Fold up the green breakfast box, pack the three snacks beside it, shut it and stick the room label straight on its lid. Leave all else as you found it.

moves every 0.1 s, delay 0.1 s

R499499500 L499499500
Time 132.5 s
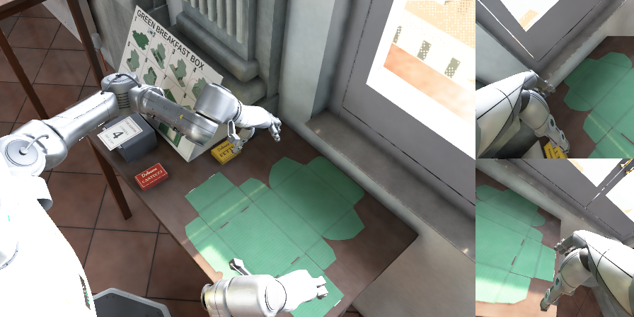C556 R530753325500600500589500546104t509490633i525612635m507613635r489613631e504756243 L511743427500600500411500454104t509510633i525388635m506387635r489387631e418727457

B497497503
B491489511
B482477521
B473466531
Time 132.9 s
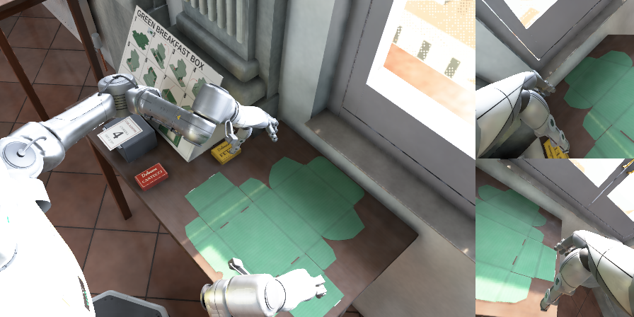C556 R529753325500600499588500548104t509490633i525612635m507613635r489613631e505756242 L508744427500600499412499452104t509510633i525388635m506387635r489387631e416727455

B466458539
B463453544
B462451545
B463452544
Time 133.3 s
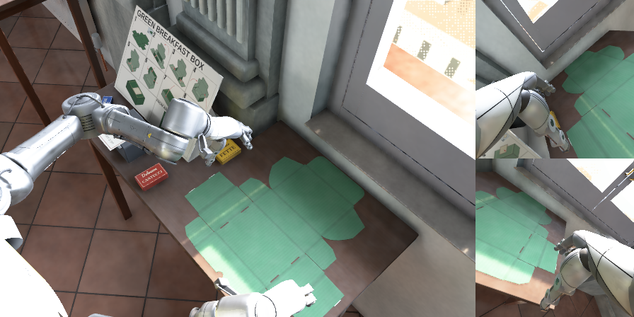C556 R522752318500600500582500558104t509490633i525612635m507613635r489613631e508756235 L490743416500600500418500442104t509510633i525388635m506387635r489387631e397727437

B467456540
B472464534
B480475525
B488486514
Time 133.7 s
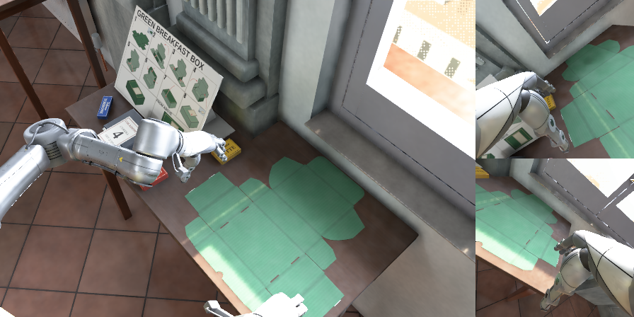C556 R518753311500600500575500566104t509490633i525612635m507613635r489613631e513756227 L476743405500600500425500434104t509510633i525388635m506387635r489387631e379727415

hold
hold
R499499500
hold
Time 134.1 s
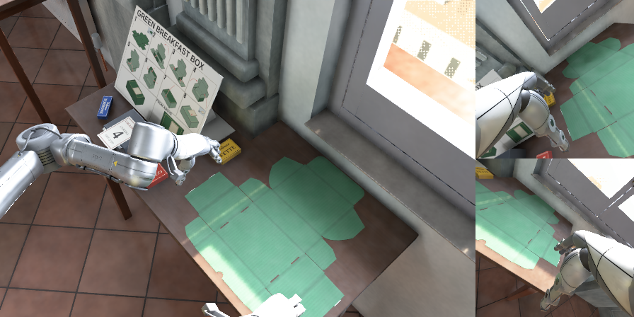C556 R517753311500600500574500567104t509490633i525612635m507613635r489613631e514756225 L474743405500600500426500432104t509510633i525388635m506387635r489387631e375727410

hold
R498499500
R495498509501500500500e504496508
R489495521502501499500e509490518
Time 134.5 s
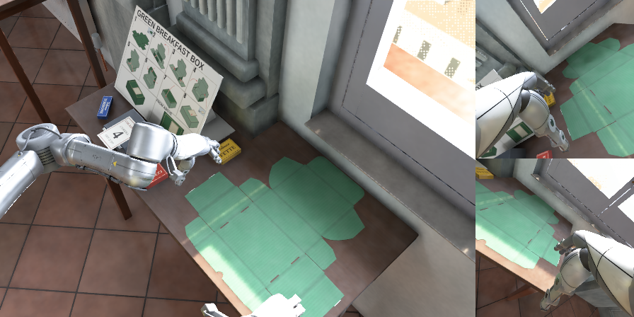C556 R517753311500600500574500567104t509490633i525612635m507613635r489613631e514756225 L473743405500600500426500433104t509510633i525388635m506387635r489387631e375727410

R482493533502502498500e514482530
R475491542503502497500e517474539
R471490546504503496500e519467544
R471491545505504495500e517462546
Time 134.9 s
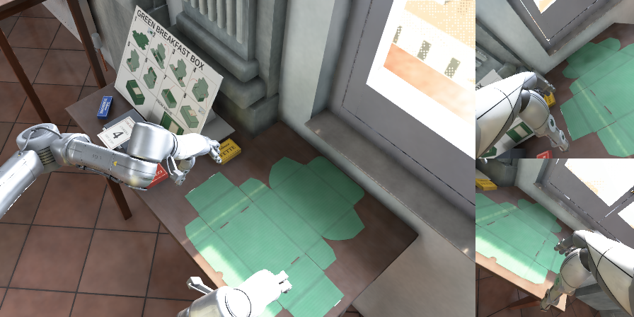C556 R509750326504600503576495565104t509490633i525612635m507613635r489613631e519749237 L473743405500600500426500432104t509510633i525388635m506387635r489387631e375727410

R473492540506504494500e514461542
R477493532506503494500e511462535
R483495524505503494500e508467528
R490496515504502495500e504475520
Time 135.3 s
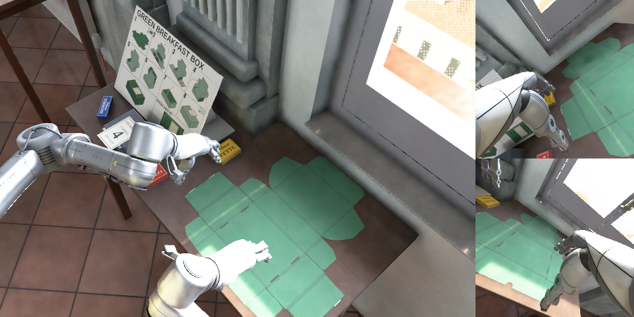C556 R499747342513599510578483560104t509490633i525612635m507613635r489613631e525733255 L473743405500600500426500433104t509510633i525388635m506387635r489387631e375727410

R495497507e502486510
R498499502501500500500e501495502
L500499499
hold
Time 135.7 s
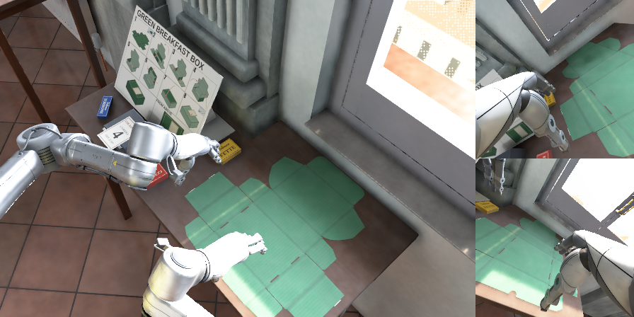C556 R498747346517598512579479558104t509490633i525612635m507613635r489613631e526726260 L473743405500600500426500433104t509510633i525388635m506387635r489387631e375727410

hold
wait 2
R499498498
hold
hold
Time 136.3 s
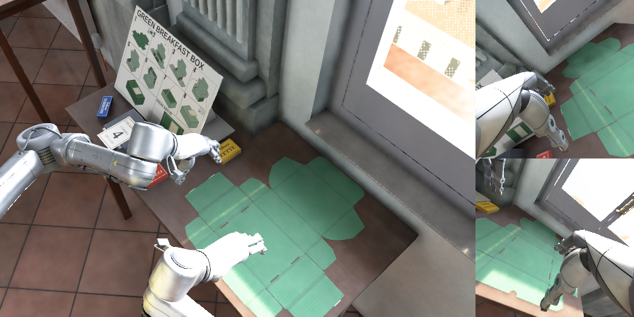C556 R497747345516598512579479558104t509490633i525612635m507613635r489613631e526726260 L473743405500600500426500433104t509510633i525388635m506387635r489387631e375727410

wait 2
L501499498500503501500
L505500496500508502500e507504497
L509501494500514504500e512509494
L513503491500520505500e517511492
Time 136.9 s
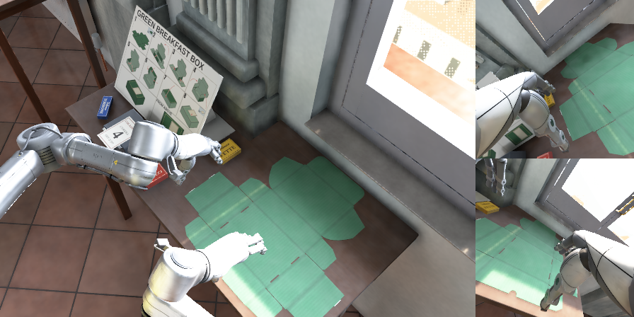C556 R497746345516598512579479558104t509490633i525612635m507613635r489613631e526726260 L474743404498600500423499436104t509510633i525388635m506387635r489387631e376728410

L516503489500525505500e520512491
L519503487499530504500e522514489
L522502485499534502500e524515486
L523502485500536500500e525515484
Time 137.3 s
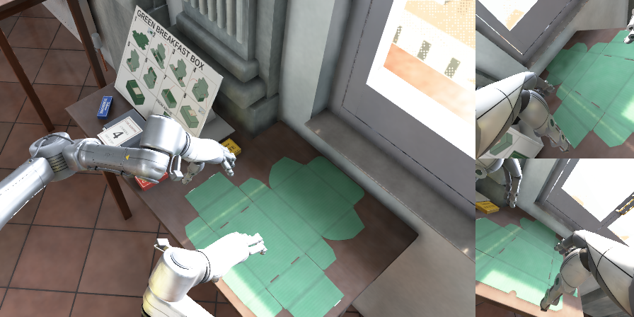C556 R497747345516598512579479558104t509490633i525612635m507613635r489613631e526726260 L481745400491600501406492467104t509510633i525388635m506387635r489387631e384733406

L523502485501535497500e524515484
L522502485501534494500e522515484
L521501485501531492500e520513484
L518501487501526492500e518510485
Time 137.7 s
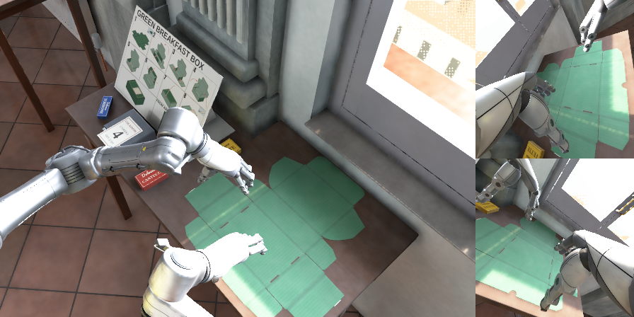C556 R498747345516598512579479558104t509490633i525612635m507613635r489613631e526726260 L491746395496600505402495517104t509510633i525388635m506387635r489387631e393739400

L515500489500520493500e514508488
L510500492500514494500e510505492
R499499499 L505500495500507496500e506503495
hold
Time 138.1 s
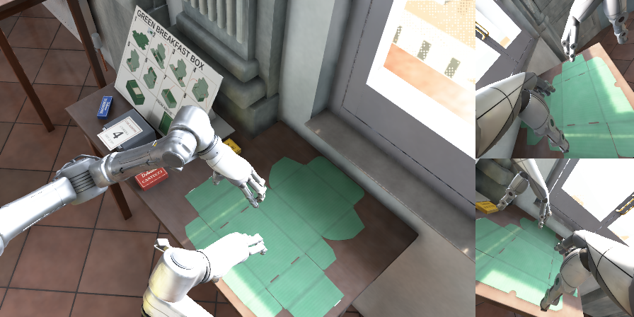C556 R498747345516598512579479558104t509490633i525612635m507613635r489613631e526726260 L498747390507600505411504546104t509510633i525388635m506387635r489387631e399742395

hold
L499498500501500500500
hold
L500499499500500500500
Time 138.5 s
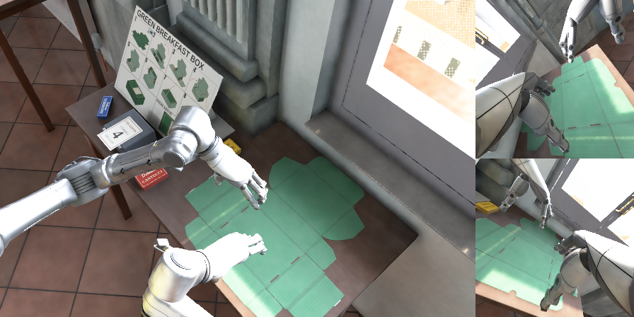C556 R497747345516598512579479558104t509490633i525612635m507613635r489613631e526726260 L499747390509599505412505548104t509510633i525388635m506387635r489387631e399742394

Ri498500500m499490500r500496501
Ri495500500m498463491r499475498
Ri493500500m499441467r499439478 L499499500
Ri494500499m501449450r500437450
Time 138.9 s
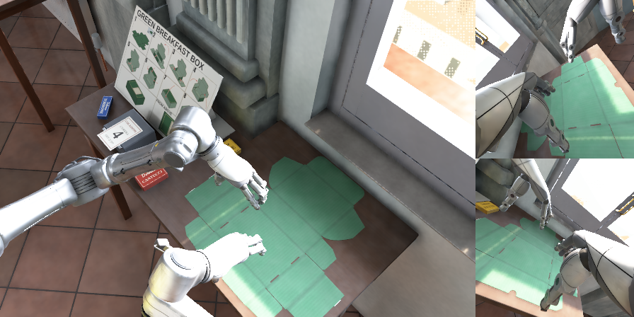C556 R497747345516598512579479558099t509490633i523612635m505598634r488605632e526726260 L499747390509599505412505548104t509510633i525388635m506387635r489387631e400742394

Rr502462445
Rm501493481r502490463
Rm501498493
Rm500500495r500500496
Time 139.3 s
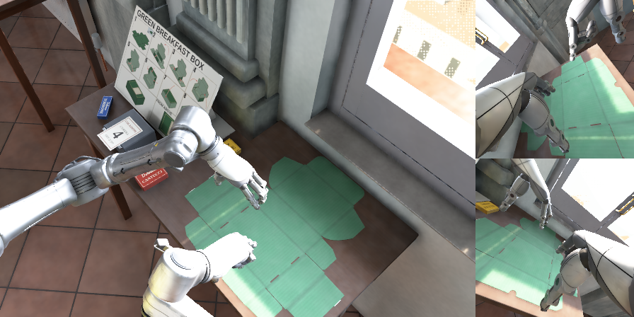C556 R497747345516598512579479558071t509490633i517608636m506547585r489544576e526726260 L499747390509599505412505548104t509510633i525388635m506387635r489387631e399742394

Rm500500496
Rr500500499 Li498500500m499510500r500504501
Li495500500m498537491r499525499
Li493500500m499559467r499561478
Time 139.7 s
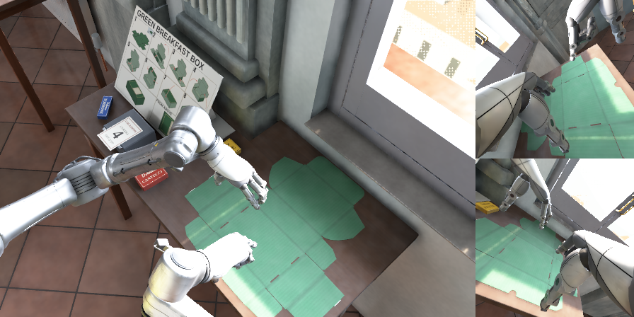C556 R497747345516598512579479558071t509490633i517608636m506547581r489544572e526726260 L499747390509599505412505548104t509510633i524388635m506389635r489388632e399742394

Li494500500m501551450r500563450
Lr502539444
Lm501507481r502510462
Lm501502493r501501489
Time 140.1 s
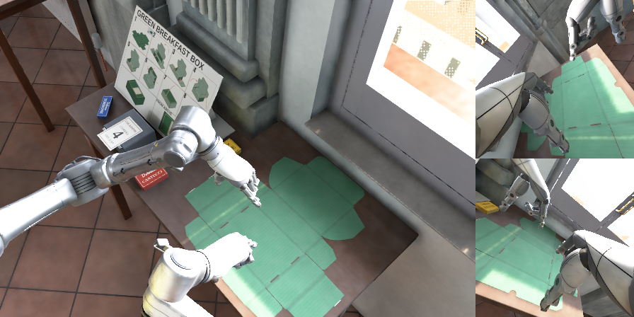C556 R497747345516598512579479558071t509490633i517608636m506547581r489543571e526726260 L499747390509599505412505548074t509510633i517388634m506452589r489457586e399742394

Lm500500495r500500496
Lm500500496
hold
hold
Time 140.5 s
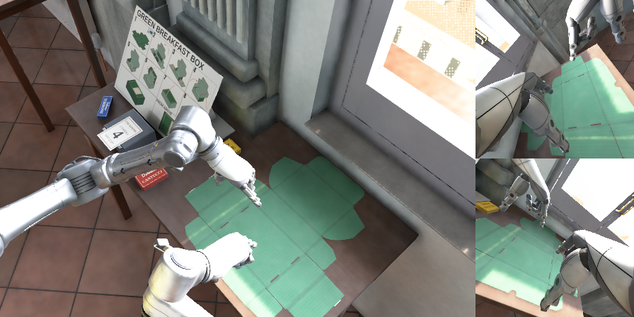C556 R497747345516598512579479558071t509490633i517608636m506547581r489543571e526726260 L499747390509599505412505548074t509510633i517388634m506453581r489457572e399742394

hold
R499500500t500502500i499502499 L499500499t500498501i499502501
R496505502501500501500t501506501i499499500 L501505499501501500500t501494501i499508501
R493511505502500502500t501509501i499496500 L503510498501503500500t501491501i499512501
R492515507503500503500t502510500i500495499 L504513498501503500500t501490500i500510500
R492515508503499503500t502510500i500496499 L504514498501503500500i500505499
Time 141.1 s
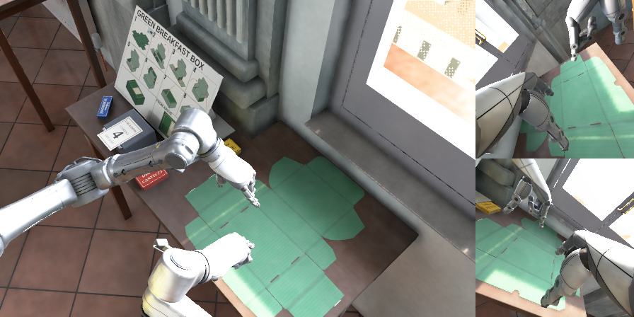C556 R496749346515598514579480558063t510496634i516603637m506547580r489543571e525728261 L499749390509599506413505550065t509506634i516397637m506453580r489457571e400743394

R492515507503499503500t502510498i500497498 L503515499501503500500
R492515507503499503500t502510495i500496499 L503514498501503500500t500498499i500504500
R492515507503499503500t502510492i500493496 L504514498501503500500t500497500
R492514507503499503500t502510490i500490493 L504514498501503500500t501495500
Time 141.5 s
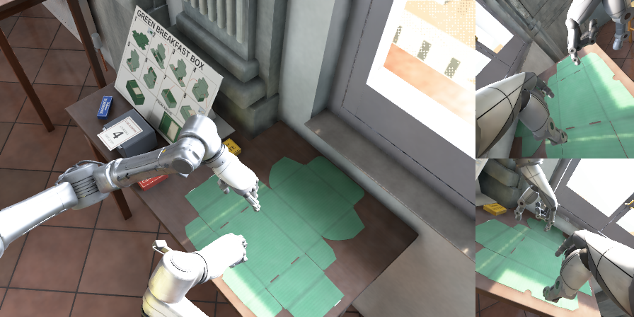C556 R493756350511598518579481558047t512509632i516597636m506547580r489543571e523734261 L501755389509599507415504553054t511498634i516402636m506453580r489457571e400745393

R492514507503500503500t501504495i500490490e496509500 L504514498501503500500i500502499
R491515507503500503500t501503497i500496495 L503514498501503500500t500499500i500500499
R491515507503499503500t500501498i500496495 L503514499502503500500t500494500i501508499m500500499r500500499
R492515507503499503500t500501502i501497500m500500499 L504513499502503500500t500499500i500500499m501500500r500499500
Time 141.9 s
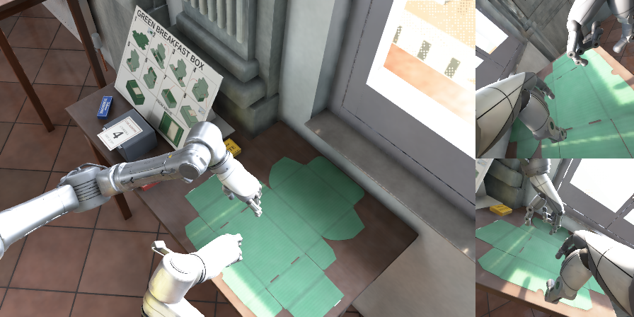C556 R490762353506598521579482558032t514518624i516585626m506547580r489543571e521738261 L503762389509599507418503557047t511493634i516406635m506453580r489457571e401746391

R492514507503499503500t500510501i502488498m500500497r500500497 L504513498501503500500t500496500i500504500m500500499
R492515506503500502500t500499500i500499498m501500500r499500500 L504514498501503500500t500501499i500496500m500500501r500500501
R492515506503500503500t500501500i500499499m500500501r500500501 L503514498501503500500t500501499
R492514507503499503500t500496498i499506499 L503513498501503500500i500497500
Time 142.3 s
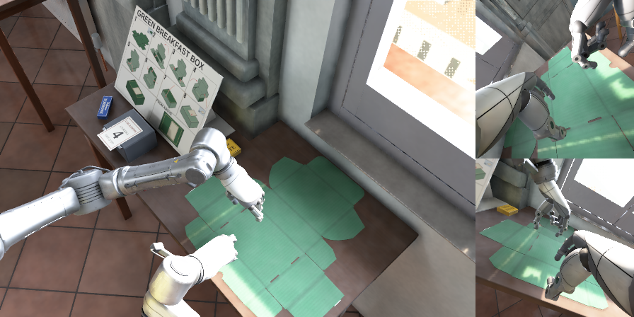C556 R486769357502597525580483558022t515523624i518577624m507547579r489543570e518743260 L505768389509599509421501561043t512490634i516409634m507453580r489456571e402747390

R495508504 L502508499
R498502501 Lm500500499
hold
L499498499
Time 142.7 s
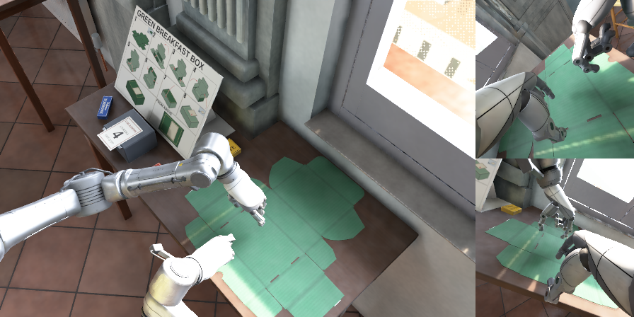C556 R484773359499596528579484558029t515520622i517583623m507547580r489543572e516746260 L506772388509599509422501563046t512492633i516406634m507453580r489457572e402748389

hold
hold
L499498499
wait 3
L499504499
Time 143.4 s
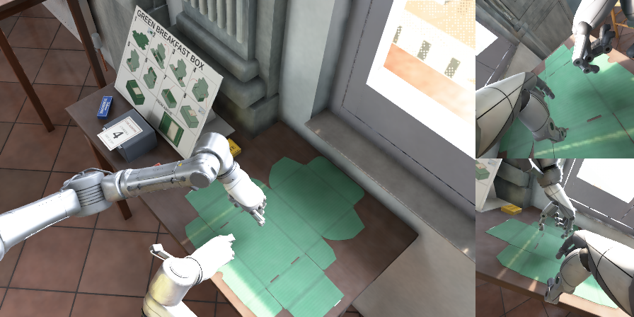C556 R484773359499596528579484558029t515519622i517583623m507547580r489543572e516746260 L506771388509599509422501563046t512492633i516406634m507453580r489457572e402748389

L499512500
L499519500501499500500
L500520501
L500518500
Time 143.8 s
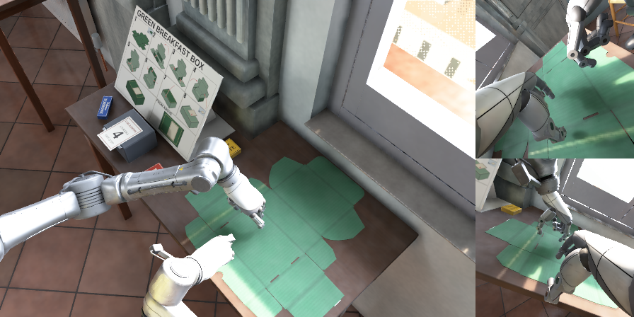C556 R484773359499596528579484558029t515519622i517583623m507547580r489543572e516746260 L506777388509599510422500562046t512492633i516406634m507453580r489457572e401750388

L499513500501500500500
L499514501
hold
hold
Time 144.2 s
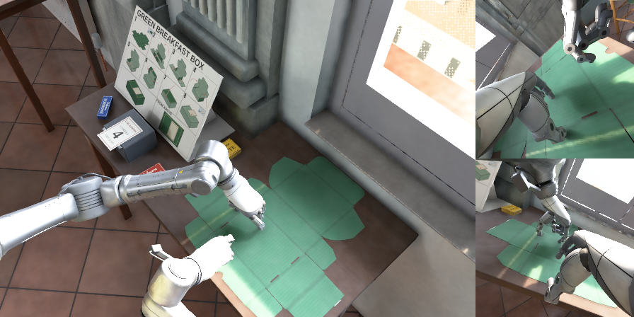C556 R484772358499596528579484558029t515519622i517583623m507547580r489543572e516746260 L506778388510599511422501563046t512492633i516407634m507453580r489457572e401751387

Li500499501
hold
hold
L499513501
hold
Lt500499501i500498501
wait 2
R500511500e500502498
R501520500e498506495
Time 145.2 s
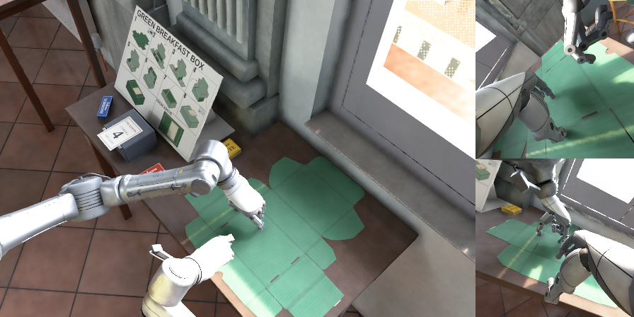C556 R484772359499596528579484558029t515519622i517583623m507547580r489543572e516746260 L506778388510599511422501563046t512492633i516407635m507453580r489457572e401751387

R501519500e497507495 Li500497500
R502512501e498504497
R501509502
R502508502
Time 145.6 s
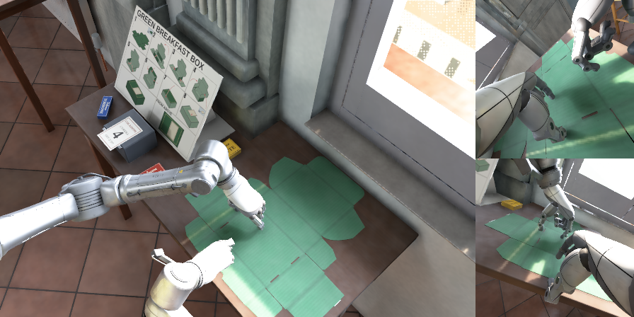C556 R484779359499596528579484559029t515519622i517583623m506547580r489543572e515748258 L506778388510599511422501562046t512492633i516407635m507453580r489457572e401751387

R504504503
R507503505 Li500497500
R508503507
R508503507
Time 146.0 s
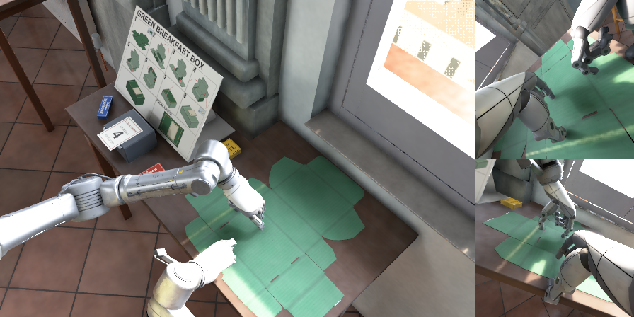C556 R485780360499596528579484559029t515519621i517583623m506547580r489543572e515749258 L506778389510599511422501562046t512492633i516407635m507453580r489457572e401751387

hold
Rt501503502 Li500497500
Rt501505502
Rt501506502 Lt500501500
R503500502t501507502
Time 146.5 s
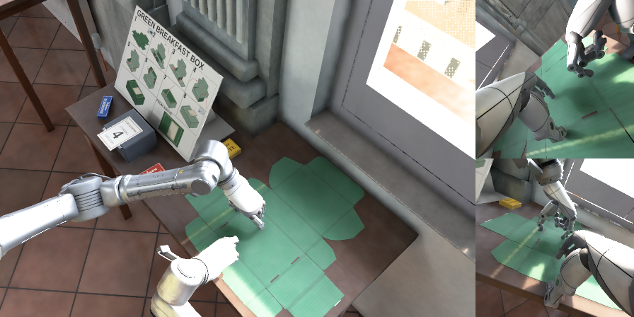C556 R487780361499596527579484559034t514515622i517583623m506547580r489543572e515748259 L506778389510599511422501562046t512491633i516407634m507453580r489457572e401751387

R503496502t501508501
R503491502
R503487502t502510499e504492503 Li500496500
R504485503t502511499e505490504
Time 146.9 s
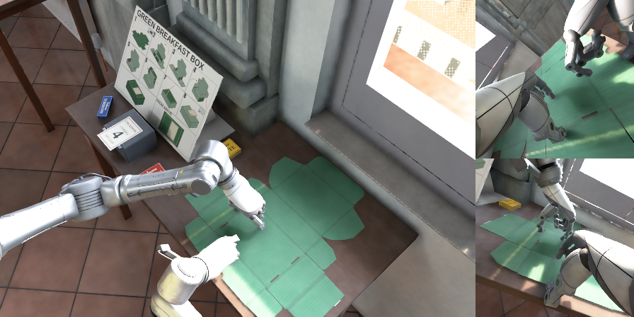C556 R487778361499596527579484559035t514514624i517583623m506547580r489543572e516747259 L506778389510599511422501562046t512492633i516407634m507453580r489457572e401751387

R505485504t502512498e504490504
R506485505t502513498e504491504 Li500496501
R506485506t503514497e504491505 L499514500
R508486507t503514497
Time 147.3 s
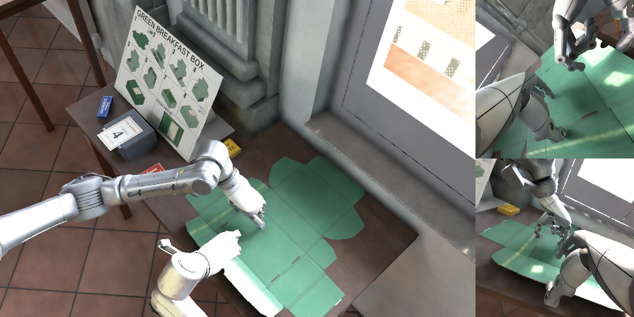C556 R488772362499596527579484559034t514515624i517583623m506547580r489543572e518744261 L506778389510599511422501562046t512492633i516406634m507453580r489457572e401750387

R507487507t503514497
R500490500t502513498
R491494493
R486502488t501504499
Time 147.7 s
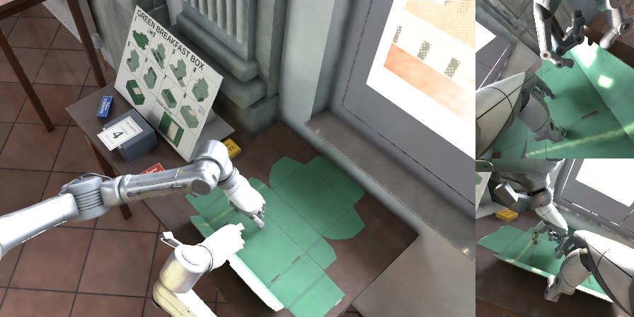C556 R490767364499596527579484559024t516525621i517583623m506547580r489543572e519741262 L506778389510599511422501563046t512492633i516407635m507453580r489457572e401751387

R485514487t499494501e495511495
R489524490t498491501e494513493
R493526494t499491501e494513492
R497518497t499495501e496509495 Li501495500
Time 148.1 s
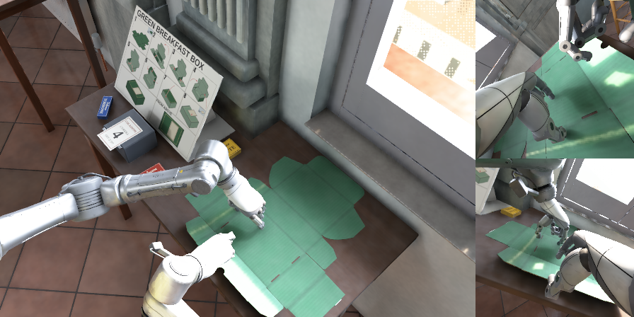C556 R484772359500596528579483558025t515524621i517583623m506547580r489543572e517745260 L506778389510599511422501563046t512492633i516407635m507453580r489457572e401751387

R499507499e499503498
hold
hold
Li501495500
hold
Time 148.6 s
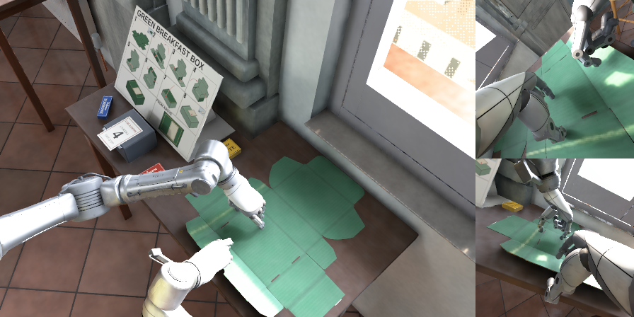C556 R483776358499596528579484558029t515519622i517583623m506547580r489543572e516747259 L506778389510599511422501562046t512492633i516407635m507453580r489457572e401751387

R501500501
R502501502
hold
hold
R500500500 Lt500502500
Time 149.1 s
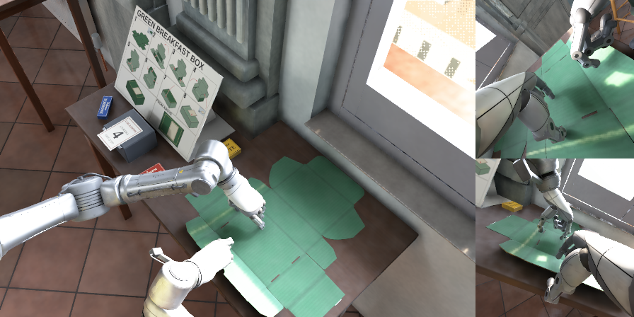C556 R484776358499596528579484558029t515519622i517583623m506547580r489543572e516747259 L506778389510599511422501562046t512492633i516406635m507453580r489457572e401751387

hold
R503503502
R507507507 Li501494500
R511506510 L499514500
R512500511
R513491510 Lt500502501
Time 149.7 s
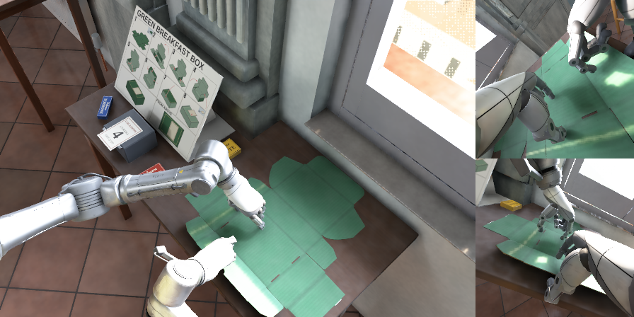C556 R486778361499596527580484558029t515519622i517583623m506547580r489543572e516747259 L506778389510599511422501562046t512492633i516406634m507453580r489457572e401751387

R516485508499500498500e508484506
R521482504497499496500
R528483499496499494500
R535486495496498492500
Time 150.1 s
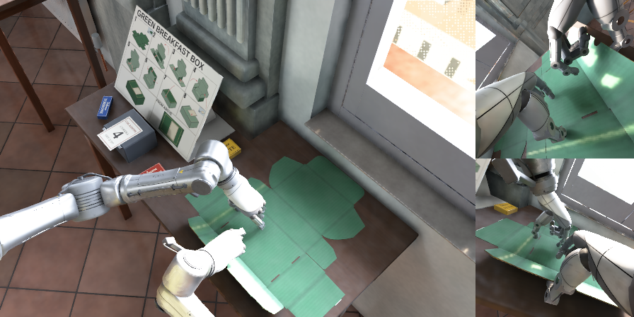C556 R493773364502597526579483559031t514518623i517583623m506547580r489543572e519742261 L506778389510599511422501562046t512491633i516406634m507453580r489457572e401751387

R540489490495498491500
R540492491495498491500t501503499e514478486
R538496497495498492500e511480492
R534502507496499494500t501504499e506487499
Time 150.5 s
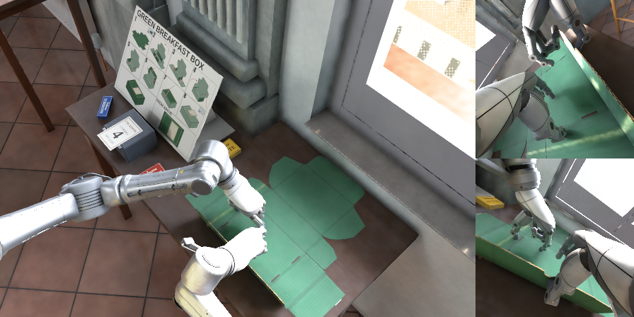C556 R508768360513597519575478563032t514517623i517583623m506547580r489543572e524733256 L506778389510599511422501562046t512491633i516406634m507453580r489457572e401751387

R527510515e500496505
R519514515 Lt499503500
R510517510
R504514504t501504500
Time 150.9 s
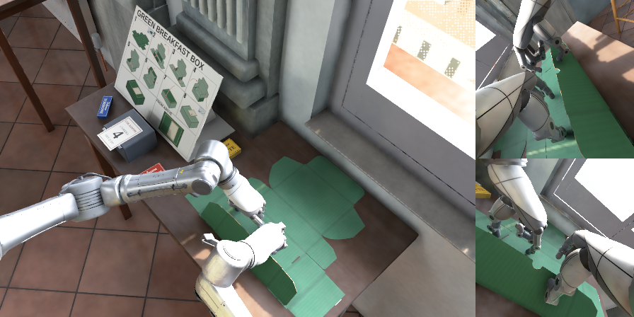C556 R520771364518597516573476564031t514518622i517583623m506547580r489543572e525730257 L506778389510599511422501562046t512491633i516406634m507453580r489457572e401750387

R502511502
Rt501505502
Rt501505503 L499515500
hold
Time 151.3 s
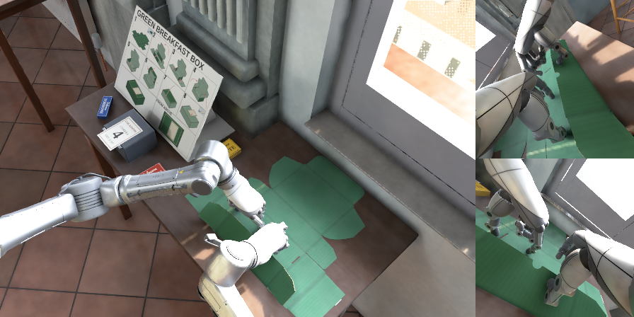C556 R521773365517597516573477564031t515518620i517583623m506547580r489543572e525731257 L506778389510599512422501562046t512492633i516407634m507453580r489457572e402750387

Rt501505504e494515499
R501508502e485534498
Rt501506504e476549497 Lt500504499
Re470553499
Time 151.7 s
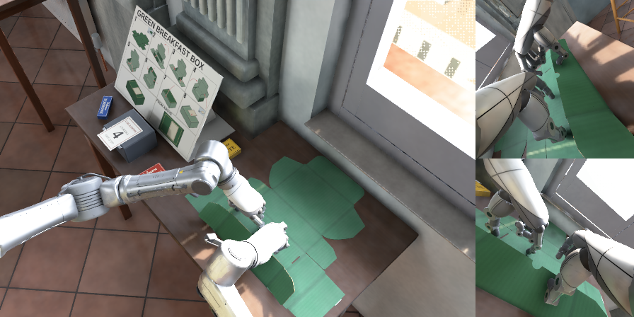C556 R521772365517597516573477565031t514518621i517583623m506547580r489543572e523736257 L506778389510599512422501562046t512492633i516407634m507453580r489457572e402750387

Re465552501
Re461550503
Re457547506 Lt500503501
Re462538506
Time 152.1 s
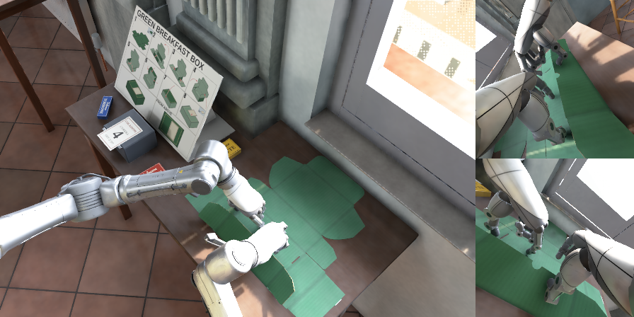C556 R520772365517597516573477565030t514519623i517583623m506547580r489543572e510755258 L506778389511599511422502562047t512492632i516406634m507453580r489457572e401751387

R502510501
hold
hold
hold
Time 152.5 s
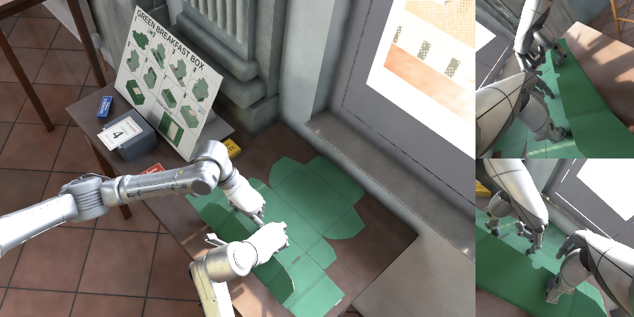C556 R520772365517597516573477565029t515519623i517583623m506547580r489543572e502764260 L506778389510599511422501562046t512492633i516406634m507453580r489457572e402751387

Li501494501
R503510500 Lt499503501
R504510499
R505510499t501504501
R506509498500500499500
R506509498 Lt499505500
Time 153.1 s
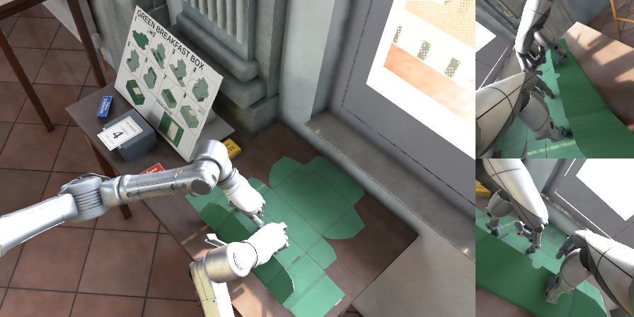C556 R520772365517597516573477564029t515520622i517583623m506547580r489543572e502764259 L506778389510599511422501562045t512491634i516406635m507453580r489457572e402750387

R506509497t500503502
R506508497t500502502 L499515500i502495499
R506508497t500501502
R506508497 Lt499506499
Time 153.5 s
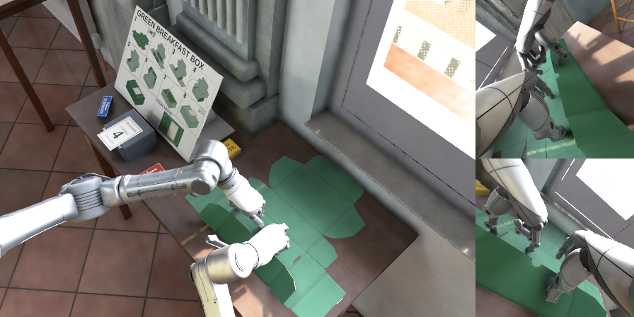C556 R521773364517597516573477565028t515521622i517583623m506547580r489543572e502764258 L506778389510599512422501562045t512490634i515405635m507453580r489457572e402750387

R505508497t500500502 Li502497500
R505507497501499499500 Lt499506499
R505507497t500500503 Lt499506500i502498500
R506507497t500500503
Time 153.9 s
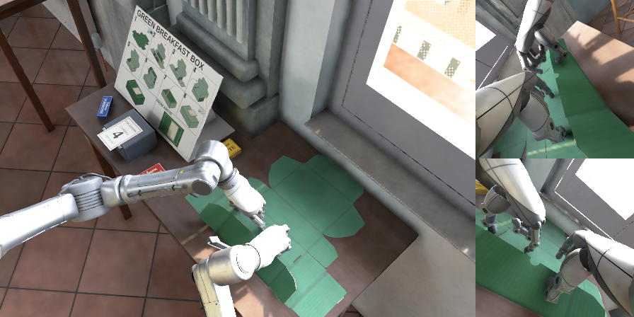C556 R522773363517597516572477565028t515520622i517583623m506547580r489543572e502764257 L506778389510599512422501562047t512491633i516404634m507453580r489457572e402751387

R505507497500500499500t500500503 Li502499501
R505508497
R505508497t500501502
R505508497 L498515500i503499501
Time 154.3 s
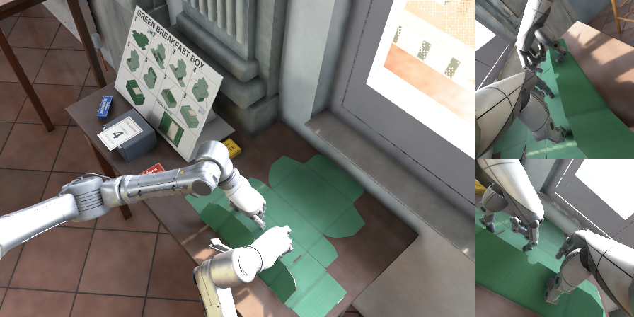C556 R523773363517597516572477565030t514519623i517583623m506547580r489543572e503764256 L507778389510599512421501562047t512492633i516405634m507453580r489457572e402751387

R505508497 Lt499506501
R505507497 Li503500501
R505507497t500502501 Li503500500
R505507498
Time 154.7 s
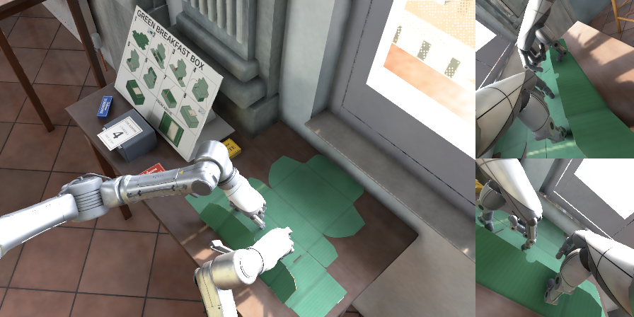C556 R524773362517597516572477565031t514518623i517583623m506547580r489543572e503764255 L507778389510599512421501562046t512492633i516405635m507453580r489457572e402751387

R505507498500499499500 Li503500500
R505507497
R505507497t501504501
R505506497
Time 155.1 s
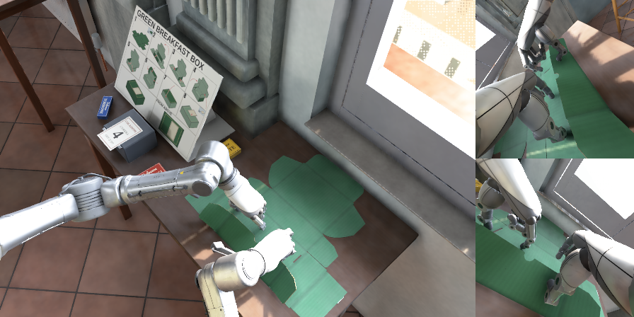C556 R524773361517597516571477566031t514517622i517583623m506547580r489543572e503764254 L507778389510599512421500562047t512492634i516405634m507453580r489457572e402750387

R505506498 Lt499506499i503501501
R505506498t501504501
R504506498
R504506498t501505501 Lt499505500
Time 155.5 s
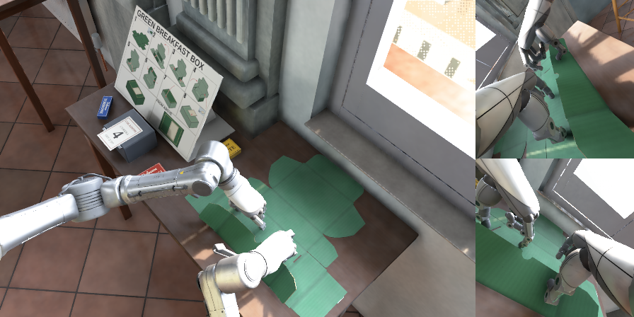C556 R525773360517597516571477566031t514518622i517583623m506547580r489543572e504764253 L507778389510599512421501562047t512492633i516405634m507453580r489457572e402751387

R504506498t501505502 Li503502501
R505506498
R505506498
R504506498500499499500
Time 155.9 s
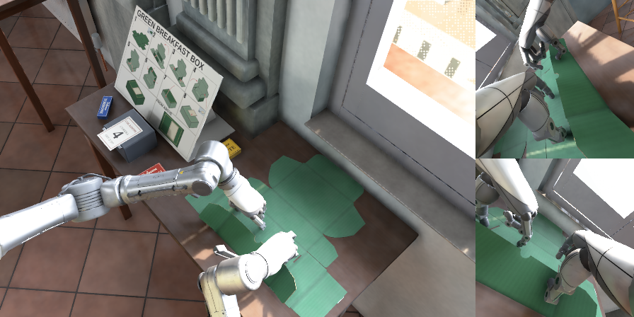C556 R526773359517597516571477566030t515519622i517583623m506547580r489543572e504764252 L507778389510599512421501562047t512492633i516405634m507453580r489457572e402751387

R504507498
R504507498 Li503503501
R505506498
R505506498t500502501 Lt499505500
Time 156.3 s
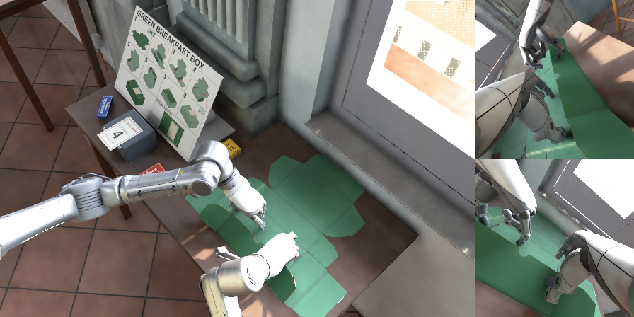C556 R527773358517597516571477567029t515520622i517583623m506547580r489543572e504764251 L507778389510599512421501562047t512492633i516405635m507453580r489457572e402751387

R505506498
R504505497501499499500 Lt499504500
R500497494501493499500t500502502 Li503503501
R494488490500487499500
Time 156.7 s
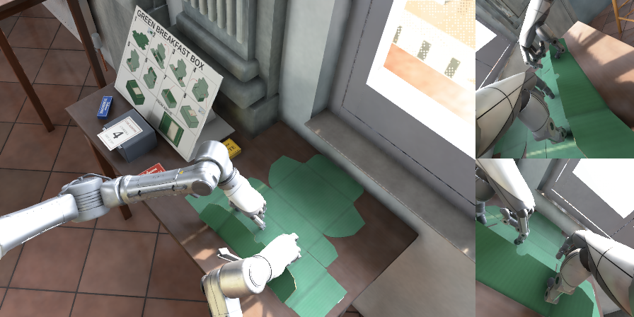C556 R527773357517597517570476567029t515520622i517583623m506547580r489543572e505764250 L507778389510599511421501562047t512493633i516406635m507453580r489457572e402751387

R486485487501484499500
R479487485502483499500
R477493484502483499500t500499499 L497515501
R478497482502485499500 L497514501t499503500i503503500
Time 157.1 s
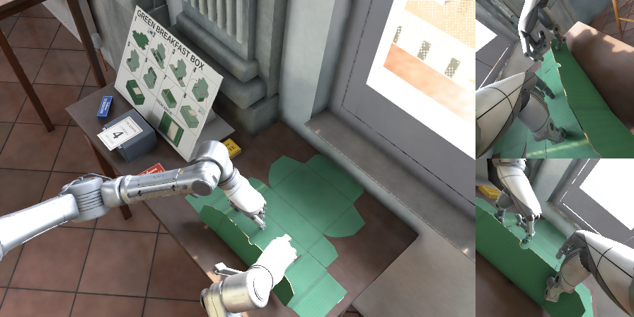C556 R523768353514597521555475580027t515521624i517583623m506547580r489543572e509762241 L507778388510599511421501562047t512493633i516406635m507453580r489457572e401751387

R482499481502487500500t500498498
R486499482501489500500t500498499 Lt499502500
R492499489 L497514501
R496500496 Lt500501501
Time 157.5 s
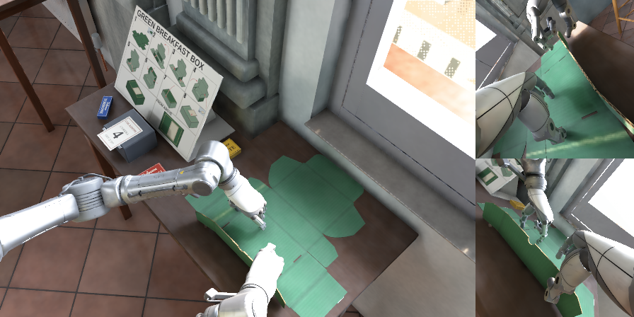C556 R515767345511596526539472588029t515520622i517583623m506547580r489543572e510761230 L507778388510599511421501561048t512493633i516406634m507453580r489457572e401751387

hold
Li503504501
Lt500501500
Lt500501500
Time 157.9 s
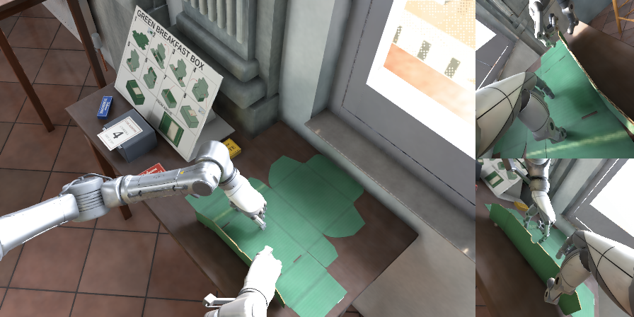C556 R514767344511596526537472588030t515519622i517583623m506547580r489543572e510761228 L507778388510599512421501561047t512493633i516406634m507453580r489457572e402751387

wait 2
Lt500500501
Li503504502
hold
L497515501i503505501
R504491498499496502500
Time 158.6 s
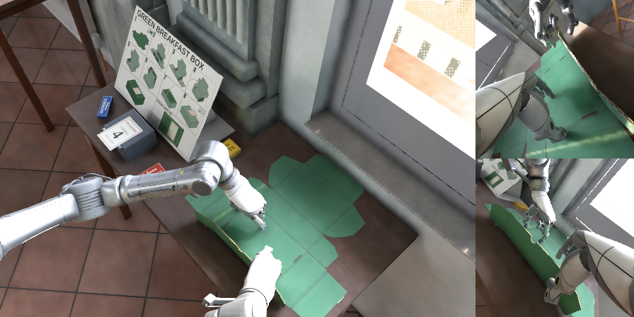C556 R514767344511596526537472588030t515519622i517583623m506547580r489543572e510761228 L507778389510599511421501561047t512492634i516406635m507453580r489457572e401751387

R513474493498491504500e525468489
R525469494498487505500
R538479502498485507500
R546493511498485507500 Lt500500499
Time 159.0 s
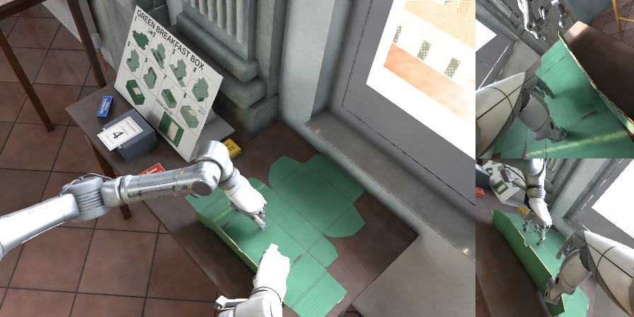C556 R519759342504597524529475593030t515519622i517583623m506547580r489543572e518751225 L507778388510599511421501561047t512492634i516406635m507453580r489457572e401751387

R549502517498486507500
R547509520498487506500
R545516522499489506500 Lt500499500
R542522523499489505500
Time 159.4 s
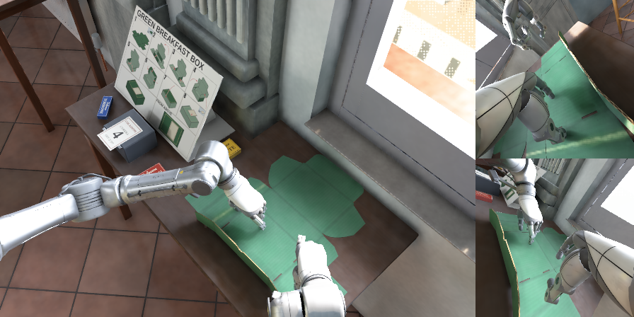C556 R538759348490597520511481598030t515519622i517583623m506547580r489543572e526736229 L507778389511599511421502561047t512493633i516406635m507453580r489457572e401751387

R540526524499490504500
R538526524499490504500 Lt500499500
R536526524499491504500
R529522520499492503500 Lt500499501
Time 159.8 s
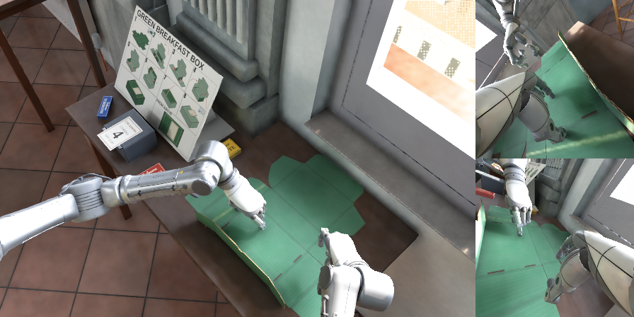C556 R554769357479596516497483598030t515519622i517583623m506547580r489543572e527732247 L507778389511599511421501561047t512492633i516406635m507453580r489457572e401751387

R515513512 Li502506500
R504504504499499499500
hold
L497514501t500498501
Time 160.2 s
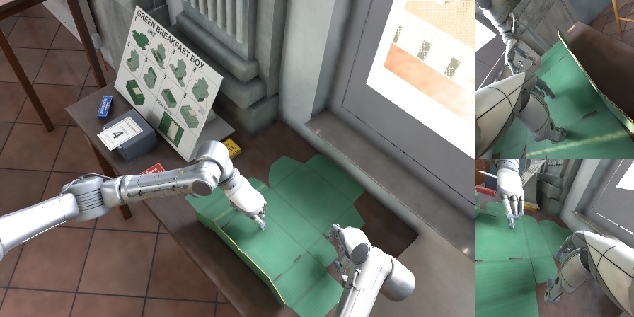C556 R562774362475596514490483598030t515519622i517583623m506547580r489543572e525727263 L507778389510599511421501561047t512493633i516406634m507453580r489457572e401751387

R499503501
R499509501
R498514501499500499500 Li503506501
R498515501 L497515501
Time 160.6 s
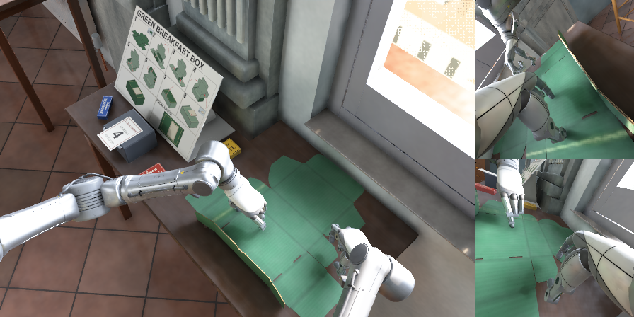C556 R562776362476596514490484598030t515519622i517583623m506547580r489543572e524728263 L507778388510599512421500562047t512492634i516406634m507453580r489457572e402751387

R496512504 Lt501498500
R493507507 Li503507501
R492503509
R494503506
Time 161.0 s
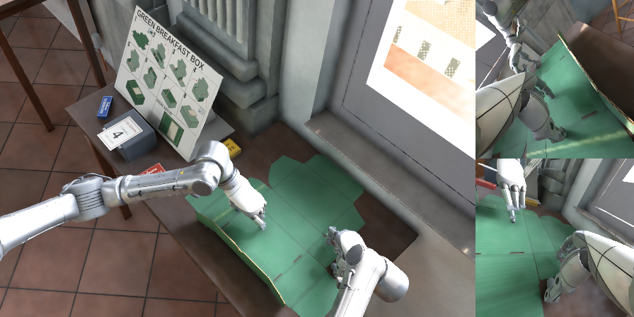C556 R561780363476596513490484598030t515519622i517583623m506547580r489543572e523730265 L507778389510599512421501562047t512492633i516406634m507453580r489457572e401751387

hold
R496503502 Lt501497500
R496501502t501503501 Lt501496500
R496495503
R496489503t501505501
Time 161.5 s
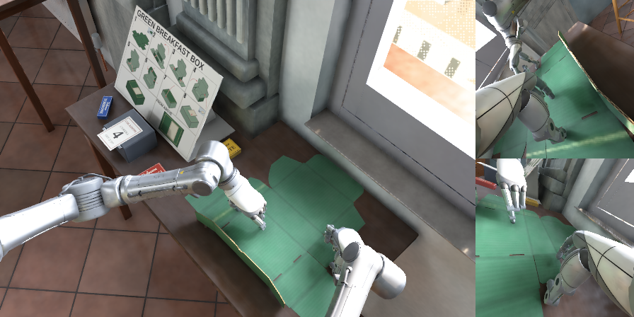C556 R560780364477597513490485598032t514516622i517583623m506547580r489543572e523730266 L507778388510599511421501562047t512493633i516406634m507453580r489457572e401751387

R495484505
R494483506t501507500
R492483507t502508499 Lt501495500
R491485508t502510499
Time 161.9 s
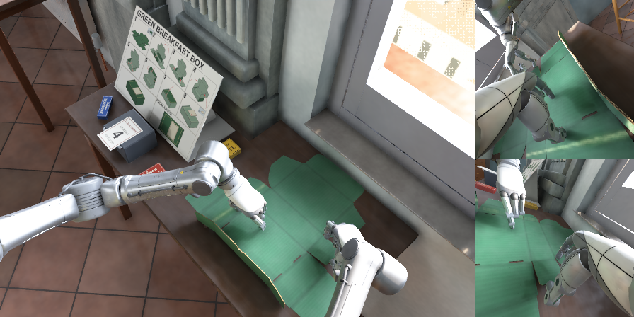C556 R559775365477596513490485598034t514514623i517583623m506547580r489543572e524728265 L507778388510599511421501562047t512493633i516406635m507453580r489457572e401751387

R490487510
R492489509t502510499
R499491501
R508495492t502510499
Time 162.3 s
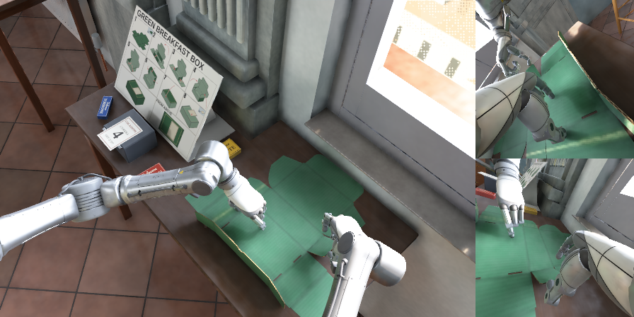C556 R557768367477596512490485598032t514517622i517583623m506547580r489543572e524726265 L507778389510599511421501562047t512492633i516406635m507453580r489457572e401751387

R513506486t500502500 Lt501495501i503508501
R513516486t499495500 Li502509501
R509524490
R506524494t499495500
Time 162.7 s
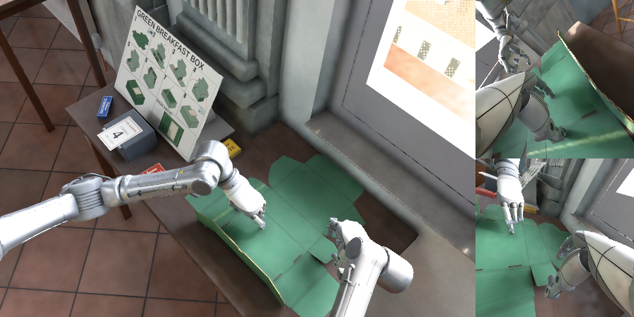C556 R561770363477596513490484598025t515524622i517583623m506547580r489543572e525727263 L507778389510599511421501562047t512492633i516405635m507453580r489457572e401751387

R502515498
R500505500 Li503509501
hold
hold
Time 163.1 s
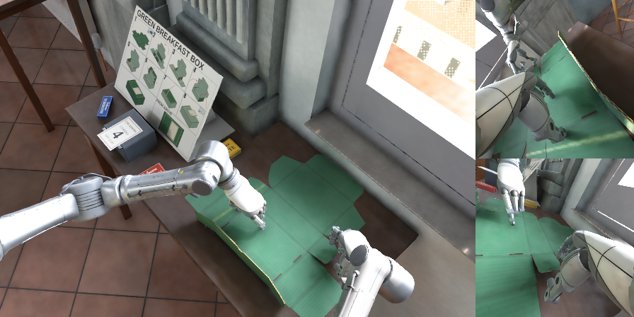C556 R562777361476596513490484598029t515519622i517583623m506547580r489543572e524729263 L507778389510599511421501562047t512492633i516406635m507453580r489457572e401751387

R498504507500500501500
R496507513
R492503515 Li503509500
R489496513500499499500
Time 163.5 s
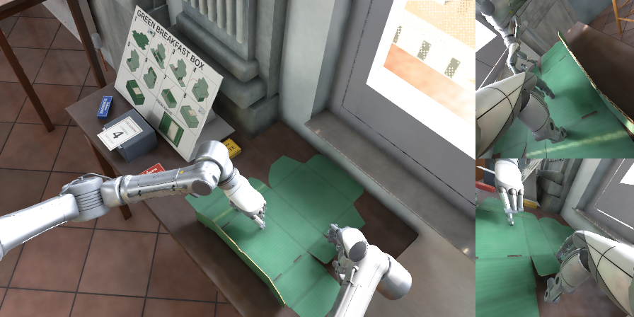C556 R561778364475596513490484598030t515519622i517583623m506547580r489543572e523729267 L507778389510599511421501562047t512492633i516406635m507453580r489457572e401751387

R487488513502496497500 Li502509500
R486484514504493495500
R485483515506490493500 L497514501t501494500
R484485515507487491500
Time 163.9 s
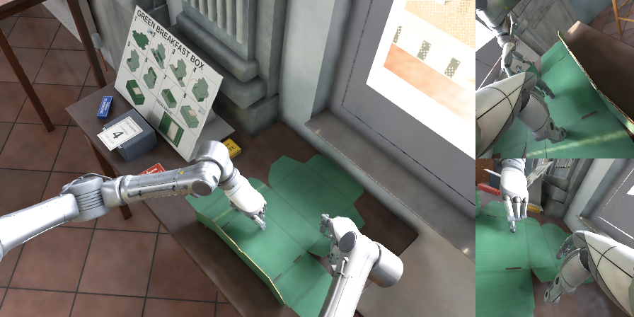C556 R556773370479597515482481597030t514519622i517583623m506547580r489543572e522728268 L507778388510599511421501562047t512493633i516406635m507453580r489457572e401751387

R483488516508486490500e499496507
R483491516508486490500
R482495516508486491500t500501501
R481500517507486491500 Lt501494500i503510500
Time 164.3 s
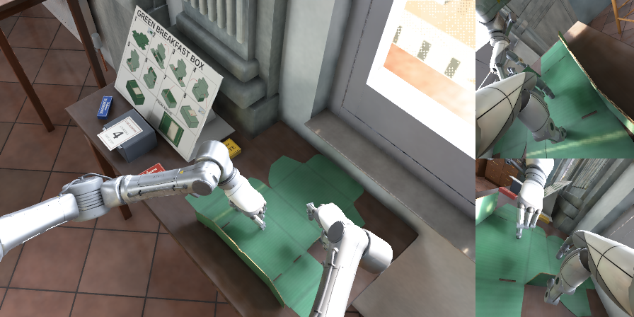C556 R550769376490597523461475588030t514518622i517583623m506547580r489543572e522727270 L507778389510599511421501562047t512492633i516406635m507453580r489457572e401751387

R481505518507486491500
R482509517507487491500
R483514516505492494500
R486516514502497498500 Lt501494501
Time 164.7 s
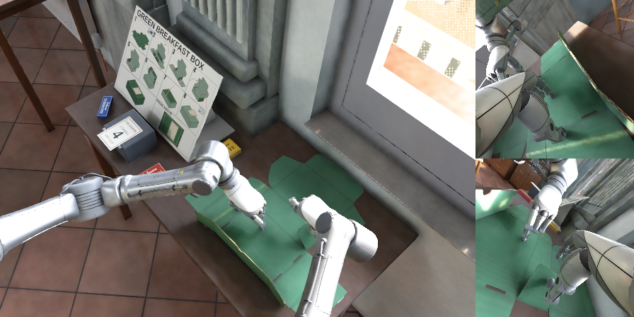C556 R543771384497595531441473576030t514519623i517583623m506547580r489543572e519729275 L507778389510599511421501562047t512492633i516405634m507453580r489457572e401751387

R492511508500499500500t500501499
R497504503 Lt501493501i502511501
hold
hold
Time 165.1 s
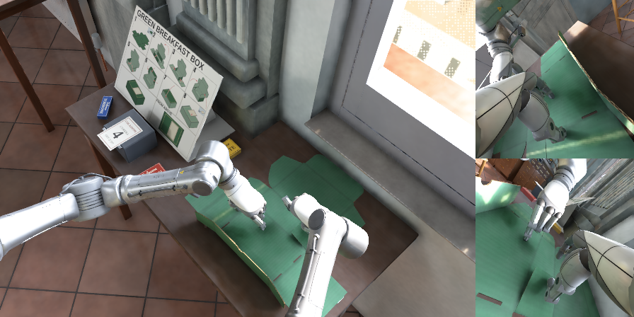C556 R540774387497595532440473575029t515520622i517583623m506547580r489543572e516731278 L507778389510599512421501562047t512492633i516406634m507453580r489457572e401751387

hold
R501501499t500503500i500496500 Li503511500
R502501498t500504500i500495500 Li503512500
R504497496498500499500 Lt501494500
R507493494496501497500t501503500i501495500
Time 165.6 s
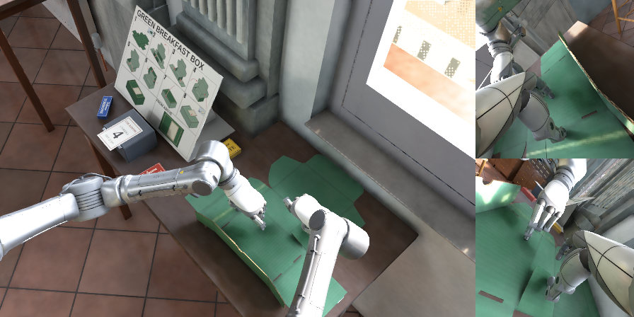C556 R541775386497595532440473575024t515522622i517579623m506547580r489543572e516731278 L507778389510599511421501562047t512492633i516406634m507453580r489457572e401751387

R511490491495501496500t501503500i501495500 Lt501493500
R515490488494501496500t501503500 Lt501493500
R518493485494501496500t500504500i500496500
R519497483494501495500t501504500i500496500
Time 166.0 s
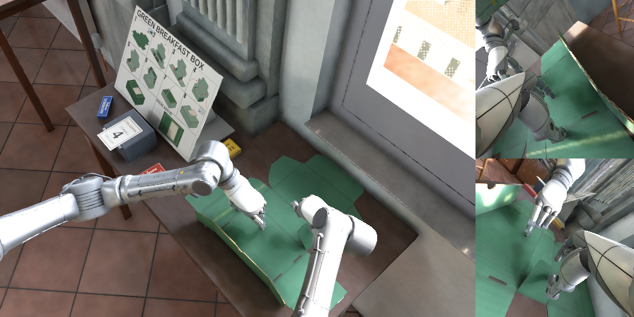C556 R546771382503597525440482578018t516526622i518574623m507547580r489543572e519727277 L507778389510599511421501562047t512492633i516406634m507453580r489457572e401751387

R520501481494501496500t500504500i500496500
R519503481495501497500t501504500i501495500
R512503488497501498500t501504500i501495500 Li502513500
R505502495t501504500i501495500
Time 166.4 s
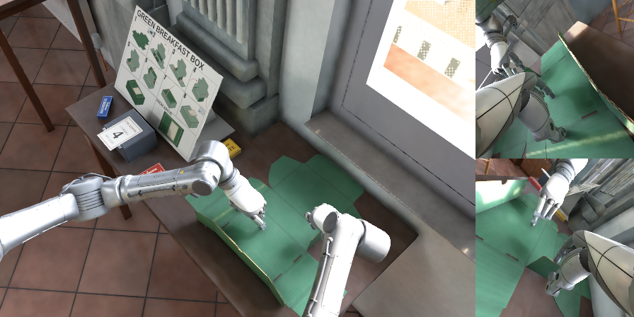C556 R554771374508598518440491580011t516531622i518569623m507547580r489543572e521725274 L507778389510599511421501562047t512492633i516406634m507453580r489457572e401751387

Rt501504500i500495500
Rt501504500i500495500
Rt500504500i500495500 L497514501
Rt500504501i500495500 Li503513501
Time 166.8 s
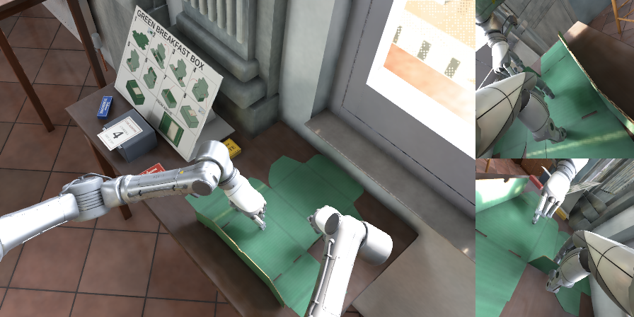C556 R555772373509598517440491580003t517536622i519563624m507547580r489543572e521725273 L507778389510599511421501562047t512493633i516406634m507453580r489457572e401751387

Rt501504501i501495500
R499499500t501504500i501495500
R497497499499500501500t501505500i501495500
R494495497t500502499i500499499
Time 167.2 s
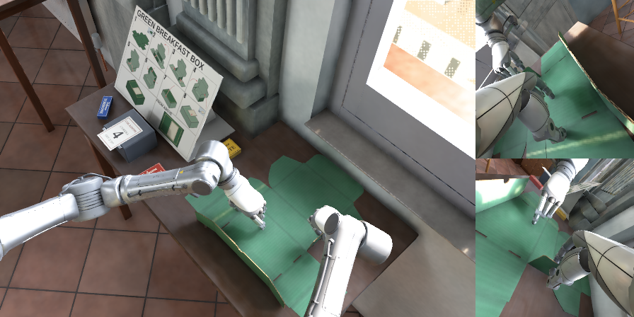C556 R555771373509598517440491580000t518540623i520558624m507547580r489543572e522725273 L507778389511599511421501562047t512493633i516406635m507453580r489457572e401751387

R491493496498500502500t500505498i500495497m500500499r500500498 Li503513500
R489492493498500503500t501509496i501491494m500500496r500500497e505498493
R487492492497500504500t501511496i502490495r500500497e505496491
R486493490497500505500t501510496m500500497r500500497e504499490
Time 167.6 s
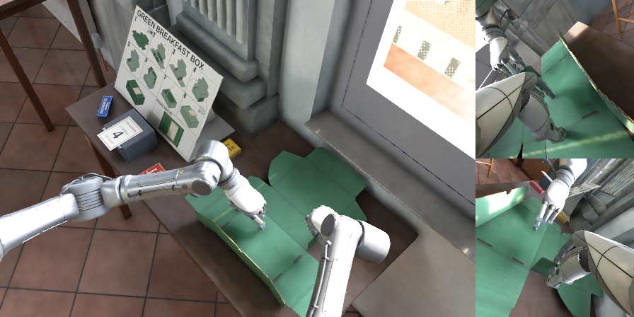C556 R551768370506599514441492580000t518542622i520556623m507547578r489544569e523724270 L507778389510599511421501562047t512493633i516406635m507453580r489457572e401751387

R484495490497500505500t501510496i502491495m500500497r500500497 Lt501492501
R483497489497500504500t501510496i502490494m500500497r500500497
R483499490497500504500t501510496m500500497r500500497
R483502490497499505500t501510496m500500497r500501497 Li501511500
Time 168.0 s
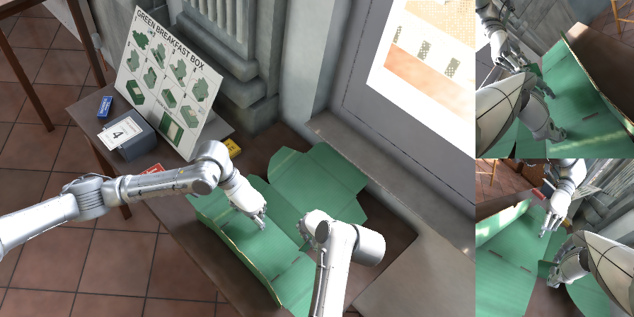C556 R545767366500599510441492581000t518543622i521556624m507547574r489544566e525725265 L507778388511599511422502562047t511494633i518408635m507453580r489457572e401751387

R484505490497499505500 Li500511499
R485507491497500504500t501510496m500500497r500501497
R487509492497500504500
R489510493497499504500t501511496m500501497r500501498 Li500509500
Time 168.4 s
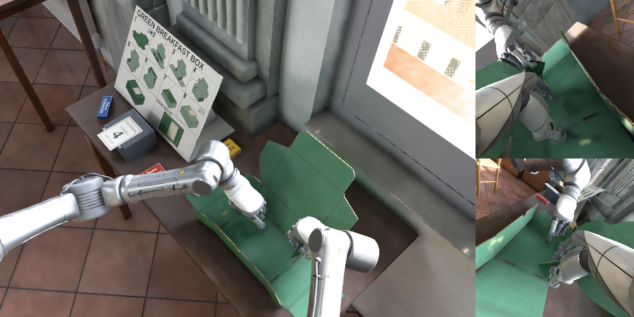C556 R539769361494600506442492581000t518543622i522556624m507547570r489545562e525728261 L507778388510599511422501562047t511494634i517409634m507453580r489457572e401751387

R491510494498499504500
R492509495498500503500 Lt502491500i500508501
R495507497m500501499r500501499 Li500507501
hold
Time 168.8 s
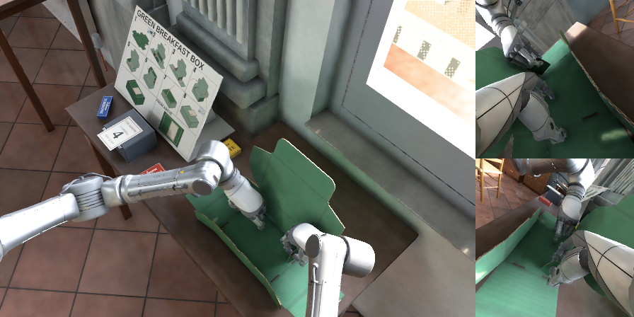C556 R535771359491599504442491581000t518542622i522556624m507549567r489546561e525730258 L507778388510599511422501563046t511493633i517409634m507453580r489457572e402750387

hold
Li500507500
Rt502513495i500488493
R499506501t503520491i501482488m500499502 Li500506500
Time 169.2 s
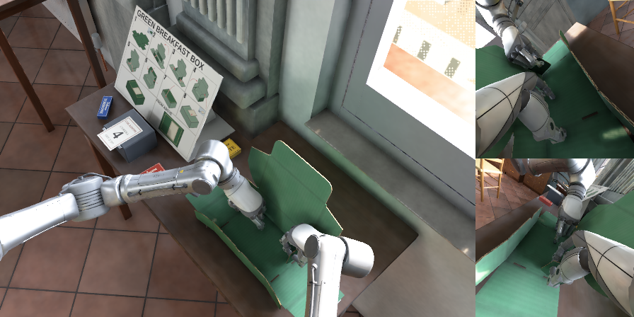C556 R535772359491599504442492581000t518542622i522556624m507549567r489546560e525730258 L507778388510599511422501563046t512493633i517408635m507453580r489457572e401750387

R499508501t503521490i502481488m500499501
R500509500t504522490 Li499505501
R501510500t504522490
R501510501t504522490 L498515501
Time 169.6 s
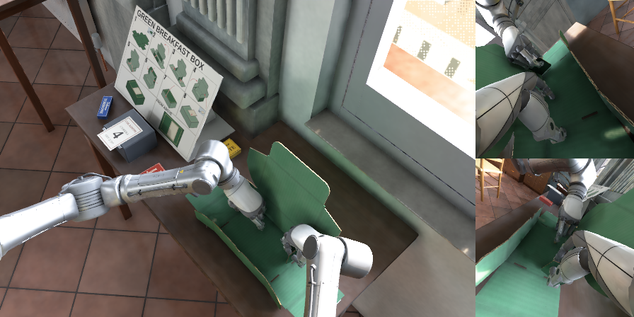C556 R535772358491600504442492581000t518542622i520555624m507549566r489546560e525731258 L507778388510599511423501563046t512492633i516408635m507453580r489457572e402750387

R501510501
Li500504500
R502510501
Rt503522490i504481487
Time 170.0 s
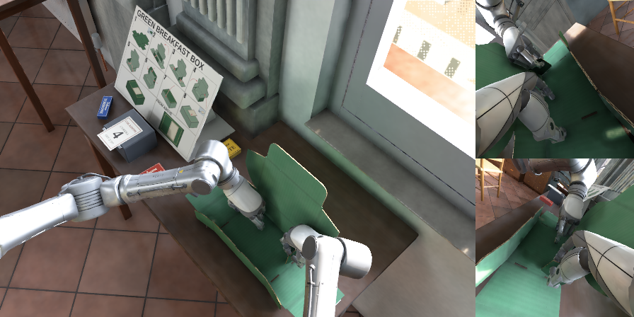C556 R535772358491600504442492581000t518542622i520555624m507549565r489546560e525731258 L506778388510599511423501563045t512492633i516408635m507453580r489457572e402750387

Rt503522490 Li500504501
Rt503522490
Rt502522490 Li501503501
Rt502522490 L498513502t501496499i501503499
R503510501t502522490 L492500504499497502500t501495495i500504495
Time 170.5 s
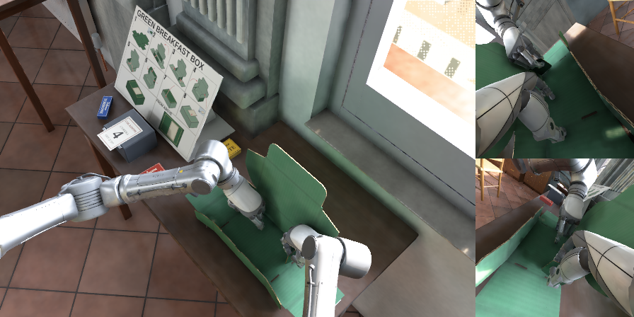C556 R534772359491600504442492581000t518542622i520555624m507549565r489546560e525731258 L506778389511599511422501563045t512491633i516407635m507453580r489457572e402750387

R503511501t502522490 L485484507497494500500t502493491i500508491
R501509500t502522490i504482487 L478474515493486497500t502493491i500508492
Rt502522490 L472473521489479495500t501486498i502513498m500500499r500500498
R499506498t502522489 L471480525487474494500t502474495i504525493m500500496r500500497
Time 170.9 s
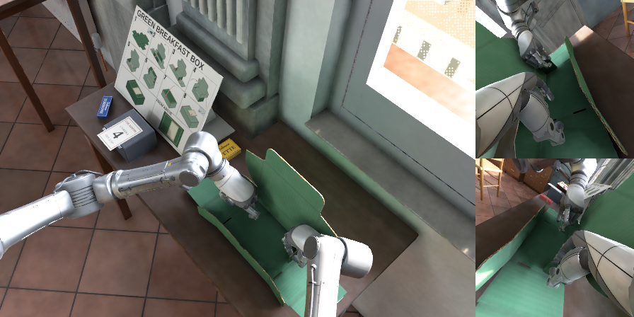C556 R536774359491600504442492581000t518542622i520554623m507549564r489546560e525731258 L500772393511599506415507552032t514482624i516416626m507453580r489457572e396752390

R499507499t503522489 L473485526488473493500t499504501i500498498m500500501r501500500
R499508499t503522489 L476491528489473492500t499509497i498491497m500500502r500500501
R499509499t503522489 L480496529489473492500t498512500i498488501
R499510499t503522489 L485502531490472493500t499504498i499496500e484523483
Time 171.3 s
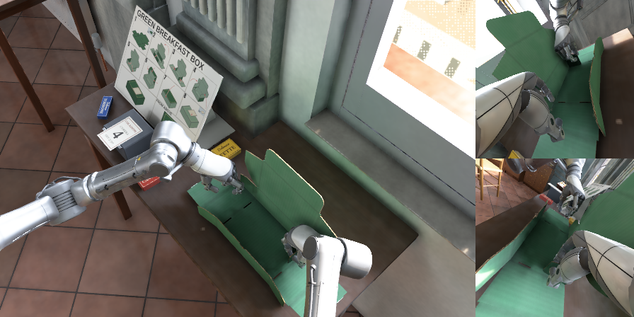C556 R535774359491600504442492581000t518542622i520554623m507549564r489546560e525732258 L490766404522597495404522514027t515479624i517419624m507453580r489457571e382760389

Rt503522489 L491505531492473494500t500501499i500499500e493521480
R499511499t503522489 L508506529496477496500
Rt503522489 L522505526499482498500
Rt503522490 L520502516501490500500
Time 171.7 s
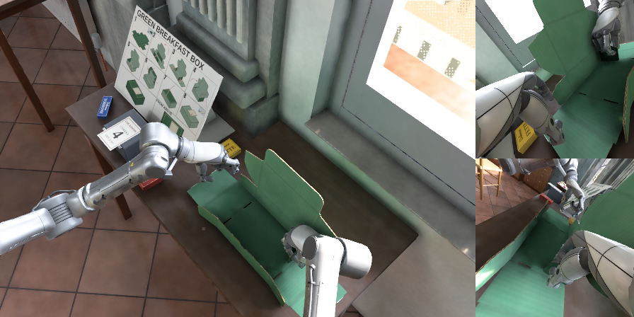C556 R535774359492600504442492581000t518541622i520554623m507549564r489546560e525732258 L490767416532595495407530477029t515481622i516418624m507453580r489457571e378767383

Rt503522490 L509501505501496500500
Rt503522490
Rt503522490 L500501500
Rt503522490
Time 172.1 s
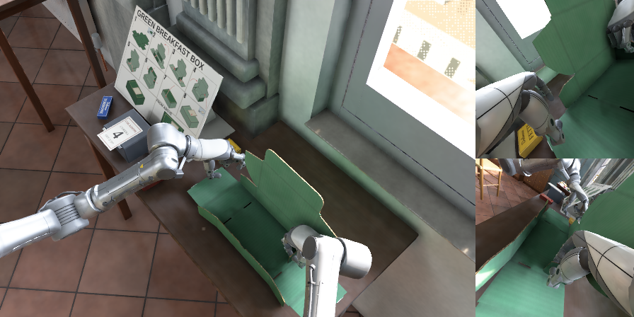C556 R535774359492600504442492581000t518541622i520554623m507549564r489546560e525732258 L493768419532595497409530472030t515481622i516418624m507453580r489457571e383766381

Rt503522490
Rt503522490 L501501500
Rt503522490 L501502500
Rt503522490
Rt503522490
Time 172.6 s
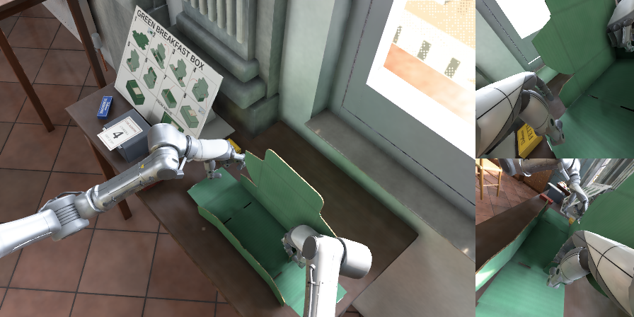C556 R535774359492600504442492581000t518541622i520554623m507549564r489546560e525732258 L493768419532595497409530472030t515481622i516418624m507453580r489457571e383766381

Rt503522490 L501500500
Rt503522490
Rt503522490 L503503499
Rt503522490 L511512495500502500500
Rt503522490 L515519490501505500500
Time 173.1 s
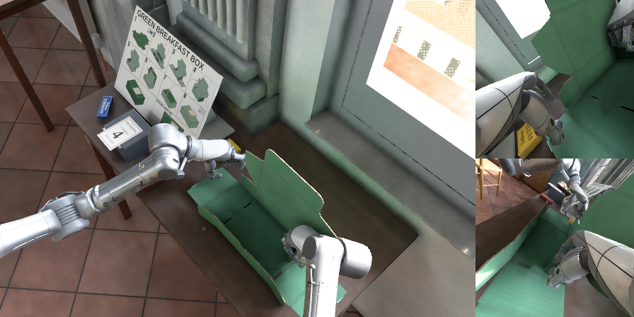C556 R535774359492600504442492581000t518541622i520554623m507549564r489546560e525732258 L494769419532595497409530472030t515481622i516418624m507453580r489457571e384766381

Rt503522490 L508519486501510499500
Rt503522490 L496513483501516499500
Rt503522490 L487507480500521500500
Rt503522490 L485501477500523500500
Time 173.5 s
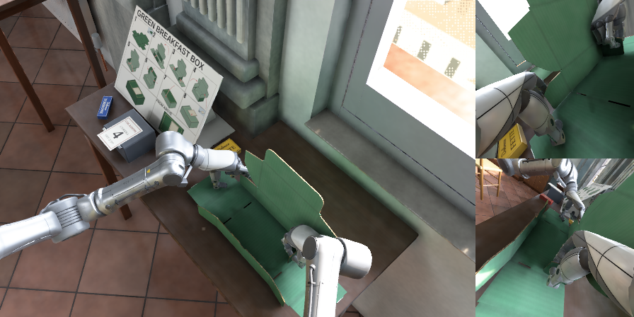C556 R535774359492600504442492581000t518541622i520554623m507549564r489546560e525732258 L497776414532595494406531485030t515481622i516418624m507453580r489457571e383767381

Rt503522490 L490499476499521500500
Rt503522490 L498499477499517500500
Rt503522490 L504499480499513500500
Rt503522490 L505500485500509500500
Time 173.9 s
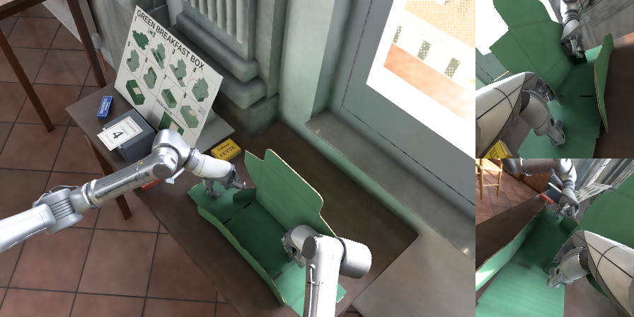C556 R535774359492600504442492581000t518541622i520554623m507549564r489546560e525732258 L493776404529595485406531512030t515481622i516417624m507453580r489457571e379764385

Rt503522490 L503500492
Rt503522490 L497496496499497500500
Rt503522490 L488486496499485500500i500497500
Rt503522490 L479478492499477503500e486518485
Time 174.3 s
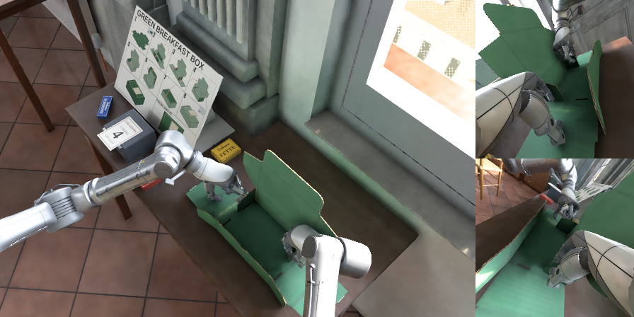C556 R535774359492600504442492581000t518541622i520554623m507549564r489546560e525732258 L493775400529594483407531517029t515481622i517419623m507453580r489457571e379764385

R499510498t503522490 L476477481498475510500e497514485
Rt503522490 L477481472496476517500e510506490
Rt503522490 L479483469496477520500
Rt503522490 L482485474496480517500
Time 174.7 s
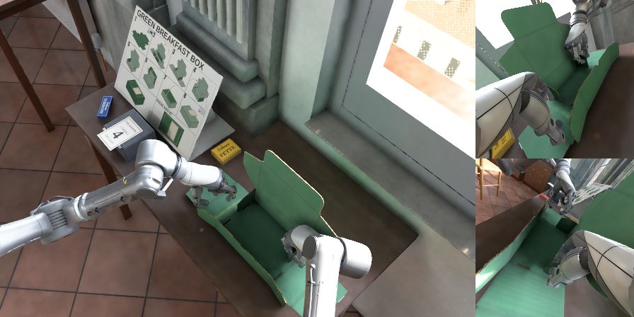C556 R535774359492600504442492581000t518542622i520554623m507549564r489546560e525732258 L484767393521597489403519485030t515481622i517417623m507453580r489457571e377770380

Rt503522490 L490491485498489510500
Rt503522490 L496497495
Rt503522490
Rt503522490
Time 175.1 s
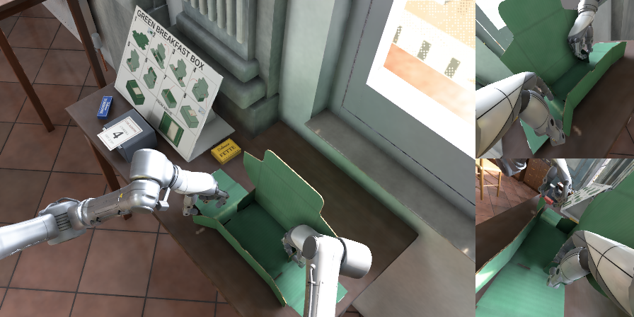C556 R535774359492600504442492581000t518541622i520554623m507549564r489546560e525732258 L479763387508599488406504467030t515481622i517417623m507453580r489457571e382769379

Rt503522490
Rt503522490
Rt503522490 L500499499
Rt503522490
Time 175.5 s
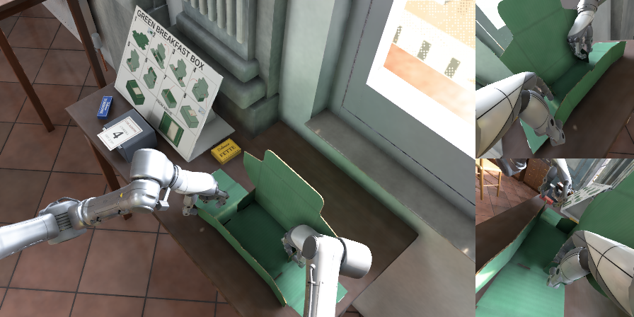C556 R535774359492600504442492581000t518542622i520554623m507549564r489546560e525732258 L478764387508599488406504467030t515481622i517417623m507453580r489457571e382769379

Rt503522490
Rt503522490
Rt503522490
Rt503522490
R499511499498500501500t503522490
R499511499497500500500t503522490
R498510499496500499500t503522490
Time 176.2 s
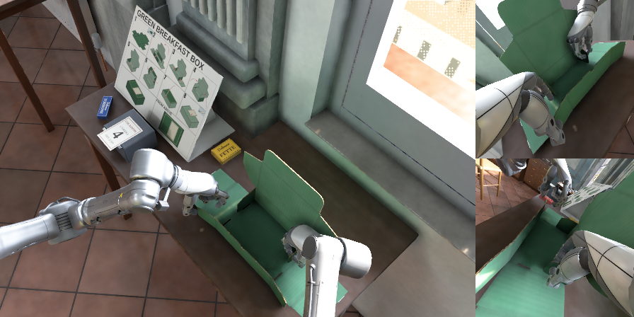C556 R535774359492600503442493581000t518542622i520554623m507549564r489546560e525731258 L478763386508599488406504467030t515481622i517417623m507453580r489457571e382769379

R498510500495500499500t503522490
Rt503522490
Rt503522490
Rt503522490
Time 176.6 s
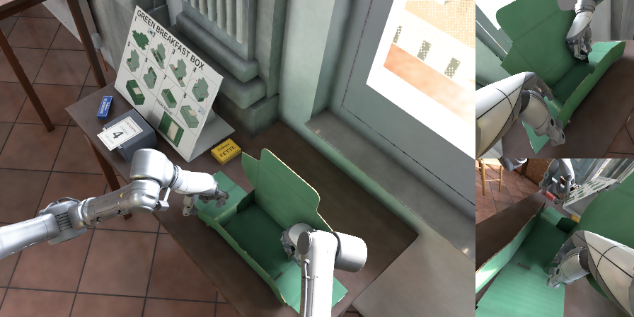C556 R535774360496600499442499581000t518542622i520554623m507549564r489546560e525730260 L478763386508599488406503467030t515481622i517417623m507453580r489457571e382769379

Rt503522490
Rt503522490 L500501500t500499500i500501500
Rt503522490 L499507500500497500500t500496500i500505500
R499510498t503522490 L497515501500494500500t501495500
R499511498t503522490 L496520501500493500500i500505500
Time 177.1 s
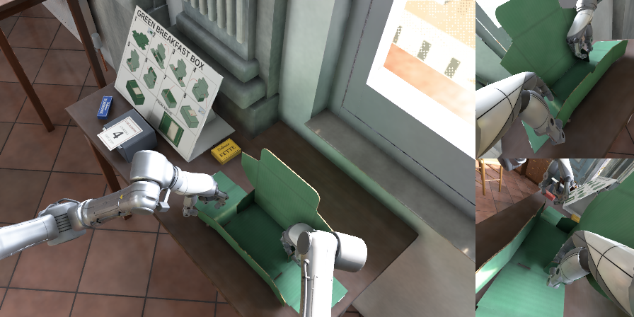C556 R535774360496600499442498581000t518542622i520554623m507549564r489546560e525730260 L478765386508599488407503464026t515479622i517420623m507453580r489457571e382769379

Rt503522490 L496521501500493500500t501497500i501504500
Rt503522490 L497521501500492500500t499500500i500501500
Rt503522490 L497521503500492500500t500492499i501508498m500500498r500500499
Rt503522490 L504514509500493500500t500499500i500501500m500500499r500500501
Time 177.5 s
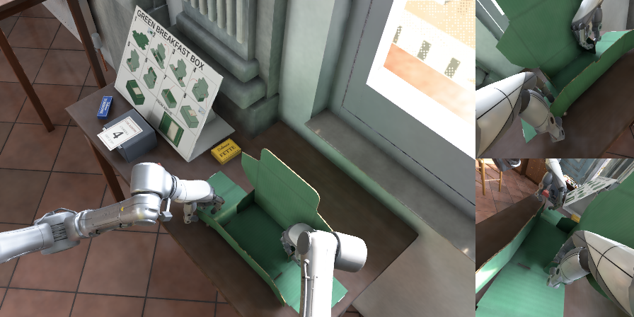C556 R535774360496600499442498581000t518542622i520554623m507549564r489546560e525730260 L477774387509599489411503455021t515476622i517424623m507453580r489457571e378774374

Rt503522490 L512506517500493500500t500496499i500504499r500500499
Rt503522490 L520499520500492500500t500502500i500497501m500500501r500500501
Rt503522490 L523497518501490500500i500498501
Rt503522490 L525493511501488500500t500501501
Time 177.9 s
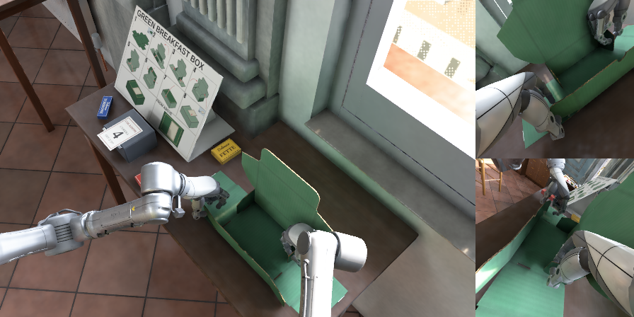C556 R535774360496600499442498581000t518542622i520554623m507549564r489546560e525730260 L482776394510599489417503445017t516473622i518426623m507453580r489457571e381774373

Rt503522490 L525490502501485500500
Rt503522490 L520488491501484500500
Rt503522490 L512487482500486500500e522496492
Rt503522490 L500490479500493500500e504496502
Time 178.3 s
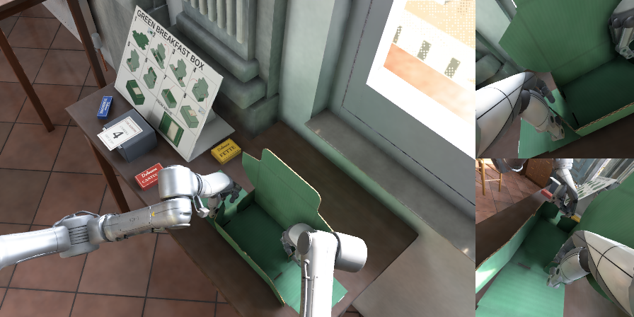C556 R535774359496600499442498582000t518542622i520554623m507549564r489546560e525730260 L491772393512599492430503429019t516474623i518425624m507453580r489457572e393771370

Rt503522490 L488495480501501501500e490500506
Rt503522490 L480499482502506502500
Rt503522490 L479501482502507503500
Rt503522490 L489500481504505504500
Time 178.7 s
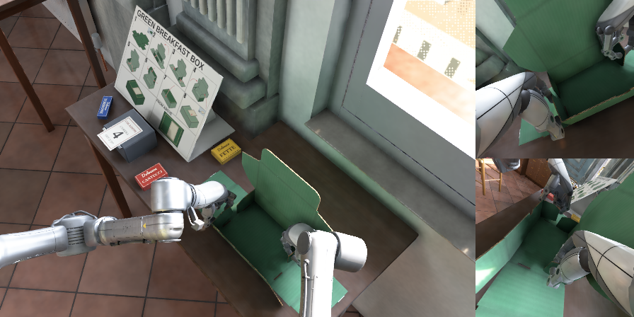C556 R535774359496600499442499581000t518542622i520554623m507549564r489546560e525730260 L486771385511599494429504430018t516474622i518425624m507453580r489457572e391771371

Rt503522490 L502499479505503505500
Rt503522490 L516499482505501505500
Rt503522490 L523499487504500505500
Rt503522490 L518499493
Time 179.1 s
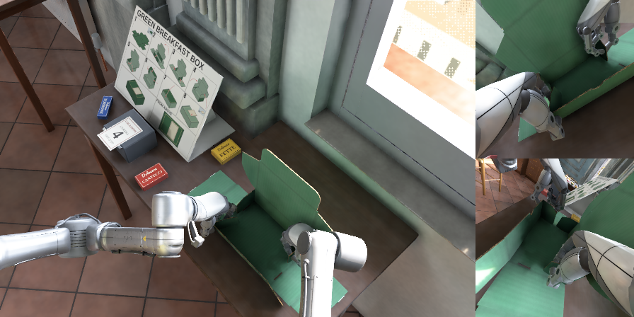C556 R535774359496600499442499581000t518542622i520554623m507549564r489546560e525730260 L488770378504600501426504432019t516474622i517425624m507453580r489457572e394771370

Rt503522490 L508499498501500501500
Rt503522490
Rt503522490
Rt503522490
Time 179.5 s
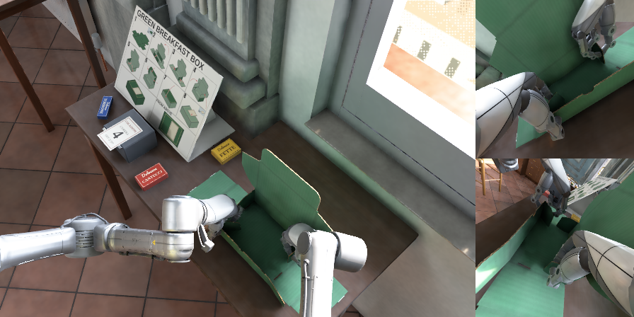C556 R535774359496600499442498581000t518542622i520554623m507549564r489546560e525730260 L491770377502600502426503432019t516474623i517425624m507453580r489457572e399769369

Rt503522490 Lt500499499
Rt503522490 L501500499i500503500
Rt503522490 L504500498t500499500i500507500
Rt503522490 L506500496i501510500e505497502
Rt503522490 L505500494t500499500i500501499e504495504
Rt503522490 L503500493t500495499i500500498m500500498r500500498e502495506
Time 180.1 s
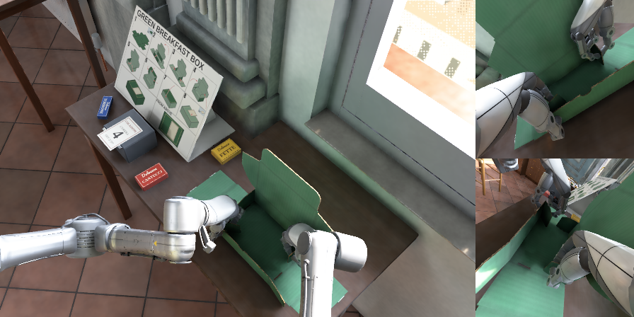C556 R535774359496600499442498581000t518542622i520554623m507549564r489546560e525730260 L493770376502600502426503432016t516474622i518430624m507453580r489457572e400768369

Rt503522490 L501500494t500497499m500500496r500500497e500495507
Rt503522490 L500500495t500495499i500503499r500500497e500496506
Rt503522490 L499500496t500497500m500500497r500500497
Rt503522490 L499500496m500500497r500500497
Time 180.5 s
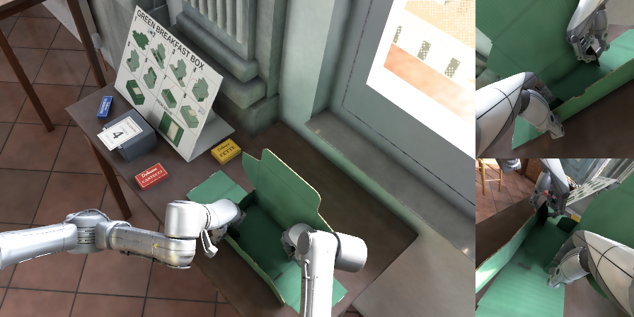C556 R535774359496600499442498581000t518542622i520554623m507549564r489546560e525730260 L493770374502600503426504432013t516470622i518430623m507453576r489457569e400767371

Rt503522490 Lt500498500i500502500r500500497
Rt503522490 L499499499t500498500i500502500m500499498r500499498
Rt503522490 Li500502500r500499498
Rt503522490 L499500500t500498500i500502500r500499499
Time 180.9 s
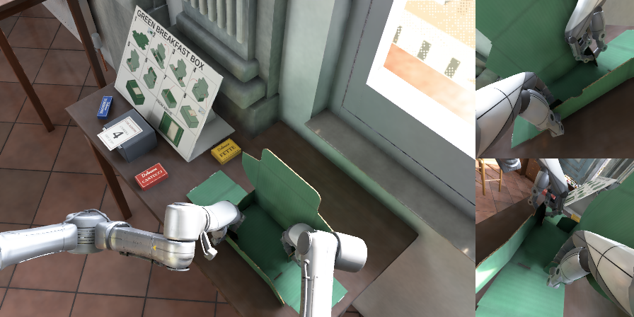C556 R535774359496600499442498581000t518542622i520554623m507549564r489546560e525730260 L493770373502600502426503432009t517468622i518433623m507453573r489456565e400767371

Rt503522490 Lt500498500i500502500
Rt503522490 Lt500497500i500503500
Rt503522490
Rt503522490 Lt500497499i500503499
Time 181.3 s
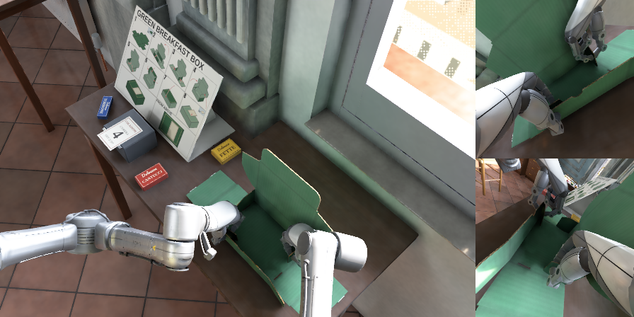C556 R535774359496600499442498581000t518542622i520554623m507549564r489546560e525730260 L493770373502600502426503432007t517466622i518434623m507452573r489455564e400767371

Rt503522490 Lt500497499i500503499
Rt503522490
Rt503522490 Lt500498500
Rt503522490 L502499502t500499500i500501500
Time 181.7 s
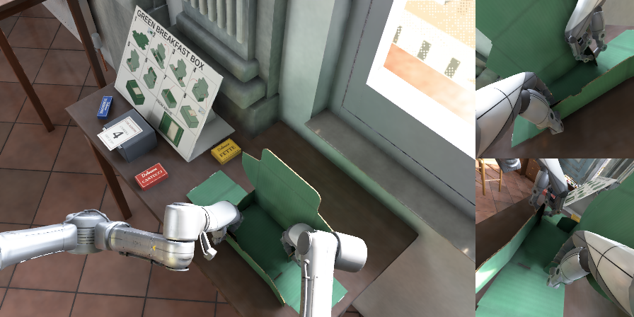C556 R535774359496600499442498581000t518542622i520554623m507549564r489546560e525730260 L493770373502600502426503432003t517464621i519437623m507452573r489455564e400767371

Rt503522490 L504498506t500501500i500499500
Rt503522490 L503498509i500498500
Rt503522490 L499498510t500502500
Rt503522490 L496497510t500502500i500498500
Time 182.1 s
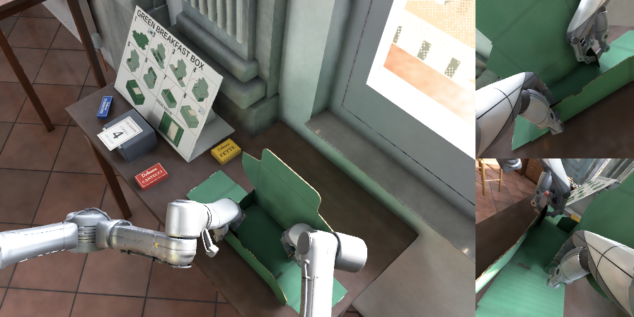C556 R535774359496600499442498581000t518542622i520554623m507549564r489546560e525730260 L494770375502600502426503432005t517465622i519436623m507452573r489455564e400766372

Rt503522490 L494495510t500502500i500498500
Rt503522490 L493491510500504500500t499505500i499494500m500500501r500500501
Rt503522490 L492486509500509500500t498510500i498490501m500501504r500501503
Rt503522490 L492484509500513500500t498513500i498488501m500501505r500501505
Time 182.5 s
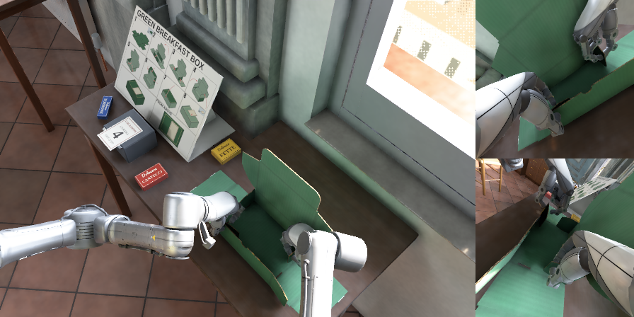C556 R535774359496600499442498581000t518542622i520554623m507549564r489546560e525730260 L492767379503600502425503434010t517468622i519432623m507452573r489455565e398765374

Rt503522490 L493484510500514500500t498511500i498489500m500500505r500501505
Rt503522490 L493488522498514498500t499505500i499493500
Rt503522490 L492493540496513496500m500500502r500500502
Rt503522490 L491501552494512494500
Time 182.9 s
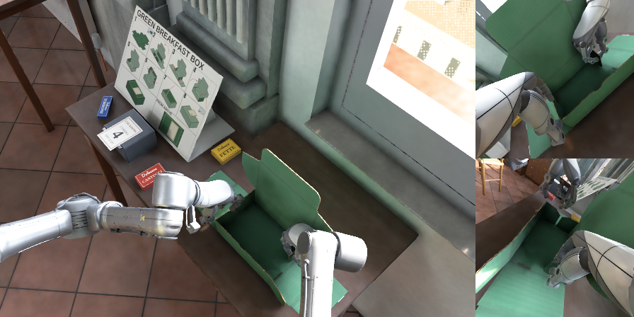C556 R535774359496600499442498581000t518542622i520554623m507549564r489546560e525730260 L489761384504600501414504450029t514481622i516419623m507453579r489457570e394762381

Rt503522490 L490507555494511492500m500500501
Rt503522490 L489515553494511492500
Rt503522490 L487523551494511492500
Rt503522490 L487527549494511492500
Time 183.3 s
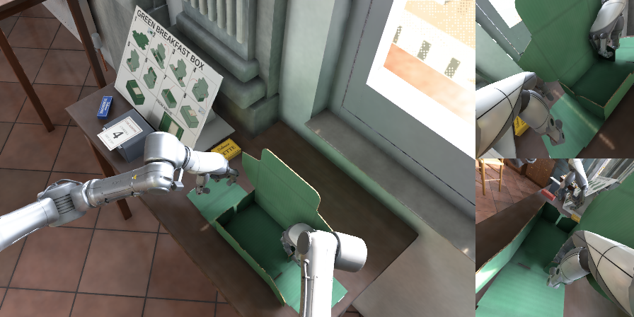C556 R535774359496600499442499581000t518542622i520554623m507549564r489546560e525730260 L485764405512599492407509465029t515481622i516418624m507453580r489457571e381760389

Rt503522490 L487529548494511493500
Rt503522490 L490522536496508494500
Rt503522490 L495511518
Rt503522490
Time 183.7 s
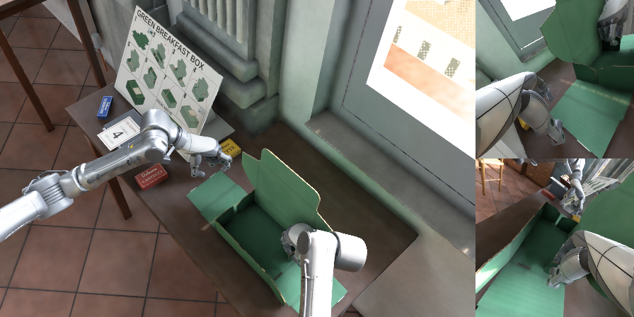C556 R535774360496600499442499581000t518542622i520554623m507549564r489546560e525730260 L481774423519596481404515478030t515481622i516418624m507453580r489457571e372758393

Rt503522490
Rt503522490
Rt503522490
Rt503522490 L500502499
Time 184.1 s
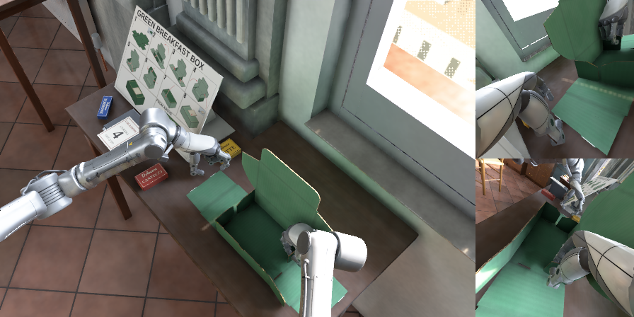C556 R535774360496600499442499581000t518542622i520554623m507549564r489546560e525730260 L480775425520596481404516479030t515481622i516418624m507453580r489457571e371758393

Rt503522490 L501508500
Rt503522490 L502512501
Rt503522490 L502512500
Rt503522490 L501509499
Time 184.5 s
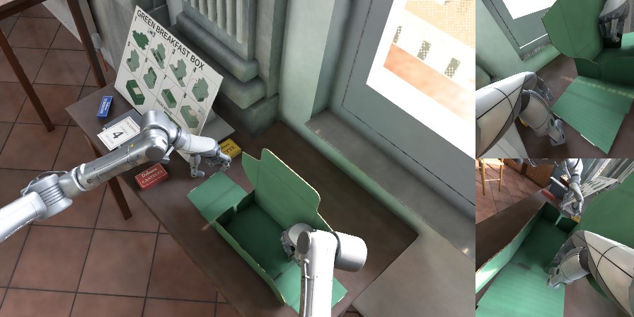C556 R535774360496600499442499581000t518542622i520554623m507549564r489546560e525730260 L481777425520596481404516478030t515481622i516418624m507453580r489457571e371759392

Rt503522490 L501507498
Rt503522490 L502506497
Rt503522490 L504504496
Rt503522490 L506503494
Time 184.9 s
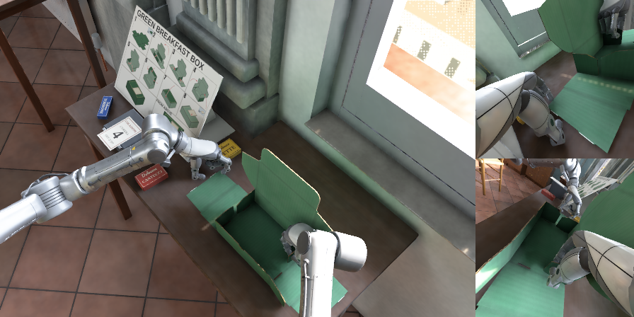C556 R535774360496600499442499581000t518542622i520554623m507549564r489546560e525730260 L481780424520596482404516478029t515481621i516418624m507453580r489457571e372760391

Rt503522490 L507503492
R499512498t503522490 L506503492t500501502
Rt503522490 L505503493499500500500
Rt503522490 Lt500498502
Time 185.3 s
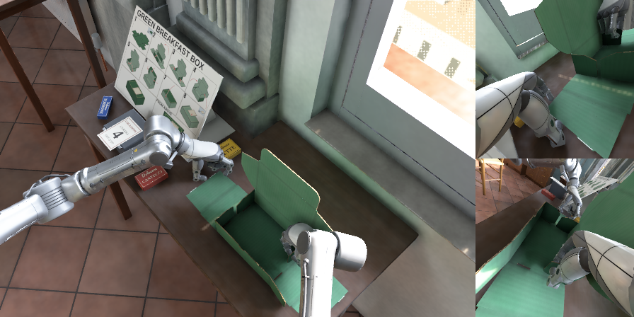C556 R535774360496600499442499581000t518542622i520554623m507549564r489546560e525730260 L482780423520596482404516479032t514483621i516418624m507453580r489457571e373760391

Rt503522490 Lt500496502
Rt503522490 L503503495
Rt503522490 L503498494t501495502
Rt503522490 L504492494t501494501
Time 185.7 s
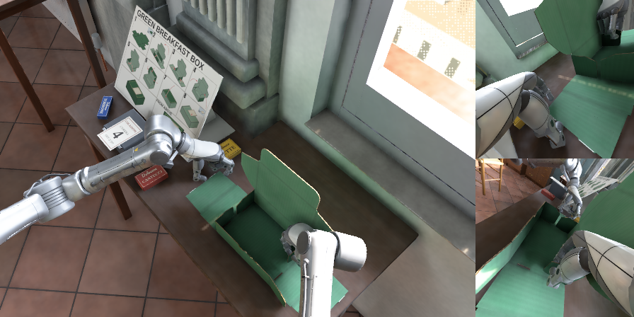C556 R535774360496600499442499582000t518541622i520554623m507549564r489546560e525730260 L483780423519596481403515479033t514484622i516418624m507453580r489457571e373760391

Rt503522490 L505484494
Rt503522490 L506478493t502490499
Rt503522490 L508474491t502488498
Rt503522490 L510471489t502488498
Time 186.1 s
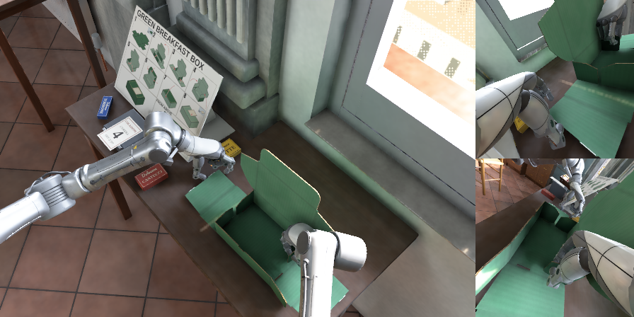C556 R535774360496600499442499582000t518542622i520554623m507549564r489546560e525730260 L483774422520596481403516479035t513487624i516418624m507453580r489457571e374758392

R499511498t503522490 L512471487t502488498
Rt503522490 L513470487
Rt503522490 L513471486500500500500t501495499
Rt503522490 L510474489t500498499
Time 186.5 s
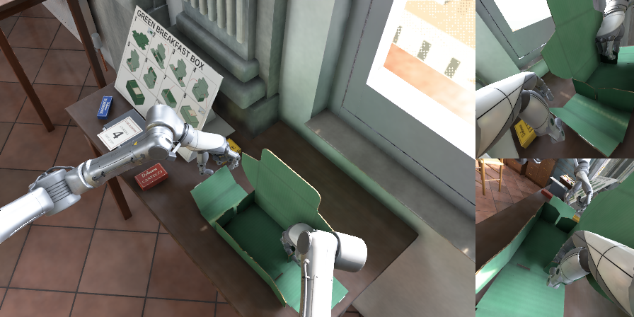C556 R535774359496600499442499582000t518542622i520554623m507549564r489546560e525730260 L488763417520596481404516479025t515476622i516418624m507453580r489457571e379754394

Rt503522490 L496488504t500500499
R499512498t503522490 L481501517498498500500t500502500
Rt503522490 L469510516495491500500t500503500
R499511498t503522490 L465511509493485500500t499505501
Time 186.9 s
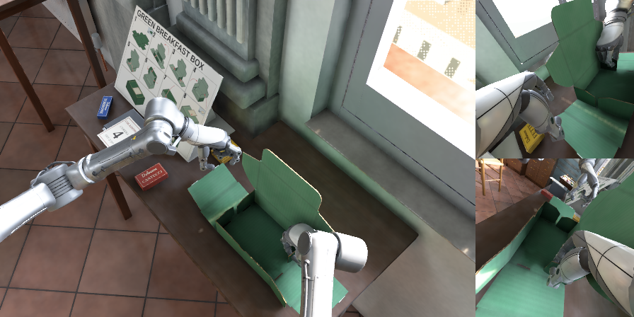C556 R535774359496600499442498582000t518542622i520554623m507549563r489546560e525730260 L486757418520596481404515478024t516475621i516418624m507453580r489457571e378752396

Rt503522490 L464512504491483500500
Rt503522490 L467513502491483500500t499503501
Rt503522490 L473520500490483500500
Rt503522490 L482529499488485500500t500501500
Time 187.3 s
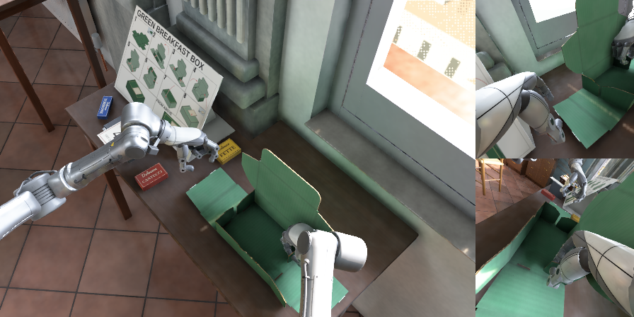C556 R535774359496600499442499582000t518542622i520554623m507549563r489546560e525730260 L472762421526593475412512455029t515480622i516418624m507453580r489457571e365760392

Rt503522490 L493539497487487499500
Rt503522490 L500541496488489499500
Rt503522490 L502526496493494499500
Rt503522490 L501509499
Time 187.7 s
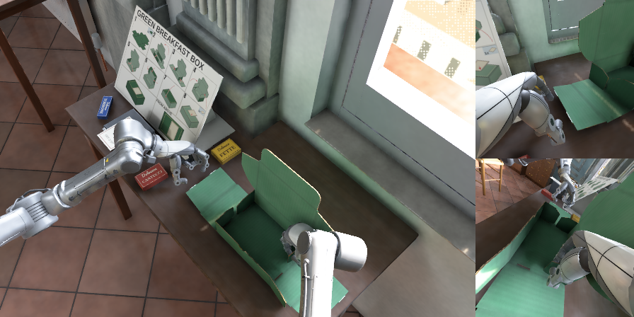C556 R535774360496600499442499582000t518542622i520554623m507549563r489546560e525730260 L468776419533587464423503437029t515481622i516418624m507453580r489457571e361770383

Rt503522490
Rt503522490
Rt503522490
Rt503522490 L501499499e489489512
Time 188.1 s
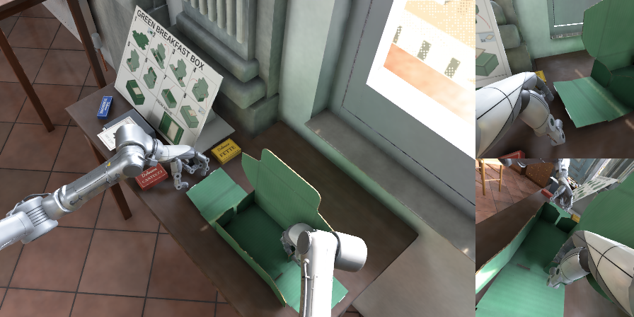C556 R535774360496600499442499582000t518542622i520554623m507549563r489546560e525730260 L468778419534587463424503436029t515481622i516418624m507453580r489457571e360771382

Rt503522490 Le478477525
Rt503522490 Le473468531
Rt503522490 Le475465531
Rt503522490 Le479463529
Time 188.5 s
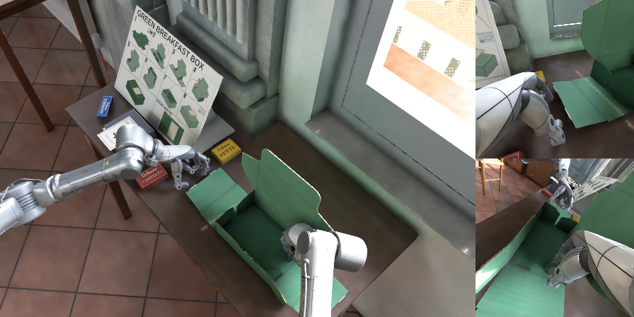C556 R535774360496600499442499582000t518542622i520554623m507549563r489546560e525730260 L468778419534587464424503436029t515481622i516418624m507453580r489457571e353763390

Rt503522490 Le483461527
Rt503522490 Le486460525
Rt503522490 Le491468519
Rt503522490 L500500500
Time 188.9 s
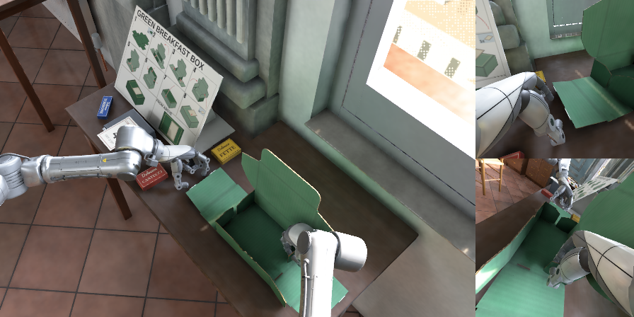C556 R535774360496600499442499582000t518542622i520554623m507549563r489546560e525730260 L468778419534587464423503436029t515481622i516418624m507453580r489457571e345747401

Rt503522490
Rt503522490
Rt503522490
Rt503522490 Lt500501500i500499500
Rt503522490 L504502494498499500500t499503503i500497503
Rt503522490 L508506486496499499500i500497503
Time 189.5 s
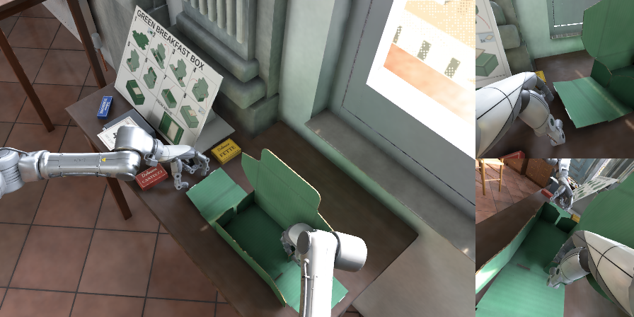C556 R535774360496600499442499582000t518542622i520554623m507549563r489546560e525730260 L468778419534587463423503436030t515481622i516418624m507453580r489457571e344743403

Rt503522490 L514506479495500497500
Rt503522490 L519503477493500494500
Rt503522490 L523500475491499492500
Rt503522490 L523499474491499491500t500501500
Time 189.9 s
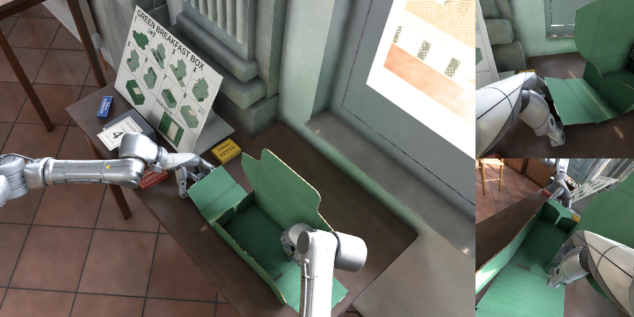C556 R535774360496600499442499582000t518542622i520554623m507549563r489546560e525730260 L473780412538582457424501435034t514483625i516415626m507453580r489457571e347748401

Rt503522490 L523497475493499493500
Rt503522490 L521494477497500496500e517510493
Rt503522490 L520488480503500501500e522501500
Rt503522490 L518482483508500507500e527494505
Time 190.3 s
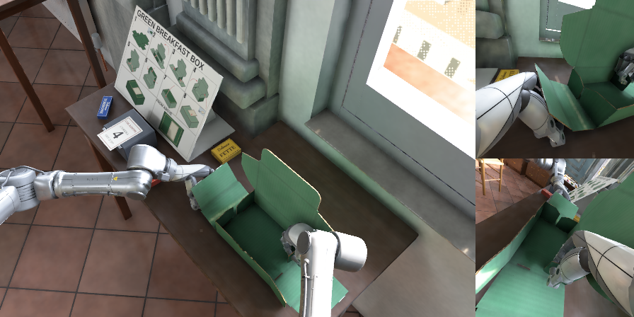C556 R535774360496600499442499582000t518542622i520554623m507549563r489546560e525730260 L483778401546573450425502434034t514484625i516415626m507453580r489457571e353755396

Rt503522490 L517479486512500511500
Rt503522490 L516480488514500512500
Rt503522490 L511486493512500509500
Rt503522490 L505493497i500499500
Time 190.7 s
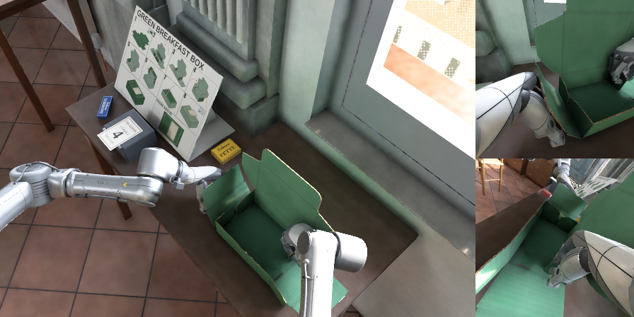C556 R535774359496600499442499582000t518542622i520554623m507549563r489546560e525730260 L489771396536585462425502434034t514484625i516415626m507453580r489457571e365751399

Rt503522490
Rt503522490
Rt503522490
R499511499499499501500t503522490 Lt500501502i500498502m500500502
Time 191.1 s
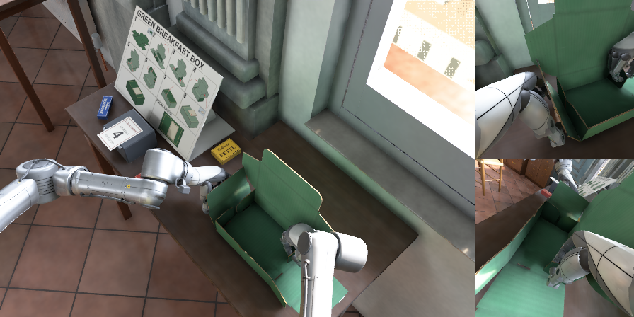C556 R535774359495600499442498582000t518542622i520554623m507549563r489546560e525730260 L490770395533588466425503434035t514484625i516414626m507453580r489457571e368750400

Rt503522490 Lt498506506i502491507m499498517
Rt503522490 Lt497516509i505482509m498483539
Rt503522490 Lt496522506i509478506m499449550
R499511498t503522490 Lt497519502i507484502m501445536
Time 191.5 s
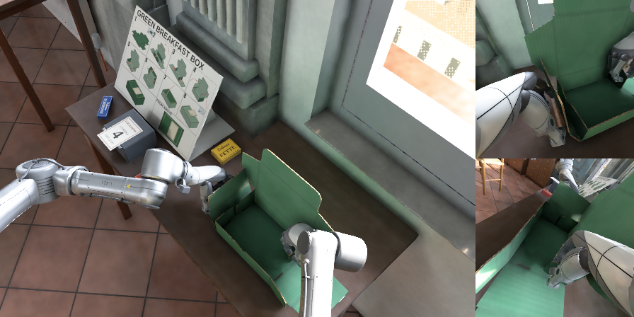C556 R535774359496600499442499581000t518542622i520554623m507549563r489546560e525730260 L490770395533588466425503434057t511495633i519400635m505445610r489457571e368750400

Rt503522490 Li503494500m502457515
Rt503522490 Li503496499m501477501
Rt503522490 Li503496499
Rt503522490 Lt500498501m500500499
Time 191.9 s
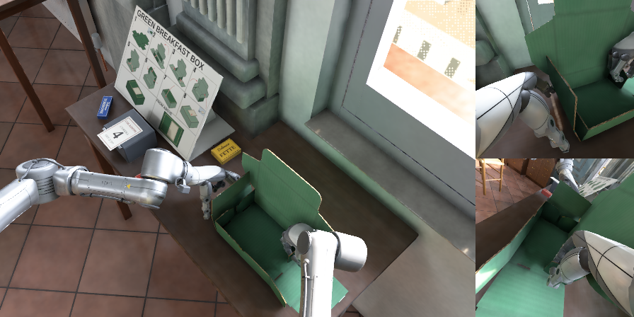C556 R535774359496600499442499581000t518542622i520554623m507549563r489546560e525730260 L490770396533588466425503434104t509510633i524390636m507391635r489457571e368750400

Rt503522490 L501499499502501499500t501494501i502502500m500507500
Rt503522490 L501499499504501496500t501491500i501507500m500511500
Rt503522490 L501499498505500494500t502490500i501509500m500511500
Rt503522490 L500499498505500494500t501493500i501508499m500511500
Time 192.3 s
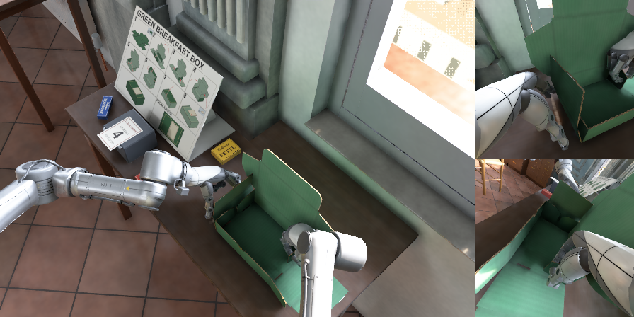C556 R535774359496600499442499581000t518542622i520554623m507549563r489546560e525730260 L490769396536588469425508435092t510504634i525394636m506398635r489457571e367751399

Rt503522490 L501498498506501494500i501507499m500511500
Rt503522490 L501498498506501494500t500498498i500509500m500511500
Rt503522490 L500497498506500493500t501495499i500510500m500511500
Rt503522490 L500496498507500491500t501491500i501511500m500510500
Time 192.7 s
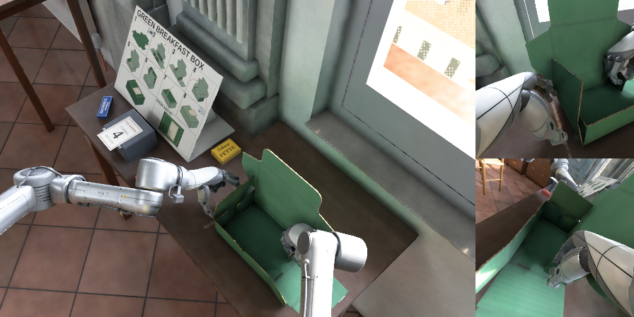C556 R535774359496600499442499581000t518542622i520554623m507549563r489546560e525730260 L491769395543587477425520436073t511497634i525404635m506412635r489457571e365755397

Rt503522490 L500495498508500490500t502490500i501511500m500505500
Rt503522490 L500495497508501490500t502489500i501510500m500503500
Rt503522490 L499495497508501490500t502489500i500505500
Rt503522490 L499496497508500490500t501496500i500504500
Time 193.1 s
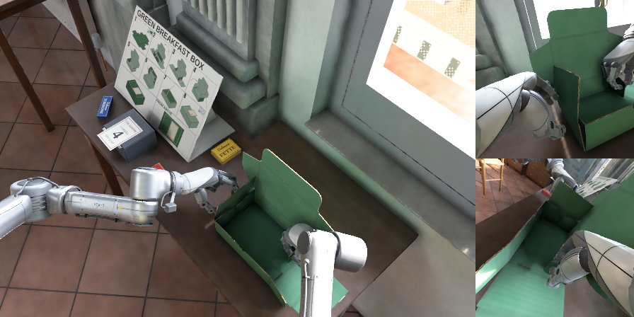C556 R535774359496600499442499581000t518542622i520554623m507549563r489546560e525730260 L491766395555582486429537440050t513485634i525417635m506419635r489457571e362761392

Rt503522490 L501495496508502490500t500497500
Rt503522490 L502495495508506490500i500501500m500501500
Rt503522490 L502495493508509489500t500492499i500504499m500505499r500500498
Rt503522490 L501495493508510489500t501484498i500507499m500508498r500500497
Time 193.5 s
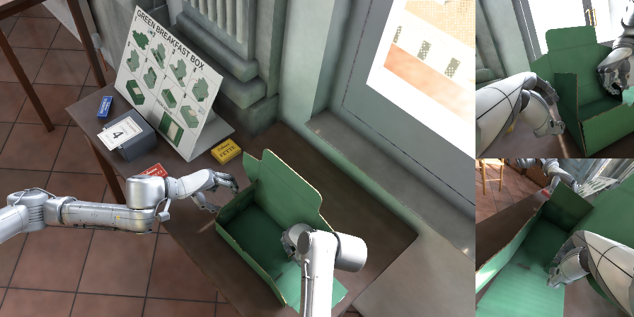C556 R535774359496600499442499581000t518542622i520554623m507549563r489546560e525730260 L492764394566575492433553449044t514480634i525420635m506420635r489457571e358766386

Rt503522490 L502495493508509490500t501484497i500508499r500500497
Rt503522490 L502495493507509490500t499505501i501496501m500495501r500500502
Rt503522490 L503497493507512493500
Rt503522490 L503499496507515497500i502491501
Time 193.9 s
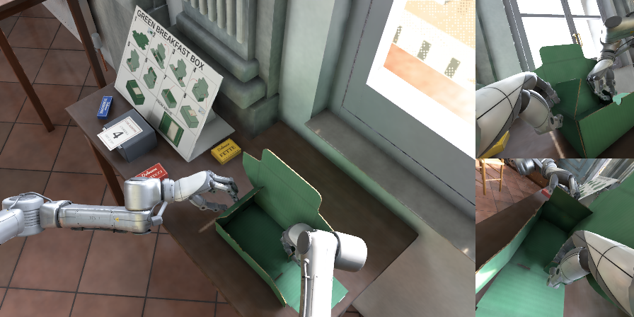C556 R535774359496600499442499581000t518542622i520554623m507549563r489546560e525730260 L492761391575566490436568464032t515471633i525424635m506423634r489457570e355769384

Rt503522490 L504500498508516501500i501494501
Rt503522490 L503501498508516502500
R499512498499500502500t503522490 L503501498507517502500
Rt503522490 L503501498507517503500i501500500
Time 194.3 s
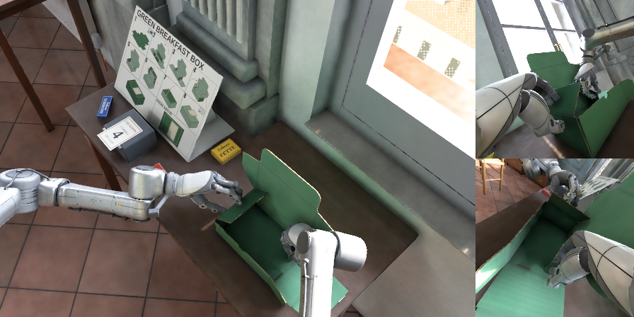C556 R535774360496600498442499581000t518541622i520554623m507549563r489546560e525730260 L494761389571568481430571488045t514479634i526416636m506419635r489456571e354756396

Rt503522490 L505501498508518506500i501502500
Rt503522490 L508502497510519511500
Rt503522490 L509502498511519515500i500503499
Rt503522490 L509502499512518516500i499503499
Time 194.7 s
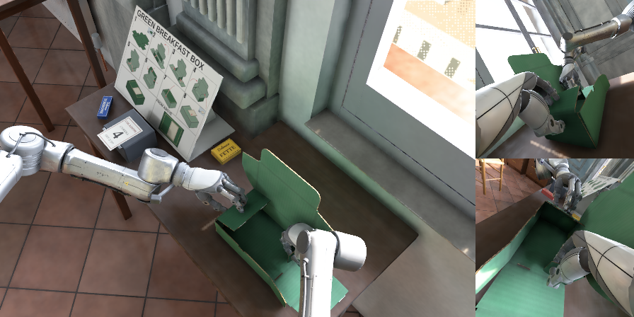C556 R535774360496600498442499581000t518542622i520554623m507549563r489546560e525730260 L496762388558577473424563516045t514479634i527417636m506420635r489456571e361731410

Rt503522490 L508503499512518516500m501500501e552418507
Rt503522490 L508504498513518515500e554432497
Rt503522490 L508506498513518515500e556442489
Rt503522490 L508507497513518515500e556453483
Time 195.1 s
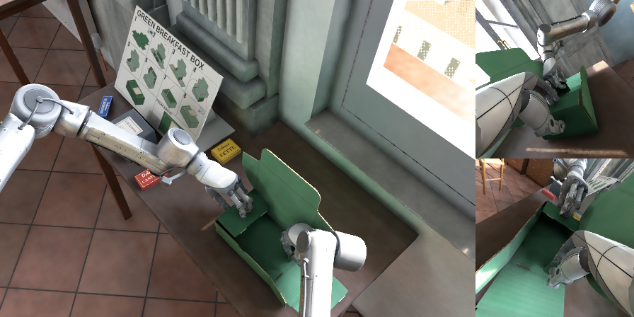C556 R535774360496600498442499581000t518542622i520554623m507549563r489546560e525730260 L498764388535591477421542545044t514479634i526420635m507419635r489456571e380698415

Rt503522490 L507508497513517514500m500501500
Rt503522490 L505510497512516513500
Rt503522490 L503510498512515512500
Rt503522490 L503511498511514511500
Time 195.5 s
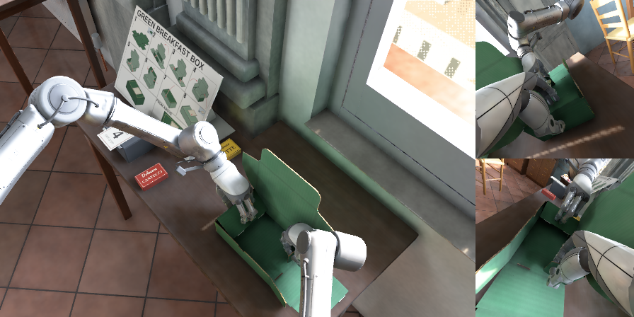C556 R535774360496600498442499581000t518541622i520554623m507549563r489546560e525730260 L499768387513598487429518568044t514479634i526420635m507419635r489456571e400682408

Rt503522490 L503508498508510508500
Rt503522490
Rt503522490
Rt503522490 Li500500501
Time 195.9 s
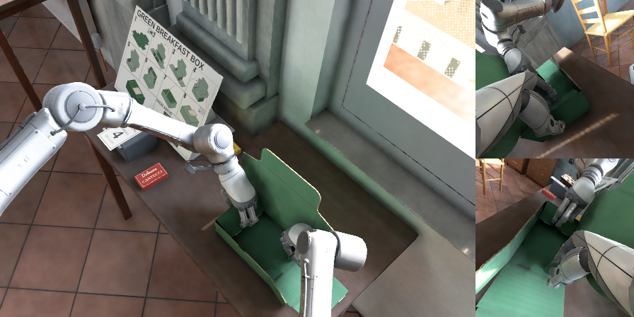C556 R535774359496600498442499581000t518541622i520554623m507549563r489546560e525730260 L500770387503600496437505577043t514479634i526420635m507419635r489456571e411679401

Rt503522490 Lm499501500
Rt503523489i504482487 Li500499500
Rt503525488i504481486 L500501499501500500500t501496500m500501500
Rt503525488 L500502500
Rt503525488 L500502501501500501500t501496500
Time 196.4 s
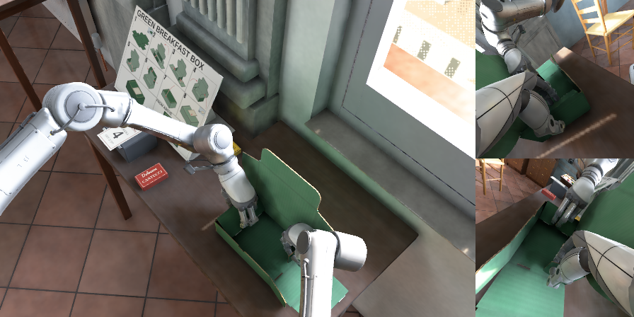C556 R535774359496600498442499581000t518542622i520554623m507549563r489546560e525730260 L500771387503600496436505577043t514478634i526419635m506420636r489456571e411679401

Rt503525488 L500501502t500494499i500504500m500504499r500500499
Rt503525488 L499500502t500495499r500500498
Rt503525488 L499500502t500495499i500504500m500506499
Rt503525488 L498500502t500494499i500504499m500505499r500500498
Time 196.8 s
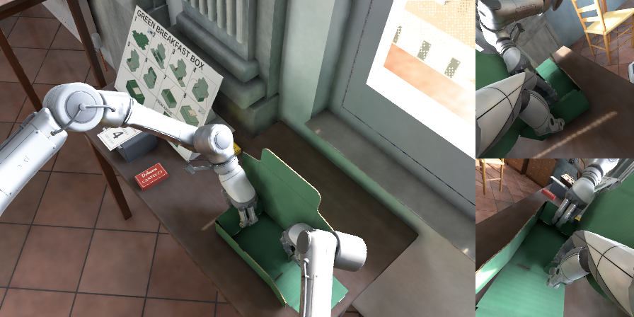C556 R535774359496600498442499581000t518542622i520554623m507549563r489546560e525730260 L499771388502600497436504577037t514475634i526421635m507421635r489456570e411678401

Rt503525488 L498500502t500494499m500505499r500500498
R499511498t503525488 L498500503t500494499i499504499
R499510499t503525488 L499500503t499495499m500504499r500499498
R499509499t503525488 L499500503t499495499i500504500m500505499
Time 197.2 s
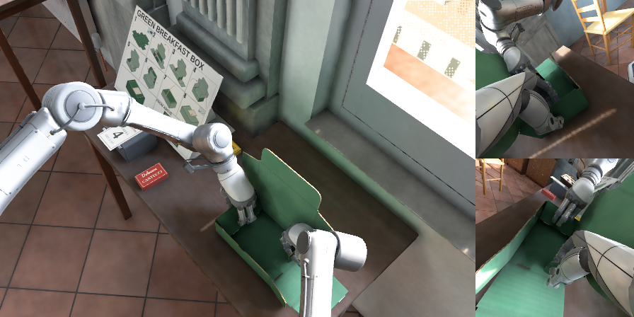C556 R535774359496600498442499581000t518542622i520554623m507549564r489546560e525730260 L499771389502600497436504577030t515470633i526424635m507425635r489456568e410678401

R499508499t503525488 L498500502t499495499i500504500
R500507499500500501500t503525488 L498500502t499494499i500505500m500505499
R500506499t503525488 Lt498494499i500505499m499505499r500500499
R500505500t503525488i504480485 L499500501499500498500t498493499i500506499m499506499
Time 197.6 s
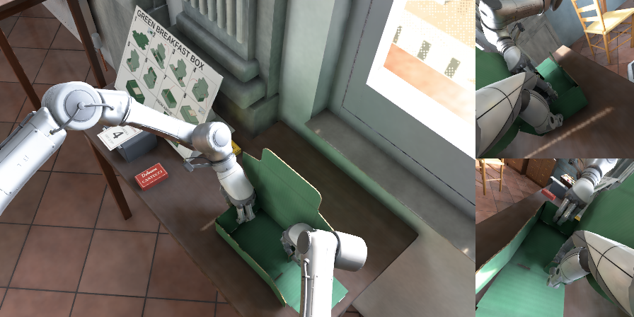C556 R535774359496600498442499581000t518542622i520554623m507549564r489546560e525730260 L498771390502600497436504577022t516466632i525427635m507429634r489455567e410679402

R499504500t503525488 L499499501497500497500t498492498i499506499m500506499
R499503500t503524488 L498499502495500496500t498490497i499505499m500505499r500500499
R500502500t503524488 L498499502494500495500t498489497i499505499m500505499
R500501500500499500500t503524488 L498499501494500495500t498488497i500505499r500500499
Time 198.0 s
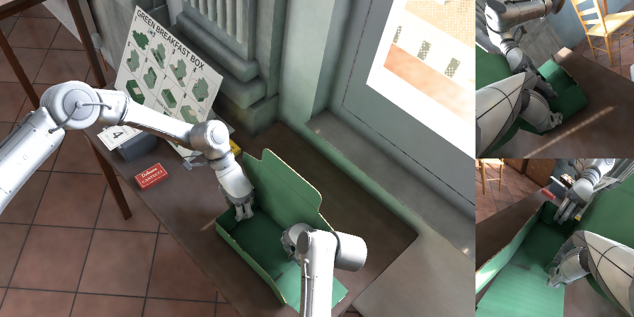C556 R535774360496600498442499582000t518542622i520554623m507549564r489546560e525730260 L498771390506600493437509577013t517463632i525433634m507434633r489455566e407681404

R499500501t503525488 L498499501494500495500t497488497i500505499m500505499
R499499501t503525488 L498499501494500495500t497488496i499507498m500507497r500500499
R499498500t503525487 L498500501494500495500t497486495i499508498m500508497
Rt503524487 L498500501494500496500t497486495i499509498m499509497r500499499
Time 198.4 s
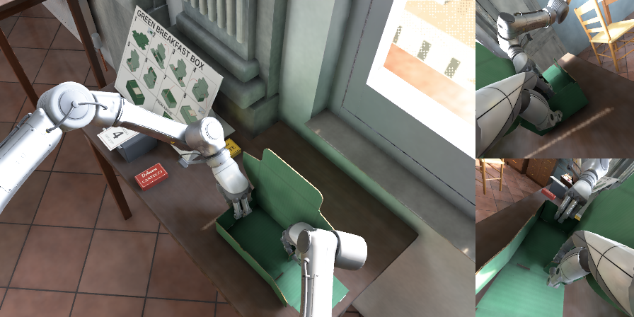C556 R536774360497600498442499581000t518542623i520554623m507549565r489546560e525730260 L498771391513598485438520576008t517459632i525434634m507435634r489455565e403686407

Rt503524487 L498499501495500495500t496485495r500499499
Rt503524487 L498499501495500495500t496484494i499509497m499508497
R498499500500500500500t503524487 L498499500494499495500t496483494i499509497m500509496r500500499
Rt503524487 L498500500t496482493i498510496m500510495r500500499
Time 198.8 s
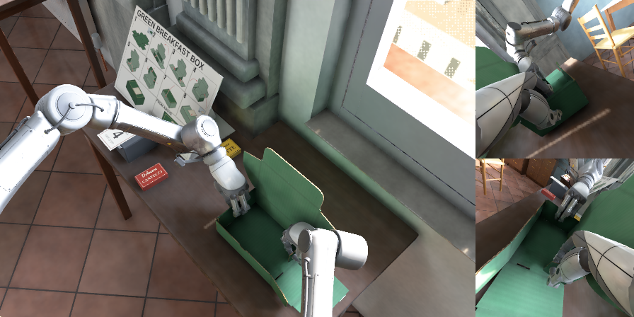C556 R536774360496600498442499581000t518542623i520554623m507549565r489546560e525729260 L497770392519596477440530574004t518457632i525437634m506438634r489454563e400690408

Rt503524487 L499500500498500498500t496481492i498511496m500511495
Rt503525487 Lt496481492i498512496m499511495r500500499
Rt503525487 Lt495480491m499512494
Rt503525487 Lt495479491i498512495r500499499
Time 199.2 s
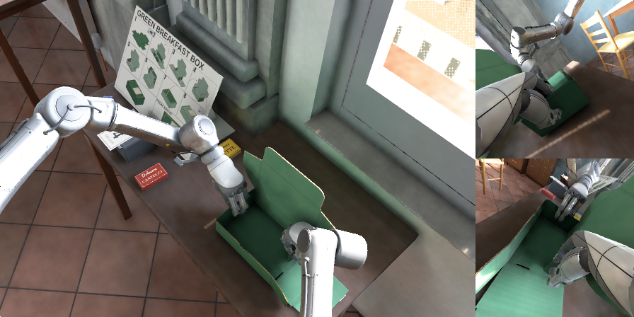C556 R535774360496600498442500581000t518542623i520554623m507549566r489546560e525729260 L497770392522594474440534572001t518456632i525438634m507439634r489454563e398693409

Rt503525487 L500501498501500501500t494483493i498509496m500509495r500499498
Rt503525487 L500504498502500502500t493488495i499507497m500507497
Rt503525487 L501506498502500502500t493491497i499505498m499505498
Rt503525487 L501508498502500502500t493493498i499504499m499504498
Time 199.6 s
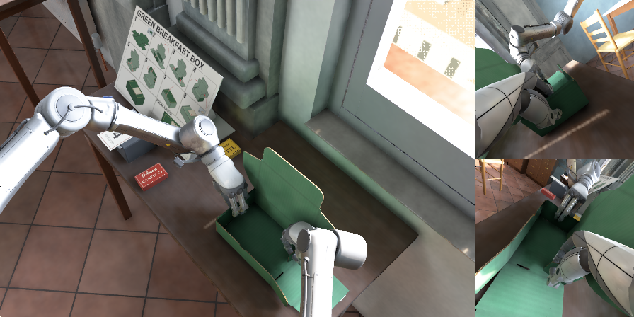C556 R535774360497600498442500581000t518542623i520554623m507549566r489546560e525729260 L497771392521594475440533573001t518456632i525438634m507439634r489453561e399693409

Rt503525487 L500509498503500502500t494494498i499503499
Rt503525487i504480485 L500511498503500503500t494495498m500503498
Rt503525487 L501514498502500503500t495496499m500503499
Rt503525487 L501517498502500503500t500495499i499503499
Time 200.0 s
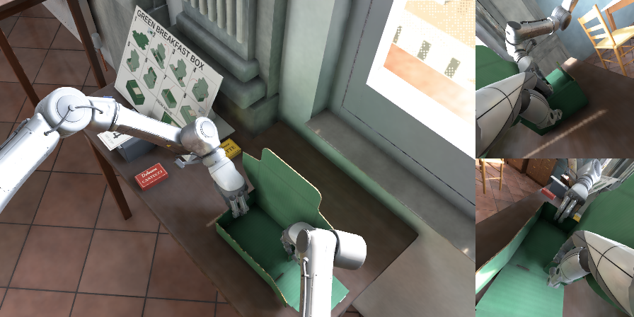C556 R535774360497600498442500581000t518542623i520554623m507549566r489546560e525729260 L497772391520596479439529574002t518457632i525438635m507439634r489453560e400692408

Rt503525487 L500519498502500504500t500494499i499502499
Rt503525487 L499518498502500505500t500494498m500502499
Rt503525487 L500520498501500505500t500494499
Rt503525487 L500522498501500505500t500495499
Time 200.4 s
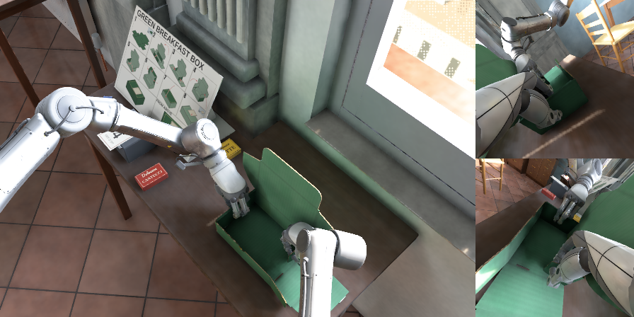C556 R535774360497600498442500581000t518542623i520554623m507549566r489546560e525729261 L498773391518597483439525575003t517458633i525438634m507439634r489453559e401691408

Rt503525487 L499523498501500506500t500494498
Rt503525487 L499523498501500506500t500494498i500501500
Rt503525487 L499523498500500506500t500494498
Rt503525487 Lt500494498
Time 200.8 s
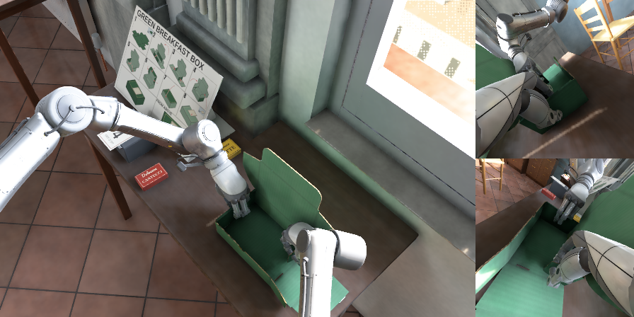C556 R535774360497600498442500581000t518542623i520554623m507549566r489546560e524729261 L498773391517598487438521576003t517459633i525438634m507440634r489454558e402689407

Rt503525487 Lt500494498
Rt503525487 Lt500494498
Rt503523488i504482487 Lt500494498
R502500499t501511496i502491495m500500501 Lt500494498
R504500497t500499500i501500500 Lt500494498
R505500495500500500500i499500500 Lt500494498
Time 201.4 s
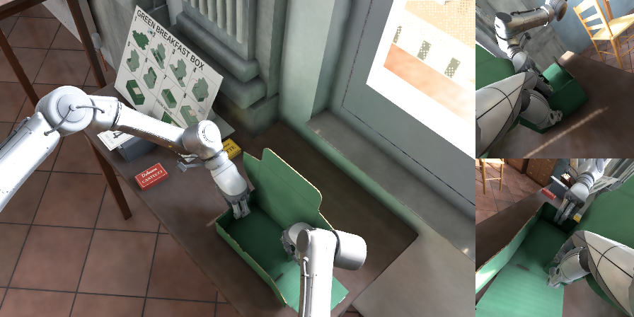C556 R535774359497600498442500581000t518542623i521555624m507549566r489546560e524730261 L498773391517598487438520576004t517459633i525439634m507440634r489454557e402689407

R506500495t500499500i499501500 Lt500494499
R505493497m500500499 Lt500494499
R502484500t500499499i500502499 Lt500494499
R498477497500506501500t499495499i498507499m500499502r500499502 Lt500494498
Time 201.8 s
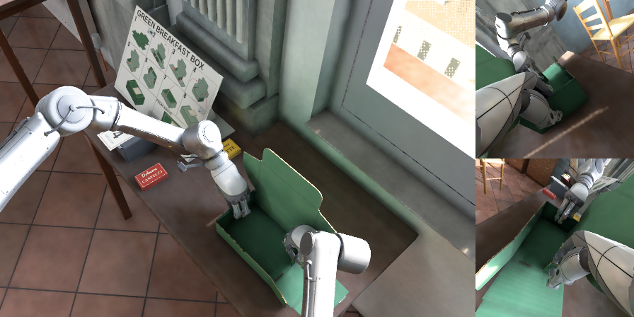C556 R537773357497600498442500581000t518540623i521556624m507549567r489546560e525729259 L498773391517598487438520576004t517459633i525439634m507440634r489454557e402689407

R495477489500515501500t499491499i498511499m500499506r500498505 Lt500494498
R493484481500523502500t499490499i498512500m500500508r500497507 Lt500494498
R491493477500528504500t498490500i498511501m500501508r500498507 Lt500494498
R490499476501530504500t499493500i499508500m500500506r500499506 Lt500494498
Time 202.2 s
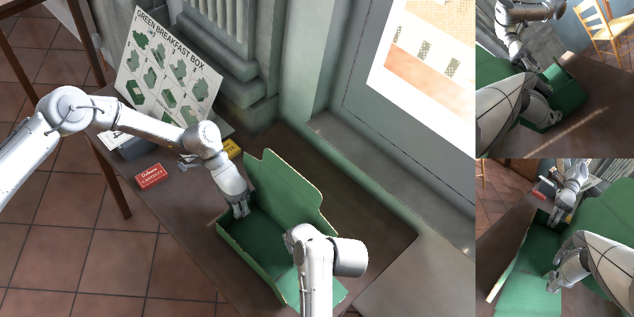C556 R535763353496600499458499591009t517532622i519567623m507548571r489544565e528728250 L498773391517598488438520576004t517459633i525439634m507440634r489454557e403689407

R489501475501531504500t499497500i499505500m500499505 Lt500494498
R488501475501531504500m500499504 Lt500494498
R489501476500531504500t500501500 Lt500494498
R489501476500531504500 Lt500494498
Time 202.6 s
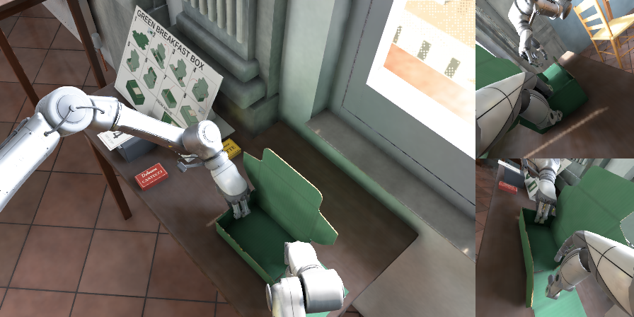C556 R530763343491600504502497600019t516526622i517575623m507547579r489543571e527734231 L498773391517598487438520576004t517459633i525439634m507440634r489454557e403689407

R489501476500531504500 Lt500494498
R492501483501522503500r500500501 Lt500494498
R497502494500510501500 Lt500494498
R500502500 Lt500494498
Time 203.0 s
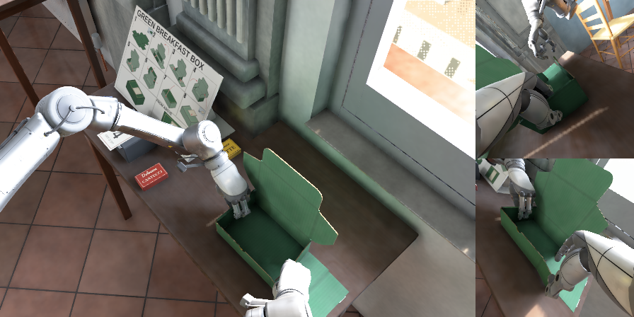C556 R525762333489599510541496591019t516526622i517575623m507547580r489543571e523741221 L498773391517598488438520576004t517459633i525439634m507440634r489454557e403689407

L498523499t500494498
Lt500493499
Lt500493499
Lt500493498
R502502501 Lt500494498
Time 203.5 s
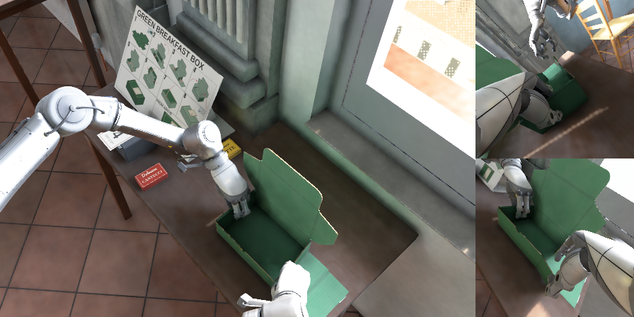C556 R525763333489599509543496590019t516526622i517575623m507547580r489543572e523742221 L498773391517598488438520576004t517459634i525439634m507440634r489454557e403689407

Lt500494498
R501502501 Lt500494498
Lt500494498
Lt500494498
R501503501 Lt500494498
R502511500500503500500 Lt500494498
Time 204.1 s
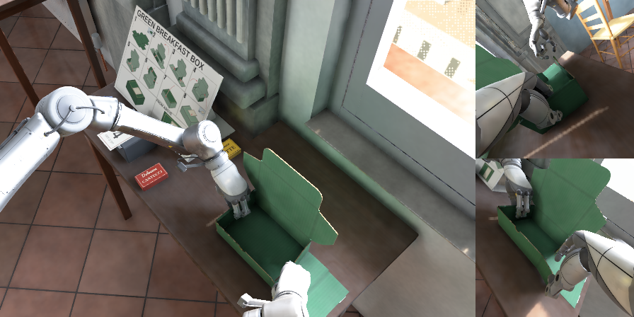C556 R525763333489599509543496590019t516526622i517575623m507547580r489543572e523742221 L498773391517598488438520576004t517459633i525439634m507440634r489454557e403689407

R503519500500505500500 Lt500493498
R504523500500506500500 Lt500493498
R504523499500507500500 Lt500493498
R503522499500507500500 Lt500494498
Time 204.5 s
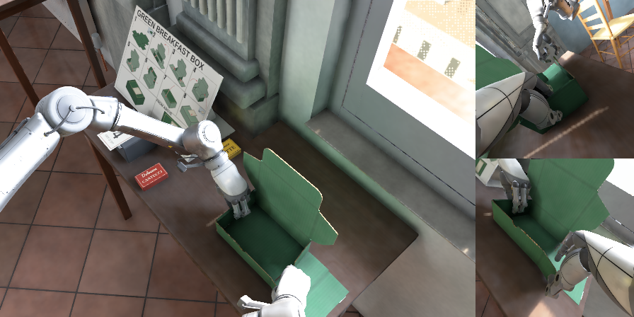C556 R526769333490599510548496588019t516526622i517575623m507547580r489543572e520746221 L498773391517598488438520576004t517459633i525439634m507440634r489454557e403689407

R506520502500507500500 Lt500494498
R515512508500506500500 Lt500494498
R522506514499507500500 Lt500493498
R523501520499508500500 Lt500493498
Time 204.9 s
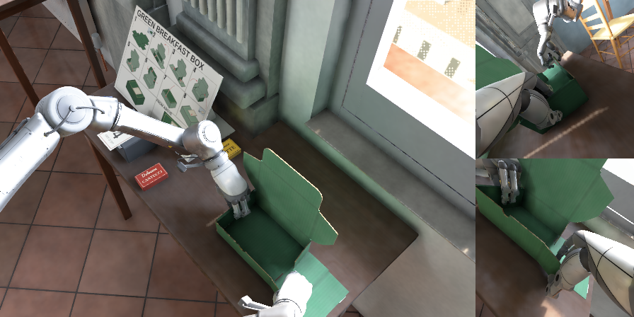C556 R529776334491599511556496583019t516526622i517575623m507547580r489543572e517751222 L498773391517598488438520576004t517459633i525439634m507440634r489454557e403689407

R519498523500510500500 Lt500493498
R511494526500514500500 Lt500494498
R502491525500516499500 Lt500494498
R491489520500515499500 Lt500494498
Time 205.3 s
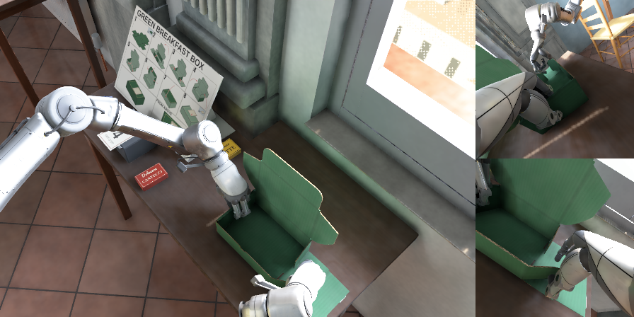C556 R537775343491599512568497573019t516526622i517575623m507547580r489543572e518751233 L498773391517598488438520576004t517459633i525439634m507440634r489454557e403689407

R483489511500512499500 Lt500494498
R480492498500504499500 Lt500494498
R480496487499497499500 Lt500494498
R480500481497494499500 Lt500494499
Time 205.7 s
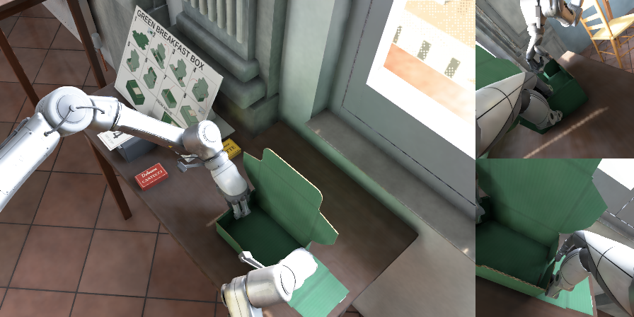C556 R531771347495599513578496562018t516527622i517575623m507547580r489543572e515753241 L498773391517598488438520576004t517459633i525439634m507440634r489454557e403689407

R481500485496494498500
R480500497495496496500e502497504 Lt500493498
R481500510494498495500e502495519 Lt500493498
R486500521494499496500 Lt500494498
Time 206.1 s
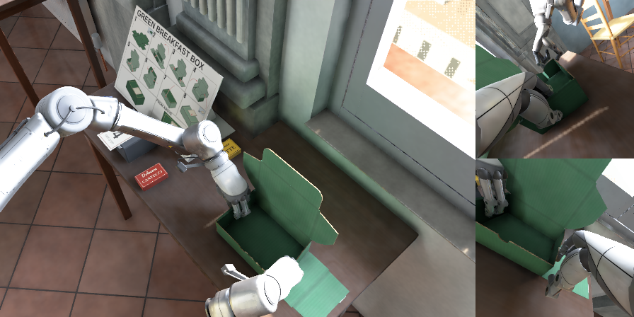C556 R523770341498600508574496568019t516527622i517575624m507547580r489543572e515754238 L498773391517598488438520576004t517459633i525439634m507440634r489454557e403689407

R492501524495500497500 Lt500494498
R498501516 Lt500494498
Ri500499500 Lt500494498
R501501500 Lt500494498
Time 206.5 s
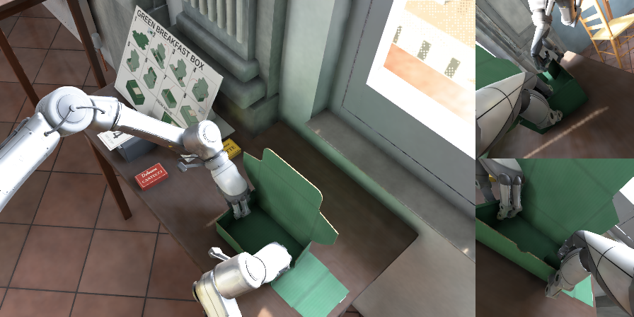C556 R519770349503600502573497568019t516526622i517575624m507547580r489543572e515752249 L498773391517598488438520576004t517459633i525439634m507440634r489454557e403689407

Lt500494498
R500501501t500502499i500498499 Lt500494498
R498501503t500504499i500496499m500500498r500501497 Lt500494498
R496501505m500500496r500500497 Lt500494498
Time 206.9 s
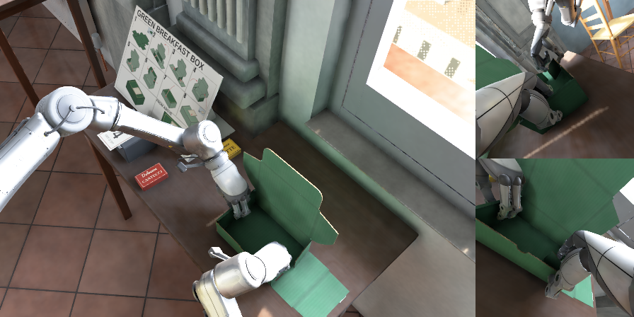C556 R519770349503600502573497568018t516527622i517575624m507547580r489543572e515752249 L498773391517598488438520576004t517459633i525439634m507440634r489454557e403689407

R495501505t500503500i500497499r500500497 Lt500494498
R494501504t500503500i500498500m500500497r500500497 Lt500494498
R494502503t500503500i500498500m500500497r500500497 Lt500494498
R496502502t500503500i500497500m500500497r500501497 Lt500494498
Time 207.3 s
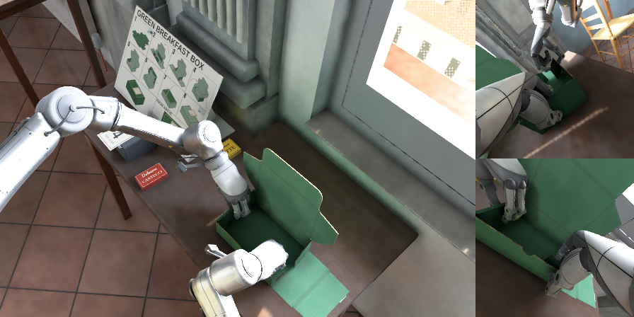C556 R516770350503600502573497568014t516530622i518572623m507548576r489544568e514752251 L498773391517598488438520576004t517459633i525439634m507440634r489454557e403689407

R497501501t500503499 Lt500494498
R497501500t500503499i501497499m500500498r500501498 Lt500494498
Rt500503499i501497499m500500498r500501498 Lt500493499
R500501500t500503500i501496499m500500497r500501497 Lt500494499
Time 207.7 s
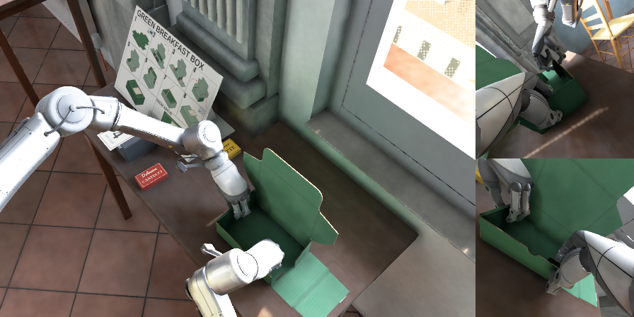C556 R514770350503600502573497568009t517533621i518569623m507548573r489545565e514753251 L498773391517598488438520576004t517459633i525439634m507440634r489454557e403689407

Rt500503500i500497499m500500497 Lt500494498
Rt500503500i500497499m500501497r500501498 Lt500494498
Rt499502499i500498499r500501498 Lt500494498
Rt500503500i500497500 Lt500494498
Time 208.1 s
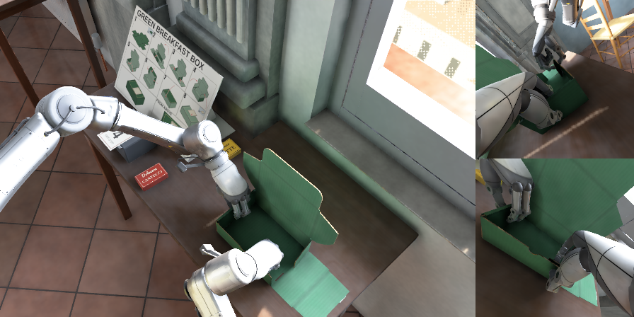C556 R514770350503600502573497568004t517536621i519566622m507548569r489546562e514753251 L498773391517598488438520576004t517459633i525439634m507440634r489454557e403689407

Rt500503500 Lt500494498
R504501503t499499501i500501501m500499502r500499502 Lt500494498
R508500504t498490501i498510501m500499506r500499506 Lt500494498
R511499502t497483501i498517502m500501508r500496508 Lt500494498
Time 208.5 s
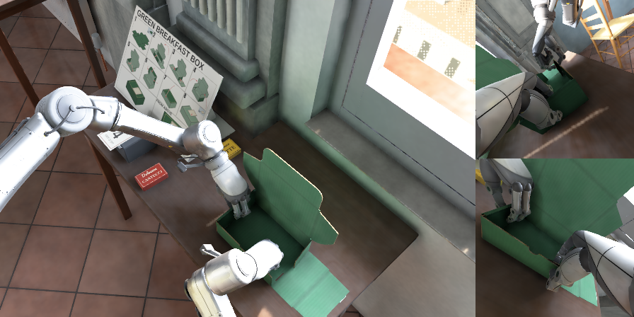C556 R514770350503600502573497568003t517537621i519564622m507548569r489546561e514753252 L498773391517598488438520576004t517459633i525439634m507440634r489454557e403689407

R511499499t498485500i498516501m500499510r500498508 Lt500494498
R510498496t498490500m500500506 Lt500494498
R510495494t499496500m500499504r500500503 Lt500494498
R509491492500495500500t500499500 Lt500494498
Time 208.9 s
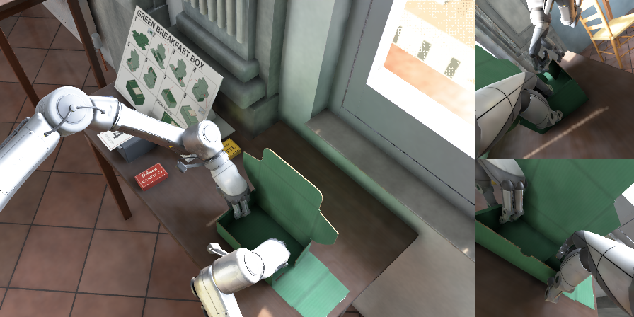C556 R518769350503600502573497568028t515520622i516582624m507547579r489543570e515752251 L498773391517598488438520576004t517459633i525439634m507440634r489454557e403689407

R509487492500489500500r500500501 Lt500494498
R509486492500486501500 Lt500494498
R511485493500486501500 Lt500494498
R526490491503487502500 Lt500494498
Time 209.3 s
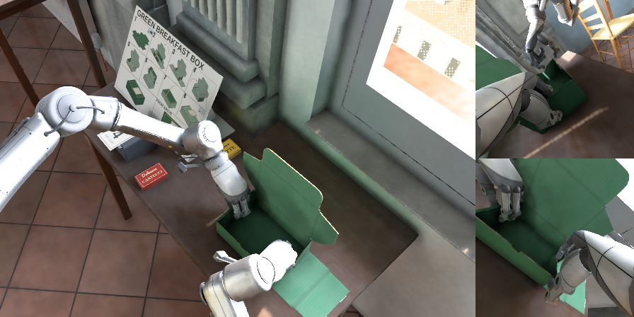C556 R522764347502600502564497577030t515519622i516583624m507547581r489543572e519748245 L498773391517598488438520576004t517459633i525439634m507440634r489454557e403689407

R543496489506488504500 Lt500494498
R554504486507488505500 Lt500494499
R555509485508488505500 Lt500494499
R553517485508489506500 Lt500493498
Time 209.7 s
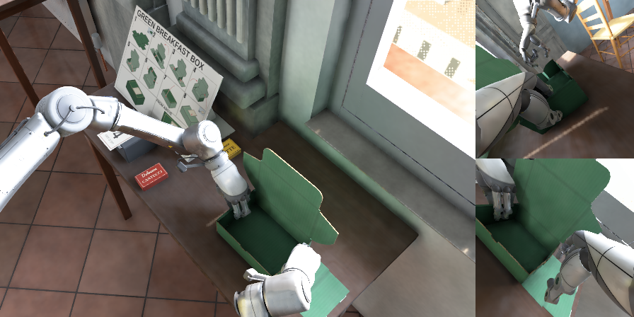C556 R536761342497600508549494587030t515519622i516583624m507547581r489543572e523743233 L498773391517598488438520576004t517459633i525439634m507440634r489454557e403689407

R551525484508489506500 Lt500493498
R549530484508489505500 Lt500494498
R547530484508490505500 Lt500494498
R532520489506494503500 Lt500494498
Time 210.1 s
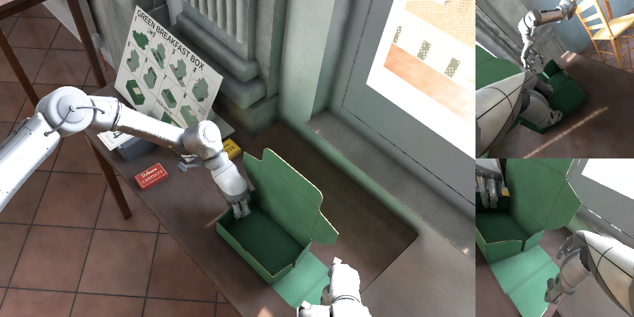C556 R556770336487598518534488593030t515519622i516583624m507547581r489543572e524740223 L498773391517598488438520576004t517459633i525439634m507440634r489454557e403689407

R514509496 Lt500494498
R502503501500500500500 L497523499t500493498
R500501502 Lt500493498
Lt500493498
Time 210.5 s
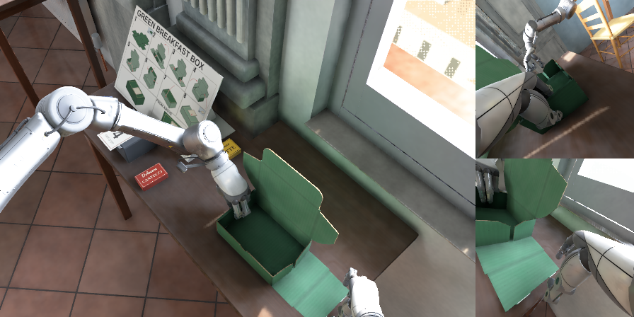C556 R564775333483596522529484594030t515519622i516583624m507547581r489543572e524740223 L498773391517598488438520576004t517459633i525439634m507440634r489454557e403689407

R502507502500499500500 Lt500493498
R504513503 Lt500493498
R503515504 Lt500493498
R501511503 Lt500493498
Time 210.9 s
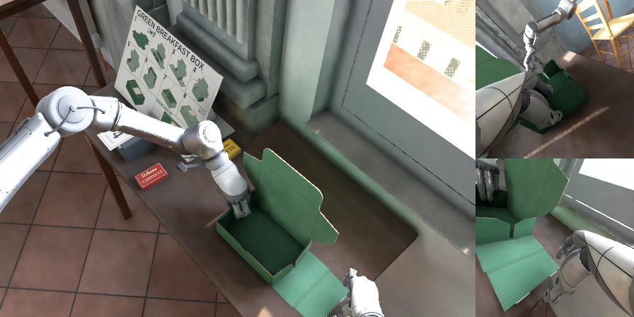C556 R565777334483596522528483594030t515519622i516583624m507547581r489543572e523741224 L498773391517598488438520576004t517459633i525439634m507440634r489454557e403689407

R499509502 Lt500493498
R499508502 Lt500493498
R498506504 Lt500493498
R496506506 L497524499t500494498
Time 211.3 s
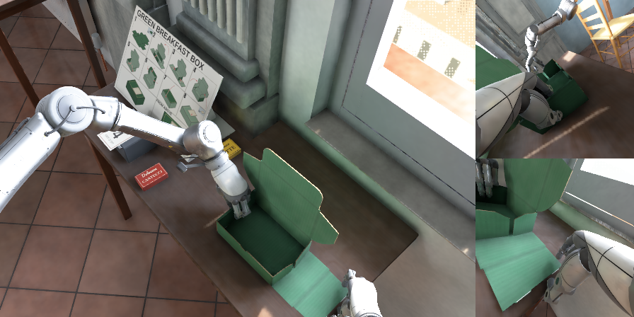C556 R565780334483596522528483594030t515519622i516583624m507547581r489543572e523742225 L498773391517598488438520576004t517459633i525439634m507440634r489454557e403689407

R494505508 Lt500493498
R493505508 Lt500493498
R494505507t500500502 Lt500493498
R494505506500500501500 Lt500493498
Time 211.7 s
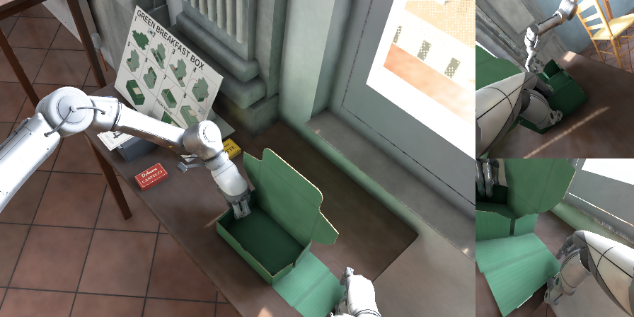C556 R564780336483596521528484595031t514518621i516583624m507547581r489543572e523742226 L498773391517598488438520576004t517459633i525439634m507440634r489454557e403689407

Lt500493498
R495506504t500504502 Lt500493498
R495502504 Lt500493498
R495496504t501505502 Lt500493498
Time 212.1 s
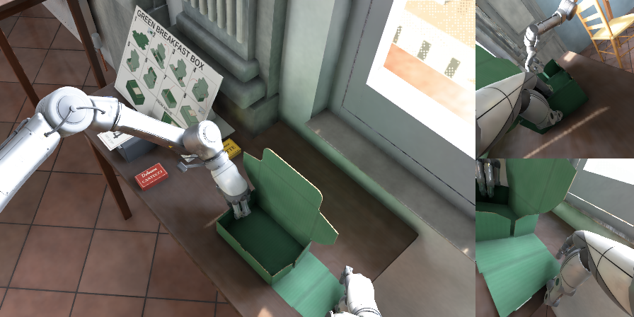C556 R564780336483596521527484595033t514516622i516583624m507547581r489543572e523742227 L498773391517598488438520576004t517459633i525439634m507440634r489454557e403689407

R494488506 Lt500493498
R494481507t501508500 Lt500493498
R493475509 Lt500493498
R491474511t502510499 Lt500493498
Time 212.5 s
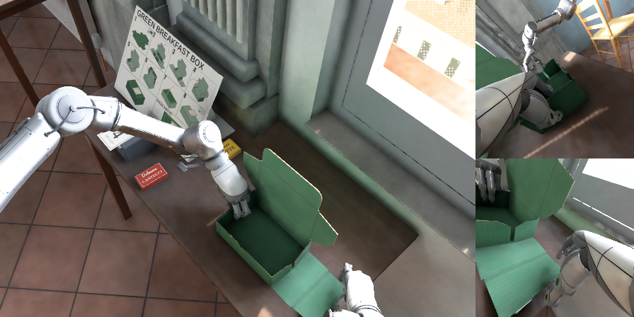C556 R562775337483596521527484595034t514514624i516583624m507547581r489543572e524740226 L498773391517598488438520576004t517460633i525439634m507440634r489454557e403689407

R490472513t502509498 Lt500493498
R489471514t501508498 Lt500493498
R488472514 Lt500493498
R488473514 Lt500493498
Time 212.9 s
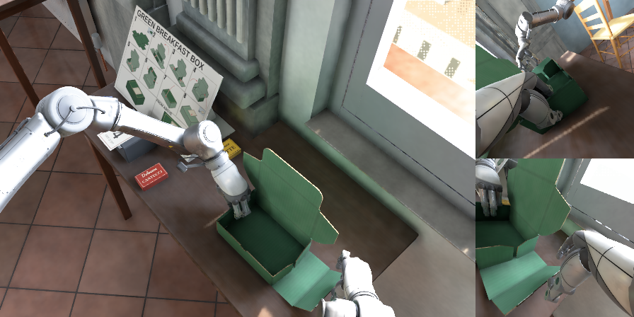C556 R558764341483596521528484595027t515521622i516583624m507547581r489543572e526737228 L498773391517598488438520576004t517459633i525439634m507440634r489454557e403689407

R500485501t500501500 Lt500493498
R514499485500501501500 Lt500493498
R517510471500507504500t500498500e499499475 Lt500494498
R509512466501513507500t499497500 Lt500494498
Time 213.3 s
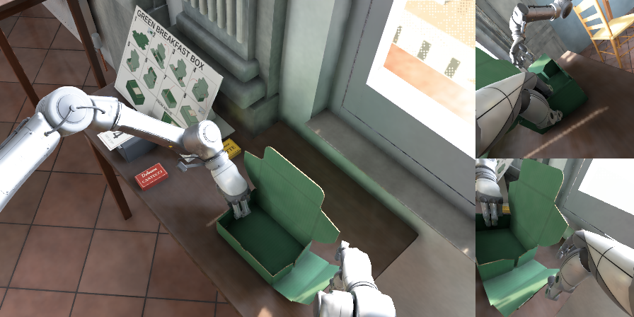C556 R558757341483596521529484594025t515524622i516583624m507547581r489543572e527734228 L498773391517598488438520576004t517459633i525439634m507440634r489454557e403689407

R503512465501517508500t499496500 Lt500494498
R501513465500517509500 Lt500493498
R500519472500517510500 Lt500493498
R499528480501516512500t500499500 Lt500493498
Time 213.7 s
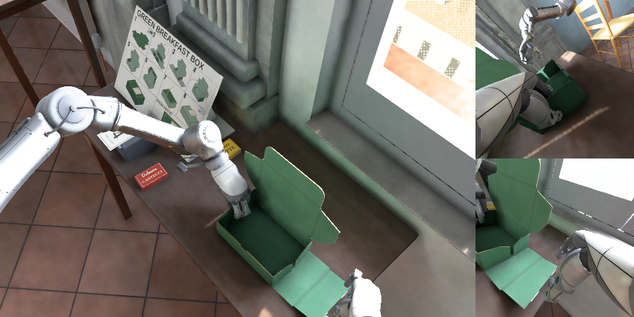C556 R560761327478594527550487586028t515520622i516583624m507547581r489543572e524737213 L498773391517598488438520576004t517459633i525439634m507440634r489454557e403689407

R497538491502514513500 Lt500494498
R497543500503512513500 Lt500494498
R498533503502508509500 Lt500493498
R499515502 Lt500493498
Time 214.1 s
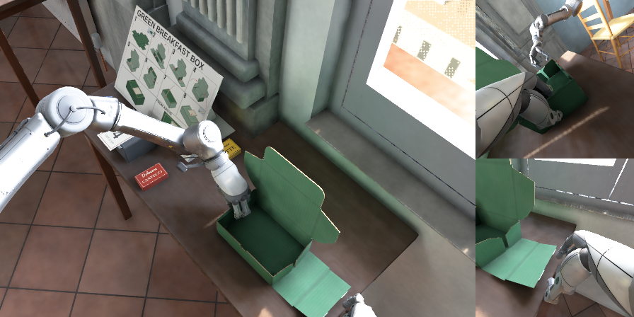C556 R559775321468588535568495573029t515519622i516583624m507547581r489543572e517746208 L498773391517598488438520576004t517459633i525439634m507440634r489454557e403689407

R500503501 Lt500493498
Lt500493498
Lt500493498
Lt500493498
R498502504500500501500t499497503i500503503 Lt500493498
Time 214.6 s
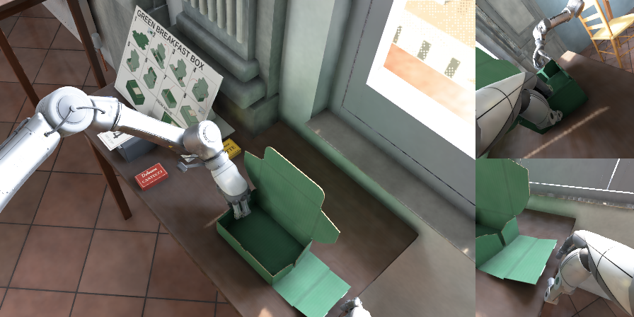C556 R558779322466586537570497571029t515519622i516583624m507547581r489543572e516748208 L498773391517598488438520576004t517459633i525439634m507440634r489454557e403689407

R493506510501499503500 Lt500493498
R487508517502499505500 Lt500493498
R482505522505500506500t500499501 Lt500493498
R477502524508500508500 Lt500493498
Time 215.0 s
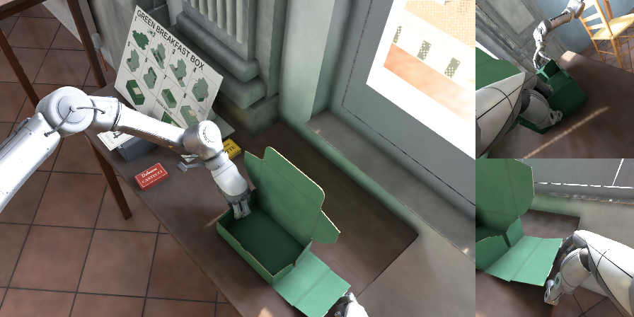C556 R555780326462584539570499572033t514517625i516586627m507547581r489543572e515750210 L498773391517598488438520576004t517459633i525439634m507440634r489454557e403689407

R476501525509500508500 Lt500493498
R477500525508501508500 Lt500493498
R479497524505501505500t500499500 Lt500493498
R481492522501500500500 Lt500493498
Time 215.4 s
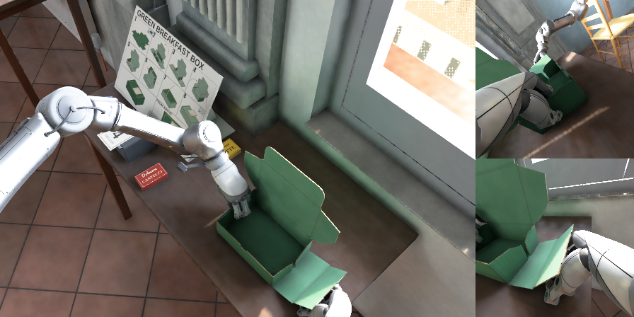C556 R545779336453574548571498571034t514516625i516586627m507547581r489543572e512756215 L498773391517598488438520576004t517459633i525439634m507440634r489454557e403689407

R484485521495500494500 Lt500493498
R487481519490500490500 Lt500493498
R490481517488500487500 Lt500493498
R493485514489500488500 Lt500494498
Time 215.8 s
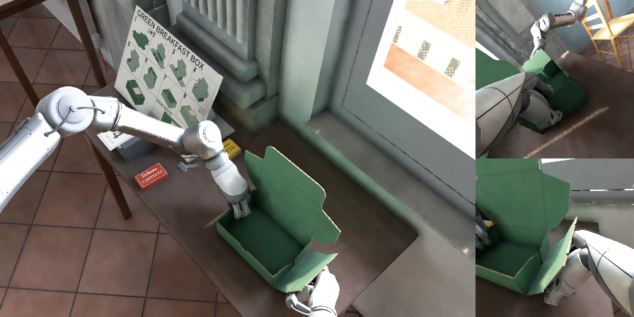C556 R539773344461582542571498571034t514516625i516586627m507547581r489543572e513756222 L498773391517598488438520576004t517459633i525439634m507440634r489454557e403689407

R496491508493500493500 Lt500494498
R499497503 Lt500494498
Lt500494498
Ri500500499 Lt500494498
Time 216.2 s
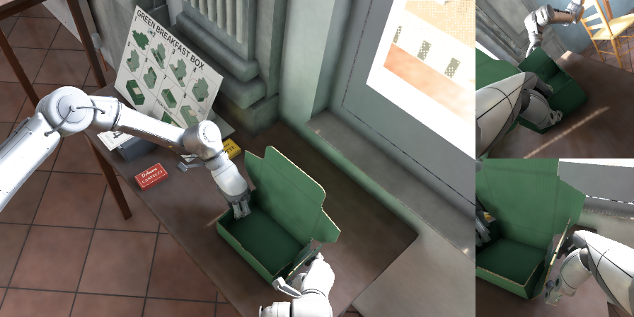C556 R537770346468588535570497571035t514516625i516586627m507547581r489543572e516753228 L498773391517598488438520576004t517459633i525439634m507440634r489454557e403689407

Ri500501500 Lt500493498
Rt499497504i501506505m499500508 Lt500493498
Rt497488508i503515509m498506528 Lt500494498
Rt496480508i507521508m499533548 Lt500494498
Rt496481504i506516504m497558544 Lt500494498
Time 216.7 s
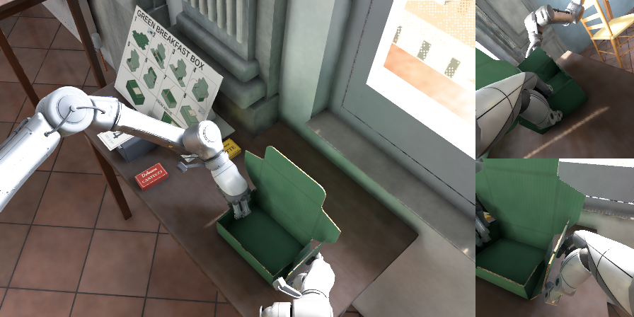C556 R537770346468588535570497571042t513511630i517593632m507547592r489543572e516753228 L498773391517598488438520576004t517459633i525439634m507440634r489454557e403689407

Rt498486500i505508501m499550525 Lt500494498
Ri503506499m504535506 Lt500494498
Ri504505498m503516500 Lt500494498
Ri504506498 Lt500494499
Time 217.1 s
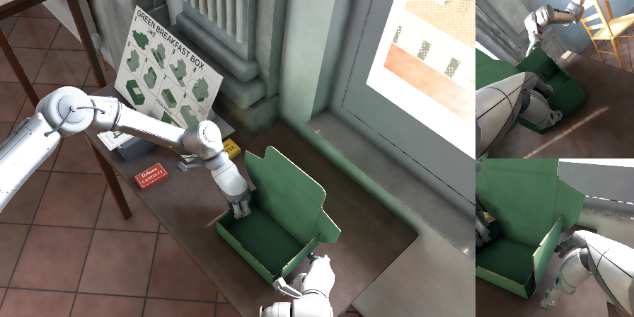C556 R537770346468588535570497571099t509491633i523609636m504604636r489543572e516753228 L498773391517598488438520576004t517459633i525439634m507440634r489454557e403689407

Ri504505499
Ri503504499 Lt500493498
Lt500494498
Ri502501500 Lt500494498
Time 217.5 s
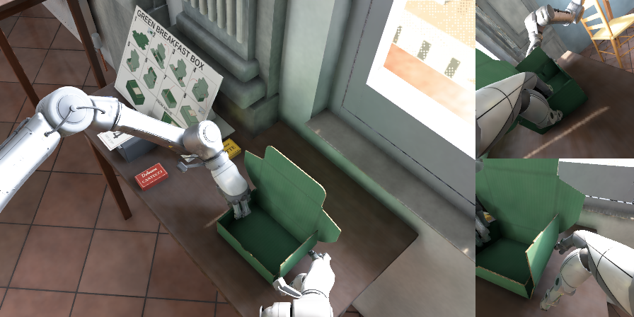C556 R537770346468588535570497571104t509490633i526614634m507613635r489543572e516753228 L498773391517598488438520576004t517459634i525439634m507440634r489454557e403689407

Rt500502501i501500500m500499500 Lt500494498
R501501502501499498500t501506501i499495501m500496500 Lt500494498
R500500502504499496500t501509501i499491501m500493500 Lt500494498
R500500501505500494500t502510500i499489501m500490500 Lt500494498
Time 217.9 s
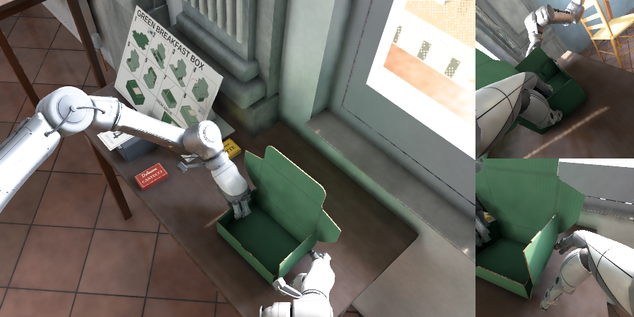C556 R537770346469588535570496571104t509492634i527613635m507612635r489543572e516753228 L498773391517598488438520576004t517459633i525439634m507440634r489454557e403689407

R500500500506500494500t501507500i500489500m500489500 Lt500494498
R500500501506500494500i500489500m500489500 Lt500494498
R499500501506500494500i501489500m500489500 Lt500494498
R499499501506500493500t498487497i501489500m500489500 Lt500494498
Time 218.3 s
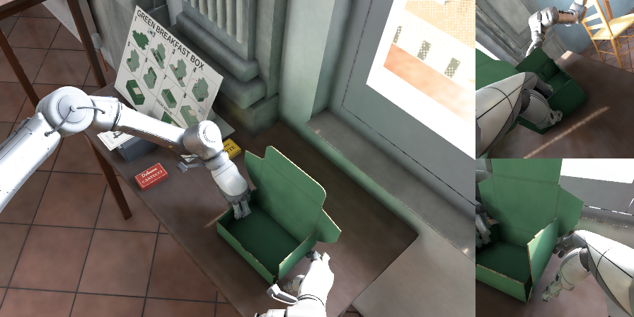C556 R538769346477587542569484570079t511503636i525599635m507599635r489543572e513757225 L498773391517598488438520576004t517459633i525439634m507440634r489454557e403689407

R499497501508500492500i501489500m500489500 Lt500494498
R499496500509500492500i500489500m500489500 Lt500494498
R499496500509500491500t501508501i500501500m500501500r500500499 Lt500494498
R499496501509500491500t501519502i499500500m500500499r500500497 Lt500494498
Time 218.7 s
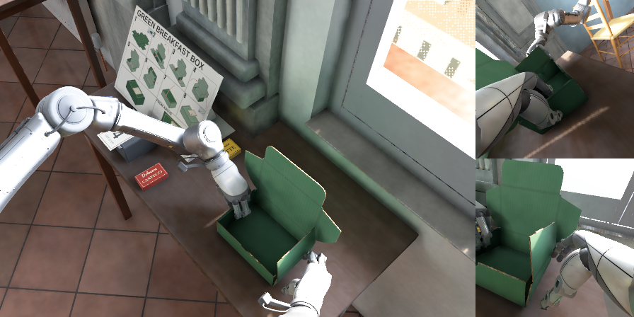C556 R538768347486584552567469568078t509491633i526585635m507585636r489543572e508762222 L499773391517598488438520576004t517459633i525439634m507440634r489454557e403689407

R498497501509500491500t502526501i500497499m500497498 Lt500494498
R497497501510497492500t501523500i500492499m500492498r500500497 Lt500494498
R495496502510494492500t500517499i500491499m500491499r500500497 Lt500494498
R495495502510492492500t500515497i500488499m500489499r500500497 Lt500494498
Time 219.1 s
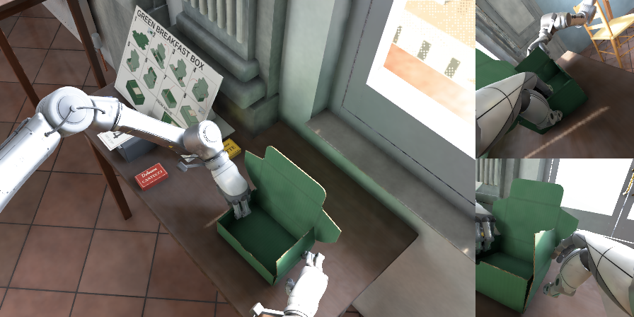C556 R537765347496578563561452563050t513515635i525581635m507581634r489543569e501768219 L499773391517598488438520576004t517459633i525439634m507440634r489454557e403689407

R494496503510491492500t500514496i500491499r500500497 Lt500494498
R494496503510491492500t500497500i501505501m500505502r500500505 Lt500494498
R494496503509491491500i501511502 Lt500494498
R494497504506488492500i501512502 Lt500494498
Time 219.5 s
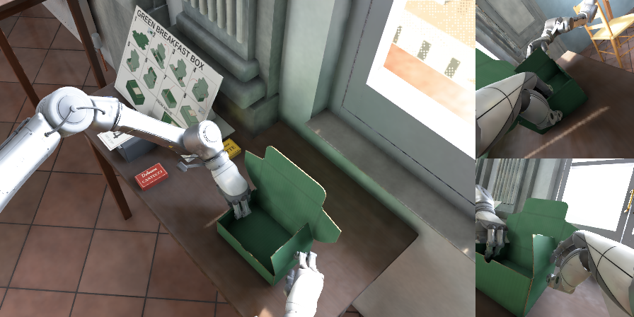C556 R535762348497569573546437562026t515530632i525572634m507573633r489543566e500768215 L499773391517598488438520576004t517459633i525439634m507440634r489454557e403689407

R496500505502485493500i501508501 Lt500494498
R499501505499484493500 Lt500494499
R499502504498484493500i501502500
R499502504497483493500i500499500 Lt500493498
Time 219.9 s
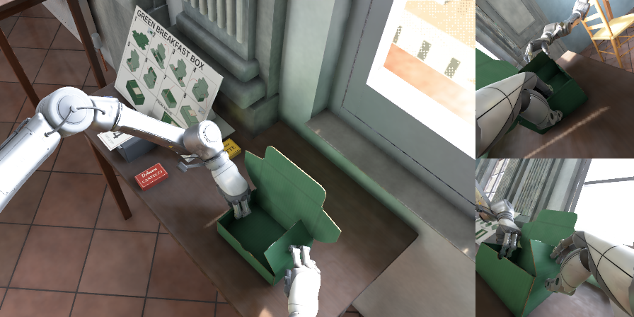C556 R532761349490566575526429566045t514521634i526585636m507580635r489543571e512755211 L499773391517598488438520576004t517459633i525439634m507440634r489454557e403689407

R499502504496483493500i500498500 Lt500494498
R499502506493483492500i500496500 Lt500494498
R498503508488482491500i500496500 Lt500494498
R499503509485481490500i500496500 Lt500494498
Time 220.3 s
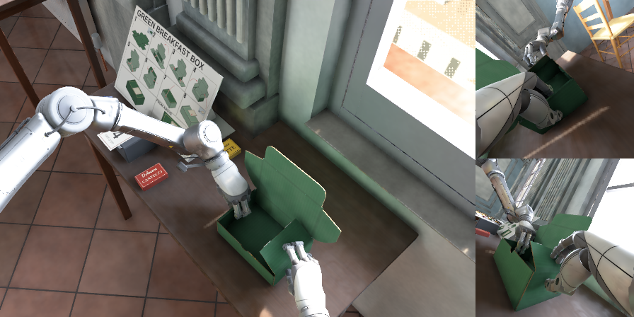C556 R531762351481571568501431572045t514521634i526584636m507580635r489543571e528726215 L499773391517598488438520576004t517459633i525439634m507440634r489454557e403689407

R500503509483481489500 Lt500494498
R499505509483481489500 Lt500494498
R498507509483482489500 Lt500494498
R497509509483482488500 Lt500494498
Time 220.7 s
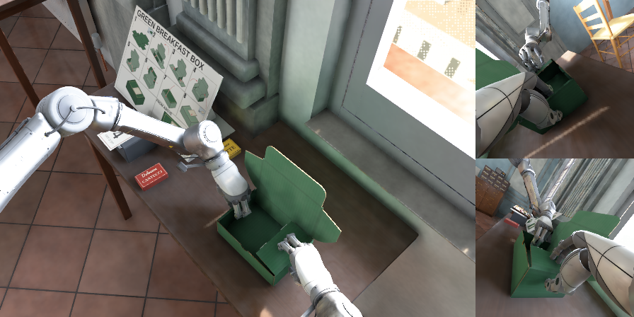C556 R531763353478586547472449581043t514521634i526580636m506580635r489543571e535695235 L499773391517598488438520576004t517459633i525439634m507440634r489454557e403689407

R497509509483482488500 Lt500494498
R498509508485483488500m501500500 Lt500494498
R498511506487484489500e489489541 Lt500494498
R498512505488485490500e490499535 Lt500494498
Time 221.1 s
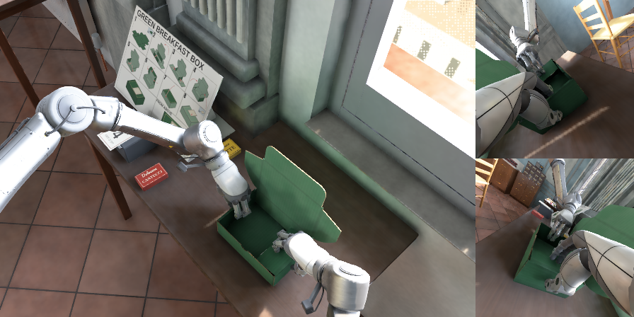C556 R531766355485596522445473579043t514521634i526580636m507580635r489543571e532680256 L499773391517598488438520576004t517459633i525439634m507440634r489454557e403689407

R498513505488486490500e491506531 Lt500494498
R498509504491489492500e493506523 Lt500494498
R499505502 Lt500494498
Ri500500499m499500500 Lt500494498
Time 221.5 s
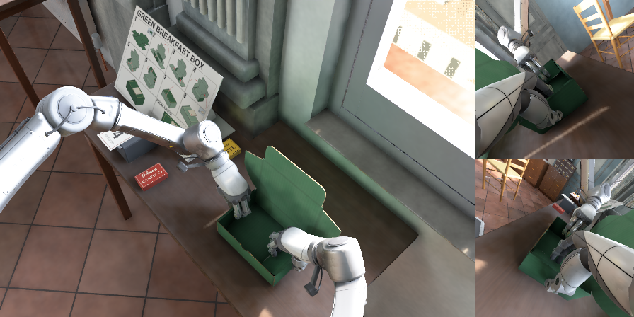C556 R530771356496600505428494569043t514521634i526580636m507580635r489543571e528681268 L499773391517598488438520576004t517459633i525439634m507440634r489454557e403689407

R501502500 Lt500494498
Lt500494498
Lt500494498
Lt500494498
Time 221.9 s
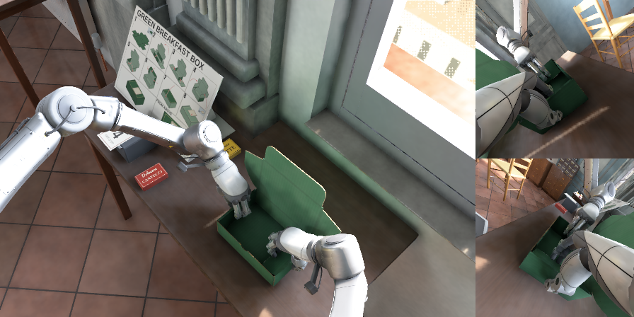C556 R530771356497600504427495569043t514521634i526581635m507581635r489543571e528681268 L499773391517598488438520576004t517459633i525439634m507440634r489454557e403689407

R501501501499500500500t500502500i500499500 Lt500494498
R501502503498500500500t501505500i500501500 Lt500494498
R501502504498499500500e498505506 Lt500494498
R502501502t500501500e500506501 Lt500494498
R503501501499500500500t501514497i499493499m500493498r500500498e501507500 Lt500494498
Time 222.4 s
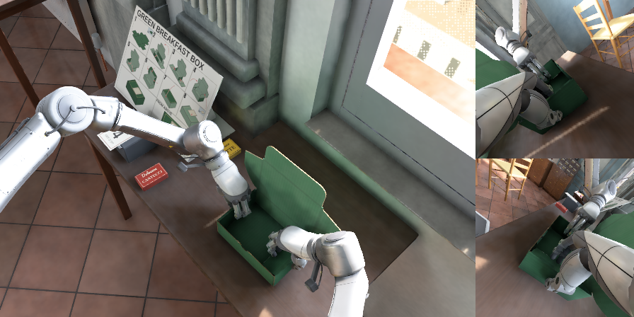C556 R530771356497600502427496568043t514522634i526581635m507581635r489543571e528681270 L499773391517598488438520576004t517459633i525439634m507440634r489454557e403689407

R503501500t502527493i499486498m500486496r500500497 Lt500494498
R503502500t502526493m500486496r500500497 Lt500494498
R502501500t502527492i499489498m500489497r500500497 Lt500494498
R500501501t502526491i499491498m500493499r500500497 Lt500493498
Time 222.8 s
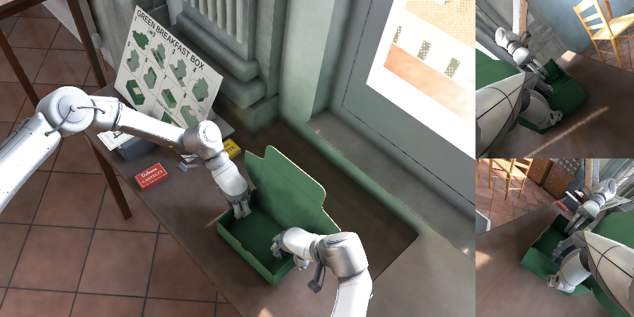C556 R532771355497600502427497568021t516532633i525570634m507569632r489543568e528683269 L499773391517598488438520576004t517459633i525439634m507440634r489454557e403689407

R500500501t501526491i499492498m500494499r500500497 Lt500493498
Rt501526490i499492498m500494499r500500497 Lt500493498
R499501502t501526490i499492498m499493499r500501497 Lt500493498
R500501502t501528489i499490498m499492498r500501497 Lt500493498
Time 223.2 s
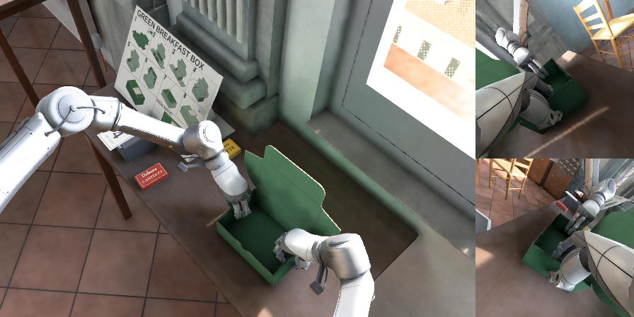C556 R533771354497600502427497568012t517537632i524566633m507565632r489543565e528683268 L499773391517598488438520576004t517459633i525439634m507440634r489454557e403689407

Rt501529488i499489497m499491497 Lt500493498
R500501502t501530487i499488496m500489496r500501498 Lt500493498
R500501501502500502500t500530487i499487496 Lt500493498
R501500501504500504500t500530487r500501499 Lt500494498
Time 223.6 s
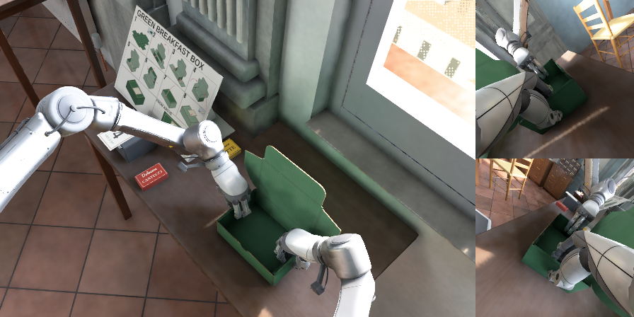C556 R533771354497600502427496568011t517538633i525565634m507565633r489545562e529683268 L499773391517598488438520576004t517459633i525439634m507440634r489454557e403689407

R501500500505500506500t500530487r500502499 Lt500494498
R501500500505500506500t500530487 Lt500494498
R501500500505500506500t499529487 Lt500494498
R501500501505500505500t499528487 Lt500494498
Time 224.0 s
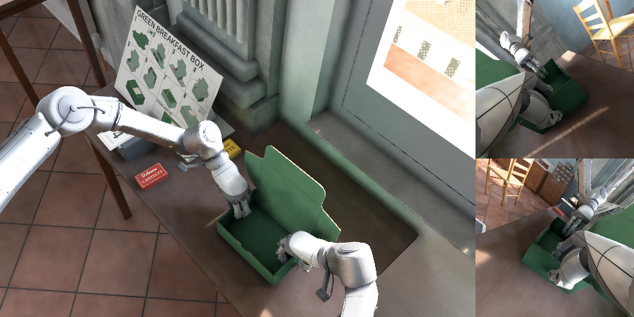C556 R534771354489599509428486568009t517539633i526565634m507564634r489547560e530687265 L499773391517598488438520576004t517459633i525439634m507440634r489454557e403689407

R501500500505500506500t499528487 Lt500494498
R501500500505500506500t498527487 Lt500494498
R501500500505500506500t498529487i498487495m499489495 Lt500494498
R501500501506500506500t498527488m499489496 Lt500494498
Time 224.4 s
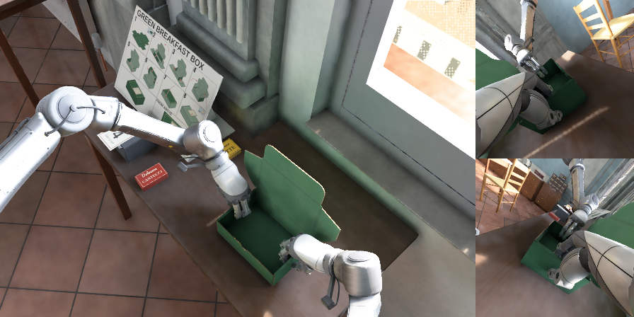C556 R534771353482597516429476567003t517542632i525562634m507562633r489547560e531692262 L499773391517598488438520576004t517459633i525439634m507440634r489454557e403689407

R501500501506500506500t497526488 Lt500494498
R501500501505500505500t497525488 Lt500494498
Rt496525488 Lt500494499
R500500501t496525488i497488495m499490495
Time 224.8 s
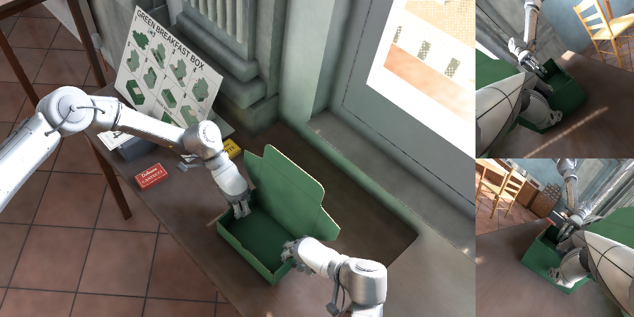C556 R535771353476594522431467565001t518544631i526562634m507561634r489547560e532696259 L498773391517598488438520576004t517459633i525439634m507440634r489454557e402689407

Rt496526488i497487495m499489495 Lt500493498
Rt495526488 Lt500494498
R500501502t494522490i499489496m500491496 Lt500494498
R499504502499500500500t493517493i499492497m500493497 Lt500494498
R499506502498500499500t492513495i499494498m500495498 Lt500494498
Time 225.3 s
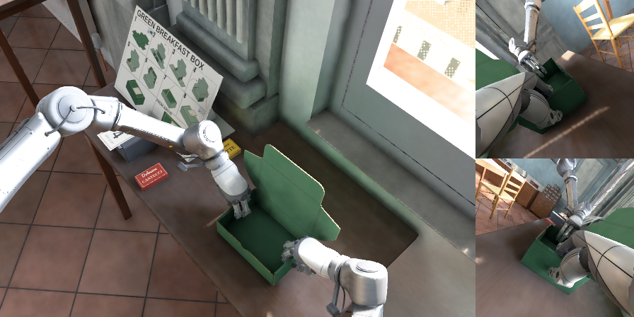C556 R535771353476594523431467564001t518544632i526562634m506561634r489547560e532697259 L498773391517598488438520576004t517459633i525439634m507440634r489454557e403689407

R499508503498500499500t493510497i499495499m500496499 Lt500493498
R498508503498500498500t493509497i499496499m500498499 Lt500493498
R498510503498500498500t494507498i499497499 Lt500493498
R498513503498500498500t494506498m500499499 Lt500493498
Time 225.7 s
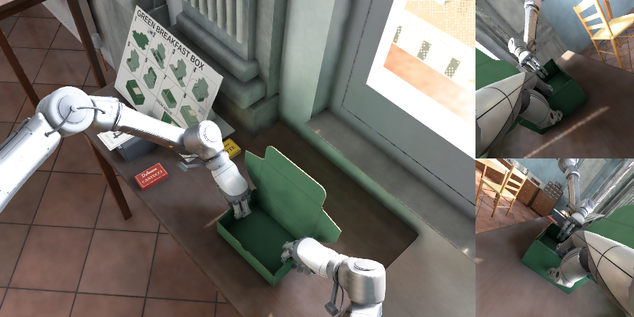C556 R535772353478595520430470565002t518543632i525562635m507561634r489547560e532697260 L499773391517598488438520576004t517459633i525439634m507440634r489454557e403689407

R498515503497500498500t500507498m500497499 Lt500493498
R498518503497500498500t500506498i500498499m500498499 L497525498t500493498
R497520503496499499500t500506498 Lt500494498
R497521503496499499500t500506499 Lt500493498
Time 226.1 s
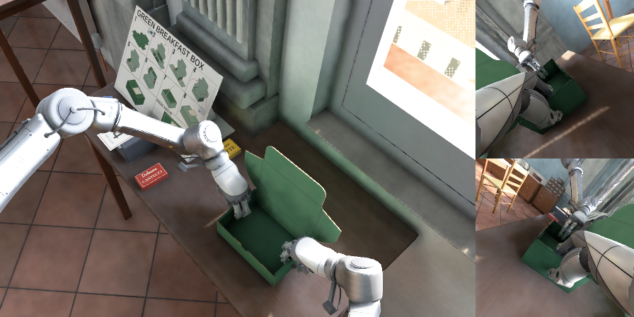C556 R535773353482596520430473566003t517543632i525562634m507561634r489547559e531696261 L499773391517598488438520576004t517459633i525439634m507440634r489454557e403690407

R497523502495500499500t500506499 Lt500493498
R497523502495500499500t500506499 L497526498t500493498
R497524502494499500500t500506499 Lt500493498
R497524502494499500500t500506498 Lt500493498
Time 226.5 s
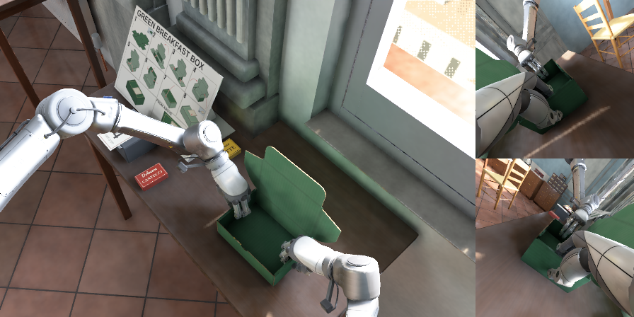C556 R535773354486597519429477566003t517542633i525562634m507561634r489547558e531694261 L499773391517598488438520576004t517459633i525439634m507440634r489454557e404690406

Rt500506498 Lt500494498
Rt500507498 Lt500494498
Rt500507498 Lt500494498
Rt500507498 Lt500493498
Rt500505499i500499500r500500502 Lt500495499m500501500r500500502
R498523501t500501500i500499500m500499500r500500501 L497525499t500499500m500501500r500500501
R498522501t500499500i500501500m500501500r500500501 L497524499t500501500i500499500m500499500
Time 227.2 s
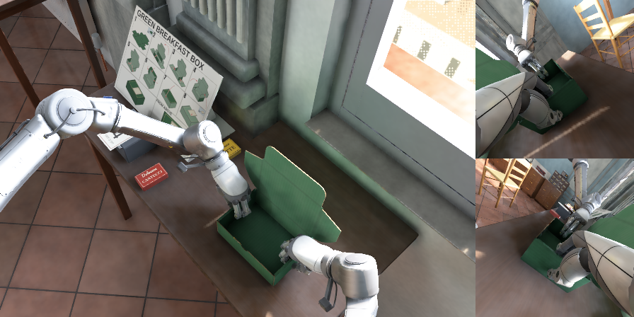C556 R535773354487598518428479566004t517541633i525561634m507561633r489547558e531693262 L499773391517598488438520576004t517459633i525439634m507440634r489454557e404690407

R498520501r500500501 L497523499
R499519500t500500499i500502500m500502500 L497522499t500501500i500498500m500498500r500500501
R499518500i500502500m500502500 L497520499498500504500i500498500m500498500
R499517500496500502500t500499499i500504500m500504500r500500502 L497519500t500503500i500496500m500496500
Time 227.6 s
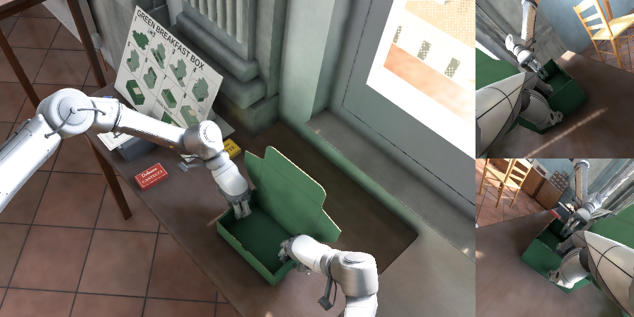C556 R534773354487598517428479566008t516538634i525562634m507562633r490546556e531693262 L499773391516598488438520576007t517461634i525438634m507439634r489454556e404690406

R500516499t499493500i500508501m500508501r500499506 L496518500t499508500i500492501m500491501r500501504
R500514499t498487500i500512501m500512501r500498511 L497517500t498514500i501488501m500488501r500502510
R500513499497500502500t497484500i500514501m500513501r500498512 L497516500497500503500t498514500i501487501m500487501r500502511
R500512499t498490501m500510501r499499515 L497515500i501490500m500490500r499501517
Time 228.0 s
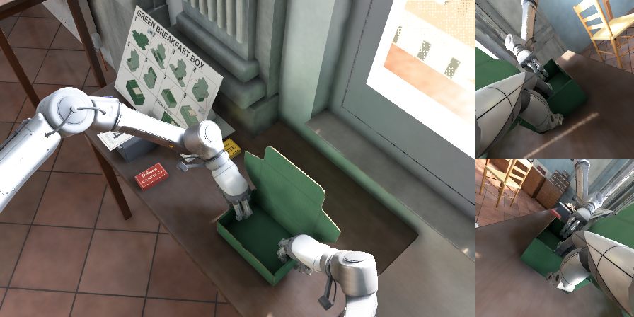C556 R535773355488598517428480566023t515531633i525570635m507570634r490545559e531693262 L499773391516598488438520576023t515469634i525429635m507430635r489455558e403689407

R499511499m500506501 Lt499505500i500495500r499500516
R499510500r499500512 L499514498r499499515
R498510500r500501512 L500513497499501504500r500497513
R498509500498499502500r500502513 L500513497r500498513
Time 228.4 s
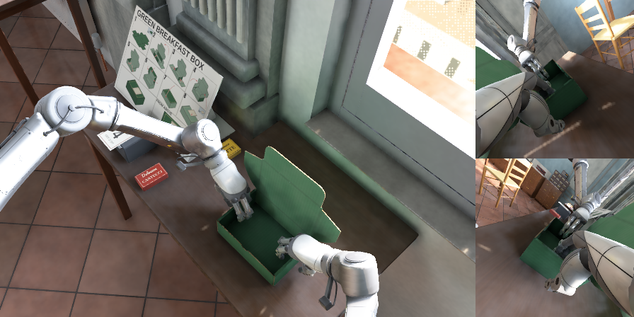C556 R535773354488598517428479566043t514521634i525580635m507580635r489543567e531693261 L498773392517598487438522575042t514478634i526420635m507420635r489458568e402689407

R498509500r500503513 L501512497r500497512
R498508500498499501500r499504512 L501511497499501503500r500497512
R498508501 L501511497
R497507501 L500510497
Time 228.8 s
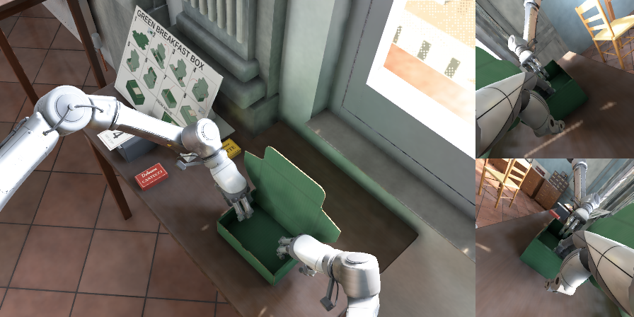C556 R535772354487598518428479566043t514521634i525580635m507580635r489543573e532692260 L498772392518597487438522575043t514479634i526420635m507420635r489458572e401689408

R497506501r500503508 L501509497r499497509
R497506501 L501508497r499497508
Rr500502506 L501507497500502503500
Rr500501505 L501506497r499497507
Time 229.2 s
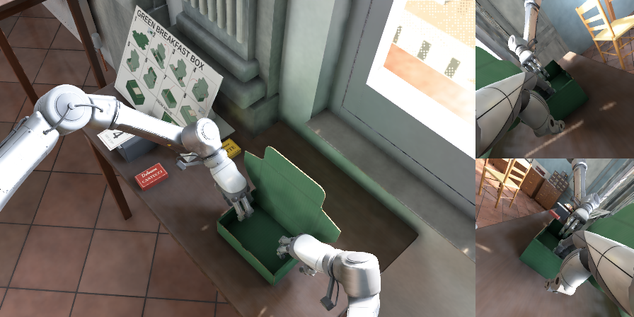C556 R535772354487598518428479566043t514521634i525580635m507580635r489544575e532692260 L498772392518597486438522575043t514479634i526420635m507420635r489457574e401689408

Rr500501504
L501505497r500497505
Rr500502504
Lr500499503
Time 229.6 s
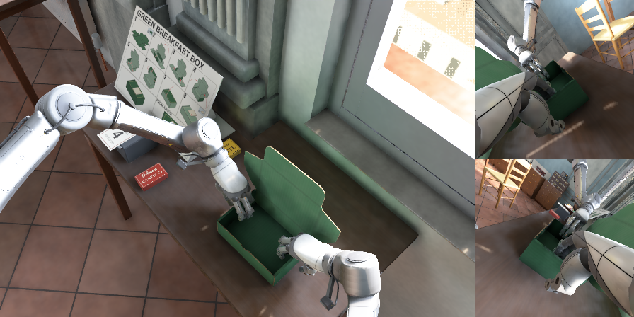C556 R535772354487598517428479566043t514521634i525580635m507580635r489544575e532692260 L498772392517598486438522575043t514479634i526420635m507420635r489456575e402688407

Rr500501503 Lr500499502
hold
R498502500t500503500i500499500m500498500r500500499 L499501498t500502500i500497500m500497500r500499501
R499485500499500500500t500504499r500500498 L499486499499501501500t499506500i500494500m500493500r500499502
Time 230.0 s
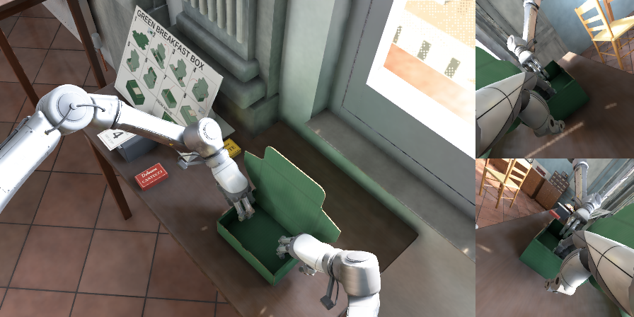C556 R535772354487598517428479566043t514521634i525580635m507580635r490544574e532691261 L499772392517598486438521576043t514479634i526420635m507420635r489456574e402688407

R500467500t501508499i500497500m500497499r500500497 L499469500t499509500i500491500m500491500
R500453499t501511498i500495500m500495499r500500497 L499456500500500499500t498511500i500490500m500489500r500501497
R499453497501502500500t500509499r500500497 L496455501500498499500t498511500i500489500m500489500r500502496
R501462494505509501500t499495501i500501500m500501501r500499501 L489463505500493501500t498511500i500489500m500489500
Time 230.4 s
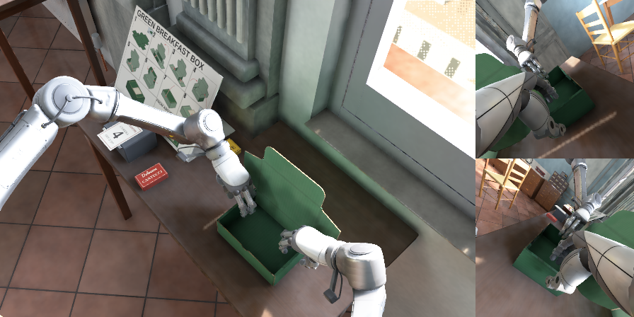C556 R536761355487598517428479566032t515529633i525577635m507577635r490544571e532684259 L499761392517598485439522576061t512487634i526411635m507411635r489455575e400681407

R504474490510518502500i500502500m500503501 L480473512501486502500t498511500i500489500m500489500r500501498
R505487485513524503500 L471487516503479504500t499509500i500491500m500491500
R504495482514527503500 L465498518505474505500
R504498482514529502500 L465504521505471505500
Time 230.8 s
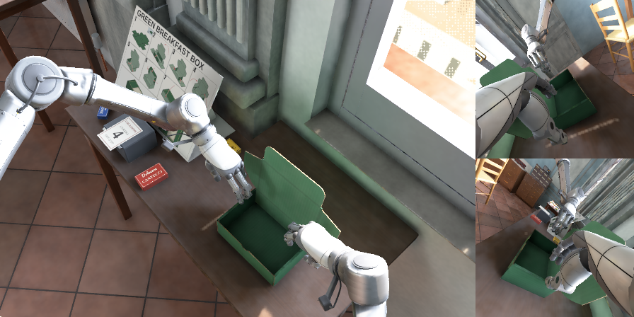C556 R537749352491595530445470577036t514525634i525577635m507577635r490543572e534678241 L492750397516598491425519563088t510501634i526397635m507397635r489457571e388669409

R506496481513530502500 L470504524505471505500
R509490478511530502500 L479504528505471505500
R512483474508531503500 L489503531506471505500
R514477472505532503500 L500503535506471505500
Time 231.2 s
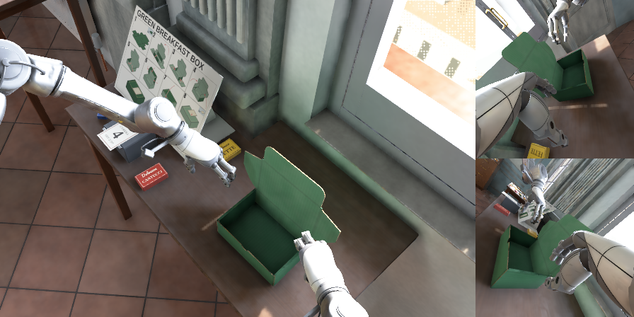C556 R540746345504588548481454587037t514524634i525577635m507577635r490543572e533690216 L479752407511599503404509528093t510503634i526394635m507394635r489457571e376658409

R514476474504529503500 L508502536505473504500
R509484484502518502500 L512501532504477503500
L511501527504481503500e531491486
L510501523504484503500e527496489
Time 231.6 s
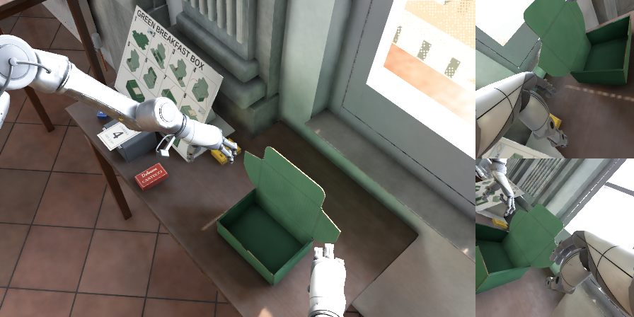C556 R546737335519585548516449584037t514524634i525577635m507577635r490543572e530695202 L481753422502599511401503490093t510503634i526394635m507394635r489457571e386650403

L509503526504482504500e528500489
R498499499 L514500533506477503500e536504486
L517501539506473504500e543510484
L520501542506471504500e544520487
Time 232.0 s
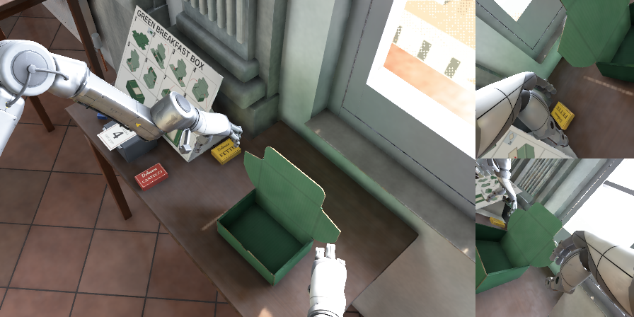C556 R546737335519586548517449584037t514524634i525577635m507577635r490543572e530695202 L485753434493599515407500462093t510503634i526394635m507394635r489457571e397649398

L516502533505476504500e534524492
L508501516
L502500504502497500500
hold
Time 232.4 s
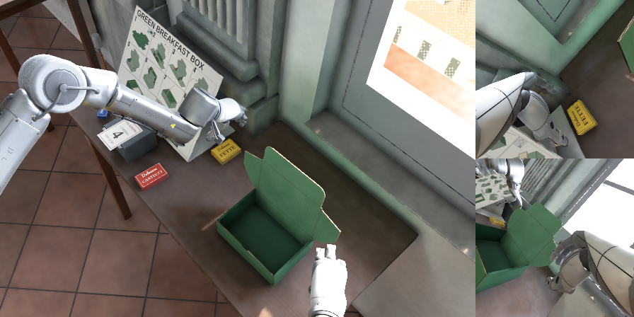C556 R547737335519586548517449584037t514524634i525577635m507577635r490543572e530695202 L490754448483597517424498435093t510503634i526394635m507394635r489457571e409654395

hold
L501500499
hold
R498499500
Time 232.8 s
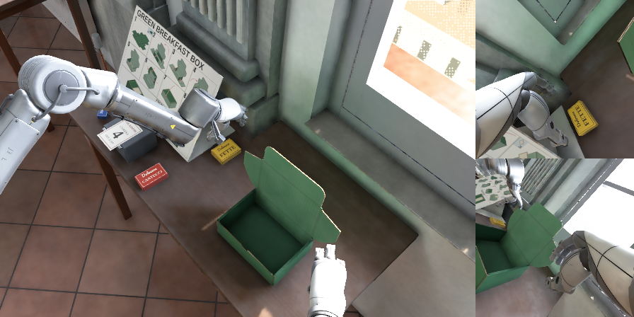C556 R546737335519586548516449584037t514524634i525577635m507577635r490543572e530695202 L490754448483597518424499435093t510503634i526394635m507394635r489457571e409655395

hold
hold
hold
hold
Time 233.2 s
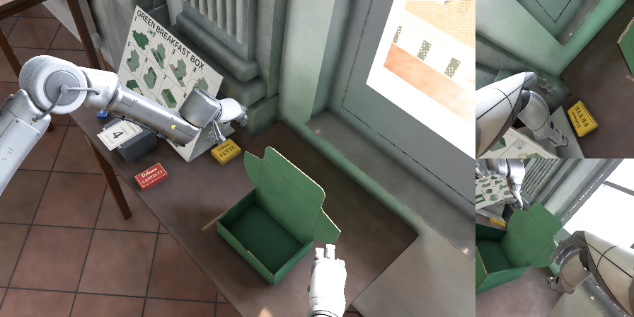C556 R546737335519586548516449584037t514524634i525577635m507577635r490543572e530695202 L491754447483597518424499435093t510503634i526394635m507394635r489457571e409655395

Le493510508
Le485520518
R498498500 L498500500e480527522
Le481530521
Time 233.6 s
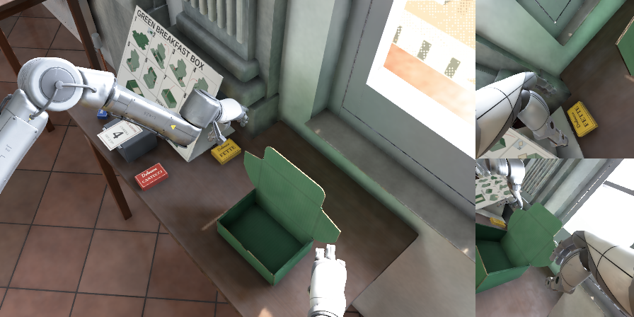C556 R546737335519586548516449584037t514524634i525577635m507577635r490543572e530695202 L491754447483597518424499435093t510503634i526394635m507394635r489457571e406658398

Le483532519
Le486534517
Le488534514
Le489536512
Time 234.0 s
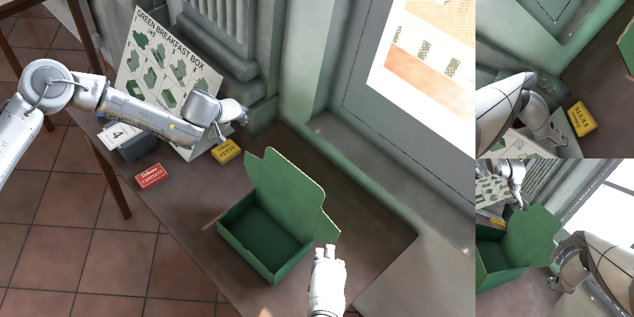C556 R546737335519586548516449584037t514524634i525577635m507577635r490543572e530695202 L491754447483597518424499435093t510503634i526394635m507394635r489457571e398670406

Le491537510
Le492538508
Le496537505
L499500499e498539503
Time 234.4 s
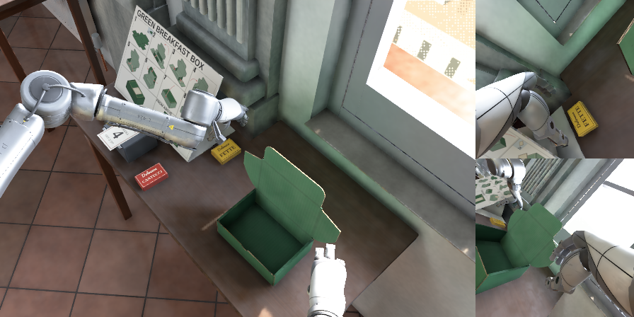C556 R546737335519586548516449584037t514524634i525577635m507577635r490543572e530695202 L491754448483597518424499435093t510503634i526394635m507394635r489457571e392684411

Le499536501
hold
hold
hold
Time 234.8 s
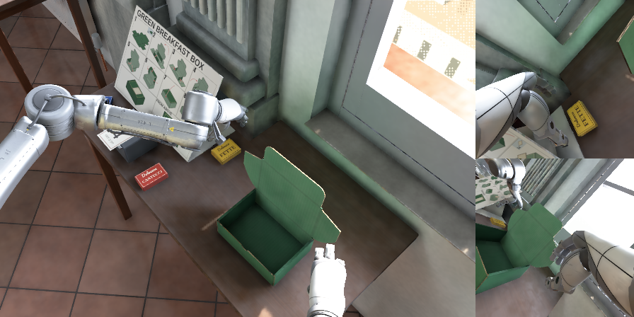C556 R546737335519586548516449584037t514524634i525577635m507577635r490543572e530695202 L491754448483597518424499435093t510503634i526394635m507394635r489457571e390696412

hold
L498514499501500500500t500499500i500501500m500501500
L498529498t500497500i500502500m499503500
L498537498501499500500t500499500i500501500m500501500
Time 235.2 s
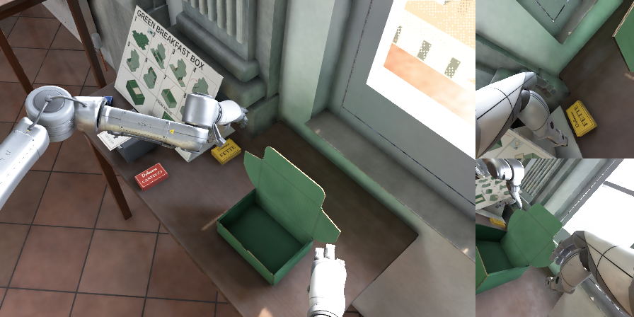C556 R546737335519586548516449584037t514524634i525577635m507577635r490543572e530695202 L490758447483597518424499435092t510503634i526395635m507395635r489457571e390697412

L498535498
L498530498501500500500m500499500
L498524499t500501500
L499520499
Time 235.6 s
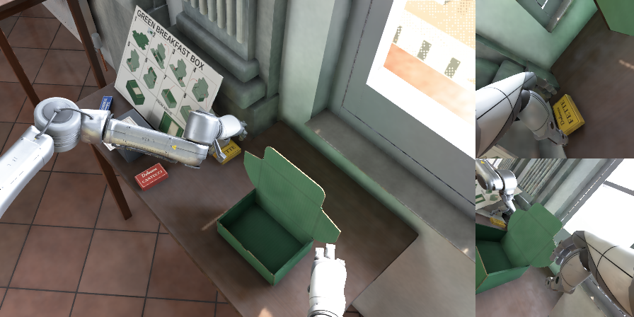C556 R546737335519586548516449584037t514524634i525577635m507577635r490543572e530695202 L490772447483597519424500435090t510502634i526396635m507396635r489457571e391706411

L498518500
L499510500
hold
L499499499
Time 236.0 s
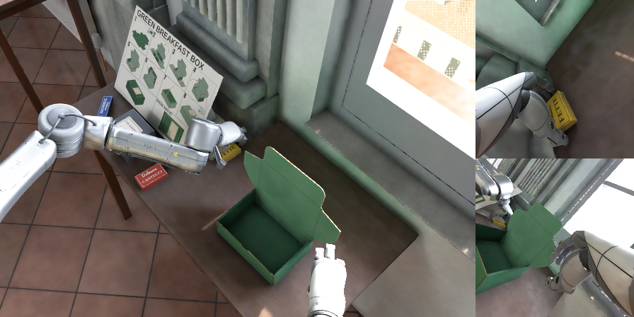C556 R546737335519586548516449584037t514524634i525577635m507577635r490543572e530695202 L490778447483597520424500435091t510503634i526396635m507396635r489457571e392710410

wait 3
L498499500
hold
L498498500
hold
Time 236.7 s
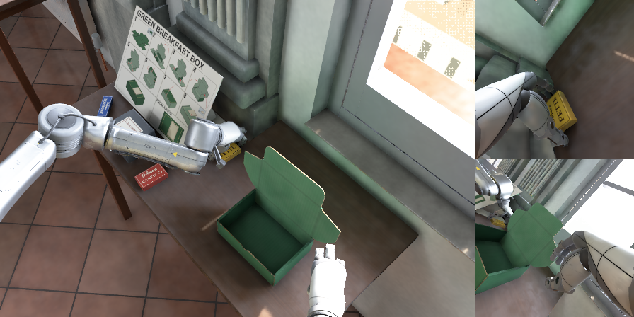C556 R546737335519586548516449584037t514524634i525577635m507577635r490543572e530695202 L490778447483597520424500435091t510503634i526396635m507396635r489457571e391710410

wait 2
Lt500498500i500504500m500504500
Lt501496500i500505500m500506500
Li500505500
Lt501496500i500505500m500505500
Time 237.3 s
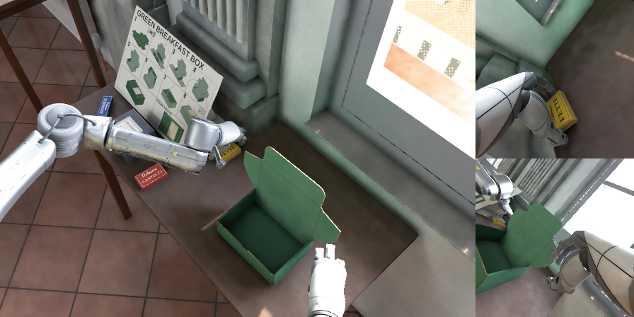C556 R546737335519586548516449584037t514524634i525577635m507577635r490543572e530695202 L490777447483597519424500435086t510501634i526399635m507399635r489457571e391710410

Lt501496500i500505500m500505500
Lt501496500i500505500m500505500
Lt501496500i500505500m500505500
Lt501496500i500505500m500505500
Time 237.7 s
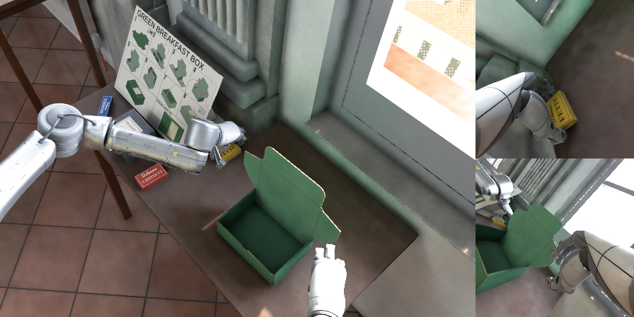C556 R546737335519586548516449584037t514524634i525577635m507577635r490543572e530695202 L490777447483597519424500435074t511496634i526405635m507405635r489457571e391710410

Lt500499500i500501500m500501500
Lt500494500i500502500m500501500r500500499
Lt500489500i500504500m500503500r500500497
Lt500487500i500505500m500505499
Lt500488500r500500497
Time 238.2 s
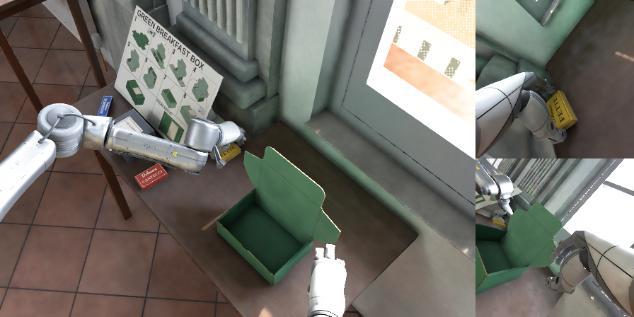C556 R546737335519586548516449584037t514524634i525577635m507577635r490543572e530695202 L490777447483597520424500435071t511494634i526407635m507407635r489457569e391710410

Lt500487500i499508500m500507499r500500497
Lt500488500r500500497
Lt500488500r500500497
Lt500487500r500499497
L499487499t500487500i500506500r500499497
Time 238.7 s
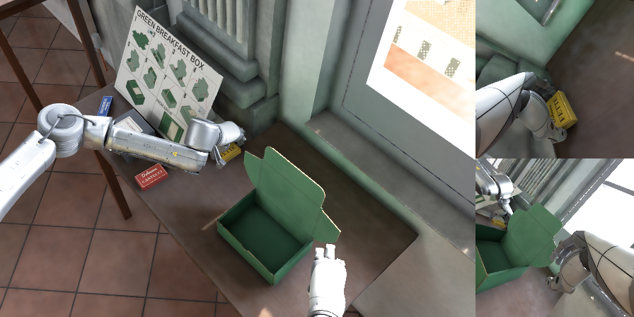C556 R546737335519586548516449584037t514524634i525577635m507577635r490543572e530695202 L490777447483597520424500435070t511494634i526408635m507408635r489457565e391710410

L499465499t500487500r500499497e501478503
L498446498t500487500
L497440497500501500500t500487500r500499498
L493452485500506500500t500487500
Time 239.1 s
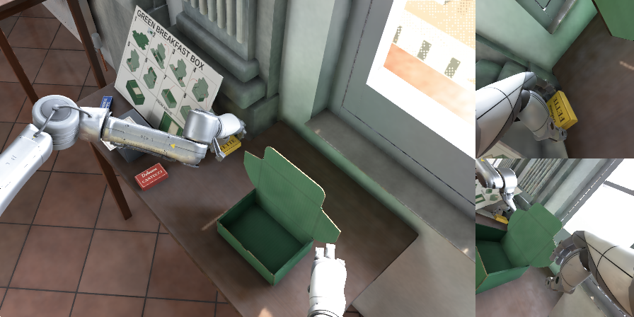C556 R546737335519586548516449584037t514524634i525577635m507577635r490543572e530695202 L490766447483597520424500435070t511494634i526408635m507408635r489456562e390703412

L487472466500515500500t500487500r500498499
L481490452500521501500t500487500
L479496446500523500500t500487500e470493508
L479498444499524500500t500487500e471492506
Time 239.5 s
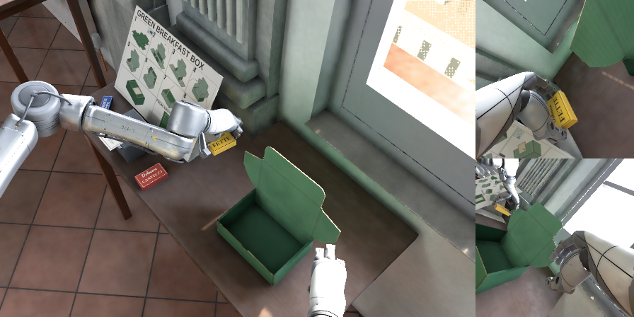C556 R546737335519586548516449584037t514524634i525577635m507577635r490543572e530695202 L485752435487596523414501449070t511494634i526408635m507408635r489454560e380695415

L480499444499525501500t500487500
L487500446499526501500t501487500
L499499449499526501500t501487500
L515500453498526501500t501487500
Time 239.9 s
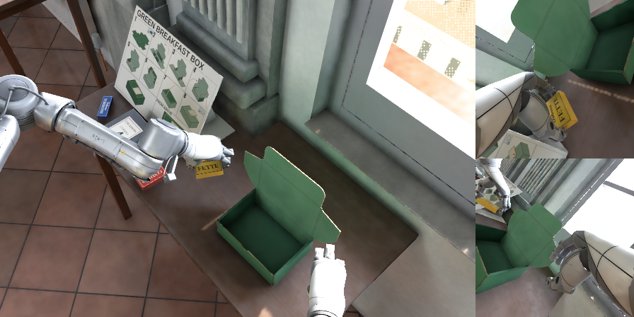C556 R546737335519586548516449584037t514524634i525577635m507577635r490543572e530695202 L479752413496596527402501482070t511494634i526408635m507408635r489453560e370693416

L531501459498526500500t501487500
L542501465499525500500t501487500e540497493
L546501468500525500500t501487500e546494490
L547500469500525500500t501487500
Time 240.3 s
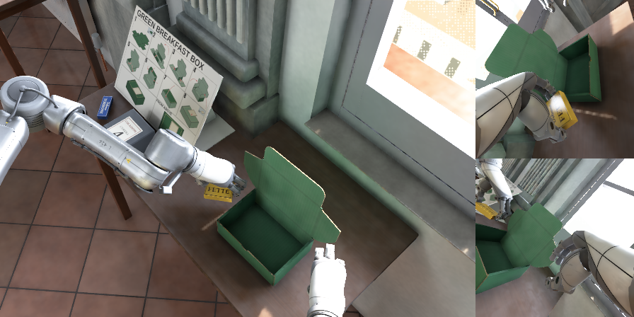C556 R546737335519586548516449584037t514524634i525577635m507577635r490543572e530695202 L490752395504596526402499519070t511494634i526408635m507408635r489453560e379692415

L547500468499524499500t501487500
L547500469499524499500t501487500
L548500470500524499500t501487500
L542507474500521499500t501487500
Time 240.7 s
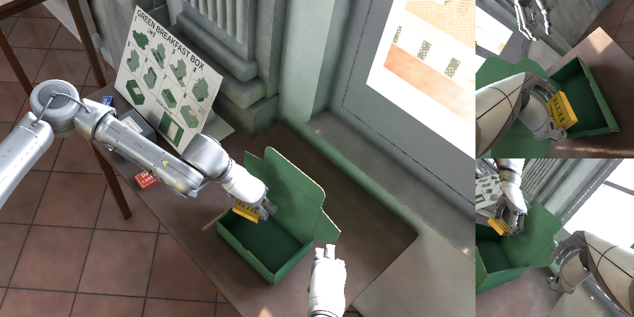C556 R546737335519586548516449584037t514524634i525577635m507577635r490543572e530695202 L510753383513597522414499552070t511494634i526408635m507408635r489453560e399689409

L532519479500516499500t501487500
L518530487500510499500t501487500
L507536495500505499500t501487500
L500536499e507523494
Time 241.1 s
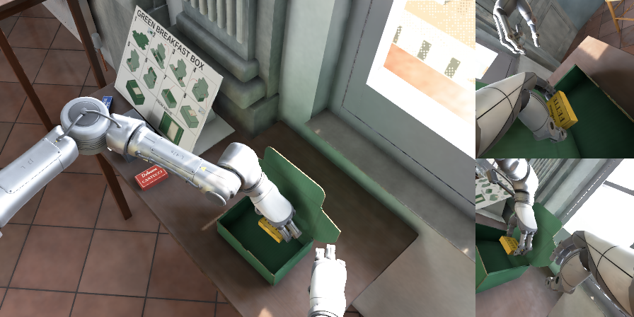C556 R546737335519586548517449584037t514524634i525577635m507577635r490543572e530695202 L525760373518597519429499571070t511494634i526408635m507408635r489453560e415695400

L498532501e503519496
L498524500e504516496
L498519500
L498512500
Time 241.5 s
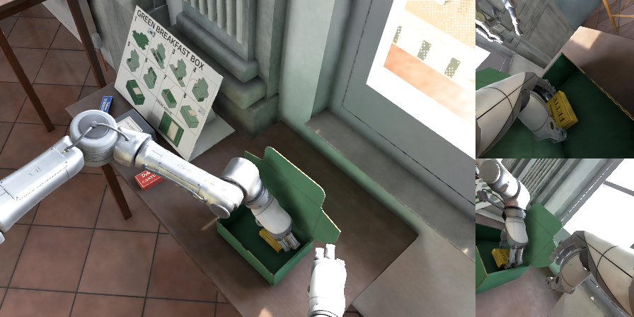C556 R546737335519586548516449584037t514524634i525577635m507577635r490543572e530695202 L525774373518597518430500572070t511494634i526408635m507408635r489453560e416703398

L498506500
hold
hold
Lt500494500i499503500m500503500
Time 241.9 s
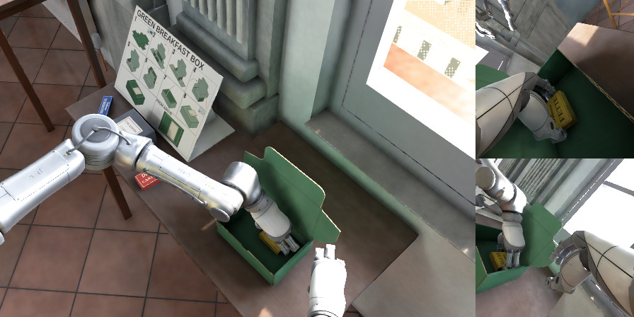C556 R546737335519586548516449584037t514524634i525577635m507577635r490543572e530695202 L525777373519597518430500572070t511494634i526408635m507408635r489453560e416705398

Lt500499500i501500500m500501500
Lt500501500i500499500m500499500
hold
Lt500501500i500499500m500499500
Li500498500m500499500
Lt500503500i500496500m500496500
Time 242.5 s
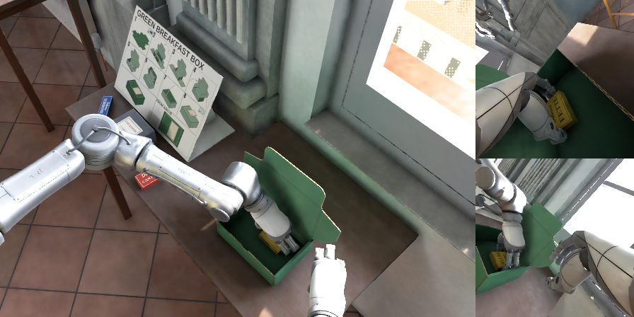C556 R546737335519586548516449584037t514524634i525577635m507577635r490543572e530695202 L525777373519597518430500572074t511496634i526407635m507406635r489453560e416705398

Li500495500m500497500
hold
Lt500499500i500497500
hold
Li501498500
Li501499500
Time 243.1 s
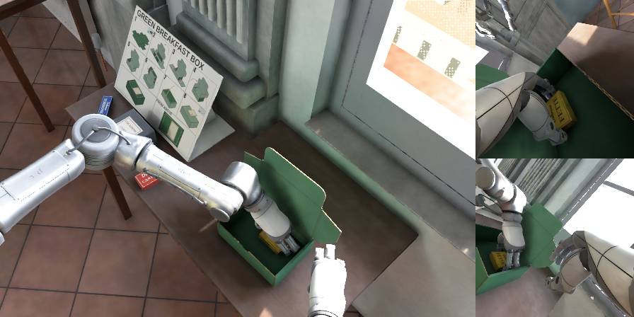C556 R546737335519586548516449584037t514524634i525577635m507577635r490543572e530695202 L525777374519597518430500572079t511497634i526401635m507403635r489453560e416705398

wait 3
L499479499t501497500i499503500m500504500r500503511
L498459500t501495500i499505500m500505500
L497446501t501495500m500505500e499469504
L493450503t501495500i500505500
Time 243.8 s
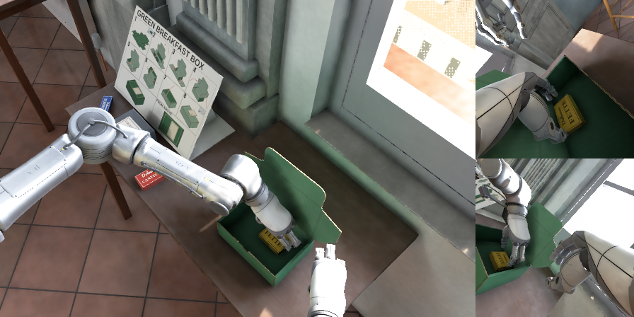C556 R546737335519586548516449584037t514524634i525577635m507577635r490543572e530695202 L525767374519596519430500571072t511494634i525405635m507407635r489456570e415701399

L479463510499501501500i500502500m500502500
L463480519t500492500i500504500m500504500r500500498
L454493526498502502500t500499500i500501500m499500500r500500501
L450500527498502502500m500499500r500500501e458499520
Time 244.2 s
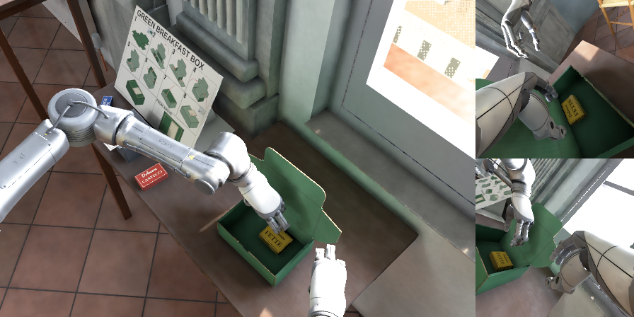C556 R546737335519586548516449584037t514524634i525577635m507577635r490543572e530695202 L515754379518597518431500572062t512488634i525409635m507410635r489456570e407691405

L450504526498502502500r500500501e459498517
L449504526499502502500e457499516
L450504527499502502500e456502513
L450503527499502502500e458499510
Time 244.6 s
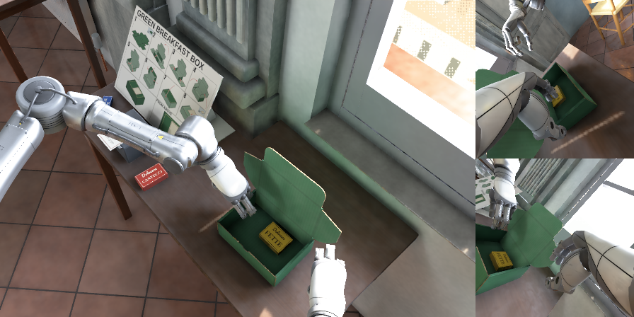C556 R546736335519586548516449584037t514524634i525577635m507577635r490543572e530695202 L495755389517597515433500574064t512489634i525409635m507409635r489456571e388690413

L449506526498502502500e458501508
L450504527498502502500
L450504527498502502500
L449505526498502503500
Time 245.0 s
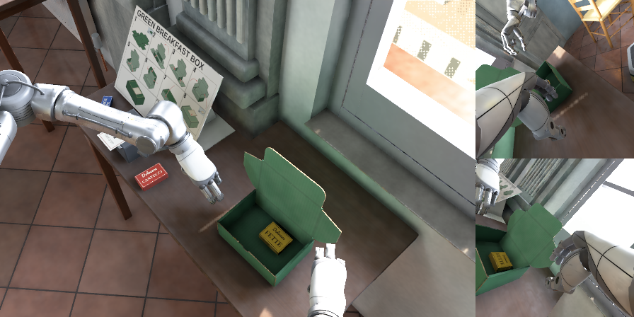C556 R546737335519586548516449584037t514524634i525577635m507577635r490543572e530695202 L475757400516598513435500576064t512490634i525409635m507409635r489456571e369689416

L450504527499502503500
L450504527499502502500e463497498
L450504526498502502500e467495497
L450504526498502502500
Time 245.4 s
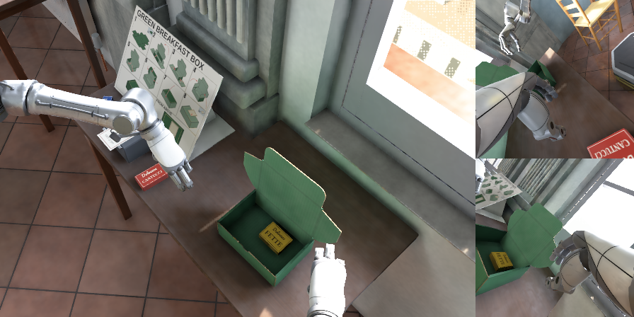C556 R546737335519586548516449584037t514524634i525577635m507577635r490543572e530695202 L454758411514598511438500578065t512490634i525409635m507409635r489456571e352689416

L451504526499502502500
L454504525499502502500
L470502516
L488500506
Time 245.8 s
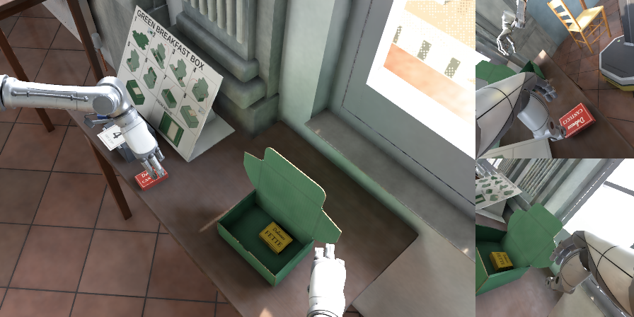C556 R546737335519586548516449584037t514524634i525577635m507577635r490543572e530695202 L435760422512599509440501580065t512490634i525409635m507409635r489456571e337687414

hold
hold
hold
hold
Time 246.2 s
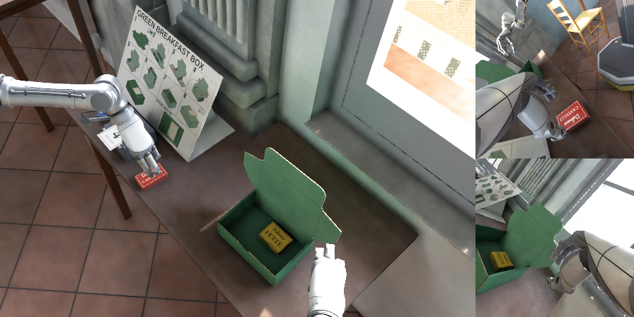C556 R546737335519586548516449584037t514524634i525577635m507577635r490543572e530695202 L434760422511599508440500580065t512490634i525409635m507409635r489456571e336687414

L500515499i500499500
L501530499500499501500e509514503
L501534499e510515503
L500527500e508511502
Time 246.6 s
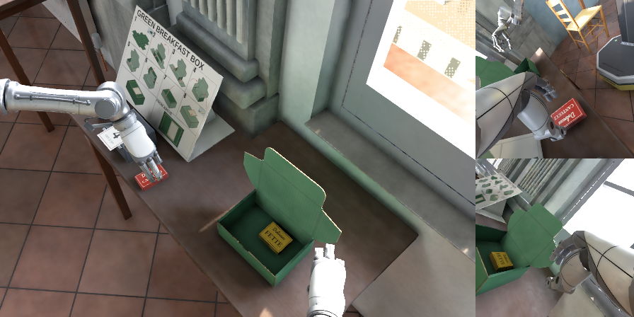C556 R546737335519586548516449584037t514524634i525577635m507577635r490543572e530695202 L434768422510599508439500579065t512490634i525408635m507409635r489456571e337690414

L499522499
L499517499
L499510499
L500503499
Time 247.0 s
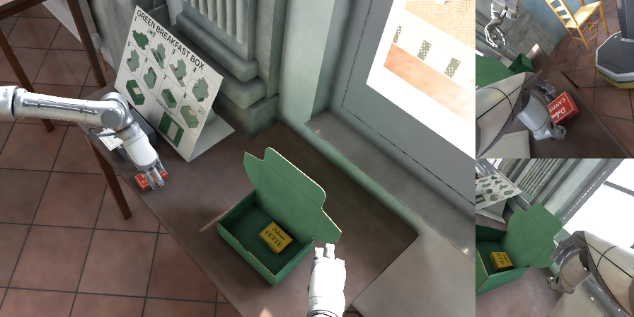C556 R546737335519586548516449584037t514524634i525577635m507577635r490543572e530695202 L434777422510599508439500579065t512490634i525408635m507409635r489456571e339694415

L500499499
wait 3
Lt501496500i500503500m500503500
Lt501495500i500505500m500505500
Lt501495500i500505500
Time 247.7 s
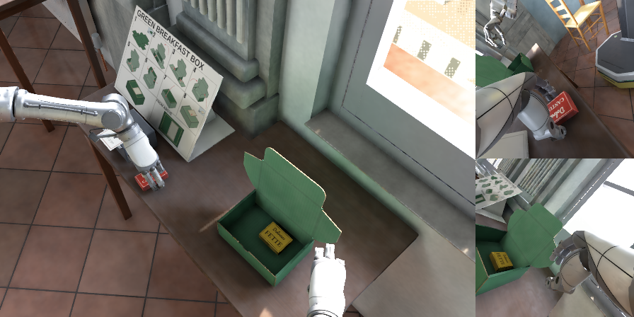C556 R546737335519586548516449584037t514524634i525577635m507577635r490543572e530695202 L434777422510599508439500579064t512489634i525409635m507409635r489456571e340695415

Lt501496500i500505500m500505500
Lt501496500i500505500m500505500
Lt501496500i500505500m500505500
Lt501497500i500505500m500505500
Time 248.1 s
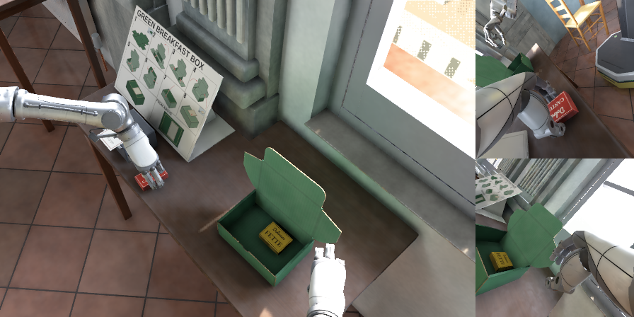C556 R546737335519586548516449584037t514524634i525577635m507577635r490543572e530695202 L434777422510599508439500579051t513483634i525415635m507416635r489456571e340695415

Lt500501500i500505500m500505500
Lt500498500i500501500m500501500
Lt500493499i500501499m500501499r500500499
Lt501487498i500502499m500502499r500500497
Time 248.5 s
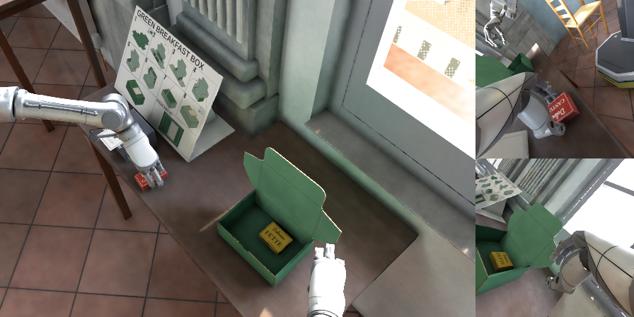C556 R546737335519586548516449584037t514524634i525577635m507577635r490543572e530695202 L434777422510599508439500579048t513484634i525420636m507420635r489456571e340695415

Lt501487499i500504500m500504499
Lt501489499i499506500m499506499r500500497
Lt500490499i499507499r500500497
Lt500490499r500500497
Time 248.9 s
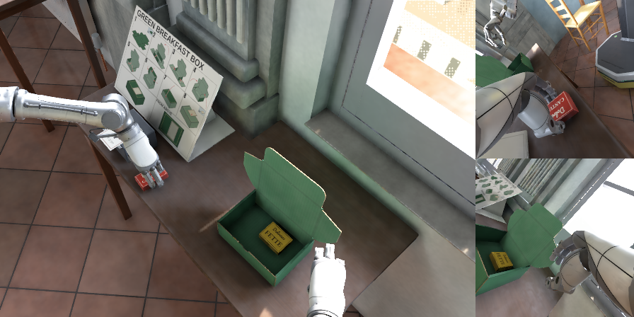C556 R546737335519586548516449584037t514524634i525577635m507577635r490543572e530695202 L434777422510599508439500579046t514480634i526418636m507418635r489456568e340695415

Lt500489499r500500497
Lt500489498r500499497
Lt500489498m500505499r500499497
Lt500489498r500499497
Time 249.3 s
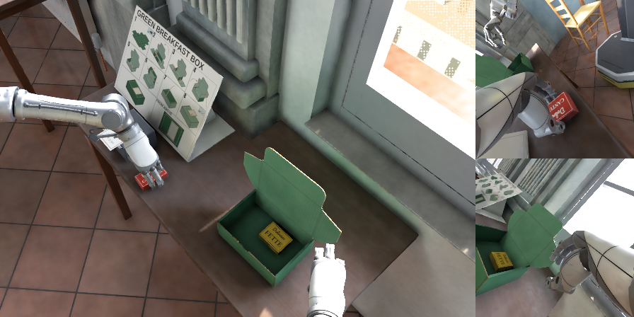C556 R546737335519586548516449584037t514524634i525577635m507577635r490543572e530695202 L434777422510599508439500579045t513481634i525419635m506419635r489456564e340695415

L500500499t500489498
Lt500489498r500499498
L500499499t500489499
Lt500488499r500498499
Lt500488499
L500496499t500488498
L499477499t500488498
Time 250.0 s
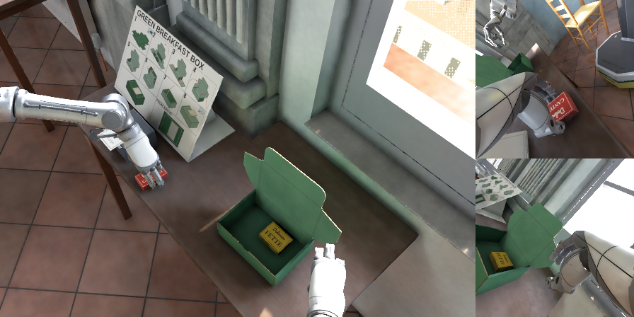C556 R546737335519586548516449584037t514524634i525577635m507577635r490543572e530695202 L434777422510599508439500579045t513481634i525419635m507419635r489453560e340695415

L499456499t500488498
L500444498t500489498
L504445496t500489498e499476498
L520462488500499500500t500489498
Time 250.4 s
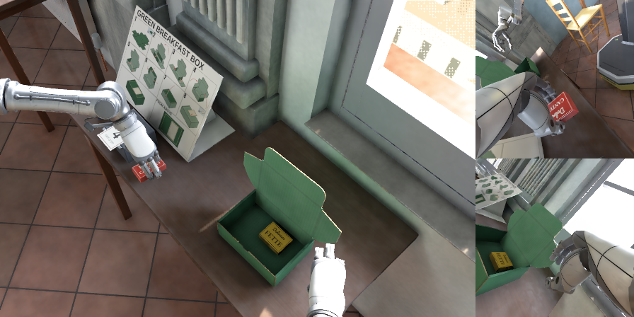C556 R546737335519586548516449584037t514524634i525577635m507577635r490543572e530695202 L434763422511599509439500579045t513481634i525419635m507419635r489453560e337688414

L536482478t500489498
L546495472500498500500t500489498
L548498471t499489498
L548499470500498499500t499489498e543506505
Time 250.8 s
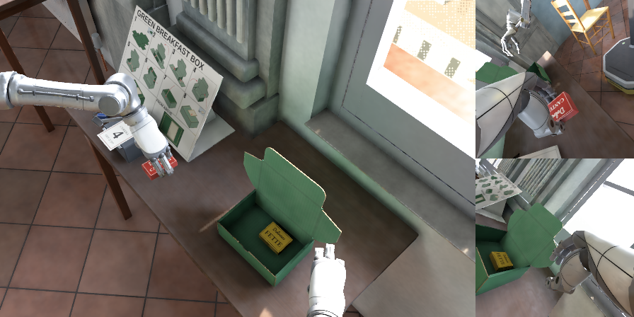C556 R546737335519586548516449584037t514524634i525577635m507577635r490543572e530695202 L447753415510599509438499578045t513481634i525419635m507419635r489453560e345685415

L547499470500498499500t499489499e545503503
L547499470500498499500t499489499e546504501
L547499470500498499500t499489498e547506499
L547499471500498499500t499488498i500505499e546504496
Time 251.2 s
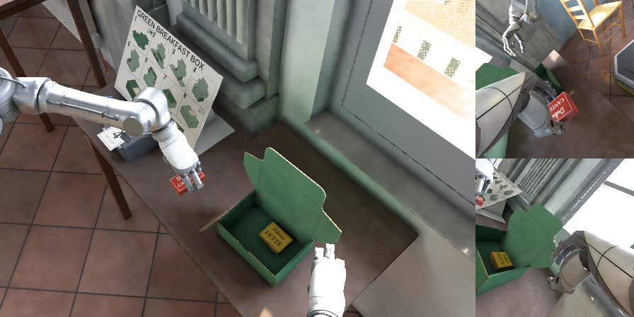C556 R546737335519586548516449584037t514524634i525577635m507577635r490543572e530695202 L467753403510599509436499577045t513481634i525419635m507419635r489453560e362687417

L547499471500497499500t499488498
L547499471t499489498
L547499471500498499500t499489498
L547499470500498499500t499489498e548503486
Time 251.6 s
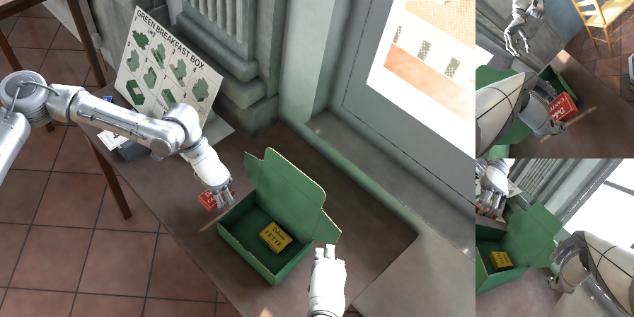C556 R546737335519586548516449584037t514524634i525577635m507577635r490543572e530695202 L487753391509599509433499575045t513481634i526419635m507419635r489453560e382688414

L548499471501498498500t499489499e549503483
L548499471501498498500t499489499e548504480
L546502471500498499500t499489499e547507477
L545503473500498499500t499488498i499505500e547505474
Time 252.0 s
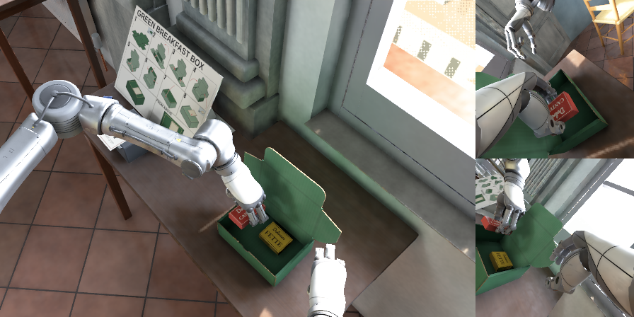C556 R546737335519586548517449584037t514524634i525577635m507577635r490543572e530695202 L507753378509599509432500573045t513481634i526419635m507419635r489453560e401689407

L540509476501498499500t499488498
L526521484t499489498
L511532493t499489498
L501533499t499489498
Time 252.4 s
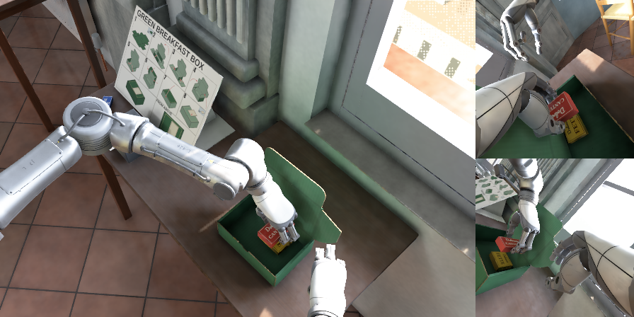C556 R546737335519586548516449584037t514524634i525577635m507577635r490543572e530695202 L524757368509599510430499571045t513480634i525419636m507419635r489453560e418692398

L499528501t498489498
L498522500t498489498
L498517499t498489498
L499509500t498489498
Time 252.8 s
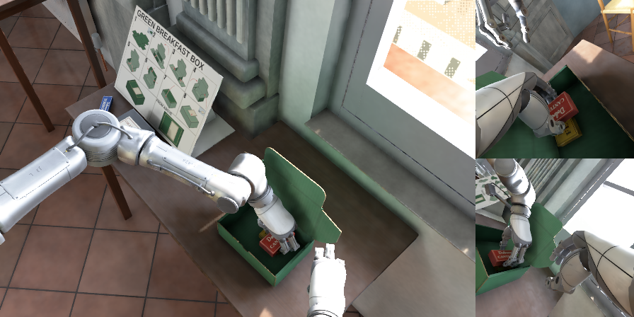C556 R546737335519586548516449584037t514524634i525577635m507577635r490543572e530695202 L525769368509599510430500571045t513480634i525419636m507419635r489453560e419700396

Lt498489498
Lt498489498
Lt498489498
Lt498489498
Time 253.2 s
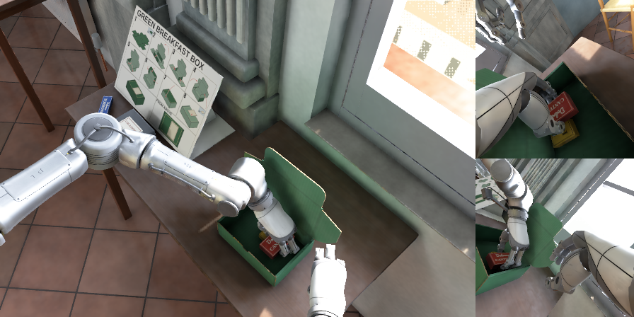C556 R546737335519586548516449584037t514524634i525577635m507577635r490543572e530695202 L525772368510599510430500571045t513480634i525419636m507419635r489453560e419702396

Lt498489498
L498498500t498489498
L497498500t498489498e501498499
Lt498489498
Lt498489498
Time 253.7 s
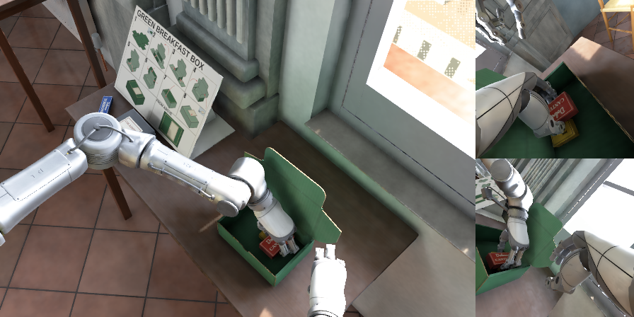C556 R546737335519586548516449584037t514524634i525577635m507577635r490543572e530695202 L524772368510599510430500571045t513480634i525419636m507419635r489453560e419701396

L499499500t498489498m500506498
Lt498489498
Lt499494499i500503499m500503499
Lt500499500i500499500m500500501
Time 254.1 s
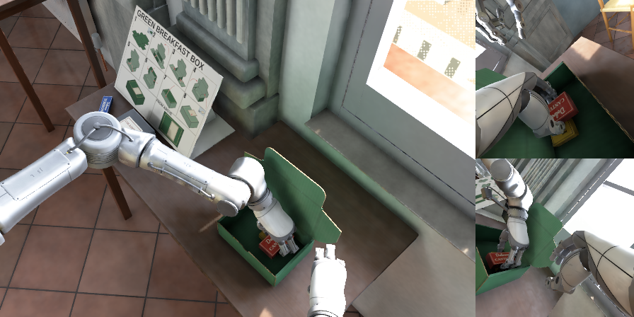C556 R546737335519586548516449584037t514524634i525577635m507577635r490543572e530695202 L524772368510599510430500571045t513481634i525419636m507419635r489453560e419701396

Lt500501500m500499500
Li500499500m500499500
Lt500501500i500499500m500499500
Lm500499500
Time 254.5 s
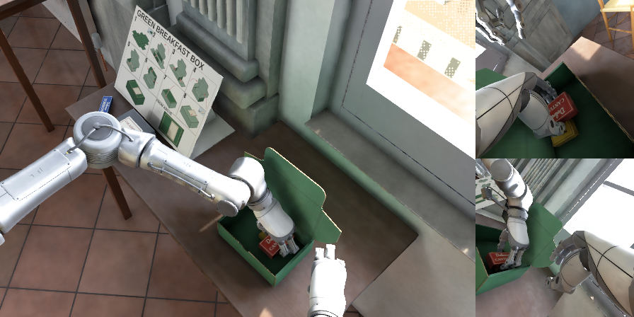C556 R546737335519586548516449584037t514524634i525577635m507577635r490543572e530695202 L524772368510599510430500571049t513483634i525418636m507418635r489453560e419701396

Lt499503500i500496500m500496500
Lm500497500
Lt500502500m500497500r500501503
Lr500501505
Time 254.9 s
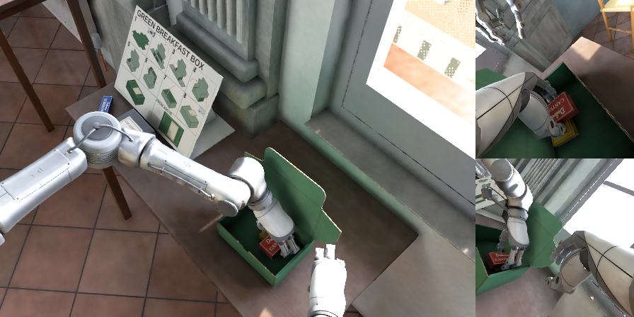C556 R546737335519586548516449584037t514524634i525577635m507577635r490543572e530695202 L524772368510599510430500571055t513485634i525414636m507414636r489453560e419701396

Lr500501506
Lr500501506
Lr500502505
Lr500502504
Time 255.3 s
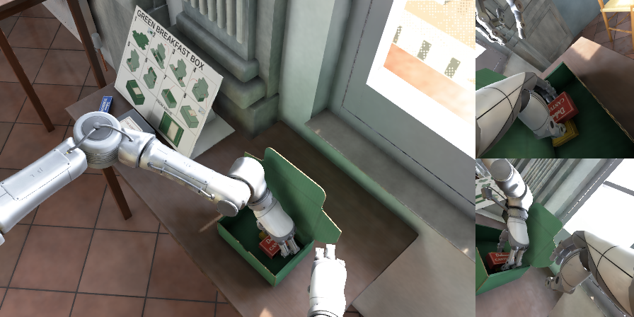C556 R546737335519586548516449584037t514524634i525577635m507577635r490543572e530695202 L524772368510599510430500571056t513485634i525414636m507413636r489455568e419701396

hold
hold
L498478500t500498500i500501500m500501500r500500501
L497458501t500493500i500503500m500504499r500500499
L490451507499498500500t500499500i500501500m500501500r500500501e491473509
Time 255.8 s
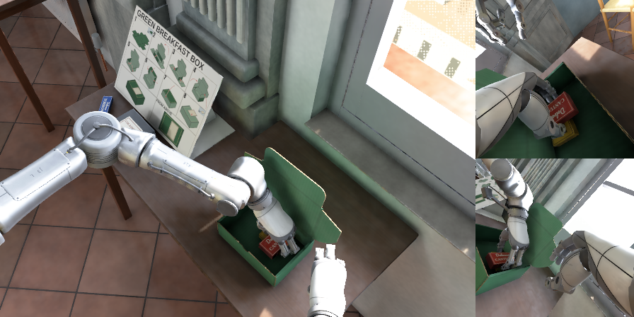C556 R546737335519586548516449584037t514524634i525577635m507577635r490543572e530695202 L524769368510599510430500571055t513485634i525414636m507413636r489456571e419700397

L481460514499497500500t500495500i500503500m500503500r500500499e481476513
L470474525499496500500t500502500i501500500m500499500r500500501e470485519
L462490533499495501500e464493521
L457499537498494501500i500499500m500499500e460496521
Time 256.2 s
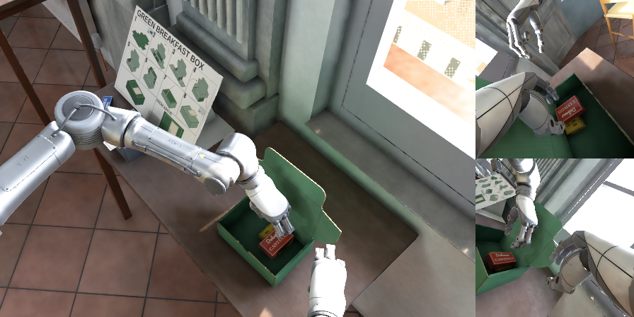C556 R546737335519586548516449584037t514524634i525577635m507577635r490543572e530695202 L518753374510599510427500569048t513481634i526416636m507416635r489456571e410689403

L456500537498493501500
L456500537499493501500
L457499537499494501500
L457499537498494501500e459499512
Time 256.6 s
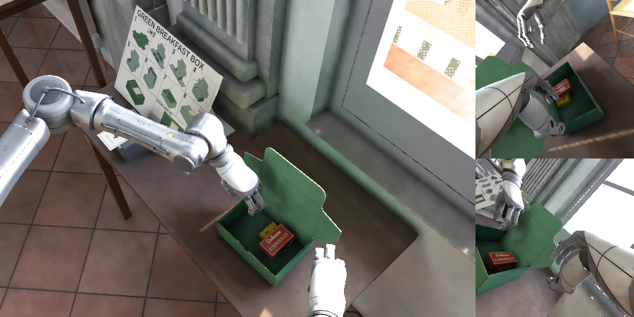C556 R546737335519586548516449584037t514524634i525577635m507577635r490543572e530695202 L500753389508599509421501561052t513483634i526415636m507415635r489456571e391687411

L457500537498494501500e460497509
L457500537499494501500e461497507
L457501536499494501500e463500505
L458498537499494501500e465498503
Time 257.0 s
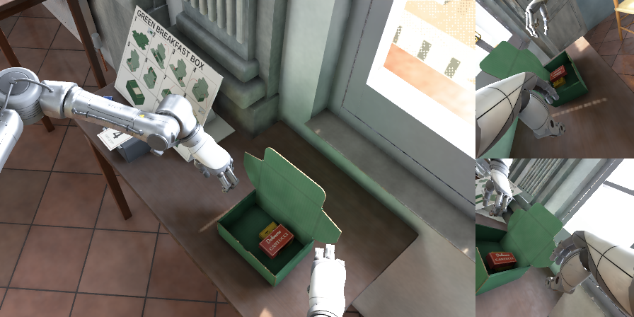C556 R546737335519586548517449584037t514524634i525577635m507577635r490543572e530695202 L482753405507599507416502554052t513483634i526415636m507415635r489456571e373686416

L457500536499494501500e466498501
L457499537499493501500
L457499536499493501500
L458499536499494501500
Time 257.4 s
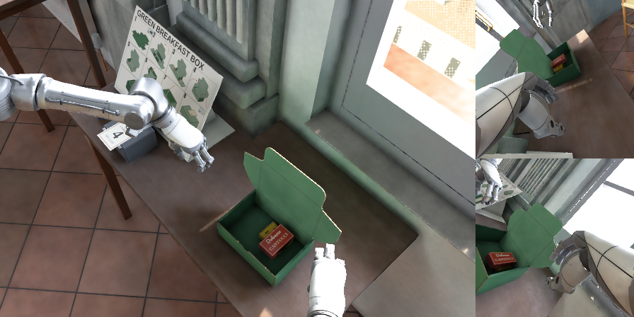C556 R546737335519586548516449584037t514524634i525577635m507577635r490543572e530695202 L465753421506600507411502546052t513483634i526415636m507415635r489456571e356685416

L458500536499494501500e474498497
L458500537499494501500e476496496
L458499536499494501500
L457499537499494501500
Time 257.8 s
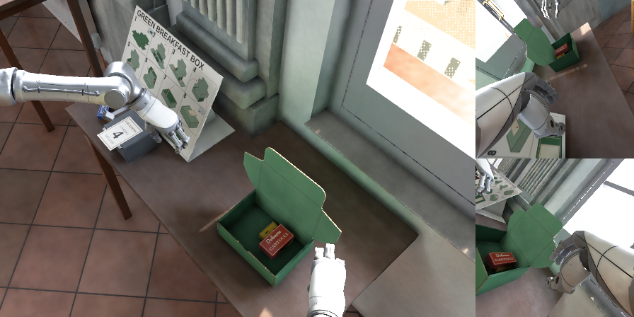C556 R546737335519586548516449584037t514524634i525577635m507577635r490543572e530695202 L447753436504600505408502538052t513483634i526415636m507415635r489456571e343683415

L457499537499493501500
L457499536498493501500
L458499536499494501500e489500497
L459499536499494501500e493499498
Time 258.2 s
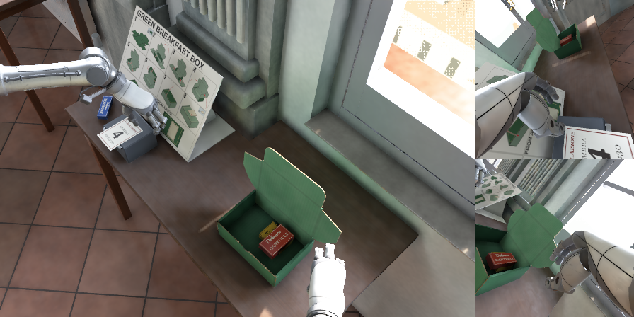C556 R546737335519586548516449584037t514524634i525577635m507577635r490543572e530695202 L429753451503600504404502529052t513483634i526415636m507415635r489456571e334684413

L458499536499494501500
L458499536499493501500
L458499536499493501500
L458499536499494502500
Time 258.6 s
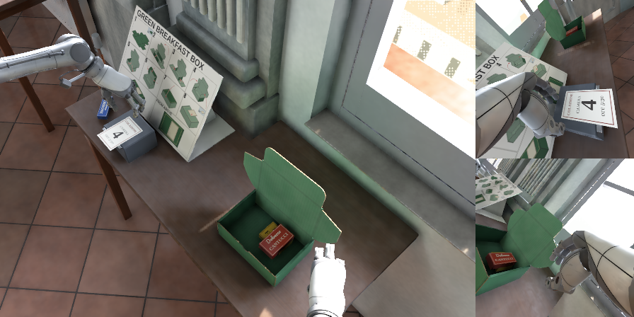C556 R546737335519586548516449584037t514524634i525577635m507577635r490543572e530695202 L412753467502600502402502520052t513483634i526415636m507415635r489456571e330684411

L458499536499494502500e509507503
L458499535500494501500e512506505
L461499533500494501500
L475499520500496501500
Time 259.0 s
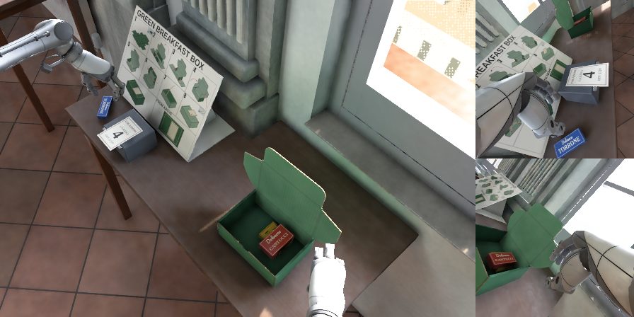C556 R546737335519586548516449584037t514524634i525577635m507577635r490543572e530695202 L394753482501600500401501512052t513483634i526415636m507415635r489456571e331686412

L491499507
hold
hold
hold
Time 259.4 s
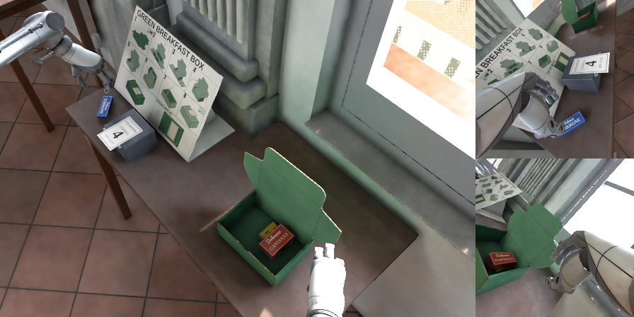C556 R546737335519586548516449584037t514524634i525577635m507577635r490543572e530695202 L388753488500600500400501508052t513483634i526415636m507415635r489456571e334688413

hold
L501499498
L501499497
hold
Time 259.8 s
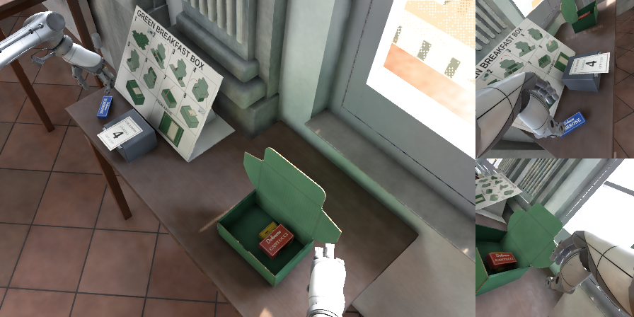C556 R546737335519586548516449584037t514524634i525577635m507577635r490543572e530695202 L388753488500600500400500508052t513483634i526415636m507415635r489456571e334688413

hold
hold
hold
L501498498e500510500
Le499517502
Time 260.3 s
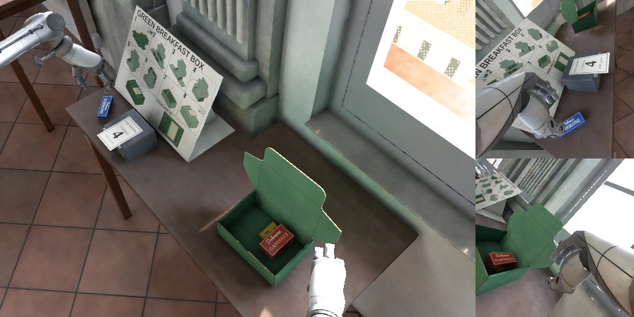C556 R546737335519586548516449584037t514524634i525577635m507577635r490543572e530695202 L388753488500600500400500508052t513483634i526415636m507415635r489456571e334688413

Le498519500
Re502500502 L499499499e500519500
Re502500502 Le502521500
Le502521500
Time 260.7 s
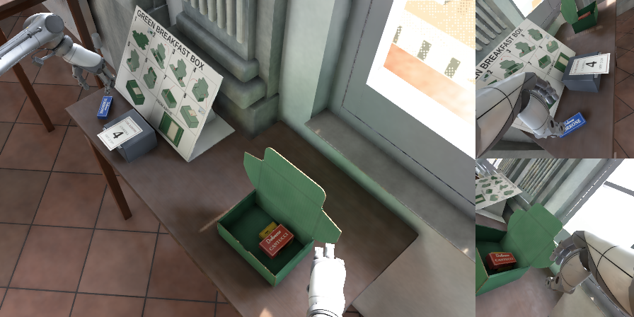C556 R546737335519586548516449584037t514524634i525577635m507577635r490543572e530695202 L388753488500600500400500508052t513483634i526415636m507415635r489456571e332694413

Le504521501
Le505523500
Le507523500
Le507518500
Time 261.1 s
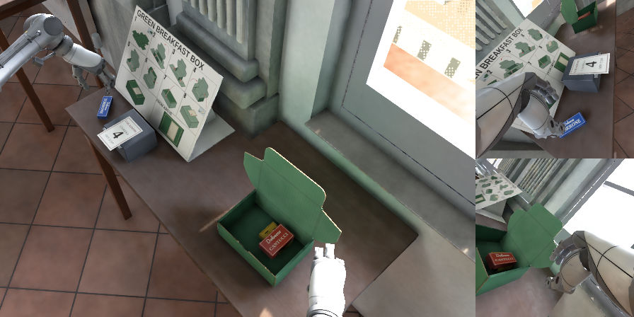C556 R546737335519586548516449584037t514524634i525577635m507577635r490543572e530695202 L388753488500600500400500508052t513483634i526415636m507415635r489456571e332703412

hold
hold
hold
L499514496503500498500t500498500i500502500m500502500
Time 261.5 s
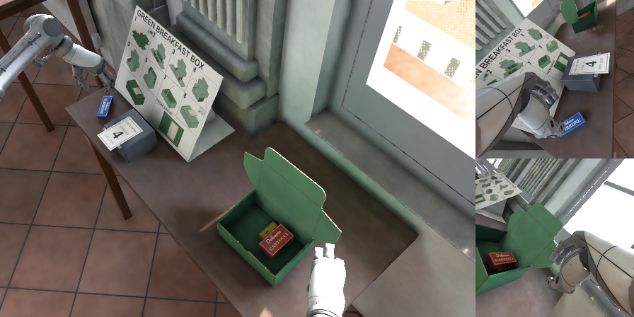C556 R546737335519586548516449584037t514524634i525577635m507577635r490543572e530695202 L388753488500600500400500508052t513483634i526415636m507415635r489456571e332707412

L498529495505499496500t500495500r500500499
L496538494506499495500t500499500m500501500r500501500
L497536495506499495500t500499500m500501500r500501500
L498531495505499497500t500501500r500500501
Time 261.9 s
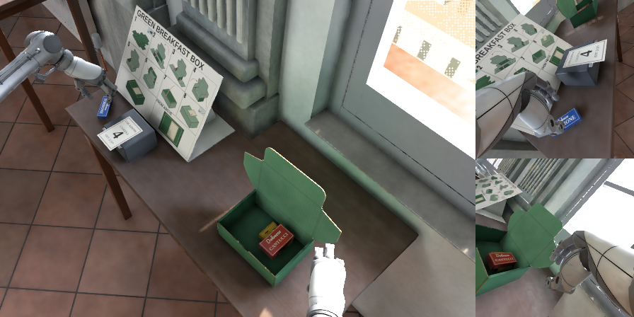C556 R546737335519586548516449584037t514524634i525577635m507577635r490543572e530695202 L388765487505600507400505507047t513481634i526417636m507417635r489457571e326713409

L499525497
L500520498501500499500
L500517499
L500510498
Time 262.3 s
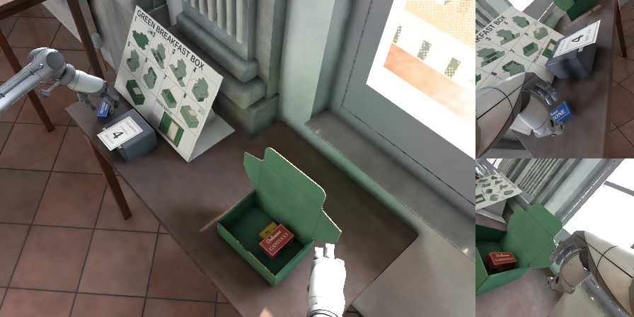C556 R546737335519586548516449584037t514524634i525577635m507577635r490543572e530695202 L388776486508599510400507507048t513481634i526417636m507418635r489457572e324719407

hold
hold
hold
Lt500498500i500502500m500502500
Lt501495500i500505500m500505500
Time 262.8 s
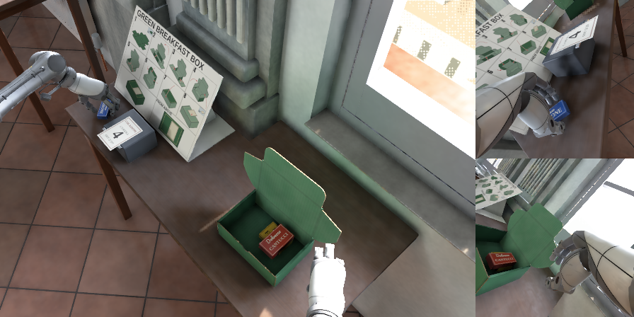C556 R546737335519586548516449584037t514524634i525577635m507577635r490543572e530695202 L388777486508599510400507507048t513481634i526417636m507418635r489457572e324721407

Li500505500m500505500
Lt501496500i500506500m500505500
Lt501496500i500506500m500505500
Li500506500m500505500
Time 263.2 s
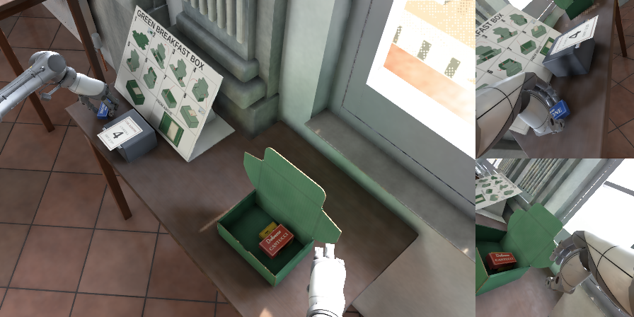C556 R546737335519586548516449584037t514524634i525577635m507577635r490543572e530695202 L388777486508599510400507507036t514476634i526424636m507424635r489457572e324721407

Lt501496500i500506500m500505500
Lt501496500i500506500m500505500
Lt500501500i500501500m500505500
Lt500496499i500502499m500501499r500500499
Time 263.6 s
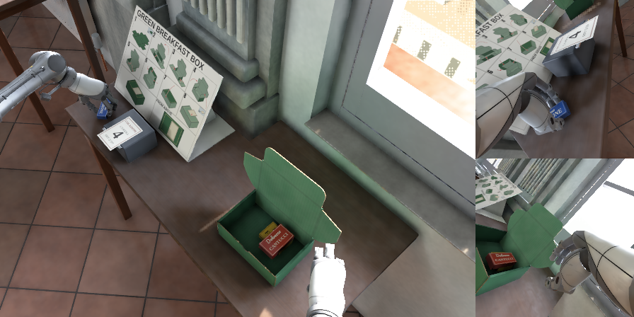C556 R546737335519586548516449584037t514524634i525577635m507577635r490543572e530695202 L388777486508599510400507507029t514475634i526429636m507429636r489457572e324721407

Lt501491498i499504498m500502498r500500497
Lt501486497i499506498m500503498
Lt501488498r500500497
Lt501488498m500505499r500500497
Lt501489498r500500497
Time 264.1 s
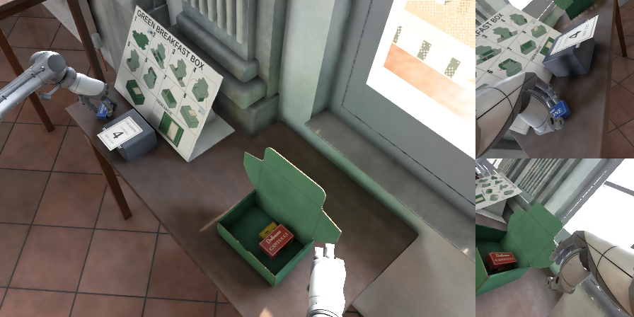C556 R546737335519586548516449584037t514524634i525577635m507577635r490543572e530695202 L388777486508599510400507507027t515473634i526430635m507429635r489457568e324721407

Lt501489498r500500497
Lt501489497r500500497
L500495499t501489497r500499497
L500476499t501489498r500499497
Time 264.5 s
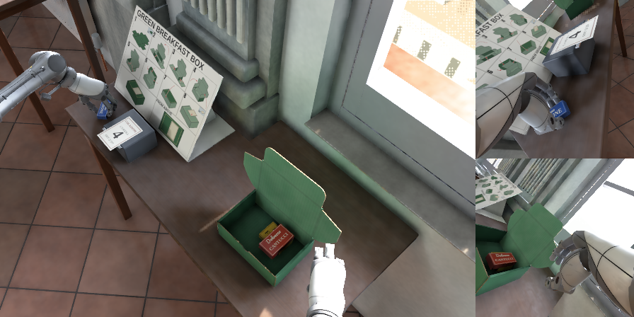C556 R546737335519586548516449584037t514524634i525577635m507577635r490543572e530695202 L388777486508599510400507507027t515473634i526430635m507429635r489457564e324721407

L500454499t501489498m499505498r500499497
L500442497t501489498r500499498e494472504
L504444494500501500500t501489498e496473503
L517462482500503500500t501489497r500498499e496484501
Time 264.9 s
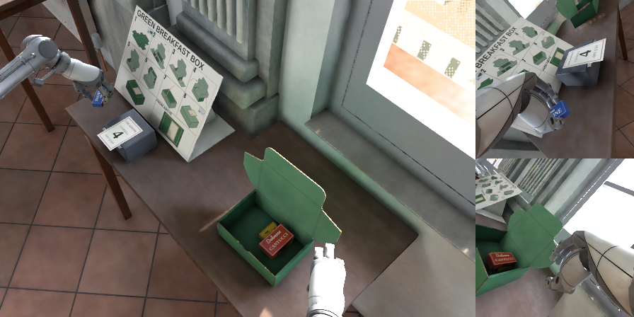C556 R546737335519586548516449584037t514524634i525577635m507577635r490543572e530695202 L388760486507599510400507507027t515473634i526430635m507429635r489455561e321713407

L532482470500506500500t501489497e498495500
L539495462500507500500t501489497
L541497460500507499500t500489498
L541498459500508499500t500489498
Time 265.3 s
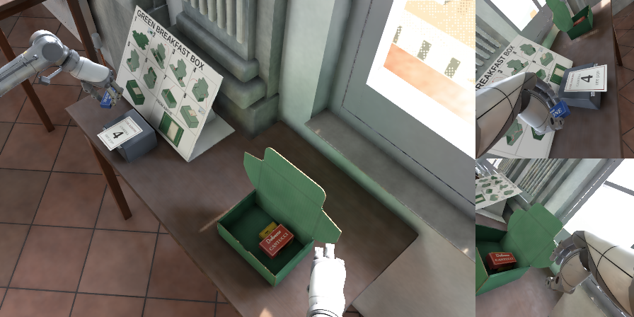C556 R546737335519586548516449584037t514524634i525577635m507577635r490543572e530695202 L401752474508599510401506514027t515473634i526430635m506429635r489453560e319709407

L541499459499508499500t500489498
L541499460499508500500t500489498
L541498460500507500500t500489497
L541498461500507499500t500489497
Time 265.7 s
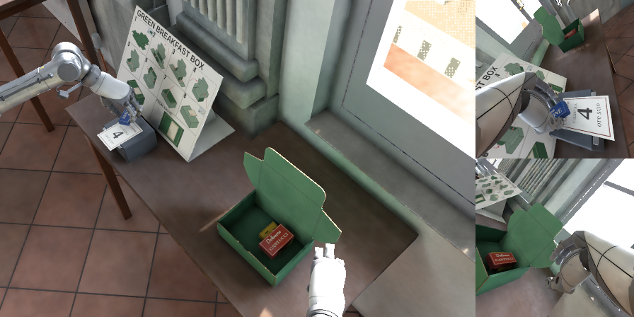C556 R546737335519586548516449584037t514524634i525577635m507577635r490543572e530695202 L418752457509599509403506525027t515473634i526430635m506429635r489453560e322712408

L541498460500507499500t500489497e521509506
L541498460500508499500t500489498e524507507
L540498460500508499500t500489498
L540498460499507499500t500489498
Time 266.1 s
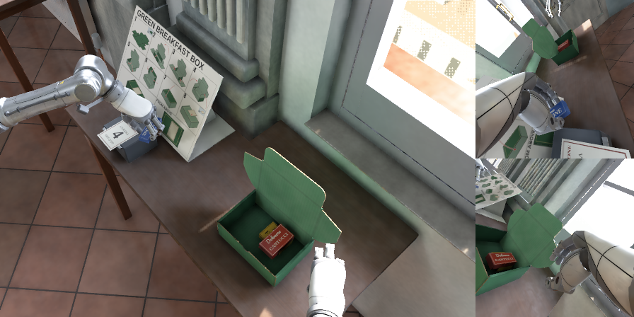C556 R546737335519586548516449584037t514524634i525577635m507577635r490543572e530695202 L436752441510599508407506536027t515473634i526430635m506429635r489453560e329715410

L540498461499507500500t500489497
L540498461500508500500t500489497
L541498460500508499500t500489497
L540498460500507499500t500489498
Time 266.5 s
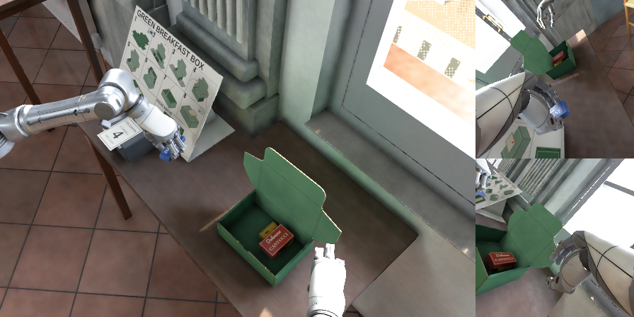C556 R546737335519586548516449584037t514524634i525577635m507577635r490543572e530695202 L453752425510599506411506545027t515473634i526430635m506429635r489453560e342719412

L540498461500507499500t500489498
L540499461500507500500t500489498
L540499460500507500500t500489497
L539499460500507499500t500489497
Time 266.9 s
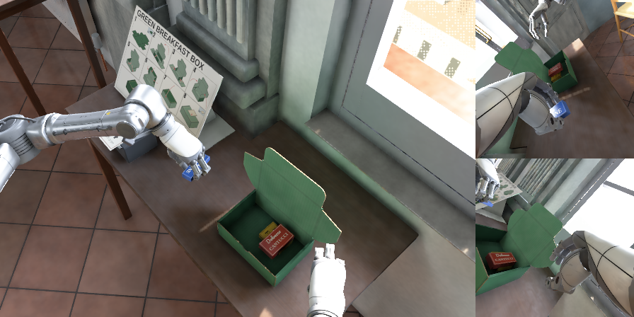C556 R546737335519586548516449584037t514524634i525577635m507577635r490543572e530695202 L470752408511599505416506554027t515473634i526430635m506429635r489453560e358723413

L538499460500507499500t499489497
L538500459500508499500t499489498
L538500458500508499500t499489498
L538501458500507499500t499489498
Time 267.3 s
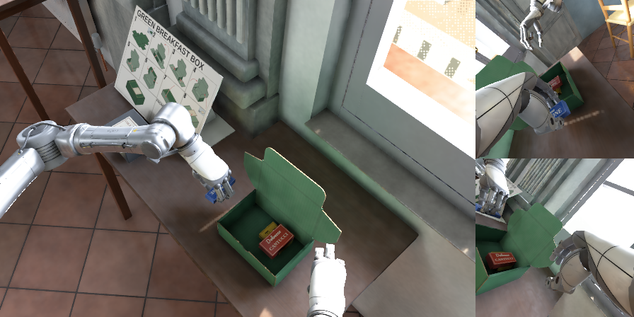C556 R546737335519586548516449584037t514524634i525577635m507577635r490543572e530695202 L487752391512599504423507563027t515473634i526430635m506429635r489453560e376725410

L537502460500507499500t499489497
L533508464500506499500t499489497
L527516470500505499500t499489497
L515527481500503499500t499489498
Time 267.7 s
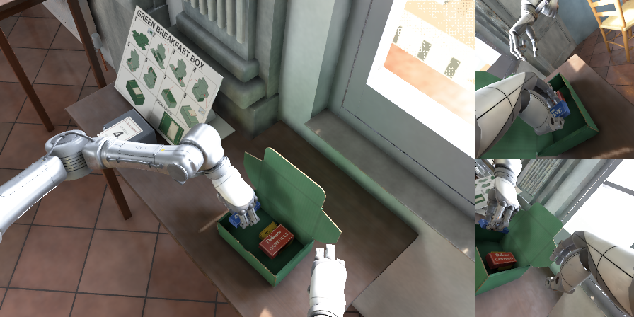C556 R546737335519586548516449584037t514524634i525577635m507577635r490543572e530695202 L502755375512599503429507570027t515473634i526430635m506429635r489453560e394727405

L504534493t499489498
L499534500t499489498
L498528501t499489497
L498521500t499489497
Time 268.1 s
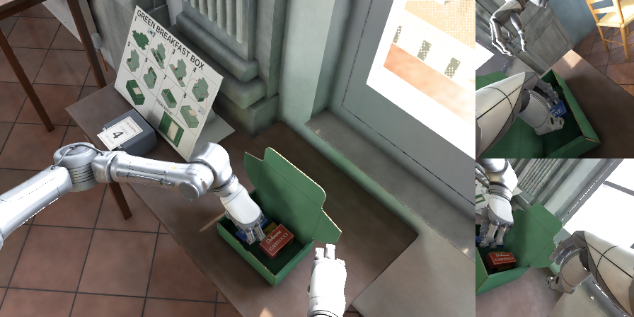C556 R546737335519586548516449584037t514524634i525577635m507577635r490543572e530695202 L505768372512599502430507571027t515473634i526430635m506429635r489453560e398734400

L498516500t499489497
L498514500t499489497
L499512500t499489498
L499507500t499489498
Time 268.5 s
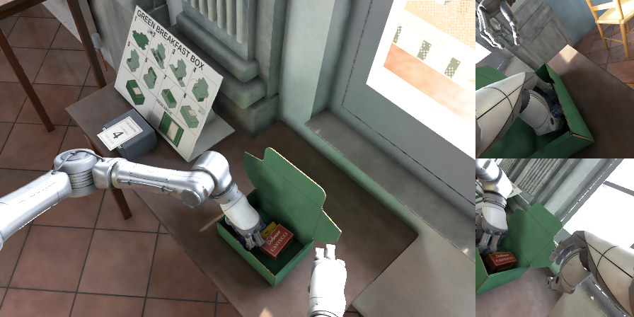C556 R546737335519586548516449584037t514524634i525577635m507577635r490543572e530695202 L505775372513599502430507571027t515473634i526430635m506429635r489453560e396738399

Lt499489498
L498500500t499489497
Lt499489497
Lt498489497
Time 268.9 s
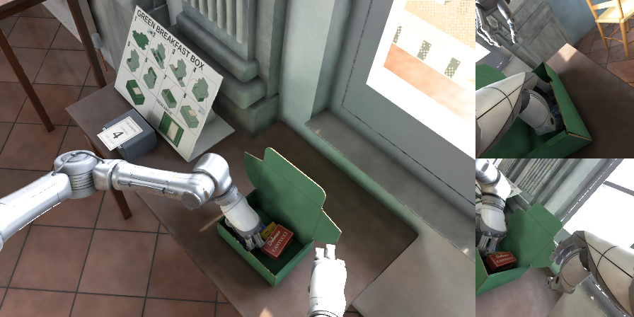C556 R546737335519586548516449584037t514524634i525577635m507577635r490543572e530695202 L505777372513599502430507571027t515473634i526430635m506429635r489453560e396739398

Lt498489497
L498499501t498489498
L498499502t498489498
Lt498489498
Lt498489497
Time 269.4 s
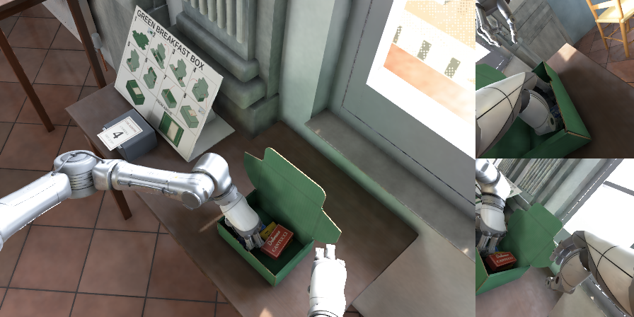C556 R546737335519586548516449584037t514524634i525577635m507577635r490543572e530695202 L504777373513599502430507571027t515473634i526430635m506429635r489453560e396739398

Lt498489497
Lt498489497
Lt499494499i500503499m500502499
Lt500500501i500501500m500501500
Lt500501500i500499500m500499500
hold
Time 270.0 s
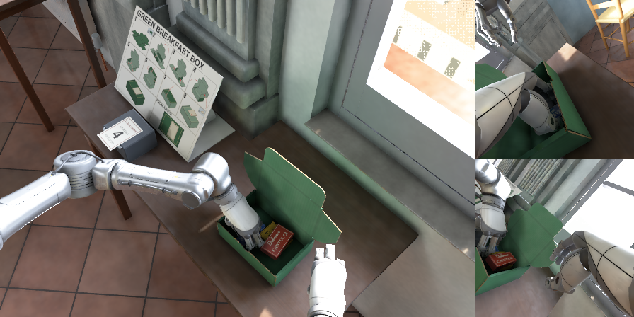C556 R546737335519586548516449584037t514524634i525577635m507577635r490543572e530695202 L504777373513599502430507571029t514474634i526429635m507429635r489453560e396739398

Lt500500499i500499500m500499500
Lt500501500i500499500m500499500
Lt500502500i500498500m500498500
hold
Li500497500m500497500r500501502
Lt500499500r500502504
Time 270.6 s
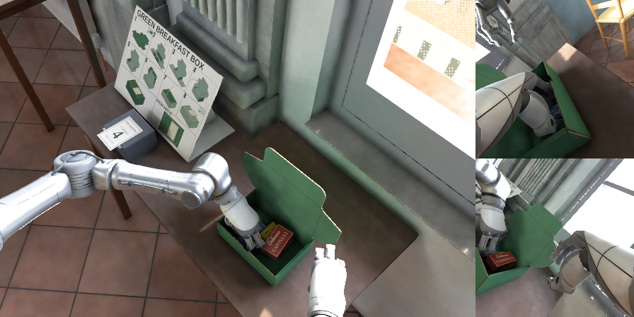C556 R546737335519586548516449584037t514524634i525577635m507577635r490543572e530695202 L504777373513599502430507571034t514476634i526426635m507426635r489453560e396739398

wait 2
Lt500499500
hold
L499493500
L499482500
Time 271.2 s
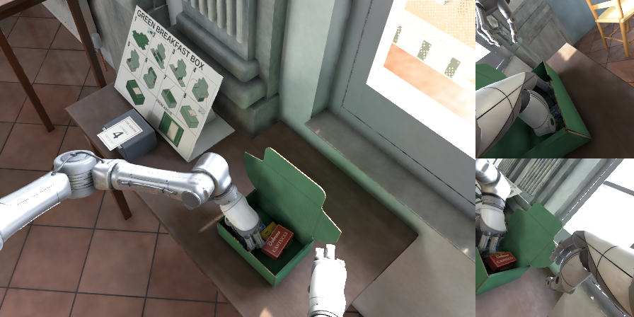C556 R546737335519586548516449584037t514524634i525577635m507577635r490543572e530695202 L504777373513599502430507571035t514475634i526424635m507424635r489455564e396739398

L498471500
L498463499r500500502
L499457499r500501504
L499454500r500501505
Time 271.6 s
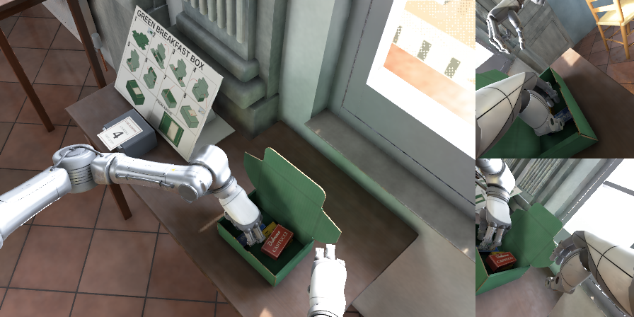C556 R546737335519586548516449584037t514524634i525577635m507577635r490543572e530695202 L504767373513599503430507571035t514475634i526424635m507424635r489455565e397734400

L499463500r500501504
L499480500r500500503
Lr500500502
hold
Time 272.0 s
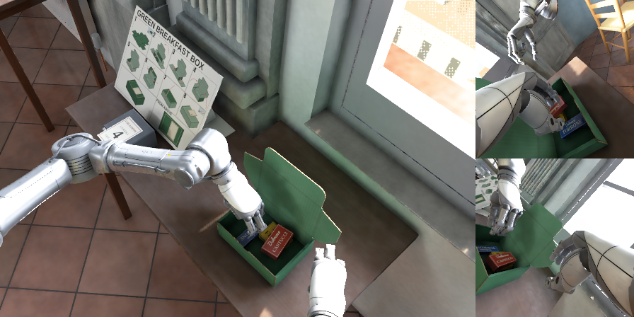C556 R546737335519586548516449584037t514524634i525577635m507577635r490543572e530695202 L504753373513599503430507571035t514475634i526424635m507424635r489456570e399727403

hold
hold
R493483513498508504500t500499500i500501500m500501500 L495496509493491499500t500502500i500498500m500498500e489503504
R488468525496517508500t499496500i500504500m500504500 L491494518485482498500t499505500i500494500m500495500
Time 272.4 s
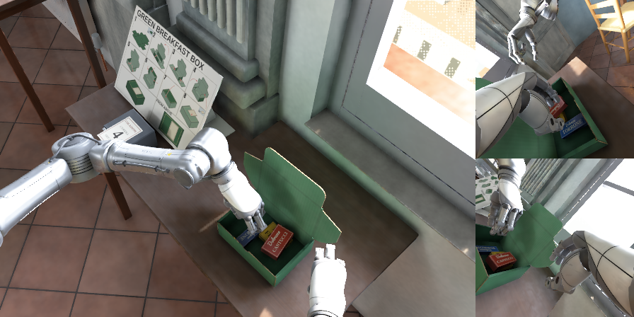C556 R546737335519586548518449584037t514524634i525577635m507577635r490543572e530695202 L504753373513599502430508571035t514475634i526424635m507424635r489456571e399727403

R483459532494521510500 L487493524481478498500m500495500
R483461532494520510500 L487494523481477498500
R486463534493518509500 L489493521481477497500i500499500
R489468538491516508500 L489493520481477497500
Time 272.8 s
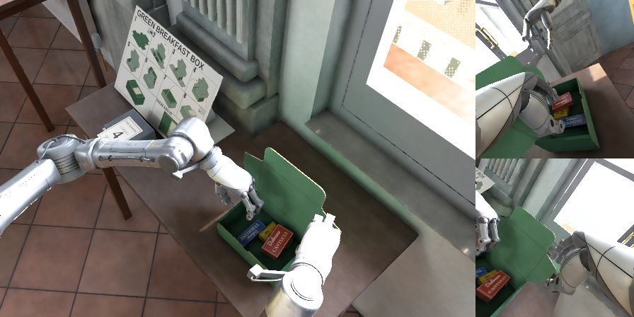C556 R541722348518592536547460579045t514520634i525581635m507581635r490543572e533684218 L500750381518596481412525541045t514480634i526419635m507419635r489456571e388732405

R491473544490512507500 L488494521482477498500
R492478547489509507500 L488494521482477498500
R494481548489508506500 L488494521481477497500
R495481549489507506500 L488493520481477497500
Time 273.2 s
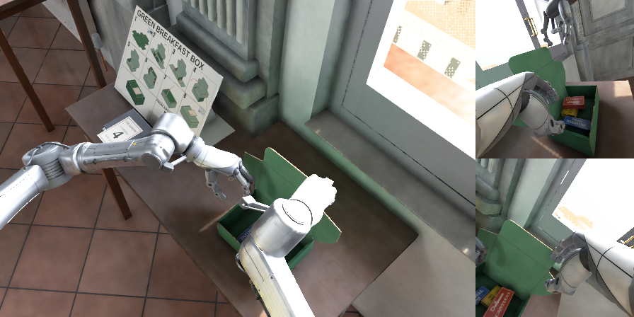C556 R538712365511597520563478574045t514520634i525581635m507581635r490543572e533673244 L496747389531588464406533502045t514480634i526419635m507419635r489456571e376740405

R495482549489507506500 L490492521482477499500
R495482545490506506500 L493490522483477501500
R496488529494504503500 L499485525483477504500
L504481527484477507500
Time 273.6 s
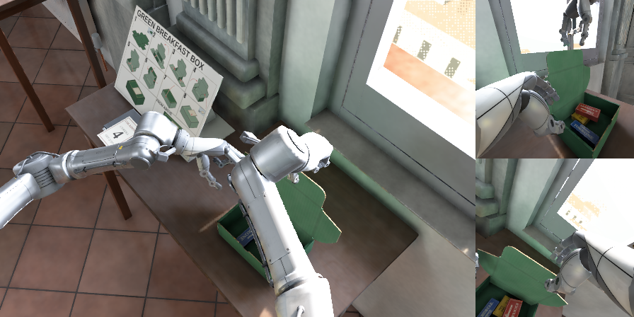C556 R536706384503600504571495571045t514520634i525581635m507581635r490543572e524666271 L493743399545577455412529462045t514480634i526419635m507419635r489456571e368747402

L509476528485477509500
L511475529485477511500
L511473532485478511500
R499499500500500500500 L510475530486479511500
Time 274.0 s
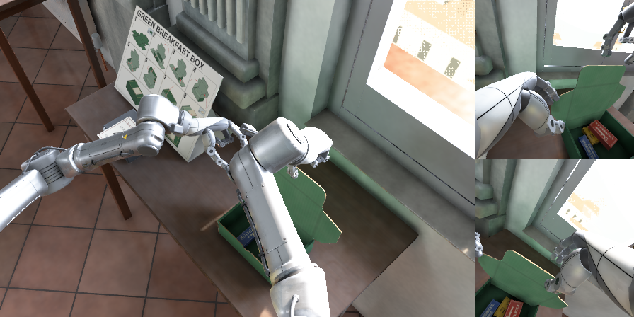C556 R536705385504600504571495570045t514520634i525581635m507581635r490543572e522665275 L497734411550572453428506431045t514480634i526419635m507419635r489456571e374743403

L507483518491486507500
hold
L500498499
hold
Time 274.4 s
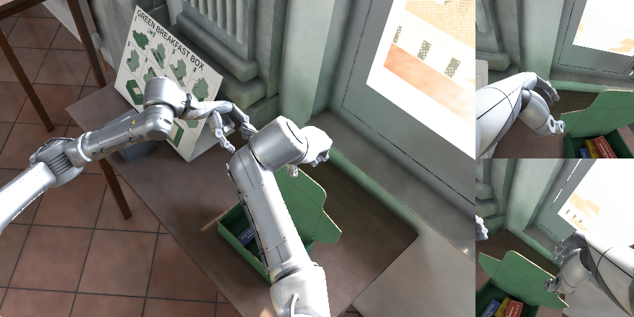C556 R535705385504600503571495570045t514520634i525581635m507581635r490543572e522665275 L499728418552571453440492421045t514480634i526419635m507419635r489456571e382737405

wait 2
R500499498 L500499498
R500498497 L501499498
R500498497
L500499498
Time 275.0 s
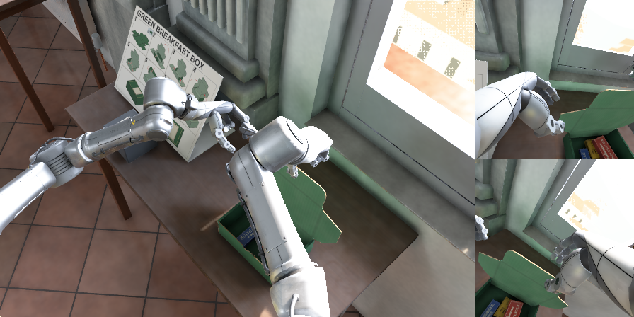C556 R536705385504600503571495570045t514520634i525581635m507581635r490543572e522665275 L500728418552571453440492421045t514480634i526419635m507419635r489456571e382736405

hold
hold
R500508498t501505500i500497500m500496500 L505506495t501497500i500504500m500503500
R500517498500501500500t501507500i500496500m500495500 L511513490501501500500t501495500i500505500m500505500
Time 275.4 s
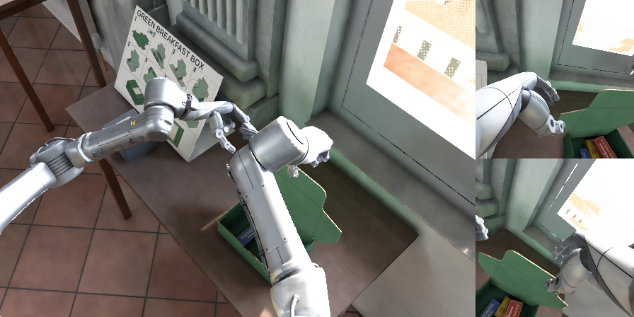C556 R536705385504600503571495570045t514520634i525581635m507581635r490543572e522665275 L500728418552571453440492421045t514480634i526419635m507419635r489456571e382737405

R501523499i500496500m500495500e502511502 L514517487i500505500m500505500
R500522499501501500500t501505500i500496500m500495500 L513516488t501496500i500505500m500505500
R499521498t501505500i500496500m500495500 L512516488500501500500t501497500i500505500m500505500
R499519498i500496500m500495500 L512515489t500497500i500505500m500505500
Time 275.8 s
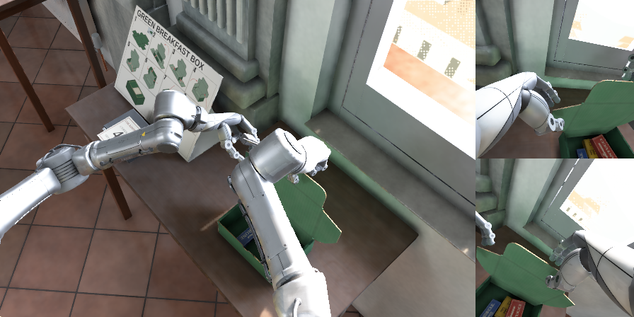C556 R536715385504600504572495569031t515528634i525576635m507575635r490543572e523669274 L505736414551572453439493421033t514475634i526425635m507425635r489456571e385740402

R500513499t501505500i500496500m500495500 L507509493t501497500i500505500m500505500
Rt501504500i500496500m500495500 L502503496t501497500i500505500m500505500
Rt501504500i500496500m500495500 Lt501496500i500505500m500505500
Rt501504500i500496500m500495500 Li500505500m500505500
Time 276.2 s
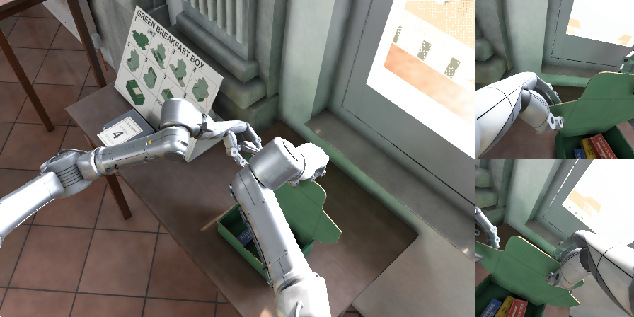C556 R536719385504600504572494569020t516533634i525571635m507568635r490543572e524672274 L508739411551572453438493422023t515471634i526432636m507431635r489456571e387742400

Rt501504500i500496500m500495500 Lt501496500i500505500m500505500
Rt501504500i500496500m500495500 L500499499t501496500i500506500m500505500
Rt501504500i500495500m500494500 Li500506500m500505500
Rt501504500i500495500m500494500 Lt501496501i500506500m500505500
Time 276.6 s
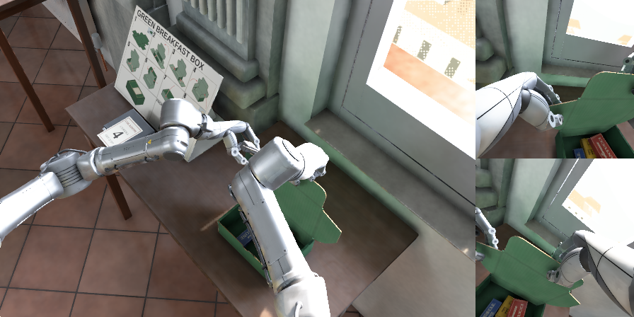C556 R536719385504600504572494569010t516538634i525566635m507562636r490543572e524672274 L508739411551572453438493422012t516466634i526438636m507438635r489456571e387742400

Rt501504500i500495500m500494500 Li500506500m500505500
Rt501504500i500495500 Lt501496500m500505500
Rt500501500i500495500m500499499 Lt501494500
Rt500500499i500495500m500499499 Lt501494500
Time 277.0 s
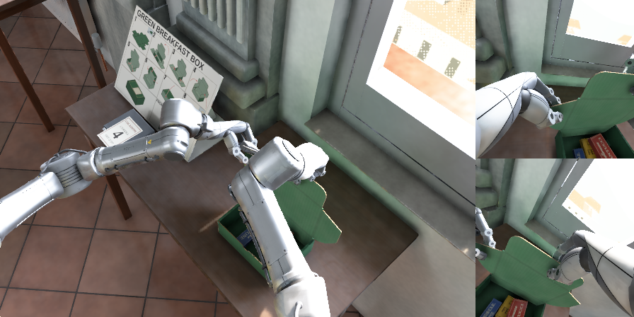C556 R536719385504600504572494569001t517541635i525560636m507557636r490543572e524672274 L508739411551572453438493422002t516462635i526444636m507443636r489456571e388742400

Rt500503499i500499500m500497499 Lt501494500
Rt501508498i499499499m499495498r500500498 Lt500496498i499503499m500503498
Rt501513496i499497498m499493497r500500497 Lt501493497i498506498m500506497r500500498
Rt501513496r500500497 Lt501489495i498507497m499508496r500500497
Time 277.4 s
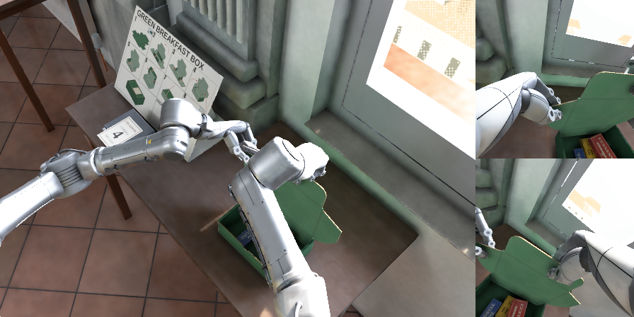C556 R536719385504600504572494569000t517542634i525557635m507557636r490543571e524672274 L508739411551572453438493422000t517460635i526445636m507444636r489456571e387742400

Rt501512496r500500497 Lt501489496r500500497
Rt501511496r500500497 Lt501488496r500500497
Rt501511496m499493496r500500497 Lt501488496i499505498r500500497
Rt501511496r500500497 Lt501488496r500500497
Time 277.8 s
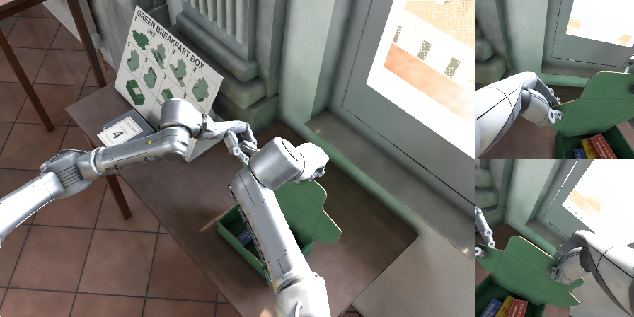C556 R536719385504600504572494569000t517543634i525557635m507557636r490543567e524672274 L508739411551572453438493422000t517460634i526446635m506445635r489456567e388742400

Rt501511496r500500497 Lt501488496r500500497
Rt500511497r500501497 L499498500t501488496r500499497
Rt500511497r500501497 Lt501488496r500499497
Rt500511497 Lt500488496r500499497
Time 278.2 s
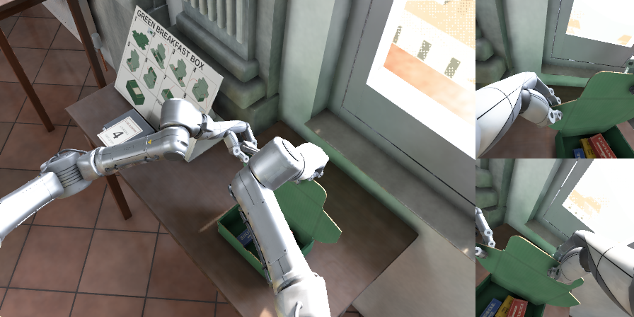C556 R536719385504600504572494569000t517543634i525557635m506557636r490544563e524672274 L508739411551572453438493422000t517460634i526446635m506445635r489456563e388742400

Rt500511496r499501498 Lt500488496r500499498
Rt500511496i499496498 Lt500488496
R498500496503501496500t500511496r500502499 Lt500488496r499498499
R495500493508501491500t500510496 Lt500488496
R492501490511500488500t500510497 Lt500488496
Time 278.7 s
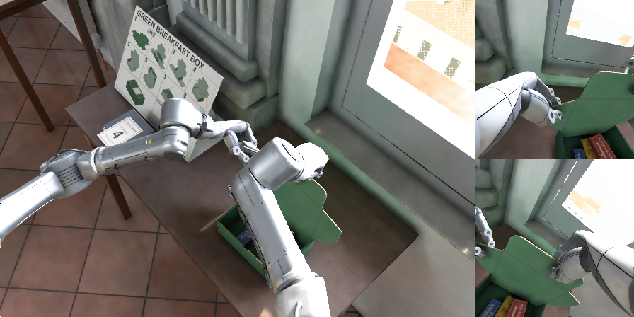C556 R536719385506600506572492569000t517543634i525557635m506557636r489545561e524672274 L508739412551572453438493422000t517460634i526446635m506445635r489454561e388742400

R490502489513500487500t500510497e509512484 Lt500488496
R491504489513500486500t499510497 Lt500488496
R491507490513500486500t499510497 Lt500488496i498504499m500506497
R492509491513500487500t499510497m500492497 Lt500488496
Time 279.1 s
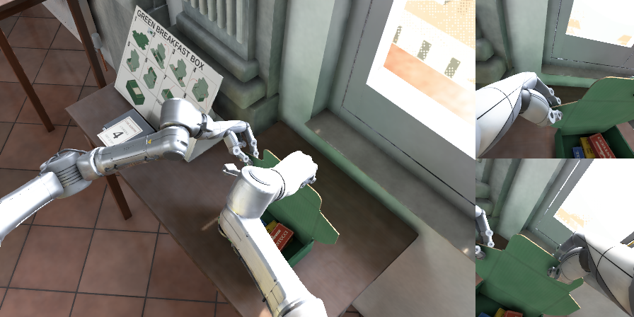C556 R533719382524594523568467565000t517544634i525558635m506557636r489546560e528676267 L508739411551572453438493422000t517460634i526447635m506445635r488453560e387742400

R493511491513500487500t499509496 Lt500488496
R493512492512500487500t499509497i499494498m500491496e504527496 Lt500487496
R494514492512500487500t498507497e503526497 Lt500487496
R495515493513500487500t498506498e501527500 Lt500487496e502499500
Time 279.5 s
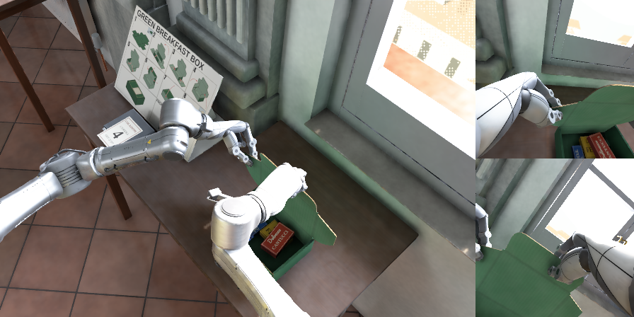C556 R530721379541582540559443557000t518546633i526560635m507558637r489546560e531686263 L508739411551572453438493422000t517460634i525447635m507444636r488453560e387742400

R496517494513501487500t498506498i498492497m499491495 Lt500487496
R497519495512501487500t500507498i498493498m499491496 Lt500487496
R498520496512500486500t500508498i498494498 Lt500488496
R498518497513500486500t501509497e497528504 Lt499488496
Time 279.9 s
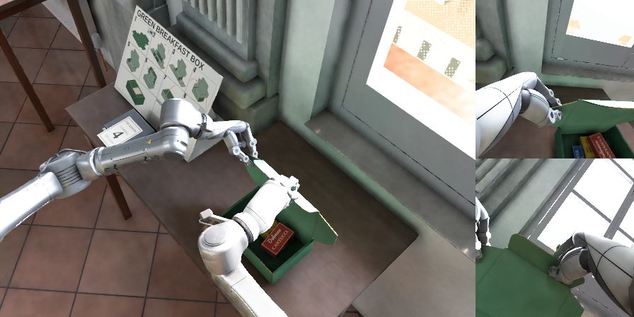C556 R528724377556564553546423544000t518546633i526559635m508559637r489546560e531696263 L508739411551572453438493422000t517460634i525447635m507445636r488453560e388742400

R498516497513500487500e495525508 Lt499488496
R499515498513500487500t501511496i499496499 Lt499488496
R500516499512501487500 Lt499488496
R501517499512501487500 Lt499488496
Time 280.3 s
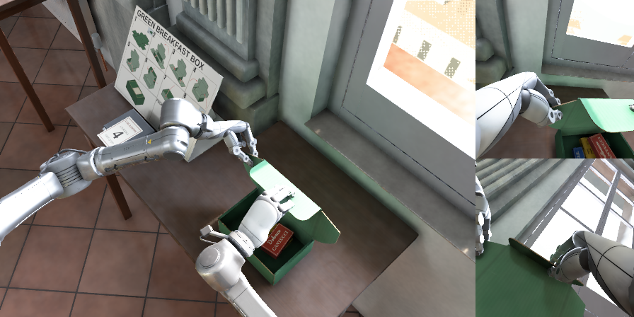C556 R528728377566540563529408527000t518545634i525560636m508560637r489546560e529706265 L508739411551572453438493422000t517460634i525446636m507445635r488453560e388742400

R502517500512500487500e491523511 Lt499488496
R502515500509500490500t501510497i499494498m498488495e492518510 Lt499488496
R501510500504500495500t501509496e495510507 Lt499488496
Lt499488496
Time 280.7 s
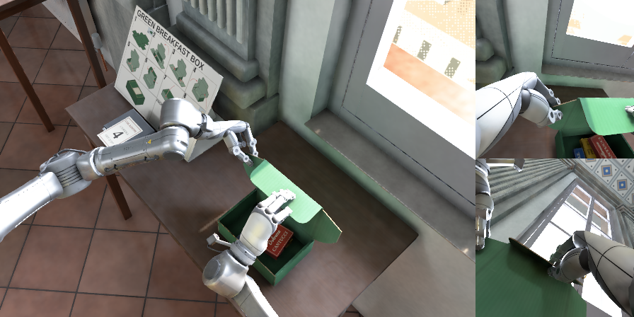C556 R528732377571516568511401510000t518546634i526562636m508562638r489546560e526715269 L508739411551572453438493422000t517460634i525446636m507445635r488453560e388742400

Lt499488496
Lt499488496i499505498
Re499510496 Lt499488496
Re497525489 Lt498488496
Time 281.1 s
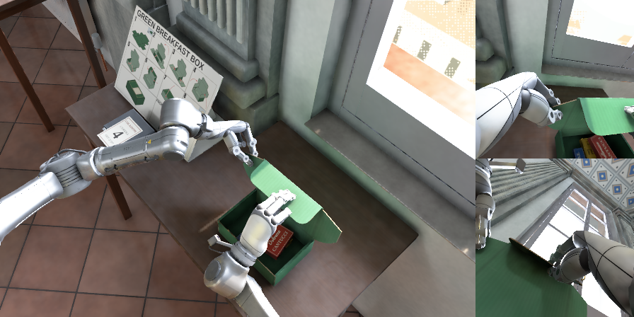C556 R528732377572513568510401509001t518545633i526562636m508563638r489546560e526716270 L508739411551572453438493422000t517460634i525446636m507445635r488453560e388742400

Re495535484 Lt498488496
Re493539482 Lt498488496
Re490540484 Lt498488496
Re487541486 Lt498488496
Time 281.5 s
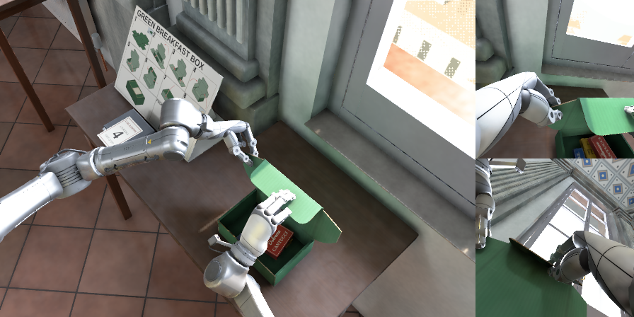C556 R528732377572514568510401509001t518545633i526562636m508563638r489546560e524727264 L508739411551572453438493422000t517460634i526446636m507445635r488453560e388742400

Rt501508497e484541487 Lt498488496
Re485534490 Lt498488496
R501504499 Lt498488496
Lt498488496
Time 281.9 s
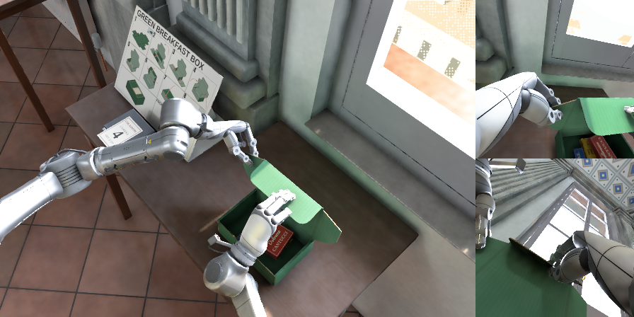C556 R528732377572514568510401510001t518545633i526562636m508563638r489546560e519742258 L508739411551572453438493422000t517460634i526446636m507445635r488453560e388742400

Lt498488496
Lt498488496
Rt501508498 Lt498488496
R501499499495500505500t500504499i499497499m499493497 Lt498488496
R501491499489500512500t500500499i500501500m500499500 Lt498488496
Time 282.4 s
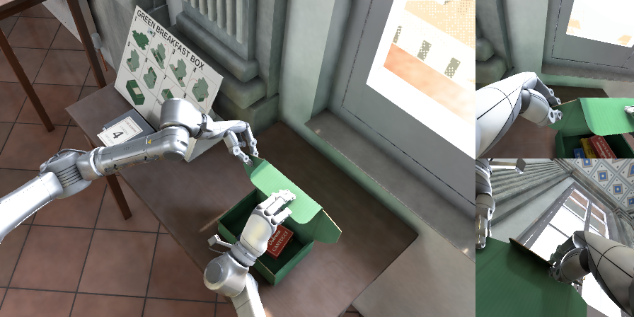C556 R528732377572514568510401509001t518545633i526562636m508563638r489546560e519743258 L508739411551572453438493422000t517460634i526446636m507445635r488453560e388742400

R501484499484500517500t500499500m500501500 Lt498488496
R501480500483500518500i500501500e508485502 Lt498488496
R497478498484500516500t500499500i500501500m500502500e508481506 Lt498488496i499504499
R492475493487500513500t500498500i500502500m500502500e508480506 Lt498488496
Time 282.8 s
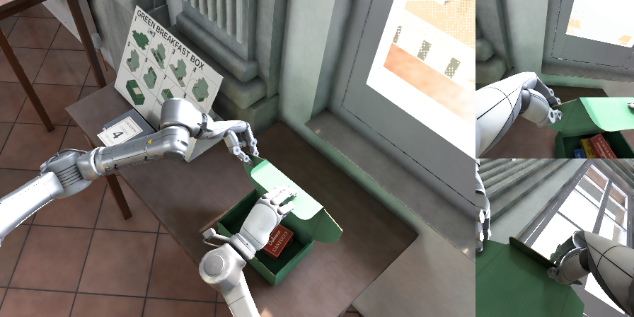C556 R529728377566540563529408527003t518544633i526563636m508564638r489546560e521739257 L508739411551572453438493422000t517460634i526446636m507445635r488453560e388742400

R489475484491500511500t499494500i500505500m500505499r500499501e507484501 Lt498488496
R490476475496501511500t498490500i500506499m499507498r500498505e507489493 Lt498488496
R501483470498501514500t498487501i500508499m499508498r500497507e507492484 Lt498488496
R517491471498501519500t498486500i500509499m499509498r500498507e508493477 Lt498488496
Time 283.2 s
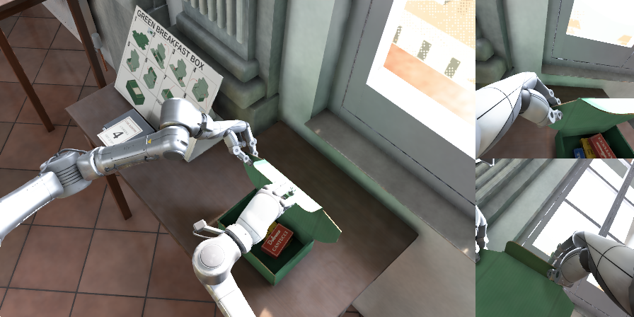C556 R525720371557559557545420539013t517539633i526568636m507568637r489545562e524733256 L508739412551572453438493422000t517460634i526446636m507445635r488453560e387742400

R529498473498501522500t498487500i500510500m500509499r500499506e509493471 Lt497488496
R532499473498502523500t498489500i500509500m500508499r500500504e509491470 Lt497488496
R532499473498502523500t499494500m500505500e508488470 L499499499t497488496
R531499473497501523500 Lt497488496
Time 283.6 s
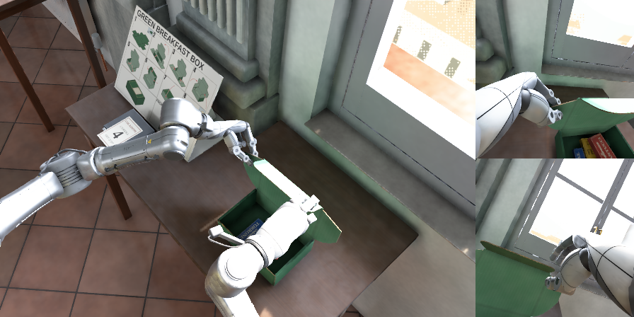C556 R534718360538575554567438541040t514522634i526579635m507579635r489543570e528729245 L508739412551572453438493422000t517460634i526446636m507445635r488453560e387742400

R531500474497501524500 Lt497488496
R531501476498500524500 Lt497488496
R530505483499499523500 Lt497488496
R529508492501496522500 Lt497488496
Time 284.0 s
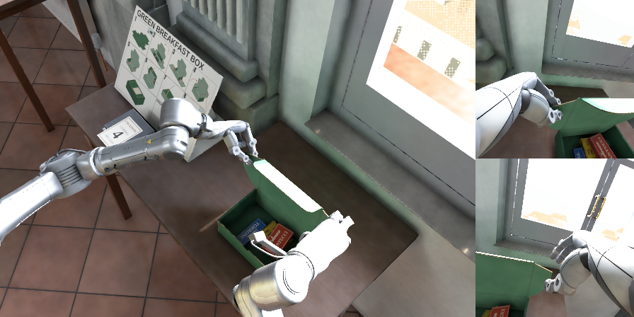C556 R546719349510585551584465542045t514520634i526582635m507581635r489543571e531724232 L508739411551572453438493422000t517460634i526446636m507445635r488453560e387742400

R526512501503493522500 Lt497488496
R524516508504491521500 Lt497488496
R523518512505490521500 Lt497488496
R523518514506490520500 Lt497488496
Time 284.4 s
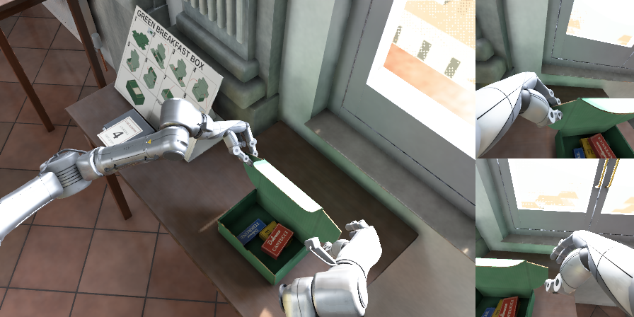C556 R556724349478582553587492549045t514520634i526582635m507581635r489543571e531722229 L508739411551572453438493422000t517460634i526446636m507445635r488453560e387742400

R517513511505493515500 Lt497488496
R507506506 Lt497488496
Lt497488496
Lt497488496
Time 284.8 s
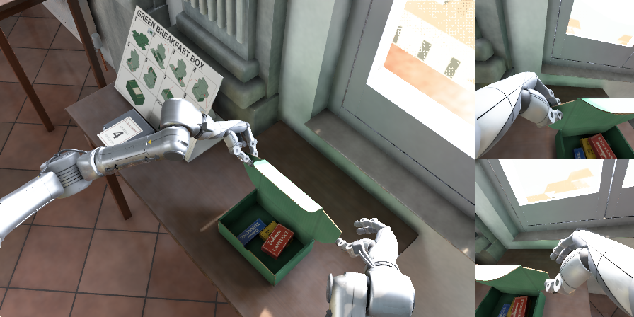C556 R563729353455571554581507558045t514520634i526582635m507581635r489543571e531723233 L508739411551572453438493422000t517460634i526446636m507445635r488453560e387742400

Lt497488496
R499499500500500500500 Lt497488496
R498501501t500502500i500498500m500498500 Lt497488496
R494506505t501505500i500495500m500495500 Lt497488496
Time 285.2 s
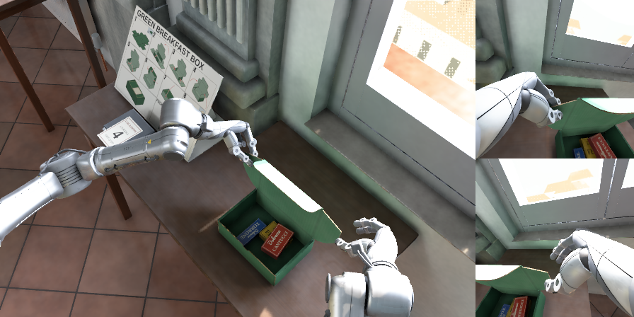C556 R563729353456572554581507558045t514520634i526582635m507581635r489543571e531723233 L508739411551572453438493422000t517460634i526446636m507445635r488453560e387742400

R491511509 Lt497488496
R489514511t501504500i500495500m500495500 Lt497488496
R489515511t500503500i500495500m500495500 Lt497488496
R489515511t500503500i500495500m500495500 Lt497488496m500505498
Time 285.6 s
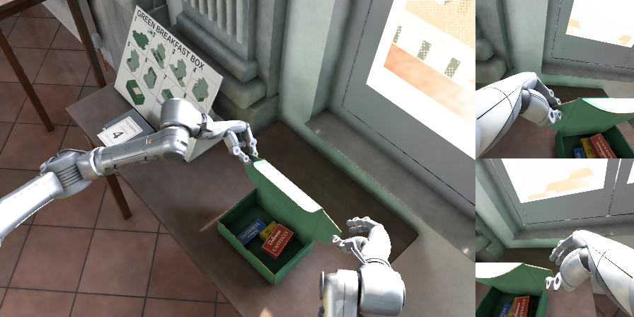C556 R560734356456572554581507558035t514525634i526577635m507576635r489543571e530726235 L508739411551572453438493422000t517460634i526446636m507445635r488453560e387742400

R490513510501500499500i500495500m500495500 Lt497488496
R493508506t500503500i500495500m500495500 Lt497488496
R497502502t500503500i500495500m500495500 Lt496488496
Rt500503500i500495500m500495500 Lt496488496
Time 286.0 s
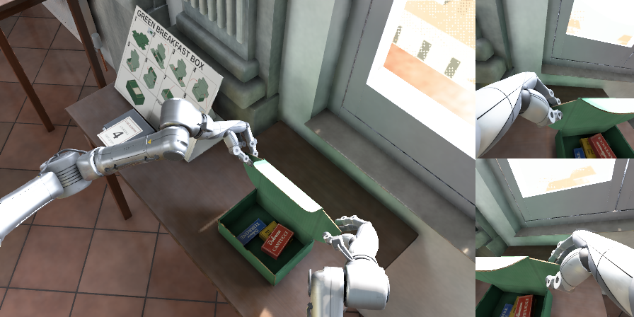C556 R557739361456571554581506558026t515528634i526570635m507570635r489543571e528730237 L508739411551572453438493422000t517460634i526446636m507445636r488453560e387742400

Rt501503500i500495500m500495500 Lt496488496m499506497
Rt501504500i500495500m500495500 Lt496488496
Ri500495500m500495500 Lt496488496
Rt501504501i500494500m500495500 Lt496488496
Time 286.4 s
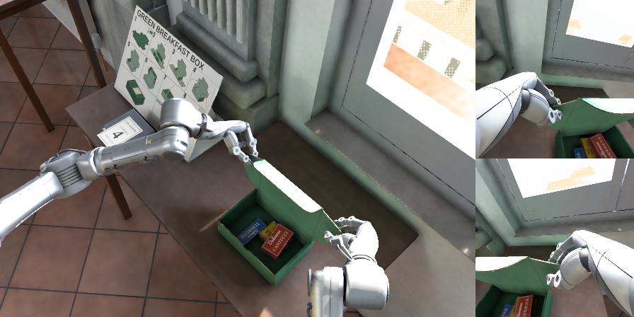C556 R557739361456571554581506558016t515531634i526564636m507564635r489543571e528730238 L508739411551572453438493422000t517460634i526446636m507445636r488453560e387742400

Rt501503501i500494500m500495500 Lt496488496
Rt501504500i500494500m500495500 Lt496488496
Rt501506500m500496500 Lt496488496
Rt501506500 Lt496488496
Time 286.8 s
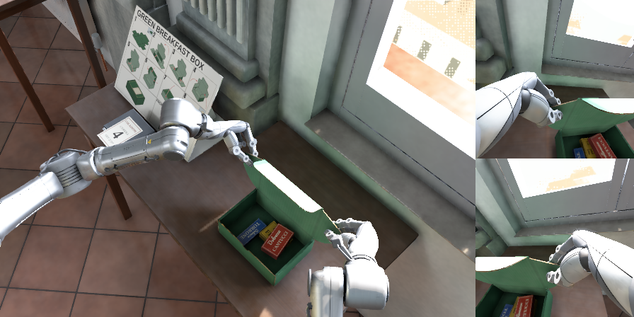C556 R557739361456571554581506558006t516536635i526557636m507558636r489543571e528730238 L508739411551572453438493422000t517460634i526446636m507445636r488453560e387742400

Rt501505500 Lt496488496
Rt500502499i499498499m500498499 Lt496488496
Rt500506498i499496499m500496498r500500499 Lt496488496
Rt501510497i498494498m500494497r500500497 Lt496488496
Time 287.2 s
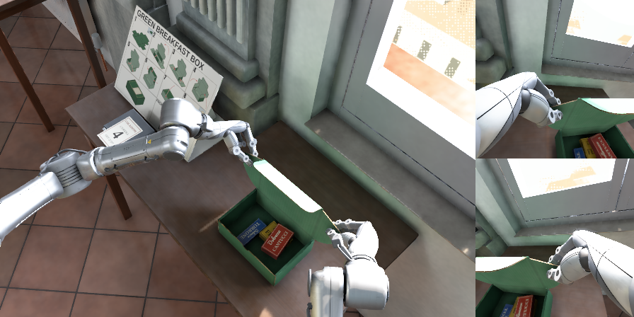C556 R557739361456571554581506558000t517539635i526555636m507556636r489543571e528730238 L508739411551572453438493422000t517460634i526446636m507445636r488453560e387742400

Rt501512496m499494497 Lt496488496
Rt501512496i498494498m499493497r500500497 Lt496488496
Rt501512496r500500497 Lt496488496
Rt501512497r500500497 Lt496488496
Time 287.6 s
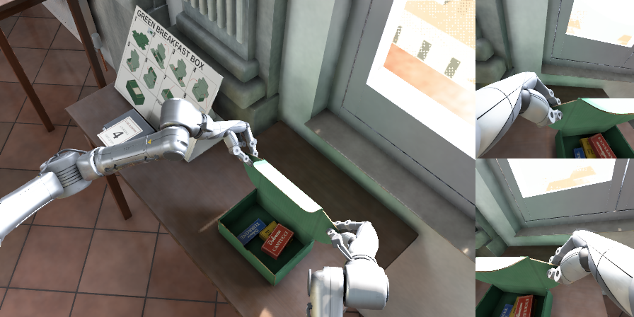C556 R557739361456571554581506558000t517541634i525554636m507555636r489543567e528730238 L508739411551572453438493422000t517460634i526446636m507445636r488453560e387742400

Rt501512496i499494498r500500497 Lt496488496
R498499500t501512496r500501497 Lt496488496
Rt501512496i499495498r500501497e501497502 Lt496488496
Rt501512496r500501497 Lt496488496
R498498500t500512496r500501498 Lt496488496i499503499
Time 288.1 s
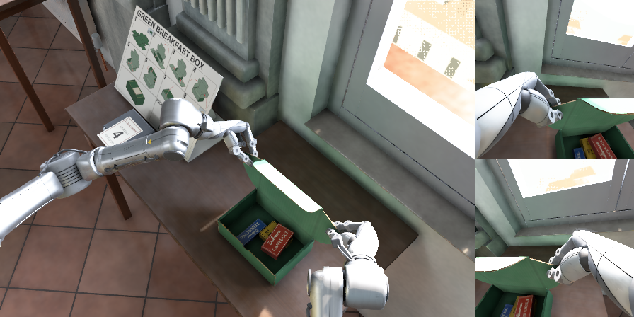C556 R556739361456571554581506558000t517540635i526553635m507554636r489544563e529730237 L508739411551572453438493422000t517460634i526446636m507445636r488453560e387742400

Rt501513496 Lt496488496
Rt501513496i499497499r500502499 Lt496488496
R495499498499505500500t500513496 L498498496501495500500t496488496
R490499495498513499500t500513496 L495498491502488501500t496488496
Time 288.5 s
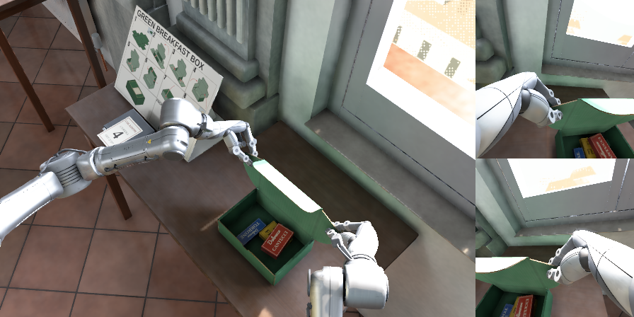C556 R556739361456571555582506558000t517540635i525552635m507554635r489546561e529729237 L508739412551572453439493421000t517460634i526446636m507445636r488453560e387742400

R486498493497518498500t500513496 L493497487503483502500t496488496
R484498494496519498500t500513496 L494496485503481502500t496488496
R484498497495519498500t500513496 L496498484503481504500t496488496
R483498500495519498500t500513496 L498499484502481505500t496489496
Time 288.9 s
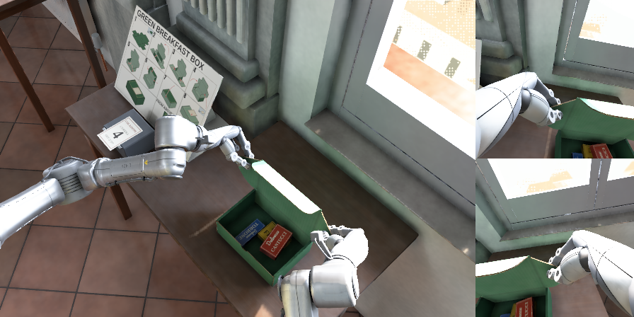C556 R552739358472575560593506535000t517540635i526553635m507554635r489547560e527733236 L505738408559575470459495409000t517459634i526446636m507445636r488453560e388746397

R481498501495518497500t500513496i499495498 L500499482503481505500t496489496i499505498
R480499501495518496500t500512496m500496498 L500499480504482504500t496489496m499504498
R478501502495518496500t500513496 L500499477505482504500t496489496
R476502504496518495500t500513496m500499499 L501501475505482504500t496489496
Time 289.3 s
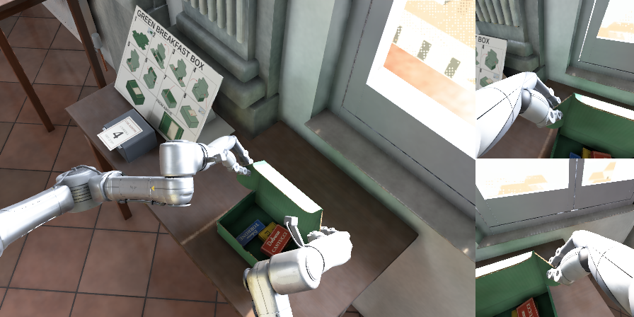C556 R547738357492580560600503508000t517539635i526555636m507552634r489547560e526736243 L505738402560580490486498401000t517460634i527443637m506447635r488453560e397748392

R474505503499516493500t500514496 L500505474507484501500t496488496m500502499
R473510500503512490500t500514495m500501500e490514515 L498509474509488496500t496488496m500501500
R474514496507507488500t502514495i497491497m500498499 L495513475511493492500t501488496i497512496m500503498e495516490
R477517494510502487500 L493516478512498489500
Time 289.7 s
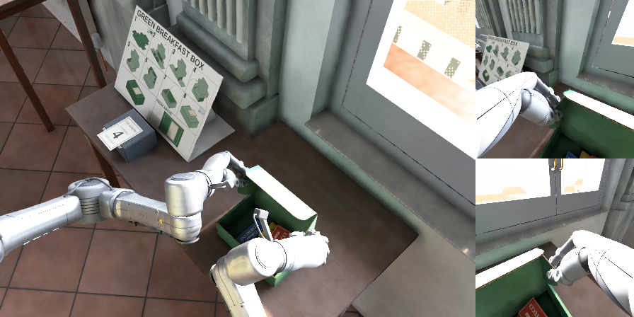C556 R539740356516578561598491485000t517539635i527558637m507551634r489547560e522740251 L502740395562578513510509401001t517459634i528438638m506447635r488453560e404750385

R481520493512499487500 L492519481513501487500
R483522493513498487500 L493522483513503487500
R485524493512498486500e487524475 L494524484513503487500e472520497
R486524494512498486500e488521476 L494524486513503487500e473517497
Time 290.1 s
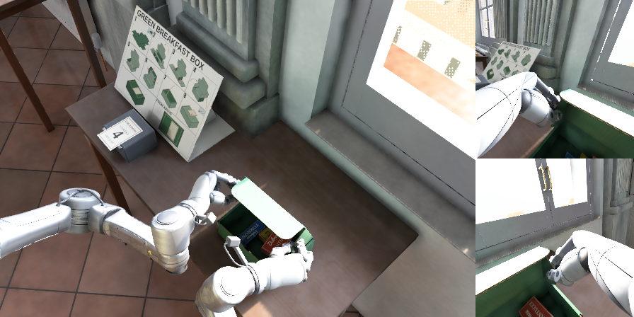C556 R533745352532561573595476479001t516538635i526560637m507551634r489547560e517750243 L498745390574560528516525405001t517459634i528437638m507447635r488453560e395759383

R487524495513497486500e487520478 L495525487513503487500e475515496
R488525496513497486500e486519480 L496526488513503487500e478513495
R489525496512497486500e486516484 L497527490513503487500e481511495
R490525497512498486500e487514489 L497527491513503488500e485509495
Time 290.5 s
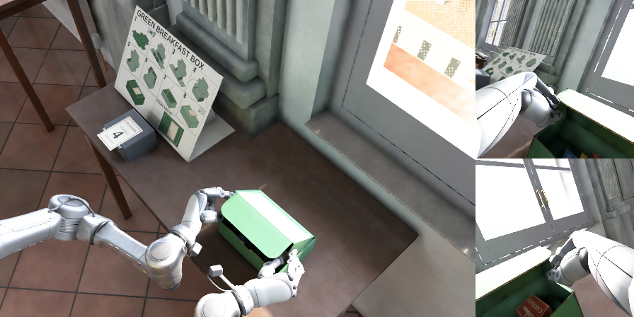C556 R530754349543538582588461473001t516538635i526560637m507551634r489547560e512759234 L495753386585537538523540411002t517460634i528436638m507447635r488453560e385766381

R492520499509497489500 L499521493510503491500
L501512495
hold
hold
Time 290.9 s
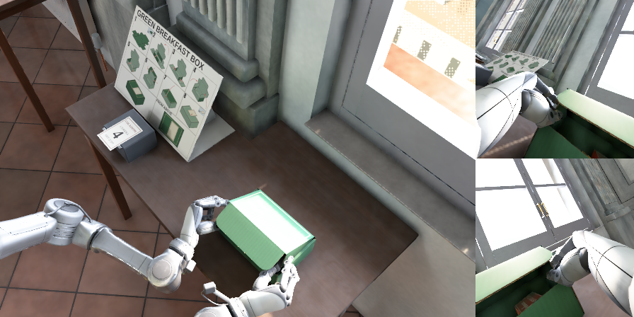C556 R529759348546523586583454468002t516538635i526561637m507551634r489547560e508763231 L494759385589522541528546416002t517460634i528436638m507447635r488453560e380769379

Rt502514496 Lt501489496
Rt501507498i499494498m500499499 Lt501495498i498508498m500502499
Rt500500499i500501500m500501500 Lt500501500i500499500m500499500
Rt500499500
Ri500501500 Lm500499500
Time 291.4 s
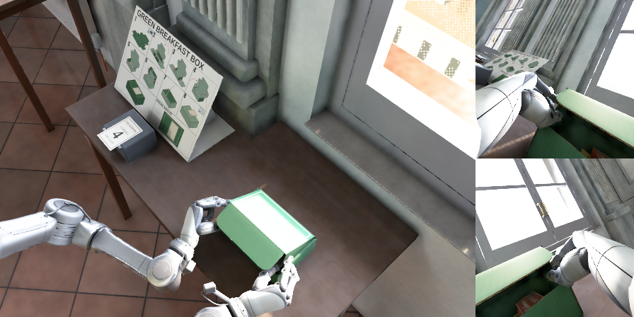C556 R529759348545523586583454469004t516536635i526561638m507551634r489547560e508763231 L494759384589523540527546415006t517461634i529432639m507446635r488453560e380769379

Ri500502500m500502500 Lt500501500i499503499m500499500
R497500501t500500499i500502500m500502500 Lt500501500i499502499m500498500
Rt500496499i500509500m500506500r500499501 Lt499505500i498498499m500494500r500501501
Rt499493499i500510497m500513501r500498505 Lt499509499i499494498m500488500r500502505
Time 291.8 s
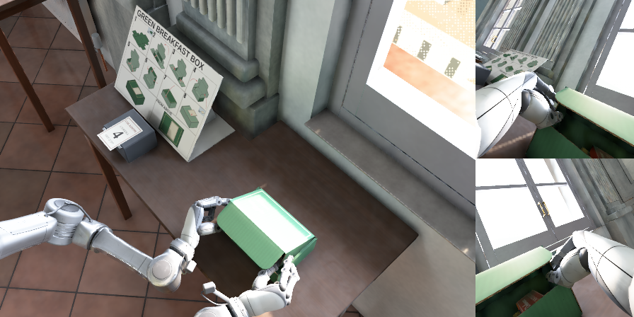C556 R528759348545524586583454470007t516535635i525563638m507554634r489547560e508763231 L495759384589523540526546415009t516462634i528430639m507444635r488453560e380769380

Rt498490499i500514496m500515501r500499506 Lt498512499i498494496m500486500r501503507
Rt499491500i500517495m500515502r500499506 Lt498511500i498494495m500486501r501503507
Rt498487500i500510499m500513501r500499506 Lt498511500i497495496m500488500r500501506
Rt498486500i500502501m500509500 Lt498512500i499497500m500492500r500500504
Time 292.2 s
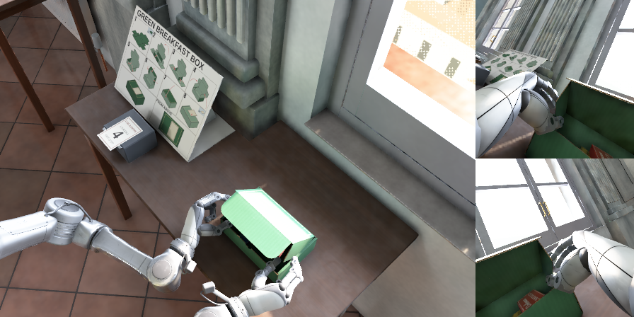C556 R528759349544524586584454470031t515529634i525581634m507571635r489545567e508763231 L495759384589524539525547415030t515472634i526423634m507428635r489457568e380769380

Rt498485500i500496502r500499503 Lt498512500i500500502
R499502501t498485500m500502500 Lt498512500
Rt498485500 Lt498512501
Rt497485500 Lt498512501
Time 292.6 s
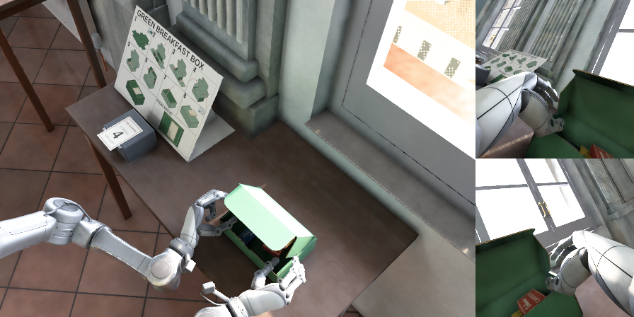C556 R528758348544524587584454471038t514524633i525579635m507578635r490543571e508762230 L494759384589524539525546415038t514475633i525421635m507422635r489456571e380768380

Rt497485500 Lt498513501
Rt497484501
R500503500 L500503501t498512500
R502502498t497484501 L498501503t498512500
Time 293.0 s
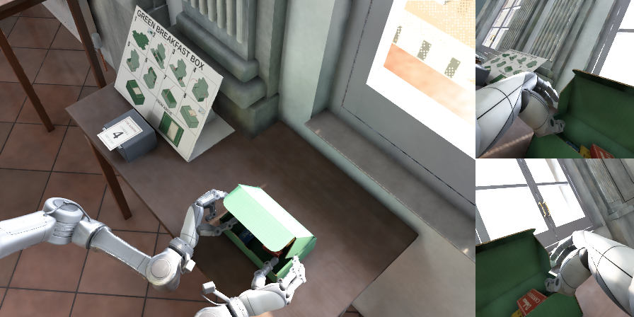C556 R528758348543525587584454471041t514521634i525579635m507578635r490543571e508762230 L494758384589524539525546415041t514478634i525422635m507422635r489456571e380768380

R502500493 L493499504
R501497488 L487497503
R502494480t499494499 L479493503t499504500
R504489472t500500499e506491475 L472487505t500500501e478495511
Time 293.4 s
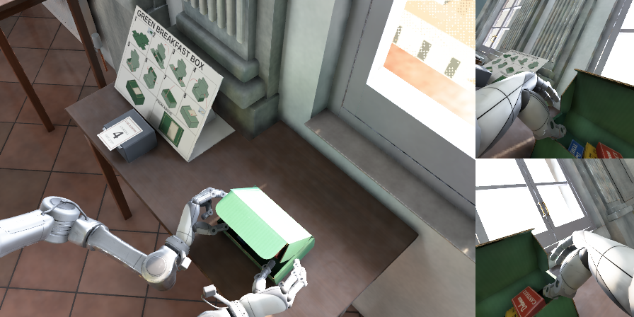C556 R529757345543525586584455471054t512508634i525579635m507578635r490543571e509762228 L491757385589524539525546415051t512489634i525422635m507422635r489456571e377769381

R505484466t501505500e508486469 L467484507t501494500e473492514
R506482464t502510500e507484467 L465483509t502490500e470491514
R505487473t502511500e505487475 L473487508t502490499
R503494487t502510500 L487494505t501493500
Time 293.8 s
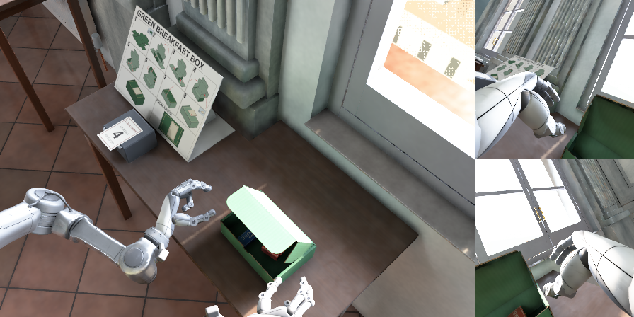C556 R531751331544525586584454471048t513514634i525579635m507578635r490543571e511757215 L478751388589524539525547415044t513482634i525422635m507422635r489456571e366766386

R501499498
Rt501504500 Lt500498500
hold
hold
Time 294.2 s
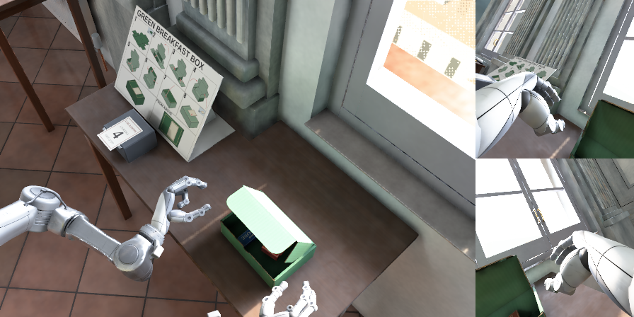C556 R532751330544525586584454471040t514522634i525579635m507578635r490543571e512755212 L477751389589524539525547415039t514477634i525422635m507422635r489456571e363765387

R511496507490494498500i501498500m500498500 L503479504500505512500t500503500i500498500m500497500
R523493515479487496500t501504500i501495500m500495500 L508459509500510524500t499506500i500494500m500494500e507462533
R529491519474483495500m500495500 L511448510501513530500t499507500i500493500m500493500e513446542
R529491519473483495500i500495500m500495500 L511449509501513530500e519439540
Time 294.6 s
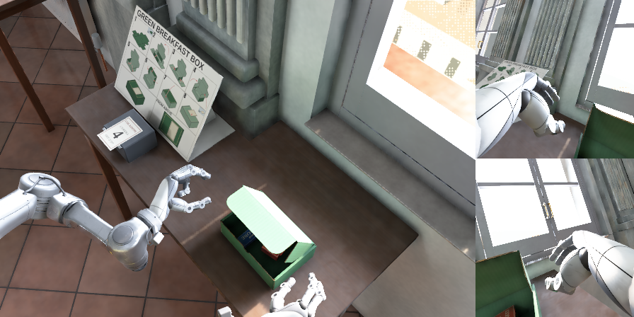C556 R538750334535539585584447490034t514525634i526575635m507575635r490543571e517748211 L479741391585543531507550414047t513480634i525418635m507418635r489456571e365758393

R529491519473483495500t500503500i500495500m500495500 L513452506500513530500e524436535
R529490520473483495500t500503500i500495500m500495500 L517457501499514530500e529435528
R527491520473483495500t500503500i500495500m500495500 L526470490499514530500e542441516
R525492520474482494500t501503500i500495500m500495500 L535483480498513529500e553450505
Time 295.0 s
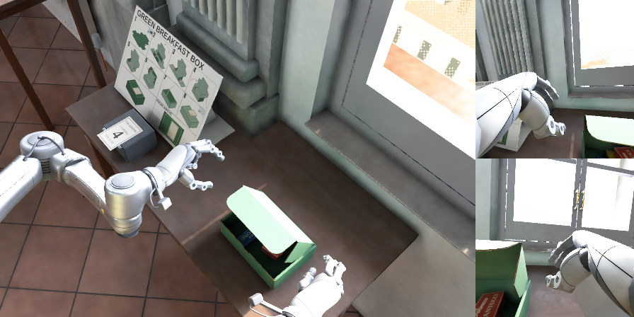C556 R549748343520567571578445530024t515528634i526569636m507569635r490543571e528724211 L485724393564575517469545416053t513484634i525415635m507414635r489456571e374733408

R520494522476480494500t501503500i500495500m500495500 L542494471497513528500e561459494
R513496524479477494500t501504500i500494500m500495500 L545501466496513526500e563466485
R503498526483474494500i500494500m500495500 L546504464496512525500e563469478
R495501527487472494500t501504501i500494500m500495500 L546506464496512525500
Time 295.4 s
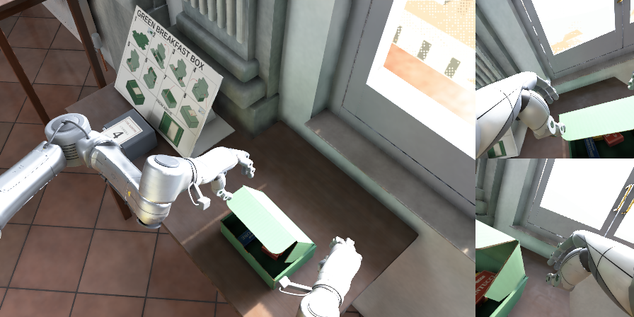C556 R556748352508586551558454568014t516532634i526563636m507562635r490543571e534702220 L502723380531595504440523424054t513484634i525414635m507414635r489456571e398714407

R491503528489472494500t501504501i500494500m500495500 L546506464497512525500
R490503529489471494500t501504500i499495500m500495500 L543506465497511523500
R490503530489471494500t501506500m500496500 L527504477498507514500
R490502529489471493500t501506500 L509502492
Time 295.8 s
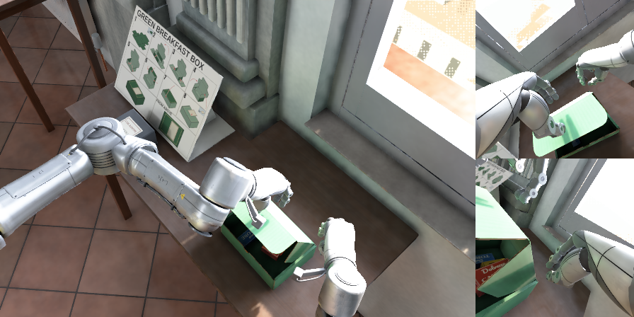C556 R552751363497593537521464591003t516537635i526556636m507556636r490543571e535687236 L519725365497600498424496435054t513484634i525414635m507414635r489456571e423702393

R489502529488472493500t501505500 L499501501499500499500
R488504529488472494500t501506500
R489511524490475495500t500503499i500498499m500499499
R489518517492480496500t501507497i499496498m499497498r500500499e486527547
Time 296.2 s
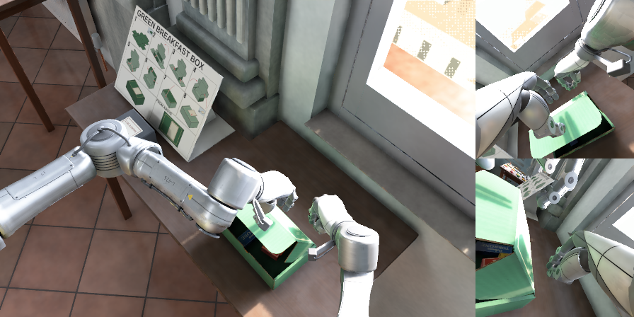C556 R548753374495598520480480596000t517543635i525555636m507555636r490543571e529674264 L519726365496600497424495435054t513484634i525414635m507414635r489456571e426701390

R491523508495488498500t501509497i499495498m499496498r500500497e493533526
R493526500t500504499i500498499m500499499
R494526496m500499500r500500497
R494524495t500503499r500500497
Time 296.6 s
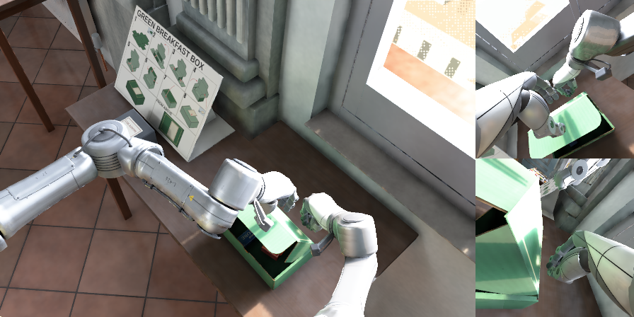C556 R546763377495599513465486593000t518544634i526555635m507554635r490543568e525683276 L520726365496600497424495435054t513484634i525414635m507414635r489456571e426701390

R496515497t500503499r500501498
Rr500501498
hold
hold
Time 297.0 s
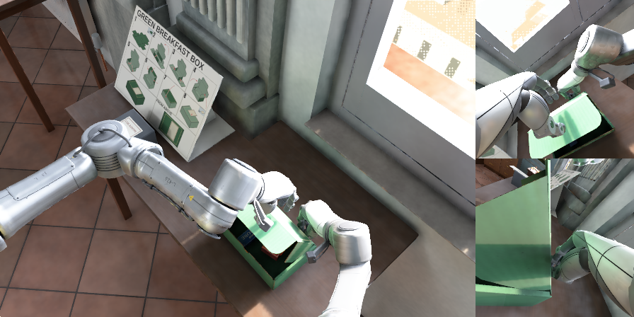C556 R545769376495599513465486593000t517544634i526555635m506554635r490544565e526687275 L520726365496600497424495435054t513484634i525414635m507414635r489456571e426701390

hold
hold
hold
L498499501
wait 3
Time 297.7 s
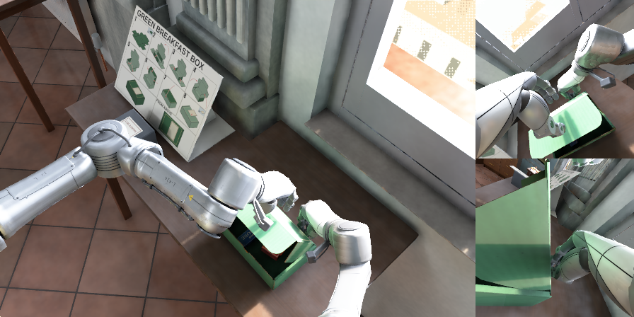C556 R545769376495599513465486593000t517544634i526555635m506554635r490544565e526687275 L519726365496600497424495435054t513484634i525414635m507414635r489456571e426701390

Le499490502
Le496474506
Re498504504 Le494464507
L498499499e495462504
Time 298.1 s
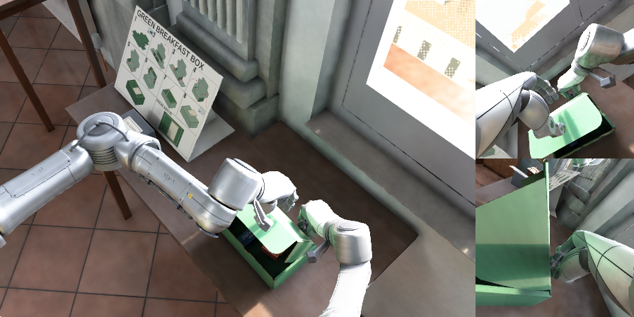C556 R545769376495599513465486593000t517544634i526555635m506554635r490544565e526687275 L519726365496600497424495435054t513484634i525414635m507414635r489456571e425696392

Le495464502
hold
hold
hold
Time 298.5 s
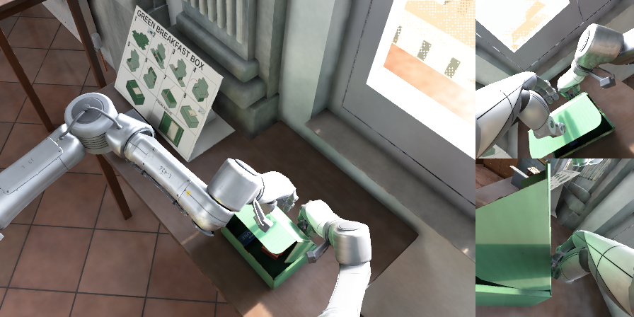C556 R545769376495599513465486593000t517544634i526555635m506554635r490544565e526687275 L519726365496600497424495435054t513484634i525414635m507414635r489456571e423683393

L498501500
L495510497e501504500
L492519494
L491524493
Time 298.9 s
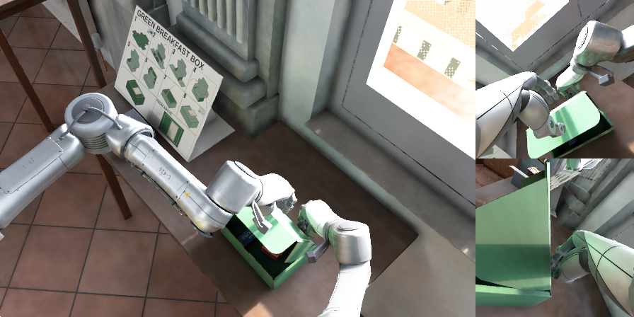C556 R545769376495599513465486593000t517544634i526555635m506554635r490544565e526687275 L519729364496600497424495435054t513484634i525414635m507414635r489456571e422683394

L491525492
L491525492
L492524493501500499500
L494520495505500494500
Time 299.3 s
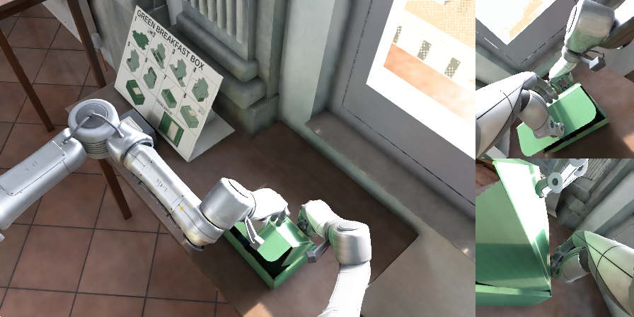C556 R545769376495599513465486593000t517544634i526555635m506554635r490544565e526687275 L515739361497600497424495435054t513485634i525414635m507414635r489456571e422689395

L497514498509500489500t500499500
L499512500510500488500
L502513503509500490500e500511500
L506514506e502510498
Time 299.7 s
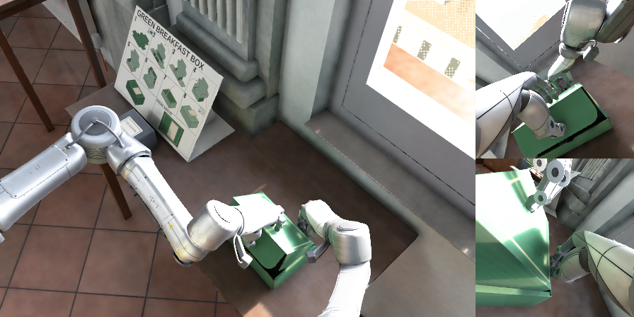C556 R545769376495599513465486593000t517544634i526555635m506554635r490544565e526687275 L515746361510599508424513436054t513485634i525414635m507414635r489456571e420696396

L508513507t500498500e501511498
L504513504501500498500e500511499
L499515500503500496500
L494515496503500496500
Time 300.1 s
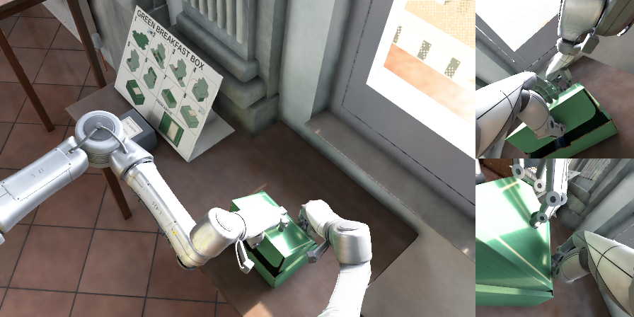C556 R545769376495599513465486593000t517544634i526555635m506554635r490544565e526687275 L518752363514598512425519436055t513485634i525414635m507414635r489456571e421699395

L491513493501500499500
L489509492495500506500t501496500
L490506492490500511500t500495500i500502500
L492508494489500512500t500492499i500505500m500506499r500500498
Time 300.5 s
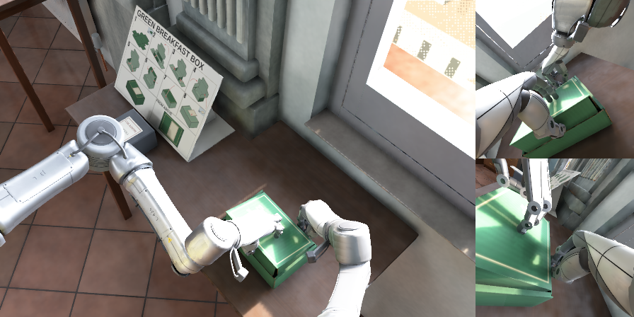C556 R545769376495599513465486593000t517544634i526555635m506554635r490544565e526687275 L515756360511599510425515436057t513485634i525414635m507411635r489456571e420703395

L495513496491500510500t500491499r500500497
L497512498495500506500t500490499i500505500m500507500r500500497e502502498
L498508500t500495500i500503500m500503500r500500497
L499503500t499507501i500497500m500497501r500500503
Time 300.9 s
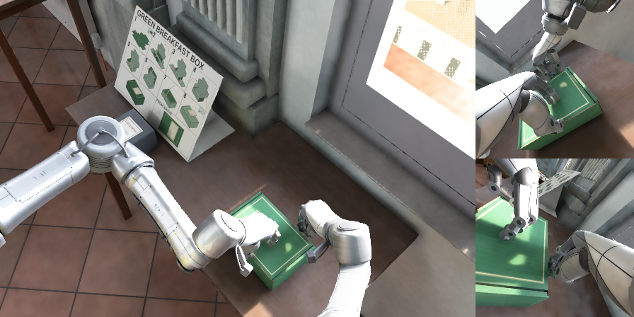C556 R545769376495599513465486593000t517544634i526555635m506554635r490544565e526687275 L513761358500600500424500435042t514476633i526418635m507418635r489456568e420703395

Li500496500
L499502500t499508500i500495500
hold
R500497500 L499500501t500501500
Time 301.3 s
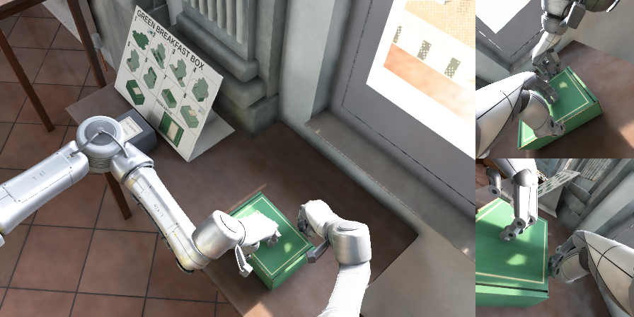C556 R545769376495599513465486593000t517544634i526555635m506554635r490544565e526687275 L513761358500600500424500435051t513484634i525416635m507416635r489456571e420703395

R502486503 L499490501i500495501m500497501
R505472505 L500478501
R503456504 L499469500i501500500m500499500
R500450501 L498469499i500503500m500501500
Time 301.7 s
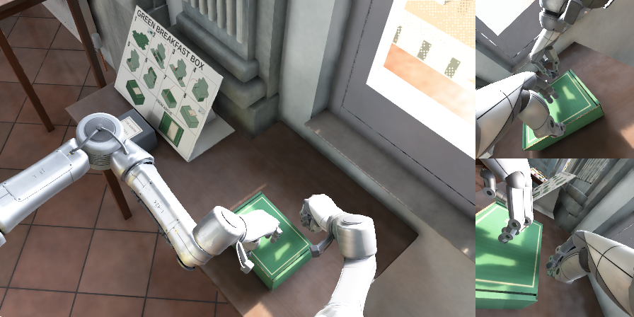C556 R547762378495599513465486593000t517544634i526555635m506554635r490544565e525684276 L513756359500600500424500435056t513484634i525411636m507413636r489456571e420701395

R499464499 L498479499
R498487499
hold
hold
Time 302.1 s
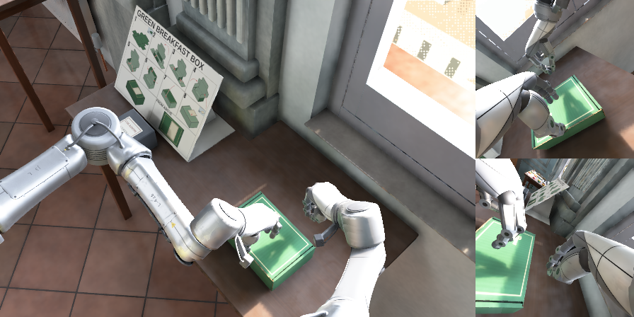C556 R547750378495599513465486593000t517544634i526555635m506554635r490544565e524676275 L513749358500600500424500435054t513484634i526414636m507414636r489456571e420697396

hold
R498498499
hold
hold
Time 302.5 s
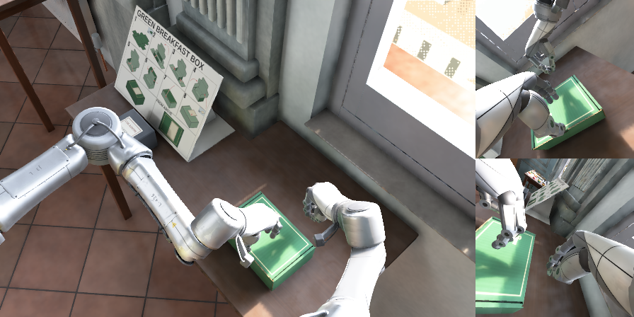C556 R547750378495599513465486593000t517544634i526555635m506554635r490544565e525676275 L513749358500600500424500435054t513484634i525414636m507414636r489456571e420697396

L499499500
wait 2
Lt500501500i500499500m500501499
Lt499506501i498492501m499511495
Lt498512501i495486501m499529478
Lt497520500i495479500m500535459
Li494482498m501524454
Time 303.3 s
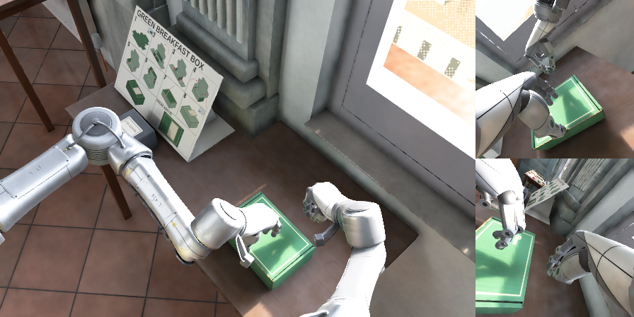C556 R547750378495599513465486593000t517544634i526555635m506554635r490544565e524676275 L513749359500600500424500435057t512490635i523406637m506428628r489456571e420697396

Lt498512498i495489498m501510469
Lt499507498i496496498m501501488
Lm500501495
hold
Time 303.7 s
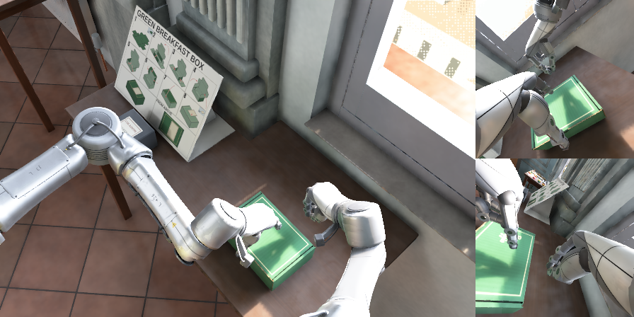C556 R547750378495599513465486593000t517544634i526555635m506554635r490544565e524676275 L513749359500600500424500435071t509508634i517389635m507453583r489456571e420697396

Li500499500m500500498
hold
hold
hold
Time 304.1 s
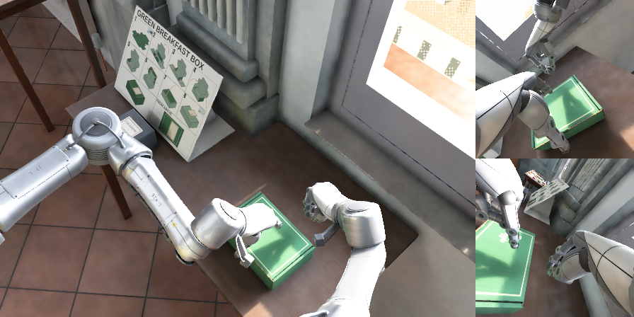C556 R547750378495599513465486593000t517544634i526555635m506554635r490544565e524676275 L513749359500600500424500435074t509510633i516387634m507453580r489456571e420697396

R501494482498495498500e503499492 L483497518498502489500t500496501i500501501e467508523
R504490464495491497500t500500499i499501500m500503500r500500501e508496480 L467495536497505478500t501493501i500504501e433520543
R505486455494489497500t499493500i501509501m501511501r500499504 L457495546495506472500t501490501i500508501e410531545
R504486455494488497500t498486500i501514501m500516500r500499506e507492478 L458496545495506472500t502490500i500509500e406536534
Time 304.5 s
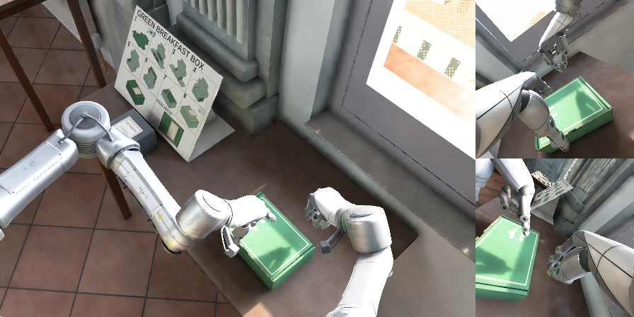C556 R548749371496599510459489591000t517544634i526555635m506554635r490544565e526674270 L508748365514599498422510438069t509507634i516390635m507453580r489456571e407700404

R507487454494488497500t498486500i500516500m500515500e506494479 L460497545495506472500t502490500i500506499e404538522
R507489457494489498500i499510499 L460497544495505472500t502490500i500504499e404540510
R504493472496493499500t499496500 L459498543496505473500t502490500i500505499e408540499
R501496489i500501500 L458499543496504475500t502490500i500508500
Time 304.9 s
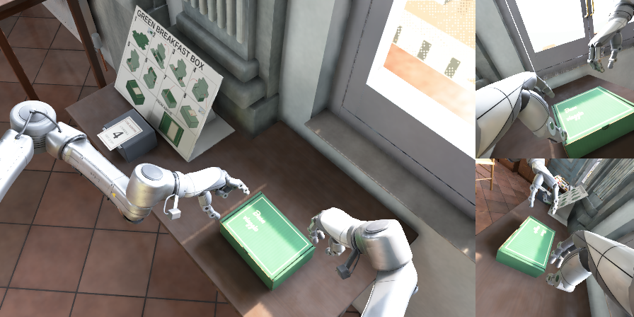C556 R551744352500600502445498584025t515530634i526571635m507571635r490543571e529669259 L493746384551585489427536442051t511494634i516401636m507453580r489456571e369714414

L457501542497503479500t502490500i500510500
L456502540498502483500t501497500i500511500
L455502536500500487500t500498500i500510500
L453502534500499491500t500499500i500504500
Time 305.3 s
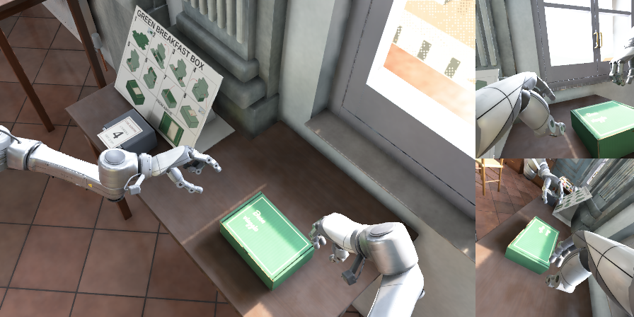C556 R551743350500600500443500582027t515529634i526572635m507572635r490543571e529668258 L477745401573566483438554444034t513483634i516412636m507453580r489456571e338729408

R499499498 L453501531501497495500t500499500i500503500
L452502530502496499500t500499500
L452502529502495501500t500497500
L452502528502495501500i500505499m500500499
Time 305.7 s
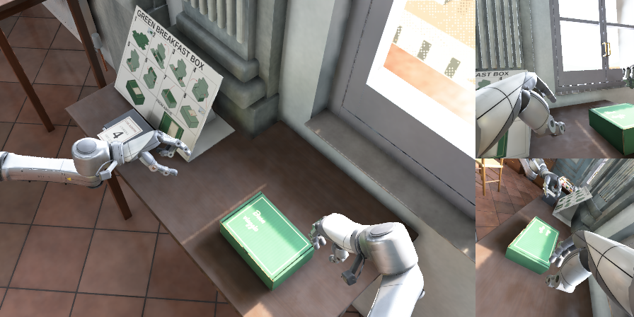C556 R551743350500600500443500582027t515529634i526572635m507572635r490543571e529668258 L458745414578561487444559442031t513482634i516418636m507453580r489456571e318736398

L453502528502494501500t500499500i500501500m499500500
L452502528502494502500t500499500m500500501
L452501528502495502500m500500501
L452501528502495502500i500499500
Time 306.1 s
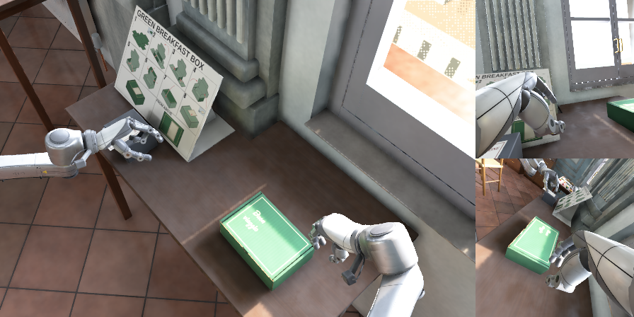C556 R551743350500600500443500582027t515529634i526572635m507572635r490543571e529668258 L438747427577563494447560440028t514480634i516420635m506453580r489456571e302734390

L452502528502494502500
L452502526504494502500
L450503520509492502500
L449505511515490502500
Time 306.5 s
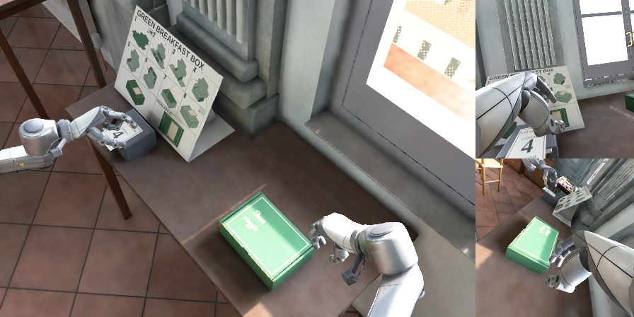C556 R551743350500600500443500582027t515529634i526572635m507572635r490543571e529668259 L418747439576565502450560438028t514480634i516419636m507453580r489456571e291731381

L454507497521488502500
L461508485526487501500
L467509478529486501500
L472510477528487501500
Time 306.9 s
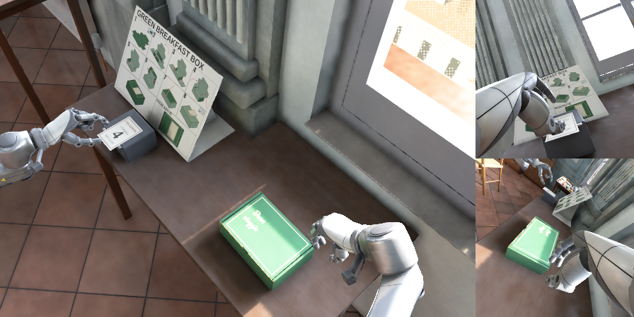C556 R551743350500600500443500582027t515529634i526572635m507572635r490543571e529668259 L399750441571562532457575450028t514480634i516419636m507453581r489456571e284747360

L483507484518492501500
L494503493
L499500499502500500500
hold
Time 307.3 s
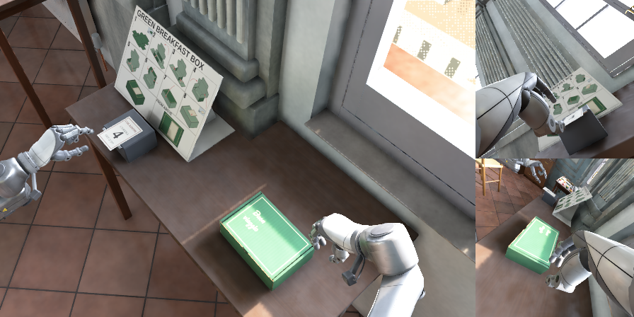C556 R551743349500600500443500582027t515529634i526572635m507572635r490543571e529668259 L391752435565552556461586466028t514480634i516419636m507453581r489456571e292767338

hold
hold
hold
R500499498 L501499498
R501499498
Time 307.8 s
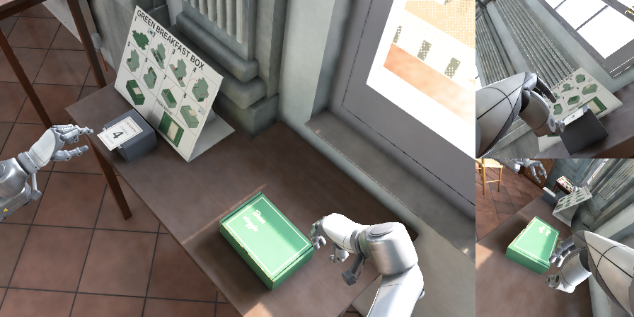C556 R551743350500600500443500582027t515529634i526572635m507572635r490543571e529668259 L391753436565551556461586467028t514480634i516419636m507453581r489456571e292768338

hold
L500499499
hold
hold
L503517503505500495500t501497500i500504500e544538479
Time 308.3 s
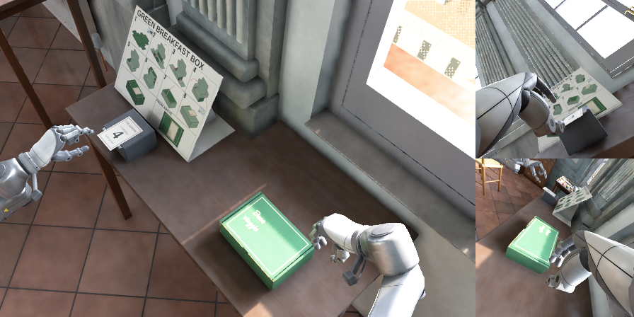C556 R551743349500600500443500582027t515529634i526572635m507572635r490543571e529668259 L392753435565551556461586467028t514480634i516419636m507453581r489456571e292768338

L508533506509500490500t501495500i500505500e582562465
L516531508507500490500i500505500
L518515511504500495500t501496500i500505500
L516504513t501496500i500505500
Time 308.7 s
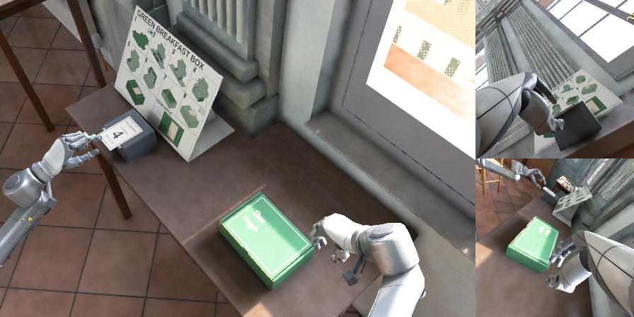C556 R552743349500600500443500582027t515529634i526572635m507572635r490543571e529669259 L396762439570539560471592475021t514475634i517423636m507453580r489456571e316785329

L513501512t501496500i500505500
L508499507500500500500t501496500i500505500
Lt501496500i500505500
Lt501496500i500506500
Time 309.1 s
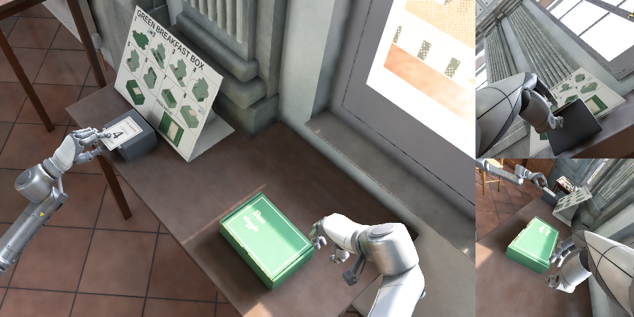C556 R551743349500600500443500582027t515529634i526572635m507572635r490543571e529668258 L401763443570538560471593476014t515471634i517429636m507453580r489456571e322787333

Lt501496500i500506500
Lt500496500i500506500
Lt501496500i501506500
Lt501496500i501506500
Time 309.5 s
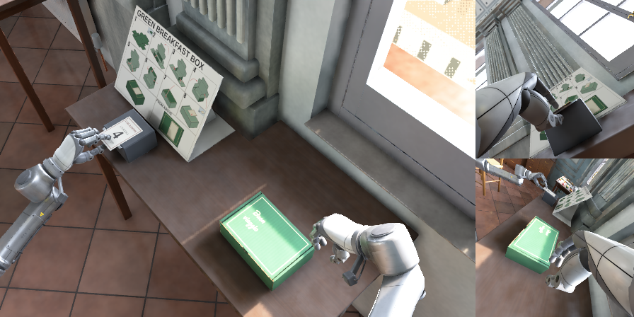C556 R551743349500600500443500582027t515529634i526572635m507572635r490543571e529668258 L401763443570538560471593475005t516466634i517436636m507453580r489456571e322787333

Lt501496500i501506500
Lt501496500i501506499
Lt501496500i500502499
Lt501496500
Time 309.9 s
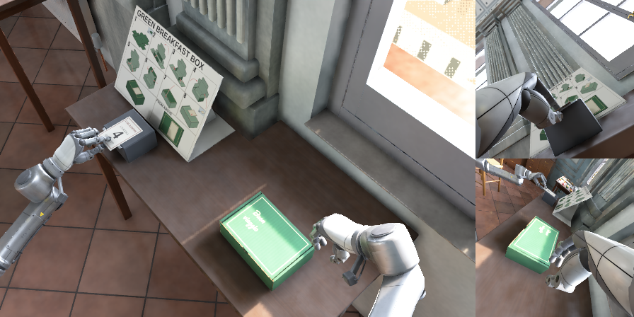C556 R551743349500600500443500582027t515529634i526572635m507572635r490543571e529668259 L401763443570538560471593475000t517461634i518442636m507453581r489456571e322787333

Lt501496500
Lt501496500
Lt500499500i500501500
Lt500497499i501505499m500500499
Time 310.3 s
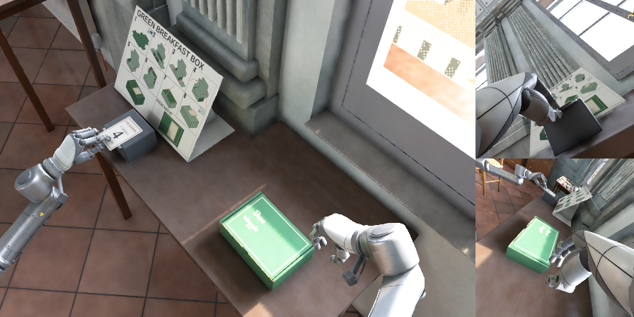C556 R551743349500600500443500582027t515529634i526572635m507572635r490543571e529668259 L401763443570538560471593475000t517457634i518441636m507453581r489456571e322787333

Lt501493497i502510496m500500496r500500497
Lt501490496i502512495
Lt501490496m500500496r500500497
L499498499t501490497i502512496m500500497r500500497
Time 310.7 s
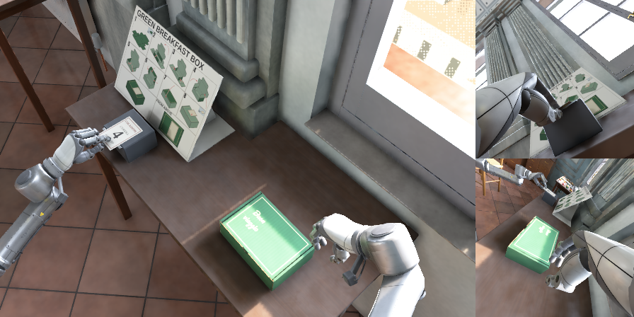C556 R551743349500600500443500582027t515529634i526572635m507572635r490543571e529668259 L401763443570538560471593475000t517457634i518442635m507453577r489456568e322787333

L499494499t501491497m500500497r500500497
L499488498500500499500t501491497m500500497r500500497
R499499499 L497482497t500491497m500500497r500499497
L495477495t500491497m500500497r500499497
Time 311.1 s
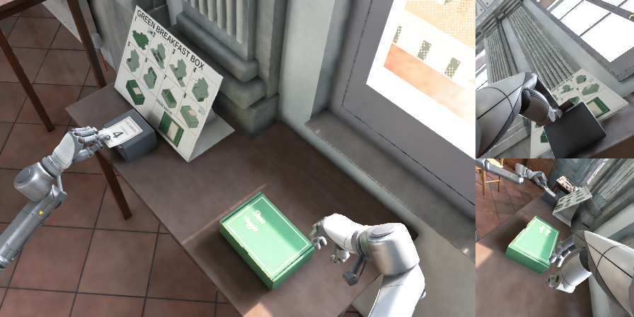C556 R551743349500600500443500582027t515529634i526572635m507572635r490543571e529668258 L401760443571537560472593475000t518456634i519443635m507453573r489456565e321786334

L494471494t500492497m500500497r500499497
L496467494t500492497m500500497
L504465491t500492497m500499497r500499498
L515467487500499500500t500492497
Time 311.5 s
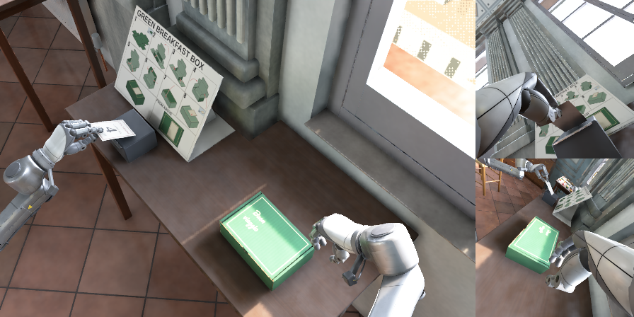C556 R551743349500600500443500582027t515529634i526572635m507572635r490543571e529668258 L399748441570538560472593475000t518455633i519444635m507453569r489455561e312781338

L530479481499499499500
L542491476499499498500
L548498474499499498500
L549499474499499499500e522507515
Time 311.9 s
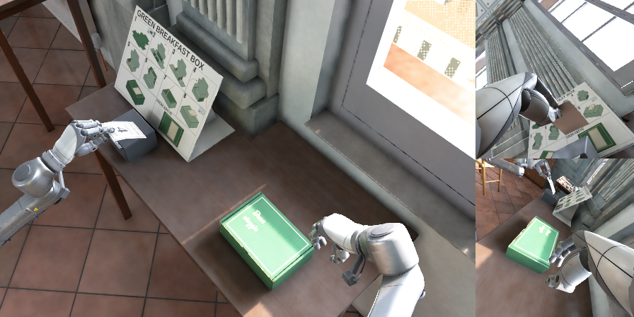C556 R551743349500600500443500582027t515529634i526572635m507572635r490543571e529668259 L413741433570537561474593473000t518456633i519444635m507452568r489454560e309778344

L549500474499499499500e524506516
L548500474498499499500
L548500474498500498500
L547500473
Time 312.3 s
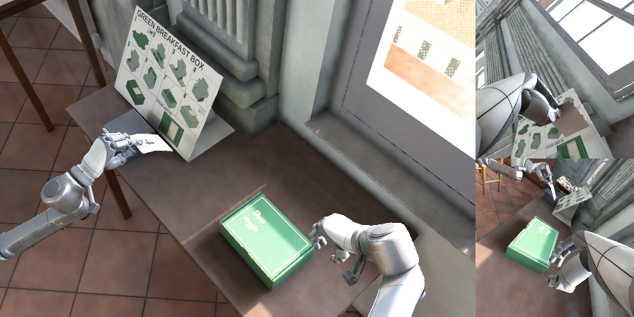C556 R551743349500600500443500582027t515529634i526572635m507572635r490543571e529668259 L433741423569538561476592471000t518456633i519444635m507452568r489454560e319781350

L547499471499500499500e542512503
L545499469499499499500e543511501
L544499468
L544498468499500499500
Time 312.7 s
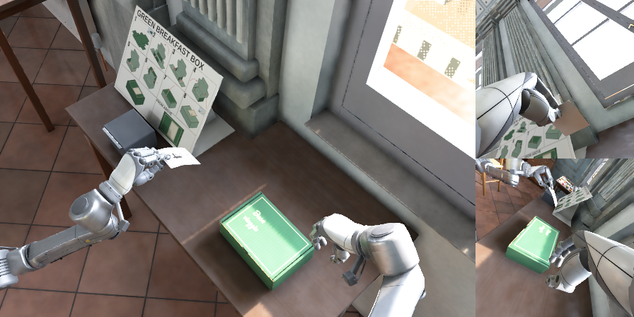C556 R551743349500600500443500582027t515529634i526572635m507572635r490543571e529668258 L453741411569537562478593469000t518456633i519444635m507452568r489454560e337786350

L544497467e546507490
L542497466e544505489
L542498466499500500500e540501496
L542498466e536495512
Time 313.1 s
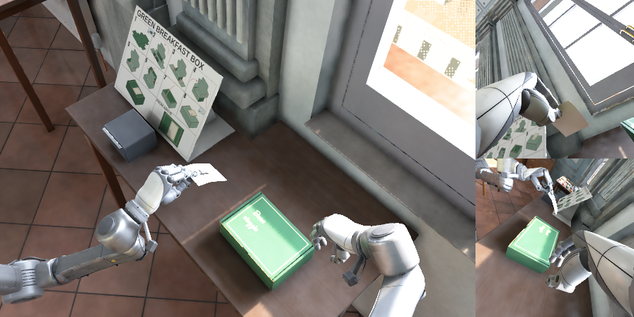C556 R551743349500600500443500582027t515529634i526572635m507572635r490543571e529668258 L472741397569537562479592468000t518456633i519444635m507452568r489454560e355790345

L542498466e536491518
L541498467499500499500e538489521
L542497466e541485524
L542497466e543480526
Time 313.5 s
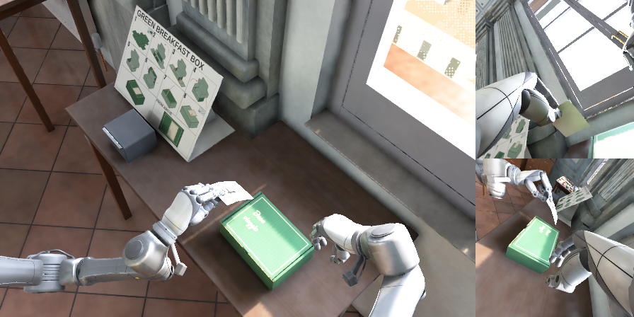C556 R551743349500600500443500582027t515529634i526572635m507572635r490543571e529668258 L490740383569537562480592467000t518456633i519444635m507452568r489454560e371787350

L541498466e546478521
L541498466499500500500e546483504
L541497466e546488487
L539497468e542490479
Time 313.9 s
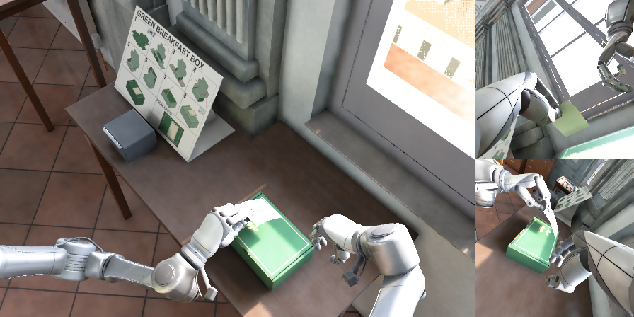C556 R551743349500600500443500582027t515529634i526572635m507572635r490543571e529668258 L508740369569537562481592467000t518456633i519444635m507452568r489454560e390780357

L524497479e526493486
L508498492
hold
hold
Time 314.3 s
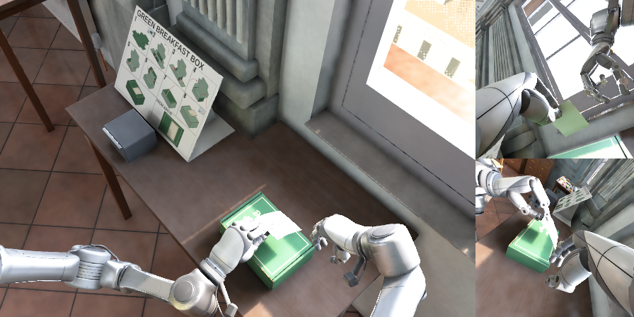C556 R552743349500600500443500582027t515529634i526572635m507572635r490543571e529668258 L517739361569537562480592466000t518456633i519444635m507452568r489454560e401777351

hold
hold
L498499501
L497499502
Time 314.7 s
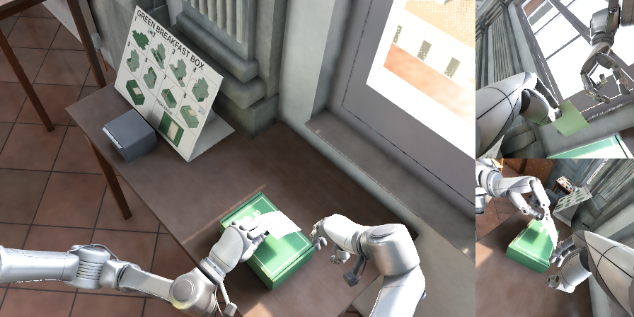C556 R552743349500600500443500582027t515529634i526572635m507572635r490543571e529668258 L517739361569537562480592466000t518456633i519444635m507452568r489454560e401777351

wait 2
L499499500
hold
L499502499
L500507498502501501500
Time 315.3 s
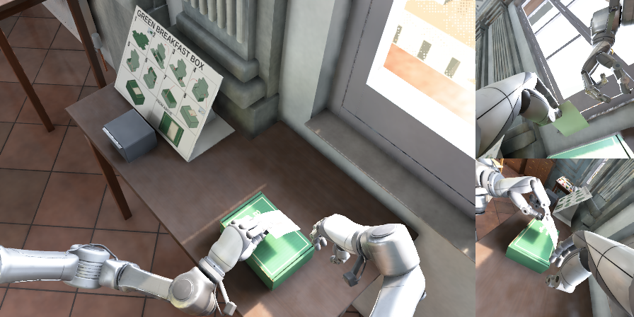C556 R551743349500600500443500582027t515529634i526572635m507572635r490543571e529668258 L516739362569537562480592466000t518456633i519444635m507452568r489454560e401777352

L501512497503501502500
L501513498502501502500
L500513498501501502500
L498512498
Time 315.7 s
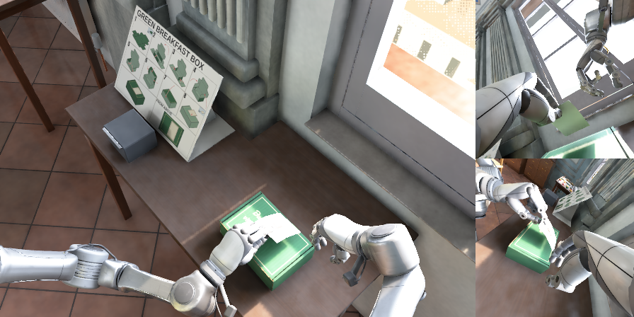C556 R551743349500600500443500582027t515529634i526572635m507572635r490543571e529668258 L517744361569537562478593469000t518456633i519444635m507452568r489454560e399777352

L496512498499501502500
L495511497497500503500
L495510496496500505500
L495510496495500506500
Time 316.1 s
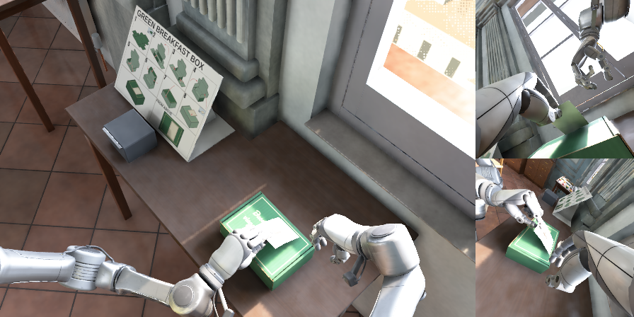C556 R551743349500600500443500582027t515529634i526572635m507572635r490543571e529668258 L516749360568540561475591468000t518456633i519444635m507452568r489454560e397779351

L495510497495500506500
L495510498494500506500
L496507499496500505500
hold
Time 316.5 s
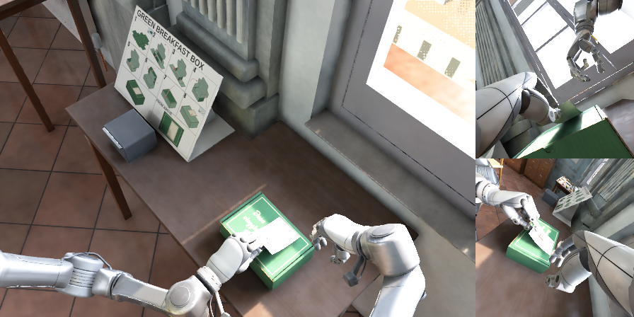C556 R551743349500600500443500582027t515529634i526572635m507572635r490543571e529668258 L515754359565550558467586462000t518456633i519444635m507452568r489454560e396781347

hold
L499499499499500500500
hold
hold
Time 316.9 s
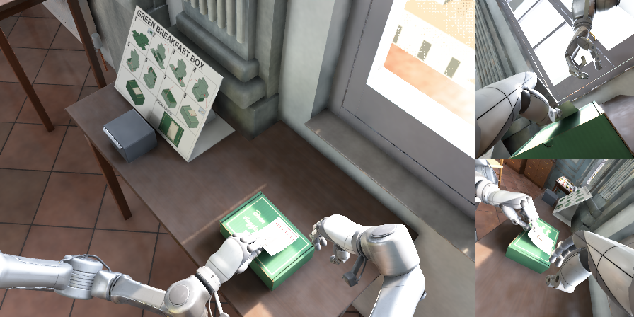C556 R551743349500600500443500582027t515529634i526572635m507572635r490543571e529668258 L514755358563553557465585460000t518456633i519444635m507452568r489454560e396781346

R487503511
R477507522
R471509528
R471509528
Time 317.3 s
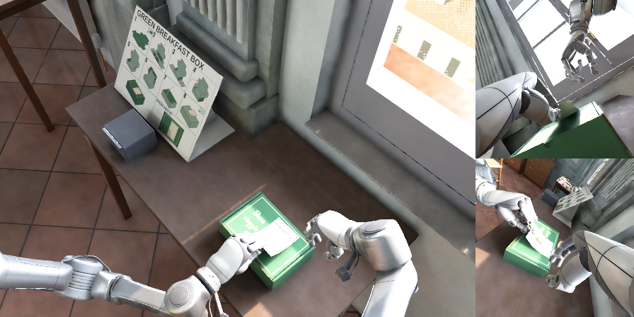C556 R547745353500600500443500582027t515529634i526572635m507572635r490543571e528669261 L514755358563553556465585460000t518456633i519444635m507452568r489454560e396781346

R471509527
R473509526
R477511522500499500500
R481515518
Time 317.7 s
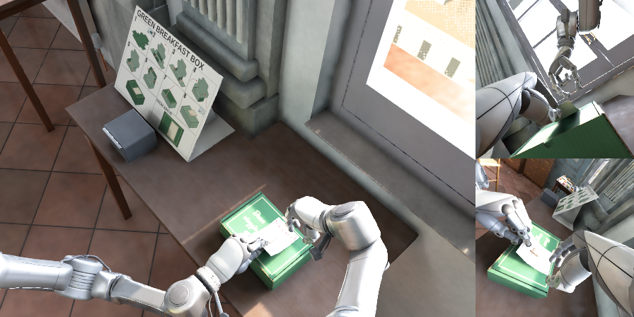C556 R536749365500600500443500582027t515529634i526572635m507572635r490543571e526670270 L514755358563553556465585460000t518456633i519444635m507452568r489454560e396781346

R487517511
R492517507 Lt503492498r500499500
R495516504 Lt503492498
R496515503 Lt503492498
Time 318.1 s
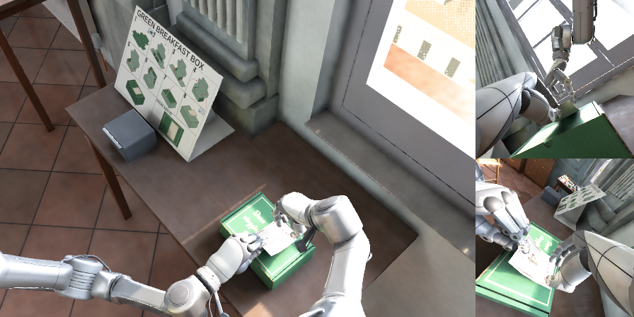C556 R531756371499600500442500582027t515529634i526572635m507572635r490543571e524675275 L514755358563553556465585460000t518456633i519444635m507452568r489454560e396781346

R497510501 Lt503492498i501511496
Lt503492497
R498501500t500501500 Lt503492497
Lt503492497
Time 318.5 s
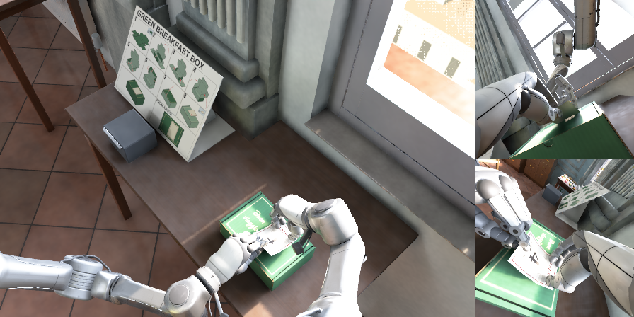C556 R530760371500600500442500582027t515528634i526572635m507572635r490543571e524678276 L514755358563553556465585460000t518456634i518444635m507452568r489453560e396781346

Lt503492497i502510496
R499502499t500502500 Lt503492497
R499503499 Lt503492497
Rt500503500 Lt503491497
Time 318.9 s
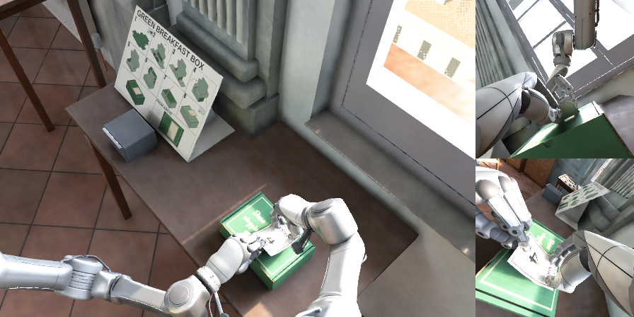C556 R530760372500600500442500582028t515528634i526572635m507572635r490543571e524678277 L514755358563553556465585460000t517456634i518444635m507452568r489453560e396781346

R498504500 Lt503491497
Lt503491497
Lt503491497
Lt503491497
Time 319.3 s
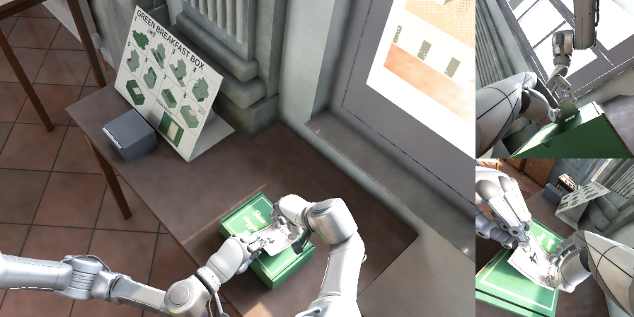C556 R530760372500600500442500582028t515528634i526572635m507572635r490543571e524678277 L514755358563553556465585460000t518456634i518444635m507452568r489453560e396781346

Rt501504500 Lt503491497
Rm501501501 Lt503491497
Lt503491497
Lt503494498i501508497e501498504
L499498501499500502500t501498499i500503499e504496507
Rt501504499 L500497501497500504500t500501500i500499500e506495507
Rt501505499m500502501 L500497502496500504500e507494506
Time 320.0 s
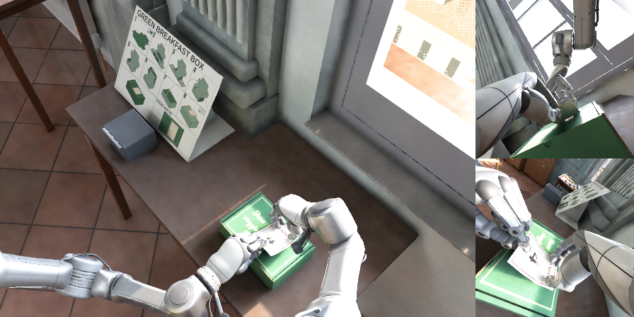C556 R530760372500600500442500582027t515528635i526572635m507572635r490543571e524678277 L514755358563554556464584460000t517456634i518444635m507452568r489453560e396781347

L500497502496500504500t500501500i500499500e507494506
L500497502496500505500t500501500i500499500
R499504499500500500500 L501497502496500505500t500503500i500497500
Rm499502501 L501497502496500505500t499508500i499492500m500501503r500501503e508495502
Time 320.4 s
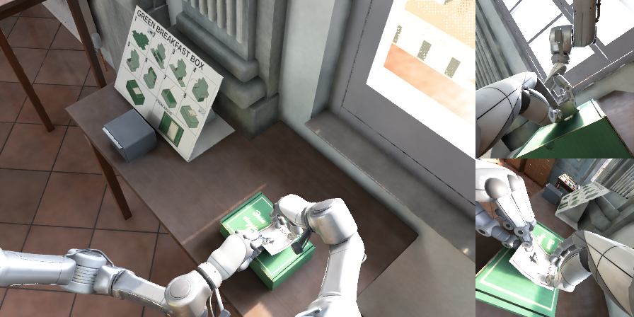C556 R530760372500600500442500582026t515529634i526572635m507572635r490543571e524678277 L515755359559561553459579455000t517458634i518443635m507452568r489453560e399779349

L501497502496500505500t498510500i498492500m500500505r500501506e509493507
Rm499502501 L500498502494500507500t498510500m500503506r500501506e512490511
L501498502492499509500t499507500i499497500m500501507r500501506e515486513
Rm500502501 L501498503491499511500m500499504r500502505e517483514
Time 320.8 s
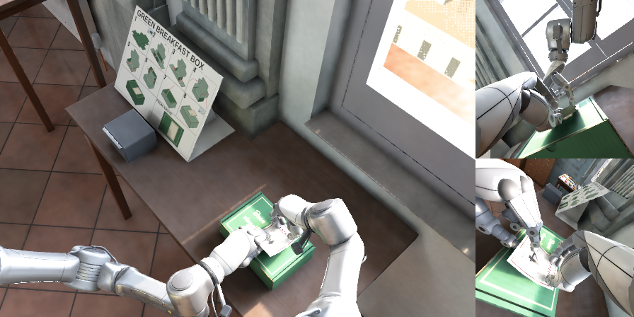C556 R530760371500600500442500582026t515530634i526572635m506572635r490543571e524678277 L515754359554569548452572450007t516467634i517435635m507453573r489454566e402776351

L500497502491500511500t500502501m500499504e517482515
L499498501491500511500t500501501r500501502e516483515
Rt500502499 L498498500491500510500t500500501m500500502e515483515
L498498499492500510500t500499500m500500502e514483513
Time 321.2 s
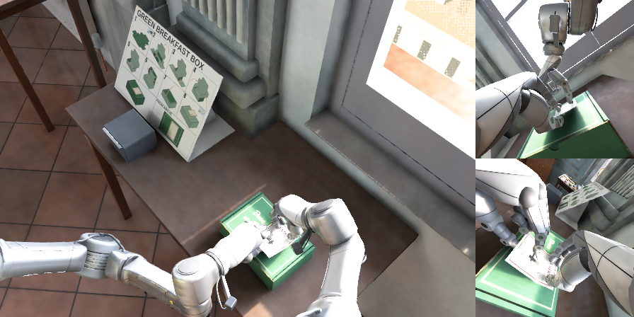C556 R530760371500600500442500582026t515530634i526572635m506572635r490543571e524678277 L516755360542582539443557441011t515470634i517434635m507453578r489456571e409769357

L498498499493500509500t500499500
Rt500501500 L498498499495500506500
Rm501503502
Rt500500501
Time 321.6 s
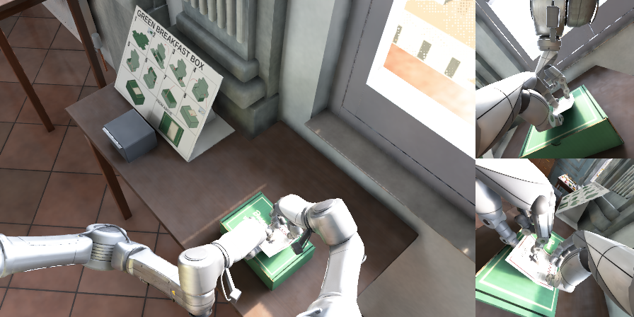C556 R530760372500600500442500582024t515531633i526571635m507571635r490543571e524678276 L515755359532590531437544436007t516467634i517434635m507453580r489457571e413765360

Rt500499501i500501500 Lt500498500
Rm500503502
R498505499t500498501
Rt499497500m500504502 L499499500
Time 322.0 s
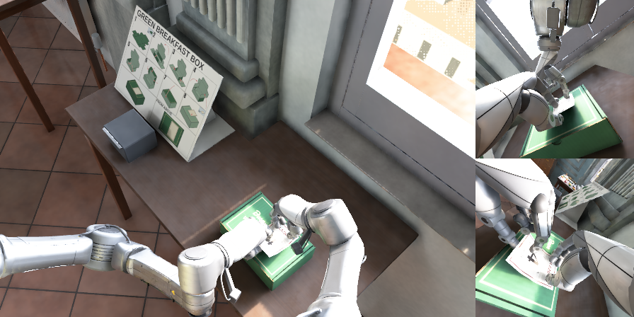C556 R530760372500600500442500582024t515532634i526572635m507572635r490543571e524678276 L515755359532590530437544436007t516467634i517434635m507453580r489457571e414765360

hold
R499505499t499496500 L496499498
L490498493
Rt499496501 L481495492501501499500e491505503
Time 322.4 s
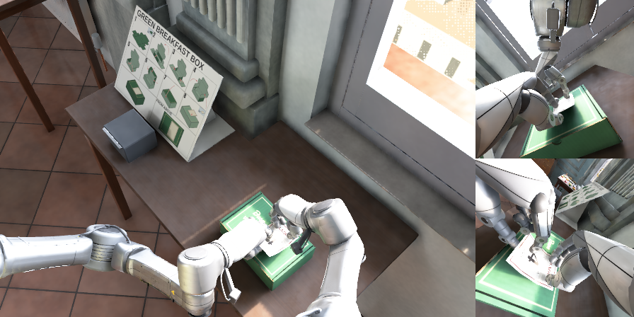C556 R530760372500600500442500582025t515531634i526573635m507571635r490543571e524678276 L514755359532590530437544436006t516466634i517434635m507453580r489457571e414765359

Rm500505502 L473491497502502498500e485506509
Rm500506502 L465486508504502496500e477507517
Rt499495501 L459482518505503495500e468507524
L457479525506504495500e462505529
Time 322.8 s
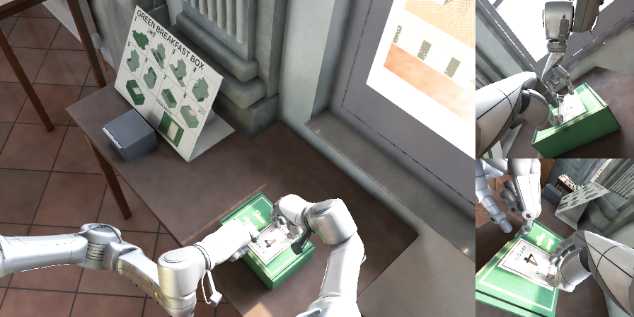C556 R530760372500600500442500582025t515531634i526572635m507571635r490543571e524678277 L504751358535588532437548439006t516466634i517434635m507453580r489457571e407768363

L456478528506504495500e459502530
L466483522505503496500
Rt499494501 L482491512503502498500
Rm501507502
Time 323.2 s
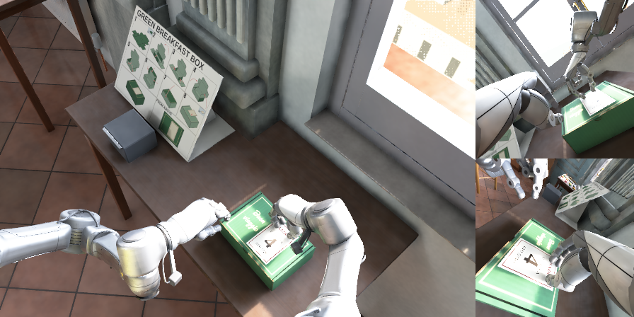C556 R530760372500600500442500582025t515530634i526572635m507571635r490543571e524678277 L488743368543582537437557447006t516466634i517434635m507453580r489457571e392769373

Rm501507503
Rt499494502
hold
hold
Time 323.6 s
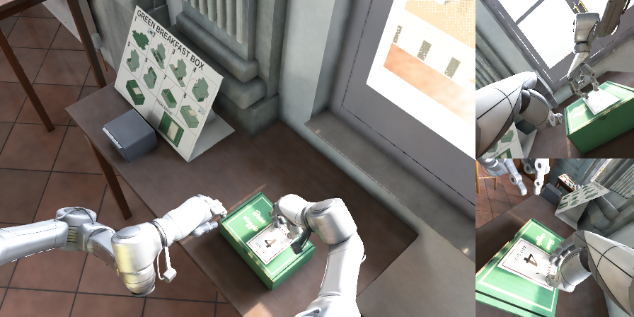C556 R530760372500600500442500582026t515530634i526573635m507572635r490543571e524678277 L487742369544582537437558448006t516466634i517434635m507453580r489457571e391769374

L500500500
Rt499493500
hold
L500500500
hold
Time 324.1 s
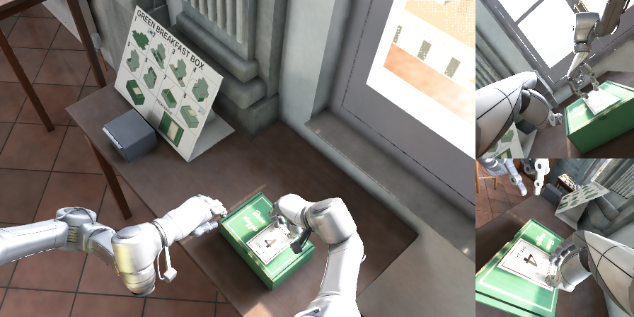C556 R530760372500600500442500582028t515528634i526573635m507572635r490543571e524678277 L487742369544582537437558448006t516466634i517434635m507453580r489457571e391769374

R499506497
R494505494t500499500m500503501
R489504490t500506499i499498499m500498499r500500499
R485503487t501511498i499496499m500495498r500500497
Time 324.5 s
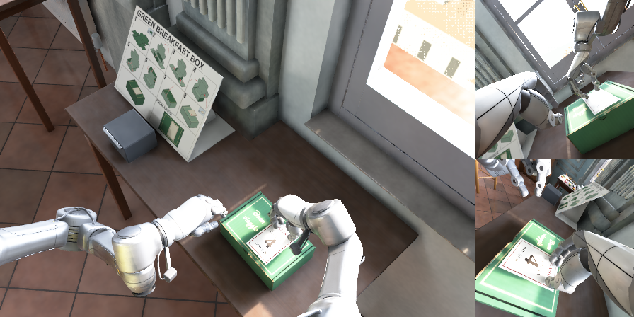C556 R529760371500600501443500582031t514526634i526572635m507573635r490543571e525677276 L487743369544582537437557448006t516466634i517434635m507453580r489457571e391769374

R485502486t501513497i499495499m500494498
R485501487t500509498r500500497
R485501488t500504499m500499500r500500497
R486501488t498491503i501505502m500505502r500500503
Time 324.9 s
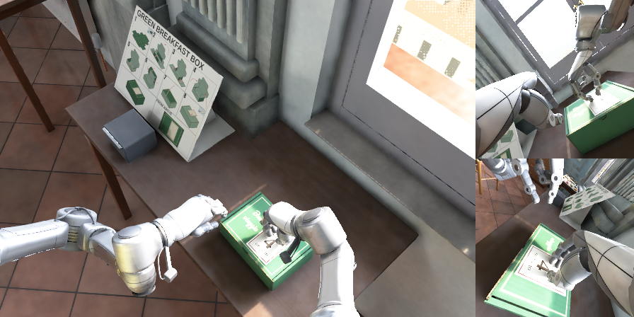C556 R523761366500600500442500582012t517538632i525567634m507567633r490544567e526674271 L487743369544582537437557448006t516466634i517434635m507453580r489457571e391769374

R486501488501500500500t498491502i501507502
R486501488t498491502i502508502m500505502
R485502488t499494501m500503501
R486502489t499495501
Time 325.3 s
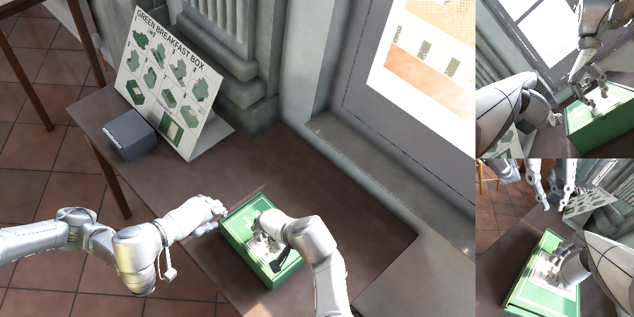C556 R518761362501600501442499582026t515531634i526573636m507572635r490543571e527671267 L487742369544582537437558448006t516466634i517434635m507453580r489457571e391769374

R487502489m500502501
R491502492
Ri500499500
Ri499498499
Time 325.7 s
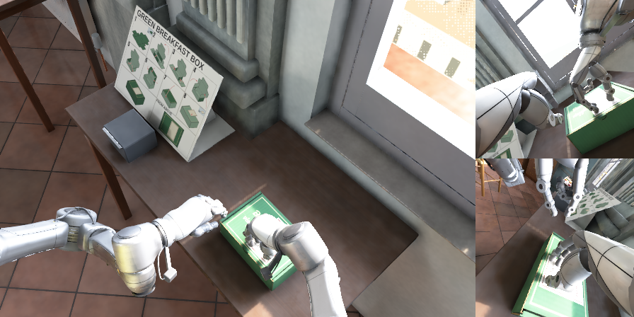C556 R514761359501600501442499582030t515528634i526575636m507573636r490543571e527669264 L487742369544582537437558448006t516466634i517434635m507453580r489457571e391769374

Rt500499500
R500502500t500502500i499496500m500498500
R504502503t501505500i500496500m500494500
R508502507i500495500
R512503510t501505500i500494500m500494500
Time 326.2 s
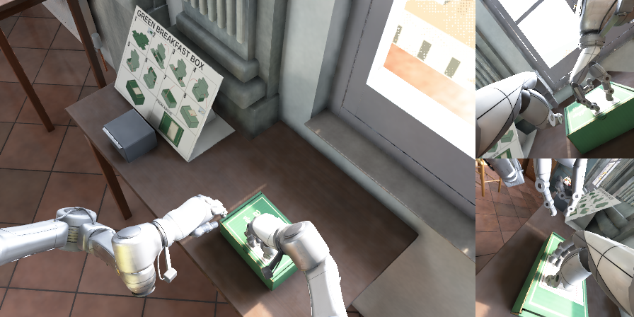C556 R515761359500600501442499582023t515530634i526570635m507569636r490543571e527669264 L487742369544582537437558448006t516466634i517434635m507453580r489457571e391769374

R512503510t501504500m500495500
R512503510t501504500i500495500m500495500
R512503510i500494500m500495500
R513503510t500503500i500495500m500495500
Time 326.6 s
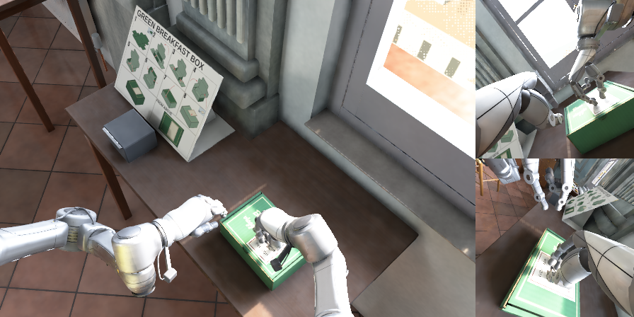C556 R519761363500600501442499582010t516537634i526564636m507562635r490543571e527672268 L487742369544582537437558448006t516466634i517434635m507453580r489457571e391769374

R512503509t500503501i500495500m500496501
R513503509i500495500m500496501
R512503509t500503500i500496500m500497500
R508503506t500500499i500499500m501500500
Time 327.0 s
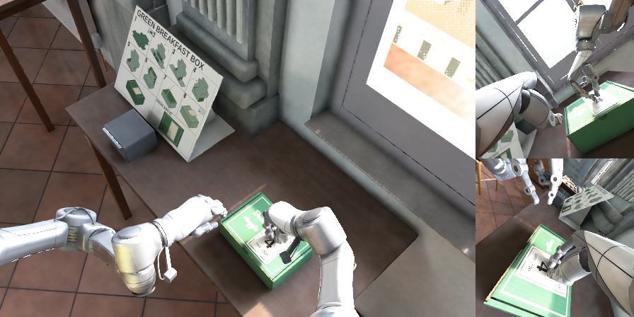C556 R524760367500600501442499582000t517541634i526557636m506555635r490543571e526674271 L487742369544582537437558448006t516466634i517434635m507453580r489457571e391769374

Rt500504498i499499499m500499499r500500499
Rt500505498i499498499m500499499r500500497
Rt500506499
R501500499500500500500t500505499r500500497 L499499500t500502500i500497500
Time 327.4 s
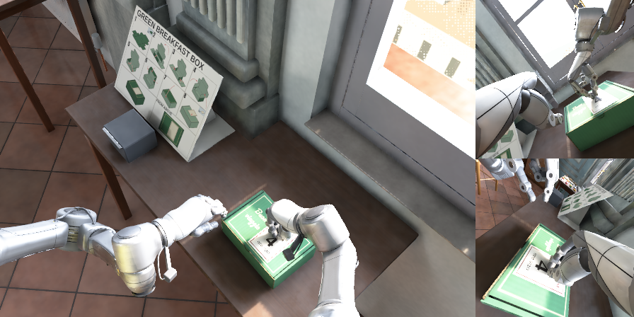C556 R525761369500600501442499582000t518544633i525555635m507554634r490544569e526676273 L487742369544582537437558448006t516466634i517434635m507453580r489457571e391769374

R501490499t499497500i501505500m500506501r499500500 L495496502t499505500i499494500
R501478497501501500500t497484501i501514501m500518502r500500502 L490492504t499509500i500491500
R501470485502504500500t496476501i502524501m500522501r500500504 L487489505t498510500i499489501
R502471472502507501500t496478501i500520500m500522500 L487489505t498511500i500489501
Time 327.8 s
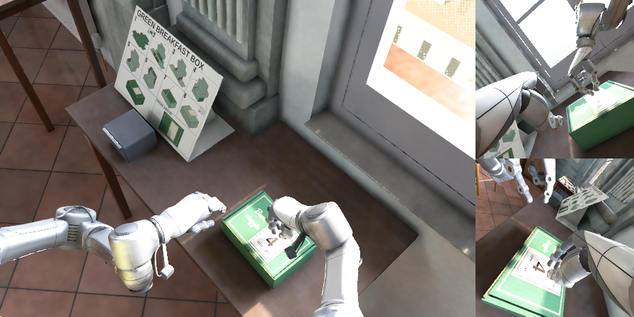C556 R526755368499600502443498582013t516536634i526564636m507566636r489543569e526673271 L485741370544582537437557448016t515472634i516427635m507453580r489457571e390769375

R504478460503511502500i499514500 L488489505i500492500
R505484454504512502500t499495500 L488490506
R506487451505513502500i500503500 L488490506
R505487452504513502500 L488490505
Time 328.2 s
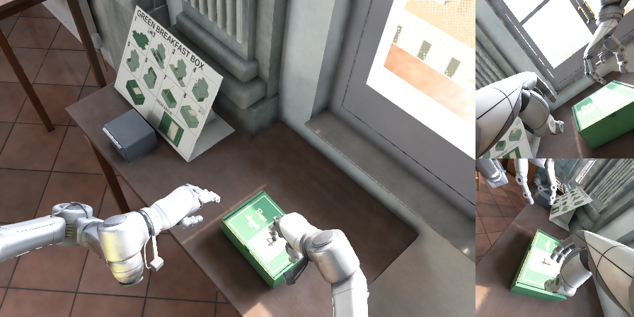C556 R528747351498600507457493590048t513519634i525582636m507583635r489544571e529664252 L480737373544582537437558448030t513481634i516417635m507453580r489457571e388768377

R505487452504513502500 L488490506e496495508
R505487452504512502500 L488490506e495495509
R505487451504512502500 L492494504
R504488455504512502500 L496497501
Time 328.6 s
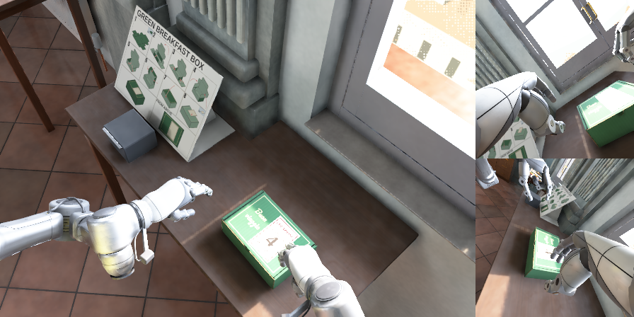C556 R530742332498599515474485596048t513518634i526583636m507583635r489544571e529660226 L476733375544582537437558448030t513481634i516417635m507453580r489457571e386766380

R502492471
R500497489500502501500
hold
hold
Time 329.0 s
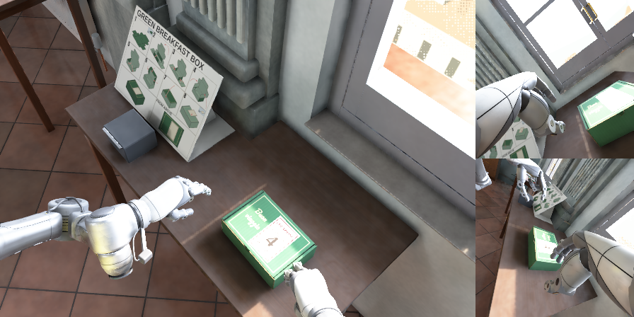C556 R531739321497598518483482597048t513518634i526583636m507583635r489544571e526659211 L475732375544582537437558448030t513481634i516417635m507453580r489457571e386766380

hold
hold
R498498500 L498498499
L498498499
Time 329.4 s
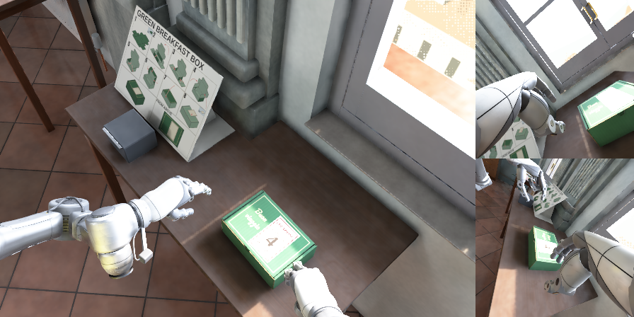C556 R531739321497598518483482597048t513518634i526583636m507583635r489544571e526658212 L476732375544582537437558448030t513481634i516417635m507453580r489457571e386766380

hold
hold
hold
hold
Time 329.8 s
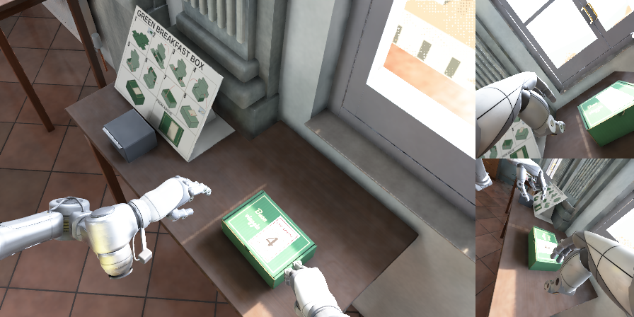C556 R531739322497598517483482597048t513518634i526583636m507583635r489544571e526658212 L475732375544582537437557448030t513481634i516417635m507453580r489457571e386766380

hold
hold
hold
hold
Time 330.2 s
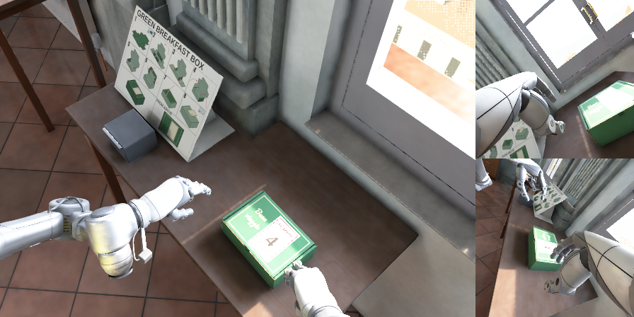C556 R531739322497598517483482597048t513518634i526583636m507583635r489544571e526658212 L475732375544582537437557448030t513481634i516417635m507453580r489457571e386766380

done
